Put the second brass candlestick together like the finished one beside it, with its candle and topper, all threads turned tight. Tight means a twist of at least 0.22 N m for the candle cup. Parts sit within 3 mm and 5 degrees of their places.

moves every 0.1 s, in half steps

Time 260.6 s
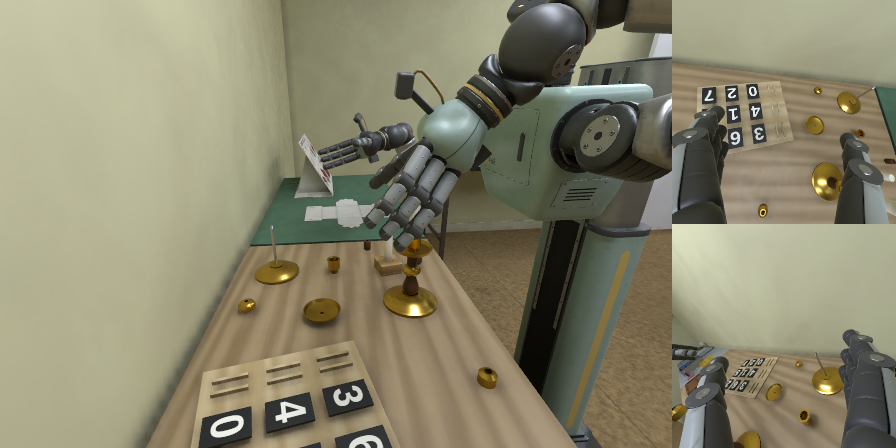C522 R503535471426507433440539570126t500425645i523574647m500574647r477574647e585595532 L516533346433573510501488599126t500576645i523426647m500426647r477426647e622492295

R502498501 L502498501
R502494501 L502494501
R501486503e500488500 L502486501e500486500
R503474503e503476497 L504472501e498472499
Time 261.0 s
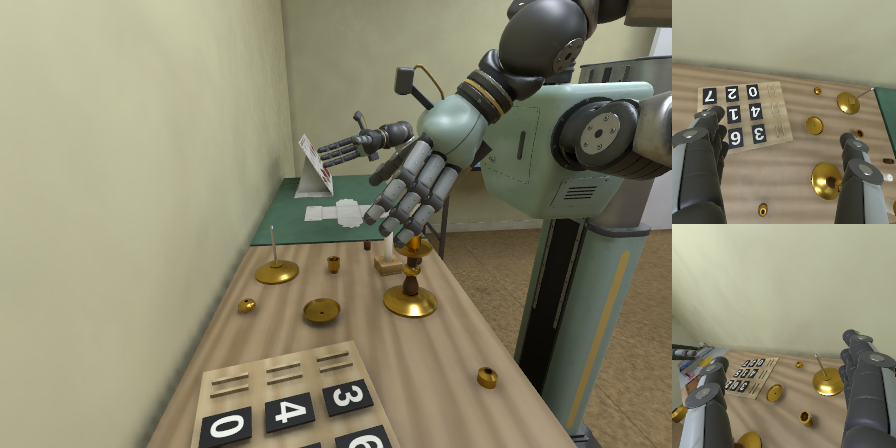C522 R503533471426507433440540570126t500425645i523574647m500574647r477574647e585594532 L516531346433573510501487599126t500576645i523426647m500426647r477426647e622491295

R504462501e503464497 L504460501e498462499
R504454501e497456503 L503454503e499454502
R502448501e489452507 L501448503e501448504
R501452503e492454504 L502450501e501452503
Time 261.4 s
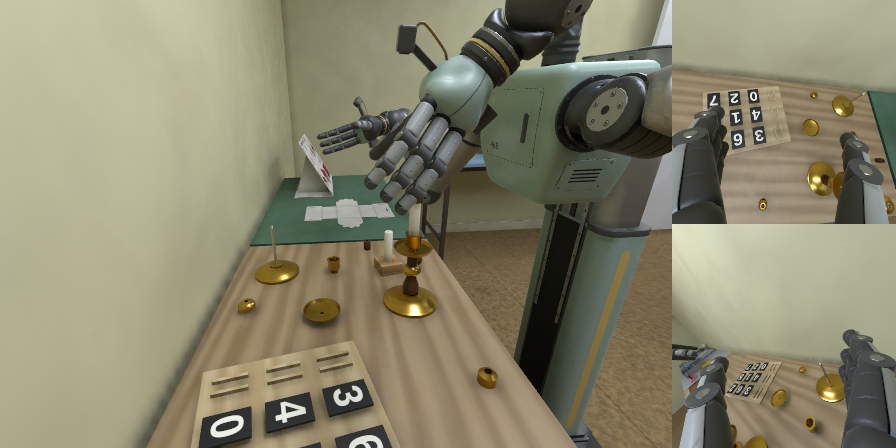C522 R503523471426507433440539570126t500425645i523574647m500574647r477574647e584584533 L516520346433573510501488599126t500576645i523426647m500426647r477426647e623481295

R501458503e498458499 L502456501e500458500
R502458501e501460498 L502460501e498460499
R502456501e501460498 L502458501e498458499
R504458501e501460498 L504458501e500458500
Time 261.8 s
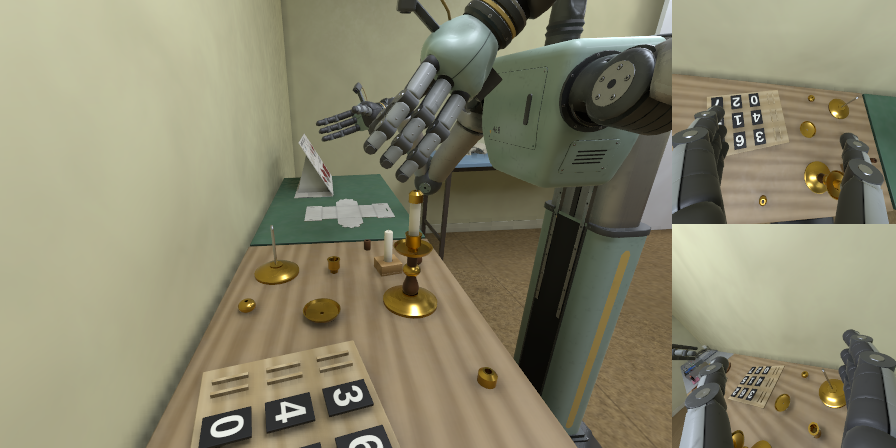C522 R503514471426507433440540570126t500425645i523574647m500574647r477574647e584575533 L516512346433573510501487599126t500576645i523426647m500426647r477426647e623472295

R504456501e498458499 L503454503e499454502
R502458501e498460499 L503458503e499456502
R501460503e501462498 L502460501e500460500
R501460503e503462499 L502460501e498460499
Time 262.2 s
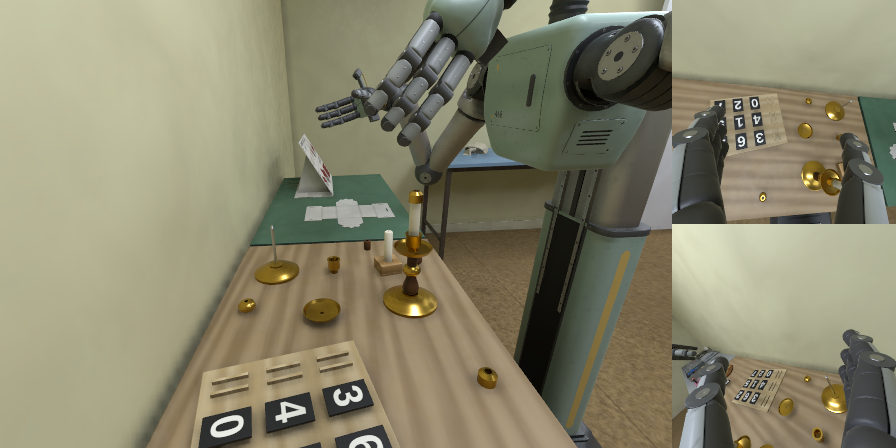C522 R503505471426507433440539570126t500425645i523574647m500574647r477574647e583566533 L516502346433573510501487599126t500576645i523426647m500426647r477426647e623463295

R502458501e503460499 L502458501e498458499
R504458501e501458498 L504458501e498458499
R504464501e506464495 L504462501e498462499
R504472501e512472489 L502472501e497468497
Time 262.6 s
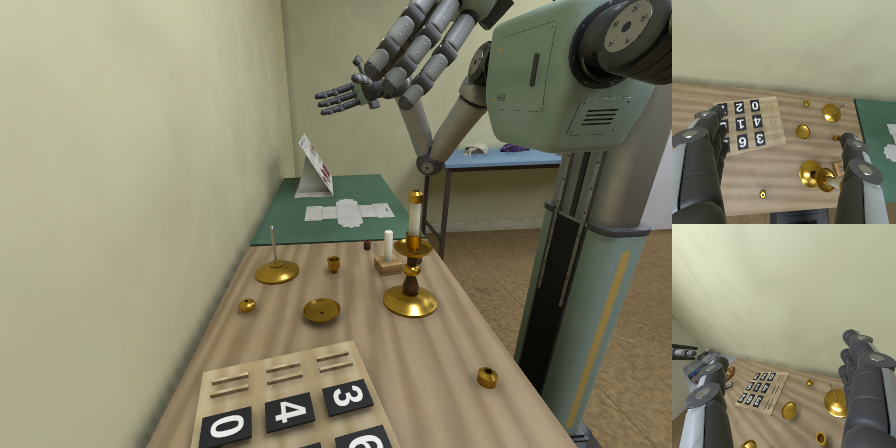C522 R503496471426507433440539570126t500425645i523574647m500574647r477574647e584557533 L516494346433573510501487599126t500576645i523426647m500426647r477426647e623454295

R502484501e507484492 L502484501
hold
R501498503
hold
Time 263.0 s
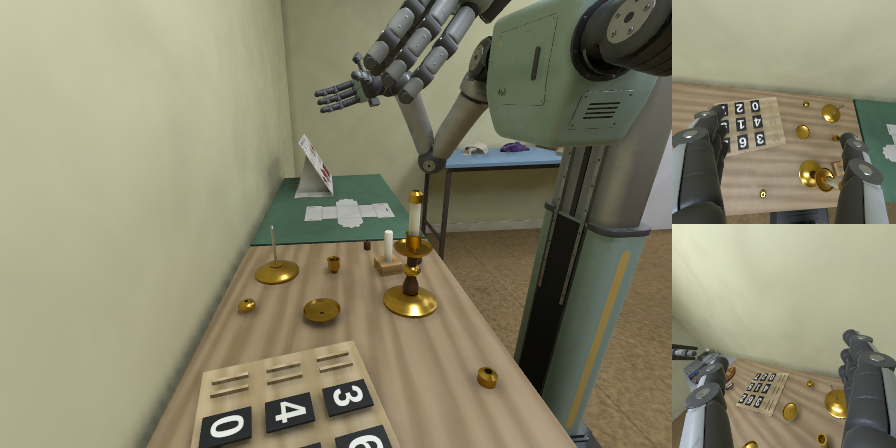C522 R503495471426507433440540570126t500425645i523574647m500574647r477574647e585555532 L516493346433573510501487599126t500576645i523426647m500426647r477426647e622452295

hold
hold
Li500498499r500498499
Li500490495r500490495
Li500486493r500486493
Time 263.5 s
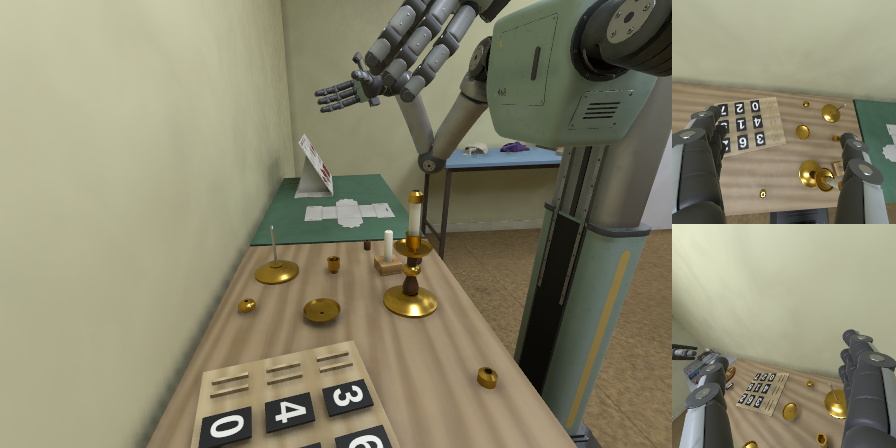C522 R503495471426507433440539570126t500425645i523574647m500574647r477574647e585555532 L516493346433573510501487599126t500576645i523421644m500426647r477421644e622452295

Li500480489r500480489
Li500485491r500485491
Li500487491r500487491
Li500491493r500491493
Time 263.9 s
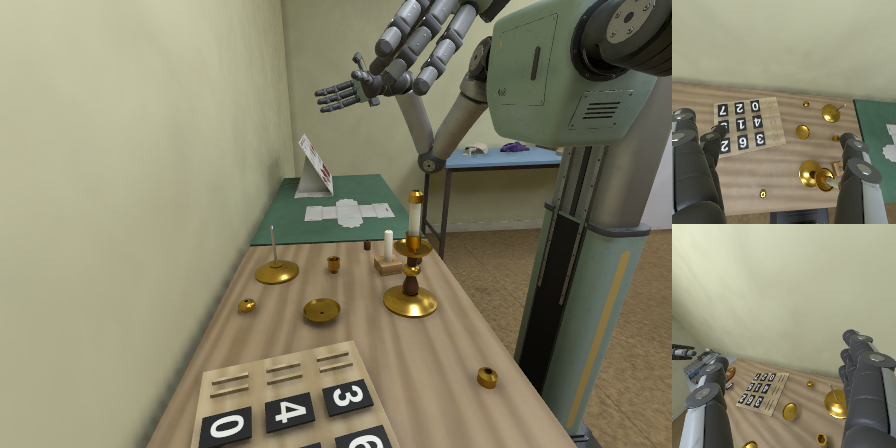C522 R503495471426507433440540570126t500425645i523574647m500574647r477574647e585555532 L516493346433573510501487599126t500576645i523401633m500426647r477401633e622452295

hold
hold
R497500495500500494500t500503500i500496500m500496500r500496500e491488516 L501502504508498500500
R491502487498500485500t500507500i500493500m500493500r500493500e476466543 L500506506521494500500
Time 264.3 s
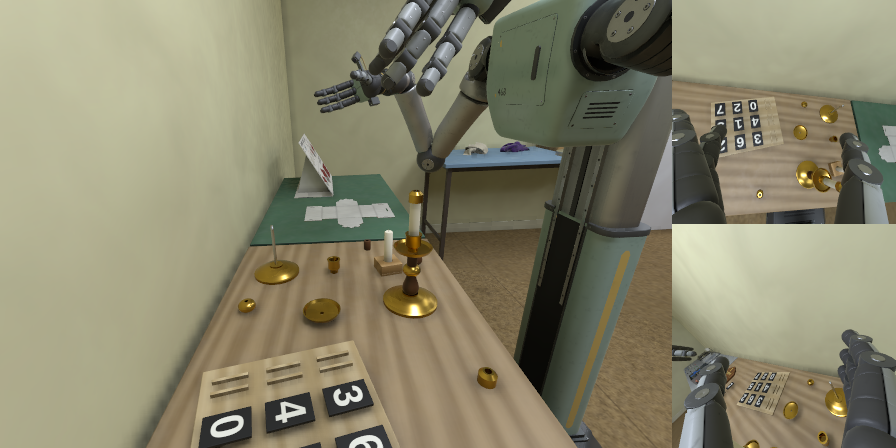C522 R502496470427510433442542570126t500427645i523571647m500571647r477571647e585554533 L516494347433573512500483599126t500576645i523398630m500426647r477398630e622453294

R485506474498498472500t500510500i500491500m500491500r500491500e460440569 L498512508531488501500
R480512464497498461500t500510500i500490500m500490500r500490500e442414580 L495514509537486501500
R481518461497502455500t500509500i500490500m500490500r500490500e435400576 L492516512545486497500
R487524460496504453500t500507499i500489499m500489499r500489499e437400556 L491518514550484494500e454638494
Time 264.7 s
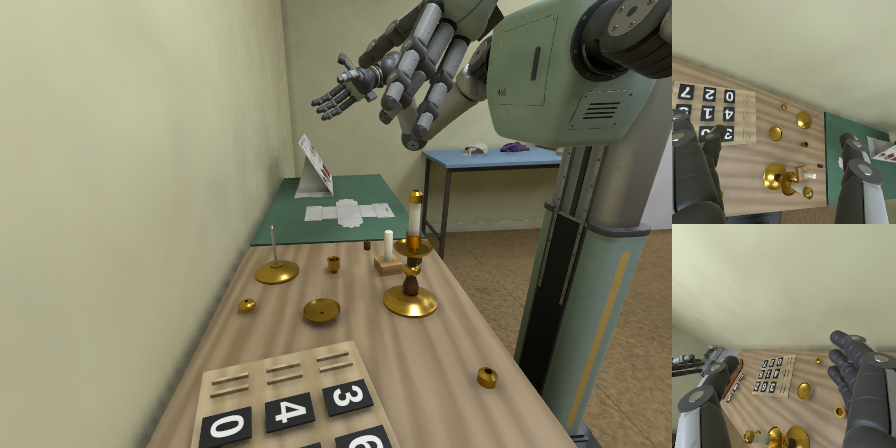C522 R498499463431527433454556569105t500437646i523560647m500560647r477560647e573537549 L514497349431568525491458590126t500576645i523398630m500426647r477398630e617477290

R494530465496506453500t500506499i500489499m500489499r500489499e441406536 L491520514550482493500e474612504
R504536468496506453500t500506500i500489500m500489500r500489500e447416521 L493522515552480489500e500578506
R516544469496508451500t500507499i500490500m500490500r500490500e453426511 L492520519554480487500e513554506
R523550472498510451500t500508499i500489500m500489500r500489500e460438502 L490518520555482485500e511548505
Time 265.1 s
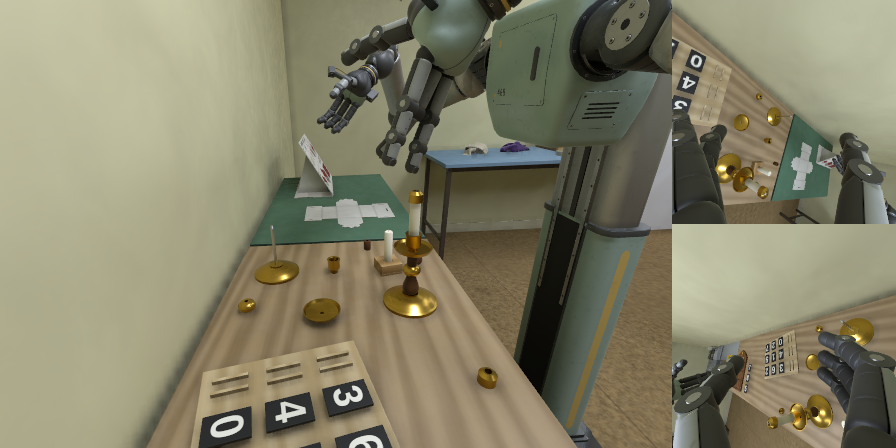C522 R498508455441548435482571569085t500444645i523547647m500547647r477547647e561518555 L512502353431560541475427564126t500576645i523398630m500426647r477398630e614497291

R532558477498514451500t500509500i500490500m500490500r500490500e468444503 L488518519555480479500e501544509
R540562479498516451500t500510500i500495500m500495500r500495500e475448505 L485518521554480475500e495538509
R547568483498518451500t500510500i500496500m500496500r500496500e482450505 L482518524554478473500e491528508
R554574487498520451500t500510500e486456506 L480518523554478468500e490516505
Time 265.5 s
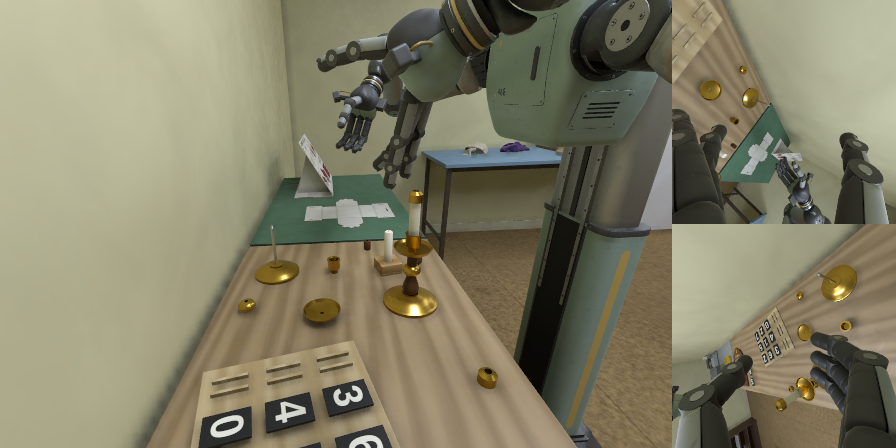C522 R507524450457568441522571567065t500455645i523538646m500538646r477538646e556506556 L507507358434552555449416518126t500576645i523398630m500426647r477398630e614505293

R563576492498522451500t500501500i500497500m500497500r500497500e488460505 L480514525551476463500e483498501
R566576495500524452500t500512499i500492499m500492499r500492499e489464501 L477510526548474458500e471490499
R567576500500528452500t500502500i500499500m500499500r500499500e488468498 L475506526543470455500e457490503
R566576502502530453500t500504500i500499500m500499500r500499500e488486492 L473502525538468453500e449480501
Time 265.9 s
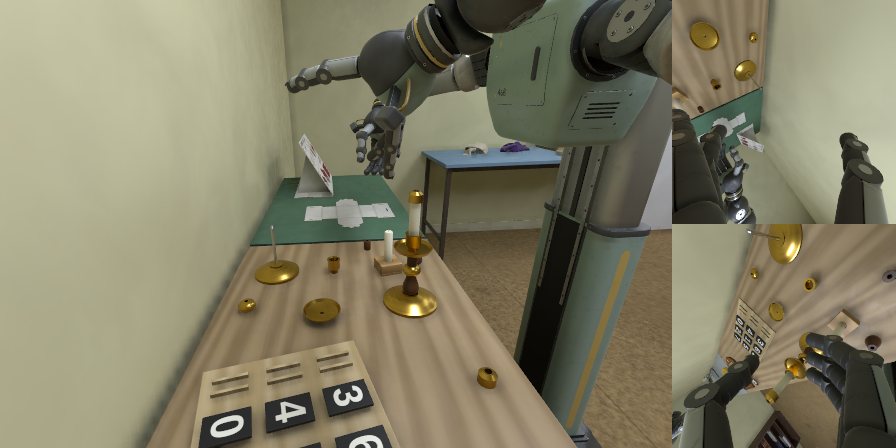C522 R520540449471580447554559560053t500462645i523533646m500533646r477533646e554498556 L502509363438551560428433482126t500576645i523398630m500426647r477398630e608505294

R566574504503532455500t500500501i500503501m500503501r500503501e488498490 L473496525531468453500e436484505
R563570505502534459500e490502486 L475490521526468456500
R560568508504536461500i500502500m500502500r500502500e493514487 L475488521521468458500
R560570508505540462500 L475484521515466459500e410484527
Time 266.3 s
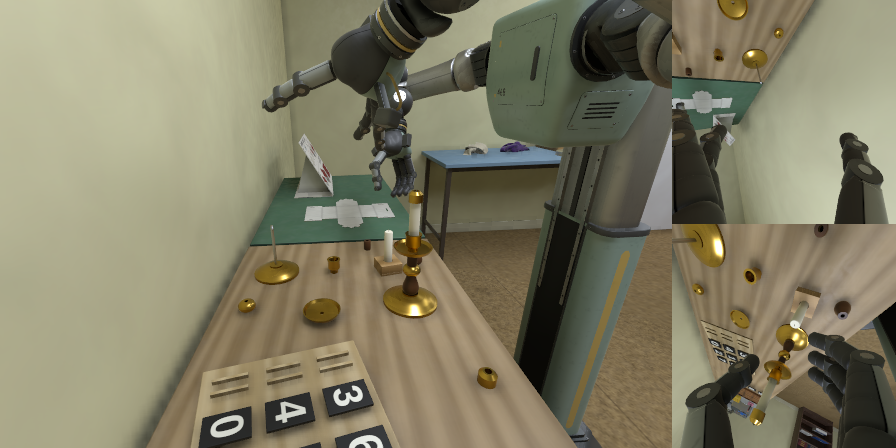C522 R534556450485588455583536542056t500462645i523536647m500536647r477536647e552499554 L496508367442559557419467452126t500576645i523398630m500426647r477398630e592503297

R562574509505548462500e496532486 L474480523510464459500e413456523
R562574511505554464500t500500499e499520491 L476480522508462461500e421440519
R559572514504558466500e504522495 L480482523505460462500e431428521
R554566515503562471500 L487486523502460465500e445414521
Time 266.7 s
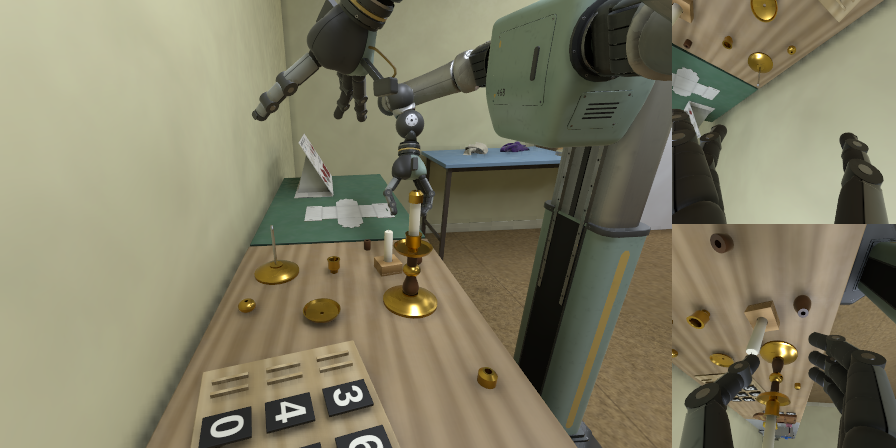C522 R548575452494593463600506500056t500462645i523536646m500536646r477536646e551505552 L490505372449574544433497426126t500576645i523398630m500426647r477398630e576491302

R548564513500566479500e509522499 L493496523499460468500e458406521
R543558511496568486500e531546509 L503514524495460469500e466412523
R532548510492564491500e555566519 L513530525494460473500e468424528
R528542511489560496500e565556526 L523550528491458474500e467438532
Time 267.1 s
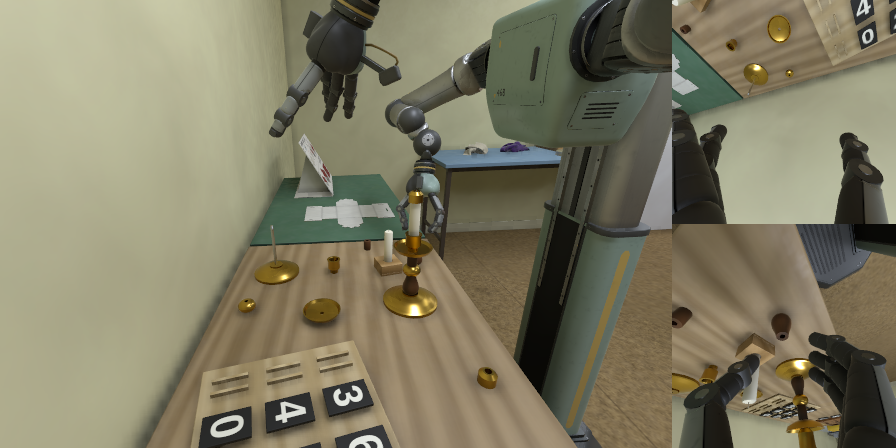C522 R556588455485592464587495452056t500462645i523536646m500536646r477536646e559515554 L490510377455586526460507409126t500576645i523398630m500426647r477398630e568472306

R520534508487552500500 L529566528491458476500e466448536
R513524506489540503500 L533576527488460479500e460462540
R505514504492526504500 L534576525488464484500e459470544
R502512501495512503500 L528564519491472487500e467474540
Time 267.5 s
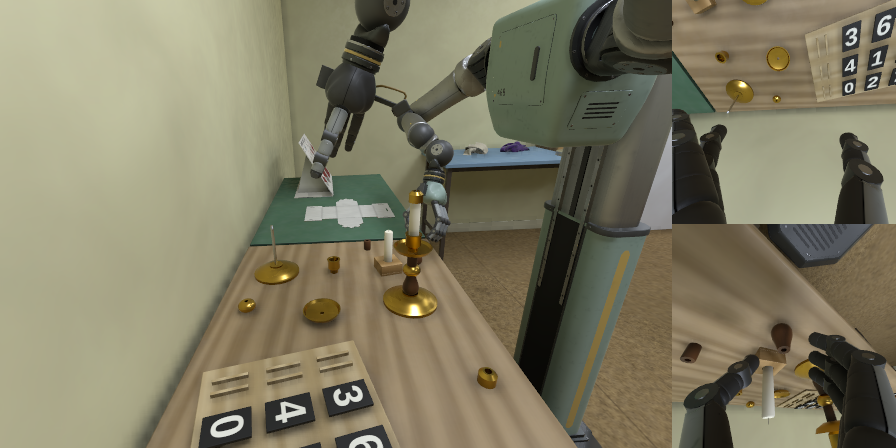C522 R558593456474590464572493431056t500462645i523536646m500536646r477536646e571522559 L497525382463593508486503401126t500576645i523398630m500426647r477398630e561463315

R499510497 L519542512494480492500e476480530
R499506496 L513520504497490497500e488486519
L506504500e496496507
R503500497500500500500 L503498499500500500500
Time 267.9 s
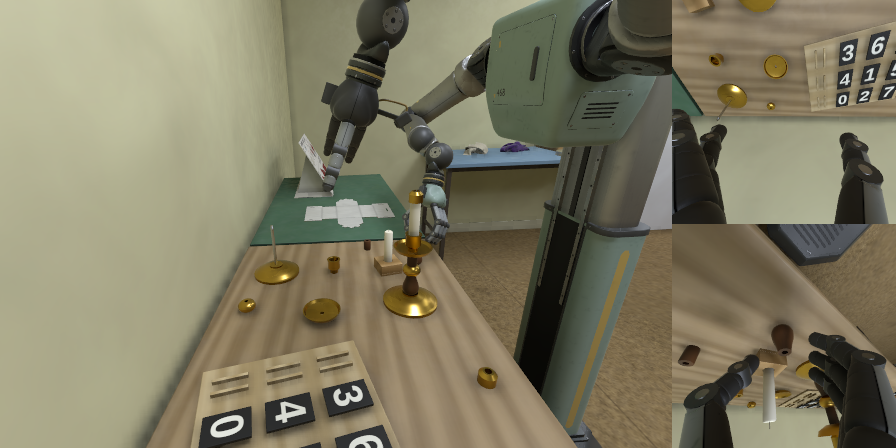C522 R558594456473589463572492431056t500462645i523536646m500536646r477536646e573522560 L499531383466594502495500400126t500576645i523398630m500426647r477398630e558459319

hold
hold
hold
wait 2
R504496499 L506496500
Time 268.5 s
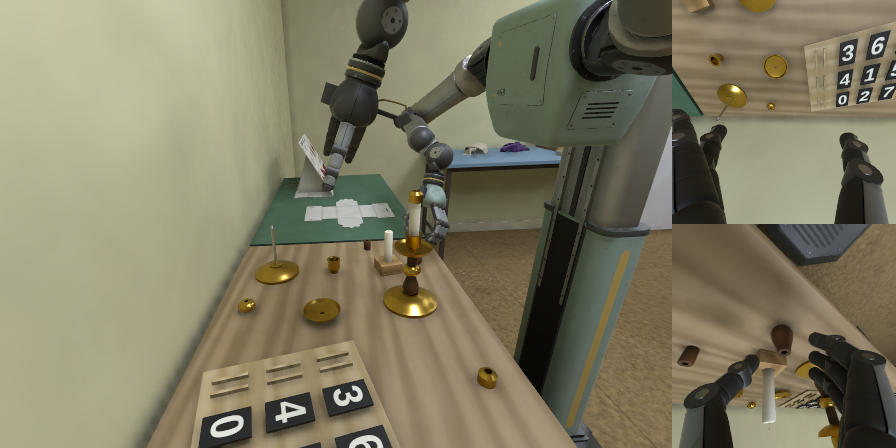C522 R558594455474589463571492430056t500462645i523536646m500536646r477536646e572522560 L499531383466594502495500400126t500576645i523398630m500426647r477398630e558459319

hold
hold
hold
R494520492
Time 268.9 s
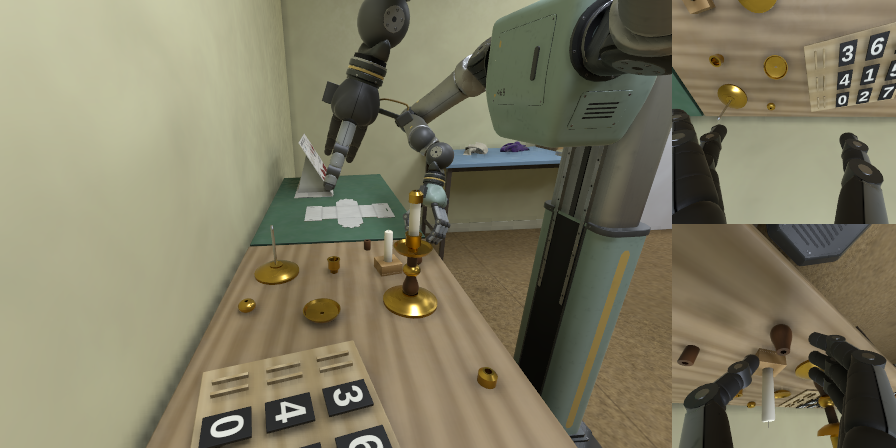C522 R558594455473589463571492430056t500462645i523536646m500536646r477536646e572522560 L499530383466594502495500400126t500576645i523398630m500426647r477398630e558459319

R488540484t500502500i500498500m500498500r500498500
R487546481t500505500i500495500m500495500r500495500
R487542481499500502500t500508500i500492500m500492500r500492500
R490534484t500511500i500489500m500489500r500489500
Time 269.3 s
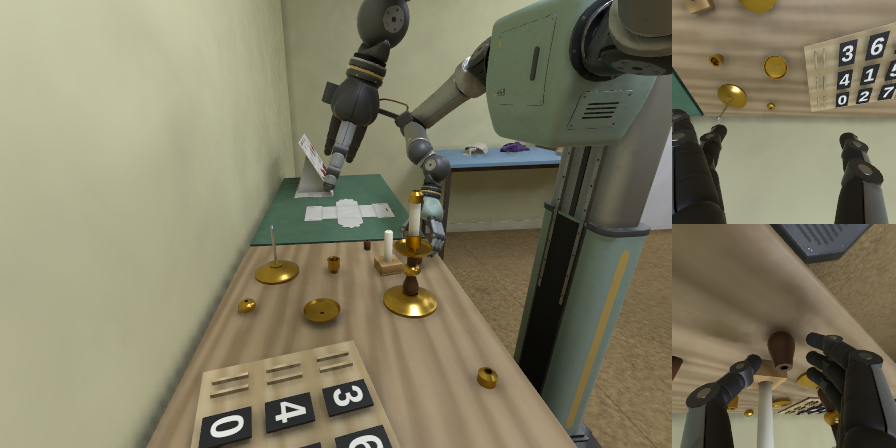C522 R555602452474589463572492431051t500464645i523534647m500534647r477534647e573528557 L499531383466594502495500400126t500576645i523398630m500426647r477398630e558459319

R495526490t500512500i500488500m500488500r500488500
R497512495t500512500i500488500m500488500r500488500
R501502498t500512500i500489500m500489500r500489500
Rt500503499i500499499m500498499r500500499
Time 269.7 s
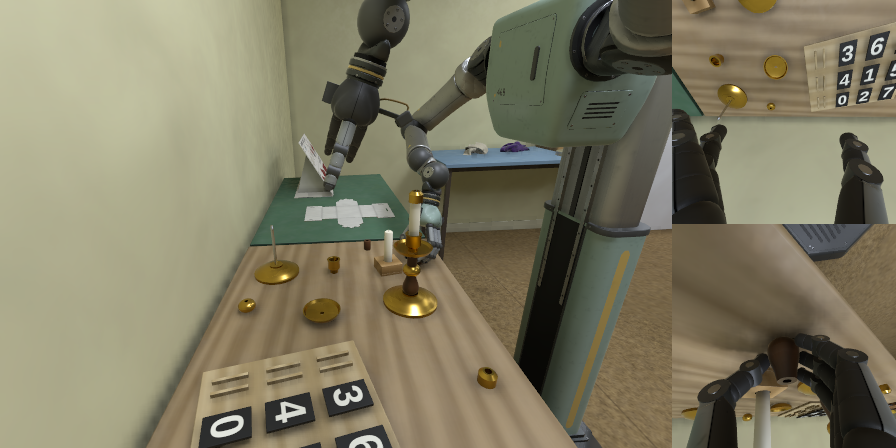C522 R554607450473589463572493431029t500476646i523519647m500523648r477518647e574530555 L500530383466594502495500400126t500576645i523398630m500426647r477398630e558459319

Rt500510496i500500499m500493497r500499499
Rt500517492i500497497m500489495r500497497
R502500501t500511496i500498499m500491497r500498499
R502498501t500511496i500495499m500487496r500496499
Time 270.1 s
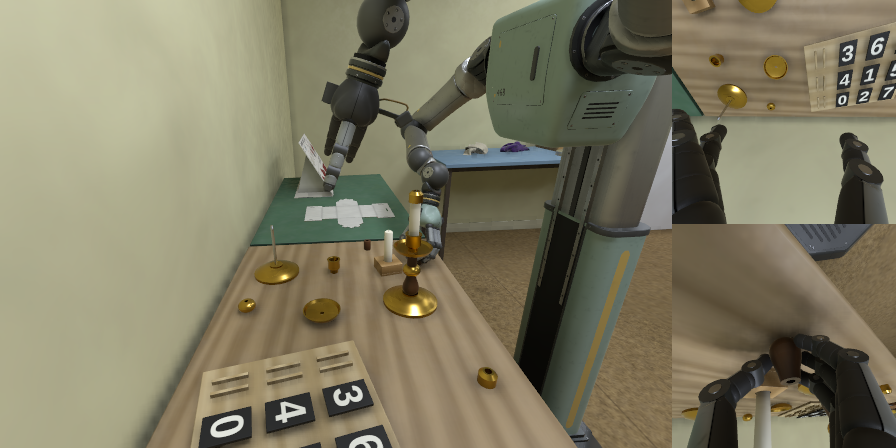C522 R554607450473589463572493431028t500479644i523520646m500525647r477516645e574530555 L499531383466594502495500400126t500576645i523398630m500426647r477398630e558459319

R501484503t500510497m500485496
R500470506500502500500
R489466524500504500500
R473466540500506500500
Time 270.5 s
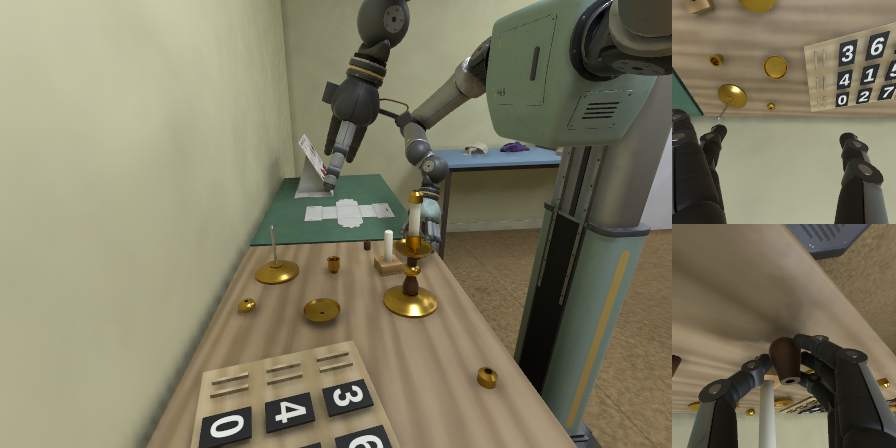C522 R553602452472589463570493429028t500478644i523519646m500524647r477514644e573527557 L499531383466594502495500400126t500576645i523398630m500426647r477398630e558459319

R448460545501508498500
R426452542501512498500
R411450531501512498500t500512496
R404452520501512498500t500511496
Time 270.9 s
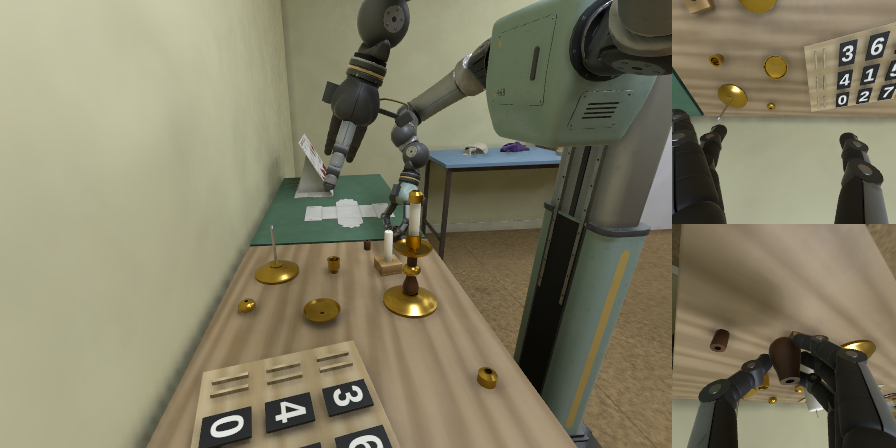C522 R540594461471589465565492425028t500478644i523519646m500524647r477514644e569517561 L499530383466594502495500400126t500576645i523398630m500426647r477398630e558459319

R402452512501512498500m500486496e454466488
R401452507500512500500e452468479
R403454502500512500500
R400454498501514498500
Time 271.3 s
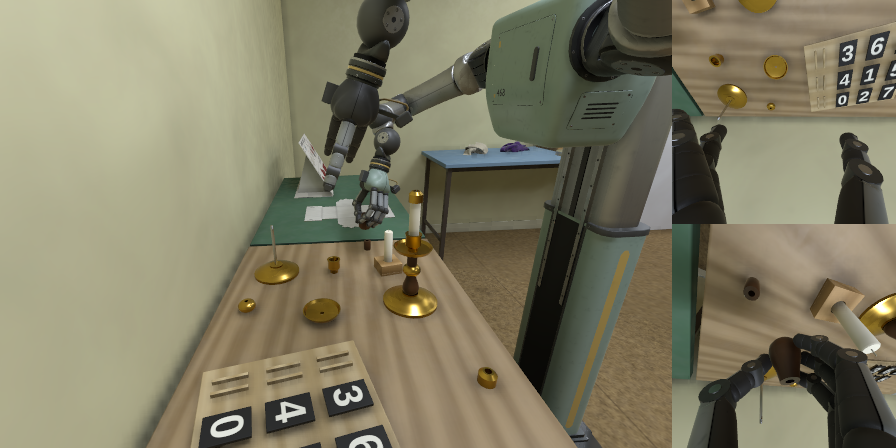C522 R515582463468589468557491418028t500478644i523519646m500524647r477514644e560511557 L499531383466594502495500400126t500576645i523398630m500426647r477398630e558459319

R402456493501512498500
R400458490500512500500
R400460486500512500500
R403460483501512498500
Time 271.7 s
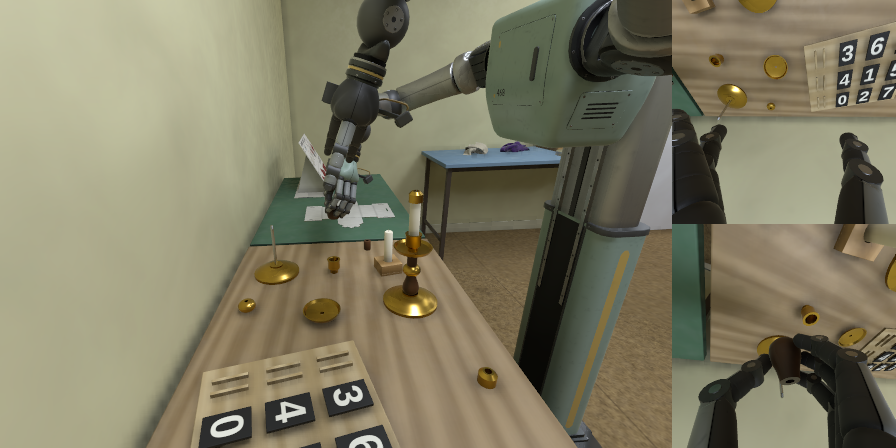C522 R496574462467590470550490414028t500478644i523519646m500524647r477514644e549507548 L499531383466594502495500400126t500576645i523398630m500426647r477398630e558459319

R400460478500514500500
R403464474502514501500e447472433
R405466469502512501500t500513496i500495499m500485496r500499500
R405468460500512500500t500515495i500494499m500484495r500498500
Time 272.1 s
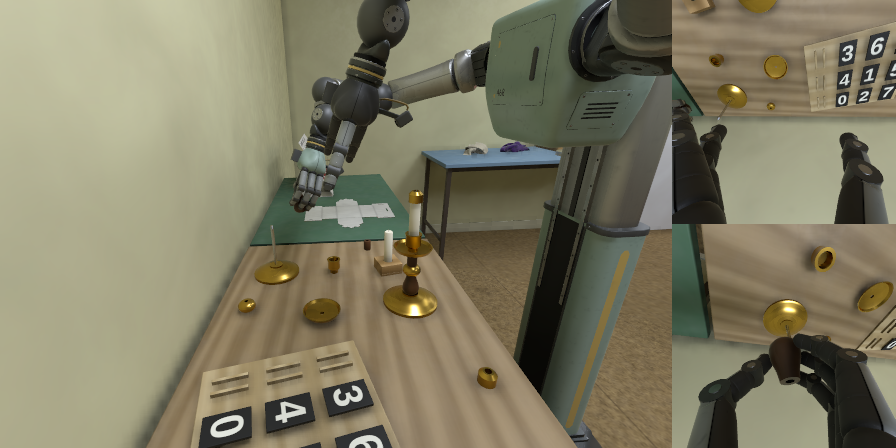C522 R473566457465590474541489409028t500478644i523519646m500524647r477514644e537501533 L499530383466594502495500400126t500576645i523398630m500426647r477398630e558459318

R420480448500512500500t500517494i500493498m500483495r500498499
R432488437500512500500t500516494
R460502446500508500500t500516494i500492498m500482494r500498499
R488512465r500499500
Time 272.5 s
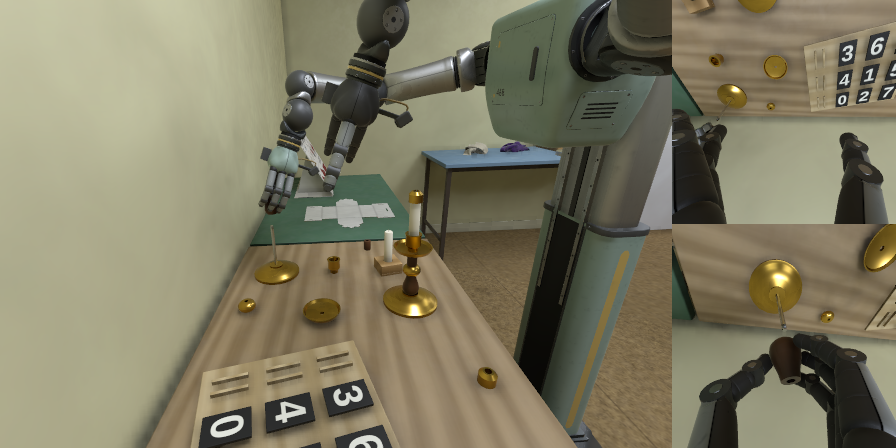C522 R455563444465591477533488406028t500479644i523519646m500524647r477511643e530498515 L499531383466594502495500400126t500576645i523398630m500426647r477398630e558459318

R501514484499502502500t500514496i500494499m500483495r500500501
R504512499499502502500t500511497i500496499m500484496r500502502
R503510503r500502501
hold
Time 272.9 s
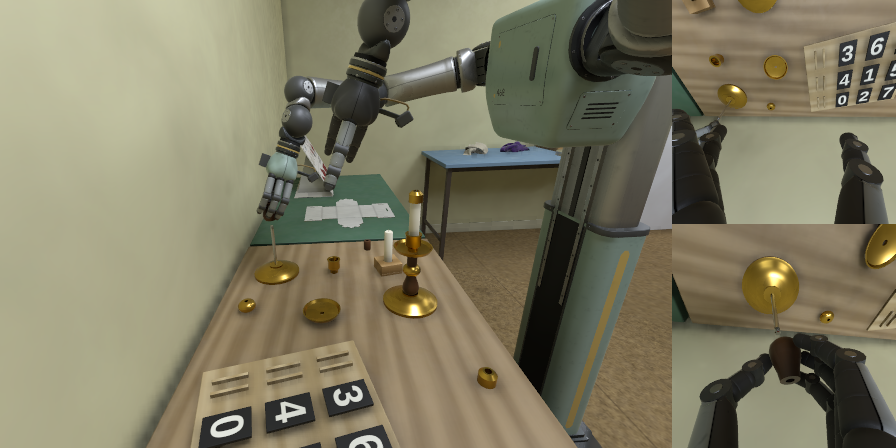C522 R455566442464590477532489406028t500478645i523519647m500524647r477512645e530500513 L500530383466594502495500400126t500576645i523398630m500426647r477398630e558459318

R502502501m500485495
hold
hold
hold
hold
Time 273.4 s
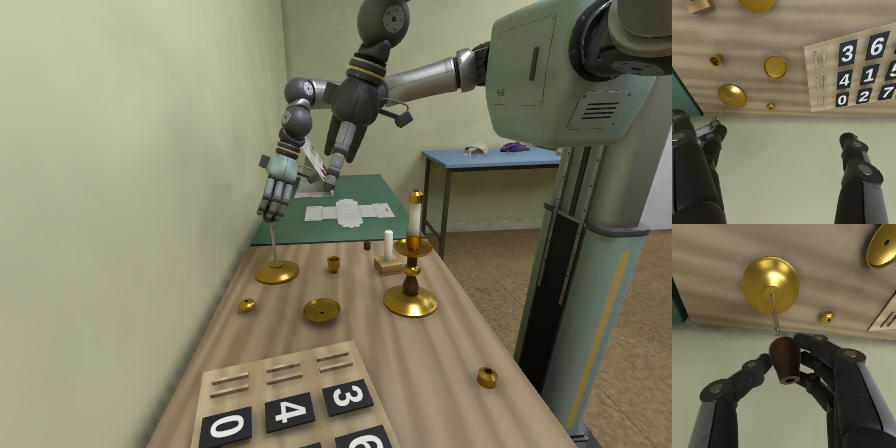C522 R455566441464590477532489406028t500478645i523519647m500524647r477513645e530500513 L499531383466594502495500400126t500576645i523398630m500426647r477398630e558459318

hold
R505506506499500502500
R505514510499500504500
R503516509497500503500
R502514507
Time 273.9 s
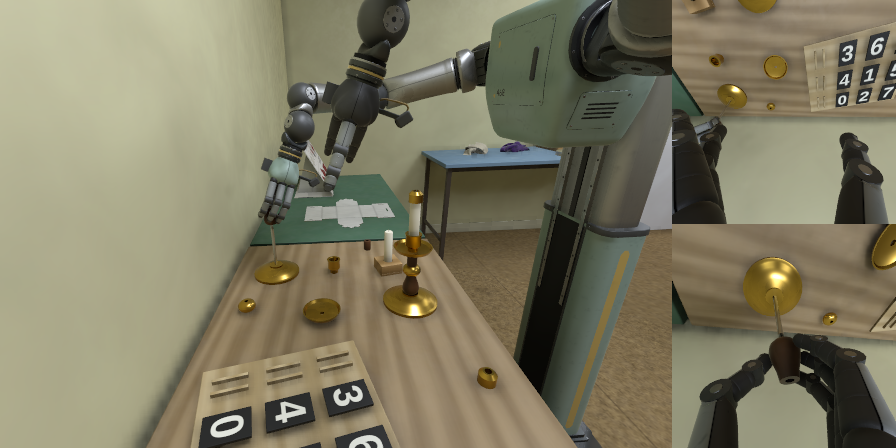C522 R455569443462590477532489406028t500478645i523519647m500524647r477513645e531502515 L499531383466594502495500400126t500576645i523398630m500426647r477398630e558459318

R504512501
R503512499
hold
R502500501
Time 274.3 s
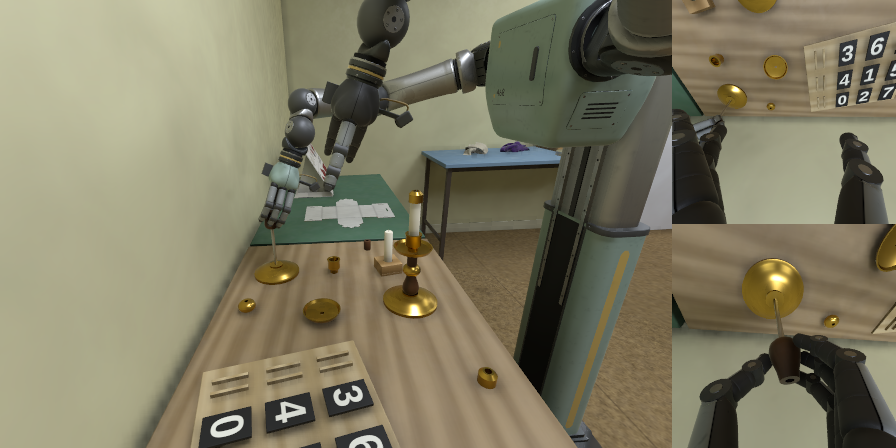C522 R455572443462589476532488406028t500478645i523519647m500524647r477513645e531503515 L499531383466594502495500400126t500576645i523398630m500426647r477398630e558459318

hold
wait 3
R503496503
hold
hold
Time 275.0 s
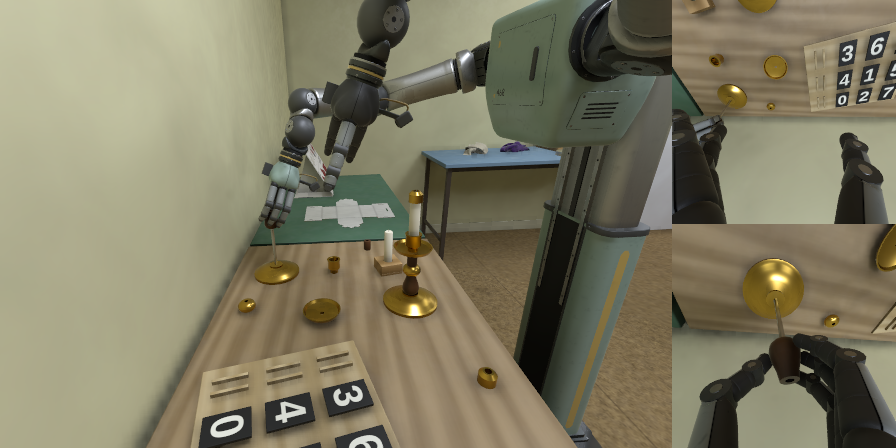C522 R455572443462589476532488406028t500478645i523519647m500524647r477513645e531503516 L499531383466594502495500400126t500576645i523398630m500426647r477398630e558459318

hold
R502518501
R502538501
R504554501
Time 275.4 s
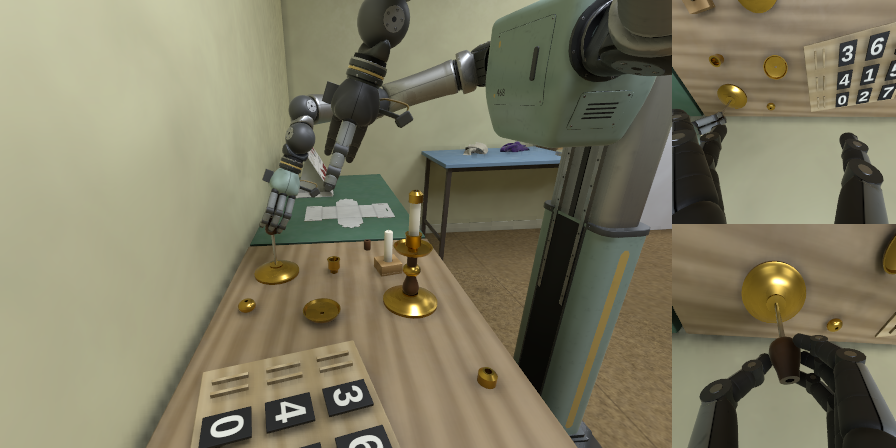C522 R455577443462589476532488406028t500478645i523519647m500524647r477513645e532505515 L499531383466594502495500400126t500576645i523398630m500426647r477398630e558459318

R504562501
R504566501
R504562501m500485495
R504556501m500484495
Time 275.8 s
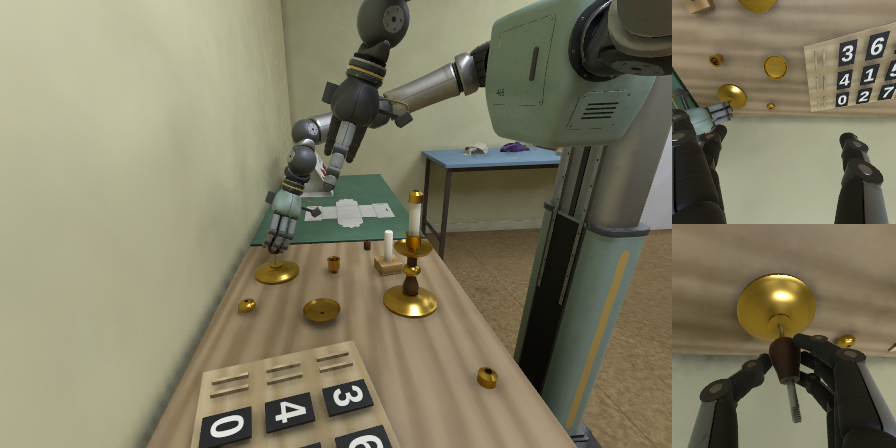C522 R455592443462589476532488406028t500478645i523519647m500524647r477513645e533512513 L499531383466594502495500400126t500576645i523398630m500426647r477398630e558459318

R504548501
R504536501
R504522501t500513495i500495498r500499499
R504510501t500512496i500496499r500500499
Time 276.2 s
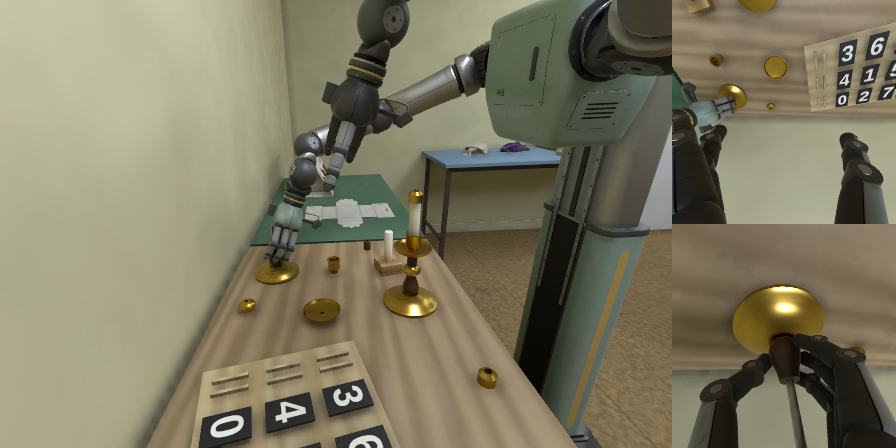C522 R455599443462589476532488406028t500478645i523519646m500524647r477513644e535516512 L499531383466594502495500400126t500576645i523398630m500426647r477398630e558459318

Rr500501500
Rt500513495i500496499r500500501
Rt500512496
R504498501t500515495i500494499m500482494r500498500
R510498501t500517493i500493498r500497498
R518498501i500494498r500498499
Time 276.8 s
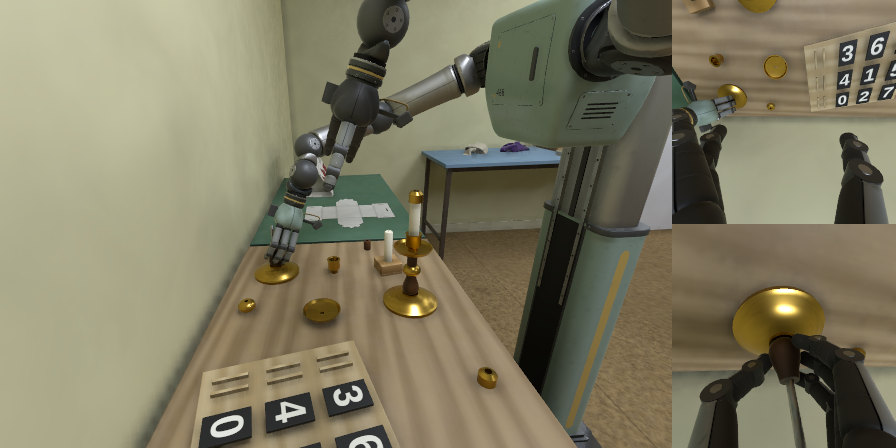C522 R455599443462589476532488406028t500478645i523518646m500524647r477511644e535516512 L499531383466594502495500400126t500576645i523398630m500426647r477398630e558459318

R523498501t500518493i500494498m500480493r500498499
R523498501i500496499
R521500500
Ri500499500
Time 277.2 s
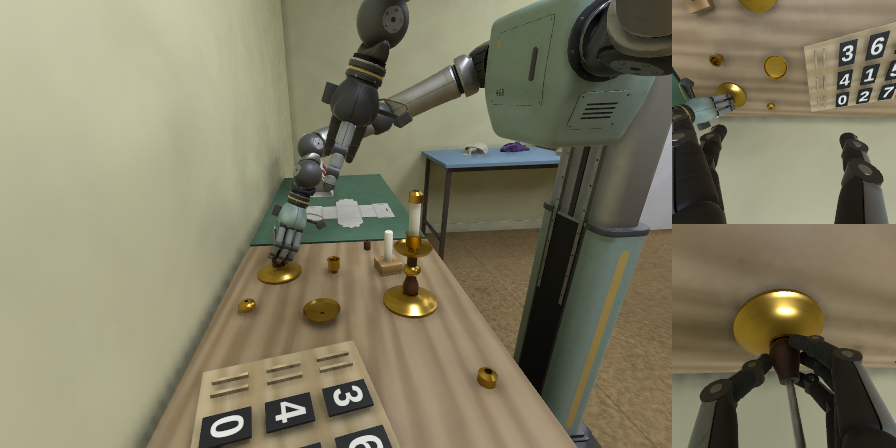C522 R458599443462589476532488406027t500479644i523515646m500524647r477511644e536517514 L499531383466594502495500400126t500576645i523398630m500426647r477398630e558459318

hold
hold
hold
hold
hold
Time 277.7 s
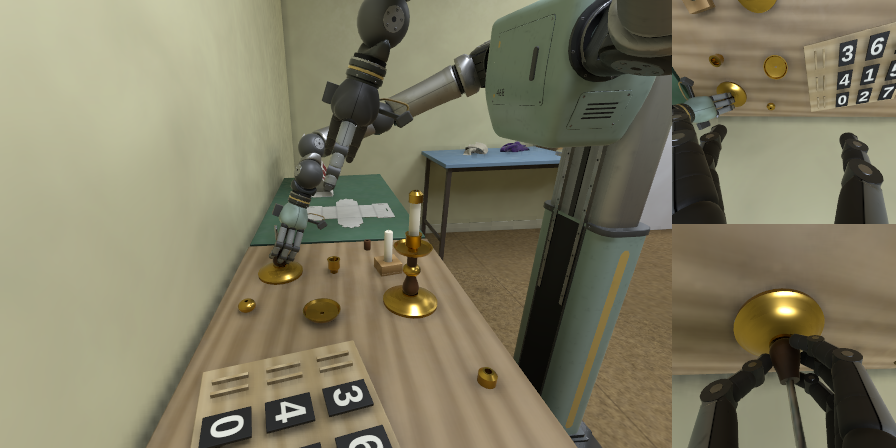C522 R459599443462589476532488406027t500479644i523515646m500524647r477511644e536517514 L499531383466594502495500400126t500576645i523398630m500426647r477398630e558459318

R506498500
hold
Rt500513496m500484495
Rt500504499i500499500m500494499r500499500
R504496499t500499500i500501500m500501500r500501500
hold
Ri500502500m500501500r500502500
Rt500500499m500501500
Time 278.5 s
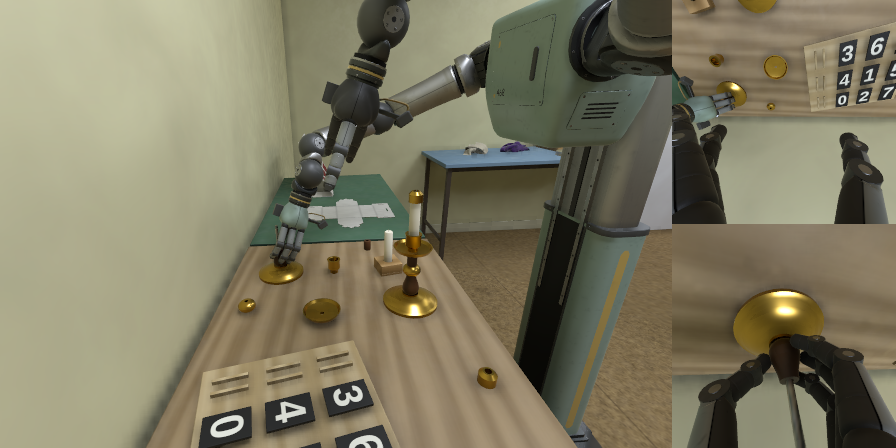C522 R459599443462589476532488406031t500477645i523516646m500526648r477512644e536517514 L499531383466594502495500400126t500576645i523398630m500426647r477398630e558459318

Rt500498500i500503500m500503500r500504500
Rt500493499i500509500m500506499r500510501
R502496501t500489500i500513500m500508499r500516502
R503494503t500488500i500514500m500509499r500518502
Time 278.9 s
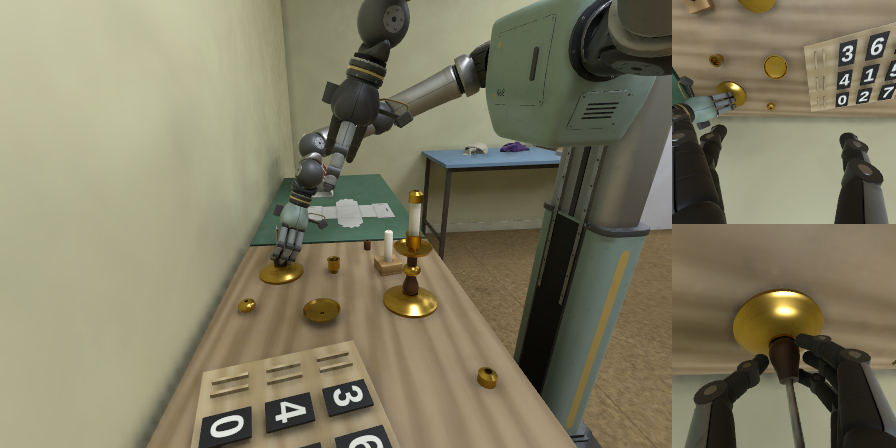C522 R459599443462589476532488406042t500471644i523524646m500531647r477521645e536517514 L499531383466594502495500400126t500576645i523398630m500426647r477398630e558459318

R505490506t500492501i500510501m500506500
R512478510m500502500e496486511
R518462510m500499500
R520444510502500501500r500502501
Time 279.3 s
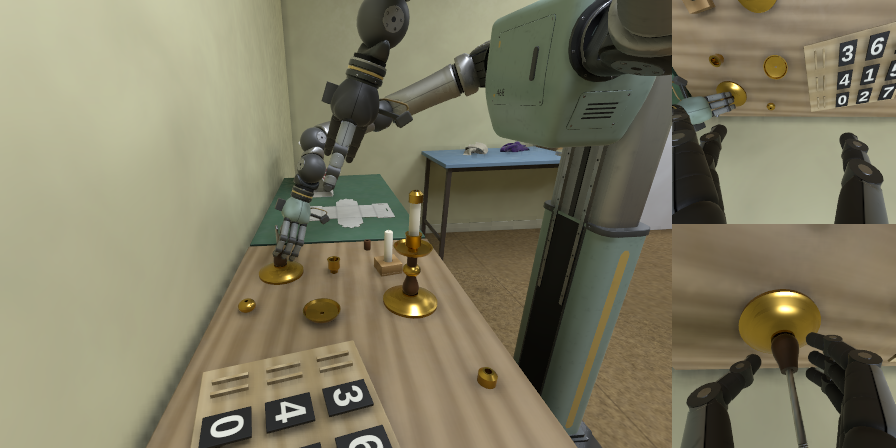C522 R461594444462589476532488406054t500464645i523534647m500536647r477533646e536514518 L499531383466594502495500400126t500576645i523398630m500426647r477398630e558459318

R518430510504500499500i500501500
R508412500507498498500r500501500
R499404491510498495500
R489398482510498495500
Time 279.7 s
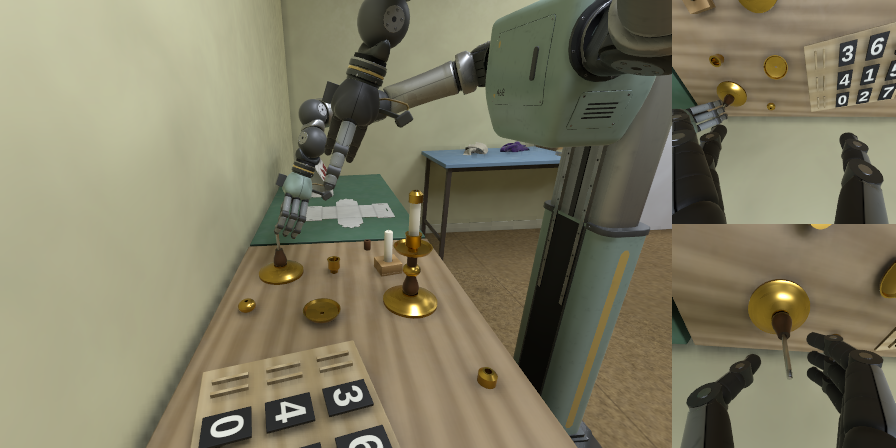C522 R463577445463591480533492406053t500464645i523534647m500535647r477534647e533506518 L499530383466594502495500400126t500576645i523398630m500426647r477398630e558459318

R484396476510498495500e468422446
R484400476510498495500e470400442
R484406478509498497500e477396440
R486424483509498497500e486414445
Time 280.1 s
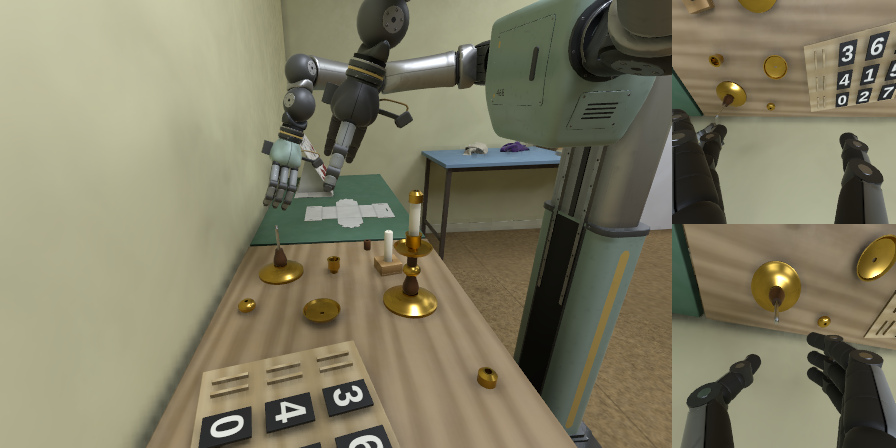C522 R459555439467593486534498406053t500464645i523534647m500535647r477534646e527486507 L499531383466594502495500400126t500576645i523398630m500426647r477398630e558459318

R491450489e494440458
R495476496503500499500e499466477
R499492502e500490487
hold
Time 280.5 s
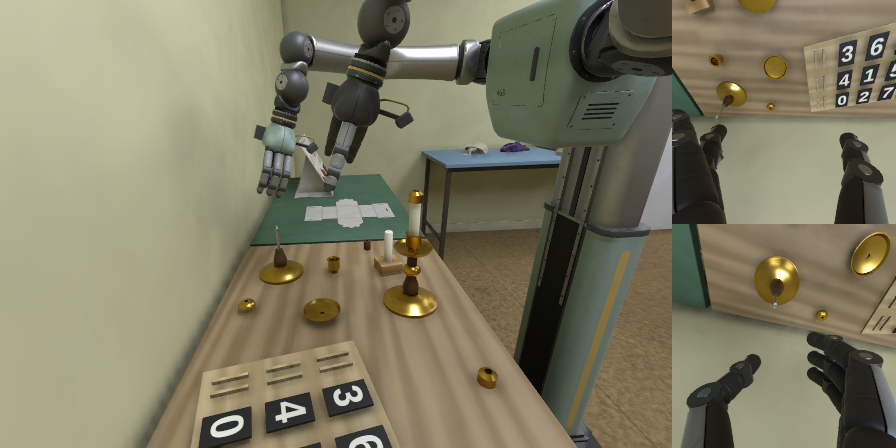C522 R457548438468594488534500406053t500464645i523534647m500535647r477534646e526477502 L499531383466594502495500400126t500576645i523398630m500426647r477398630e558460318

hold
B500501501
B501508507
B503522518
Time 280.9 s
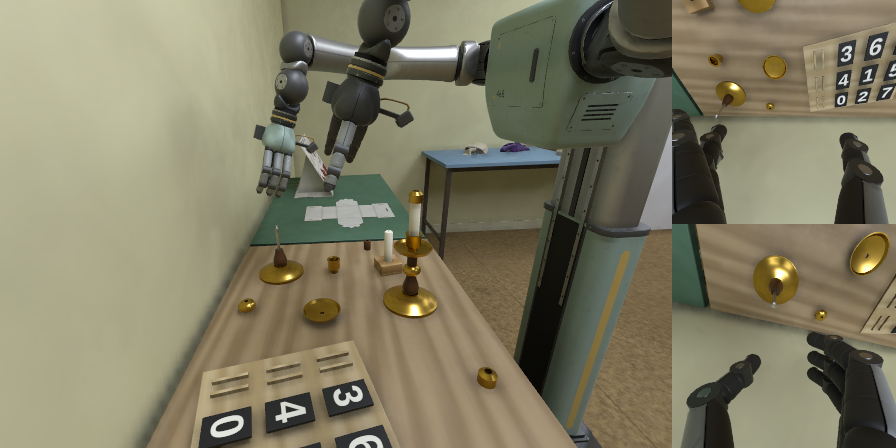C522 R457548436468594487535499406053t500464645i523534647m500535647r477534646e525477500 L500530382466594501496500400126t500576645i523398630m500426647r477398630e559460317

B505537528
B506548537
B506550540
B505548538
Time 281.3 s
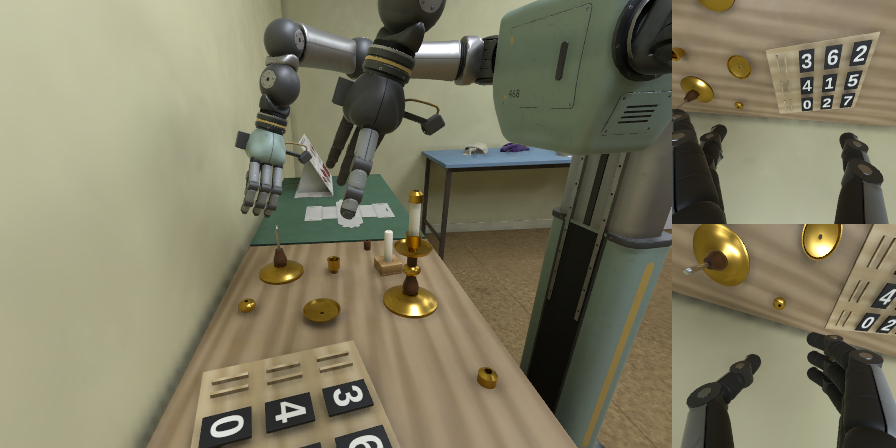C522 R457549396470594485545500411053t500464645i523534647m500535647r477534646e518478469 L505531347466594498507500400126t500576645i523398630m500426647r477398630e571460290

B504541532
B503528522
B502512511
hold
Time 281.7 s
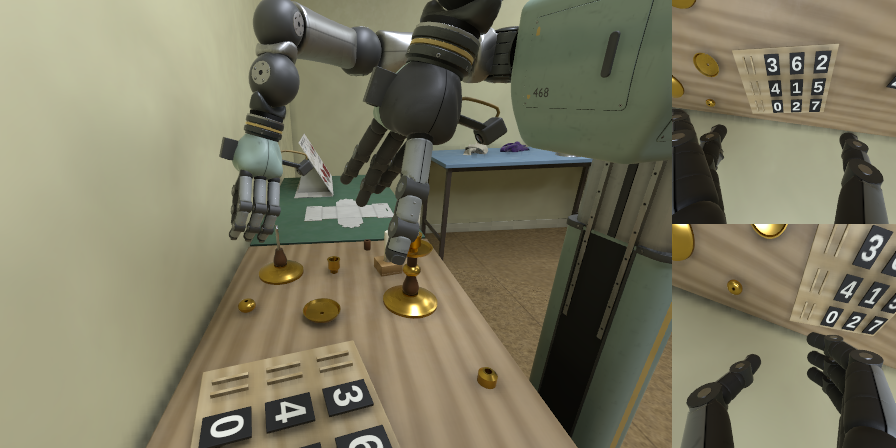C522 R460548371471594483551501414053t500464645i523534647m500535647r477534646e516477449 L512531325466594496513501401126t500576645i523398630m500426647r477398630e580459274

hold
hold
hold
hold
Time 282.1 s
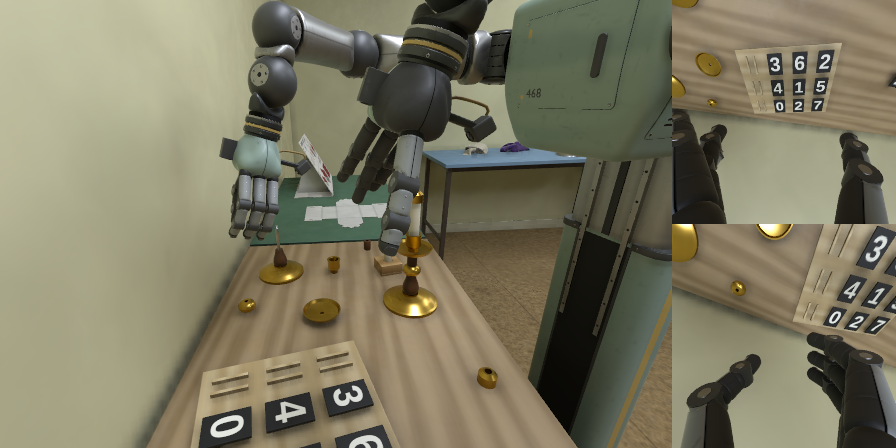C522 R459548374471594482551500414053t500464645i523534647m500535647r477534646e516478449 L511530327466594495513500401126t500576645i523398630m500426647r477398630e580460274

hold
hold
hold
hold
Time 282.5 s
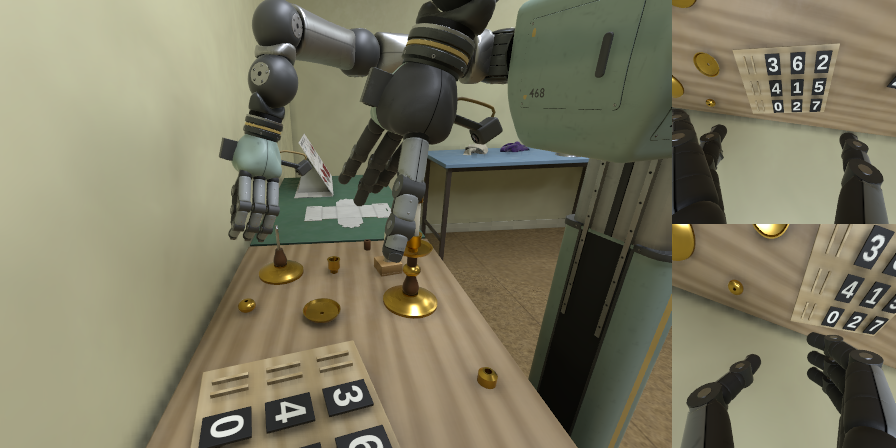C522 R460548372471594483551500414053t500464645i523534647m500535647r477534646e516478449 L511531326466594496513500401126t500576645i523398630m500426647r477398630e580460274

R499514515498504499500t500499500i500501500m500501500r500501500
R496534529498508499500t500497500i500504500m500503500r500504500
R491556547498512499500
R488570557496516498500
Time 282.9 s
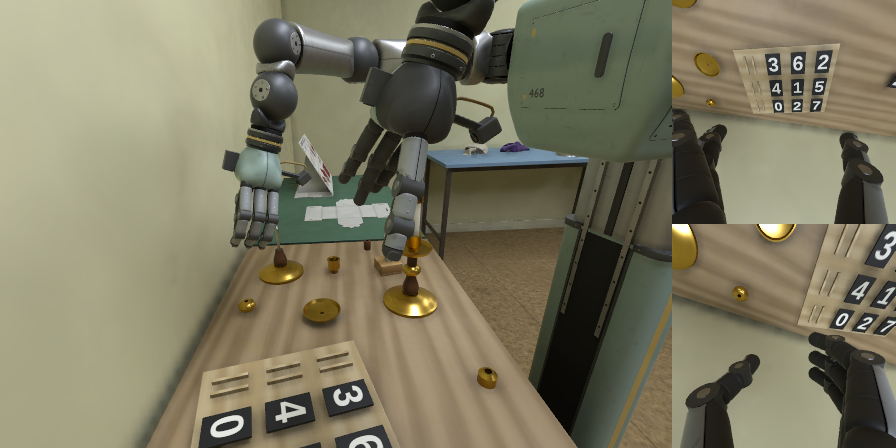C522 R458556378471594484546499411057t500462645i523537647m500537647r477537646e515482453 L511531326466594496513500401126t500576645i523398630m500426647r477398630e580460274

R485578562496518498500r500501500
R484580564496518498500
R485582562495518497500
R485584558495518497500
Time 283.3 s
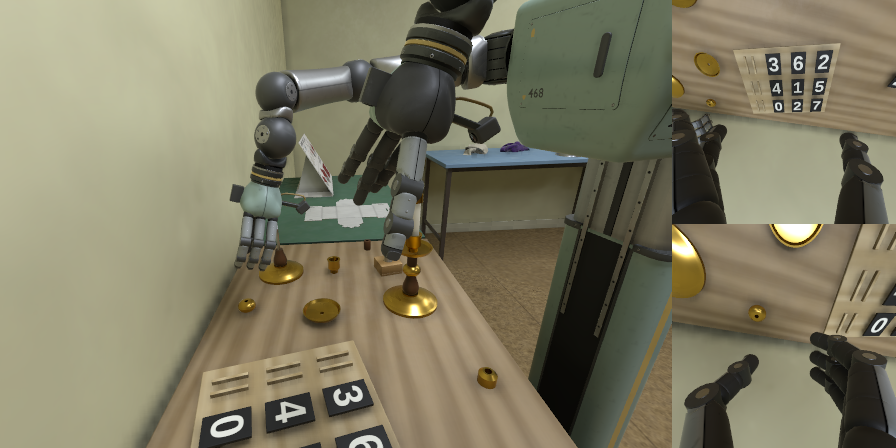C522 R454574392470594485533495406059t500461645i523538647m500537647r477538646e516492463 L511531326466594496513500401126t500576645i523398630m500426647r477398630e580460274

R483580550496518498500
R483574541496516498500
R488558528498512499500
R491540513
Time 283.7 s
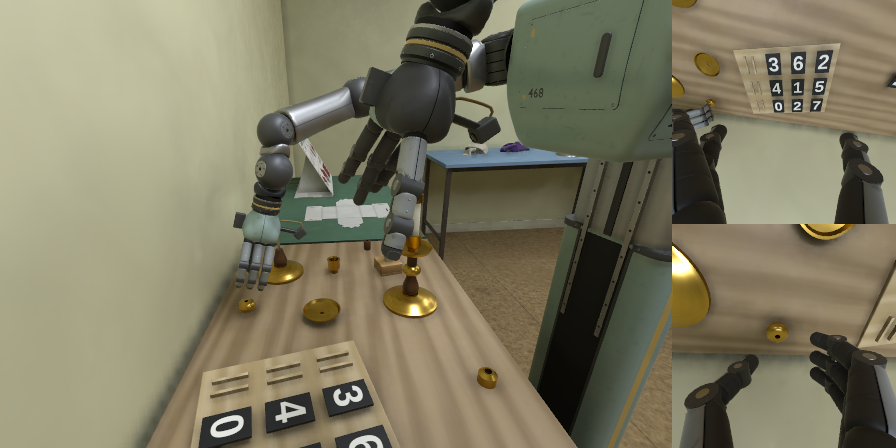C522 R451589401470595486523493403059t500461645i523538647m500538647r477538646e518501465 L511531327466594495513500401126t500576645i523398630m500426647r477398630e580460274

R495522502499504502500
R500512500
R501506498
R500502500
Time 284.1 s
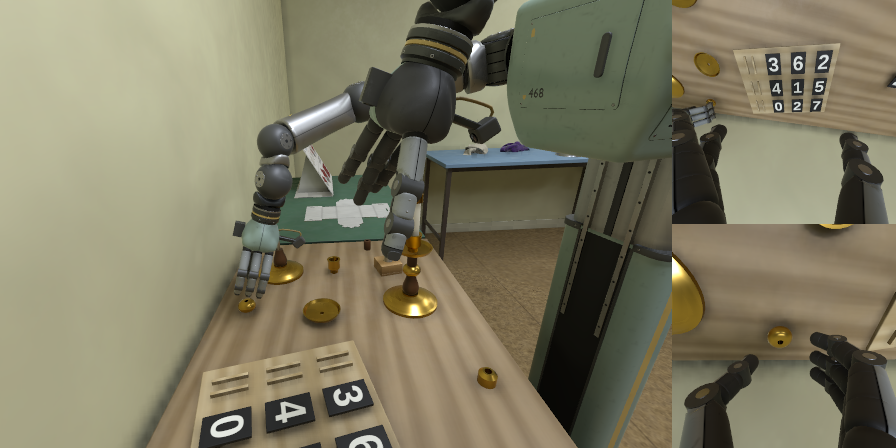C522 R449594401470594487520493402059t500461645i523538647m500538647r477538646e518503464 L511531326466594495513500401126t500576645i523398630m500426647r477398630e580460274

R502500501
hold
hold
hold
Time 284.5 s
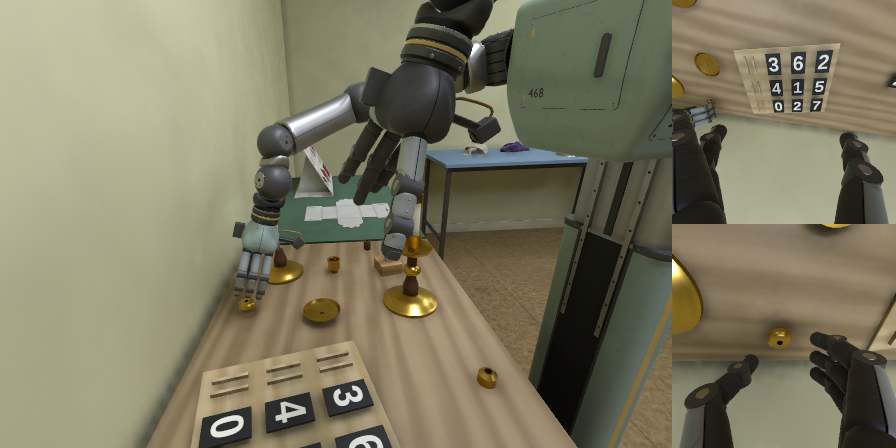C522 R449594401470594487520493402059t500461645i523538647m500538647r477538646e518504464 L511531326466594495513500401126t500576645i523398630m500426647r477398630e580460274

R495518504
R488538505t500502500i500498500m500498500r500498500
R488544501498498499500t500505500i500495500m500495500r500495500
R488542496t500509500i500491500m500491500r500492500
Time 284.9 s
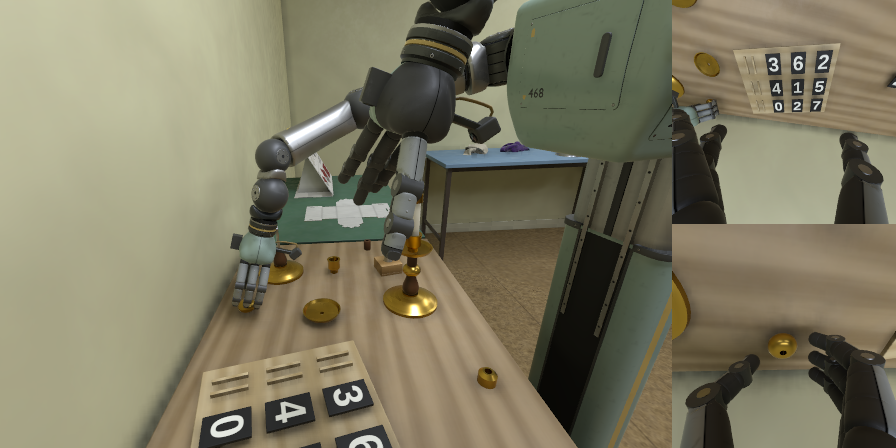C522 R447603401470594486521492403054t500463645i523535647m500535647r477535646e519507460 L511531326466594495513500401126t500576645i523398630m500426647r477398630e580460274

R490532497t500511500i500489500m500489500r500489500
R495524497t500512500i500488500m500488500r500488500
R500512500t500513500i500488500m500488500r500488500
Ri500488500m500489500r500489500
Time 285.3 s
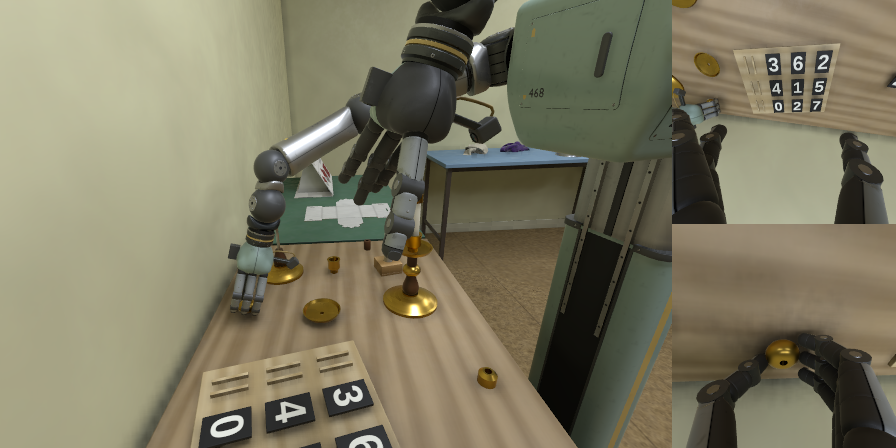C522 R445607400470594486521492403034t500474646i523523647m500525648r477522647e520510455 L511530326466594495513500401126t500576645i523398630m500426647r477398630e580460274

Rt500505498i500499499m500497499r500501500
Rt500511495i500499498m500492496r500500498
Rt500518492i500497498m500488495r500497498
Rt500518493i500495499m500486496r500495498
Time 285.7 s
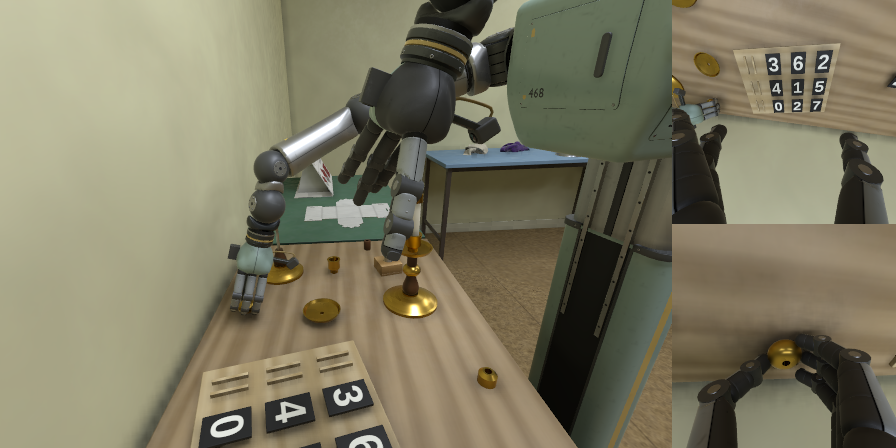C522 R445607401470594485521492403032t500477644i523522646m500527647r477519645e520510455 L511531326466594495513500401126t500576645i523398630m500426647r477398630e580460274

R504496502t500518494i500493499m500483496r500494499
R504482502t500516494m500482495
R503462506i500492498m500481494e491476509
R506440519500502500500t500514496i500492498m500481495r500500499
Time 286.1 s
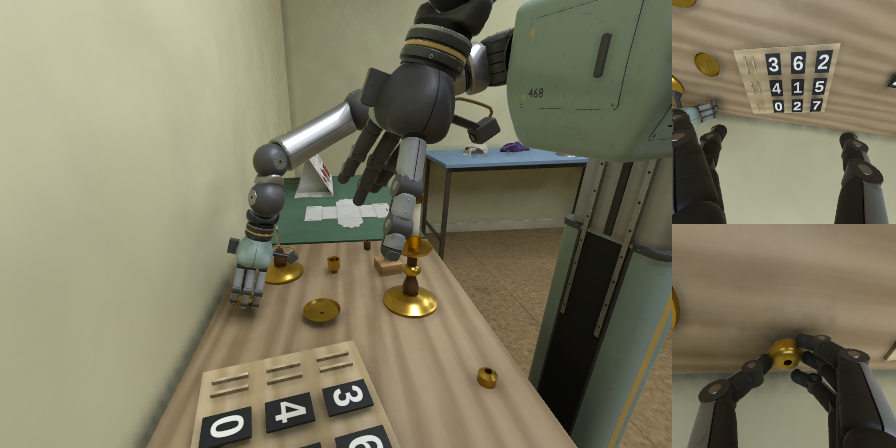C522 R445602401470594486521492403031t500478644i523522646m500527647r477514644e519507457 L511531326466594496513500401126t500576645i523398630m500426647r477398630e580460274

R515428537500504500500t500512496i500493498m500482495r500502500
R520422553498504499500t500514495r500501500
R521420563496504498500t500516494i500492498m500481495r500499500
R522424566
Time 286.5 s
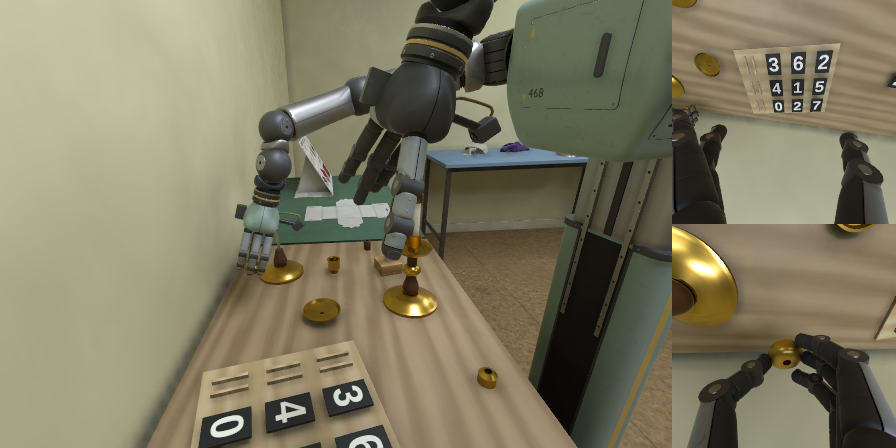C522 R449588411470594486518491402031t500478644i523521646m500527647r477515644e519500474 L511530327466594496513500401126t500576645i523398630m500426647r477398630e580460274

R521424567499504497500m500481494
R523430568499504497500
R525432569498504499500
R525436572499504497500
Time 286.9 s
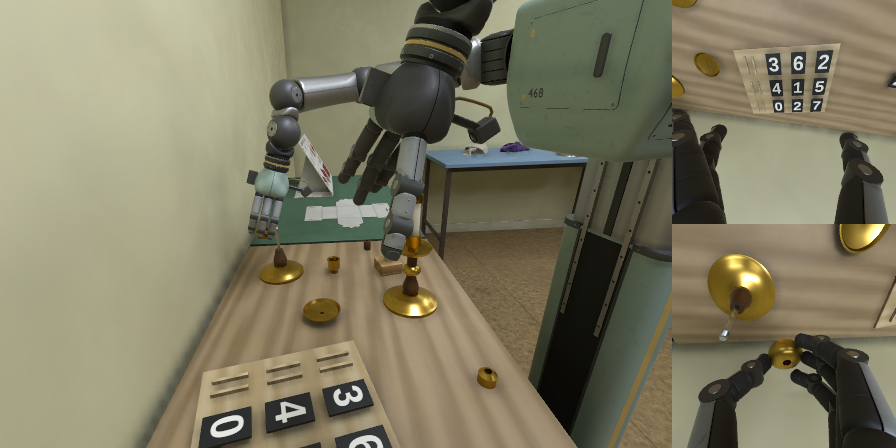C522 R454571428470594485515489402031t500478644i523521646m500527647r477514644e523493491 L511531327466594496513500401126t500576645i523398630m500426647r477398630e580460274

R524440571499504497500e526470559
R523454564498504499500e525474551
R519472550
R511496531499502497500
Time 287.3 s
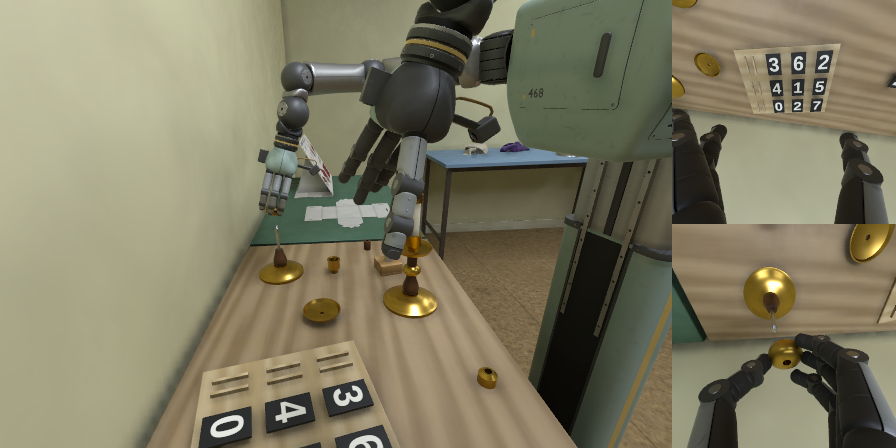C522 R458562441471594485512488401031t500478644i523521646m500527647r477514644e529487504 L511530327466594495513500401126t500576645i523398630m500426647r477398630e580460274

R505512512
R503516504
R502510501
R503506499
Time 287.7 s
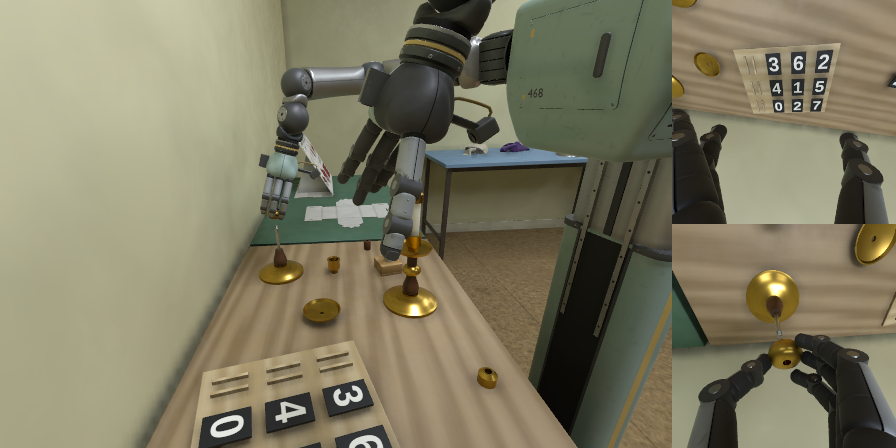C522 R458566442472595485512488401031t500478644i523521646m500527647r477514644e530489504 L511531327466594495513500401126t500576645i523398630m500426647r477398630e580460274

hold
hold
R503498499
hold
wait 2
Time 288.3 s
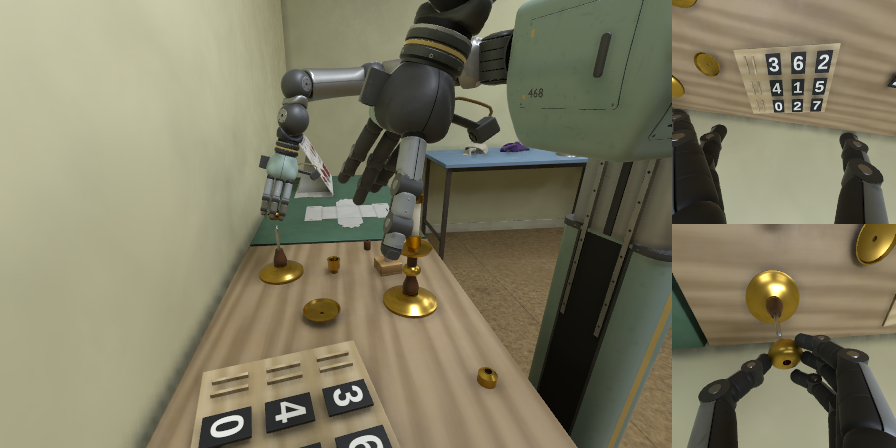C522 R458566442472595485512488401031t500478644i523521646m500527647r477514644e529489504 L511530327466594495513500401126t500576645i523398630m500426647r477398630e580460274

hold
hold
R504496497
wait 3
R502508501501500498500
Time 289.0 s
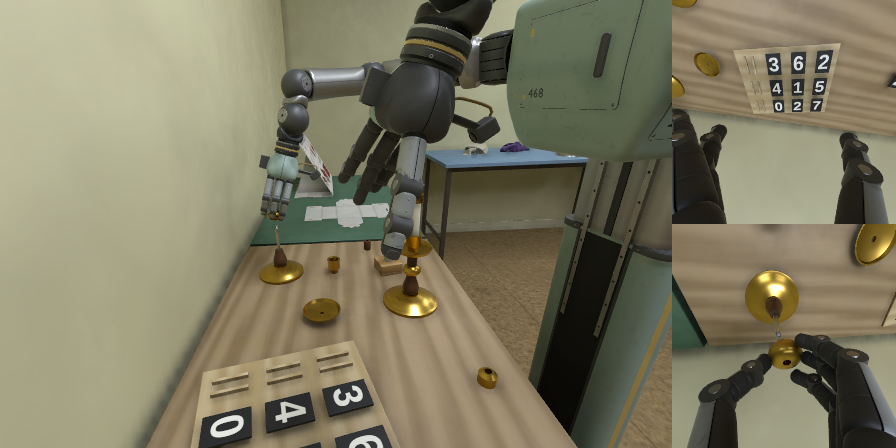C522 R458566441472595485512488401031t500478644i523521646m500527647r477514644e529489504 L511530327466594495513500401126t500576645i523398630m500426647r477398630e580460274

R501520503502500496500
R501520503
R502514501
R503512499
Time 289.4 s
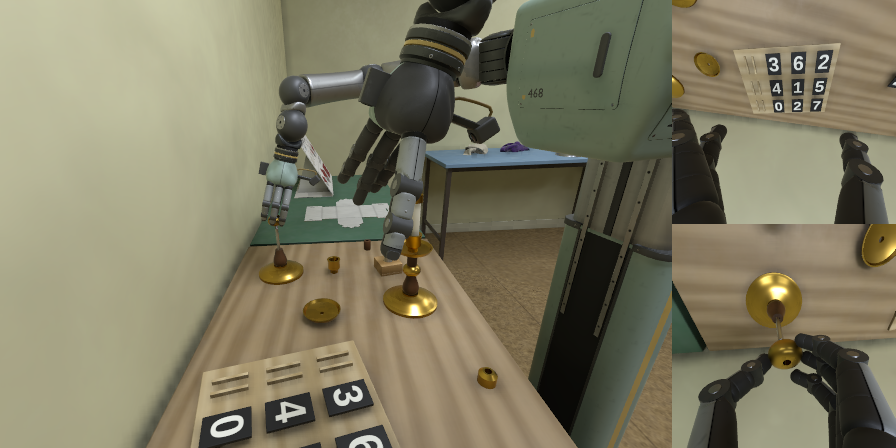C522 R458571442473595486512488401031t500478644i523521646m500527647r477514644e529491503 L511531327466594495513500401126t500576645i523398630m500426647r477398630e580460274

R503510499
R504508500
hold
Rt500515495m500480493
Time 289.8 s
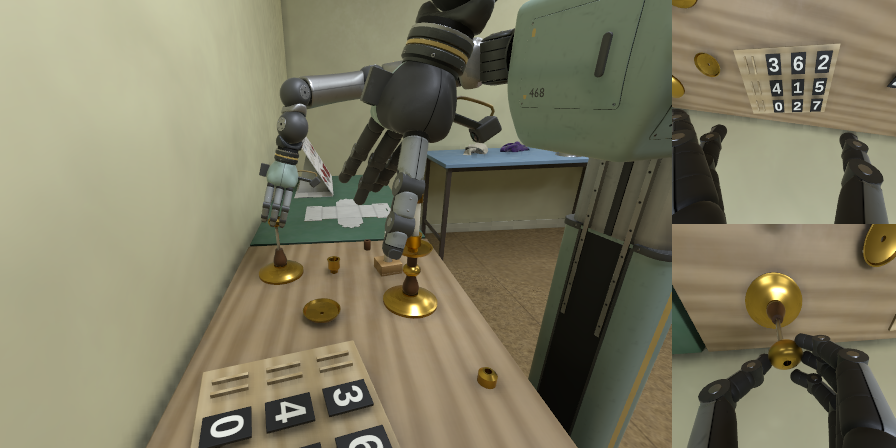C522 R458571442473595486512488401031t500478644i523521646m500527647r477514644e529491503 L511530327466594495513500401126t500576645i523398630m500426647r477398630e580460274

hold
R504506500
R504496500
R503484499
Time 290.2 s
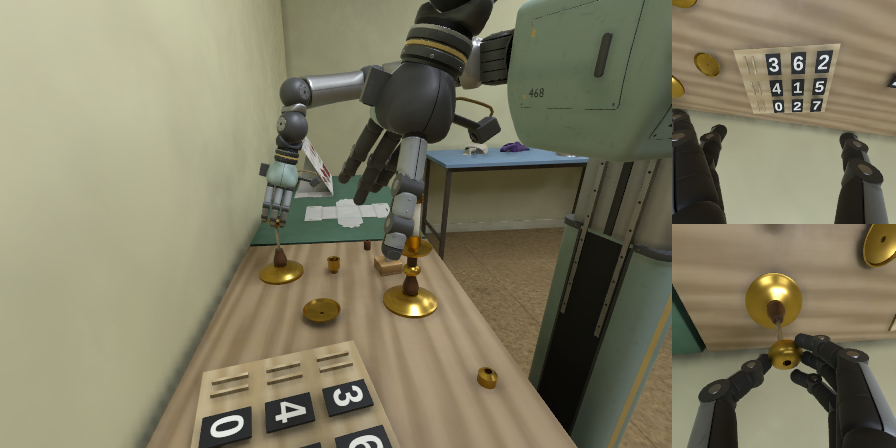C522 R458571442473595486512489401031t500478644i523521646m500527647r477514644e529491503 L511531327466594495513500401126t500576645i523398630m500426647r477398630e580460274

R503478499
R503476499
R504482500
R503486499
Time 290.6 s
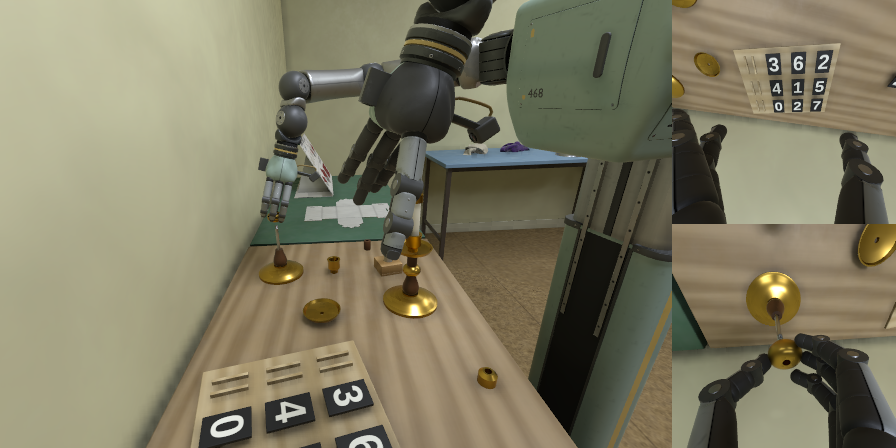C522 R458568442473595486512488401031t500477644i523521646m500526647r477514644e529490503 L511530327466594495513500401126t500576645i523398630m500426647r477398630e580460274

R502490501
hold
hold
hold
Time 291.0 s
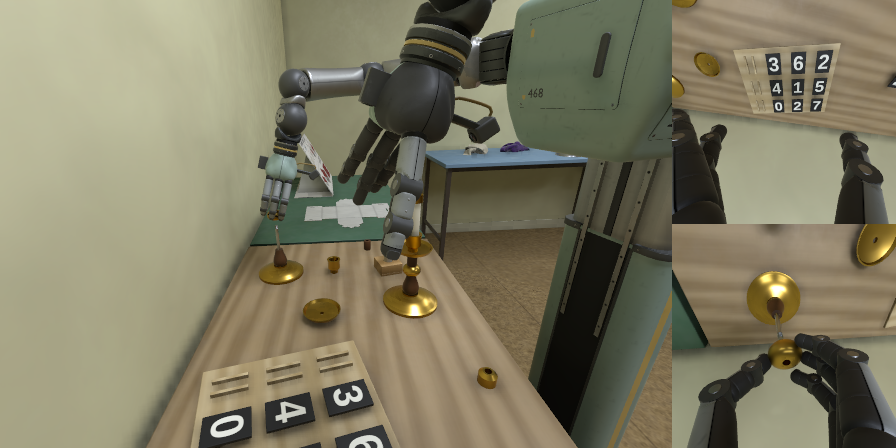C522 R458567442473595486512488401031t500477644i523521646m500526647r477514644e529489503 L511530327466594495513500401126t500576645i523398630m500426647r477398630e580460274

hold
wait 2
R503508499502500496500
R503518499503500495500
R503520499
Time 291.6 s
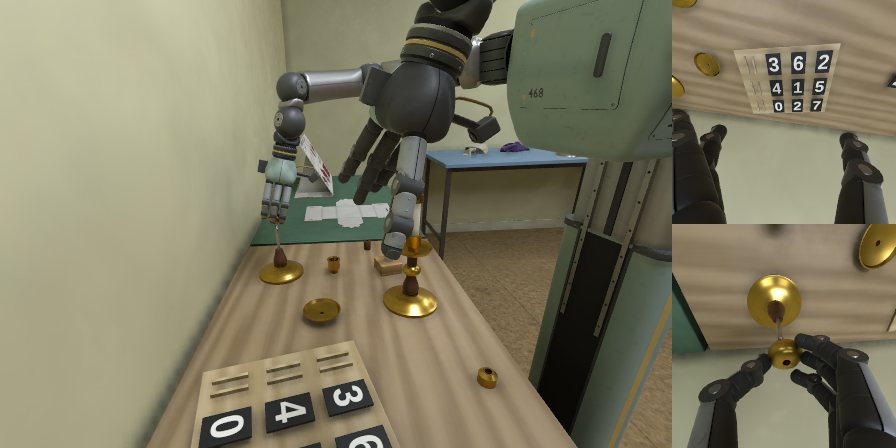C522 R458570442476596487511489401031t500477644i523521646m500526647r477514644e528490502 L511530327466594495513500401126t500576645i523398630m500426647r477398630e580460274

R502514501
R504510502
R504508502
R504508500
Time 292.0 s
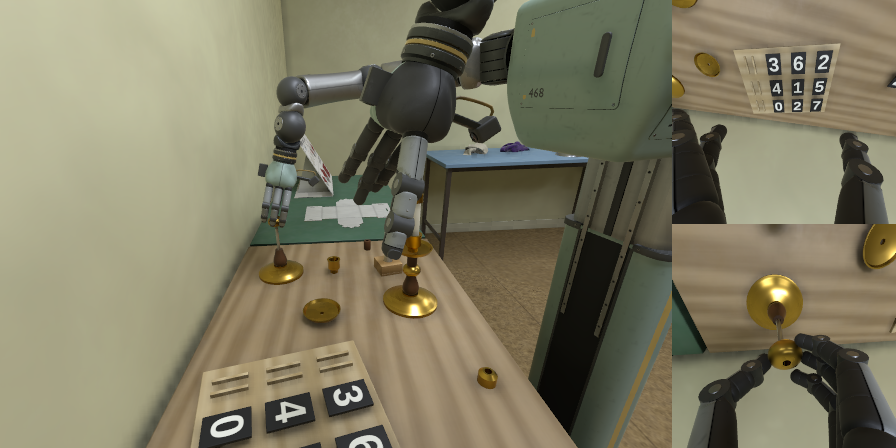C522 R458571442475596487511489401031t500478644i523521646m500526647r477514644e528491501 L511530327466594495513500401126t500576645i523398630m500426647r477398630e580460274

hold
hold
R504496502
R504484502
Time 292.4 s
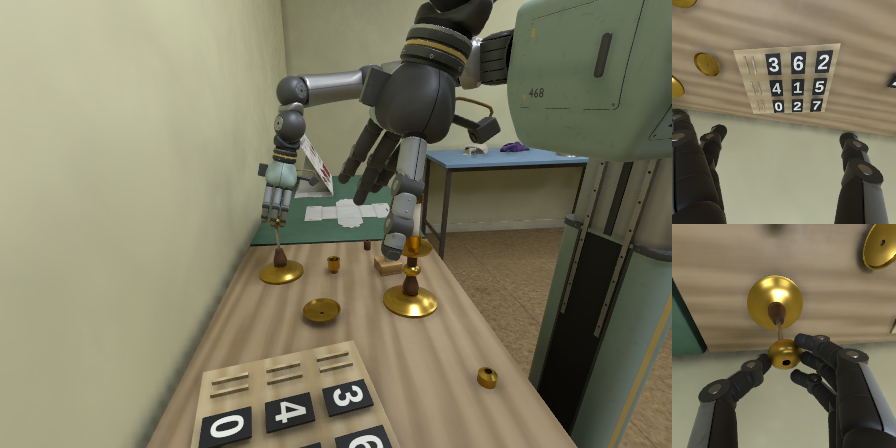C522 R458571442476596487511489401031t500477645i523521646m500526647r477514644e528491501 L511531327466594495513500401126t500576645i523398630m500426647r477398630e580460274

R502478501
R503476499
R504482500
R503486499
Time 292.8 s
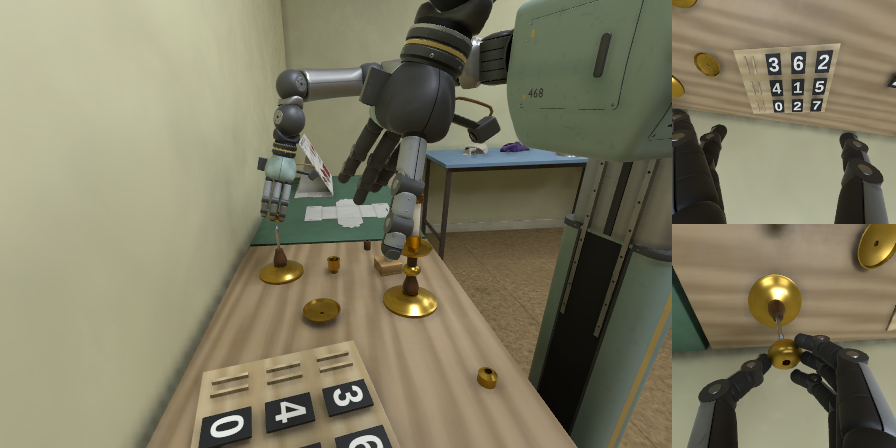C522 R458567442476596487511489401031t500477645i523521646m500526647r477514644e528489502 L511530327466594495513500401126t500576645i523398630m500426647r477398630e580460274

hold
R503494499
hold
R502496501
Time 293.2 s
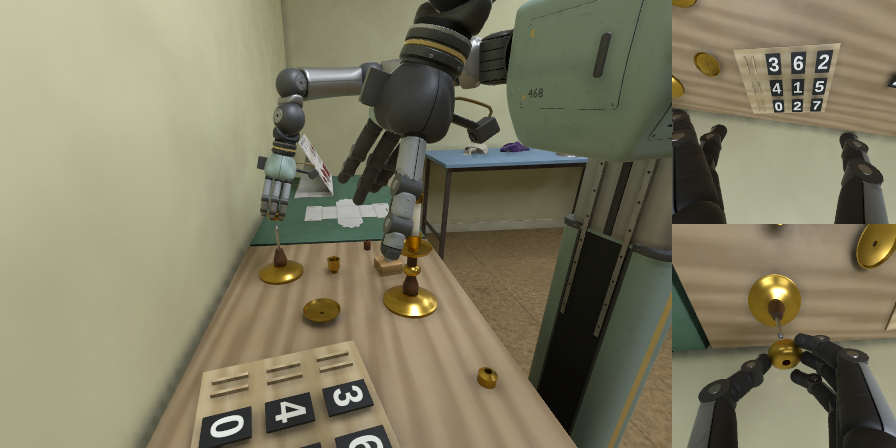C522 R458567442476596487511489401031t500477645i523521646m500526647r477514644e528489502 L511531327466594495513500401126t500576645i523398630m500426647r477398630e580460274

hold
hold
hold
R503508499
R502518501
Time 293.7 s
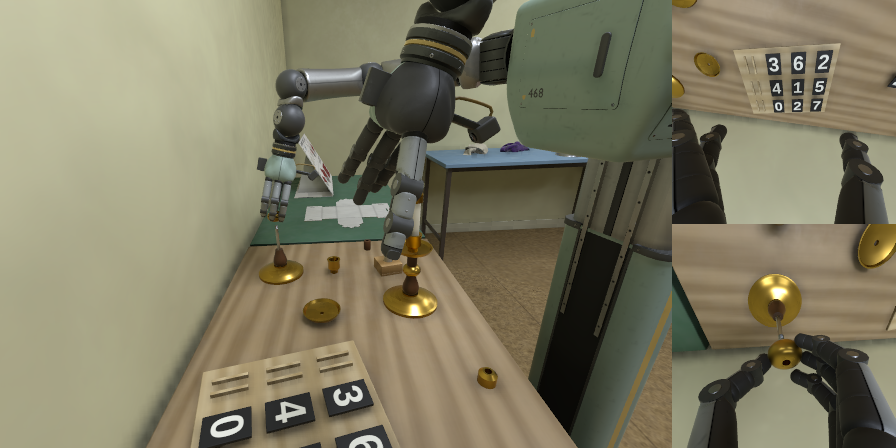C522 R458568442476596487511489401031t500477645i523521646m500526647r477514644e528489502 L511530327466594495513500401126t500576645i523398630m500426647r477398630e580460274

R502518501
R503512499
R503510499
R504510500
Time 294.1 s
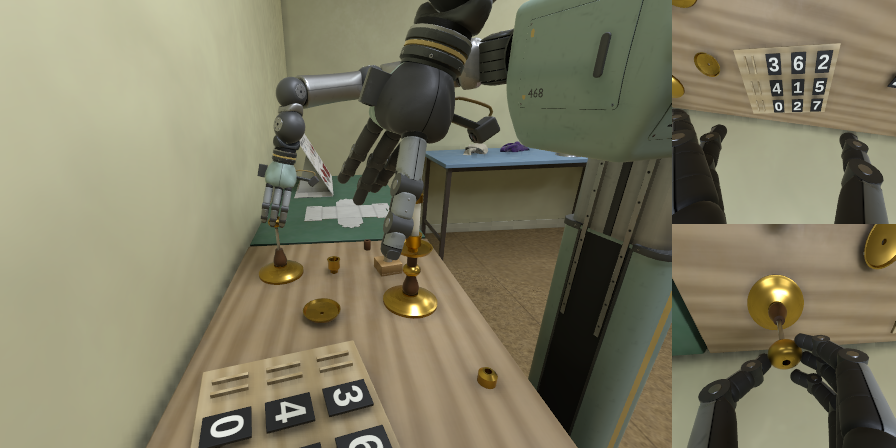C522 R458572442476596487511489401031t500477645i523521646m500526647r477514644e528491501 L511530327466594495513500401126t500576645i523398630m500426647r477398630e580460274

hold
R503500499
hold
hold
R502512501e497502494
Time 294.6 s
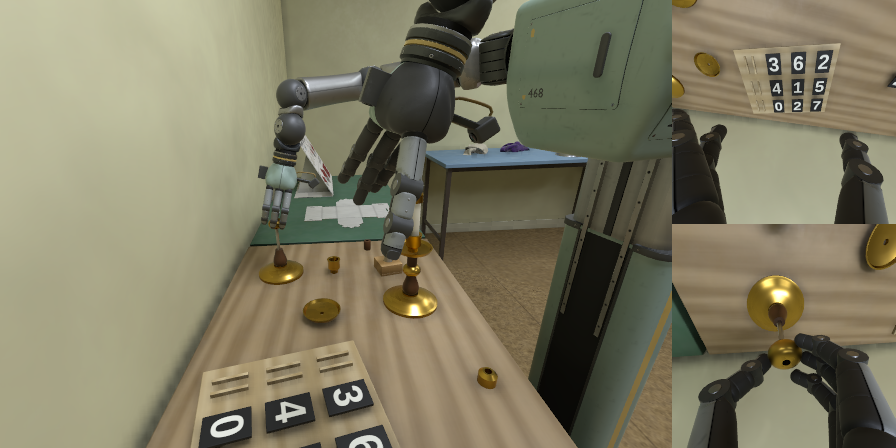C522 R458573442476596487511489401031t500477645i523521646m500526647r477514644e528492501 L511530327466594495513500401126t500576645i523398630m500426647r477398630e580460274

R503528499e496508491
R504542500e495518488
R503550499e497522489
R503546499
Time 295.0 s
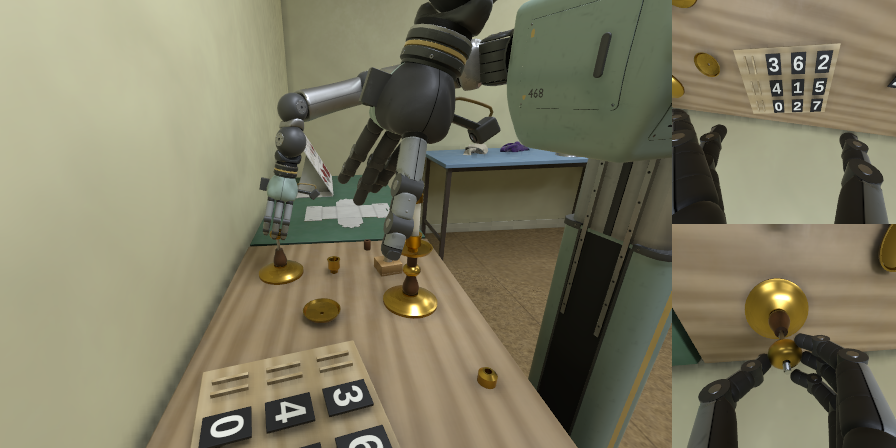C522 R458582442476596487511490401031t500477645i523521646m500526647r477514644e528495500 L511531327466594495513500401126t500576645i523398630m500426647r477398630e580460274

R503534499
R504524500
R503516499
R503506499
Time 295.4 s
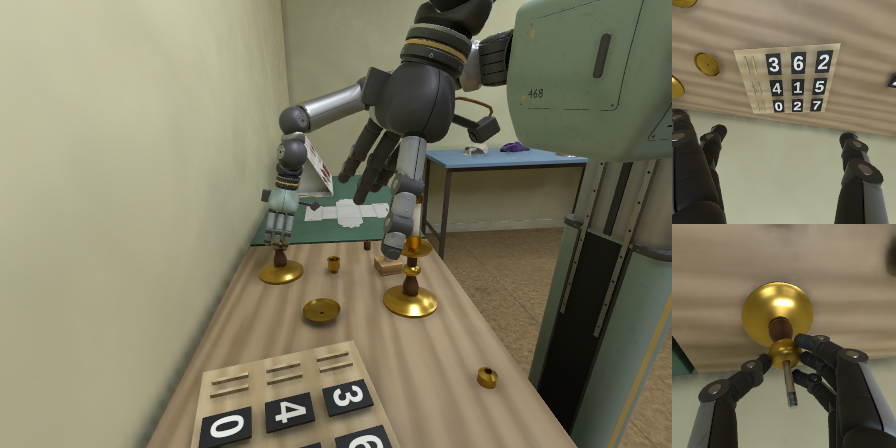C522 R458588442476596487511489401031t500477645i523521646m500526647r477514644e528498499 L511530327466594495513500401126t500576645i523398630m500426647r477398630e580460274

hold
R503498499
hold
Rt500514496i500495499r500501501
Rt500505501i500507502m500489498r500513505
Rt500486506i500536504m500510504r500543506
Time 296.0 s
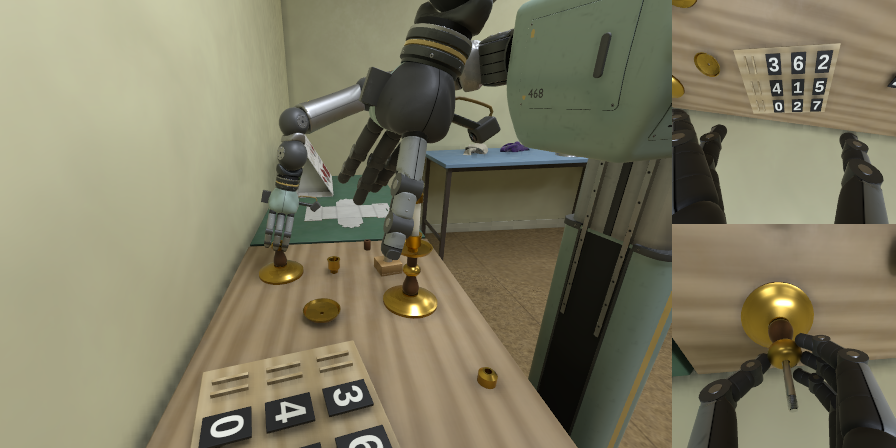C522 R458589442475596487511490401032t500477645i523521647m500526647r477517645e528498499 L511530327466594495513500401126t500576645i523398630m500426647r477398630e580460274

R503500499t500461504i500565494m500534503r500569495
Rt500455500i500569482m500542500r500571482
Rt500460495m500533497
Rt500478495m500520496r500522486
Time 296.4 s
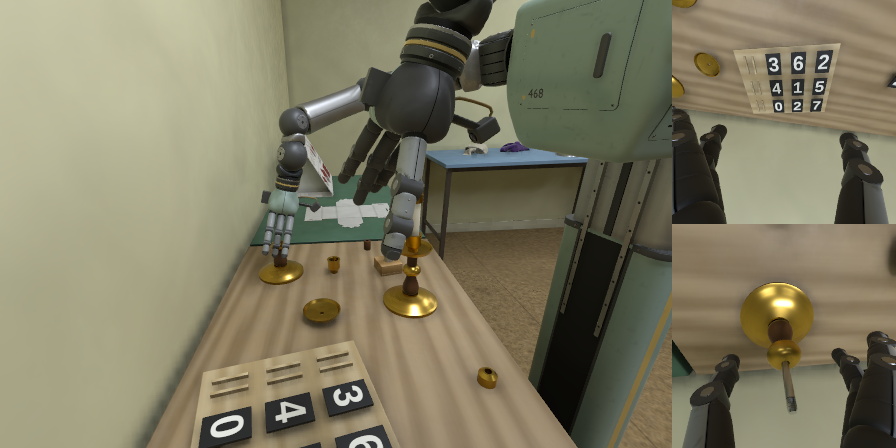C522 R458589442475596487511489401116t500433648i523596635m500567649r477596634e528498499 L511531327466594495513500401126t500576645i523398630m500426647r477398630e580460274

Rt500488496i500509492r500509492
Rt500493497i500505496r500505496
R504494502
R507478504t500498499
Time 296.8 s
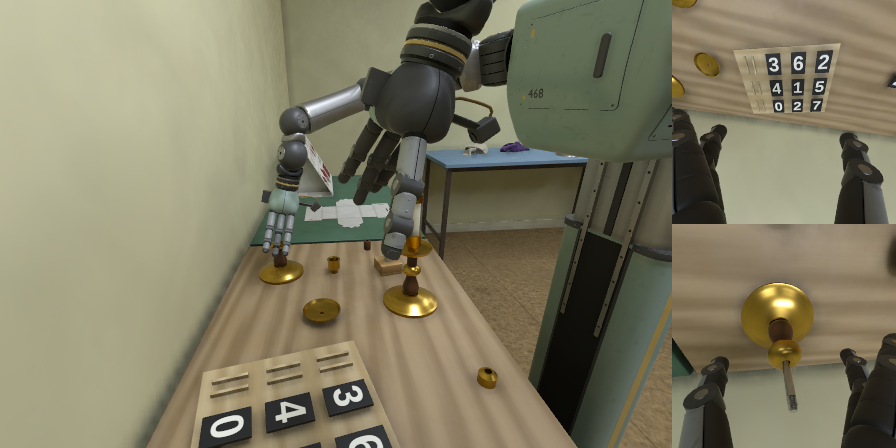C522 R458588442476596487511489401126t500425645i523603629m500573647r477603629e528498499 L511531327466594495513500401126t500576645i523398630m500426647r477398630e580460274

R511460506t500501500m500499500
R517458507500502500500t500505500m500495500
R523464508501506498500t500508500m500492500
R542476515503520495500t500510500m500491500
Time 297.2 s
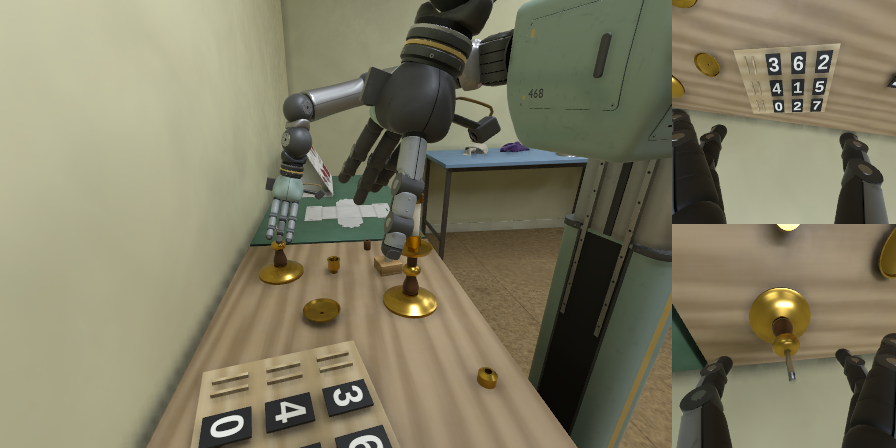C522 R462580444476596488507490401118t500431645i523603629m500566647r477603629e529495503 L511530327466594495513500401126t500576645i523398630m500426647r477398630e580460274

R564484524504534493500t500510499m500490499
R583492532507544495500t500509499m500490499e517492527
R595500538509548496500t500507500m500490500e515480524
R597510539508544497500t500506500m500490500e513468523
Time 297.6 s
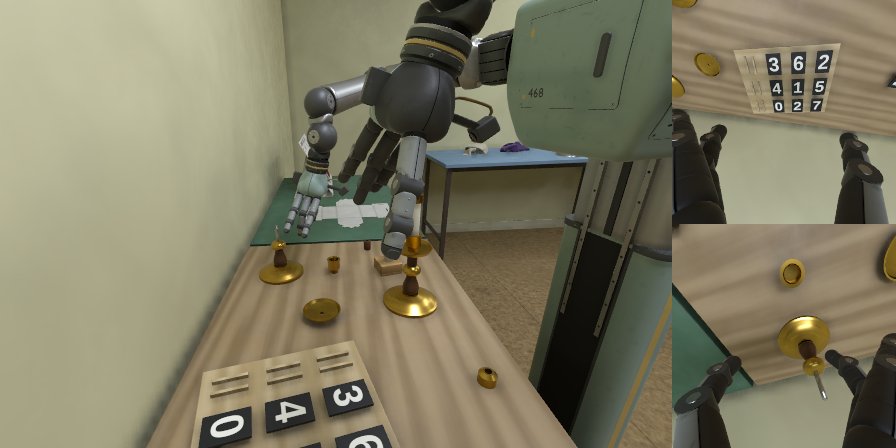C522 R478579451477597500478495403097t500440645i523603629m500555647r477603629e534492510 L511530327466594495513500401126t500576645i523398630m500426647r477398630e580460274

R596518541507540499500t500506500m500489500e514472521
R598522542508536502500t500507500m500489500e514478521
R599526540507530504500t500508500m500489500e515486519
R597526539506524505500t500509500m500489500e520504522 L503498499
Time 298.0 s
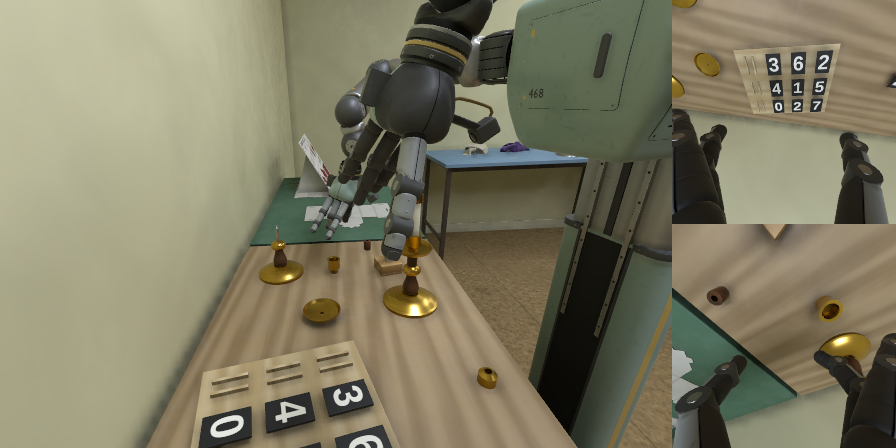C522 R502585461477597512451499413075t500448645i523603629m500541647r477603629e538487515 L511530327466594495513500401126t500576645i523398630m500426647r477398630e580460274

R599526540505522507500t500509500m500488500e518500521
R595524538505518507500t500509500m500490500e516504517
R586522534503514506500t500509500m500495500e517510516
R567518524502510505500t500509500m500496500e514514512
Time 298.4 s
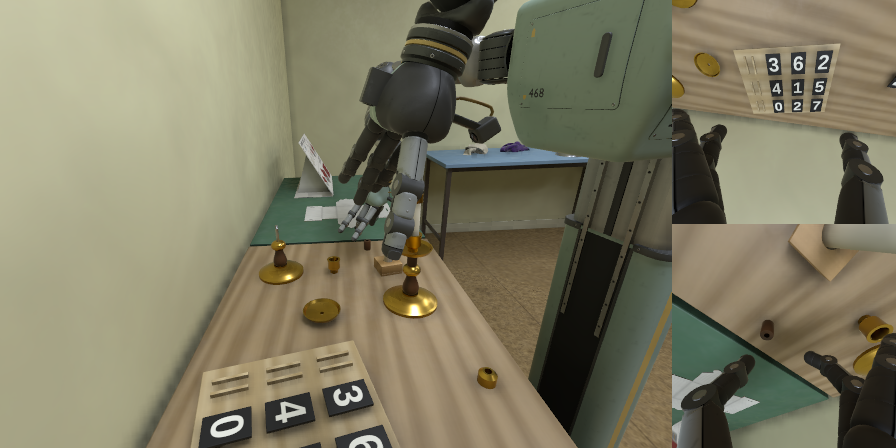C522 R522591469473595518440499420055t500458645i523603629m500531647r477603629e543488520 L511531327466594495513500401126t500576645i523398630m500426647r477398630e580460274

R544512516503506504500t500509500m500498500
R520510508t500510500
R507510504t500504499i500499501m500492498r500499501
R499506502t500501500i500499500m500499500r500499500
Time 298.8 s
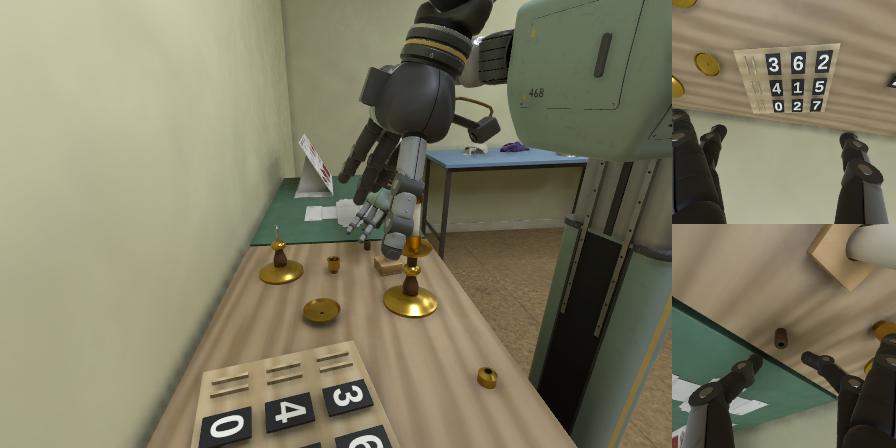C522 R525593471473594520439499421044t500466645i523603629m500528646r477603629e544490521 L511530327466594495513500401126t500576645i523398630m500426647r477398630e580460274

R500504500t500502500m500501500
Rt500503500i500501499r500501499
Ri500502498r500502498
hold
Ri500504496r500504496
Ri500504496r500504496
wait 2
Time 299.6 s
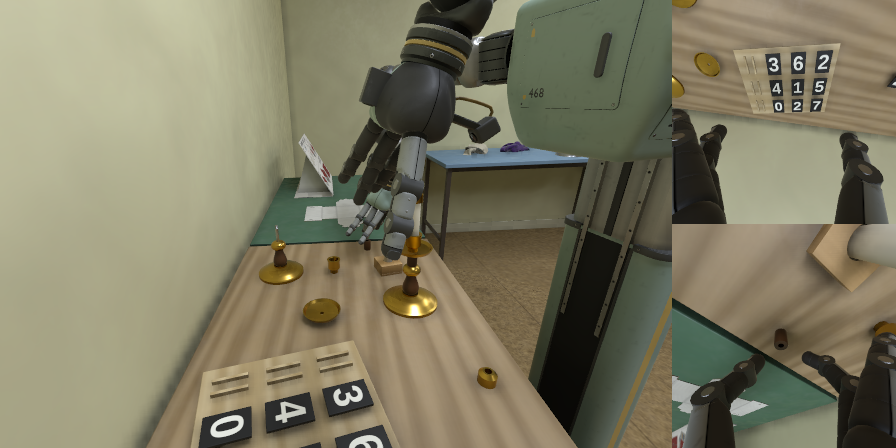C522 R525594471473594520439499421042t500469645i523599632m500528646r477599632e544491521 L511530327466594495513500401126t500576645i523398630m500426647r477398630e580460274

R499518506499502502500
R494538511
R493546514
R492544511t500502500m500499500r500504497
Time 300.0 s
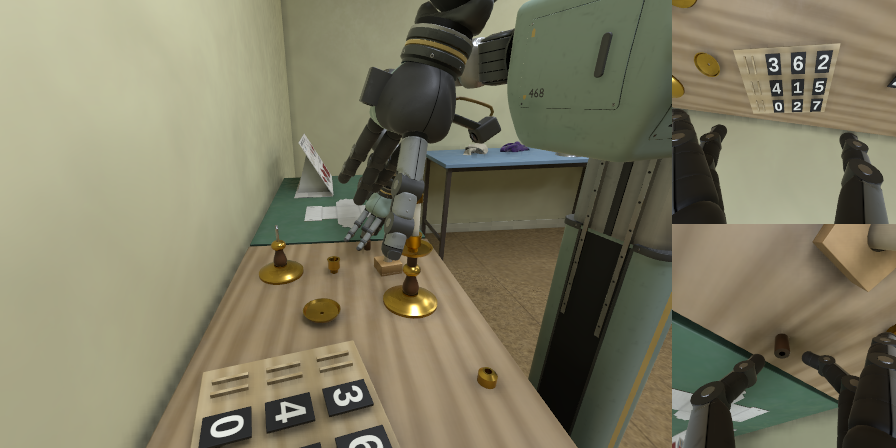C522 R524601473472594520438498421042t500469645i523599633m500528646r477599632e545493522 L511530327466594495513500401126t500576645i523398630m500426647r477398630e580460274

R492536507t500505500m500495500
R494526503t500509500m500492500
R498514504t500511500m500489500
R500502500t500512500m500489500
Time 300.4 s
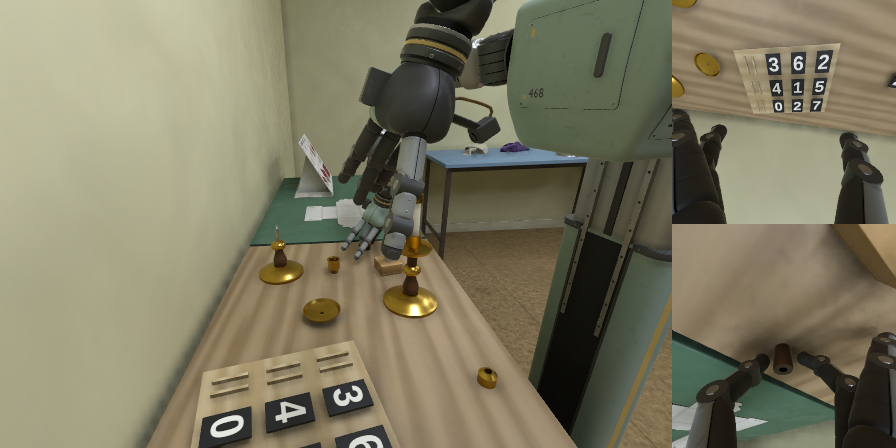C522 R522607475472594520438498421028t500476645i523599633m500521647r477602629e546496522 L511531327466594495513500401126t500576645i523398630m500426647r477398630e580460274

Rt500503499i500503497m500496499
Rt500507498i500502499m500490497r500497503
Rt500510496i500498501m500484494r500494505
Rt500512496i500495504m500483493r500494505
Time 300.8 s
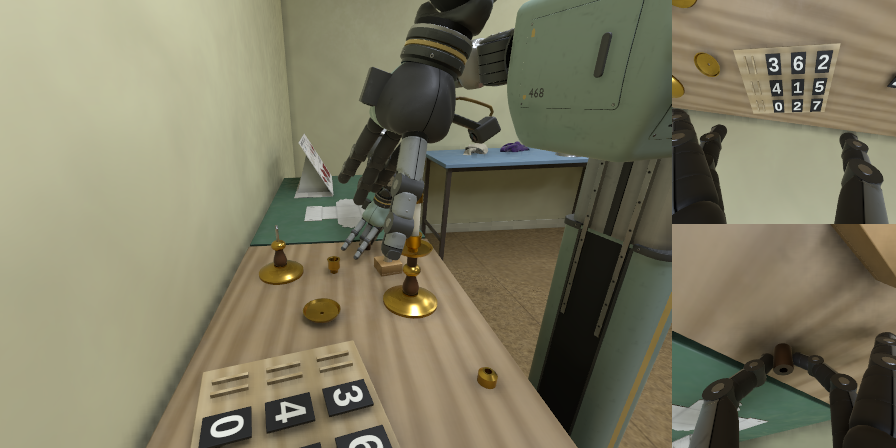C522 R522607475472594520438498421017t500481645i523598633m500515646r477600631e546496522 L511530327466594495513500401126t500576645i523398630m500426647r477398630e580460274

Ri500494505r500494505
Ri500493505r500494505
R503496499t500511496m500484494r500494505
R503480499i500496503r500494504
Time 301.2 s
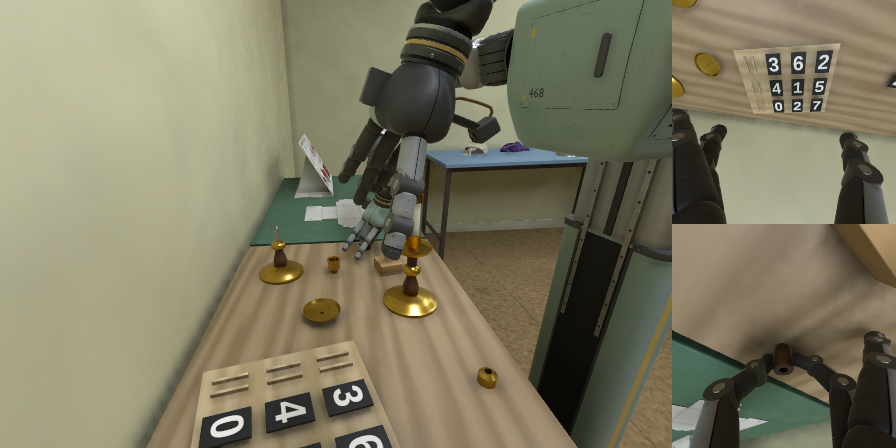C522 R522607474472594520438498421016t500482644i523590639m500515646r477593637e546496522 L511530327466594495513500401126t500576645i523398630m500426647r477398630e580460274

R496462498500496500500i500495503
R477448488499488502500r500497502e500474504
R456440477500480500500i500498501r500496502e488468496
R439436466500476500500i500498501r500496502e481470488
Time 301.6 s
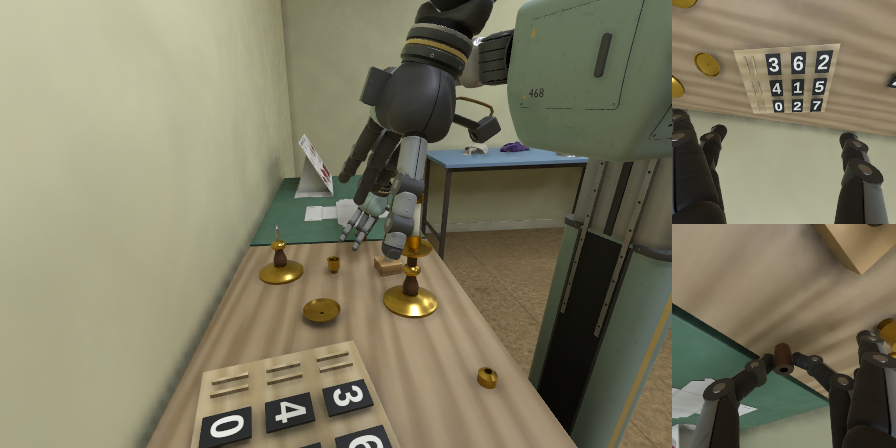C522 R518598473471594517443497418016t500482644i523586642m500515646r477589640e546491523 L511530327466594495513500401126t500576645i523398630m500426647r477398630e580460274

R427434459500472500500i500497501e479470484
R424438460500472500500r500496502
R419440457502470501500i500497502r500496502
R421444456502470501500i500496502r500496502
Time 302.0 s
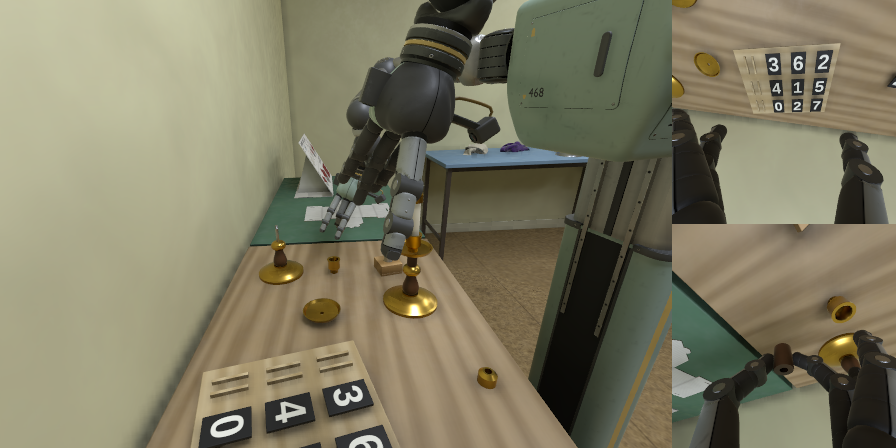C522 R500583463468594510464498407016t500482644i523583643m500515646r477583643e542485520 L511531327466594495513500401126t500576645i523398630m500426647r477398630e580460274

R418442455500472500500
R417444456500472500500i500499500r500497501e468474467
R419450456500472500500i500499500e469474464
R418452455499472502500e469478461
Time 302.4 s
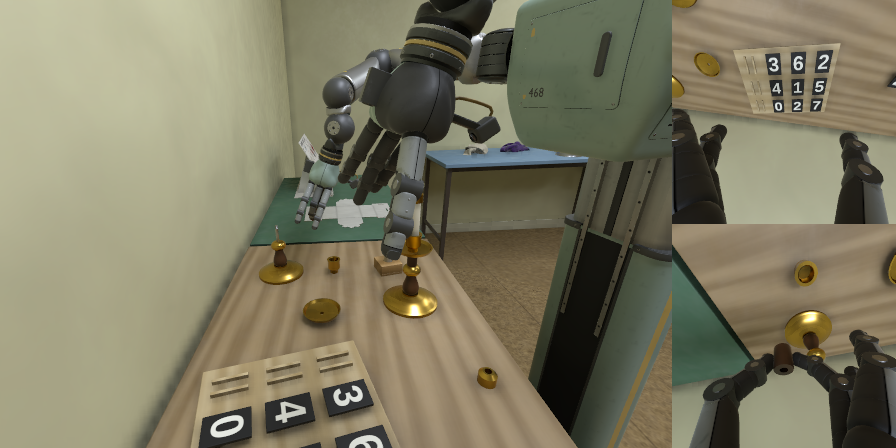C522 R481571453467594502486498401016t500482644i523580644m500515646r477579645e535479513 L511531327466594495513500401126t500576645i523398630m500426647r477398630e580460274

R417454456499472502500e467480456
R420462458499472502500
R429474463502476501500
R450492474502484501500
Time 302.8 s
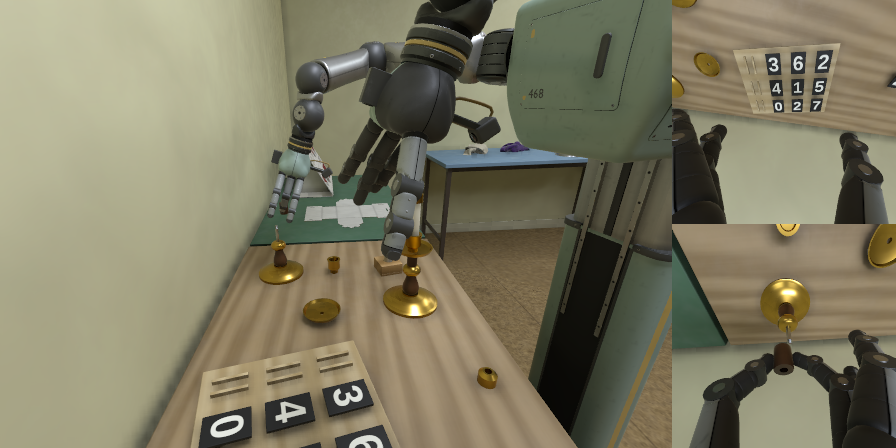C522 R465564445467594496505497400016t500482644i523579645m500515646r477579645e529476503 L511531327466594495513500401126t500576645i523398630m500426647r477398630e580460274

R474508484499490502500
R494516495
R501512498
R504508502
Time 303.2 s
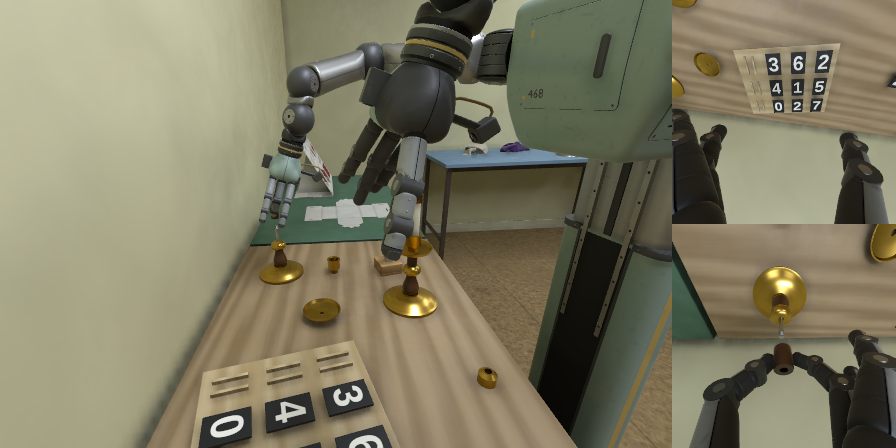C522 R459566441466594494511497401016t500482644i523579645m500515646r477579645e527477501 L511530327466594495513500401126t500576645i523398630m500426647r477398630e581460274

R502504501
hold
hold
R503498499
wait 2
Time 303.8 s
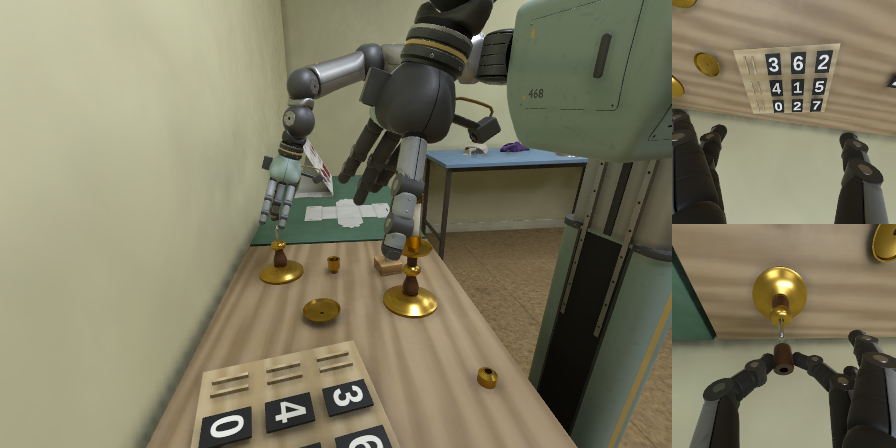C522 R459567441466594494511497401016t500482644i523579645m500515646r477579645e527478501 L511530327466594495513500401126t500576645i523398630m500426647r477398630e580460274

R504510500
R504520500
R503520499
R502514501
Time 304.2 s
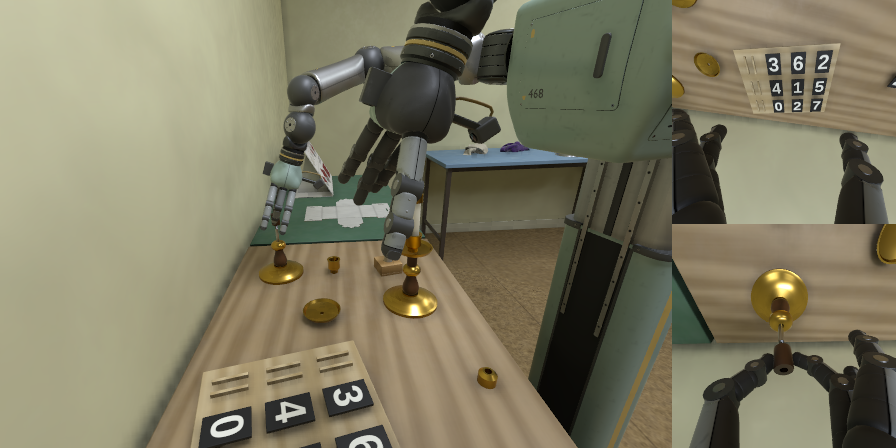C522 R459571441466594494511497401016t500482644i523579645m500515646r477579645e527479500 L511531327466594495513500401126t500576645i523398630m500426647r477398630e580460274

R504510502
R504510500
R503506499
hold
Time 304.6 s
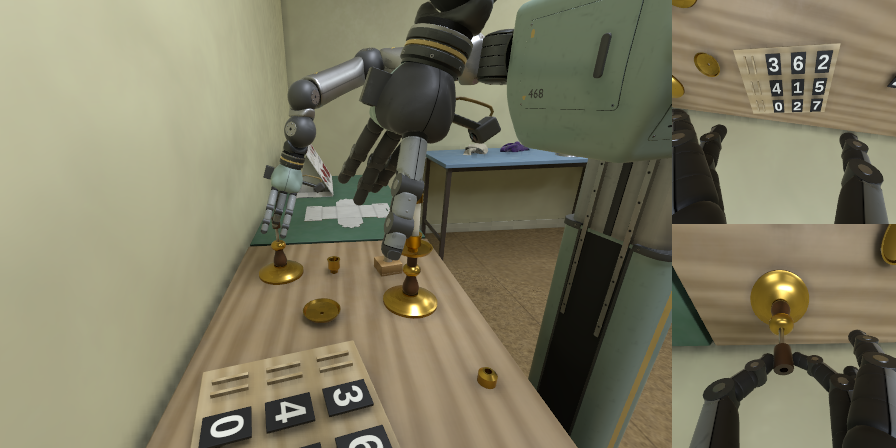C522 R459573441466594494511498401016t500482644i523579645m500515646r477579645e527480500 L511530327466594495513500401126t500576645i523398630m500426647r477398630e580460274

hold
hold
R503514499
R503530499
R504536500
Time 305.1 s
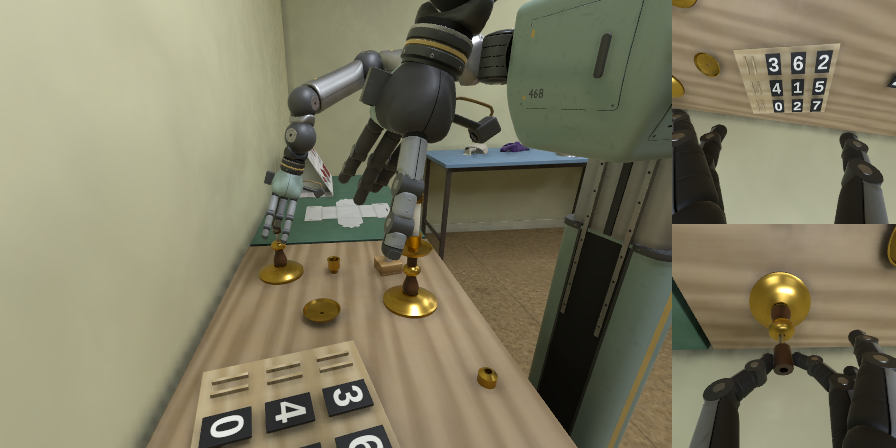C522 R459576441466594494511498401016t500482644i523579645m500515646r477579645e526482500 L511530327466594495513500401126t500576645i523398630m500426647r477398630e580460274

R503534499500500500500
R503528499
R503518499e494502490
Re496498491
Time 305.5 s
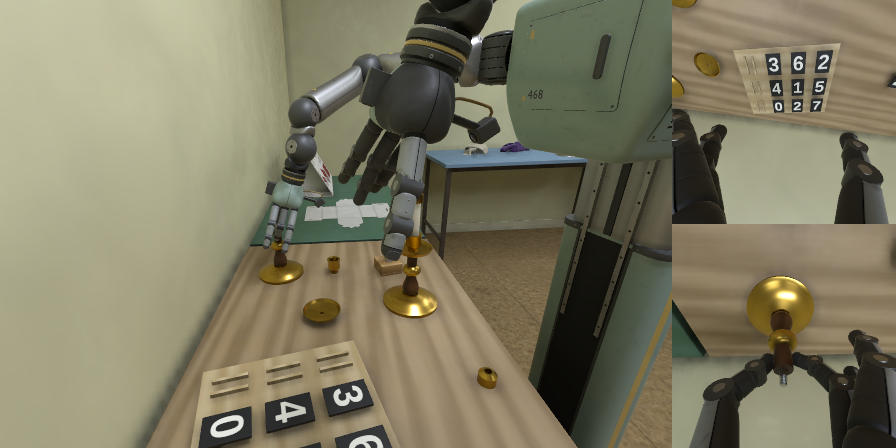C522 R459583441466594494511498401016t500482644i523579645m500515646r477579645e526485499 L511531327466594495513500401126t500576645i523398630m500426647r477398630e581460274

R503500499
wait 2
R503498499t500508497i500499500m500488495r500499500
Rt500503499m500496499
R503498499t500499500i500501500m500501500r500501500
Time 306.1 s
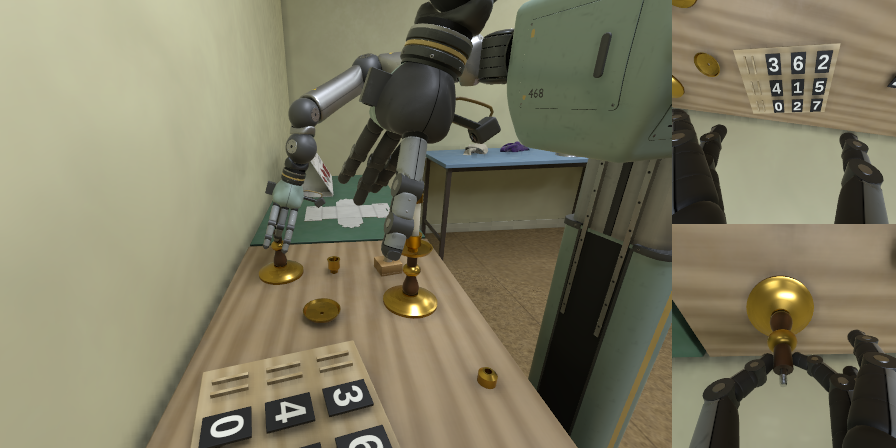C522 R459583441466594494511498401016t500481644i523578645m500515646r477578645e526484499 L511531327466594495513500401126t500576645i523398630m500426647r477398630e580460274

Ri500501500r500501500
R504494500t500499500m500501500
R506490501t500501500m500499500
R511474501t500498500m500502500
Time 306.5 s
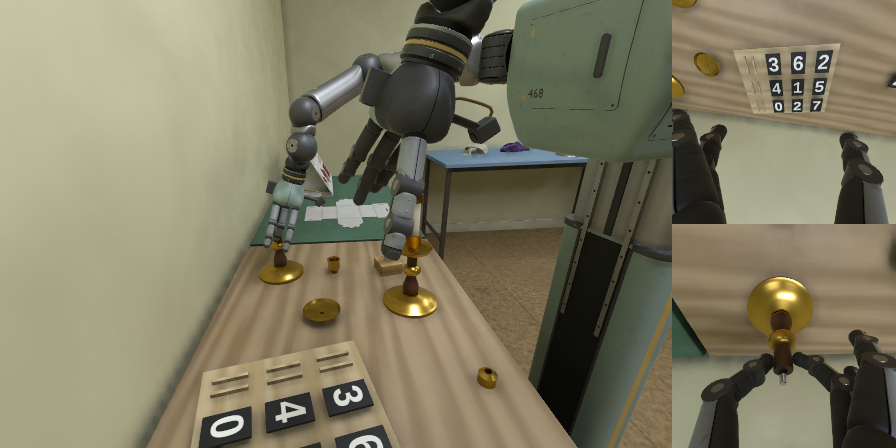C522 R460582441467594494511498401019t500480645i523579645m500517646r477579645e526484499 L511531327466594495513500401126t500576645i523398630m500426647r477398630e580460274

R515460501t500494500i500504498m500506500r500504498
R521452499500494500500t500489500i500513492m500510500r500513493
R529454492500488500500t500488500i500516491m500512500r500514492
R543466470500476500500t500488500i500516490m500513500r500513491
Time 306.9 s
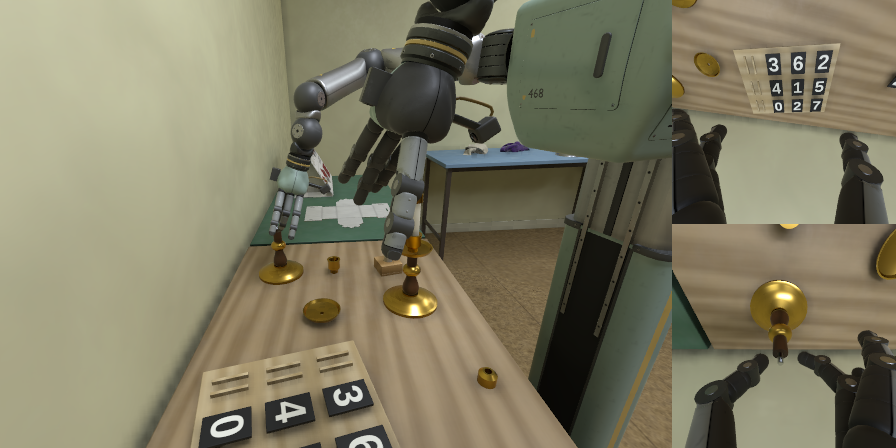C522 R464573441467594492516497401036t500471645i523590639m500525646r477589639e528480503 L511530327466594495513500401126t500576645i523398630m500426647r477398630e580460274

R559484447502462501500t500488500i500511492m500512500r500512491
R566500431501454503500t500488500i500507494m500512500r500510493e494494490
R567512424499452502500t500488500m500512500
R567522420500452500500t500488500i500504496m500512500
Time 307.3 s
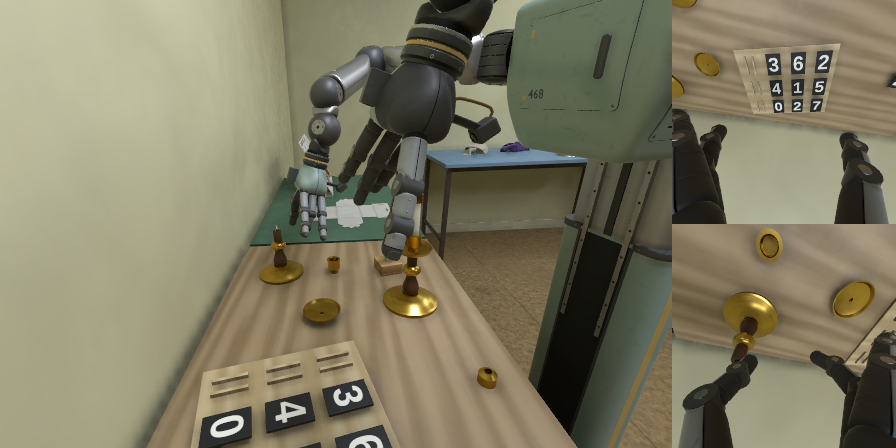C522 R477572427469594482546498411064t500458645i523599632m500540647r477602630e528479502 L511531327466594495513500401126t500576645i523398630m500426647r477398630e580460274

R564532421500452500500t500487500m500512500r500501499
R557540421499452502500t500487500i500504497m500512500
R552548423499450502500t500487500i500503498m500512500
R539554430499452502500t500492500i500503497
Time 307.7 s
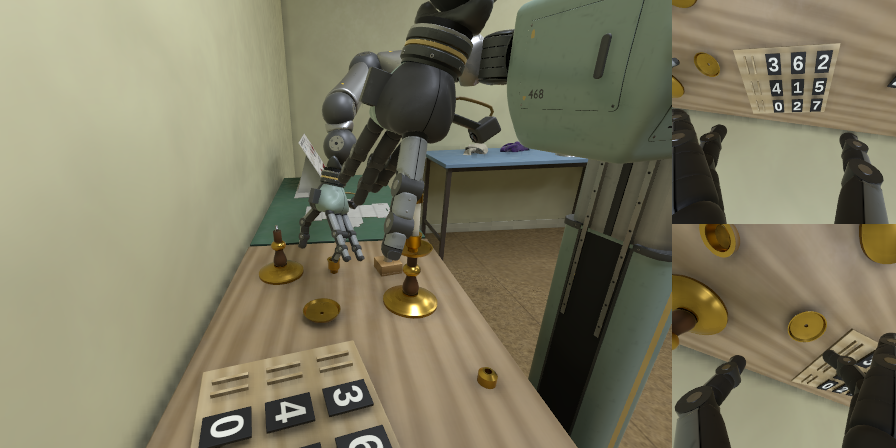C522 R490581409477593473575499434093t500444645i523602630m500555647r477601631e524484494 L511530327466594495513500401126t500576645i523398630m500426647r477398630e580460274

R526558441499458502500i500501499e480526451
R514552460499468502500
R505536478499480502500i500502498
R500522491498490499500
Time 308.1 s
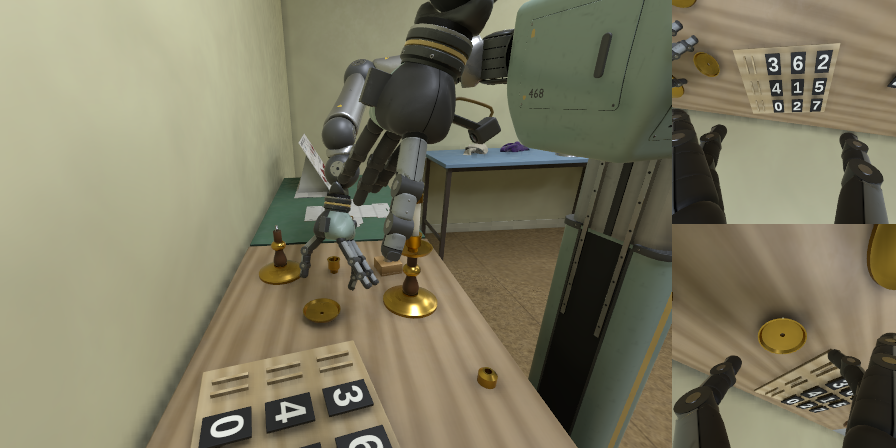C522 R493592399483593468589500455101t500440645i523601631m500559647r477601631e521489486 L511531326466594495513500401126t500576645i523398630m500426647r477398630e580460274

R500514496
R501506498
R500502500i500503497
hold
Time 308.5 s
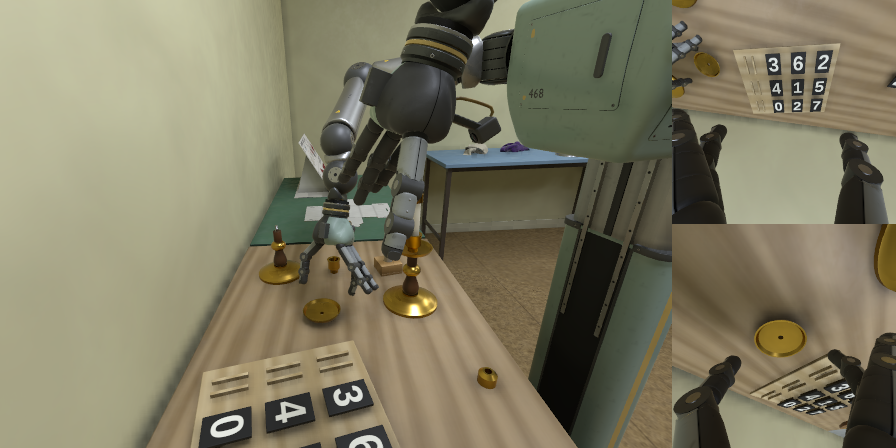C522 R492595398484593467590500457101t500440645i523601631m500559647r477601631e520491485 L511530326466594495513500401126t500576645i523398630m500426647r477398630e580460274

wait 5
R501498503
hold
hold
hold
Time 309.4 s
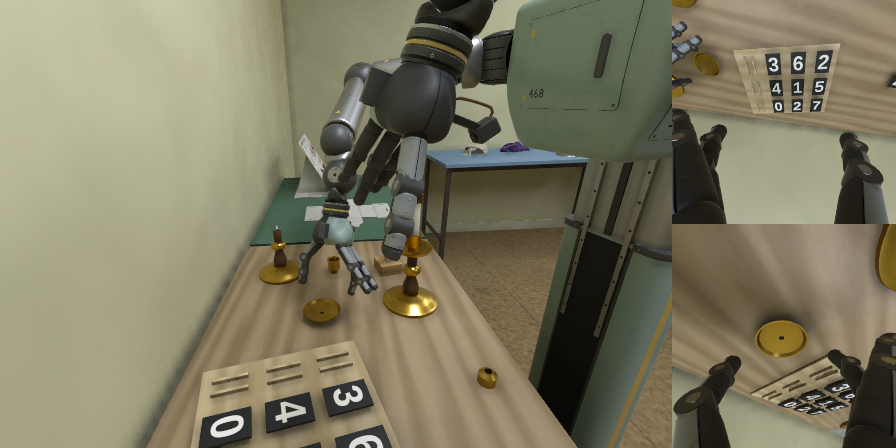C522 R492595398484593467590500456101t500440645i523601631m500559647r477601631e520491486 L511531326466594495513500401126t500576645i523398630m500426647r477398630e580460274

R497518494
R490538488501500503500t500501500i500502498m500499500
R490546485t500505500m500495500
R492542485t500508500m500492500
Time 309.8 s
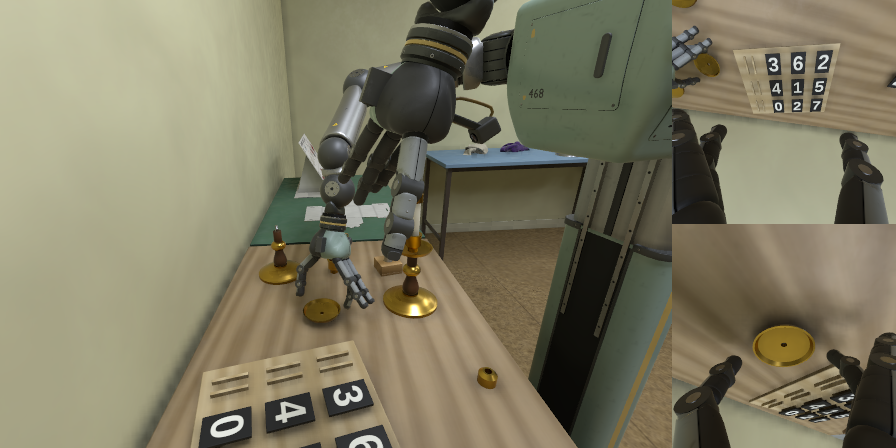C522 R490603396484593467590501457096t500442645i523600632m500556647r477601631e520495481 L511531326466594495513500401126t500576645i523398630m500426647r477398630e580460274

R498534487t500511500m500490500
R498526490m500489500
R500512496t500506500m500489500
Rt500499500m500495500
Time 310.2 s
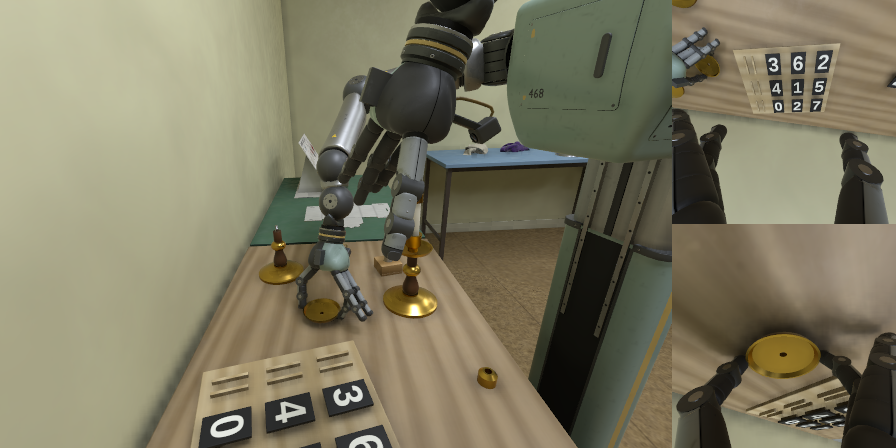C522 R489608394483593467590501457079t500450645i523600632m500546647r477601631e519499478 L511531326466594495513500401126t500576645i523398630m500426647r477398630e580460274

R502498501t500497500r500501499
Rt500503500i500499500m500490499r500499501
Rt500510500i500496503m500483498r500495504
Ri500494505m500483498r500493506
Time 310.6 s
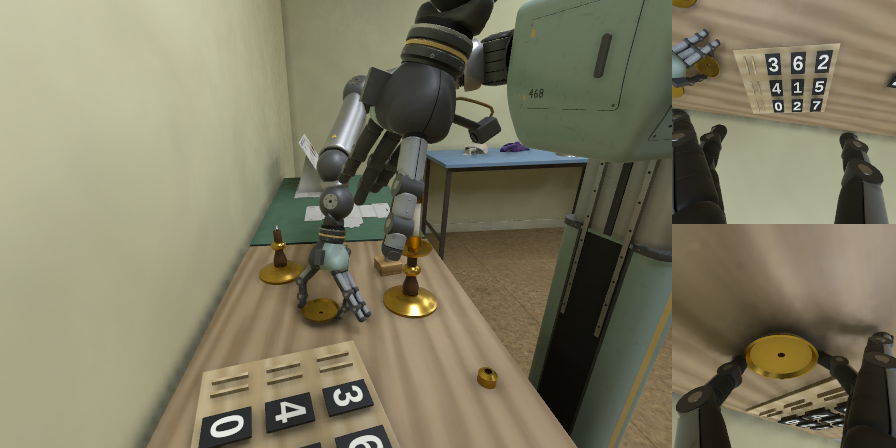C522 R489608394483593467590501456076t500448645i523595636m500542646r477598633e519499478 L511531326466594495513500401126t500576645i523398630m500426647r477398630e580460274

R502496501t500515499i500495503m500479497r500493506
R502480501500502500500t500516499i500497502r500494505
R498462504500504500500i500498502r500495504
R491444518500514500500t500514499i500494504e500468518
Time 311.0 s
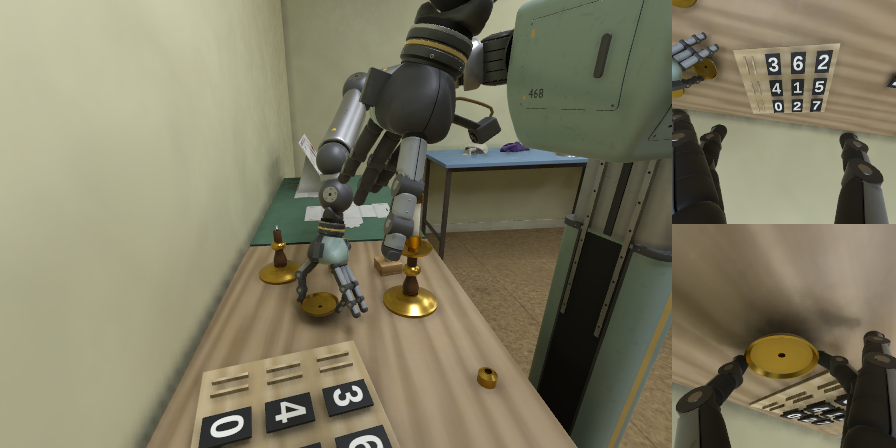C522 R489602395483593468589501454075t500449645i523591639m500542646r477591639e519497479 L511531326466594495513500401126t500576645i523398630m500426647r477398630e580460274

R482432534500526500500i500496502r500498501e504464531
R472428549500534500500i500499500e506462535
R466426557500540500500e509462539
R464428560500540500500e511464535
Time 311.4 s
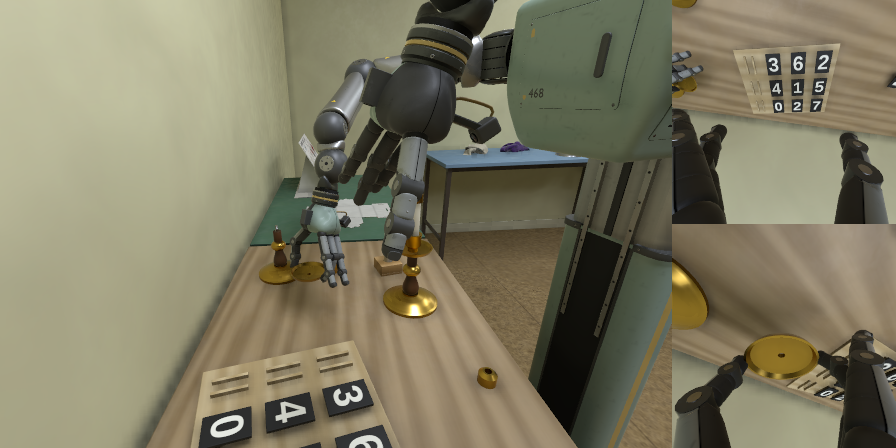C522 R482587406475593474573500432075t500449645i523584643m500542646r477585642e521489488 L511531326466594495513500401126t500576645i523398630m500426647r477398630e580460274

R460428563500540500500e513466536
R461432561500538500500e511468531
R460432563502538501500e510466523
R461436565502538501500e511472522
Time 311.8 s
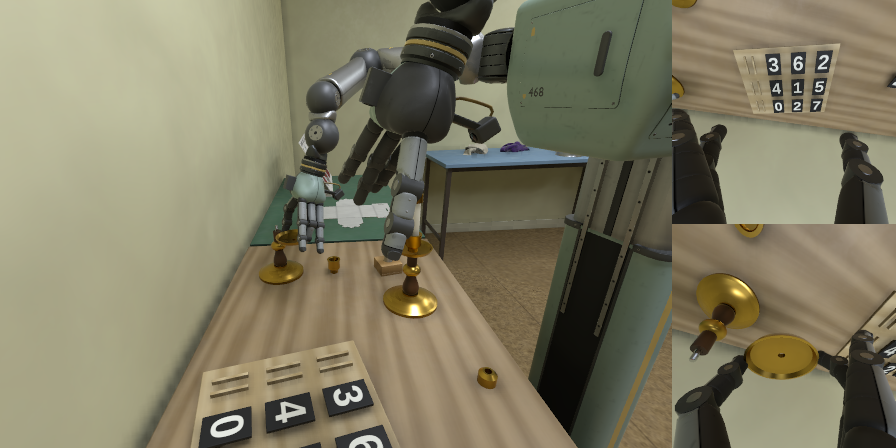C522 R473572420468593482550501413075t500449645i523584643m500542646r477585643e524481496 L511530327466594495513500401126t500576645i523398630m500426647r477398630e580459274

R458438566500538500500e510474519
R458440568500538500500e509474514
R458442566502538501500
R462456559502534501500
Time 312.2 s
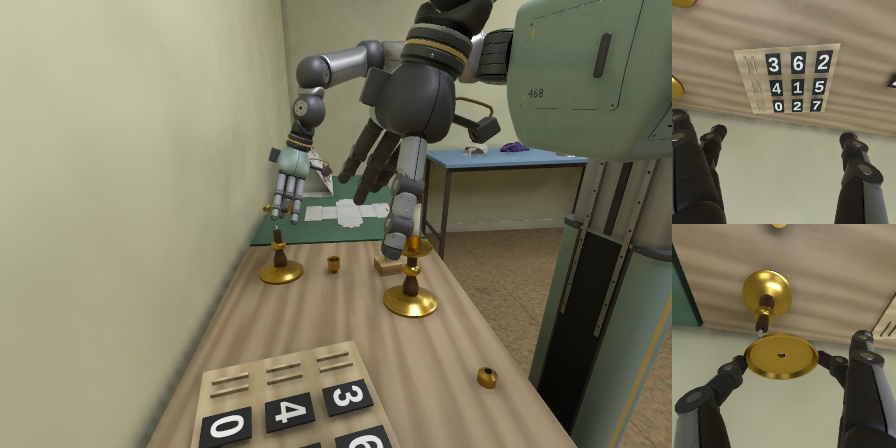C522 R463560435464593492523501403075t500449645i523584643m500542646r477585643e527475500 L511530327466594495513500401126t500576645i523398630m500426647r477398630e580460274

R470472550500526500500
R482492531500516500500
R493510514502508501500
R501516503502504501500
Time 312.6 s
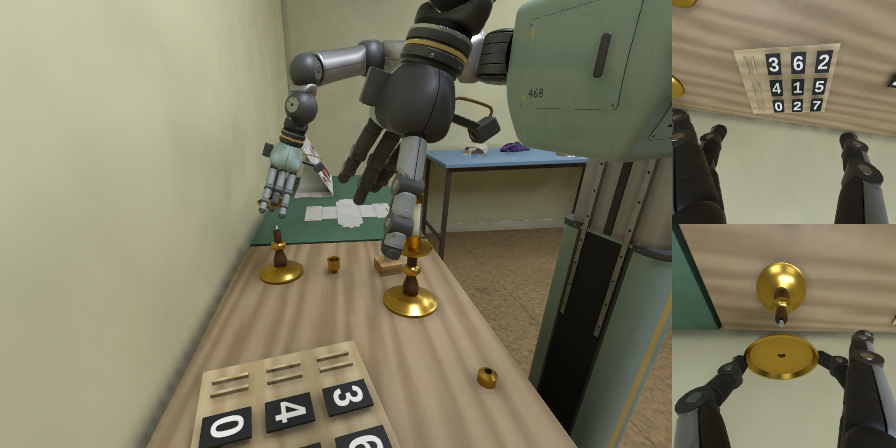C522 R459560441464593496512501401075t500449645i523584643m500542646r477585643e528475501 L511530327466594495513500401126t500576645i523398630m500426647r477398630e580460274

R503512499
R503504499
R503502499
hold
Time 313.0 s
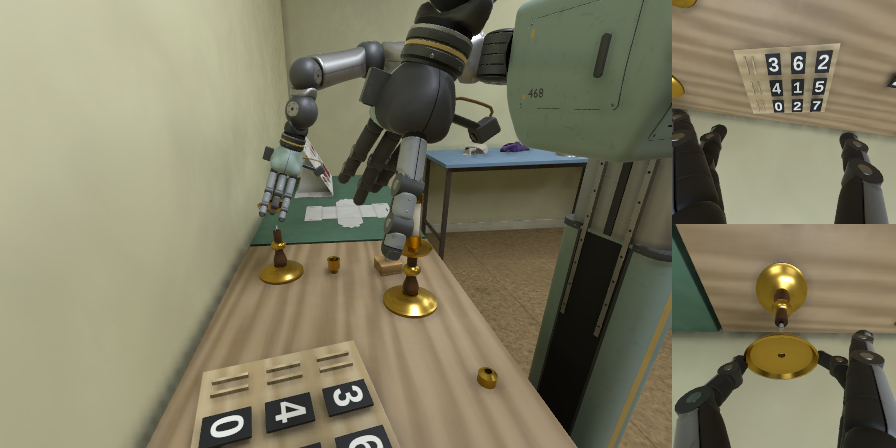C522 R459561441464593497511501401075t500449645i523584643m500542646r477585643e527476501 L511530327466594495513500401126t500576645i523398630m500426647r477398630e580460274

hold
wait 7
R504514500
R504532500
R504540500
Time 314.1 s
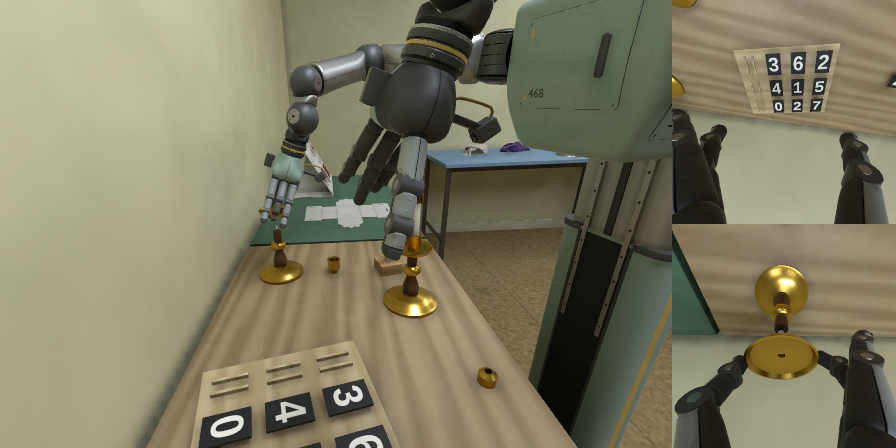C522 R460566441464593497511501401075t500449645i523584643m500542646r477585643e527478501 L511530327466594495513500401126t500576645i523398630m500426647r477398630e580460274

R503538499
R502530501
R504518502e497504494
R504508500
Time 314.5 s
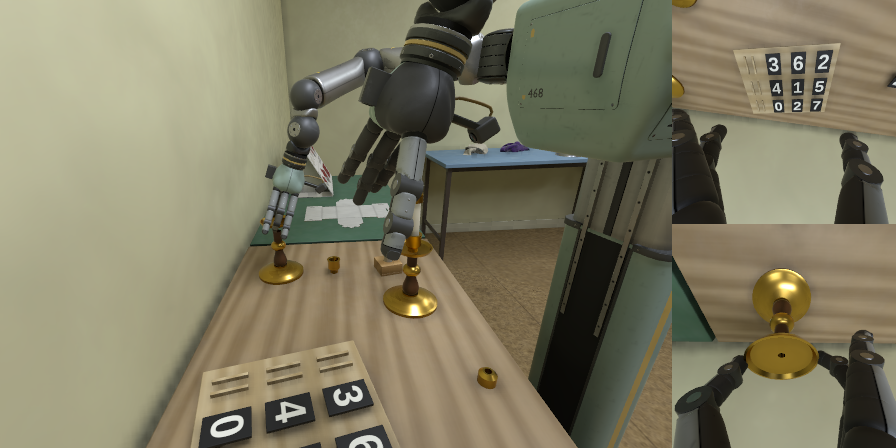C522 R460572441464593497512501401075t500449645i523584643m500542646r477585643e527480500 L511530327466594495513500401126t500576645i523398630m500426647r477398630e580460274

R503502499
hold
hold
hold
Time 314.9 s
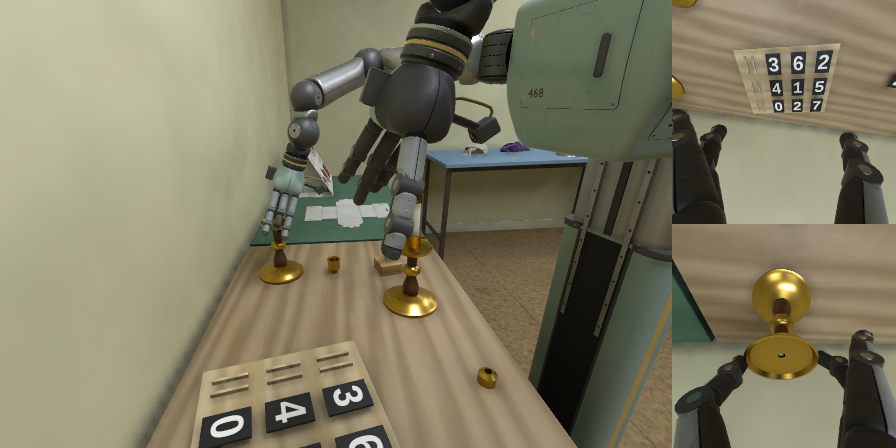C522 R460573441463593497512501401075t500449645i523584643m500542646r477585643e526481500 L511531327466594495513500401126t500576645i523398630m500426647r477398630e580460274

R503504499
R503510499
R503512499
R503510499
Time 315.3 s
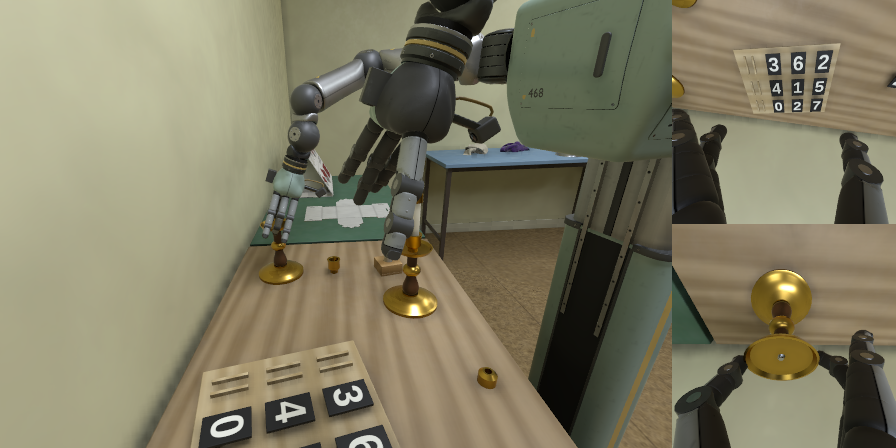C522 R460575441463593497511501401074t500449645i523584643m500541646r477585643e526482500 L511530327466594495513500401126t500576645i523398630m500426647r477398630e580460274

R504508500
hold
Rt500516500i500505497m500490499r500504498
Rt500510500m500498500
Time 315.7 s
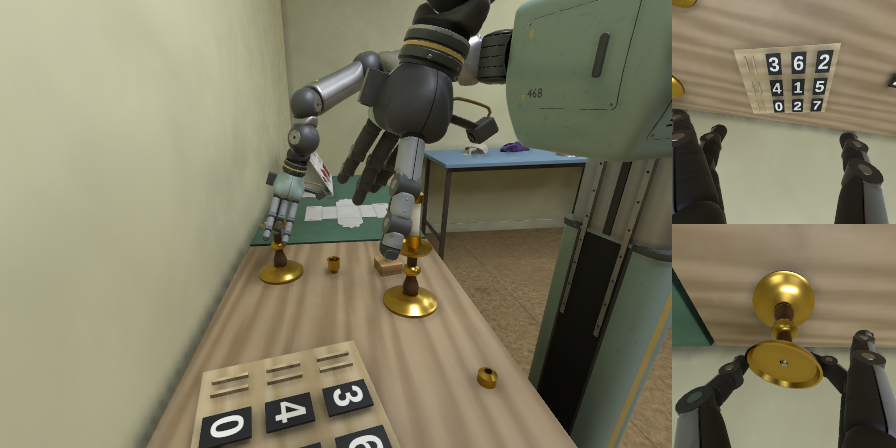C522 R459577442464593497511501401061t500450645i523584643m500530645r477585642e526482500 L511531327466594495513500401126t500576645i523398630m500426647r477398630e580460274

Rt500506500i500503498m500501500r500502498
Rt500501500i500499501r500499501
R504492493t500499500i500497502m500499500r500496502
Rt500499500
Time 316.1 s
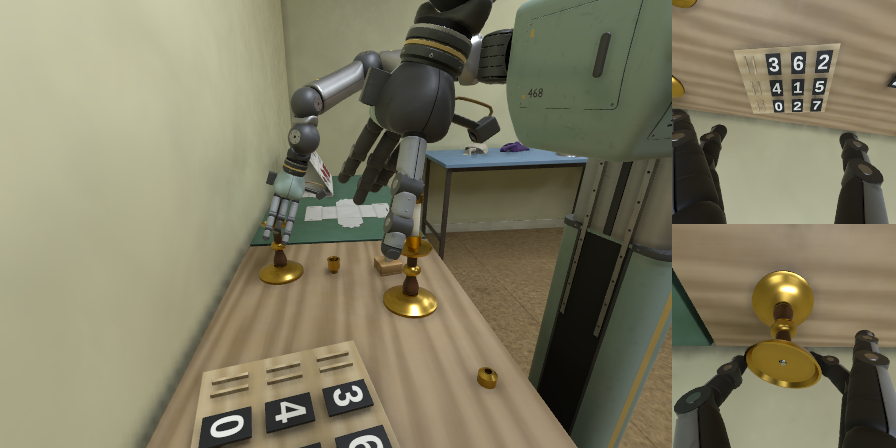C522 R460576441463593497511501401066t500448645i523585643m500531645r477585642e526482500 L511530327466594495513500401126t500576645i523398630m500426647r477398630e580460274

Rm500500499r500496502
Rt500501500m500501500
R504494497t500499500i500503498m500504500r500502499
Rt500496500i500508494m500511501r500508496
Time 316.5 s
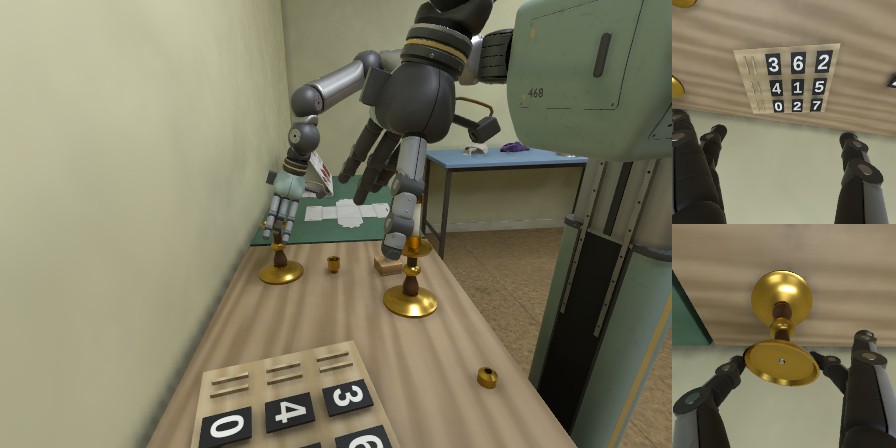C522 R460576441463593497512501401071t500446644i523585643m500534645r477584643e526482500 L511530327466594495513500401126t500576645i523398630m500426647r477398630e581460274

R507490499t500492500i500509494m500521500r500513491
R512474502t500489500i500514490m500524500r500515490
R516460504t500500501i500515488m500497501r500513490
R517458502500494500500t500515500m500487500
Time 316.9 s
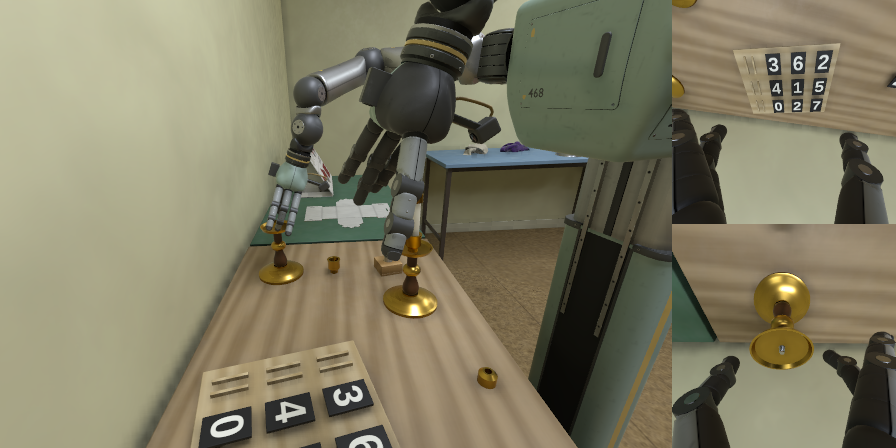C522 R462570441463593496512501401091t500440645i523597634m500549647r477600631e527480501 L511531326466594495513500401126t500576645i523398630m500426647r477398630e580460274

R520462501505486498500t500520500m500488500
R526470502512470495500m500492500r500501499
R534478500517452493500t500506500m500495500
R543490500523440491500t500503500i500505496m500495500e501478498
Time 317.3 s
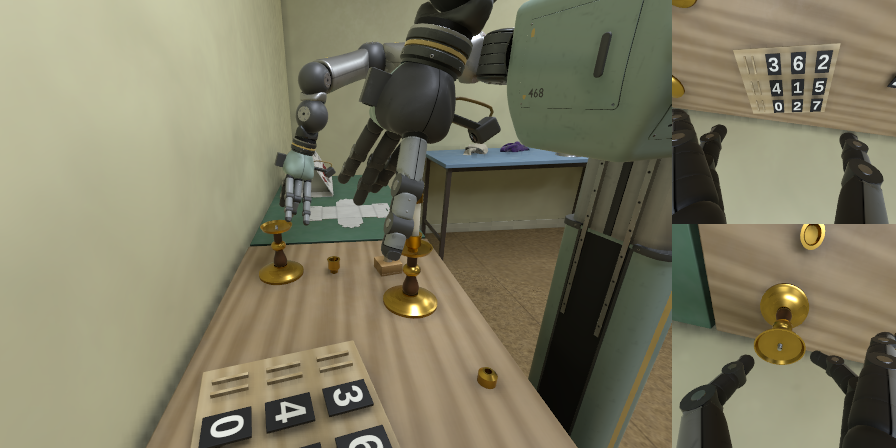C522 R467564441467594496534508406065t500456645i523598633m500538647r477601630e529476504 L511531327466594495513500401126t500576645i523398630m500426647r477398630e580460274

R550498499523434491500t500504500m500496500e501480498
R550504499521432491500
R547510500519434490500t500505500
R546518499519432490500t500505500
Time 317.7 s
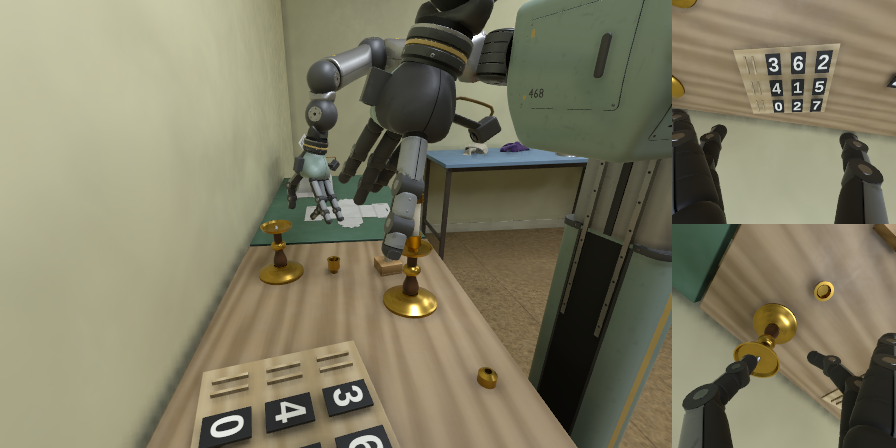C522 R479566441477597497580517443057t500460645i523601630m500535647r477601631e530473504 L511530327466594495513500401126t500576645i523398630m500426647r477398630e580460274

R544522498516432490500t500501500m500498500
R544524498515432490500t500504500i500500499m500493499r500501499e494500490
R541528499515432490500t500501500i500501499m500501500r500502498e491498486
R538530497512430490500t500502500i500502498m500502500e491502486
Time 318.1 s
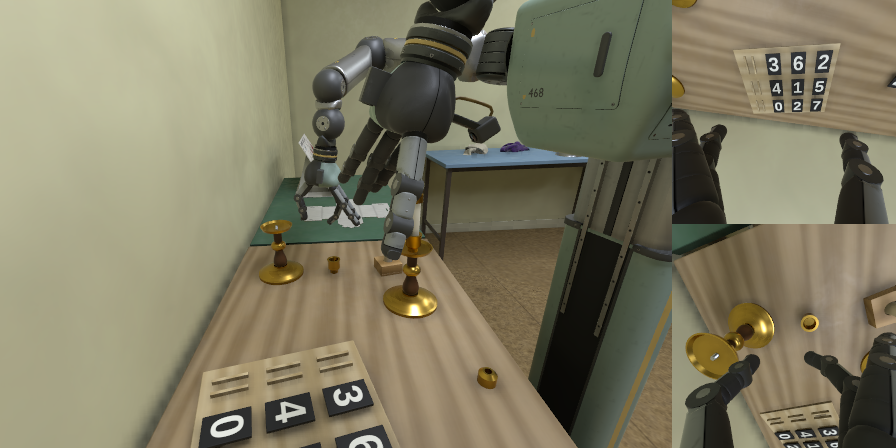C522 R488572440486599498599514493052t500463645i523600632m500532646r477600631e529473503 L511530327466594495513500401126t500576645i523398630m500426647r477398630e580460274

R535534498510430489500i500504496r500503497e492506489
R530538500508432489500e489508483
R525542500508430489500
R519542499506432489500r500504497
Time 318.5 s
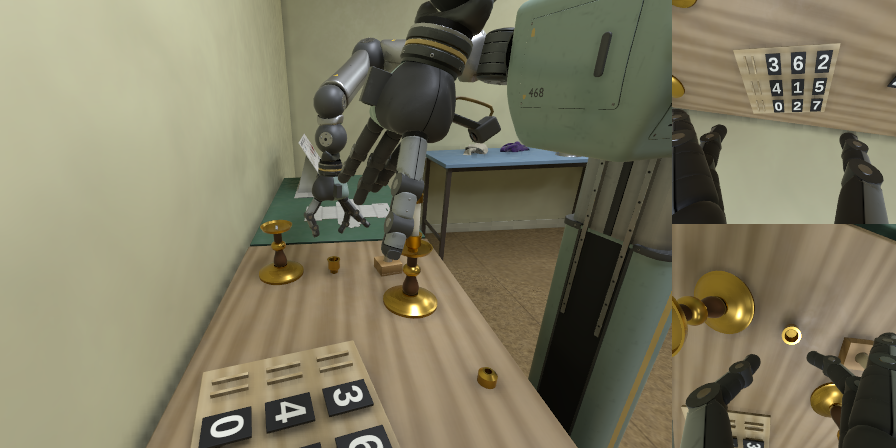C522 R494580440494600499592506539053t500463645i523600631m500534646r477600631e527475500 L511530327466594495513500401126t500576645i523398630m500426647r477398630e580460274

R513540500505438491500
R507530499502452492500r500502498
R504522500501466494500
R503516499501484498500
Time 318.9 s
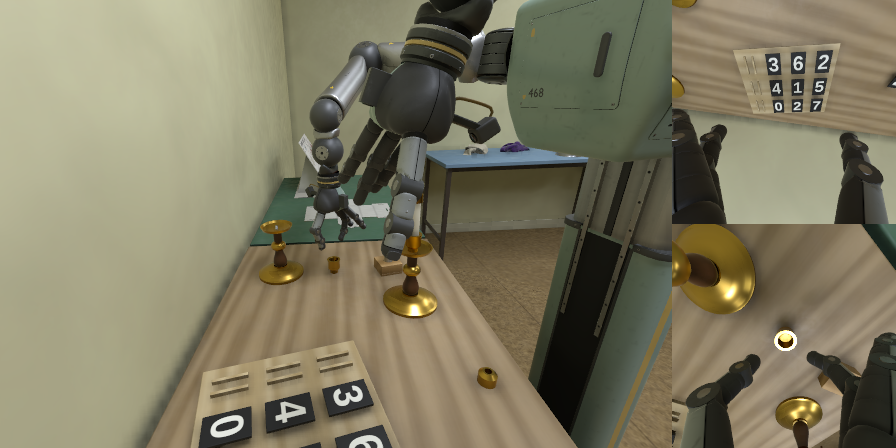C522 R495588440500600500571500570053t500463645i523600632m500534646r477603629e524477496 L511531326466594495513500401126t500576645i523398630m500426647r477398630e580460274

R504512500500496500500
R502508501
hold
R502500501
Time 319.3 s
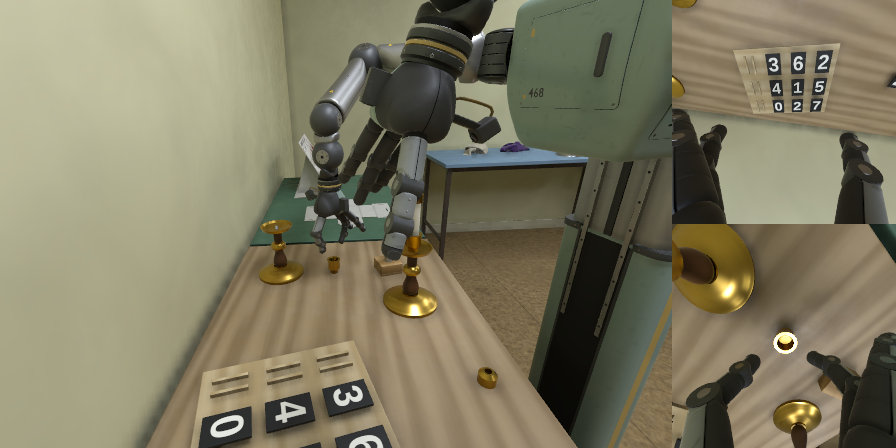C522 R495590440501600500570500572053t500463645i523600632m500534646r477603629e524478495 L511530327466594495513500401126t500576645i523398630m500426647r477398630e580460274

hold
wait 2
R504520502
R506540505t500502500i500503497m500498500
R506548505t500505500m500495500
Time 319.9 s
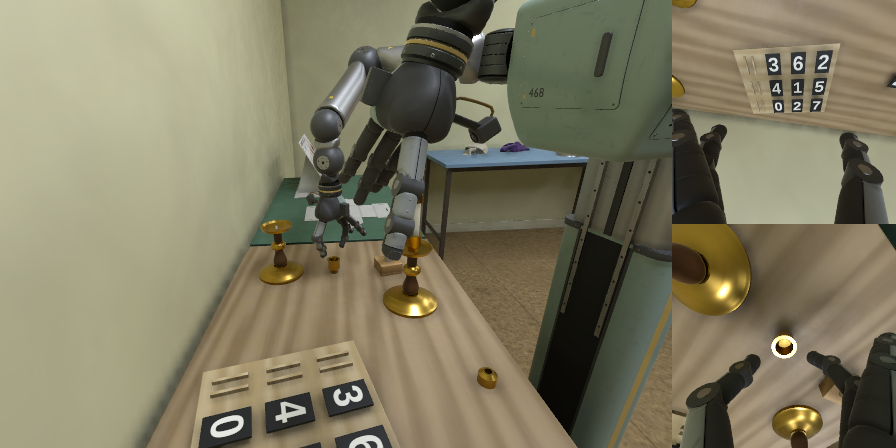C522 R496593440501600500570500572053t500463645i523600632m500534646r477603629e524481495 L511530326466594495513500401126t500576645i523398630m500426647r477398630e580460274

R504546502499500502500t500509500m500492500
R503538499t500511500i500503497m500489500
R504528497t500512500m500489500
R501512498t500505499i500503498m500493499r500499501
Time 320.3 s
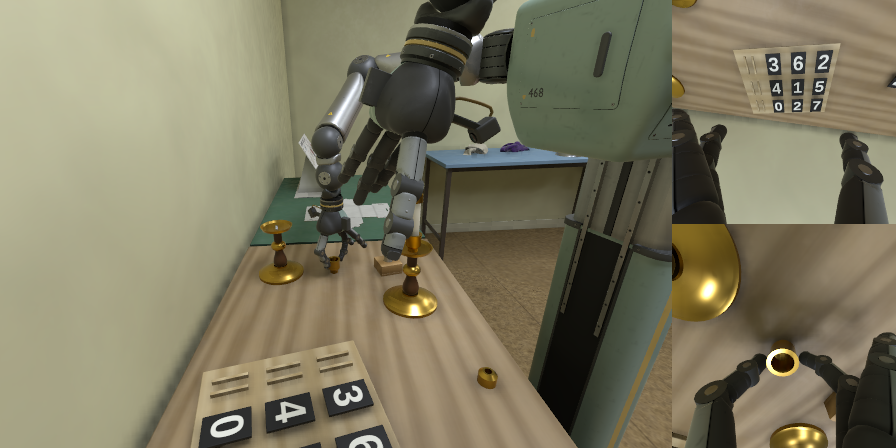C522 R496603441500600500570500572032t500474645i523599632m500523647r477603629e523486493 L511531327466594495513500401126t500576645i523398630m500426647r477398630e580460274

Rt500501500m500499500r500499500
R504500502t500507498i500502498m500490497r500498502
Rt500515495i500498502m500479492r500494505
Rt500521492i500494505m500472487r500494505
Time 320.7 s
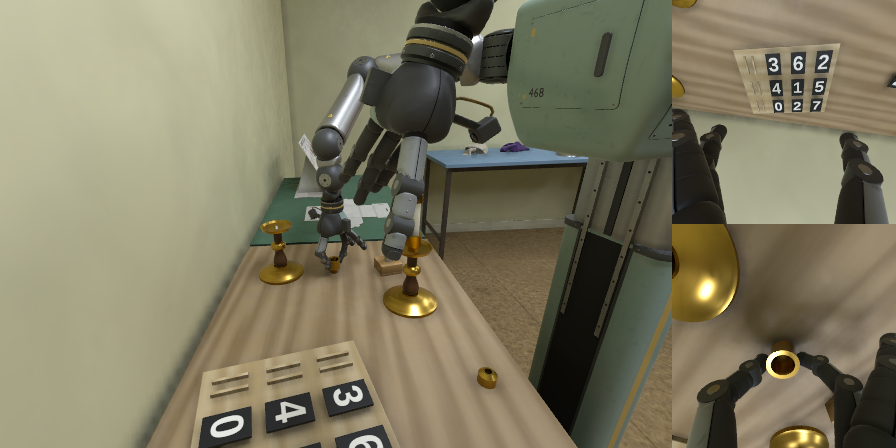C522 R496604441500600500570500572028t500475645i523601631m500521646r477601631e523487493 L511530326466594495513500401126t500576645i523398630m500426647r477398630e580460274

Rm500473488r500494505
R502494501i500494505r500494505
R500478500500496500500t500519493i500494505r500493505
R500456500500490500500i500493505r500493505
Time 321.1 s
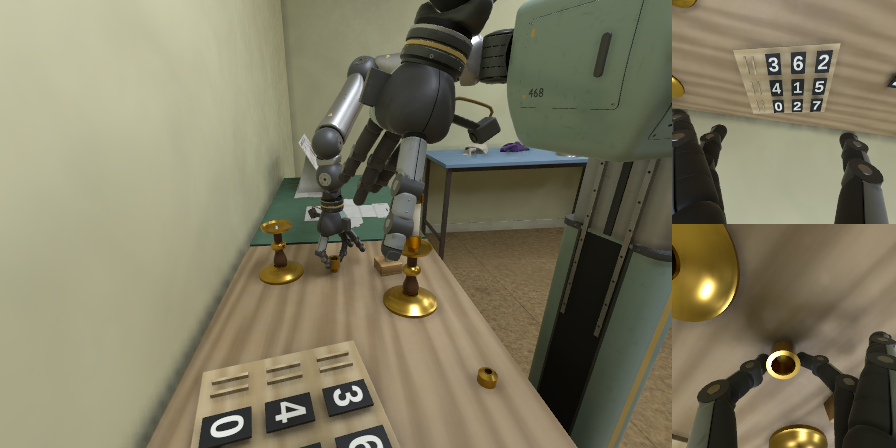C522 R496603441500600500570500572027t500476644i523595636m500521646r477594636e523486494 L511531326466594495513500401126t500576645i523398630m500426647r477398630e580460274

R496430500502474501500
R491410500500458500500r500495503
R480404499500450500500i500497502r500497502
R470406500500446500500
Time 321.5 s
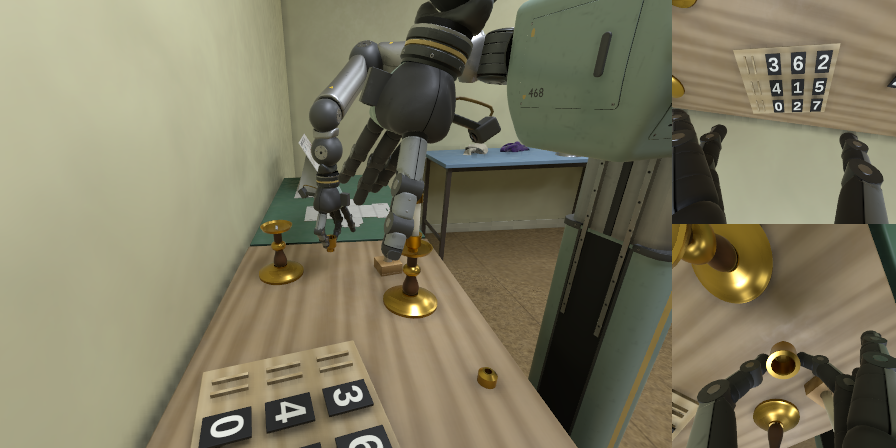C522 R494588441500600500551501586027t500476644i523589640m500521646r477587641e525475496 L511530327466594495513500401126t500576645i523398630m500426647r477398630e580460274

R459408501500444500500r500498501
R450416501501446498500
R439422500503446499500
R430430500502446501500r500498501e490454454
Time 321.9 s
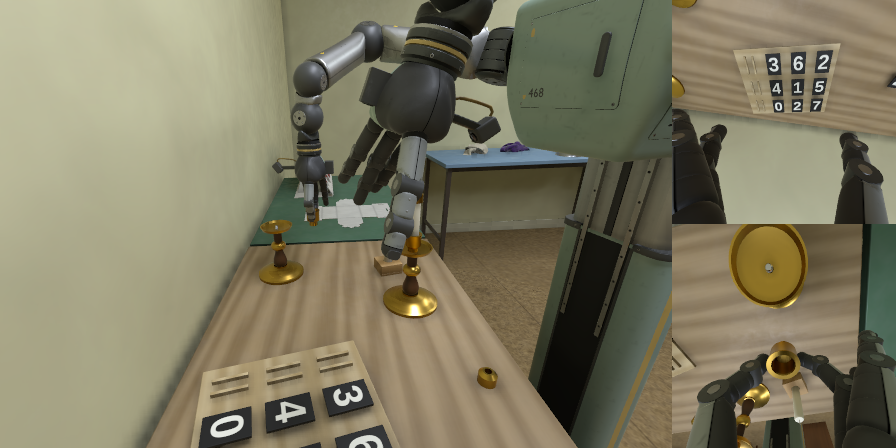C522 R482566441500600500505500600027t500476644i523587641m500521646r477585642e525464493 L511530327466594495513500401126t500576645i523398630m500426647r477398630e580460274

R423442500500446500500
R417452499500448500500
R423472500500454500500
R437494499500462500500
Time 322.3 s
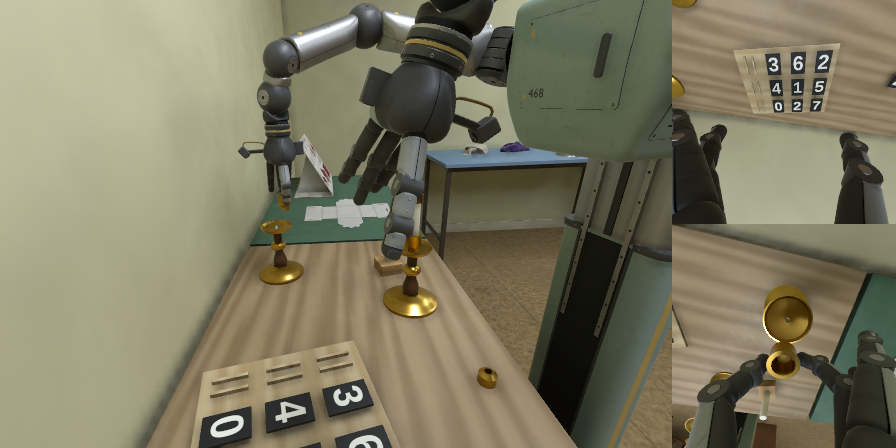C522 R464556441500600499468501595027t500476644i523587641m500521646r477583643e522458481 L511530326466594495513500401126t500576645i523398630m500426647r477398630e580460274

R463512501502474501500
R486520502501486503500
R499516502499494502500
R504510502
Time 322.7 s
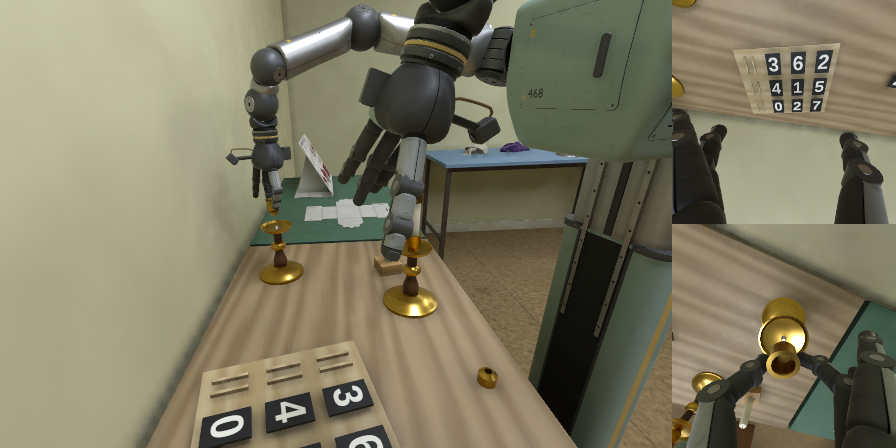C522 R459560441500600500455500589027t500476644i523587641m500521646r477583643e520461476 L511531326466594495513500401126t500576645i523398630m500426647r477398630e581460274

R504506502
hold
R503500499
hold
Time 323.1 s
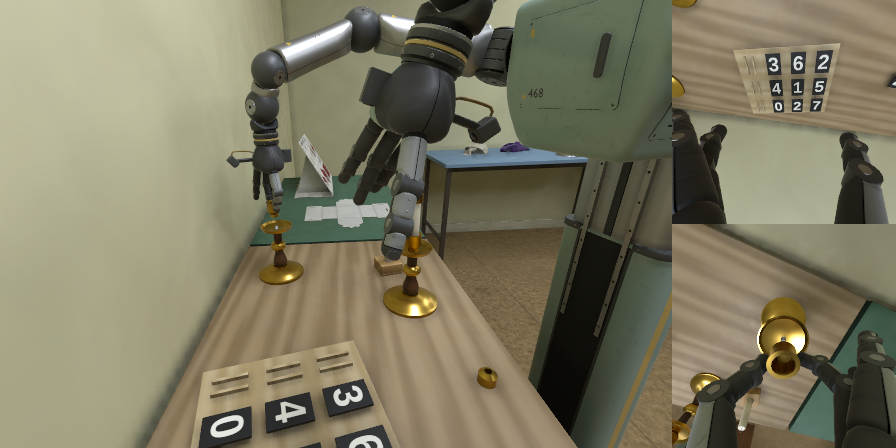C522 R459561441500600500455500589027t500476644i523587641m500521646r477583643e520461476 L511531326466594495513500401126t500576645i523398630m500426647r477398630e581460274

hold
hold
hold
R504512500
R506528501
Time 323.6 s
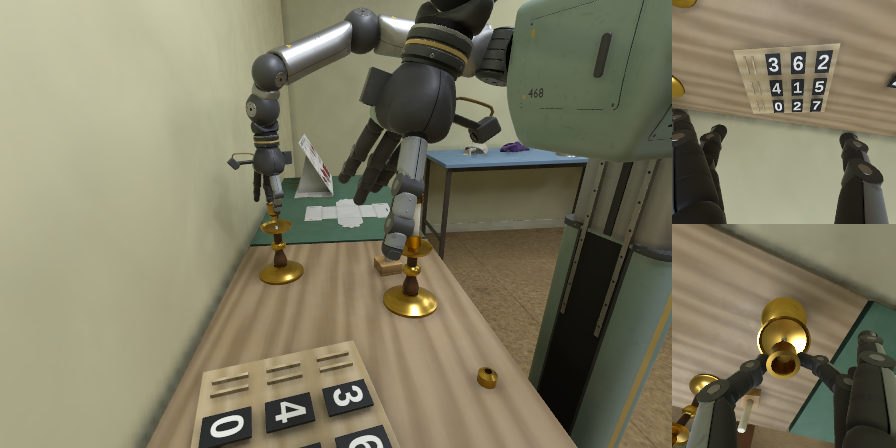C522 R459563441500600500455500589027t500476644i523587641m500521646r477583643e520462476 L511530326466594495513500401126t500576645i523398630m500426647r477398630e581460274

R505530503
R504522502
R504516500
R504512500
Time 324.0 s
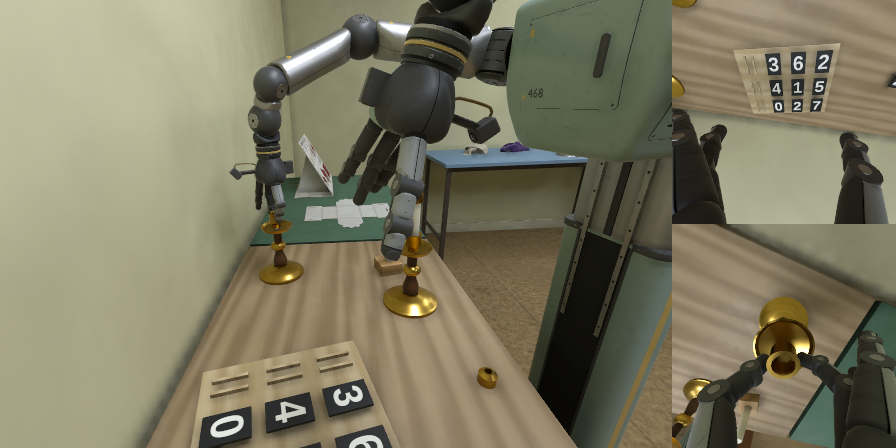C522 R459569441500600500455500589027t500476644i523587641m500521646r477583643e519465476 L511531327466594495513500401126t500576645i523398630m500426647r477398630e580460274

R503506499
R504500500
hold
hold
R503500499500504500500t500526489i500501499m500462480r500499500
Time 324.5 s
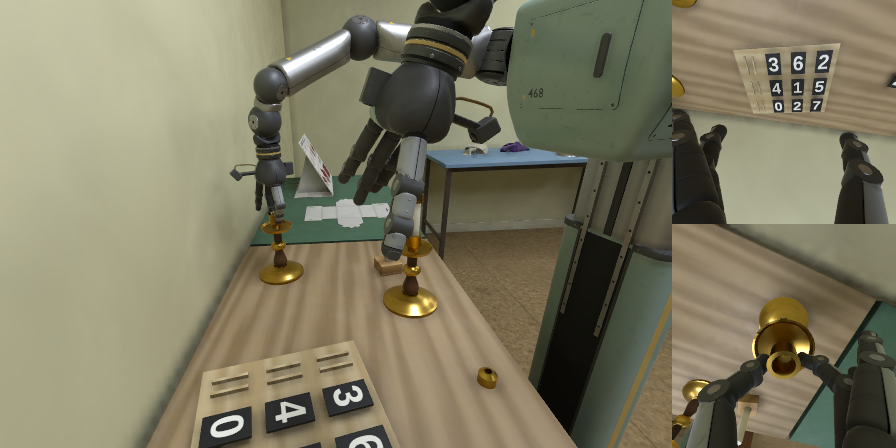C522 R459569441500600500455500589026t500477644i523587641m500521646r477583643e519466476 L511531326466594495513500401126t500576645i523398630m500426647r477398630e580460274

R503500499500512500500t500528487m500459477
R503498499499536502500t500529487i500499500r500498501
R503498499499564502500i500497502r500497501
R503498499500588500500i500496502
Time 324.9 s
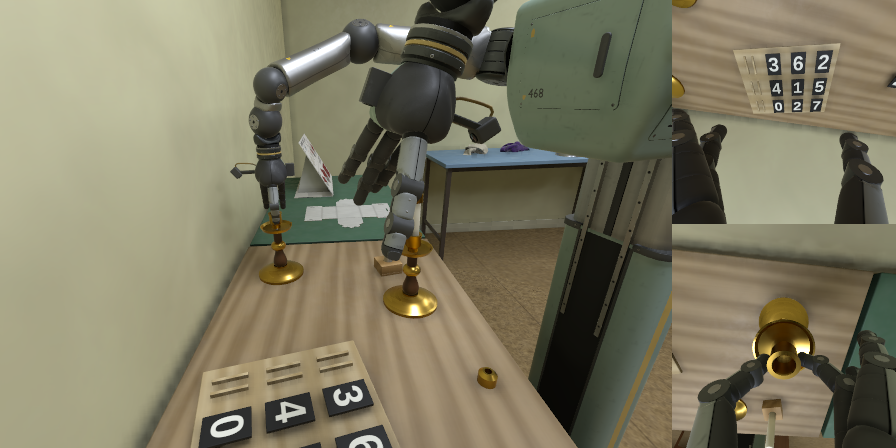C522 R459569441499600500490500600026t500477644i523586642m500521646r477580644e519468477 L511531327466594495513500401126t500576645i523398630m500426647r477398630e580460274

R503498499500602500500i500496502m500458476r500497501
R503498499499608502500i500498501
R503498499499610502500i500498501
R503498499500610500500
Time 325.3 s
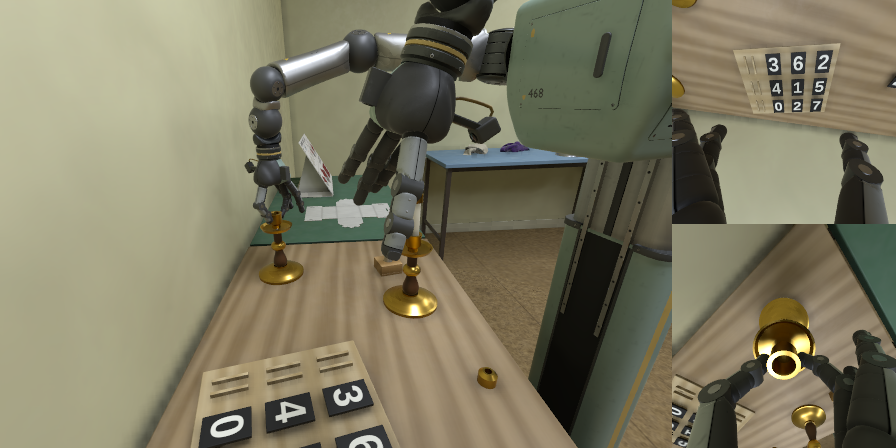C522 R459569441499600500566501575026t500477644i523582644m500521646r477578645e518473479 L511530327466594495513500401126t500576645i523398630m500426647r477398630e581460274

R502498501500608500500e497516494
R502498501499608502500e498504495
R504498502499608502500e498502495
R504498502500608500500e497502492
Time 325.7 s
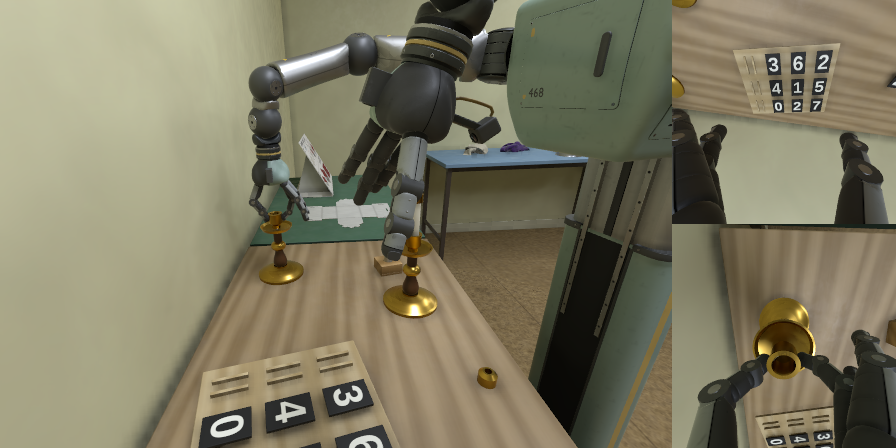C522 R459569441499600500599501512026t500477644i523581644m500521646r477578645e518474479 L511531326466594495513500401126t500576645i523398630m500426647r477398630e580460274

R504498502500610500500e497500492
R504498500499608502500
R504498500499610502500e498504495
R504498502500610500500e497500492
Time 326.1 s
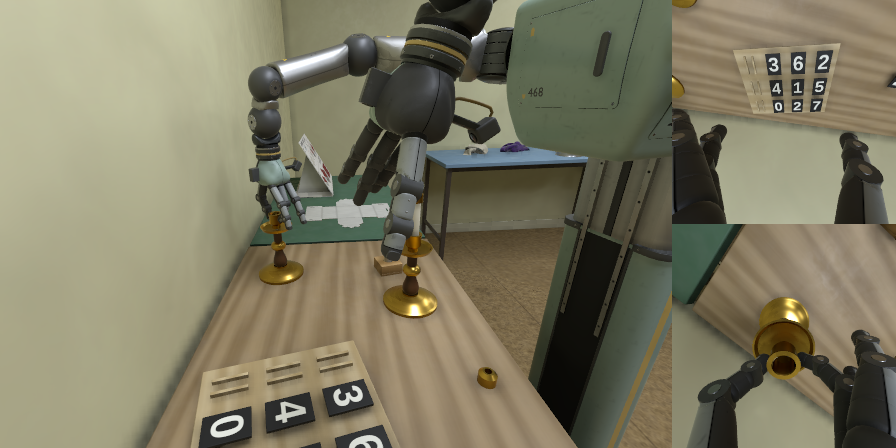C522 R459569441500600500569500427026t500477644i523581644m500521646r477578645e518475479 L511531327466594495513500401126t500576645i523398630m500426647r477398630e580459274

R504498500500608500500e498496487
R506498501500610500500e498496490
R506498501500610500500
R504498500500608500500e497504492
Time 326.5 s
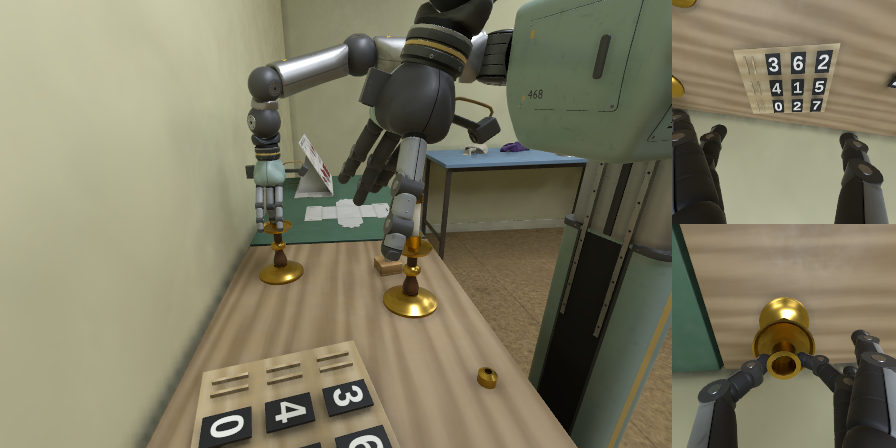C522 R459569441500600500503500400026t500477644i523581644m500521646r477578645e518475479 L511531326466594495513500401126t500576645i523398630m500426647r477398630e581460274

R506498501500610500500
R507496499500610500500e497500492
R505498498500608500500e497498492
R505498498500608500500e498498495
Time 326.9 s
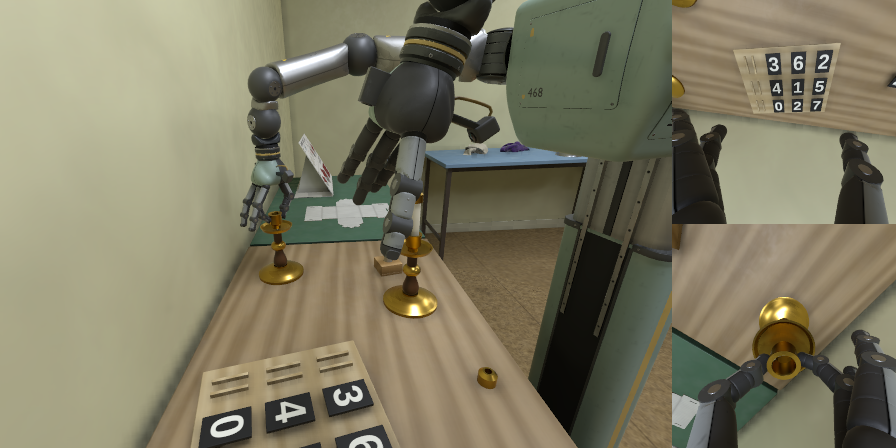C522 R459569441500600499421500439026t500477644i523581644m500521646r477578645e518475479 L511531327466594495513500401126t500576645i523398630m500426647r477398630e580459274

R505496498499610502500
R505496498500608500500e497506492
R505498498500606500500
R504496497500592500500e497510489
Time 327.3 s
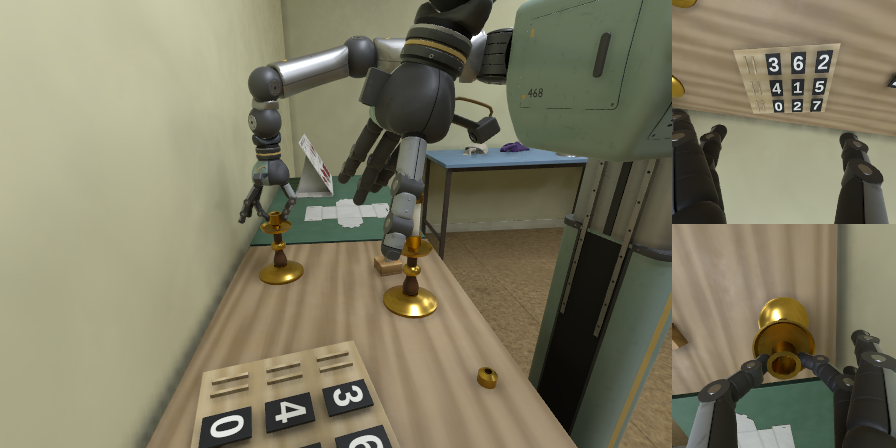C522 R459570441500600500400500506026t500477644i523581644m500521646r477578645e518476480 L511531327466594495513500401126t500576645i523398630m500426647r477398630e581460274

R504496497500576500500
R504496497500542500500
R504496497499514502500
hold
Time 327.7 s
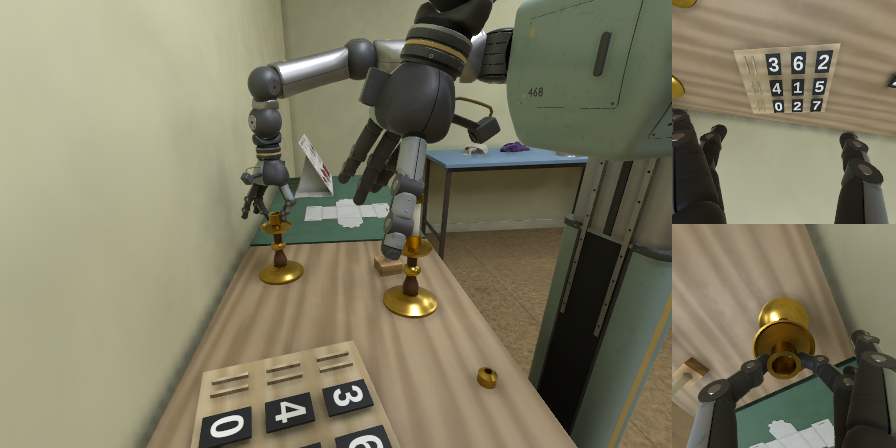C522 R459570441499600500409500542026t500477644i523581644m500521646r477578645e518477480 L511531327466594495513500401126t500576645i523398630m500426647r477398630e580459274

hold
R504498497498498499500t500522491i500499500m500467484
R504498497498496499500t500508498m500488497
R503498499500494500500t500499500i500501500m500500501
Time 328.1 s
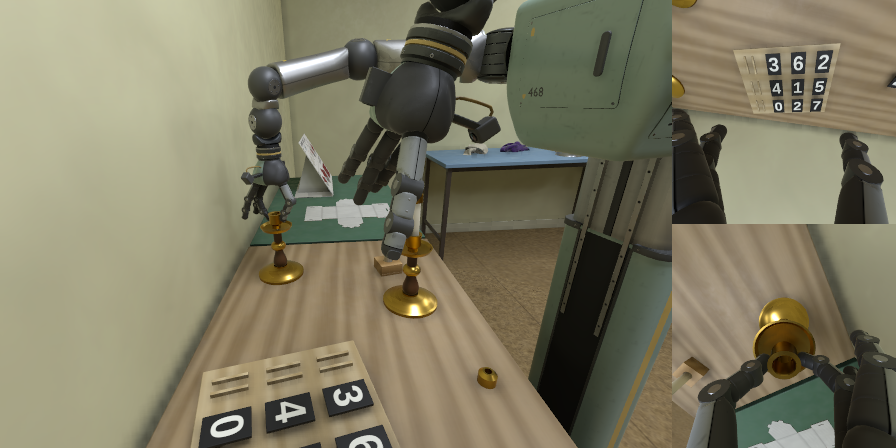C522 R459569441500600499409500541027t500477644i523580644m500522646r477578645e519477481 L511530327466594495513500401126t500576645i523398630m500426647r477398630e580459274

R502500501500488500500i500501500m500500499
R502500501500464500500t500499500m500500499
R502500501500436500500m500500499
R502498501500416500500t500498500m500502500e497484480
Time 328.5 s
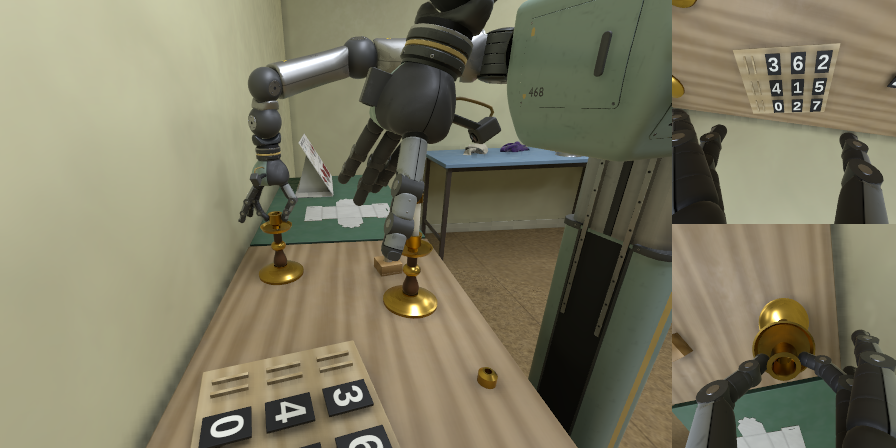C522 R459570441500600499401500515031t500475645i523582644m500524646r477578645e518476480 L511531326466594495513500401126t500576645i523398630m500426647r477398630e580459274

R502498501502402501500t500496499m500503500
R504496502502398501500
R504498502500396500500t500498500i500504498r500504498
R502498501501398498500i500511493r500513493e497482480
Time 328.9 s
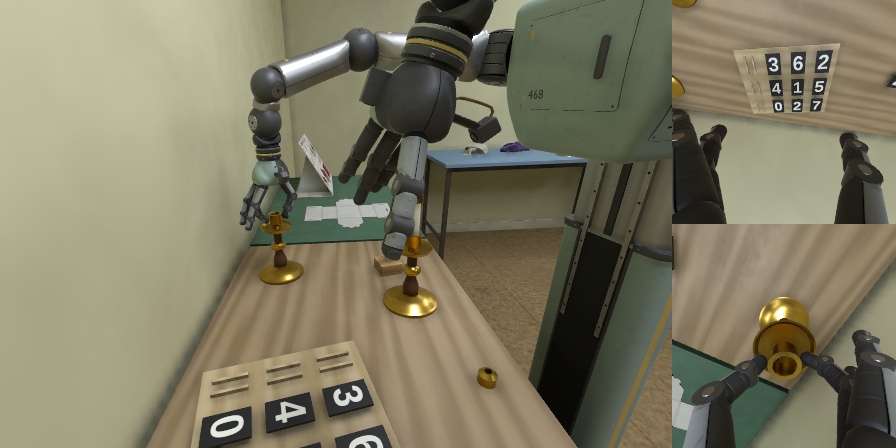C522 R459570441500600499425499434037t500471644i523584643m500527646r477580644e519472479 L511530326466594495513500401126t500576645i523398630m500426647r477398630e581460274

R502498501500396500500t500499501i500512493m500501501r500514492
R502498501500400500500i500511492r500513492
R504500502500396500500i500510492r500512492e498496487
R503498499500398500500i500509493r500510493e497504492
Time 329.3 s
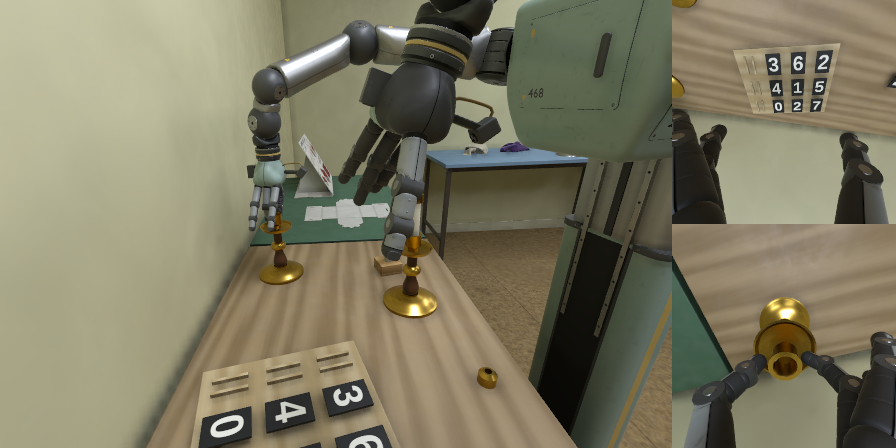C522 R459570441500600499494499400039t500470645i523597633m500528647r477598633e519468477 L511531326466594495513500401126t500576645i523398630m500426647r477398630e580460274

R502498501500396500500r500507495e497512494
R504498502500400500500
R504498502500396500500i500501499e497504492
R503496499502398501500r500501499e497504492
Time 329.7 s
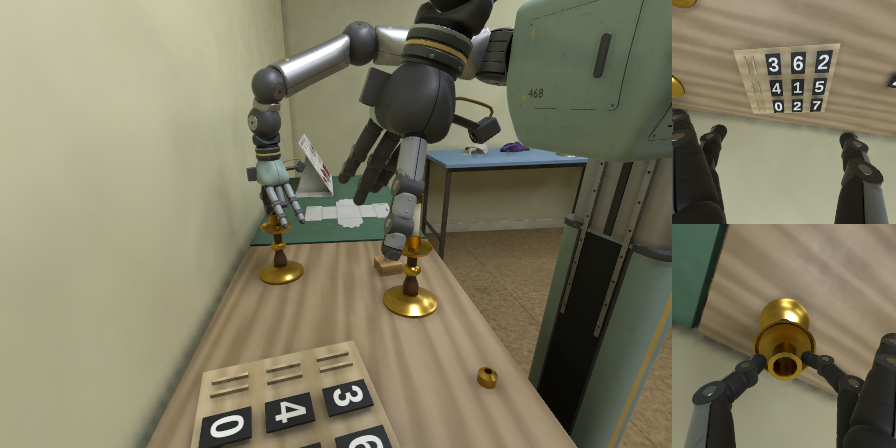C522 R459570441500600499566500425039t500470645i523602630m500528647r477602630e519469477 L511531327466594495513500401126t500576645i523398630m500426647r477398630e580460274

R502498501502396501500r500501499
R502498501500398500500e497504492
R503498499500396500500
R504500502500396500500e497508494
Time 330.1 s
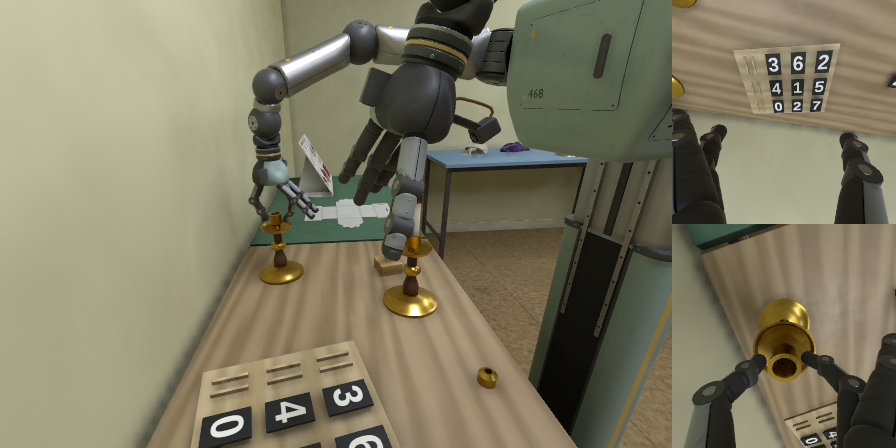C522 R459570441500600500600500493039t500470645i523602629m500528647r477603629e519468477 L511530326466594495513500401126t500576645i523398630m500426647r477398630e581460274

R502498501500398500500e497510494
R504500502500398500500
R504498500500396500500e497504492
R503496499500396500500
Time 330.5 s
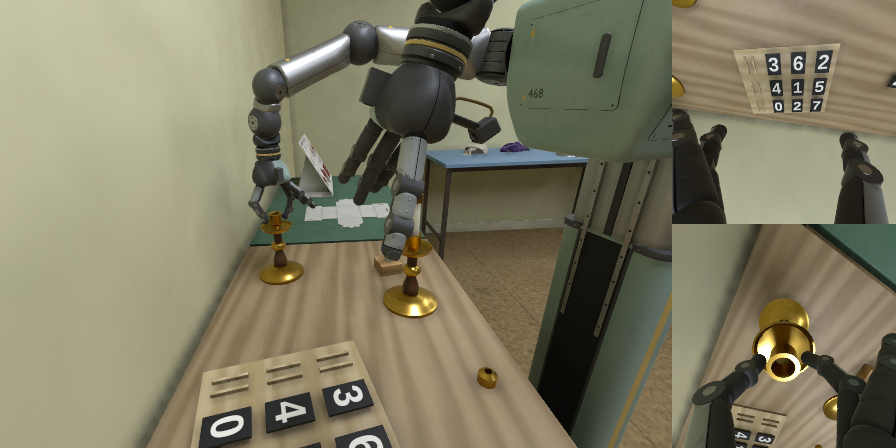C522 R459570441500600499575501566039t500470645i523602629m500528647r477603629e519468477 L511531326466594495513500401126t500576645i523398630m500426647r477398630e581460274

R502498501500398500500e498504495
R503496499500398500500e497510496
R504500500500396500500
R502500501500398500500e497504492
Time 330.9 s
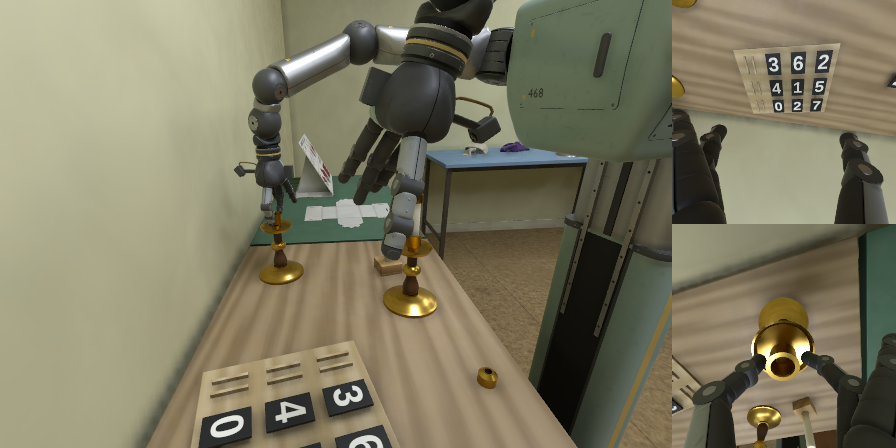C522 R459570441500600499506501600039t500470645i523602629m500528647r477603629e519468477 L511530327466594495513500401126t500576645i523398630m500426647r477398630e580460274

R502498501500400500500
R502498501500412500500
R503496499500426500500
R504498500500456500500
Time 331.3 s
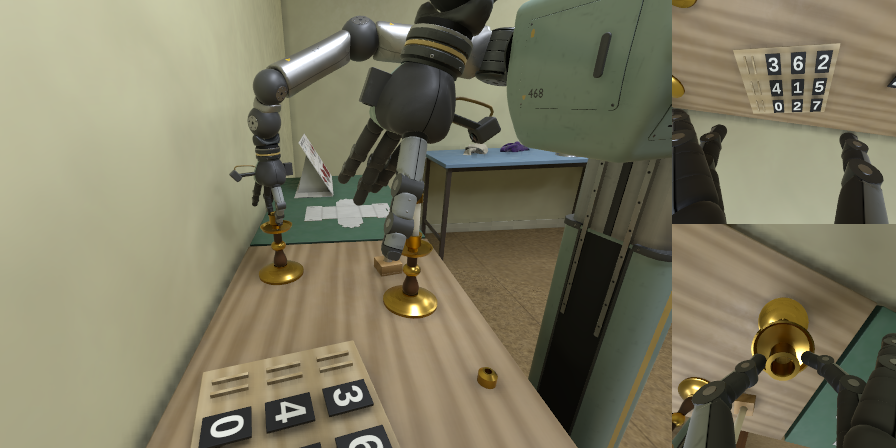C522 R459570441500600499452501588039t500470645i523602629m500528647r477603629e519466476 L511531326466594495513500401126t500576645i523398630m500426647r477398630e580460274

R504498502500484500500
hold
R502498501
Rt500502500m500498500
Rt500505500m500494500
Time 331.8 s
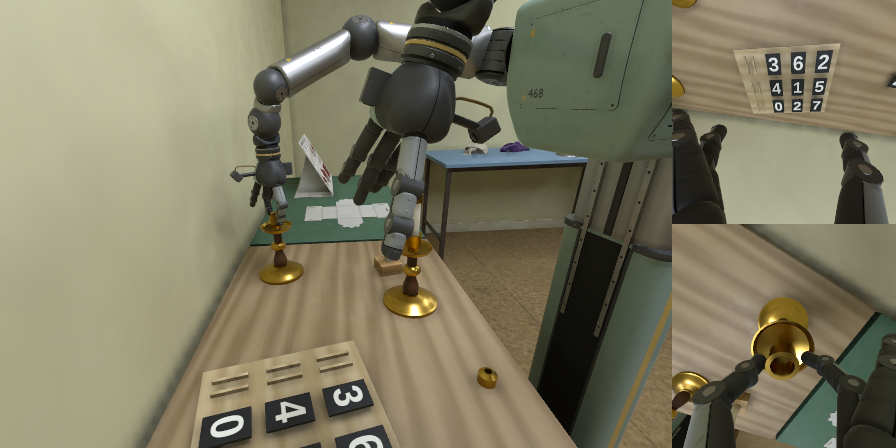C522 R459570441500600499446501584039t500470645i523602629m500528647r477603629e519466476 L511530327466594495513500401126t500576645i523398630m500426647r477398630e580460274

R503498499500502500500t500509500
Rt500505500m500494500
R504498502499504502500t500499500m500494500
R504498502499506502500t500506498i500499501m500490497r500499501
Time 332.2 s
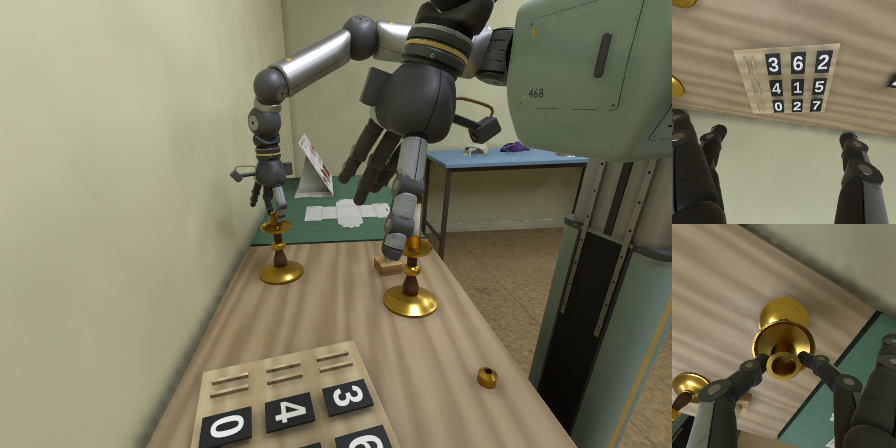C522 R459570441500600499447500585030t500475645i523602629m500523647r477603629e519466476 L511531326466594495513500401126t500576645i523398630m500426647r477398630e581460274

R502498501500512500500t500518493i500496504m500474488r500495505
R502498501500536500500t500529487i500494505m500461478r500494505
R503498499500562500500t500531485i500493506m500459475r500494505
R503496499500586500500t500531486i500493506m500459476r500494505
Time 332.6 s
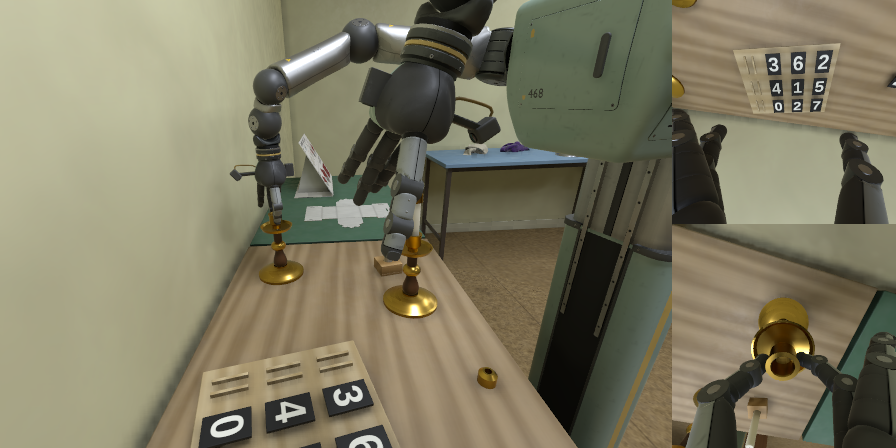C522 R459570441500600499472501596026t500476644i523596635m500520646r477597634e519468477 L511531326466594495513500401126t500576645i523398630m500426647r477398630e580460274

R502496501500600500500i500495504r500494505
R502496501500608500500i500496503r500493505
R502496501500612500500i500497502
R502496501499610502500
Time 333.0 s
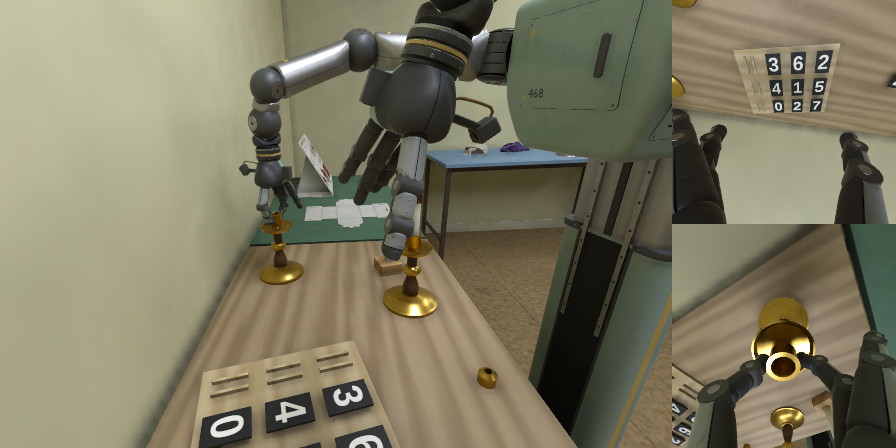C522 R459570441500600499539501592026t500477644i523591639m500520646r477591639e518473479 L511530326466594495513500401126t500576645i523398630m500426647r477398630e581460274

R502496501501610503500r500497502e498514499
R502496501500610500500i500498501r500496502e497506489
R501496503500608500500e497500492
R501496503499608502500i500497502
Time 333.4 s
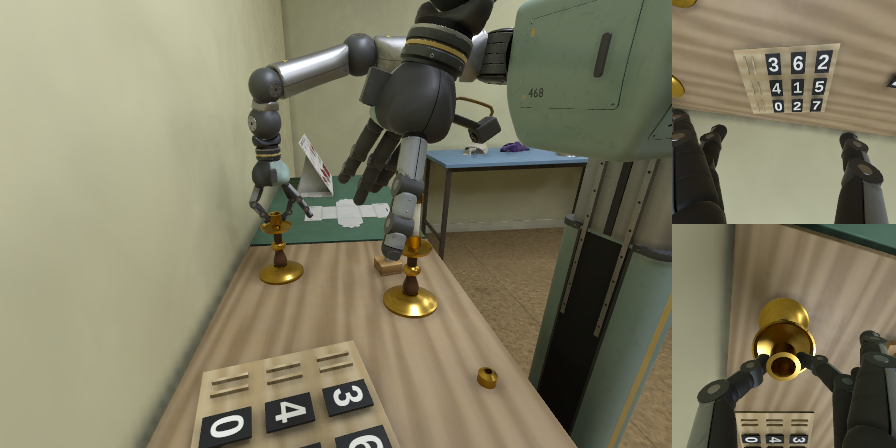C522 R459570441500600500597500522026t500477644i523588641m500520646r477585642e518475479 L511531326466594495513500401126t500576645i523398630m500426647r477398630e581460274

R501496503499610502500i500497502m500458475r500496502e498502495
R501496503500610500500e497498492
R501496503500608500500i500499500r500496502e497498485
R501494503500610500500e498498487
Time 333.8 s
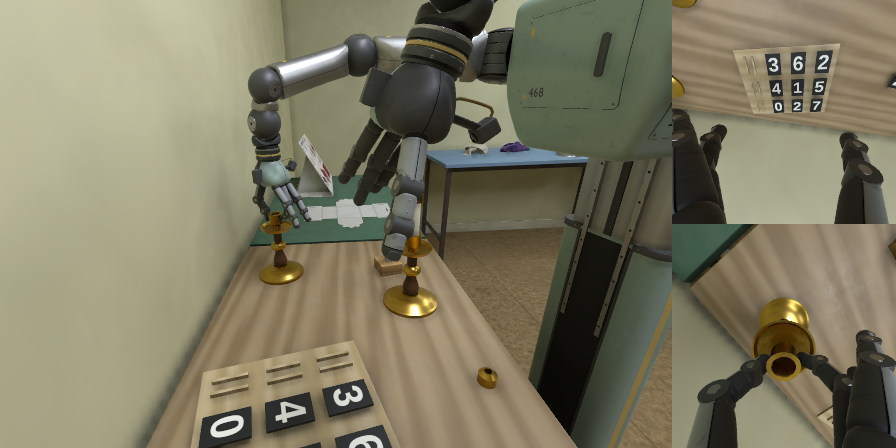C522 R459570441500600499588500452026t500477644i523585642m500521646r477582643e518475479 L511531326466594495513500401126t500576645i523398630m500426647r477398630e581460274

R503494504502610501500i500499500r500497501
R503494504501610503500i500497502e499502497
R503496504499610502500i500496502r500498501e499498497
R503494504500610500500e497498492
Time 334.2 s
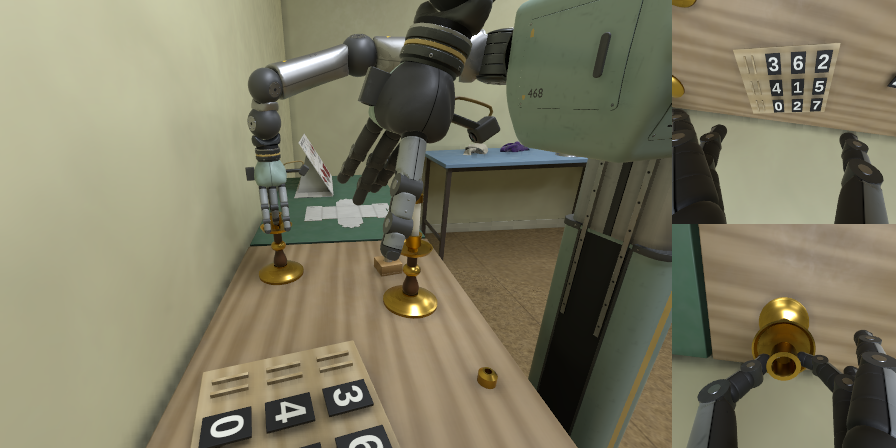C522 R459570441500600499523499403026t500477644i523583643m500521646r477579645e518475480 L511530326466594495513500401126t500576645i523398630m500426647r477398630e581460274

R504494502500608500500e497500492
R504496502502610501500t500529487i500498501r500499500e497500492
R504494502500610500500e498502495
R504494502500608500500e498502495
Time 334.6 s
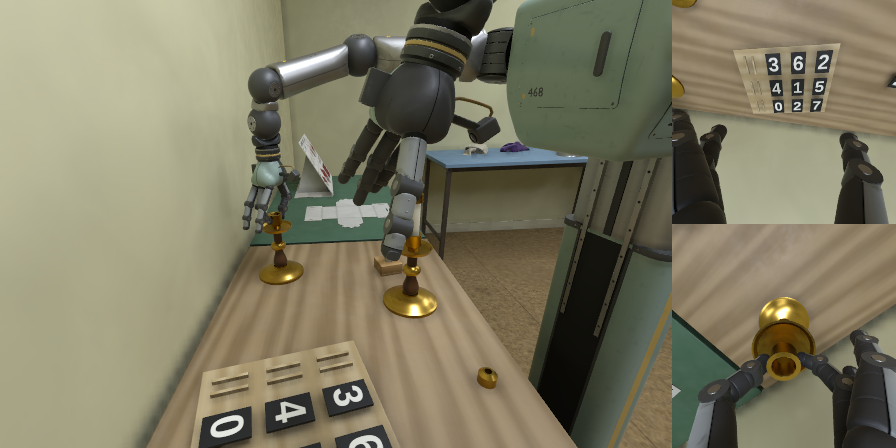C522 R459570441500600499444499417026t500477644i523580644m500521646r477578645e518475480 L511531326466594495513500401126t500576645i523398630m500426647r477398630e580459274

R504494502500610500500e498498487
R504494502500608500500
R504494502500606500500e497504492
R504494502500596500500e497496492
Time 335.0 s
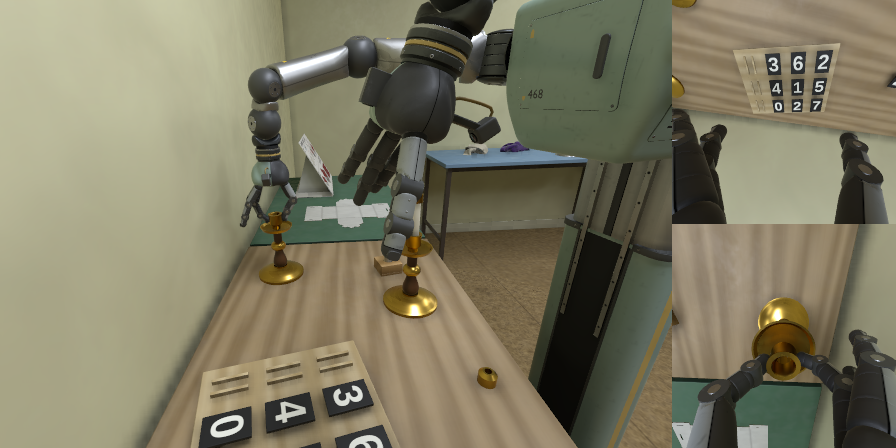C522 R459570441500600499400500495026t500477644i523579645m500521646r477578645e518476480 L511530326466594495513500401126t500576645i523398630m500426647r477398630e581460274

R503494499502576501500
R503494499500542500500
hold
hold
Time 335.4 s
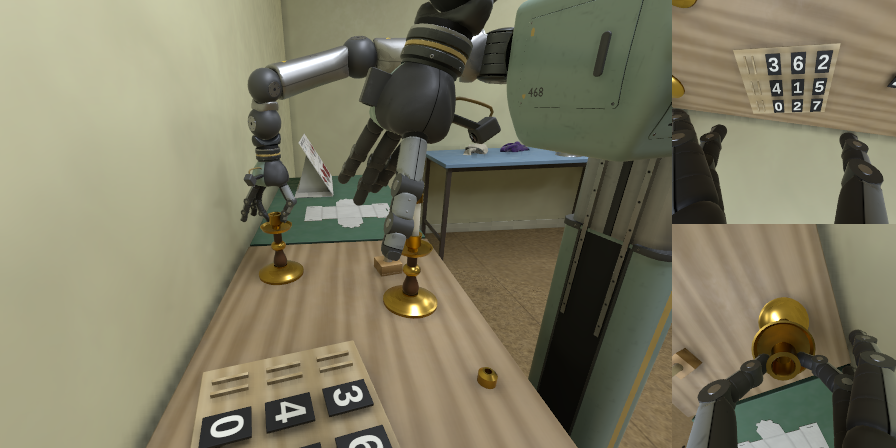C522 R459570441500600499405500531026t500477644i523579645m500520646r477578645e518476480 L511531327466594495513500401126t500576645i523398630m500426647r477398630e580459274

hold
hold
R502492501
hold
R503492499
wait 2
Rt500516494m500477490
R503492499500498500500t500501500m500499500
R503492499500496500500t500499500m500501500
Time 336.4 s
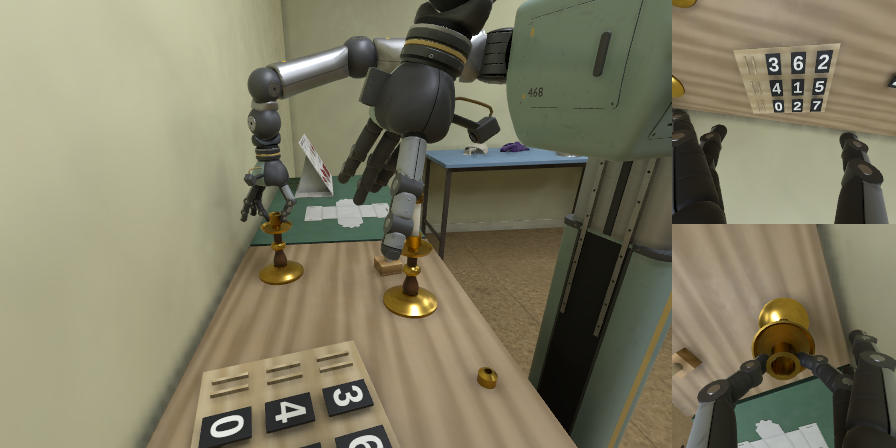C522 R459570441500600499405500530028t500476645i523579645m500521647r477578645e518476480 L511530327466594495513500401126t500576645i523398630m500426647r477398630e580459274

R504494500500488500500
R504498502500462500500t500500499
R504500502500434500500t500500499m500500499
R504500502500412500500t500496500i500502499m500504500r500502499e498480486
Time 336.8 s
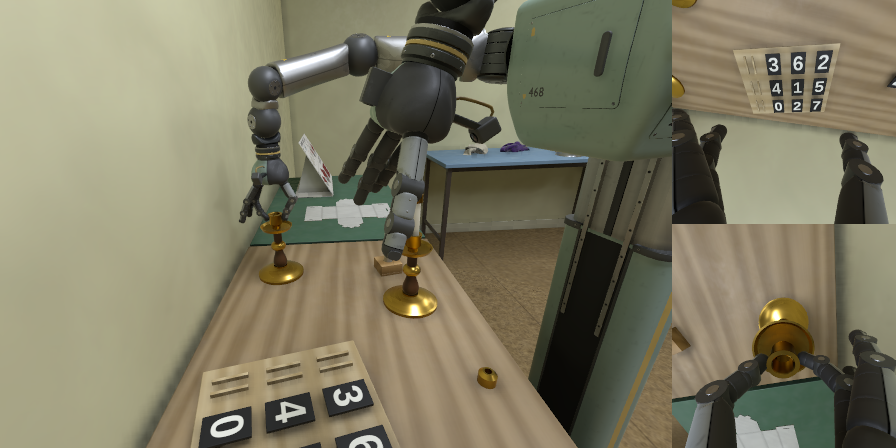C522 R459569441500600499400500502032t500474645i523579645m500523647r477578645e518475480 L511531326466594495513500401126t500576645i523398630m500426647r477398630e580459274

R504500502500398500500t500495500i500512493m500506500r500512494
R503498499502392501500i500517490m500506500r500517491
R503498499502392501500t500499500i500517489m500503500r500516490
R504498500500392500500i500511492m500501500r500512491
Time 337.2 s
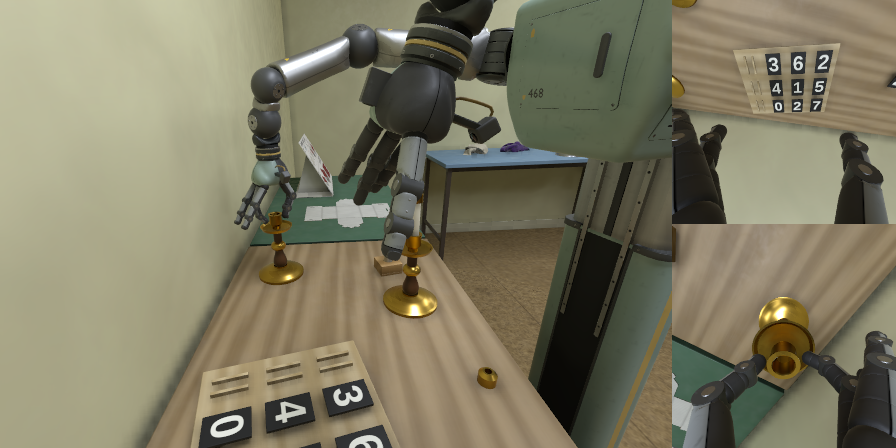C522 R459569441500600500428499430041t500470645i523595636m500529647r477593637e519470478 L511530326466594495513500401126t500576645i523398630m500426647r477398630e580460274

R504498502501390498500i500506495m500499500r500509493e498496487
R504500502501392498500i500504496
R502500501500390500500i500503497r500503497e497504492
R502496501500392500500i500504497r500501499e499506497
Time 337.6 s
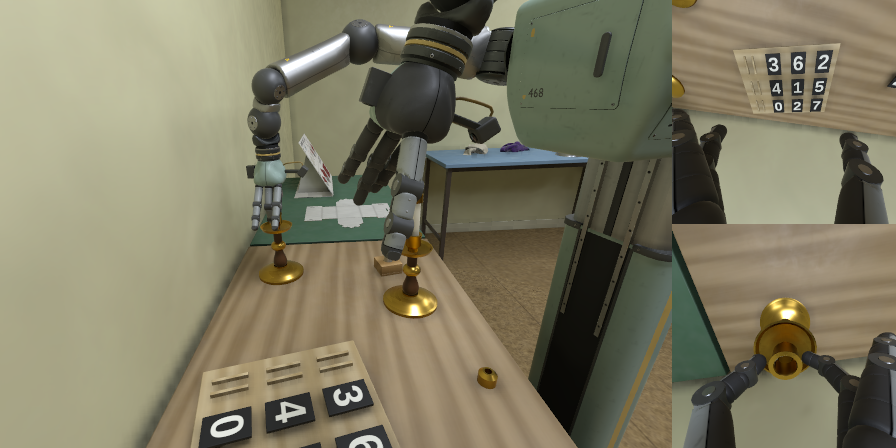C522 R459570441500600500504500400040t500470645i523599632m500528647r477602630e519468477 L511531326466594495513500401126t500576645i523398630m500426647r477398630e580460274

R504498502500392500500r500501499e497510494
R502498501500392500500i500503497r500504497
R502498501500394500500r500503497e497502489
R503498499500390500500e497506492
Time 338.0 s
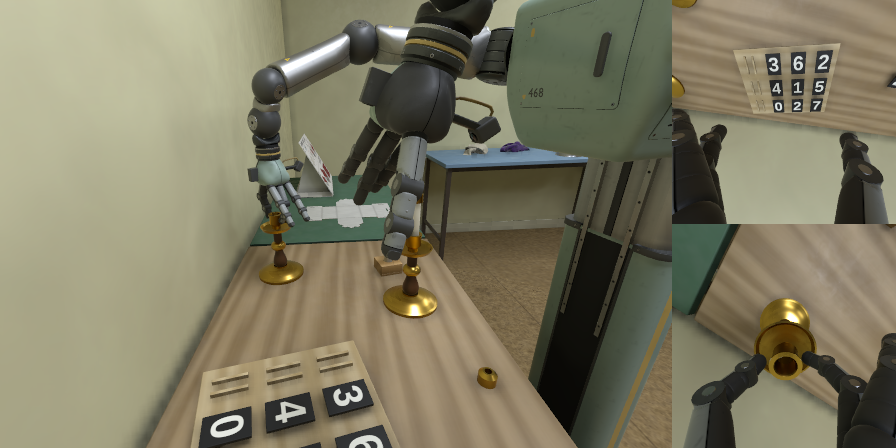C522 R459569441500600500576500435040t500470645i523602629m500528647r477602630e519468477 L511530327466594495513500401126t500576645i523398630m500426647r477398630e580460274

R503498499500394500500e498506495
R504498502502392501500e497504492
R504498502500390500500e498502495
R502498501500392500500e497502492
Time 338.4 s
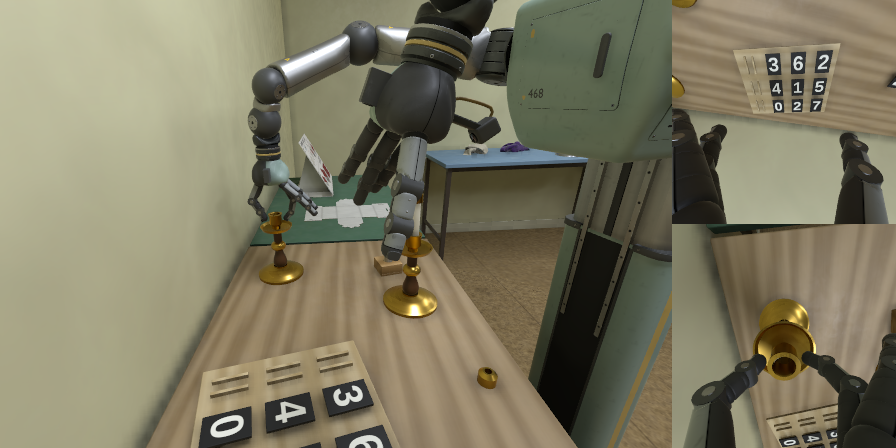C522 R459569441500600500599500512040t500470645i523602629m500528647r477603629e519469477 L511530326466594495513500401126t500576645i523398630m500426647r477398630e581460274

R502498501500392500500e497504492
R503498499500392500500e498506495
R503498499500390500500e498504495
R504498502500390500500e497500492
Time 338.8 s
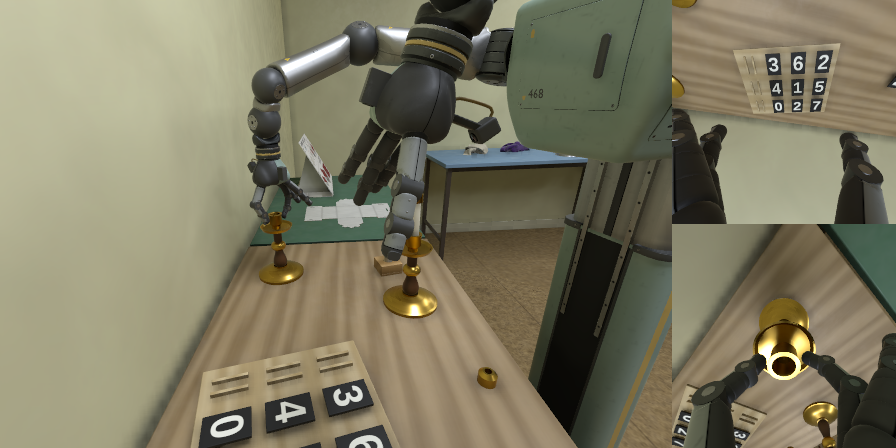C522 R459569441500600499567501574040t500470645i523603629m500528647r477603629e519469477 L511531326466594495513500401126t500576645i523398630m500426647r477398630e581460274

R504498502500390500500e498502495
R503498499500394500500
R503498499500396500500e498494487
R503496499500404500500
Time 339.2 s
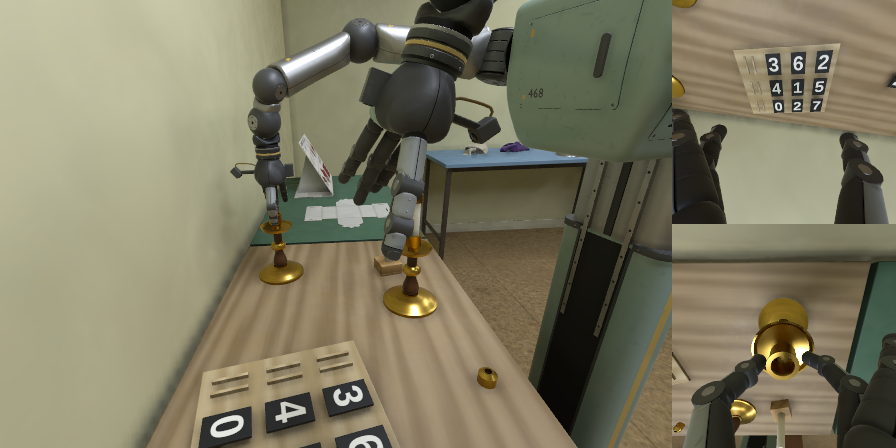C522 R459569441500600499481501598040t500470645i523603629m500528647r477603629e519467477 L511530327466594495513500401126t500576645i523398630m500426647r477398630e580460274

R504498500500422500500
R502498501500456500500
R502498501500486500500
hold
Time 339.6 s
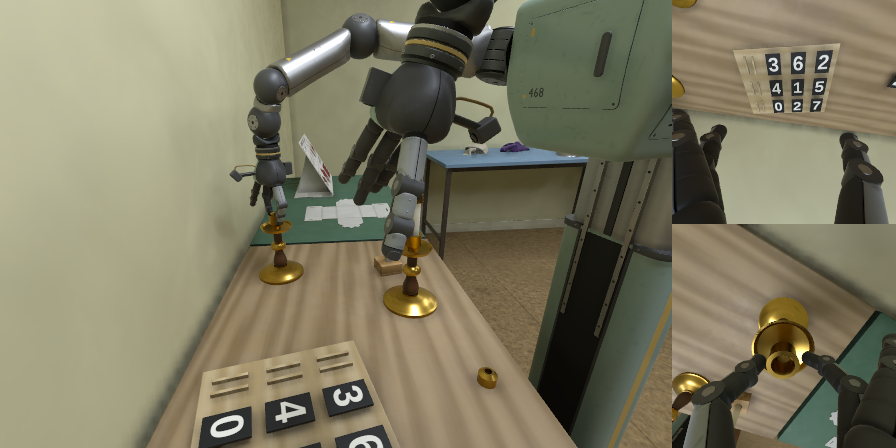C522 R459569441500600499446500584040t500470645i523603629m500528647r477603629e519465476 L511531326466594495513500401126t500576645i523398630m500426647r477398630e580460274

hold
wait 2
R504500502
R504502502
hold
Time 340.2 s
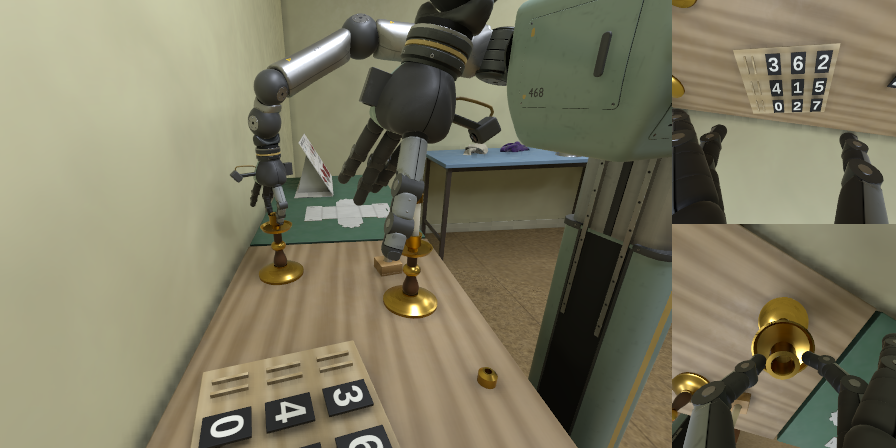C522 R459570441500600499446500584040t500470645i523603629m500528647r477603629e519465476 L511531326466594495513500401126t500576645i523398630m500426647r477398630e580460274

hold
R502498501
hold
Rt500503500m500497500
Rt500506500m500493500
R504498502500502500500t500509500m500490500
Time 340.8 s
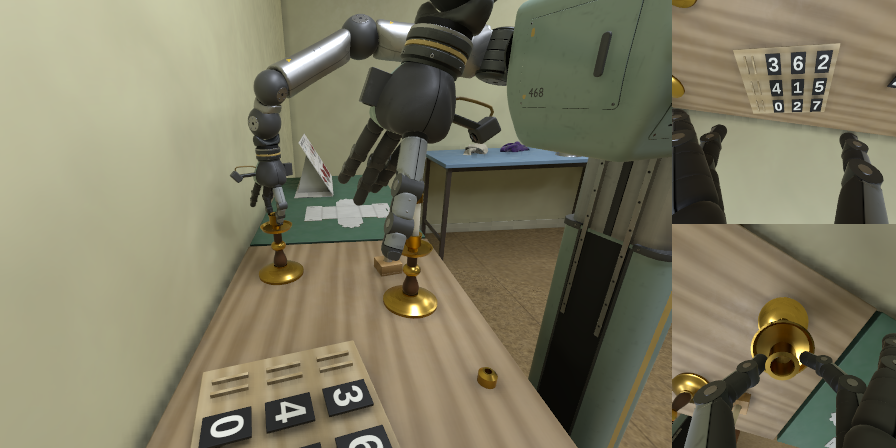C522 R459570441500600499447500585033t500473645i523603629m500524647r477603629e519465476 L511531326466594495513500401126t500576645i523398630m500426647r477398630e580460274

R504498502500504500500t500501500m500495500
R502498501499504502500t500501500m500499500
R502498501499506502500t500511497i500498502m500484494r500497503
R502498501500520500500t500523492i500494505m500468485r500494505
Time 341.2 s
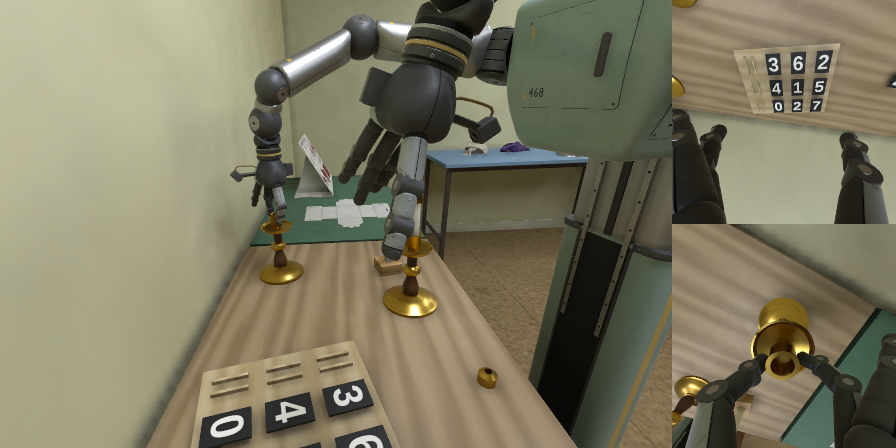C522 R459570441499600499451500587028t500475645i523602630m500521646r477602630e519466476 L511530326466594495513500401126t500576645i523398630m500426647r477398630e580460274

R502498501500546500500t500531486m500458475r500494505
R502498501500574500500i500494505r500494505
R502498501500594500500t500531486i500494505m500459476r500494505
R502496501500606500500i500493505r500494505
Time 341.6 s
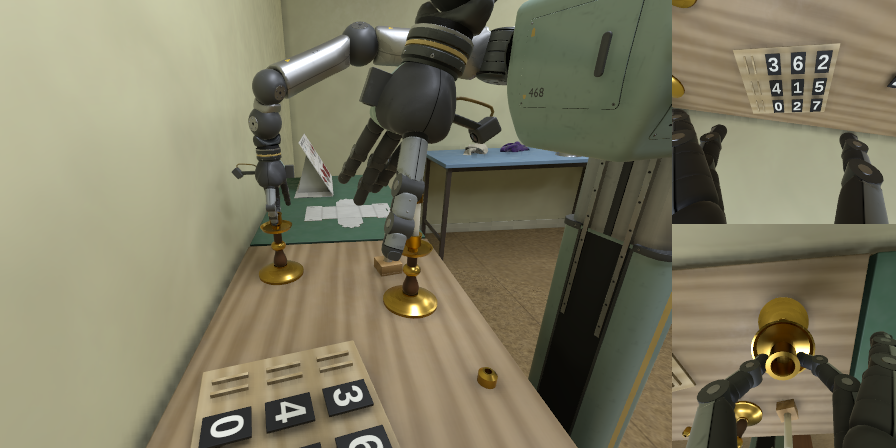C522 R459570441500600499498501600026t500476645i523595635m500520646r477596635e519469478 L511531326466594495513500401126t500576645i523398630m500426647r477398630e580460274

R500496500500610500500i500493505r500493505
R499496502501608503500i500493504
R501496503501608503500i500493504m500458476
R501496503500612500500i500494503r500497502
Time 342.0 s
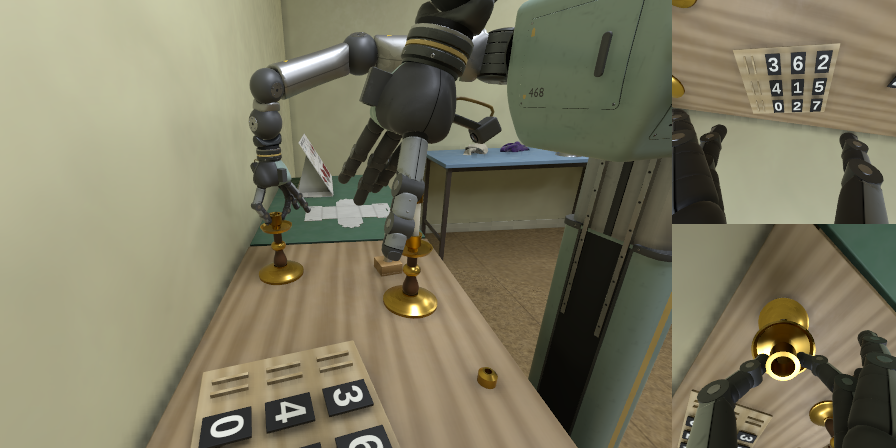C522 R459570441499600500572501569026t500476645i523586641m500520646r477589640e518474479 L511531326466594495513500401126t500576645i523398630m500426647r477398630e580460274

R501496503500612500500i500494503r500497502e497506492
R501496503499610502500e498494490
R501496503499608502500i500495502
R500496504500608500500e497502492
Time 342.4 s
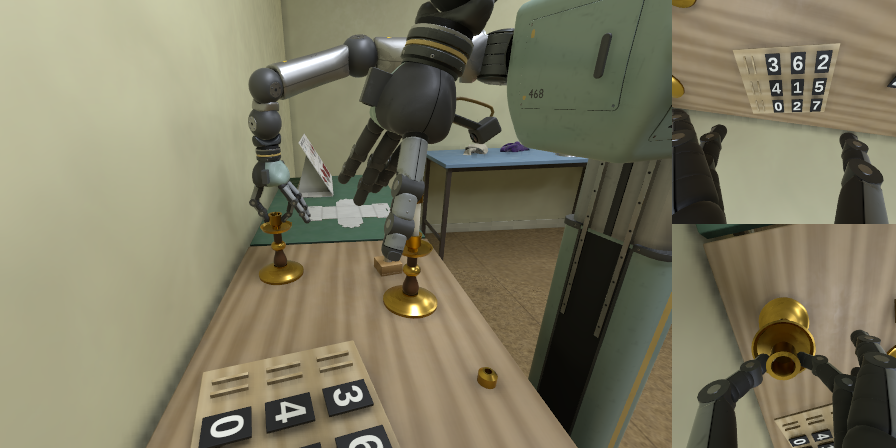C522 R459570441500600499598500482026t500476645i523580644m500520646r477586642e518476480 L511531326466594495513500401126t500576645i523398630m500426647r477398630e581460274

R500496504500610500500e497498492
R503496504502610501500e497500492
R503496504502610501500e497504492
R503496504500610500500e498500495
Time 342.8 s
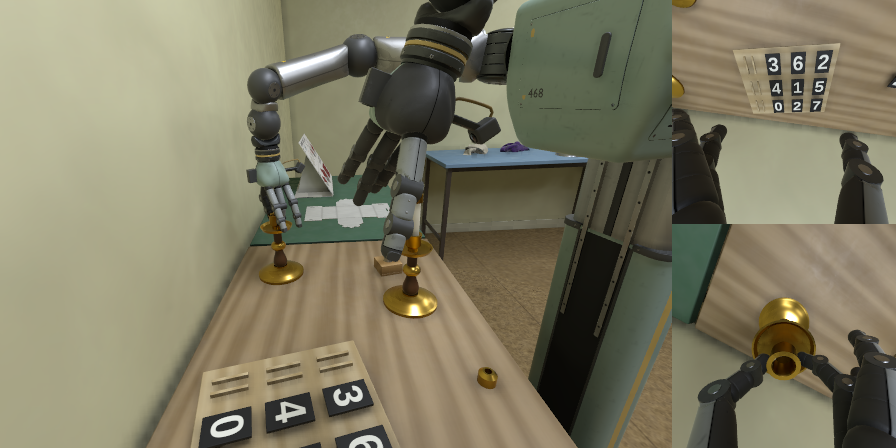C522 R459570441500600500553500415026t500477645i523578645m500521646r477586642e518475479 L511531326466594495513500401126t500576645i523398630m500426647r477398630e581460274

R504496505499608502500e499500497
R504496505502608501500e498500495
R504496505500612500500e498504495
R505496503500612500500e498502495
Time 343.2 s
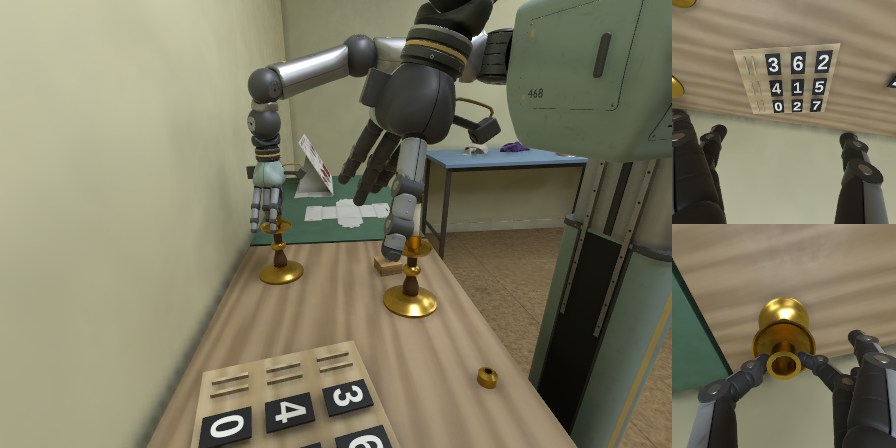C522 R459570441500600499484499401026t500477645i523578645m500521646r477586642e518475479 L511531326466594495513500401126t500576645i523398630m500426647r477398630e581460274

R505496503500610500500e498498487
R504496502502608501500
R504496502502608501500e497502492
R504496502500608500500
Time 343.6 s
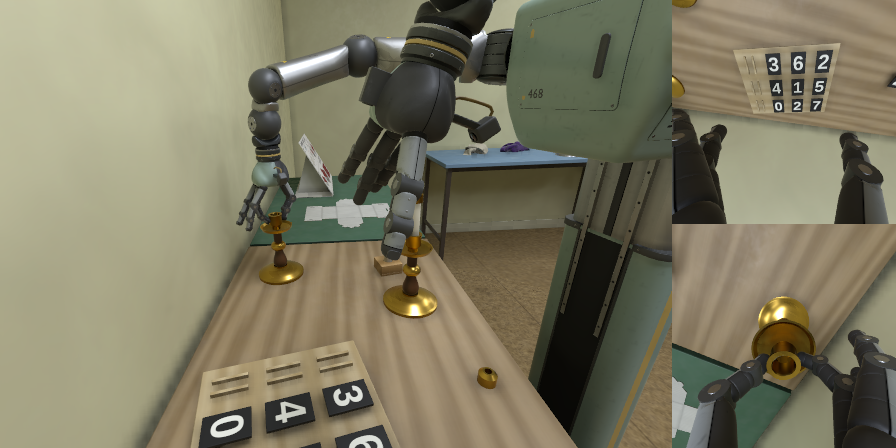C522 R459570441500600500411499455026t500477645i523578645m500521646r477586642e518475480 L511530327466594495513500401126t500576645i523398630m500426647r477398630e581460274

R504496502500610500500e497500492
R504496502500604500500
R503496499500586500500e497508496
R502496501500562500500
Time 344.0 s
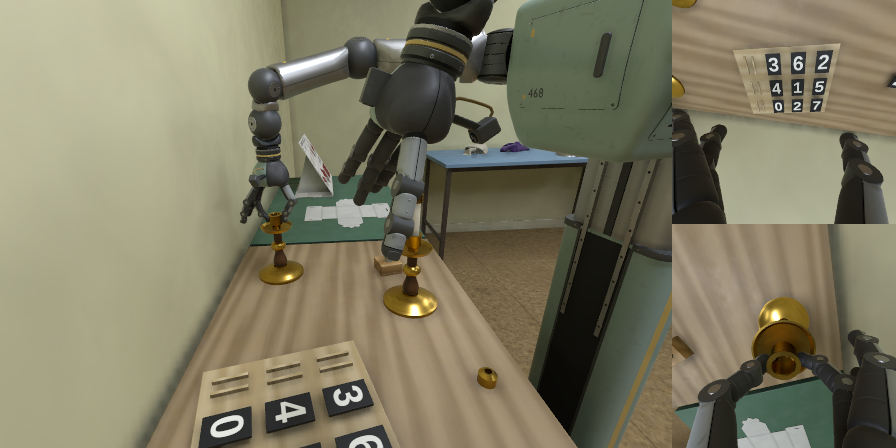C522 R459570442500600499403500524026t500477645i523578645m500521646r477586642e518477480 L511531327466594495513500401126t500576645i523398630m500426647r477398630e580460274

R502496501500532500500
hold
hold
R502496501500498500500t500524490m500464482
R502496501500496500500t500510497m500485495
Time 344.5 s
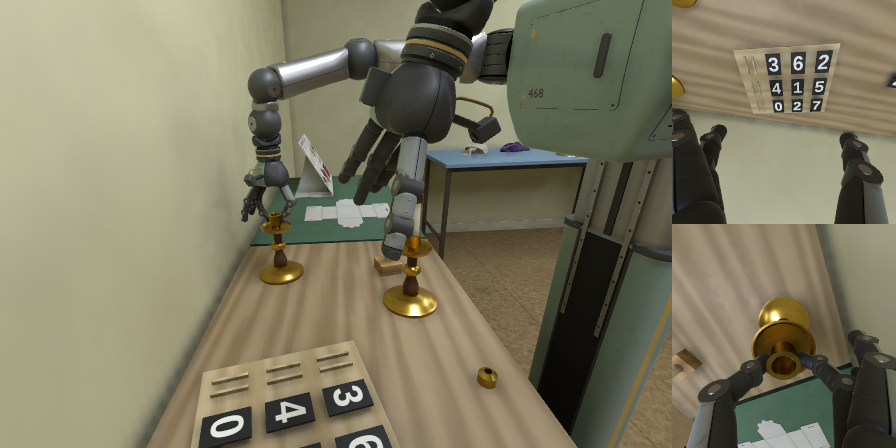C522 R459570442500600500405500532026t500477645i523578645m500521646r477586642e518477480 L511530326466594495513500401126t500576645i523398630m500426647r477398630e581460274

R502496501500494500500t500499500m500500501
R503498499500488500500m500501500
R503498499500462500500
R504498500500434500500t500500499m500500499
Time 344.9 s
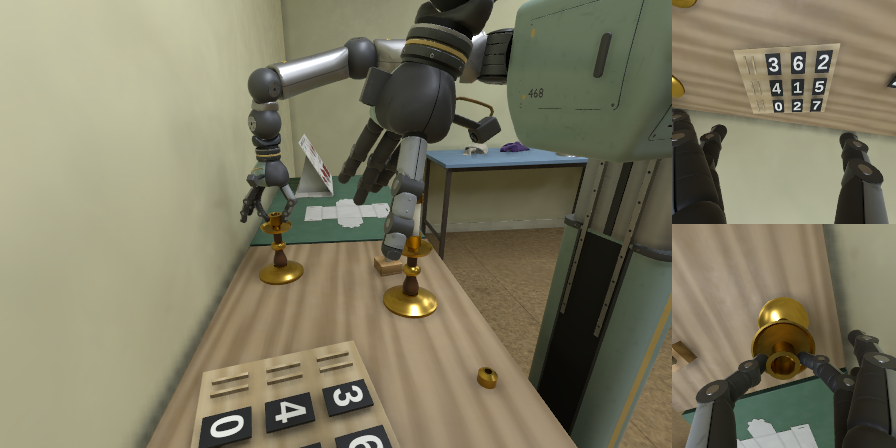C522 R459570441500600500402500518031t500474645i523578645m500523647r477586642e518477480 L511530327466594495513500401126t500576645i523398630m500426647r477398630e580460274

R504498502500412500500t500498499m500501499e498484490
R504500502500398500500t500495500i500507497m500506500r500505497
R504500500500394500500t500495500i500515492m500506500r500509494
R503498499501394498500t500497500i500516490m500504500e498478478
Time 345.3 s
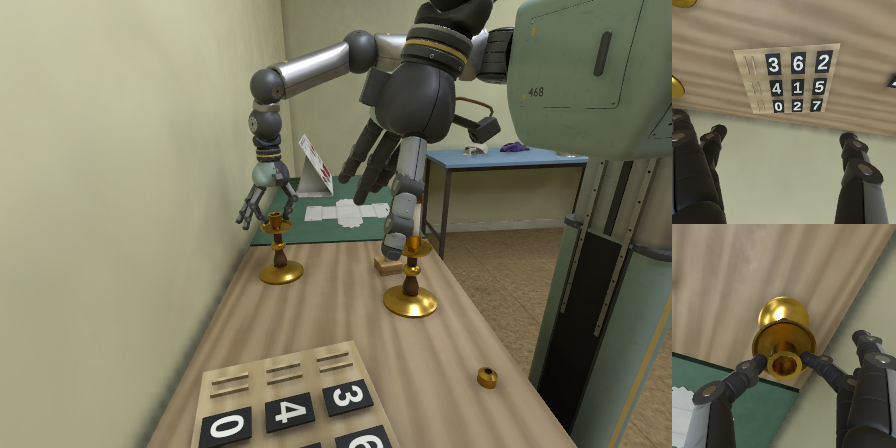C522 R459570442500600499415499447039t500471645i523585642m500527647r477590639e518473479 L511531327466594495513500401126t500576645i523398630m500426647r477398630e580459274

R502498501501392498500t500499500i500513491m500501500r500505496
R503496499500392500500i500511492r500505496e499488488
R504498500500392500500e498502495
R503498504500392500500i500505496r500505496
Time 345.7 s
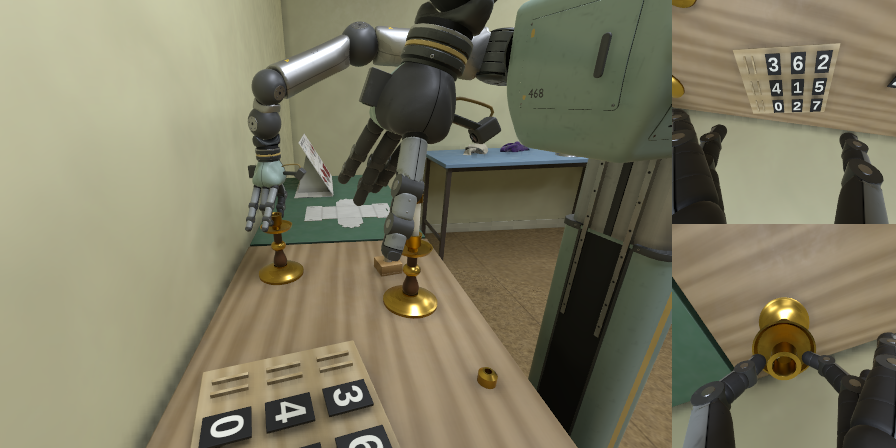C522 R459570441500600500482500402041t500470645i523601631m500528647r477595636e518469477 L511530326466594495513500401126t500576645i523398630m500426647r477398630e580460274

R501498503500392500500e497504492
R503498499500392500500r500504497
R504500500500390500500r500504497e497504492
R503498499500390500500r500504497e497510494
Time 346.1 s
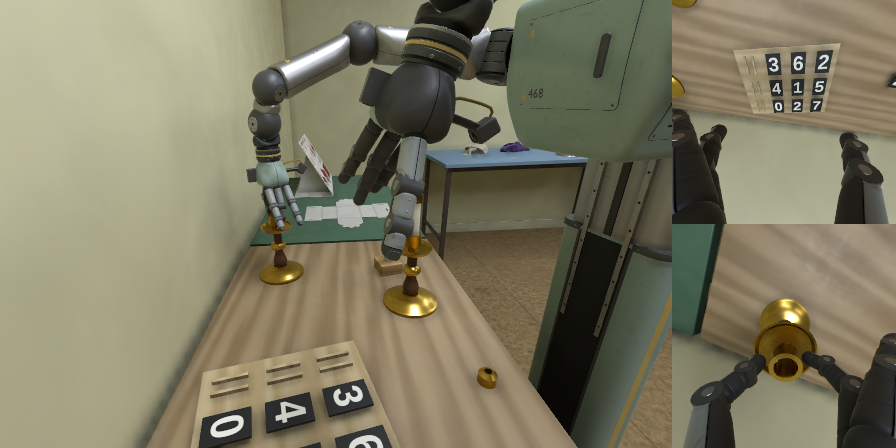C522 R459570441500600499560500420041t500470645i523602629m500528647r477598633e519469477 L511531326466594495513500401126t500576645i523398630m500426647r477398630e580460274

R502498501500392500500r500504496
R502498501502390501500e497504492
R503498499502392501500e498506495
R504498502500390500500e498504495
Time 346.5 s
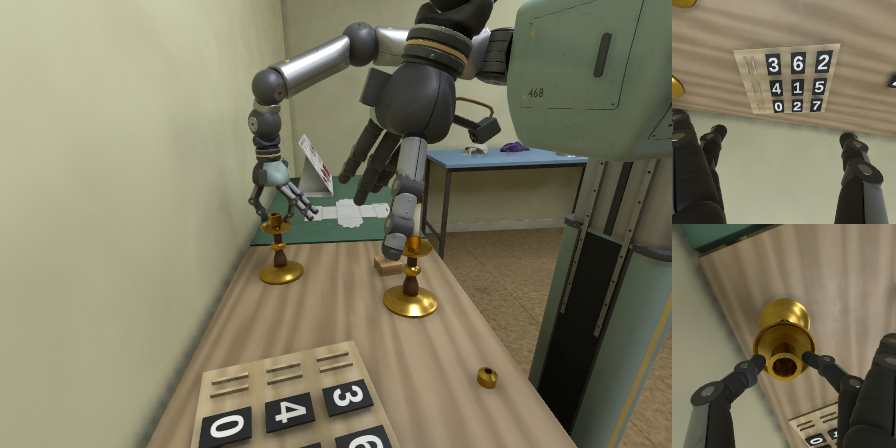C522 R459570441500600500599500490041t500470645i523602629m500528647r477602630e518469477 L511531326466594495513500401126t500576645i523398630m500426647r477398630e580460274

R504498502500390500500e498502495
R504498502500392500500e497508494
R503498499500392500500
R503498499500394500500e497504492
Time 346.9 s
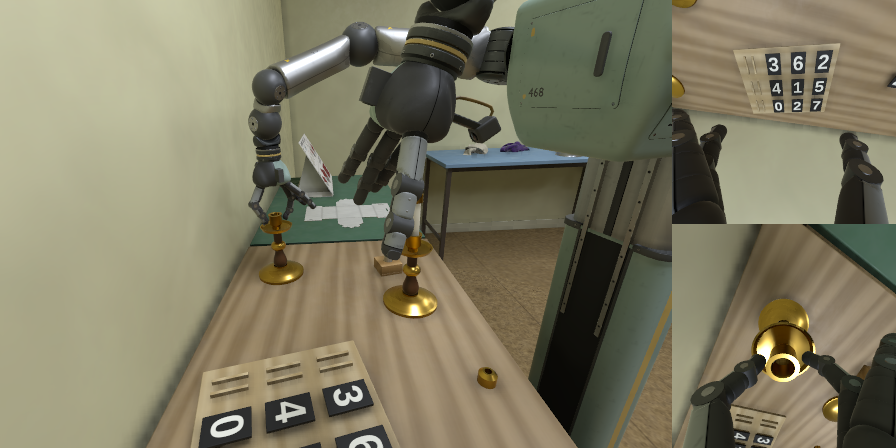C522 R459570442500600500575501566041t500470645i523602629m500528647r477602629e519469477 L511530327466594495513500401126t500576645i523398630m500426647r477398630e580459274

R503498499500390500500e497512496
R504498502500392500500
R502498501500394500500e497504492
R502498501500394500500
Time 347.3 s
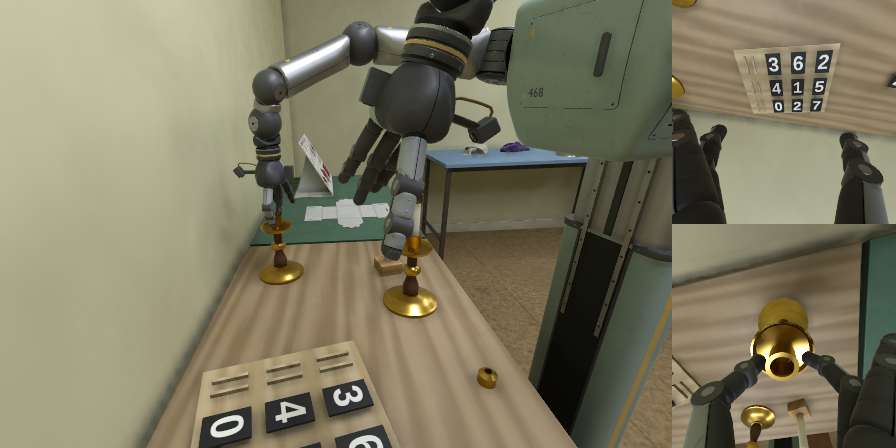C522 R459570442499600499511501599041t500470645i523602629m500528647r477602629e519469478 L511530326466594495513500401126t500576645i523398630m500426647r477398630e580460274

R504500502500406500500
R503496499500420500500
R504496500500454500500
hold
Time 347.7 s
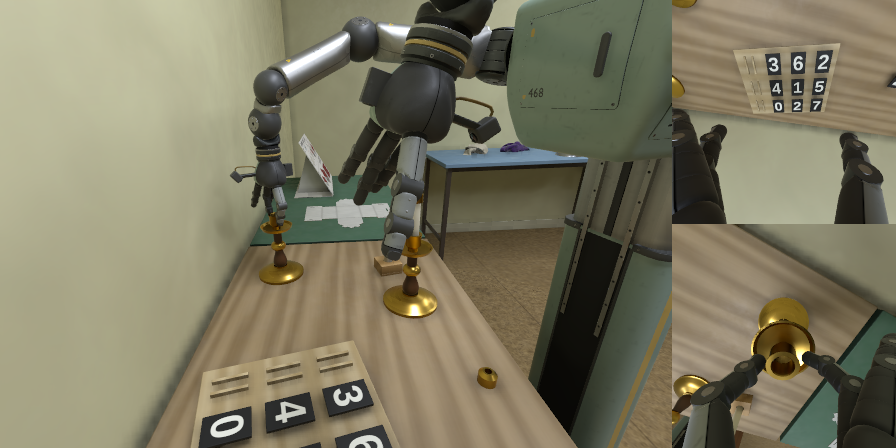C522 R459570441500600499448501586041t500470645i523602629m500528647r477602629e519467477 L511530326466594495513500401126t500576645i523398630m500426647r477398630e580460274

hold
R502498501500500500500
hold
hold
Rt500501500m500498500 L499510520501504503500t500498500m500502500e491496509
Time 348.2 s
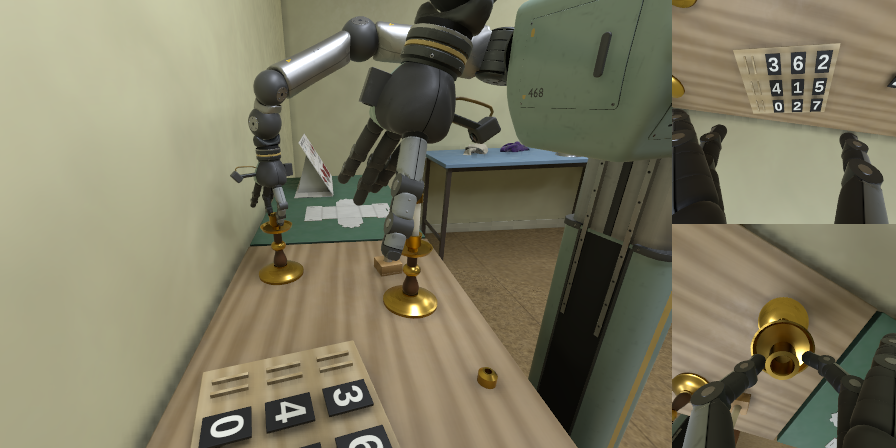C522 R459570442500600499446501584041t500470645i523602629m500528647r477602629e519466476 L511531326466594495513500401126t500576645i523398630m500426647r477398630e580460274

R502498501500502500500t500505500m500495500 L493522539502510505500t500495500m500505500e484488517
R502498501500504500500t500508500m500492500 L485534562503514508500t500492500m500508500e473484526
Rt500510500m500495500 L482544578503518511500t500490500m500510500e461498531
R502500501500504500500t500504500m500495500 L481552587503520511500t500490500m500510500e454518532
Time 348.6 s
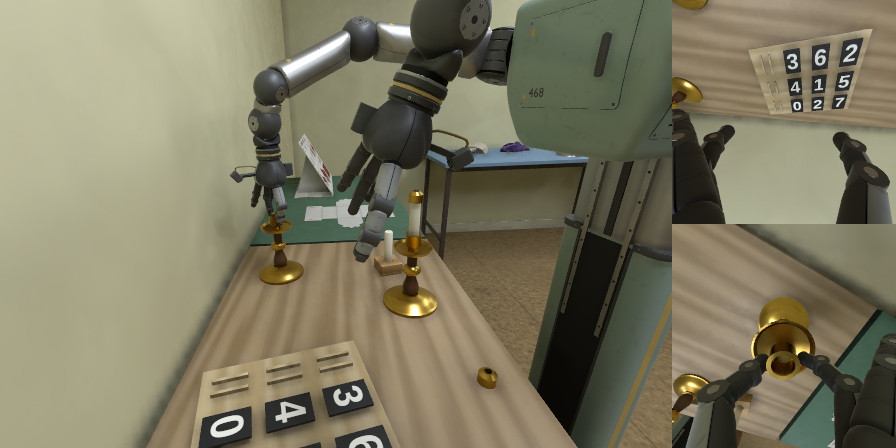C522 R459570441500600499448501585030t500475645i523602629m500523647r477602629e519467476 L508538339461592501503502400115t500567645i523398630m500435647r477398630e575457279

R502500501500512500500t500504499m500492498r500500501 L481552587505520512500t500491500m500510500
R504500502502536501500t500515494i500497502m500475490r500496503 L479550588504520513500t500493500m500511500
R502500501502564501500t500526488i500494505m500462479r500494505 L477552587504520513500t500494500m500511500
R502498501499588502500t500529486i500492506m500459475r500491507 L479554588504522513500t500494499m500511500
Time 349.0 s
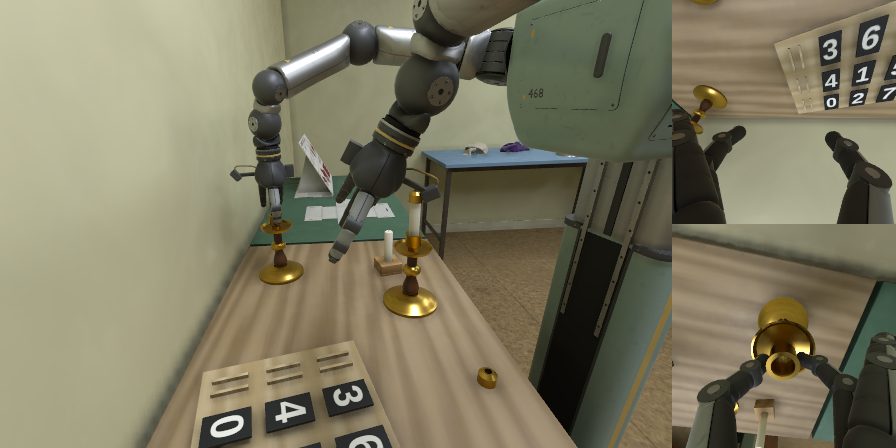C522 R459570441500600500481500598026t500476644i523596635m500520646r477595635e518469477 L501551361453587511486504401090t500557646i523398630m500450647r477398630e564465287

R502498501499600502500t500530486i500494505m500458475r500494504 L478552585504520513500t500493499m500511500
R502498501500606500500i500496503m500458476r500497502 L478552585505520512500t500492499m500511500
R502496501500610500500 L477552587505522512500t500492500m500512500
R502496501500612500500i500498501r500501499 L475552586504522514500t500491500m500512500
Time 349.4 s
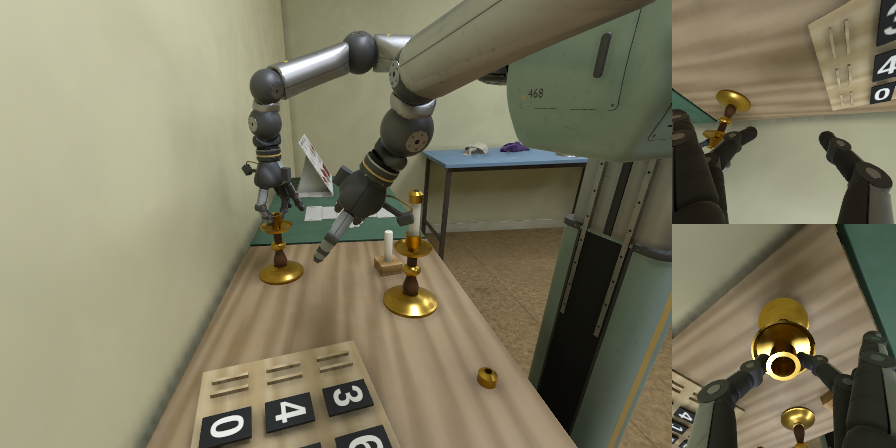C522 R459570441500600500558500582026t500477644i523590639m500520646r477587641e518474479 L496563380448583521470505405069t500549645i523398630m500463647r477398630e555476296

R501496503499612502500e497512492 L475554586504520513500t500491500m500512500
R501496503499610502500 L476554585505520512500t500491500m500505500e475550548
R501496503500610500500t500529487i500497502e497504492 L474554584505520512500t500491500m500505500e478550550
R501496503500610500500i500496502 L472554584504522513500t500490500m500504500e480548555
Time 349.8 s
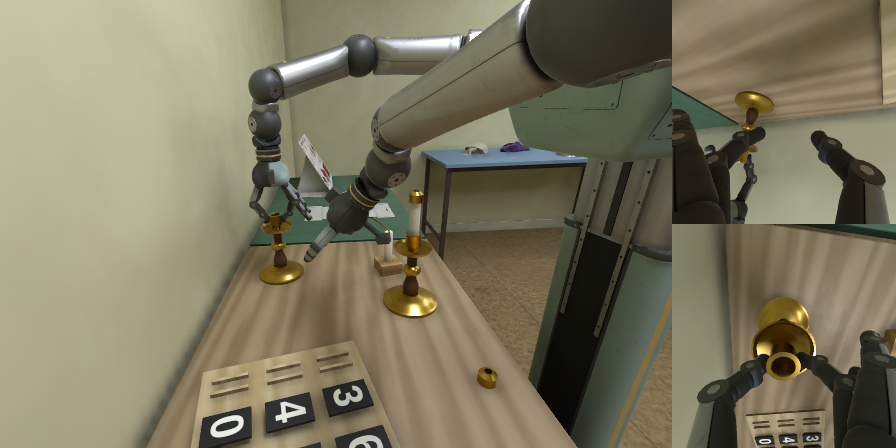C522 R459570441500600499599500511026t500477644i523588641m500520646r477584643e518475479 L490576400445577531456504411050t500540645i523398630m500472647r477398630e549487308

R501496503502608501500e498500490 L472556580504522514500t500489500e485550555
R501496503502608501500e498496490 L471554577504520514500t500496500e488550557
R503496504502612501500i500496502e497498492 L468556578505520512500t500493498i500501500m500513496r500501500e490550562
R503496504499612502500e499500493 L465556574505520512500t500498500i500499499m500500499r500499499e494550567
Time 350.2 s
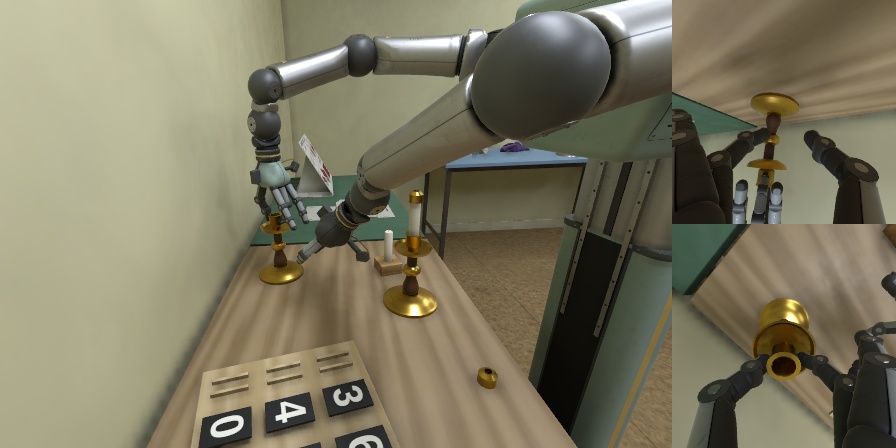C522 R459571441500600500575500434026t500477644i523583643m500521646r477584643e518475479 L482589417444571542442502419034t500531644i523400632m500480645r477400632e546498321

R503496504499608502500e498502495 L467552562505518512500t500496500m500497500e497548566
R503496504500608500500i500497501e497504492 L475540543504514509500t500497501
R503496504502608501500e497504492 L482526526503510506500t500497500i500496497m500497501r500496497
R504496502502608501500e498500495 L487514511
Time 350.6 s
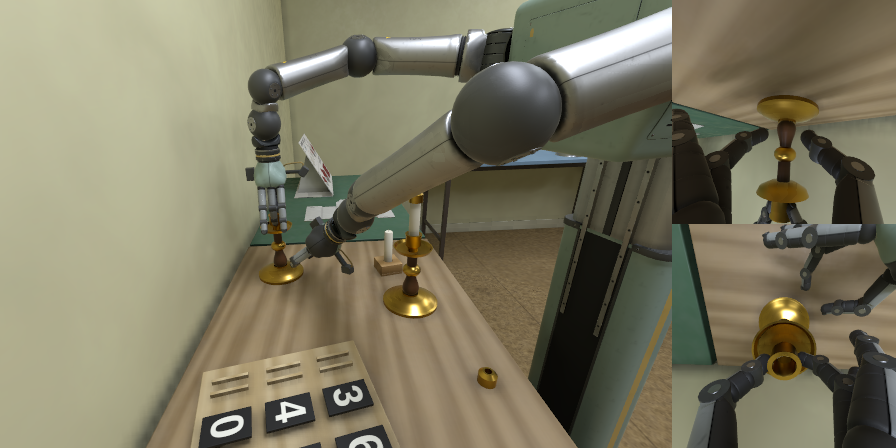C522 R459571441500600499502499400026t500478644i523579644m500521646r477584643e518475479 L477597427444567549435500424037t500528645i523398630m500474646r477398630e546506333

R504496502500612500500i500498501m500457475e498502495 L493508505i500498498r500498498
R504496502500610500500e498502495 L496504503
R504496502502610501500e497504492 L499502502
R504496502502610501500e497502492
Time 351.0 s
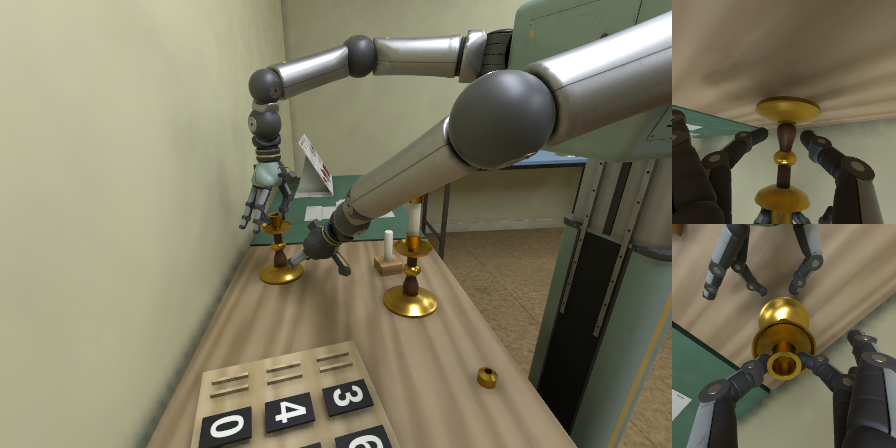C522 R459571441500600499427499431026t500478644i523578645m500521646r477584643e518475480 L475598428444567549434500424036t500528645i523397629m500474647r477397629e546507335

R504496502500610500500e497502492
R504496502500610500500e498502495
R502496501500608500500 L503498499
R502496501500594500500
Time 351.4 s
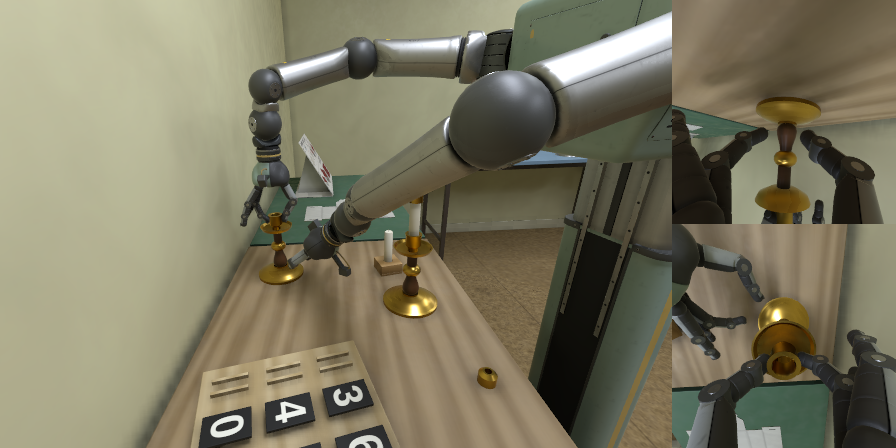C522 R459571441500600499400500505026t500477644i523578645m500521646r477584643e518477480 L476598427444567549434500424036t500528645i523397629m500474647r477397629e546508335

R502496501500574500500e497506492
R502496501500542500500
R502496501500514500500
hold
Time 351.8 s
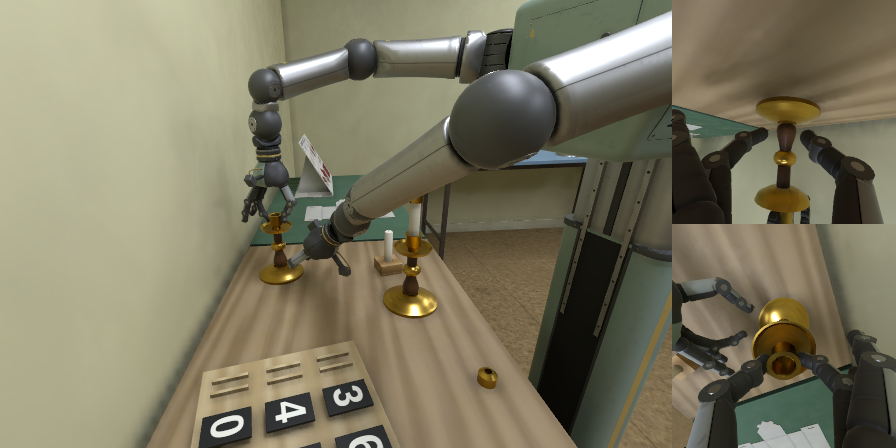C522 R459571441500600499405500532026t500477644i523578645m500521646r477584643e518477480 L476598427444567549434500424036t500528645i523397629m500474647r477397629e546507335

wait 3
L502496496
hold
L502498496
hold
hold
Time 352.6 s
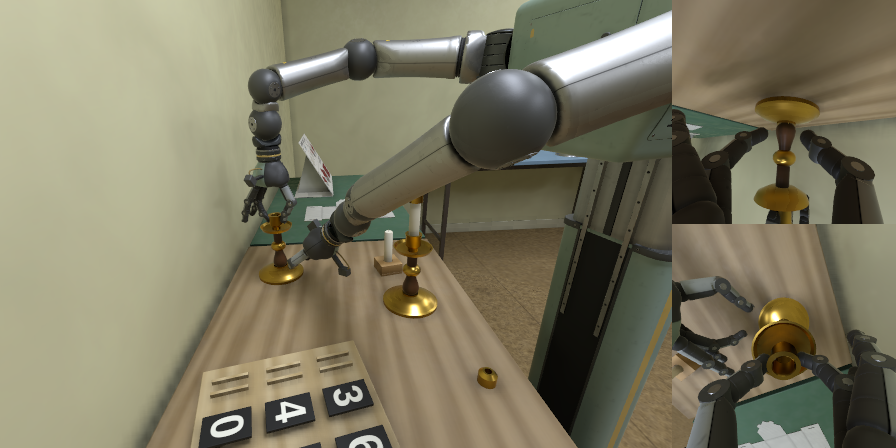C522 R459571441500600499405500532026t500477644i523578645m500521646r477584643e518477480 L475598427444567549434500424036t500528645i523397629m500474647r477397629e546507334

Rt500522491m500466483r500504498
R502496501502498501500t500508498m500487496r500501499
R502496501502494501500t500499500m500500501r500499500
R502498501500486500500m500501500r500499501
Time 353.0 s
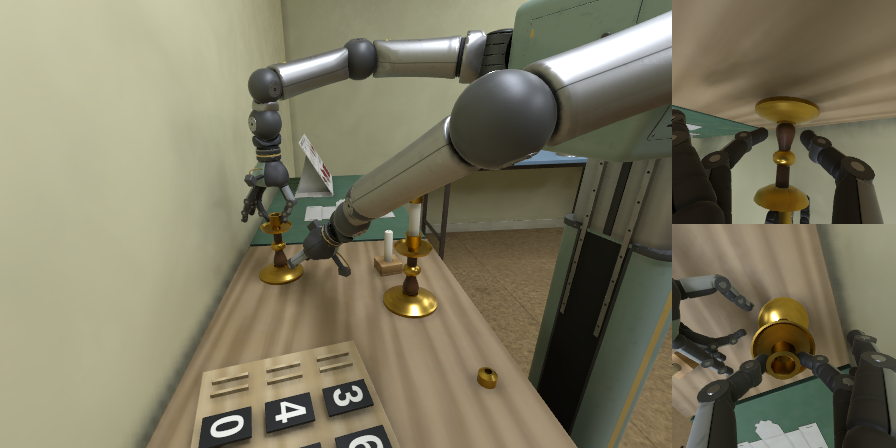C522 R459570442499600499404500529029t500475645i523578645m500522647r477584643e518477480 L475598427444567549434500424036t500528645i523397629m500474647r477397629e546507334

R503498499500462500500
R503498499500434500500t500500499m500501499
R503498499500412500500t500498500i500505498m500504500r500502499e498484487
R504498497500398500500t500495500i500511494m500506500r500508495
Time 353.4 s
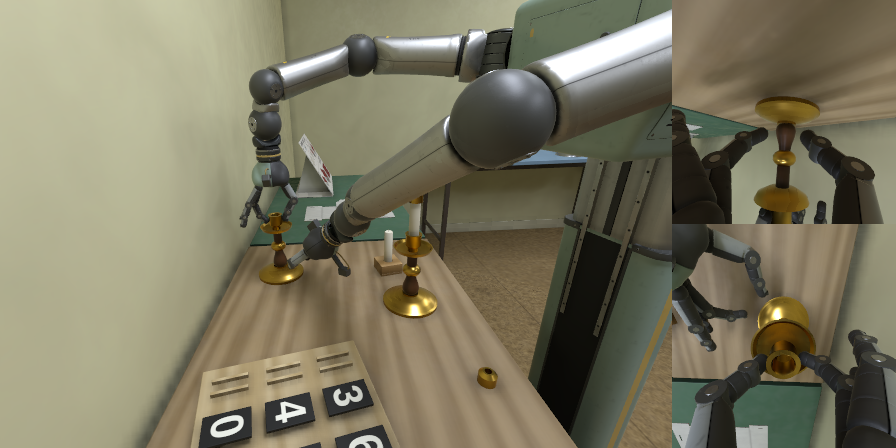C522 R459571442500600499403499475033t500474645i523580644m500525647r477586642e518475480 L475598427444567549434500424036t500528645i523397629m500474647r477397629e546507334

R505498498500392500500i500514492r500512491
R503496499500394500500t500497500i500516489m500502500r500508494e498482483
R503496499502392501500t500499500i500513491r500511491
R503496499502392501500i500510492
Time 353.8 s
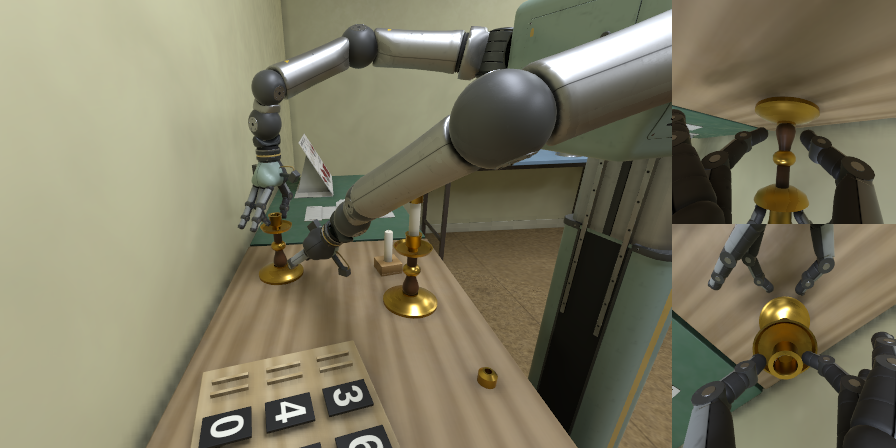C522 R459571442500600499453499412040t500470645i523598633m500528647r477595636e518470478 L475598427444567549434500424036t500528645i523397629m500474647r477397629e546507334

R503498499501394498500i500506495r500509492e498500487
R503498499501394498500
R504500500500394500500r500505495e497506492
R504496497500394500500i500501499e498504495
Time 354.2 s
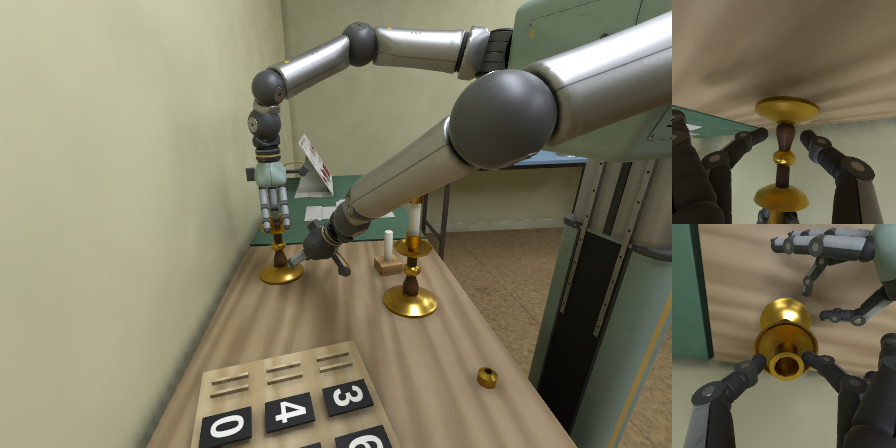C522 R459571442500600499531499405040t500470645i523602630m500528647r477598634e518469477 L475598427444567549434500424036t500528645i523397629m500474647r477397629e546507334

R504498497500392500500e498504495
R503498499500390500500e497504492
R503498499502394501500e497504492
R503496499502394501500e498504495
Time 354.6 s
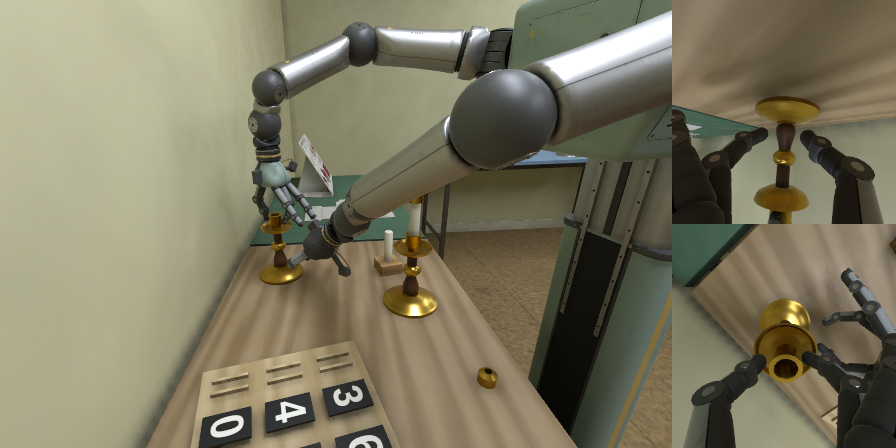C522 R459571442500600500591500458040t500470645i523602629m500528647r477598634e518469477 L475598427444567549434500424036t500528645i523397629m500474647r477397629e546507334

R504498497500392500500e497510494
R504498500500390500500 L502498501
R503498499500394500500e497504492 L489504508
R504496497500392500500e497512494 L476512515
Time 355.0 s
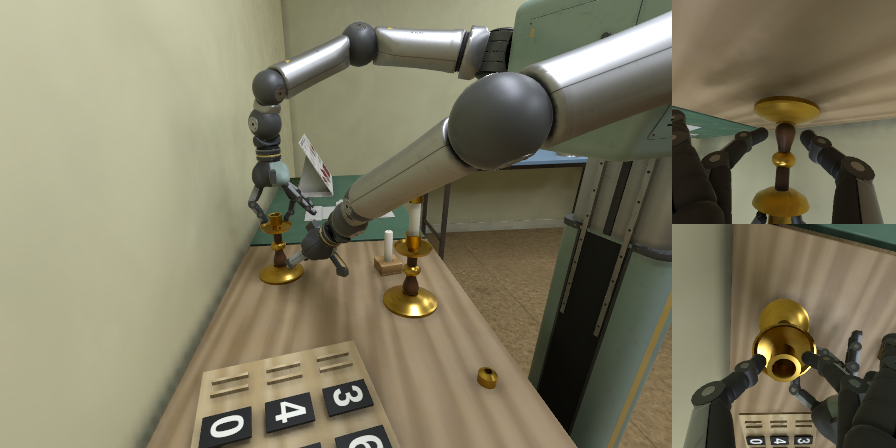C522 R459571441500600499592501538040t500470645i523602629m500528647r477598633e519469477 L473599428444567549434500425036t500528645i523397629m500474647r477397629e546508336

R503498499500392500500 L473522517
R502498501500392500500e497504492 L476530515
R504498497502394501500 L487532507499498502500
R505498498502396501500e497504492 L495530502
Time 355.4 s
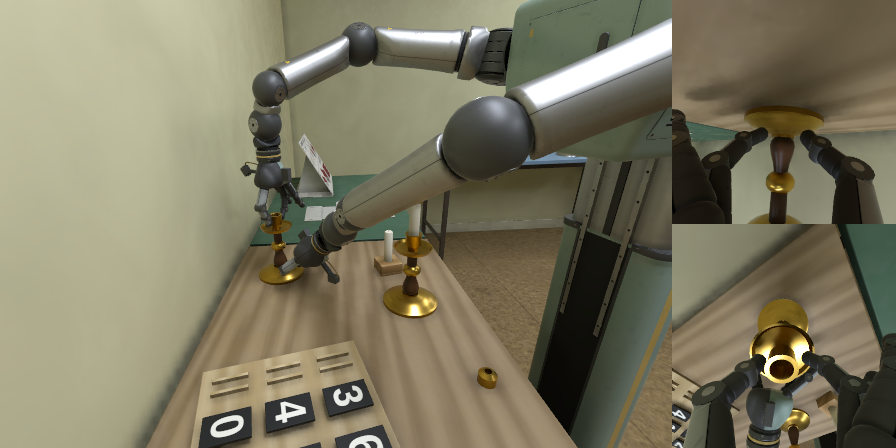C522 R459571442499600500535500594040t500470645i523602629m500528647r477598633e519469477 L469606431443567548435500424036t500528645i523397629m500474647r477397629e548514345

R504496497500404500500e497512496 L500522500
R503498499500424500500 L502516496
R502500501500456500500 L502518496498500499500
R500500500500484500500 Lt500498500i500501501m500503500r500501501
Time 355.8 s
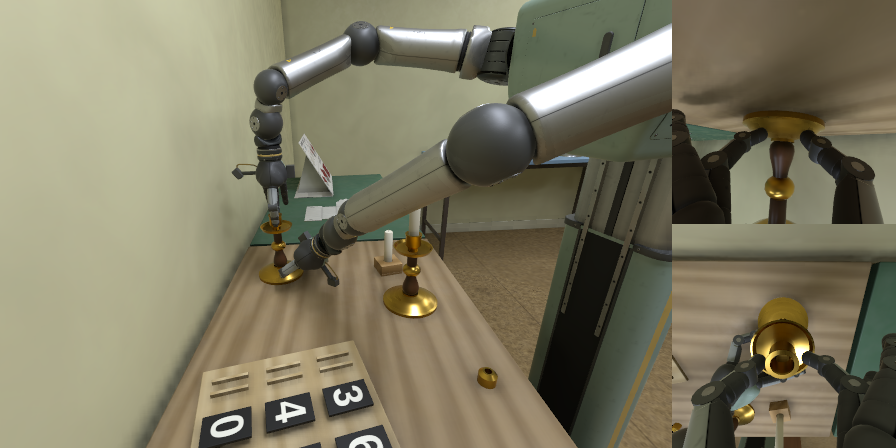C522 R459570442499600499489500599040t500470645i523602629m500528647r477598633e519469477 L468607431443566549435500424037t500528645i523397629m500473646r477397629e549516347

Lt500494499i500504504m500509499r500504504
Lt500491498i500506505m500514497r500506505
Lt500489497i500506505m500516496r500506505
Li500506505r500506505
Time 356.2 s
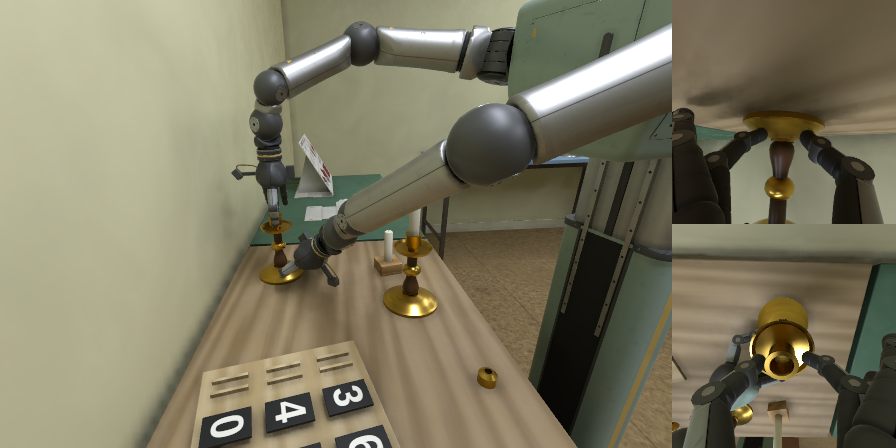C522 R459571442499600499489500599040t500470645i523602629m500528647r477598633e518469477 L468607431443566549435500424036t500527644i523403634m500473646r477403634e549516347

R499498497 Li500506505r500506505
Li500507505r500507505
R498500499
hold
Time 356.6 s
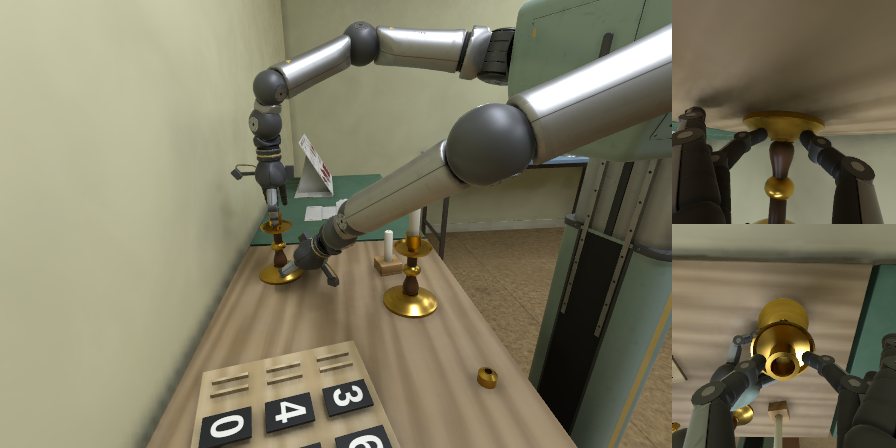C522 R459570441499600499489500599040t500470645i523602629m500528647r477598633e518469477 L468607431443566549435500424036t500527644i523410639m500473646r477410639e549516347

Li500504503r500504503
hold
Rt500503500m500496500 L504516497
R500498500500502500500t500506500m500493500 L504512497i500499499r500499499
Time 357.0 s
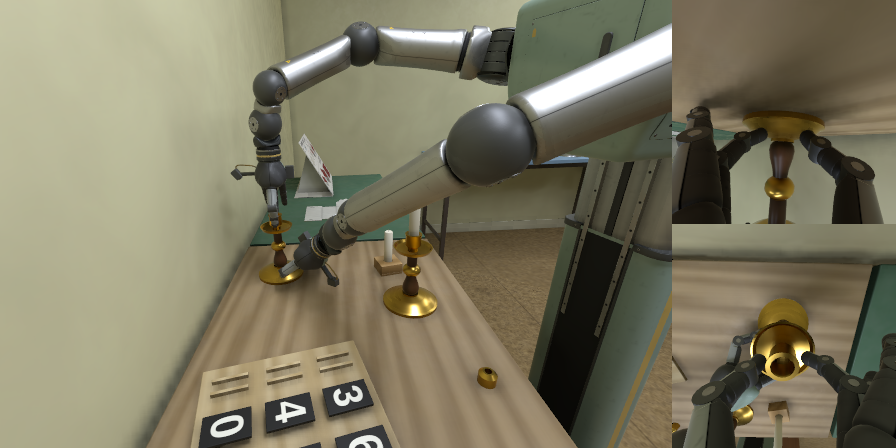C522 R459571442499600499489500599037t500471645i523602629m500526647r477598633e518469477 L468607431443566549435500424036t500527644i523413641m500474646r477413641e549516347

Rt500510500m500490500
R503498499500502500500t500501500m500495500
R502498501500504500500t500498500
R502500501500508500500t500511496i500498502m500483493r500504497
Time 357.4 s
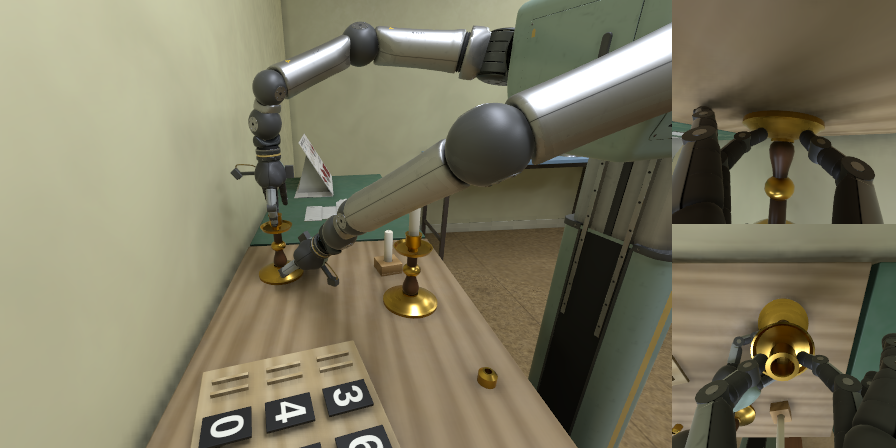C522 R459570441499600499491501600031t500473645i523602629m500522647r477598633e518469477 L468607431443566549435500424036t500527644i523415643m500474646r477415643e549516347

R503500499500522500500t500524491i500496504m500468484r500501499
R501498498500546500500t500532485i500494505m500458475r500497502
R501498498500570500500t500531486i500494505m500459476r500493505
R501498498500588500500i500494505r500494505
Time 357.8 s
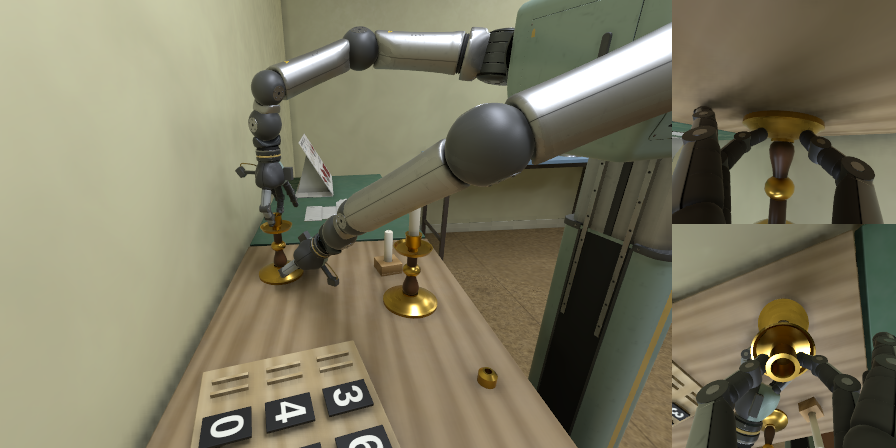C522 R459571441499600500532500595026t500476644i523596634m500520646r477595636e518472478 L468607431443566549435500424036t500527644i523415643m500474646r477415643e549516346

R501496498500600500500t500529487i500493505r500493505
R500496500500602500500i500493505r500493504
R500496500499604502500i500493504r500495503e499512502
R500496500499604502500i500493504r500494503
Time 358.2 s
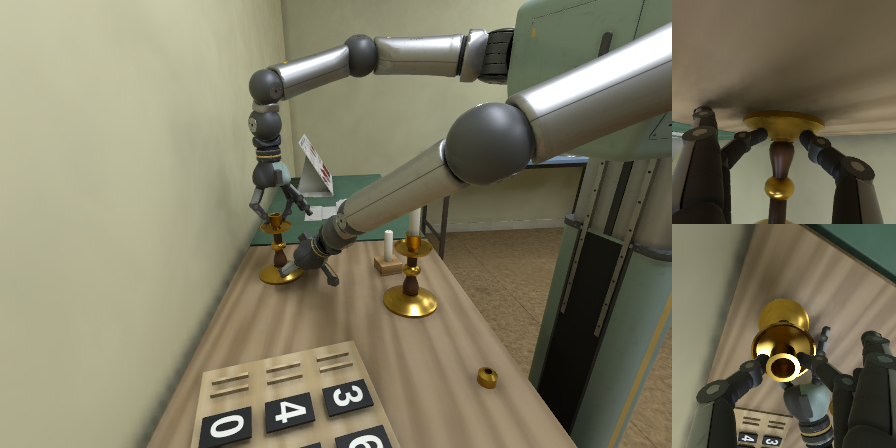C522 R459571442500600500589500545026t500476644i523588640m500520646r477587640e518476479 L468607431443566549435500424036t500527644i523415643m500474646r477415643e549516347

R500496500500602500500i500494504r500493504e498500495
R498496499500604500500i500494503
R498496499500604500500r500495502e498496495
R498496499499602502500
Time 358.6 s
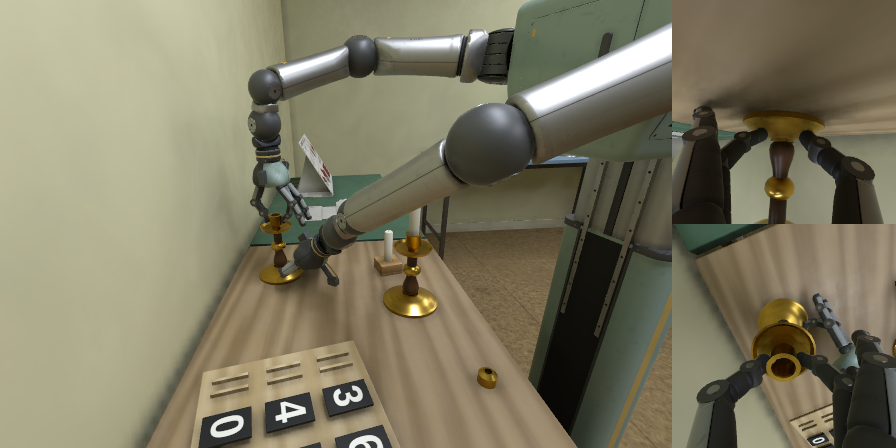C522 R459571441500600499595499468026t500477644i523581644m500520646r477580644e518476479 L468607431443566549435500424036t500527644i523415643m500474646r477415643e549516347

R498496499501602503500i500497501m500458475r500497501e499498497
R499496502502602501500
R499496502500604500500e498500490
R499496502499602502500e500490496
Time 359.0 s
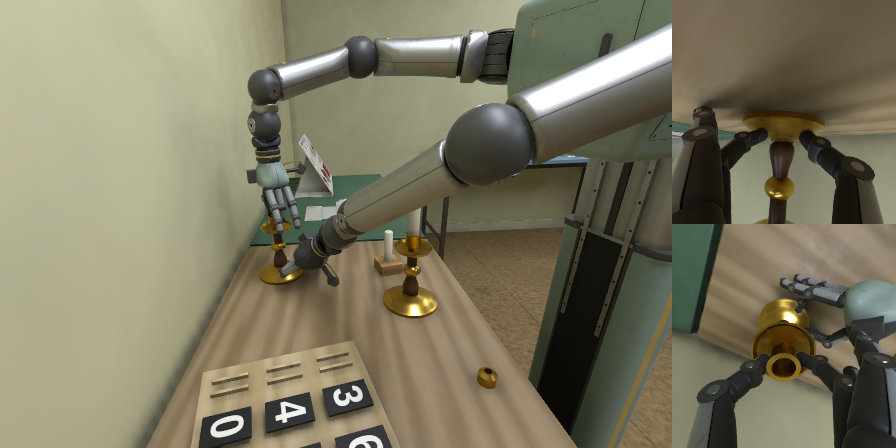C522 R459571441501600499544499410026t500477644i523579645m500520646r477578645e518476478 L468607431443566549435500424035t500527644i523415643m500474646r477415643e549516347

R499496502501604503500
R499496502502602501500e497502492
R499496502500604500500e498496495
R499496502500604500500e498496495 Lt500491498m500515496
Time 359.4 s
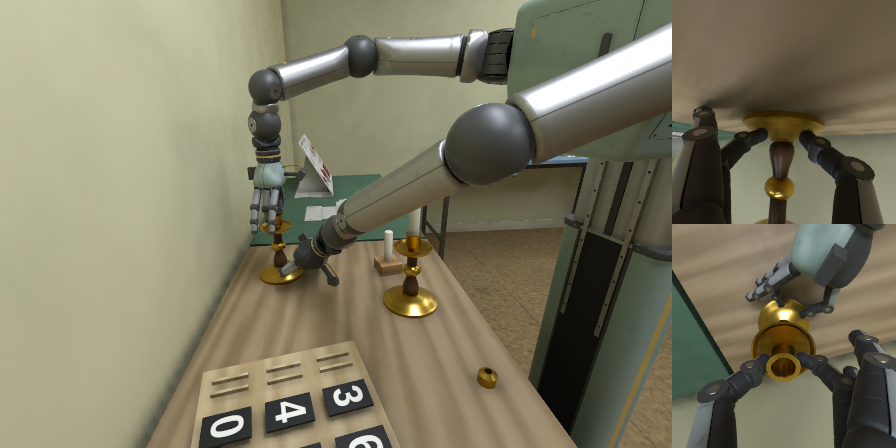C522 R459571441500600499469499405026t500477644i523579645m500520646r477578645e518476479 L468607431443566549435500424035t500527644i523415643m500474646r477415643e549516347

R499496502502604501500
R499496502502604501500e498498495
R501496503500602500500
R501496503500602500500e499498497
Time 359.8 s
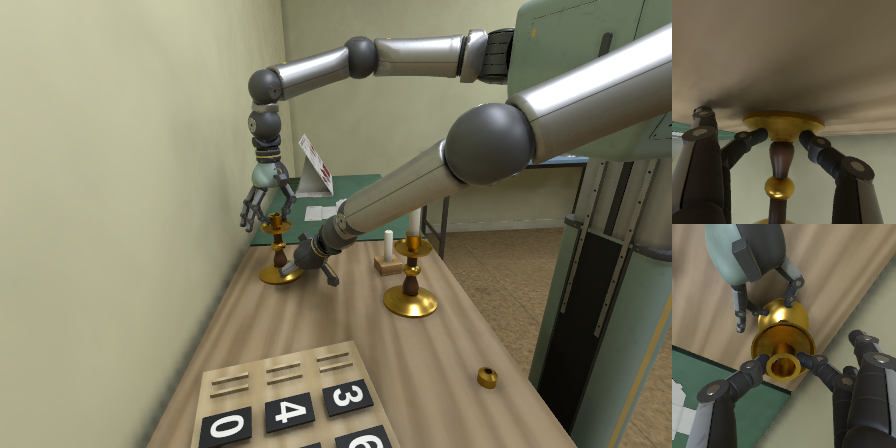C522 R459571441500600499411499455026t500476644i523579645m500520646r477578645e518477479 L468607431443566549435500424035t500527644i523415643m500474646r477415643e549516347

R501496503500594500500
R501496503502580501500e498506495
R501496503500566500500
R501496503500554500500
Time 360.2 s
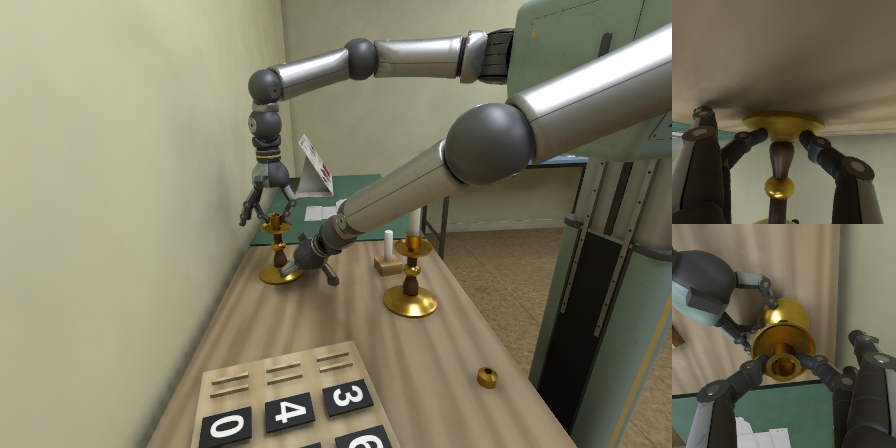C522 R459571441499600499400500508026t500476644i523579645m500520646r477578645e518477480 L468607431443566549435500424035t500527644i523415643m500474646r477415643e549516347

R501496503501544498500
R501496503501538498500e497498489
R501496503500528500500
R503496504
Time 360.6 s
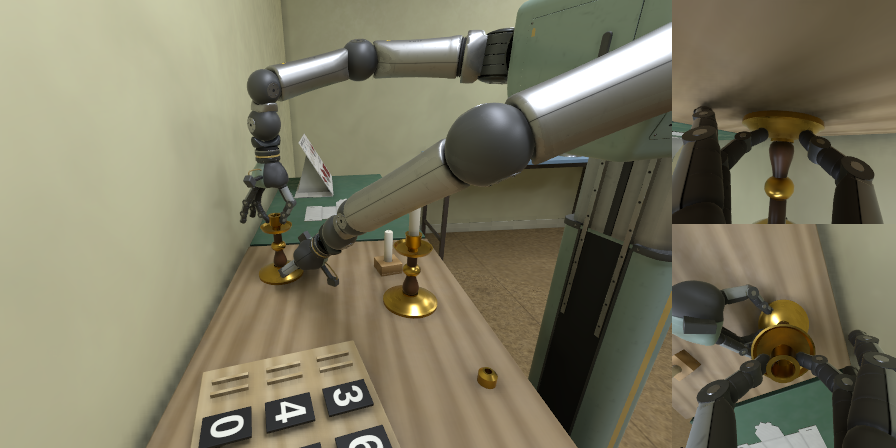C522 R458571441500600499405500530026t500476644i523579645m500520646r477578645e518478479 L468607431443566549435500424034t500526644i523415643m500474645r477415643e549516347

Lt500492498m500513497
hold
Lt500493498m500512497
R503496506t500515495m500477491 L504510497t500494499i500497498m500510498r500497498
R503494506t500499500m500499500 L504506497t500501500i500489493m500503500r500489493
Rm500501500 L504502497t500507501i500483488m500495501r500483488
L504498497t500509501i500486489m500491501r500486489
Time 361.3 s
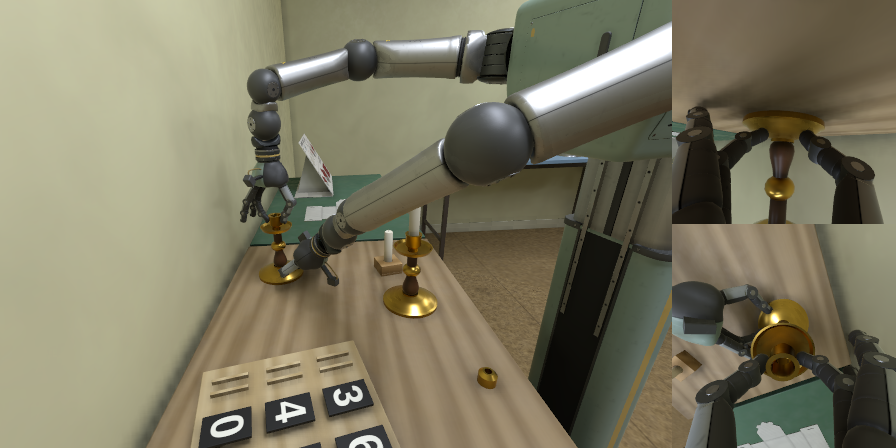C522 R458571441500600499405500532029t500474645i523579645m500522647r477578645e518478480 L468607431443566549435500424035t500527644i523412640m500475645r477412640e549515346

Rt500501499 L504496497t500509501m500490501
Rt500500499m500501500 L504492500t500505500m500490501
R503496499t500497500i500502499m500505500r500502499 L504490497i500497497m500496501r500497497
R503494499t500492500i500512494m500510500r500512494 L505492494i500496497m500499500r500496497
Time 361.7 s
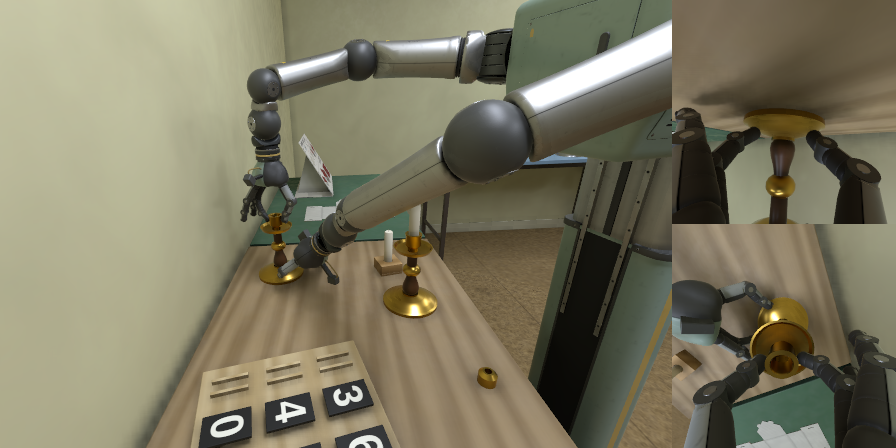C522 R458570442500600499405500532032t500472644i523579645m500522647r477578645e518478480 L469606432443567548435500424052t500535645i523404635m500465647r477404635e548514346

R504482497t500490500i500517490m500509500r500514492 L513488489m500501500
R505464498t500493500i500515490r500514492e500476496 L521476482i500495496r500495496
R505454498502496501500t500501500i500512491m500499500r500513491e501464494 L529466475i500496496m500501500r500496496e494482452
R507454499502492501500t500505500i500508493r500510492e502464492 L531464467499498497500i500496496r500496496
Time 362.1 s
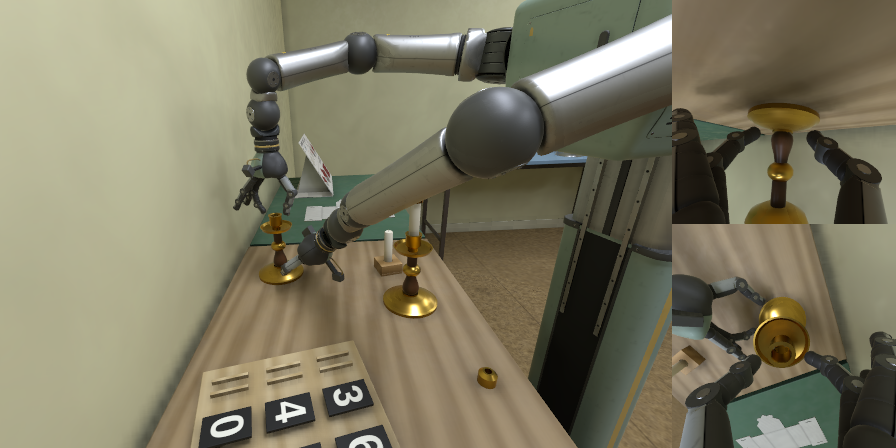C522 R458565442500600499405500531049t500464644i523595635m500531647r477594637e519472480 L472603429443567548435500424053t500536645i523401632m500465647r477401632e547511338

R520464501499478502500i500506496r500507494e507466508 L534468452498492495500
R537474503496458503500 L534472434497484492500i500497498r500497498
R554484505494442503500 L538478418497480489500
R564490507494432503500 L537478411496478487500i500496496r500496496e509474430
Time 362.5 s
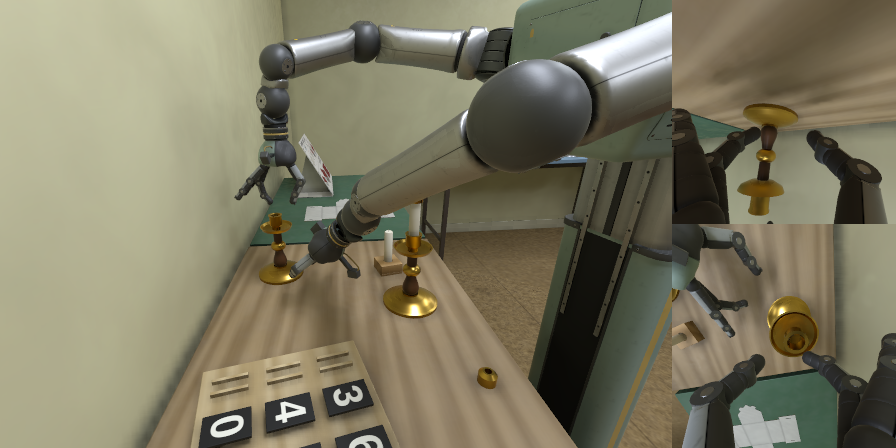C522 R464558442498600497400498508042t500469645i523602629m500529647r477602630e523466489 L479597416443571542442502419053t500536645i523400632m500465647r477400632e548506323

R567496506495428506500 L538482407496478487500i500498498r500498498e512474434
R567500506496430507500 L536484406496478487500e517482437
R565502505496430507500 L534486405496478487500e520482440
R564504507496428507500 L534486405496478487500e521480443
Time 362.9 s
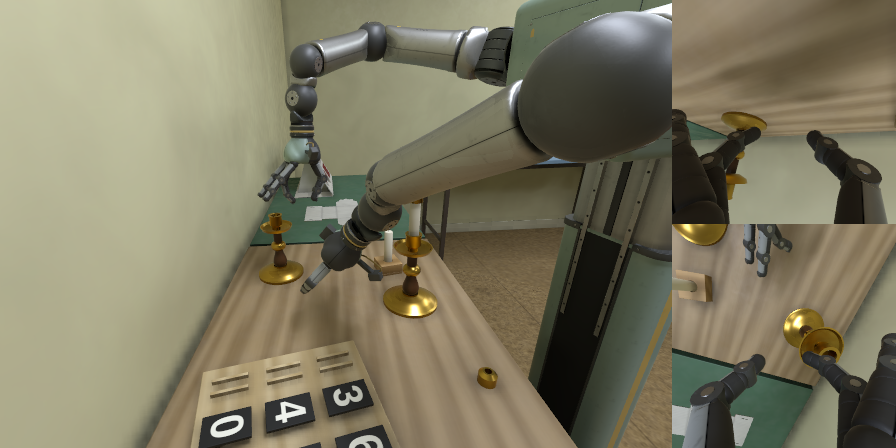C522 R479558444495600491414492450042t500469645i523602629m500529647r477602629e530464502 L488593393445578529459504409053t500536645i523398629m500465647r477398629e552500307

R566506508497428510500 L534488405496478487500e522478446
R566506508497430510500 L534488405496478487500
R567506506497428510500 L532488404496476487500
R567508506498428512500 L533490402494476486500
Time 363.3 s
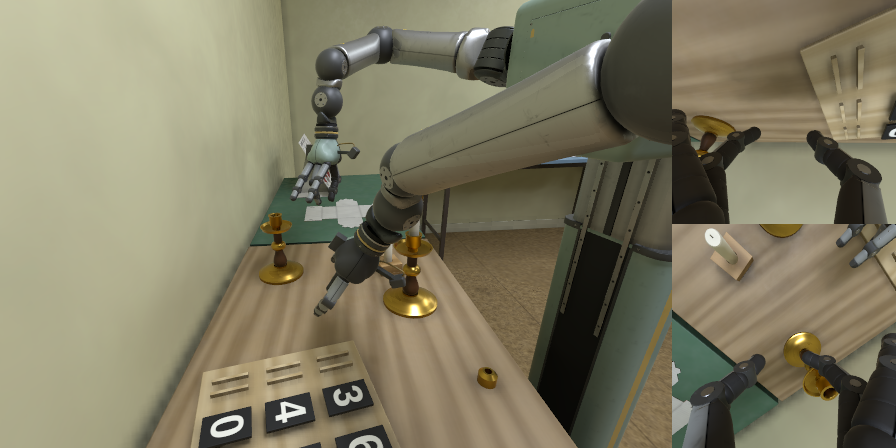C522 R492560445494599487448485416042t500469645i523602629m500529647r477602629e538466513 L494590375448583519473505404053t500536645i523398629m500465647r477398629e558496295

R565508505498430512500 L533488402494478486500e528478456
R565508505498430512500 L531488406496478487500e529476458
R567510506499428515500 L533490402496476487500e532478456
R563512504499430515500 L531490406496478487500e532480460
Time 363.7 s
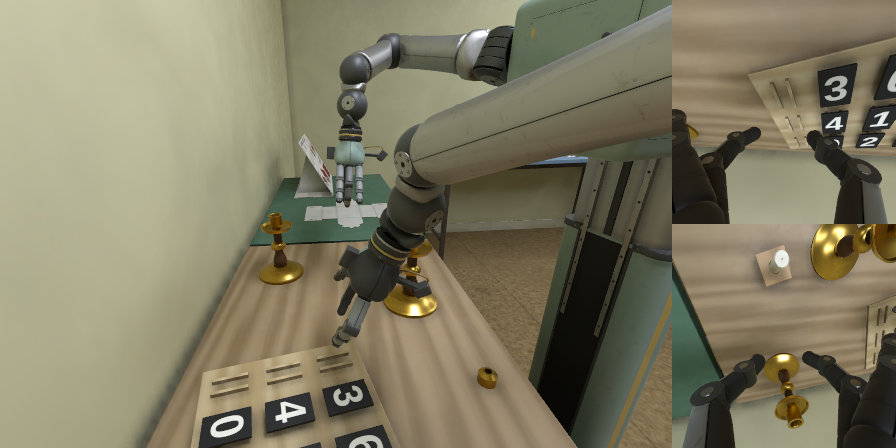C522 R508562446491598481508481402042t500469645i523602629m500529647r477602629e546469522 L502588351455589506493504400053t500536645i523398629m500465647r477398629e565491284

R565514505501430516500 L531490406496478487500e533482463
R565514505500430518500 L530490408496478487500e532482469
R563514504500428518500 L527492419495480488500
R563516504500430518500 L519494442497486492500
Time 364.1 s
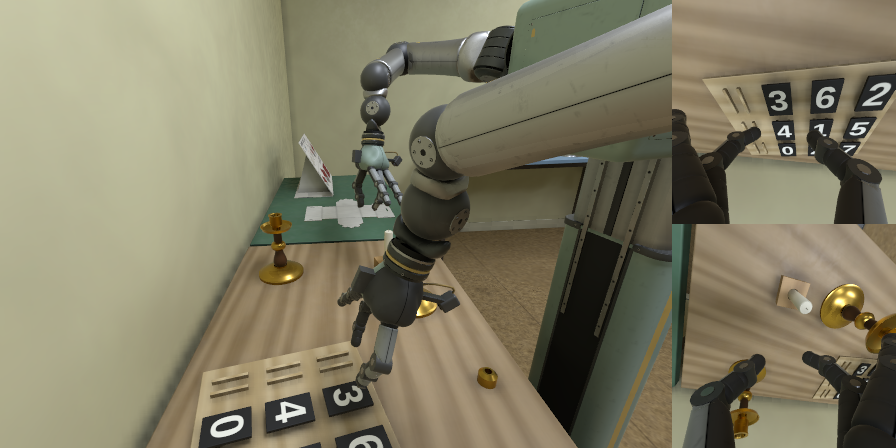C522 R520565447490597476553485417042t500469645i523602629m500529647r477602629e555474530 L508586333463593498508501400053t500536645i523398629m500465647r477398629e572487276

R562520503499432520500e545540530 L512496464498492495500
R555522502499436520500
R543524500501446516500
R527522496500462513500
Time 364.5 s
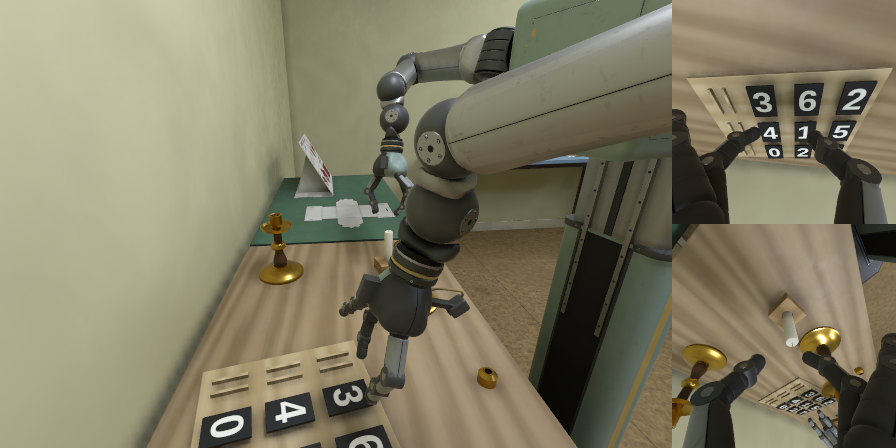C522 R533571448489595470590497457042t500469645i523602629m500529647r477602629e564481535 L510586326466594495513500401053t500536645i523398629m500465647r477398629e574487275

R512516495500478509500 L501500498
R505512496
R502508496
R502506496
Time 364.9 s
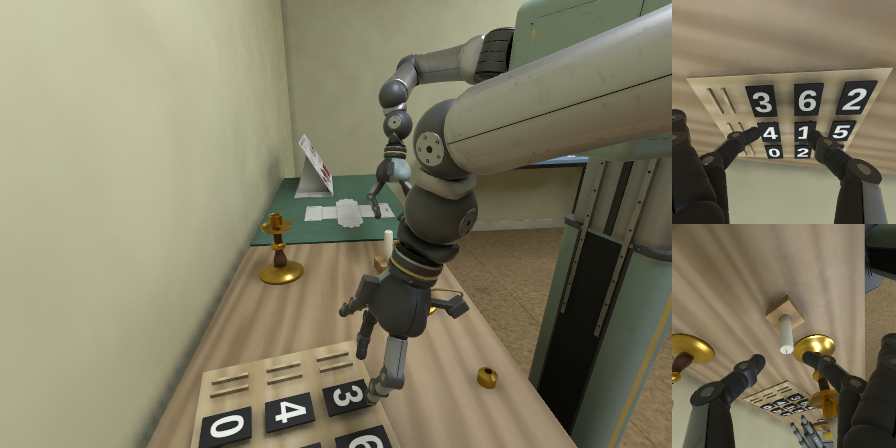C522 R534574447488595469594500466042t500469645i523602629m500529647r477602629e564482535 L510586326466594495513500401053t500536645i523398629m500465647r477398629e574487275

hold
hold
R503498499500500500500
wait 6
R505518491
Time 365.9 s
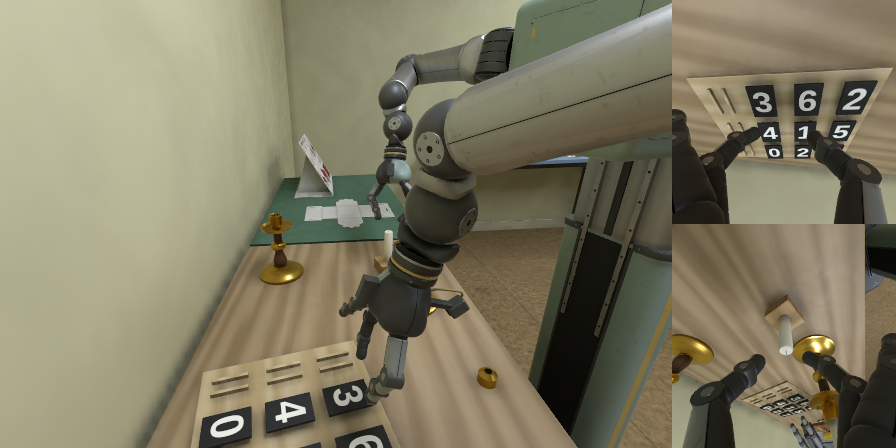C522 R534575447489595469594500466042t500469645i523602629m500529647r477602629e564482535 L510586326466594495513500401053t500536645i523398629m500465647r477398629e574487275

R505538482t500501500m500498500
R501546480t500505500m500495500e465518481
R499544484t500508500m500492500e469518482
R499536488t500510500m500490500
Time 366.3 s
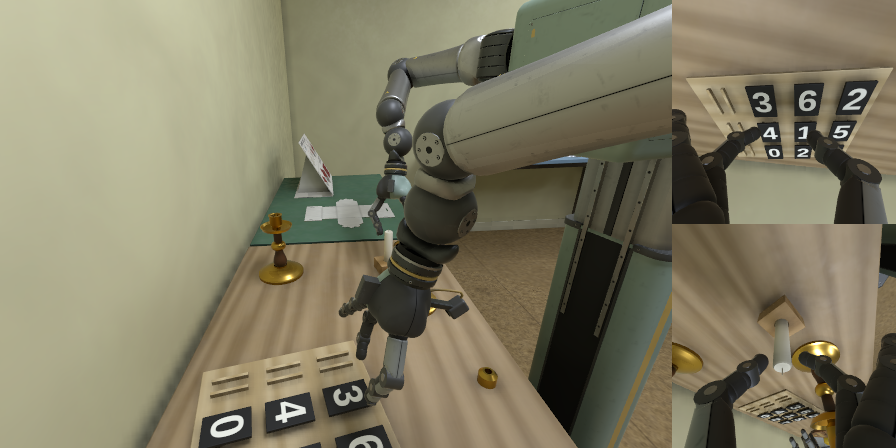C522 R534585443489595470594500466031t500474645i523602629m500523647r477602629e557485531 L510586326466594495513500401053t500536645i523398629m500465647r477398629e574487275

R498526490t500511500m500489500
Rt500501500m500497499
R503502499t500505499i500497502m500491497r500497502
Rt500509497i500494505m500486494r500494505
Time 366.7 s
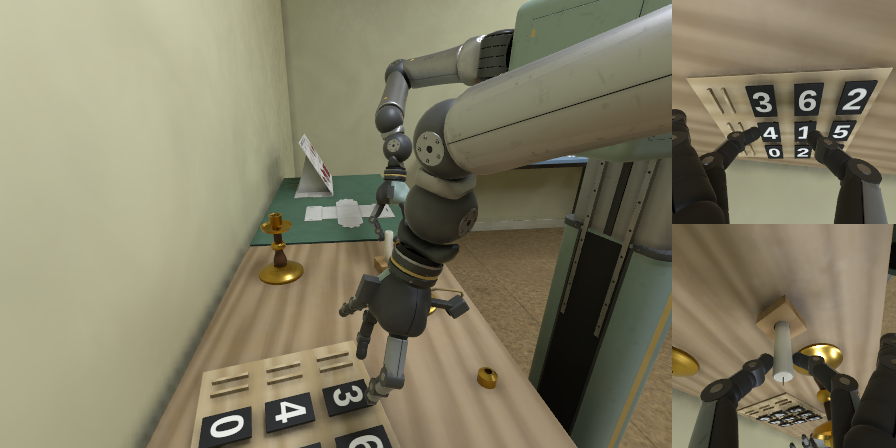C522 R534588442489595470594500466019t500479645i523600631m500516646r477600631e555486530 L510586326466594495513500401053t500536645i523398629m500465647r477398629e574487275

Rt500512496i500494505m500483494r500494505
Ri500494505m500485494r500494505
Rt500511496i500494505m500484494r500494505
R503494499i500493505r500493505
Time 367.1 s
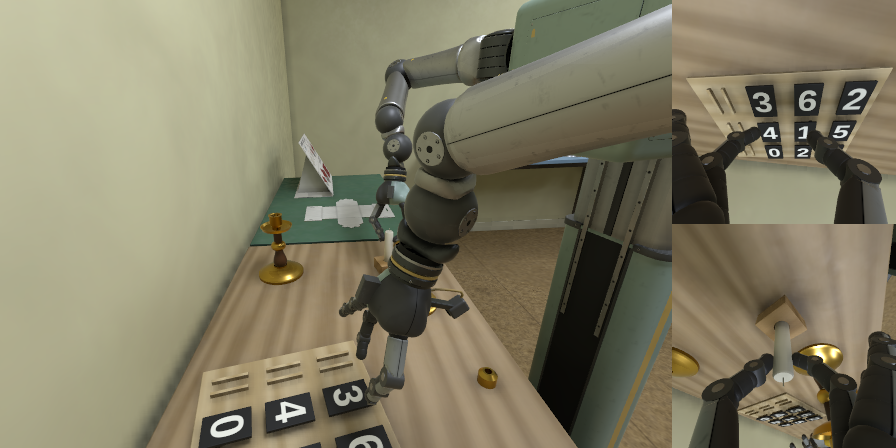C522 R533588442489595470594500466017t500481644i523593637m500515646r477594637e555486530 L510586326466594495513500401053t500536645i523398629m500465647r477398629e574487275

R503478499i500493504r500493504
R500458500i500494504r500495503
R496446500500504500500i500494504r500494503
R485444499500512500500i500494504r500493504
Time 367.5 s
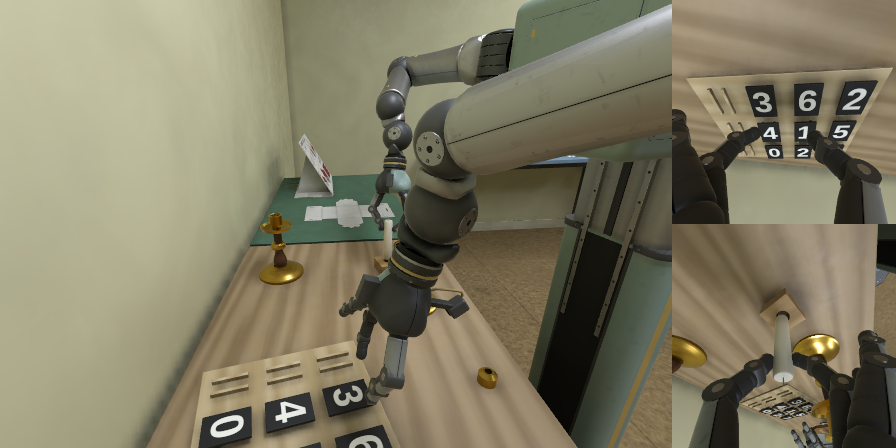C522 R533579442488594469593500463017t500481644i523586642m500515646r477586641e557484531 L510586326466594495513500401053t500536645i523398629m500465647r477398629e574487275

R460440499500524500500i500497502
R436436498500532500500r500495503
R422436498502536501500
R413436497502538501500i500501499e461462471
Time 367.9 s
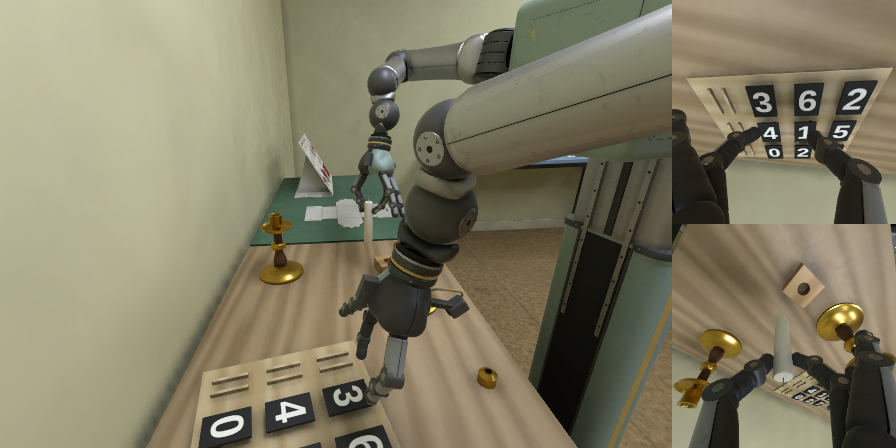C522 R518565442481594474581500442017t500481644i523584643m500515646r477580645e554479529 L510586326466594495513500401053t500536645i523398629m500465647r477398629e574487275

R411438498500540500500e462460469
R411442498500540500500
R412444497502540501500i500498501r500500499
R407444496501540503500
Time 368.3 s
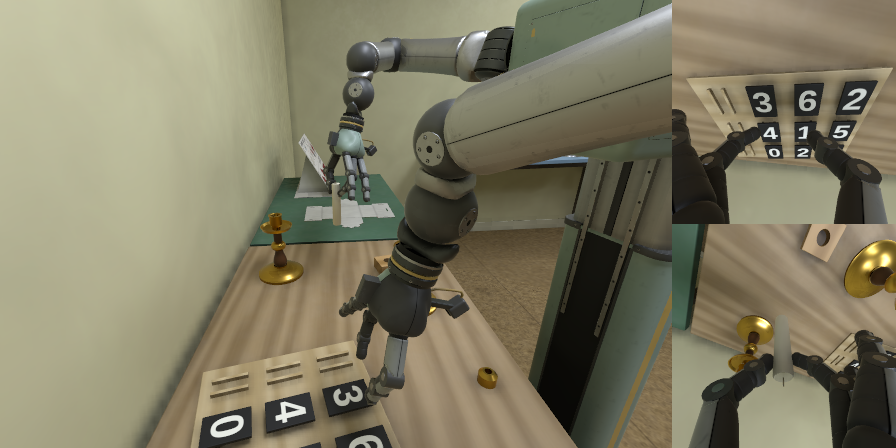C522 R500554442475595480563500422017t500481644i523584643m500515646r477579645e546471522 L510586326466594495513500401053t500536645i523398629m500465647r477398629e574487275

R407446496501540503500
R404448497500540500500i500498501r500499501e456464445
R404450497500538500500
R408454499501538503500
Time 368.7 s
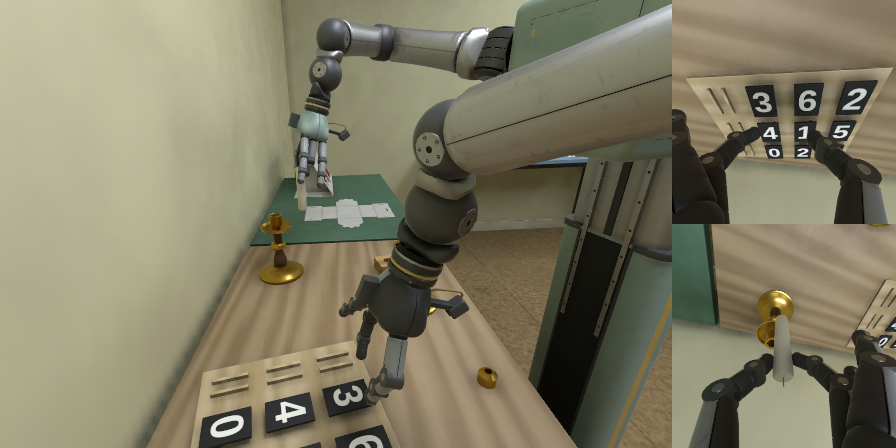C522 R475541441470595489534500406017t500481644i523582644m500515646r477579645e537464512 L510586326466594495513500401053t500536645i523398629m500465647r477398629e574487275

R413462497501536503500
R420472497502532501500e464474436
R447494497502522501500e476476451
R470508500501512503500e486488470
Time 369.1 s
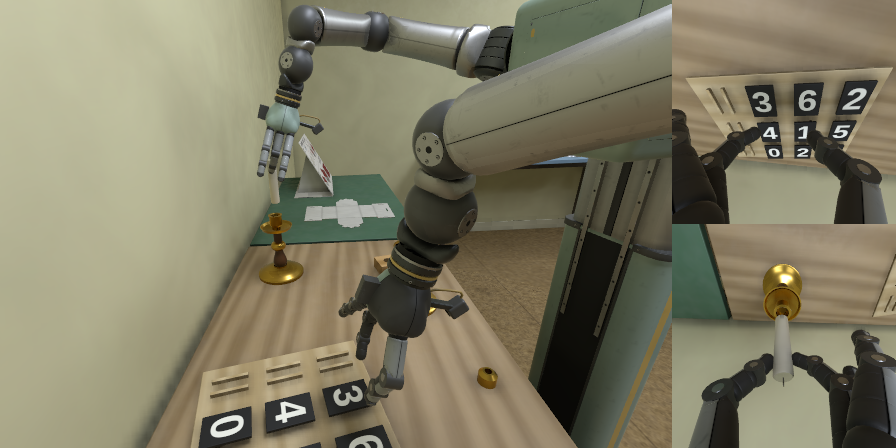C522 R460538441468595496513500401017t500481644i523581644m500515646r477578646e530459500 L510586326466594495513500401053t500536645i523398629m500465647r477398629e574487275

R492516503499504502500e491502486
R502512501
R504508502
hold
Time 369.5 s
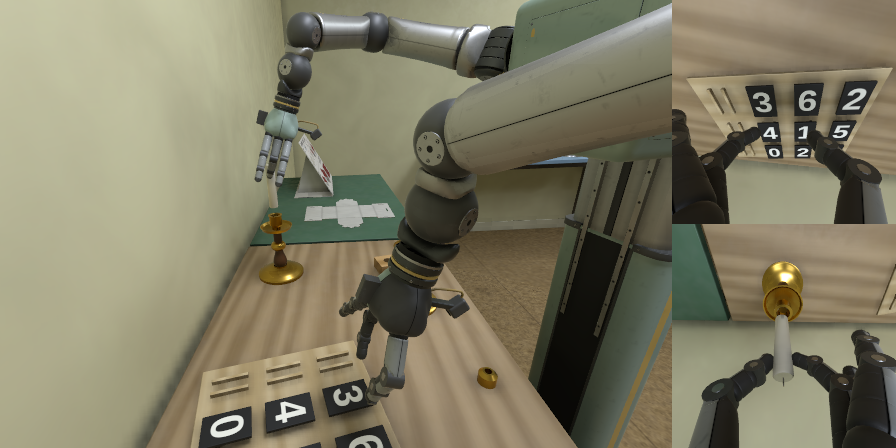C522 R459540441467594496512500401017t500481644i523581644m500515646r477578646e529459499 L510586326466594495513500401053t500536645i523398629m500465647r477398629e574487275

R503500499
hold
hold
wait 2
R504512497
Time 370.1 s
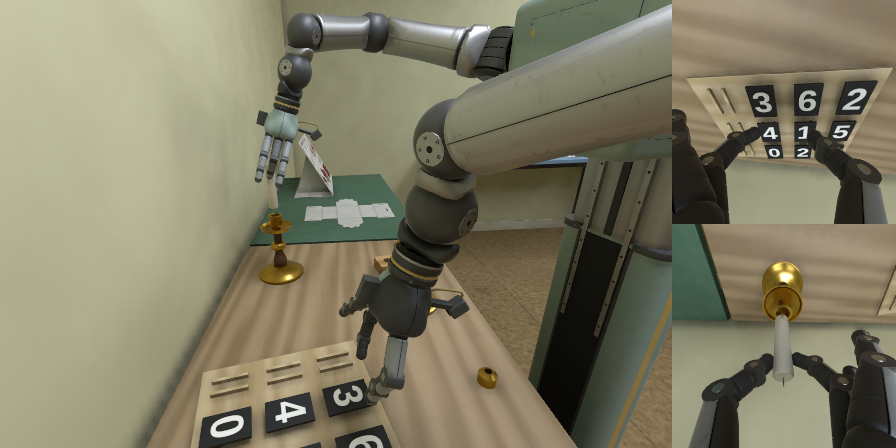C522 R459541441467594496512500401017t500481644i523581644m500515646r477578646e529459499 L510586326466594495513500401053t500536645i523398629m500465647r477398629e574487275

R505524496
R505526496
R504518497
R504514500
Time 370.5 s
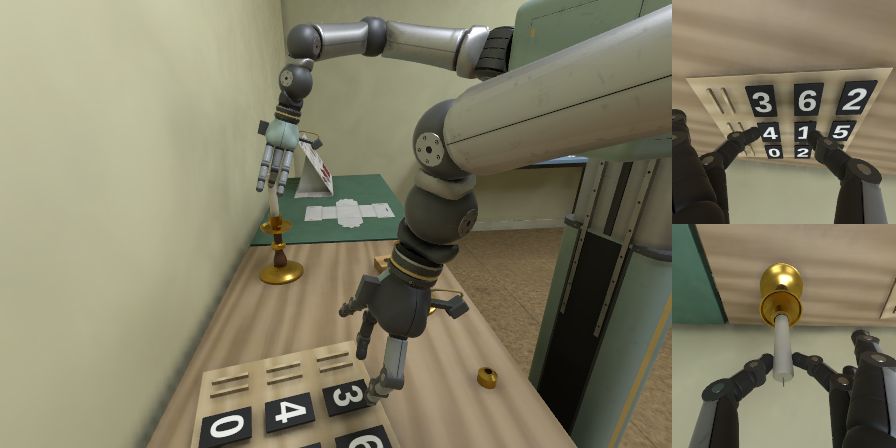C522 R460546440467594496512500401017t500481644i523581644m500515646r477578646e528462499 L510586326466594495513500401053t500536645i523398629m500465647r477398629e574487275

R504514502
R502514501
R503514499
R503514499
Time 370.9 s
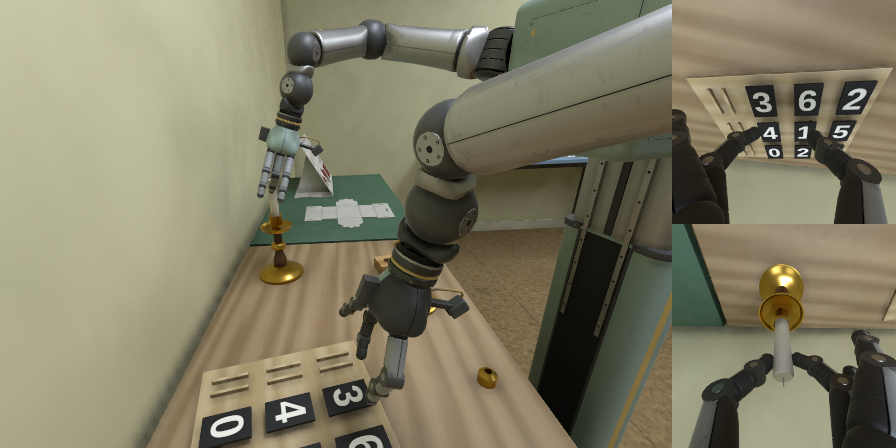C522 R460550441467594496512500401017t500481644i523581644m500515646r477578646e528464499 L510586326466594495513500401053t500536645i523398629m500465647r477398629e574487275

R503512499
R502506501
hold
hold
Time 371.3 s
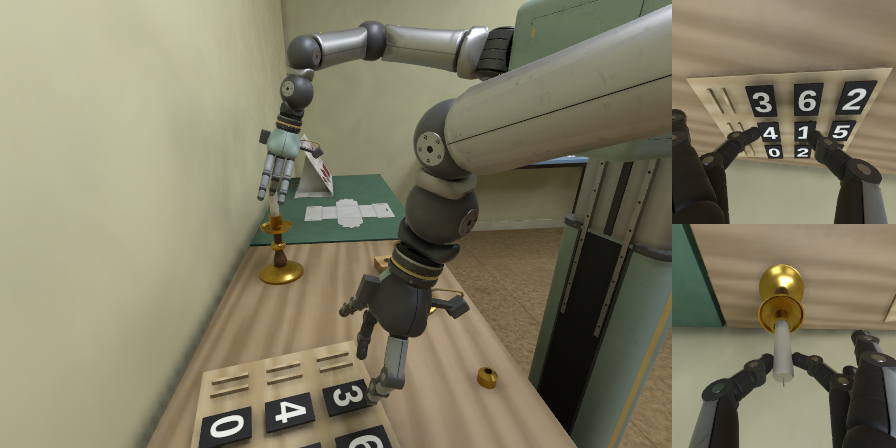C522 R460551441467594496512500401016t500481644i523581644m500515646r477578646e528464499 L510586326466594495513500401053t500536645i523398629m500465647r477398629e574487275

hold
R503500499t500505498m500492497
Rt500499500m500499500
Rm500501500
hold
Rt500499500m500501500
R502496501m500501500
R504494500t500495500i500501499m500505500r500502499
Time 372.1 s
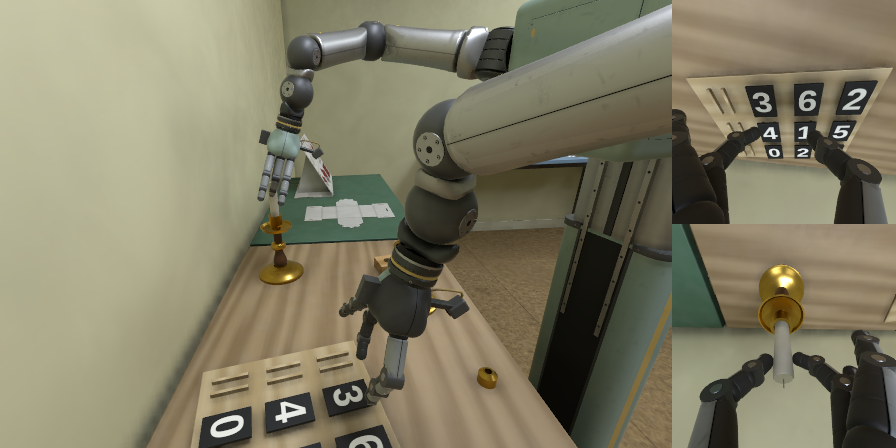C522 R460551441467594496512500401021t500479644i523581644m500517646r477578646e528464499 L510586326466594495513500401053t500536645i523398629m500465647r477398629e574487275

R506490501t500498500i500507496m500503500r500508496
R511474501t500495500i500511493m500506500r500513493
R515458501t500493500i500513491m500508500r500513492
R516448495t500490500i500513491m500511500r500511492
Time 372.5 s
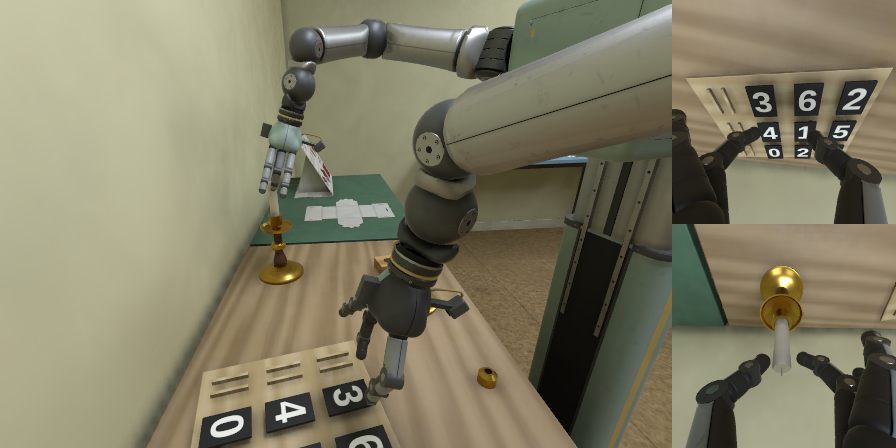C522 R461546441467594496512500401032t500474645i523591638m500524646r477589640e529462500 L510586326466594495513500401053t500536645i523398629m500465647r477398629e574487275

R516446486500496500500t500491500i500510493m500509500r500510493e503470490
R522442462500492500500t500495500i500507495r500510492e499462477
R534446439500488500500t500497500e496454464
R550464422500486500500e494460461
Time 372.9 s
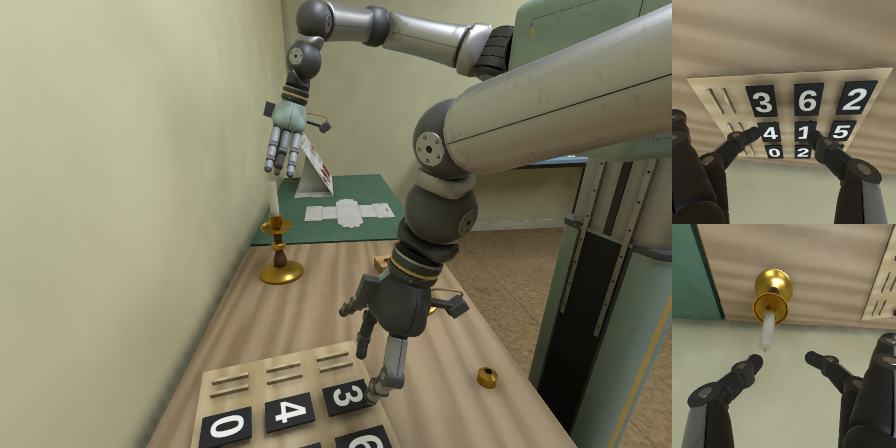C522 R466535433467594494518500402048t500466645i523601631m500532646r477600631e530454497 L510586326466594495513500401053t500536645i523398629m500465647r477398629e574487275

R562484417500484500500i500502498r500502498e489476460
R569500421500484500500e486488461
R572510423500484500500e485494460
R573520425498484499500i500503497e482500457
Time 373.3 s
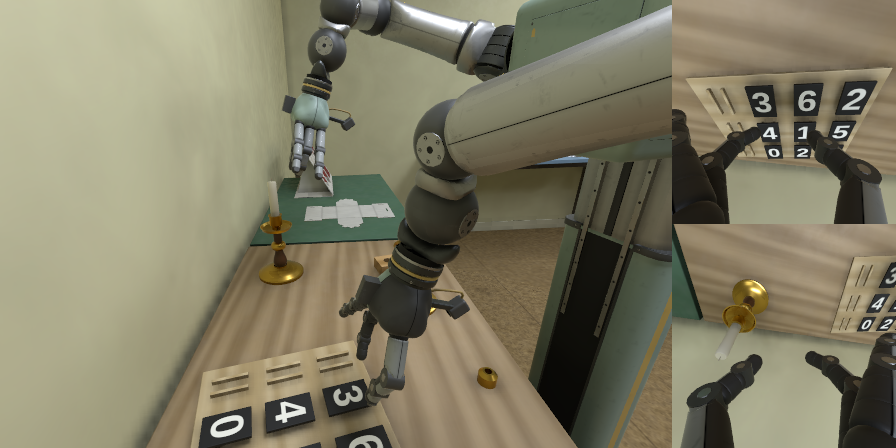C522 R481534414468594490530500405049t500466645i523601631m500532646r477602629e528450489 L510586326466594495513500401053t500536645i523398629m500465647r477398629e574487275

R574526428498486499500e481504454
R575528431497486501500e481506450
R576532429497484501500e480510444
R576536432498484499500e480512440
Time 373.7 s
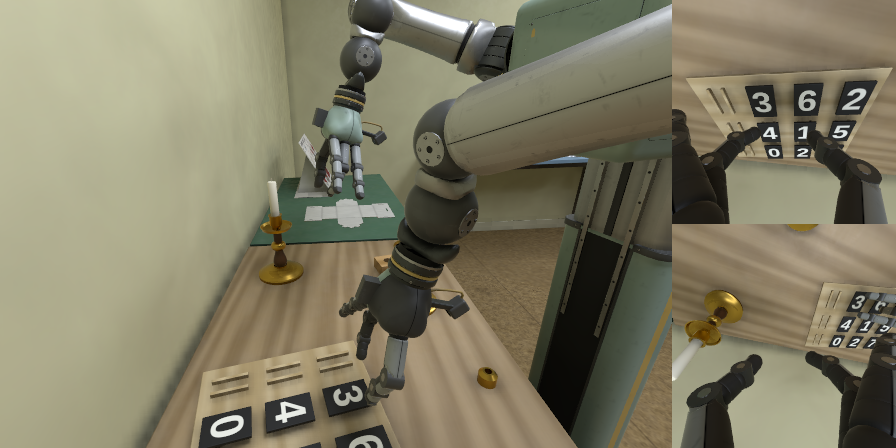C522 R497540398469594486540499408049t500465645i523601631m500532646r477602629e524451478 L510586326466594495513500401053t500536645i523398629m500465647r477398629e574487275

R577540434498484499500e481516433
R576542436498484499500e483518430
R575542438498484499500
R576544441499484502500
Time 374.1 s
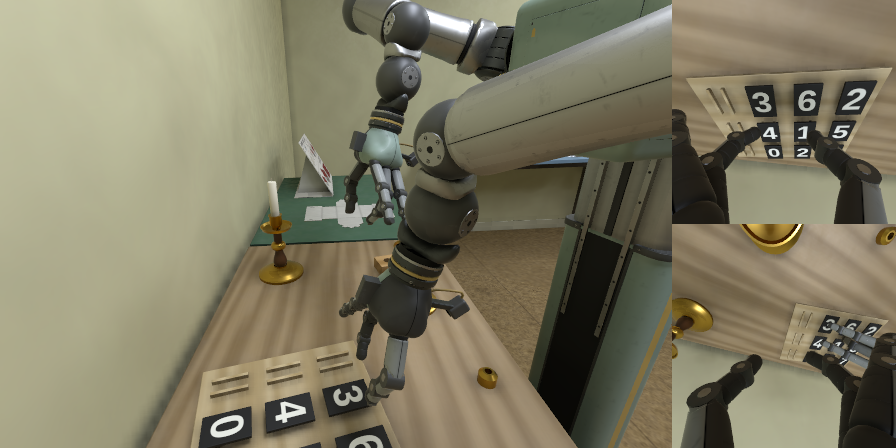C522 R513550384471594482551499414049t500465645i523601631m500532646r477602629e520454462 L510586326466594495513500401053t500536645i523398629m500465647r477398629e574487275

R576546441499484502500
R578548442498484499500
R577550443498484499500
R574552449497486501500e505536417
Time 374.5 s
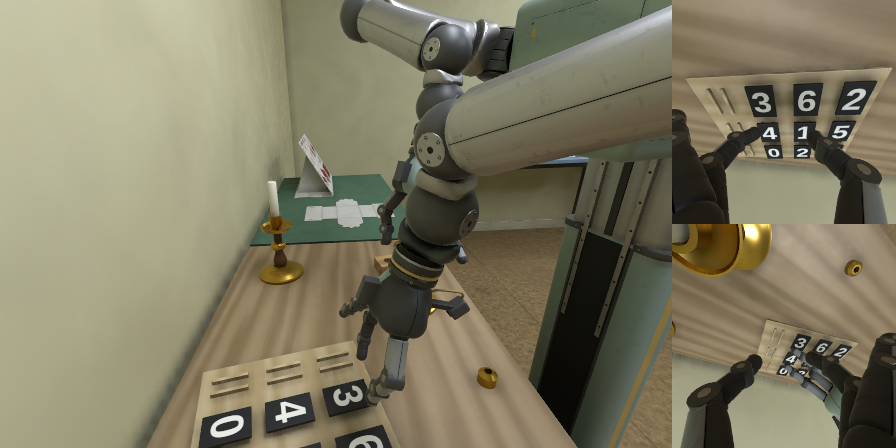C522 R529561370473594478561499421049t500465645i523601631m500532646r477602629e519461444 L510586326466594495513500401053t500536645i523398629m500465647r477398629e574487275

R576554450497484501500e511540415
R575554451498484499500e515544420
R576558454498484499500e516560427
R576560459497484501500e518570431
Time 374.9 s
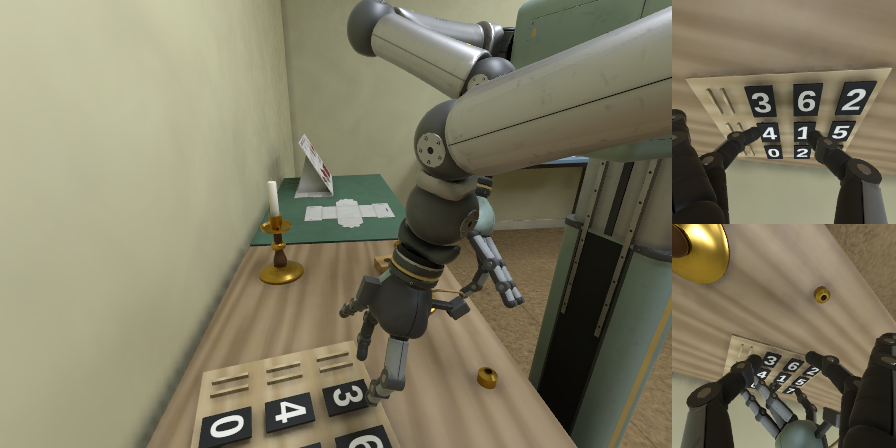C522 R544572360476594475569498427049t500465645i523601631m500532646r477602629e522471425 L510586326466594495513500401053t500536645i523398629m500465647r477398629e574487275

R575562465497486501500e523564435
R569564475500486500500
R566564485500486500500
R551550497497488501500e512556481
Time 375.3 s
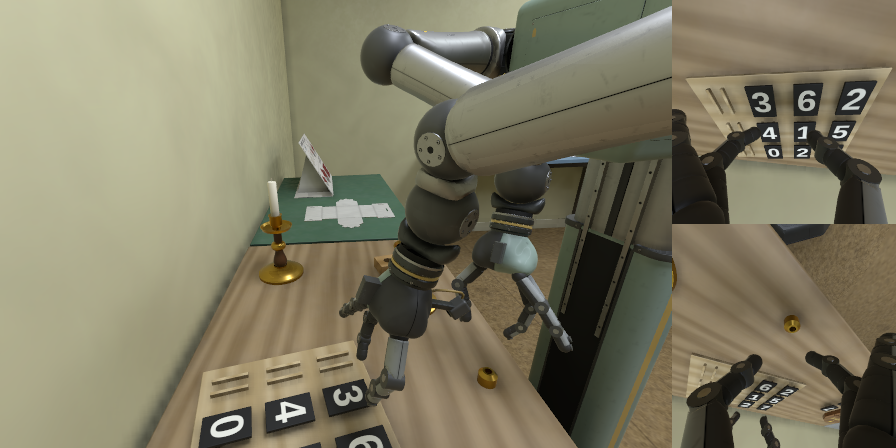C522 R562588352478594472577499436049t500465645i523601631m500532646r477602629e528484412 L510586326466594495513500401053t500536645i523398629m500465647r477398629e574487275

R531536505497492501500e502560505
R512522506e496550516
R501514503e497534514
R501506498
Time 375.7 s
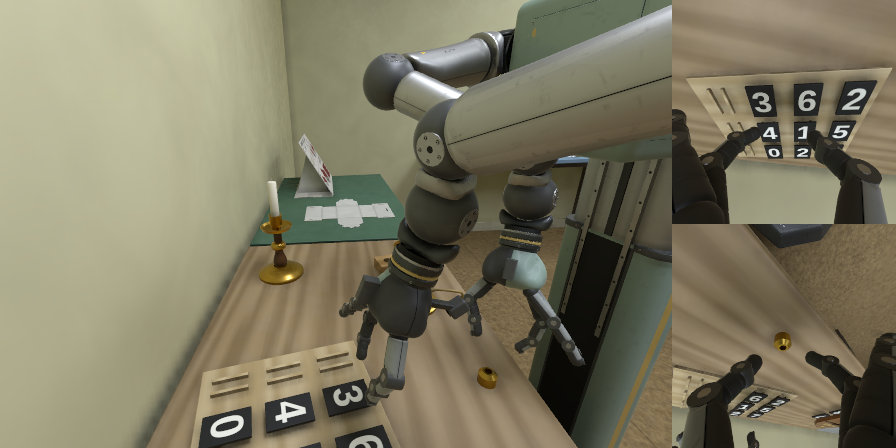C522 R565595352479593471579498439049t500465645i523601631m500532646r477602629e528495413 L510586326466594495513500401053t500536645i523398629m500465647r477398629e574487275

R501502498
R502500501
hold
hold
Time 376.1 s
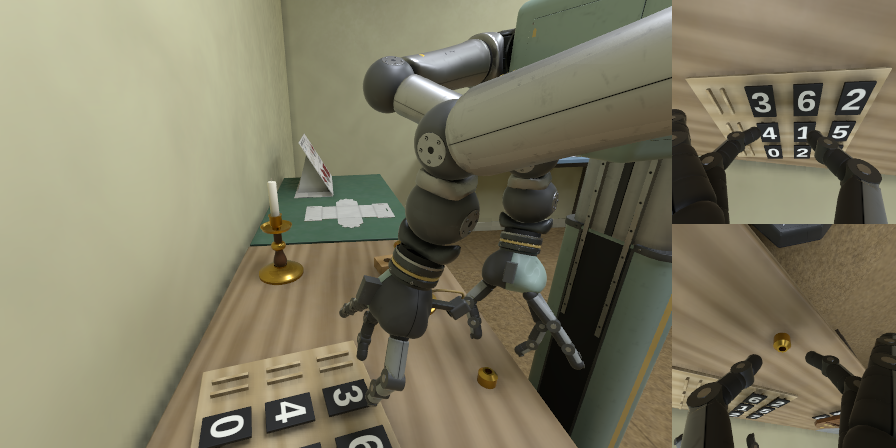C522 R565595352479593471579498439049t500465645i523601631m500532646r477602629e528496413 L510586326466594495513500401053t500536645i523398629m500465647r477398629e574487275

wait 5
R503498504
hold
hold
hold
R495510497
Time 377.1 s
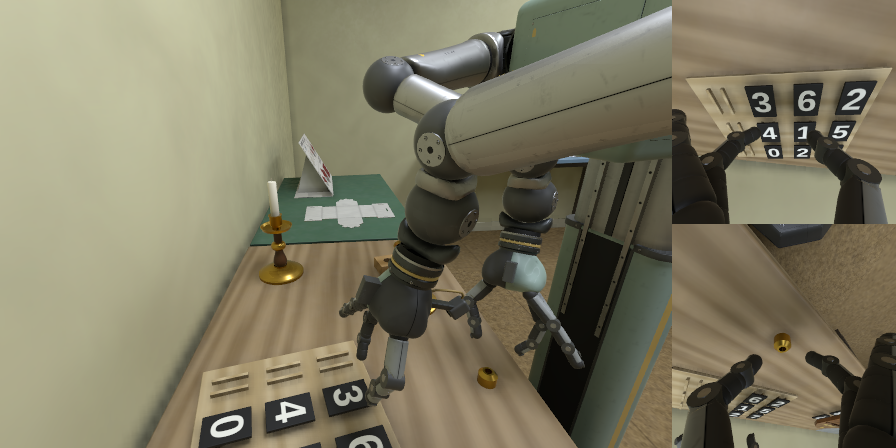C522 R565595352479593470579498439049t500465645i523601631m500532646r477602629e528496413 L510586326466594495513500401053t500536645i523398629m500465647r477398629e574487275

R488522489
R485534485
R486542484e501538512
R490536488498498499500e502542517
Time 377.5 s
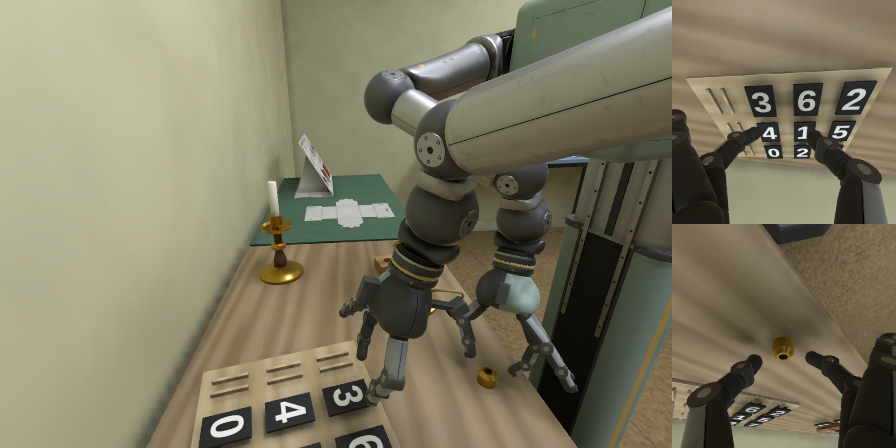C522 R562604348479593471579498439049t500465645i523601631m500532646r477602629e529501414 L510586326466594495513500401053t500536645i523398629m500465647r477398629e574487275

R495528493t500501500i500502498m500499500e502538517
R497522494t500505500m500495500
R497518496500500500500t500508500m500492500
R499508497t500511500m500490500
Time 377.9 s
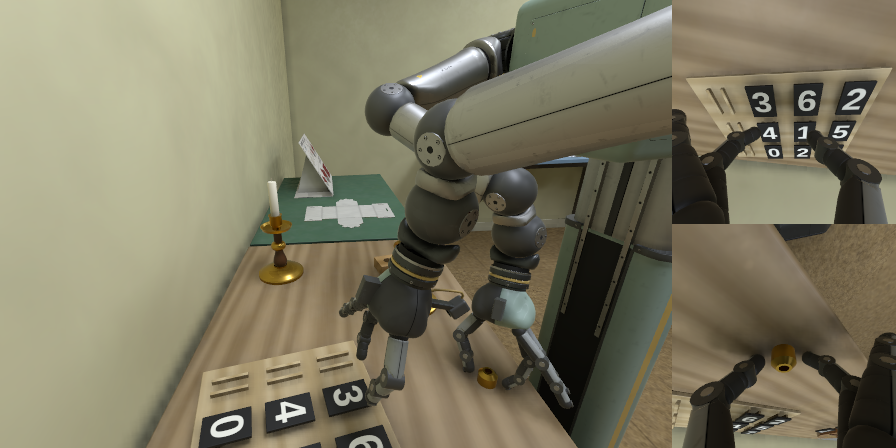C522 R561609347480593470580498440039t500470645i523600632m500527646r477602629e529507416 L510586326466594495513500401053t500536645i523398629m500465647r477398629e574487275

R502502501t500511500m500489500
Rt500502500m500497500
Rt500506499i500501499m500492498r500497503
Rt500510497i500497502m500486495r500494505
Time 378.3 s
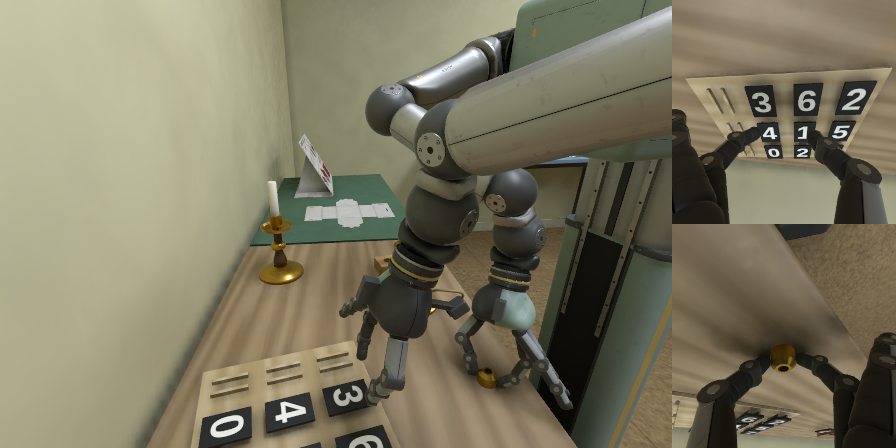C522 R561609347480593470580498440027t500476645i523600632m500521646r477602629e529507416 L510586326466594495513500401053t500536645i523398629m500465647r477398629e574487275

Rt500512496i500494505m500483494r500494505
Rt500512496i500494505r500494505
Rt500510497i500496503m500487496r500494505
R502496501t500505499i500496503m500495499r500493505
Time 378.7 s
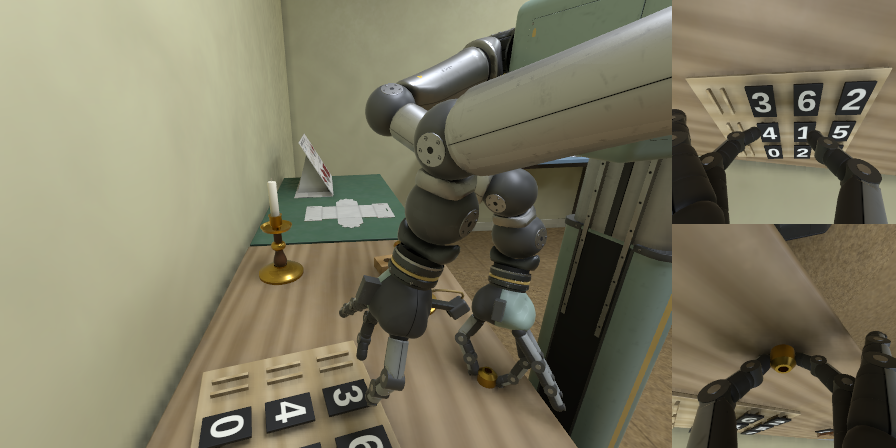C522 R561609347480593470580498440024t500477644i523592638m500519646r477594636e529507416 L510586326466594495513500401053t500536645i523398629m500465647r477398629e574487275

R501476503500502500500i500498502r500493505
R500452504500504500500t500504499m500493498
R495428509500508500500r500496502
R488410514500512500500t500505499i500501499m500492497r500498501e485446503
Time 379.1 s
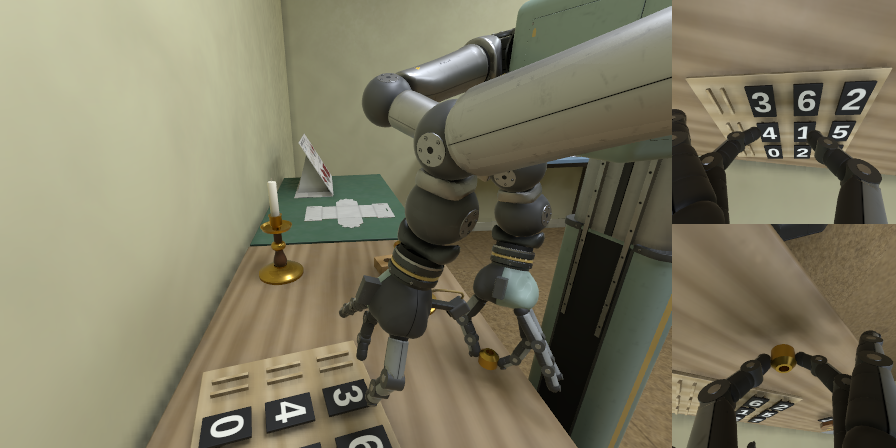C522 R560597348479593471577498436025t500477644i523589640m500520646r477587641e528502416 L510586326466594495513500401053t500536645i523398629m500465647r477398629e574487275

R477402522500514500500t500506499i500501499m500490497r500497501e478430511
R467404532500514500500t500508498i500501499m500488496r500495502e476408519
R458412541500514500500t500509497m500487495r500495503e477392526
R450418548502514501500t500510497i500503498m500485495r500494503e481394540
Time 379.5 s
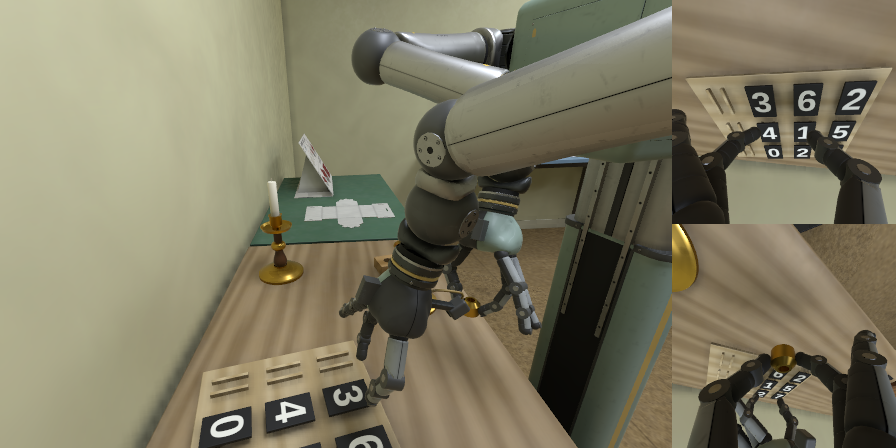C522 R552576355476593473570497428024t500477645i523585642m500519646r477582643e523483420 L510586326466594495513500401053t500536645i523398629m500465647r477398629e574487275

R447426554502514501500t500511496m500484494e486400552
R441430557500516500500e488408566
R439436561500516500500i500503498r500498501e487430581
R436440561500514500500
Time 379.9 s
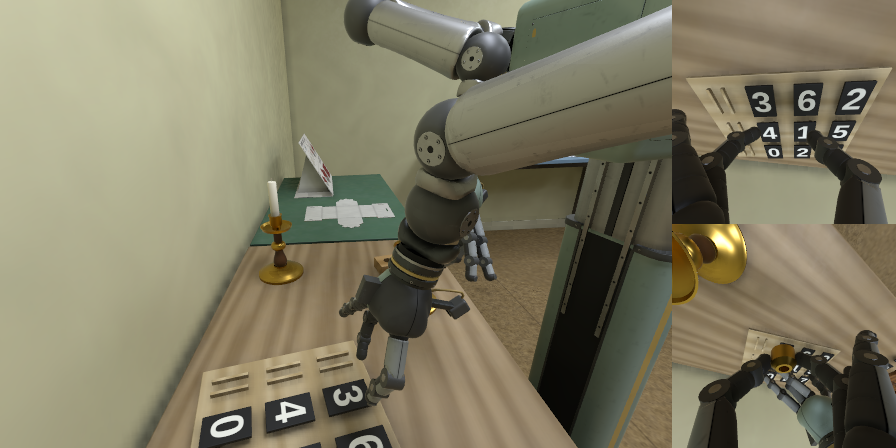C522 R538561367473593476561498421024t500478644i523586642m500519646r477578645e520463434 L510586326466594495513500401053t500536645i523398629m500465647r477398629e574487275

R433444564500514500500
R432448566502514501500
R431454568502516501500
R432458566500516500500
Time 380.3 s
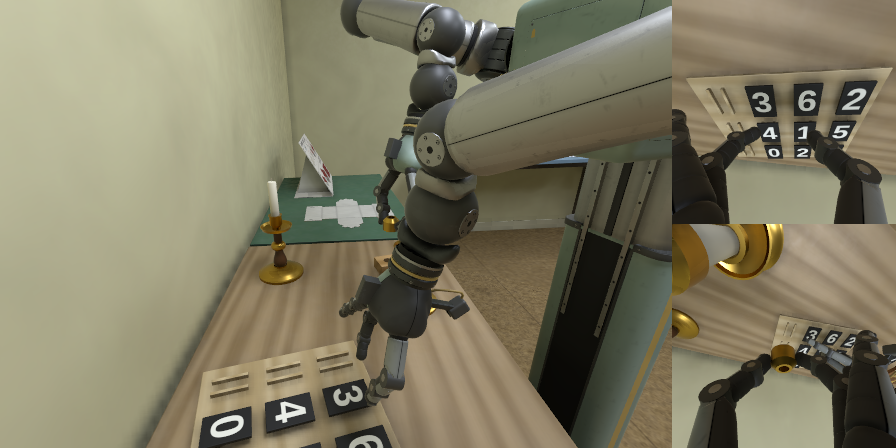C522 R523551382470593480551498414024t500478644i523586642m500519646r477578645e519456456 L510586326466594495513500401053t500536645i523398629m500465647r477398629e574487275

R431460568500514500500e511482591
R427462570502514501500t500509497m500486495
R426464572502516501500t500505499m500492498r500499500
R427468570500516500500t500504499i500503498m500493498r500501499
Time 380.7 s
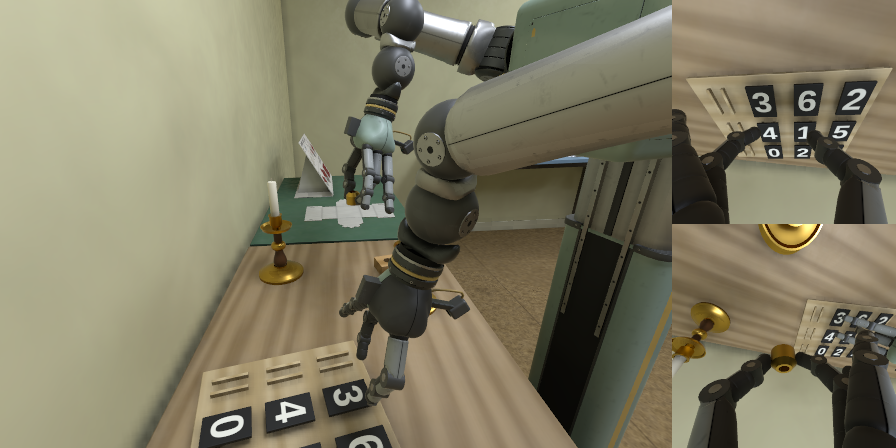C522 R509544395469593483543498410024t500478644i523586642m500519646r477577645e522453475 L510586326466594495513500401053t500536645i523398629m500465647r477398629e574487275

R424468571500514500500i500504497r500503499
R424472571502514501500r500504498e522498561
R424474571502516501500i500504497e520498551
R425474569499516502500e521500547
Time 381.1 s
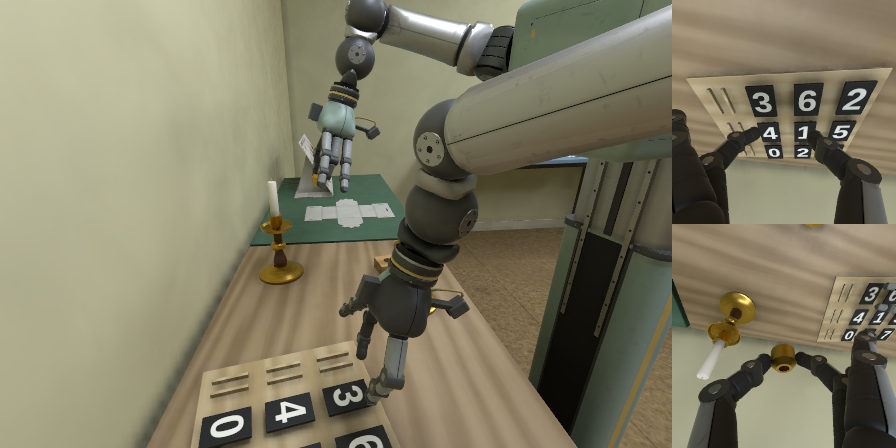C522 R491537411467593486533498405025t500477645i523586642m500520646r477580644e527453490 L510586326466594495513500401053t500536645i523398629m500465647r477398629e574487275

R427480570499514502500
R424480571502514501500
R424484571502516501500
R424488571500516500500r500501500
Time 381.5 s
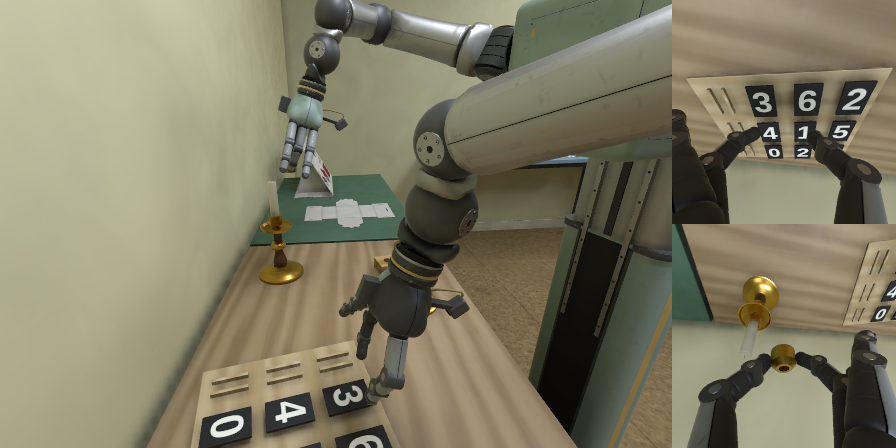C522 R472533429466593491520498402025t500477645i523586642m500520646r477581643e531455498 L510586326466594495513500401053t500536645i523398629m500465647r477398629e574487275

R432496566500514500500i500505496
R437500560501512503500
R456510540501508503500t500506499i500505497m500491497r500499501
R480516521502506501500t500504499m500493498r500499500e496504495
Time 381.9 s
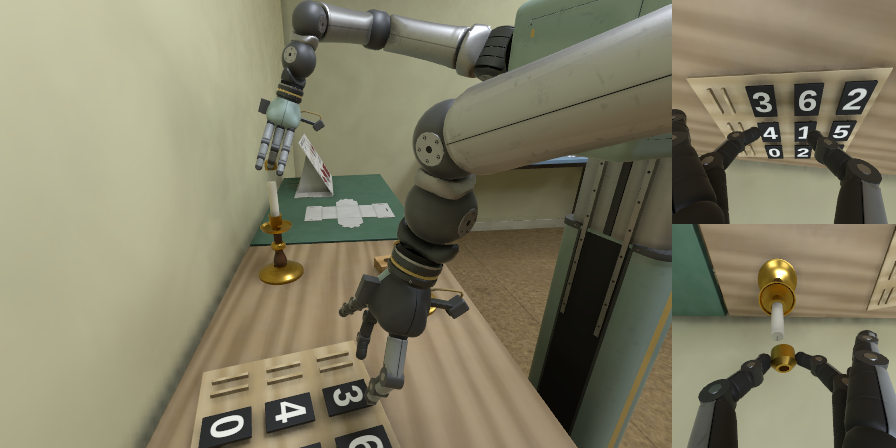C522 R460535440465593493513498401025t500477645i523587641m500520646r477582644e531457501 L510586326466594495513500401053t500536645i523398629m500465647r477398629e574487275

R494516508
R500510500499500502500
R504508500r500501499
R504504500i500501499
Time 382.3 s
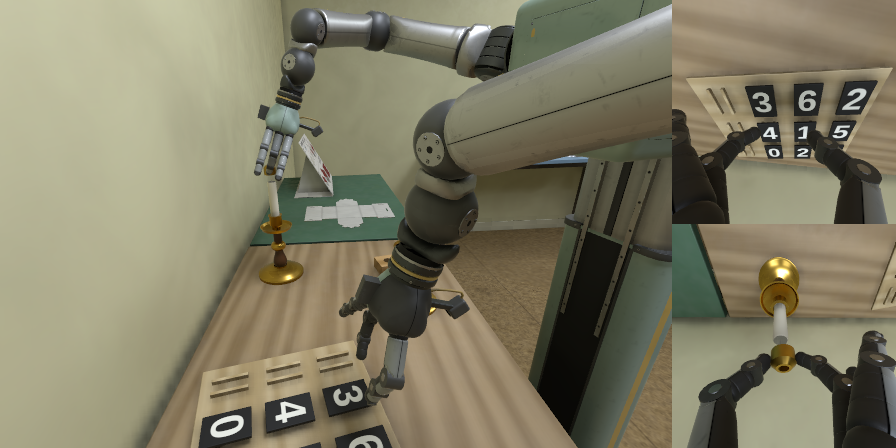C522 R460538440465593493512498401025t500477645i523590639m500520646r477581643e531458501 L510586326466594495513500401053t500536645i523398629m500465647r477398629e574487275

hold
hold
hold
hold
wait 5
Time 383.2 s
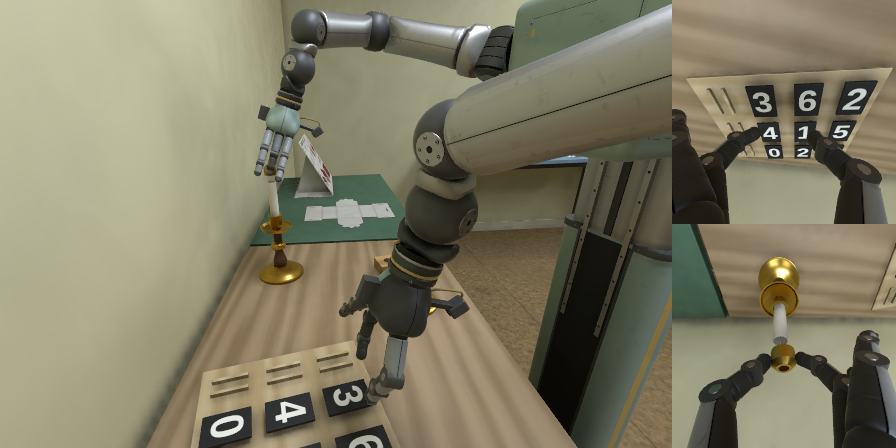C522 R460538440464593493512498401025t500477645i523587641m500520646r477582643e531458501 L510586326466594495513500401053t500536645i523398629m500465647r477398629e574487275

R504510502
R503522504
R503524504
R504518502
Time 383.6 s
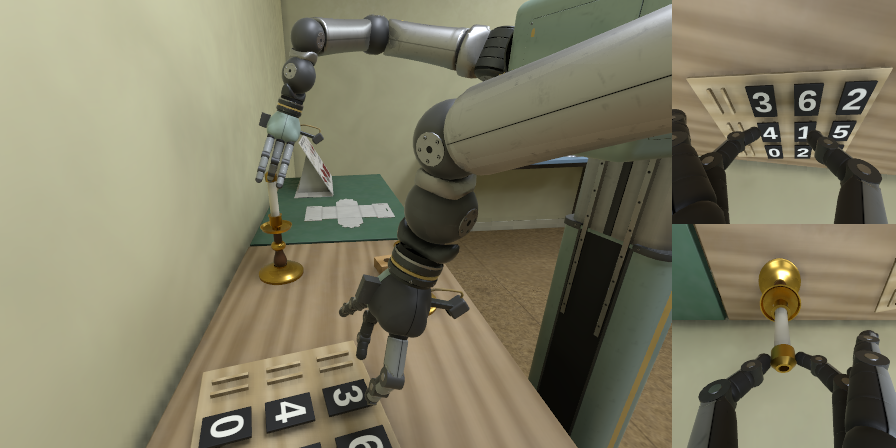C522 R460542441465593494512498401025t500477645i523587641m500520646r477582643e531460502 L510586326466594495513500401053t500536645i523398629m500465647r477398629e574487275

R503514499
R503514499
R503514499
R504514500
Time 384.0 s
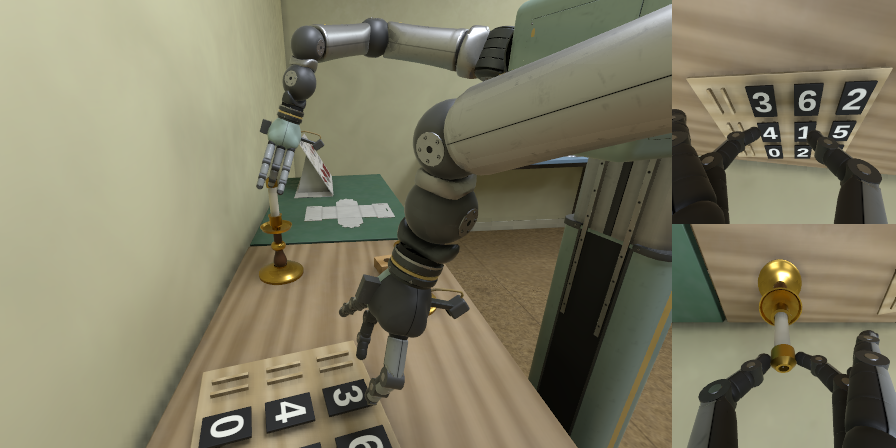C522 R460546441465593494512498401025t500477645i523587641m500520646r477582643e530462502 L510586326466594495513500401053t500536645i523398629m500465647r477398629e574487275

R503506499
hold
hold
Rt500503499i500503498m500495498
R503496499t500501500i500501499m500498500
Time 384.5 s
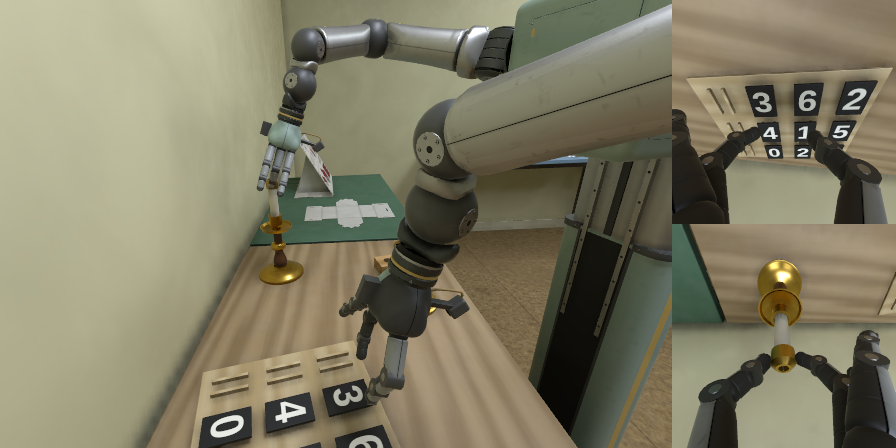C522 R460547441464593494512498401025t500477645i523587641m500520646r477582643e530463502 L510586326466594495513500401053t500536645i523398629m500465647r477398629e574487275

Rt500499500i500501500m500501500
hold
Rt500499500m500501500
Rt500499500i500501500
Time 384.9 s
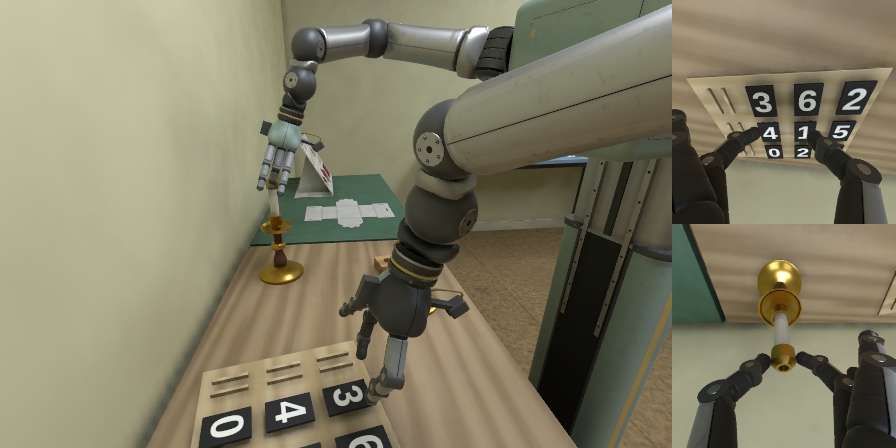C522 R460546441464593494512498401028t500475645i523587641m500521647r477582643e530463502 L510586326466594495513500401053t500536645i523398629m500465647r477398629e574487275

R504494500t500497500i500498501m500503500
R506490501t500499500i500501500m500501500r500501499
R510478503t500496500i500504497m500505500r500506497
R516464504t500493500i500512491m500508500r500513493
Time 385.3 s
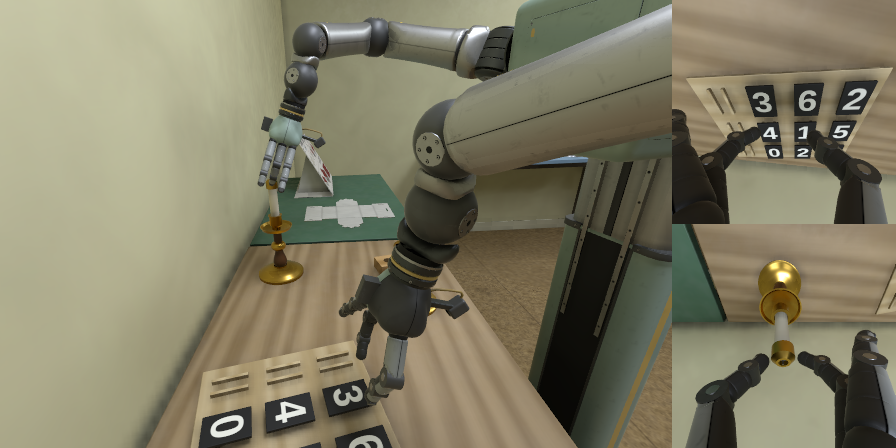C522 R461544441464593493512498401032t500474645i523586642m500524647r477583642e531462502 L510586326466594495513500401053t500536645i523398629m500465647r477398629e574487275

R520458504t500490500i500510493m500511500r500512493
R525460509500504500500t500488500i500514489m500511500r500511492e511478506
R535478523501508498500t500488500m500511500r500509493
R546500538501510498500t500492500i500508494r500507494
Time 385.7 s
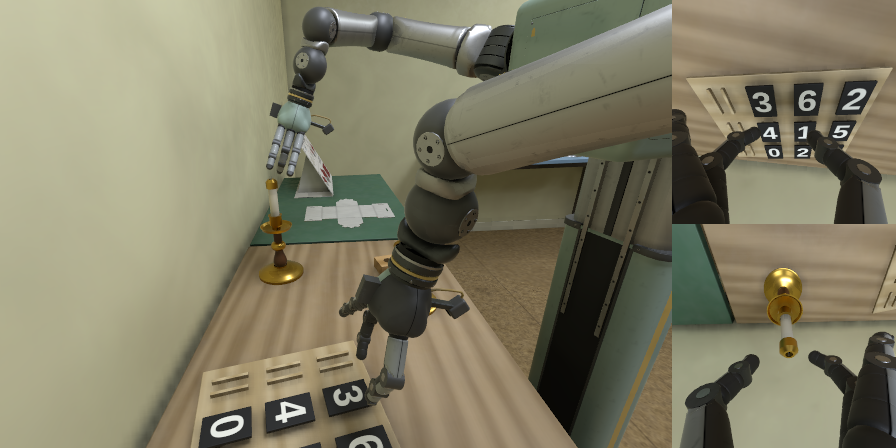C522 R467537445465593495508498400059t500461645i523597634m500538647r477599632e534458506 L510586326466594495513500401053t500536645i523398629m500465647r477398629e574487275

R556522552501512498500i500507494
R563534560500516500500i500504496r500502498
R567540562502516501500i500502498
R565542561503516499500i500501499
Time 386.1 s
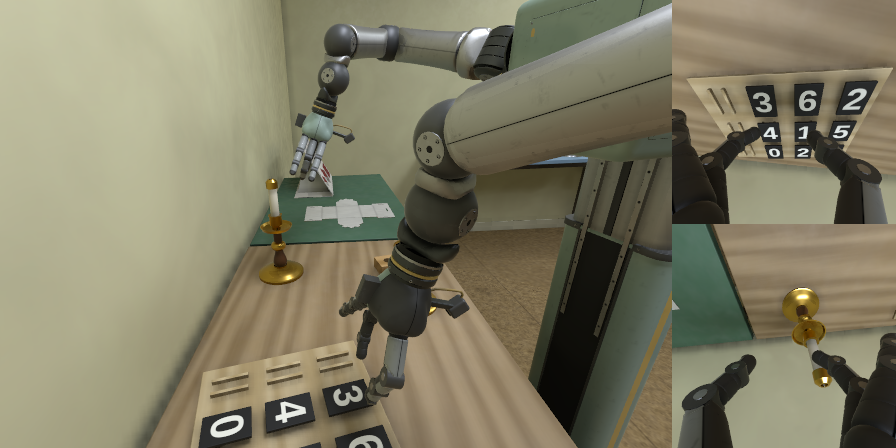C522 R481545458464593500497499400064t500458645i523602630m500540647r477602629e542464517 L510586326466594495513500401053t500536645i523398629m500465647r477398629e574487275

R563544560501516498500r500501500
R560546558501516498500e540528539
R561548559501516498500e545528539
R561548559501516498500
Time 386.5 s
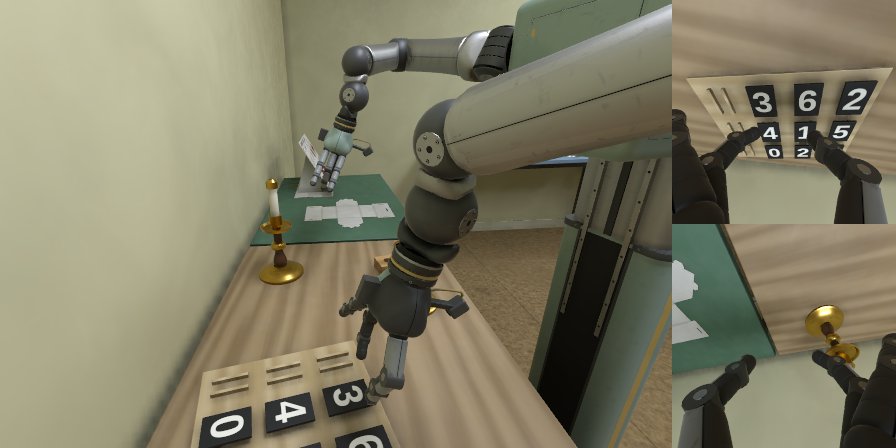C522 R492554470465594504486499401065t500458645i523603629m500540647r477603629e553471528 L510586326466594495513500401053t500536645i523398629m500465647r477398629e574487275

R558546557501516498500
R554544553501516498500
R542534540500512500500
R531524527502508501500
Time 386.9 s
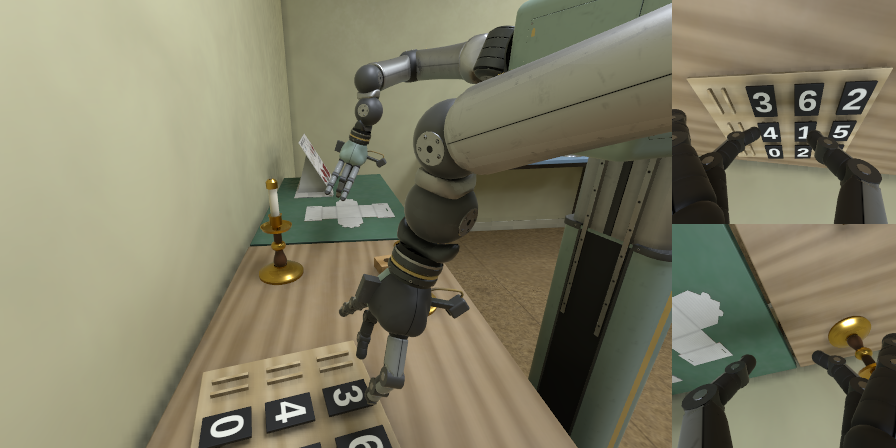C522 R504565482467594508474499403065t500458645i523603629m500540647r477603629e564478535 L510586326466594495513500401053t500536645i523398629m500465647r477398629e574487275

R516510513
hold
hold
hold
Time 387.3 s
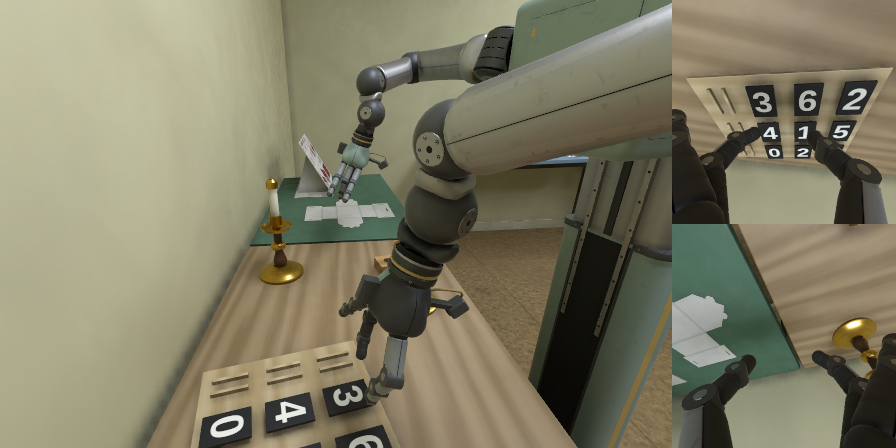C522 R505566483467594509474500404065t500458645i523603629m500540647r477603629e566479536 L510586326466594495513500401053t500536645i523398629m500465647r477398629e574487275

hold
hold
hold
hold
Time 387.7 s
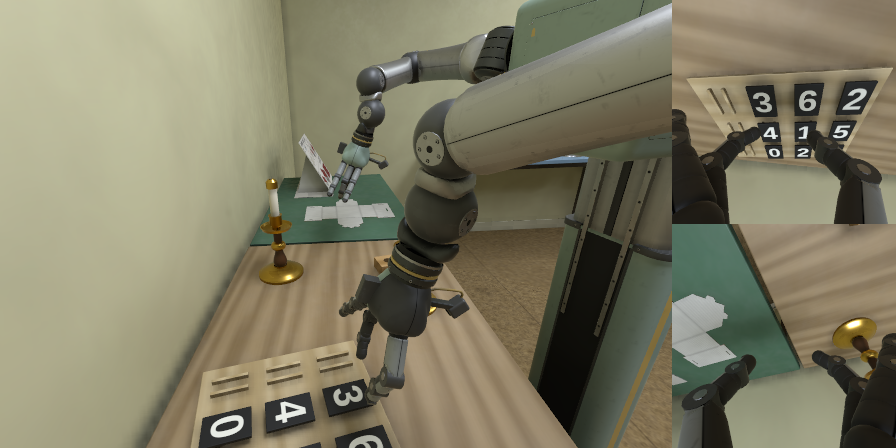C522 R505566483467594509474500404065t500458645i523603629m500540647r477603629e566479536 L510586326466594495513500401053t500536645i523398629m500465647r477398629e574487275

hold
hold
hold
hold
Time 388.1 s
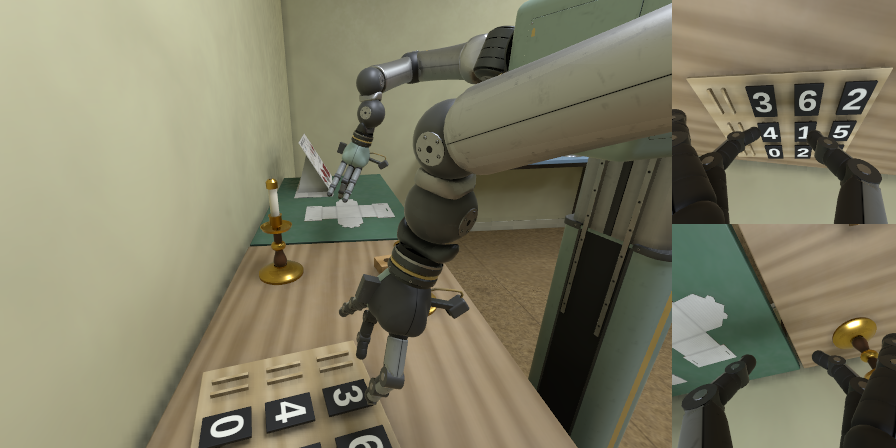C522 R505566483467594509474500404065t500458645i523603629m500540647r477603629e566479536 L510586326466594495513500401053t500536645i523398629m500465647r477398629e574487275

done
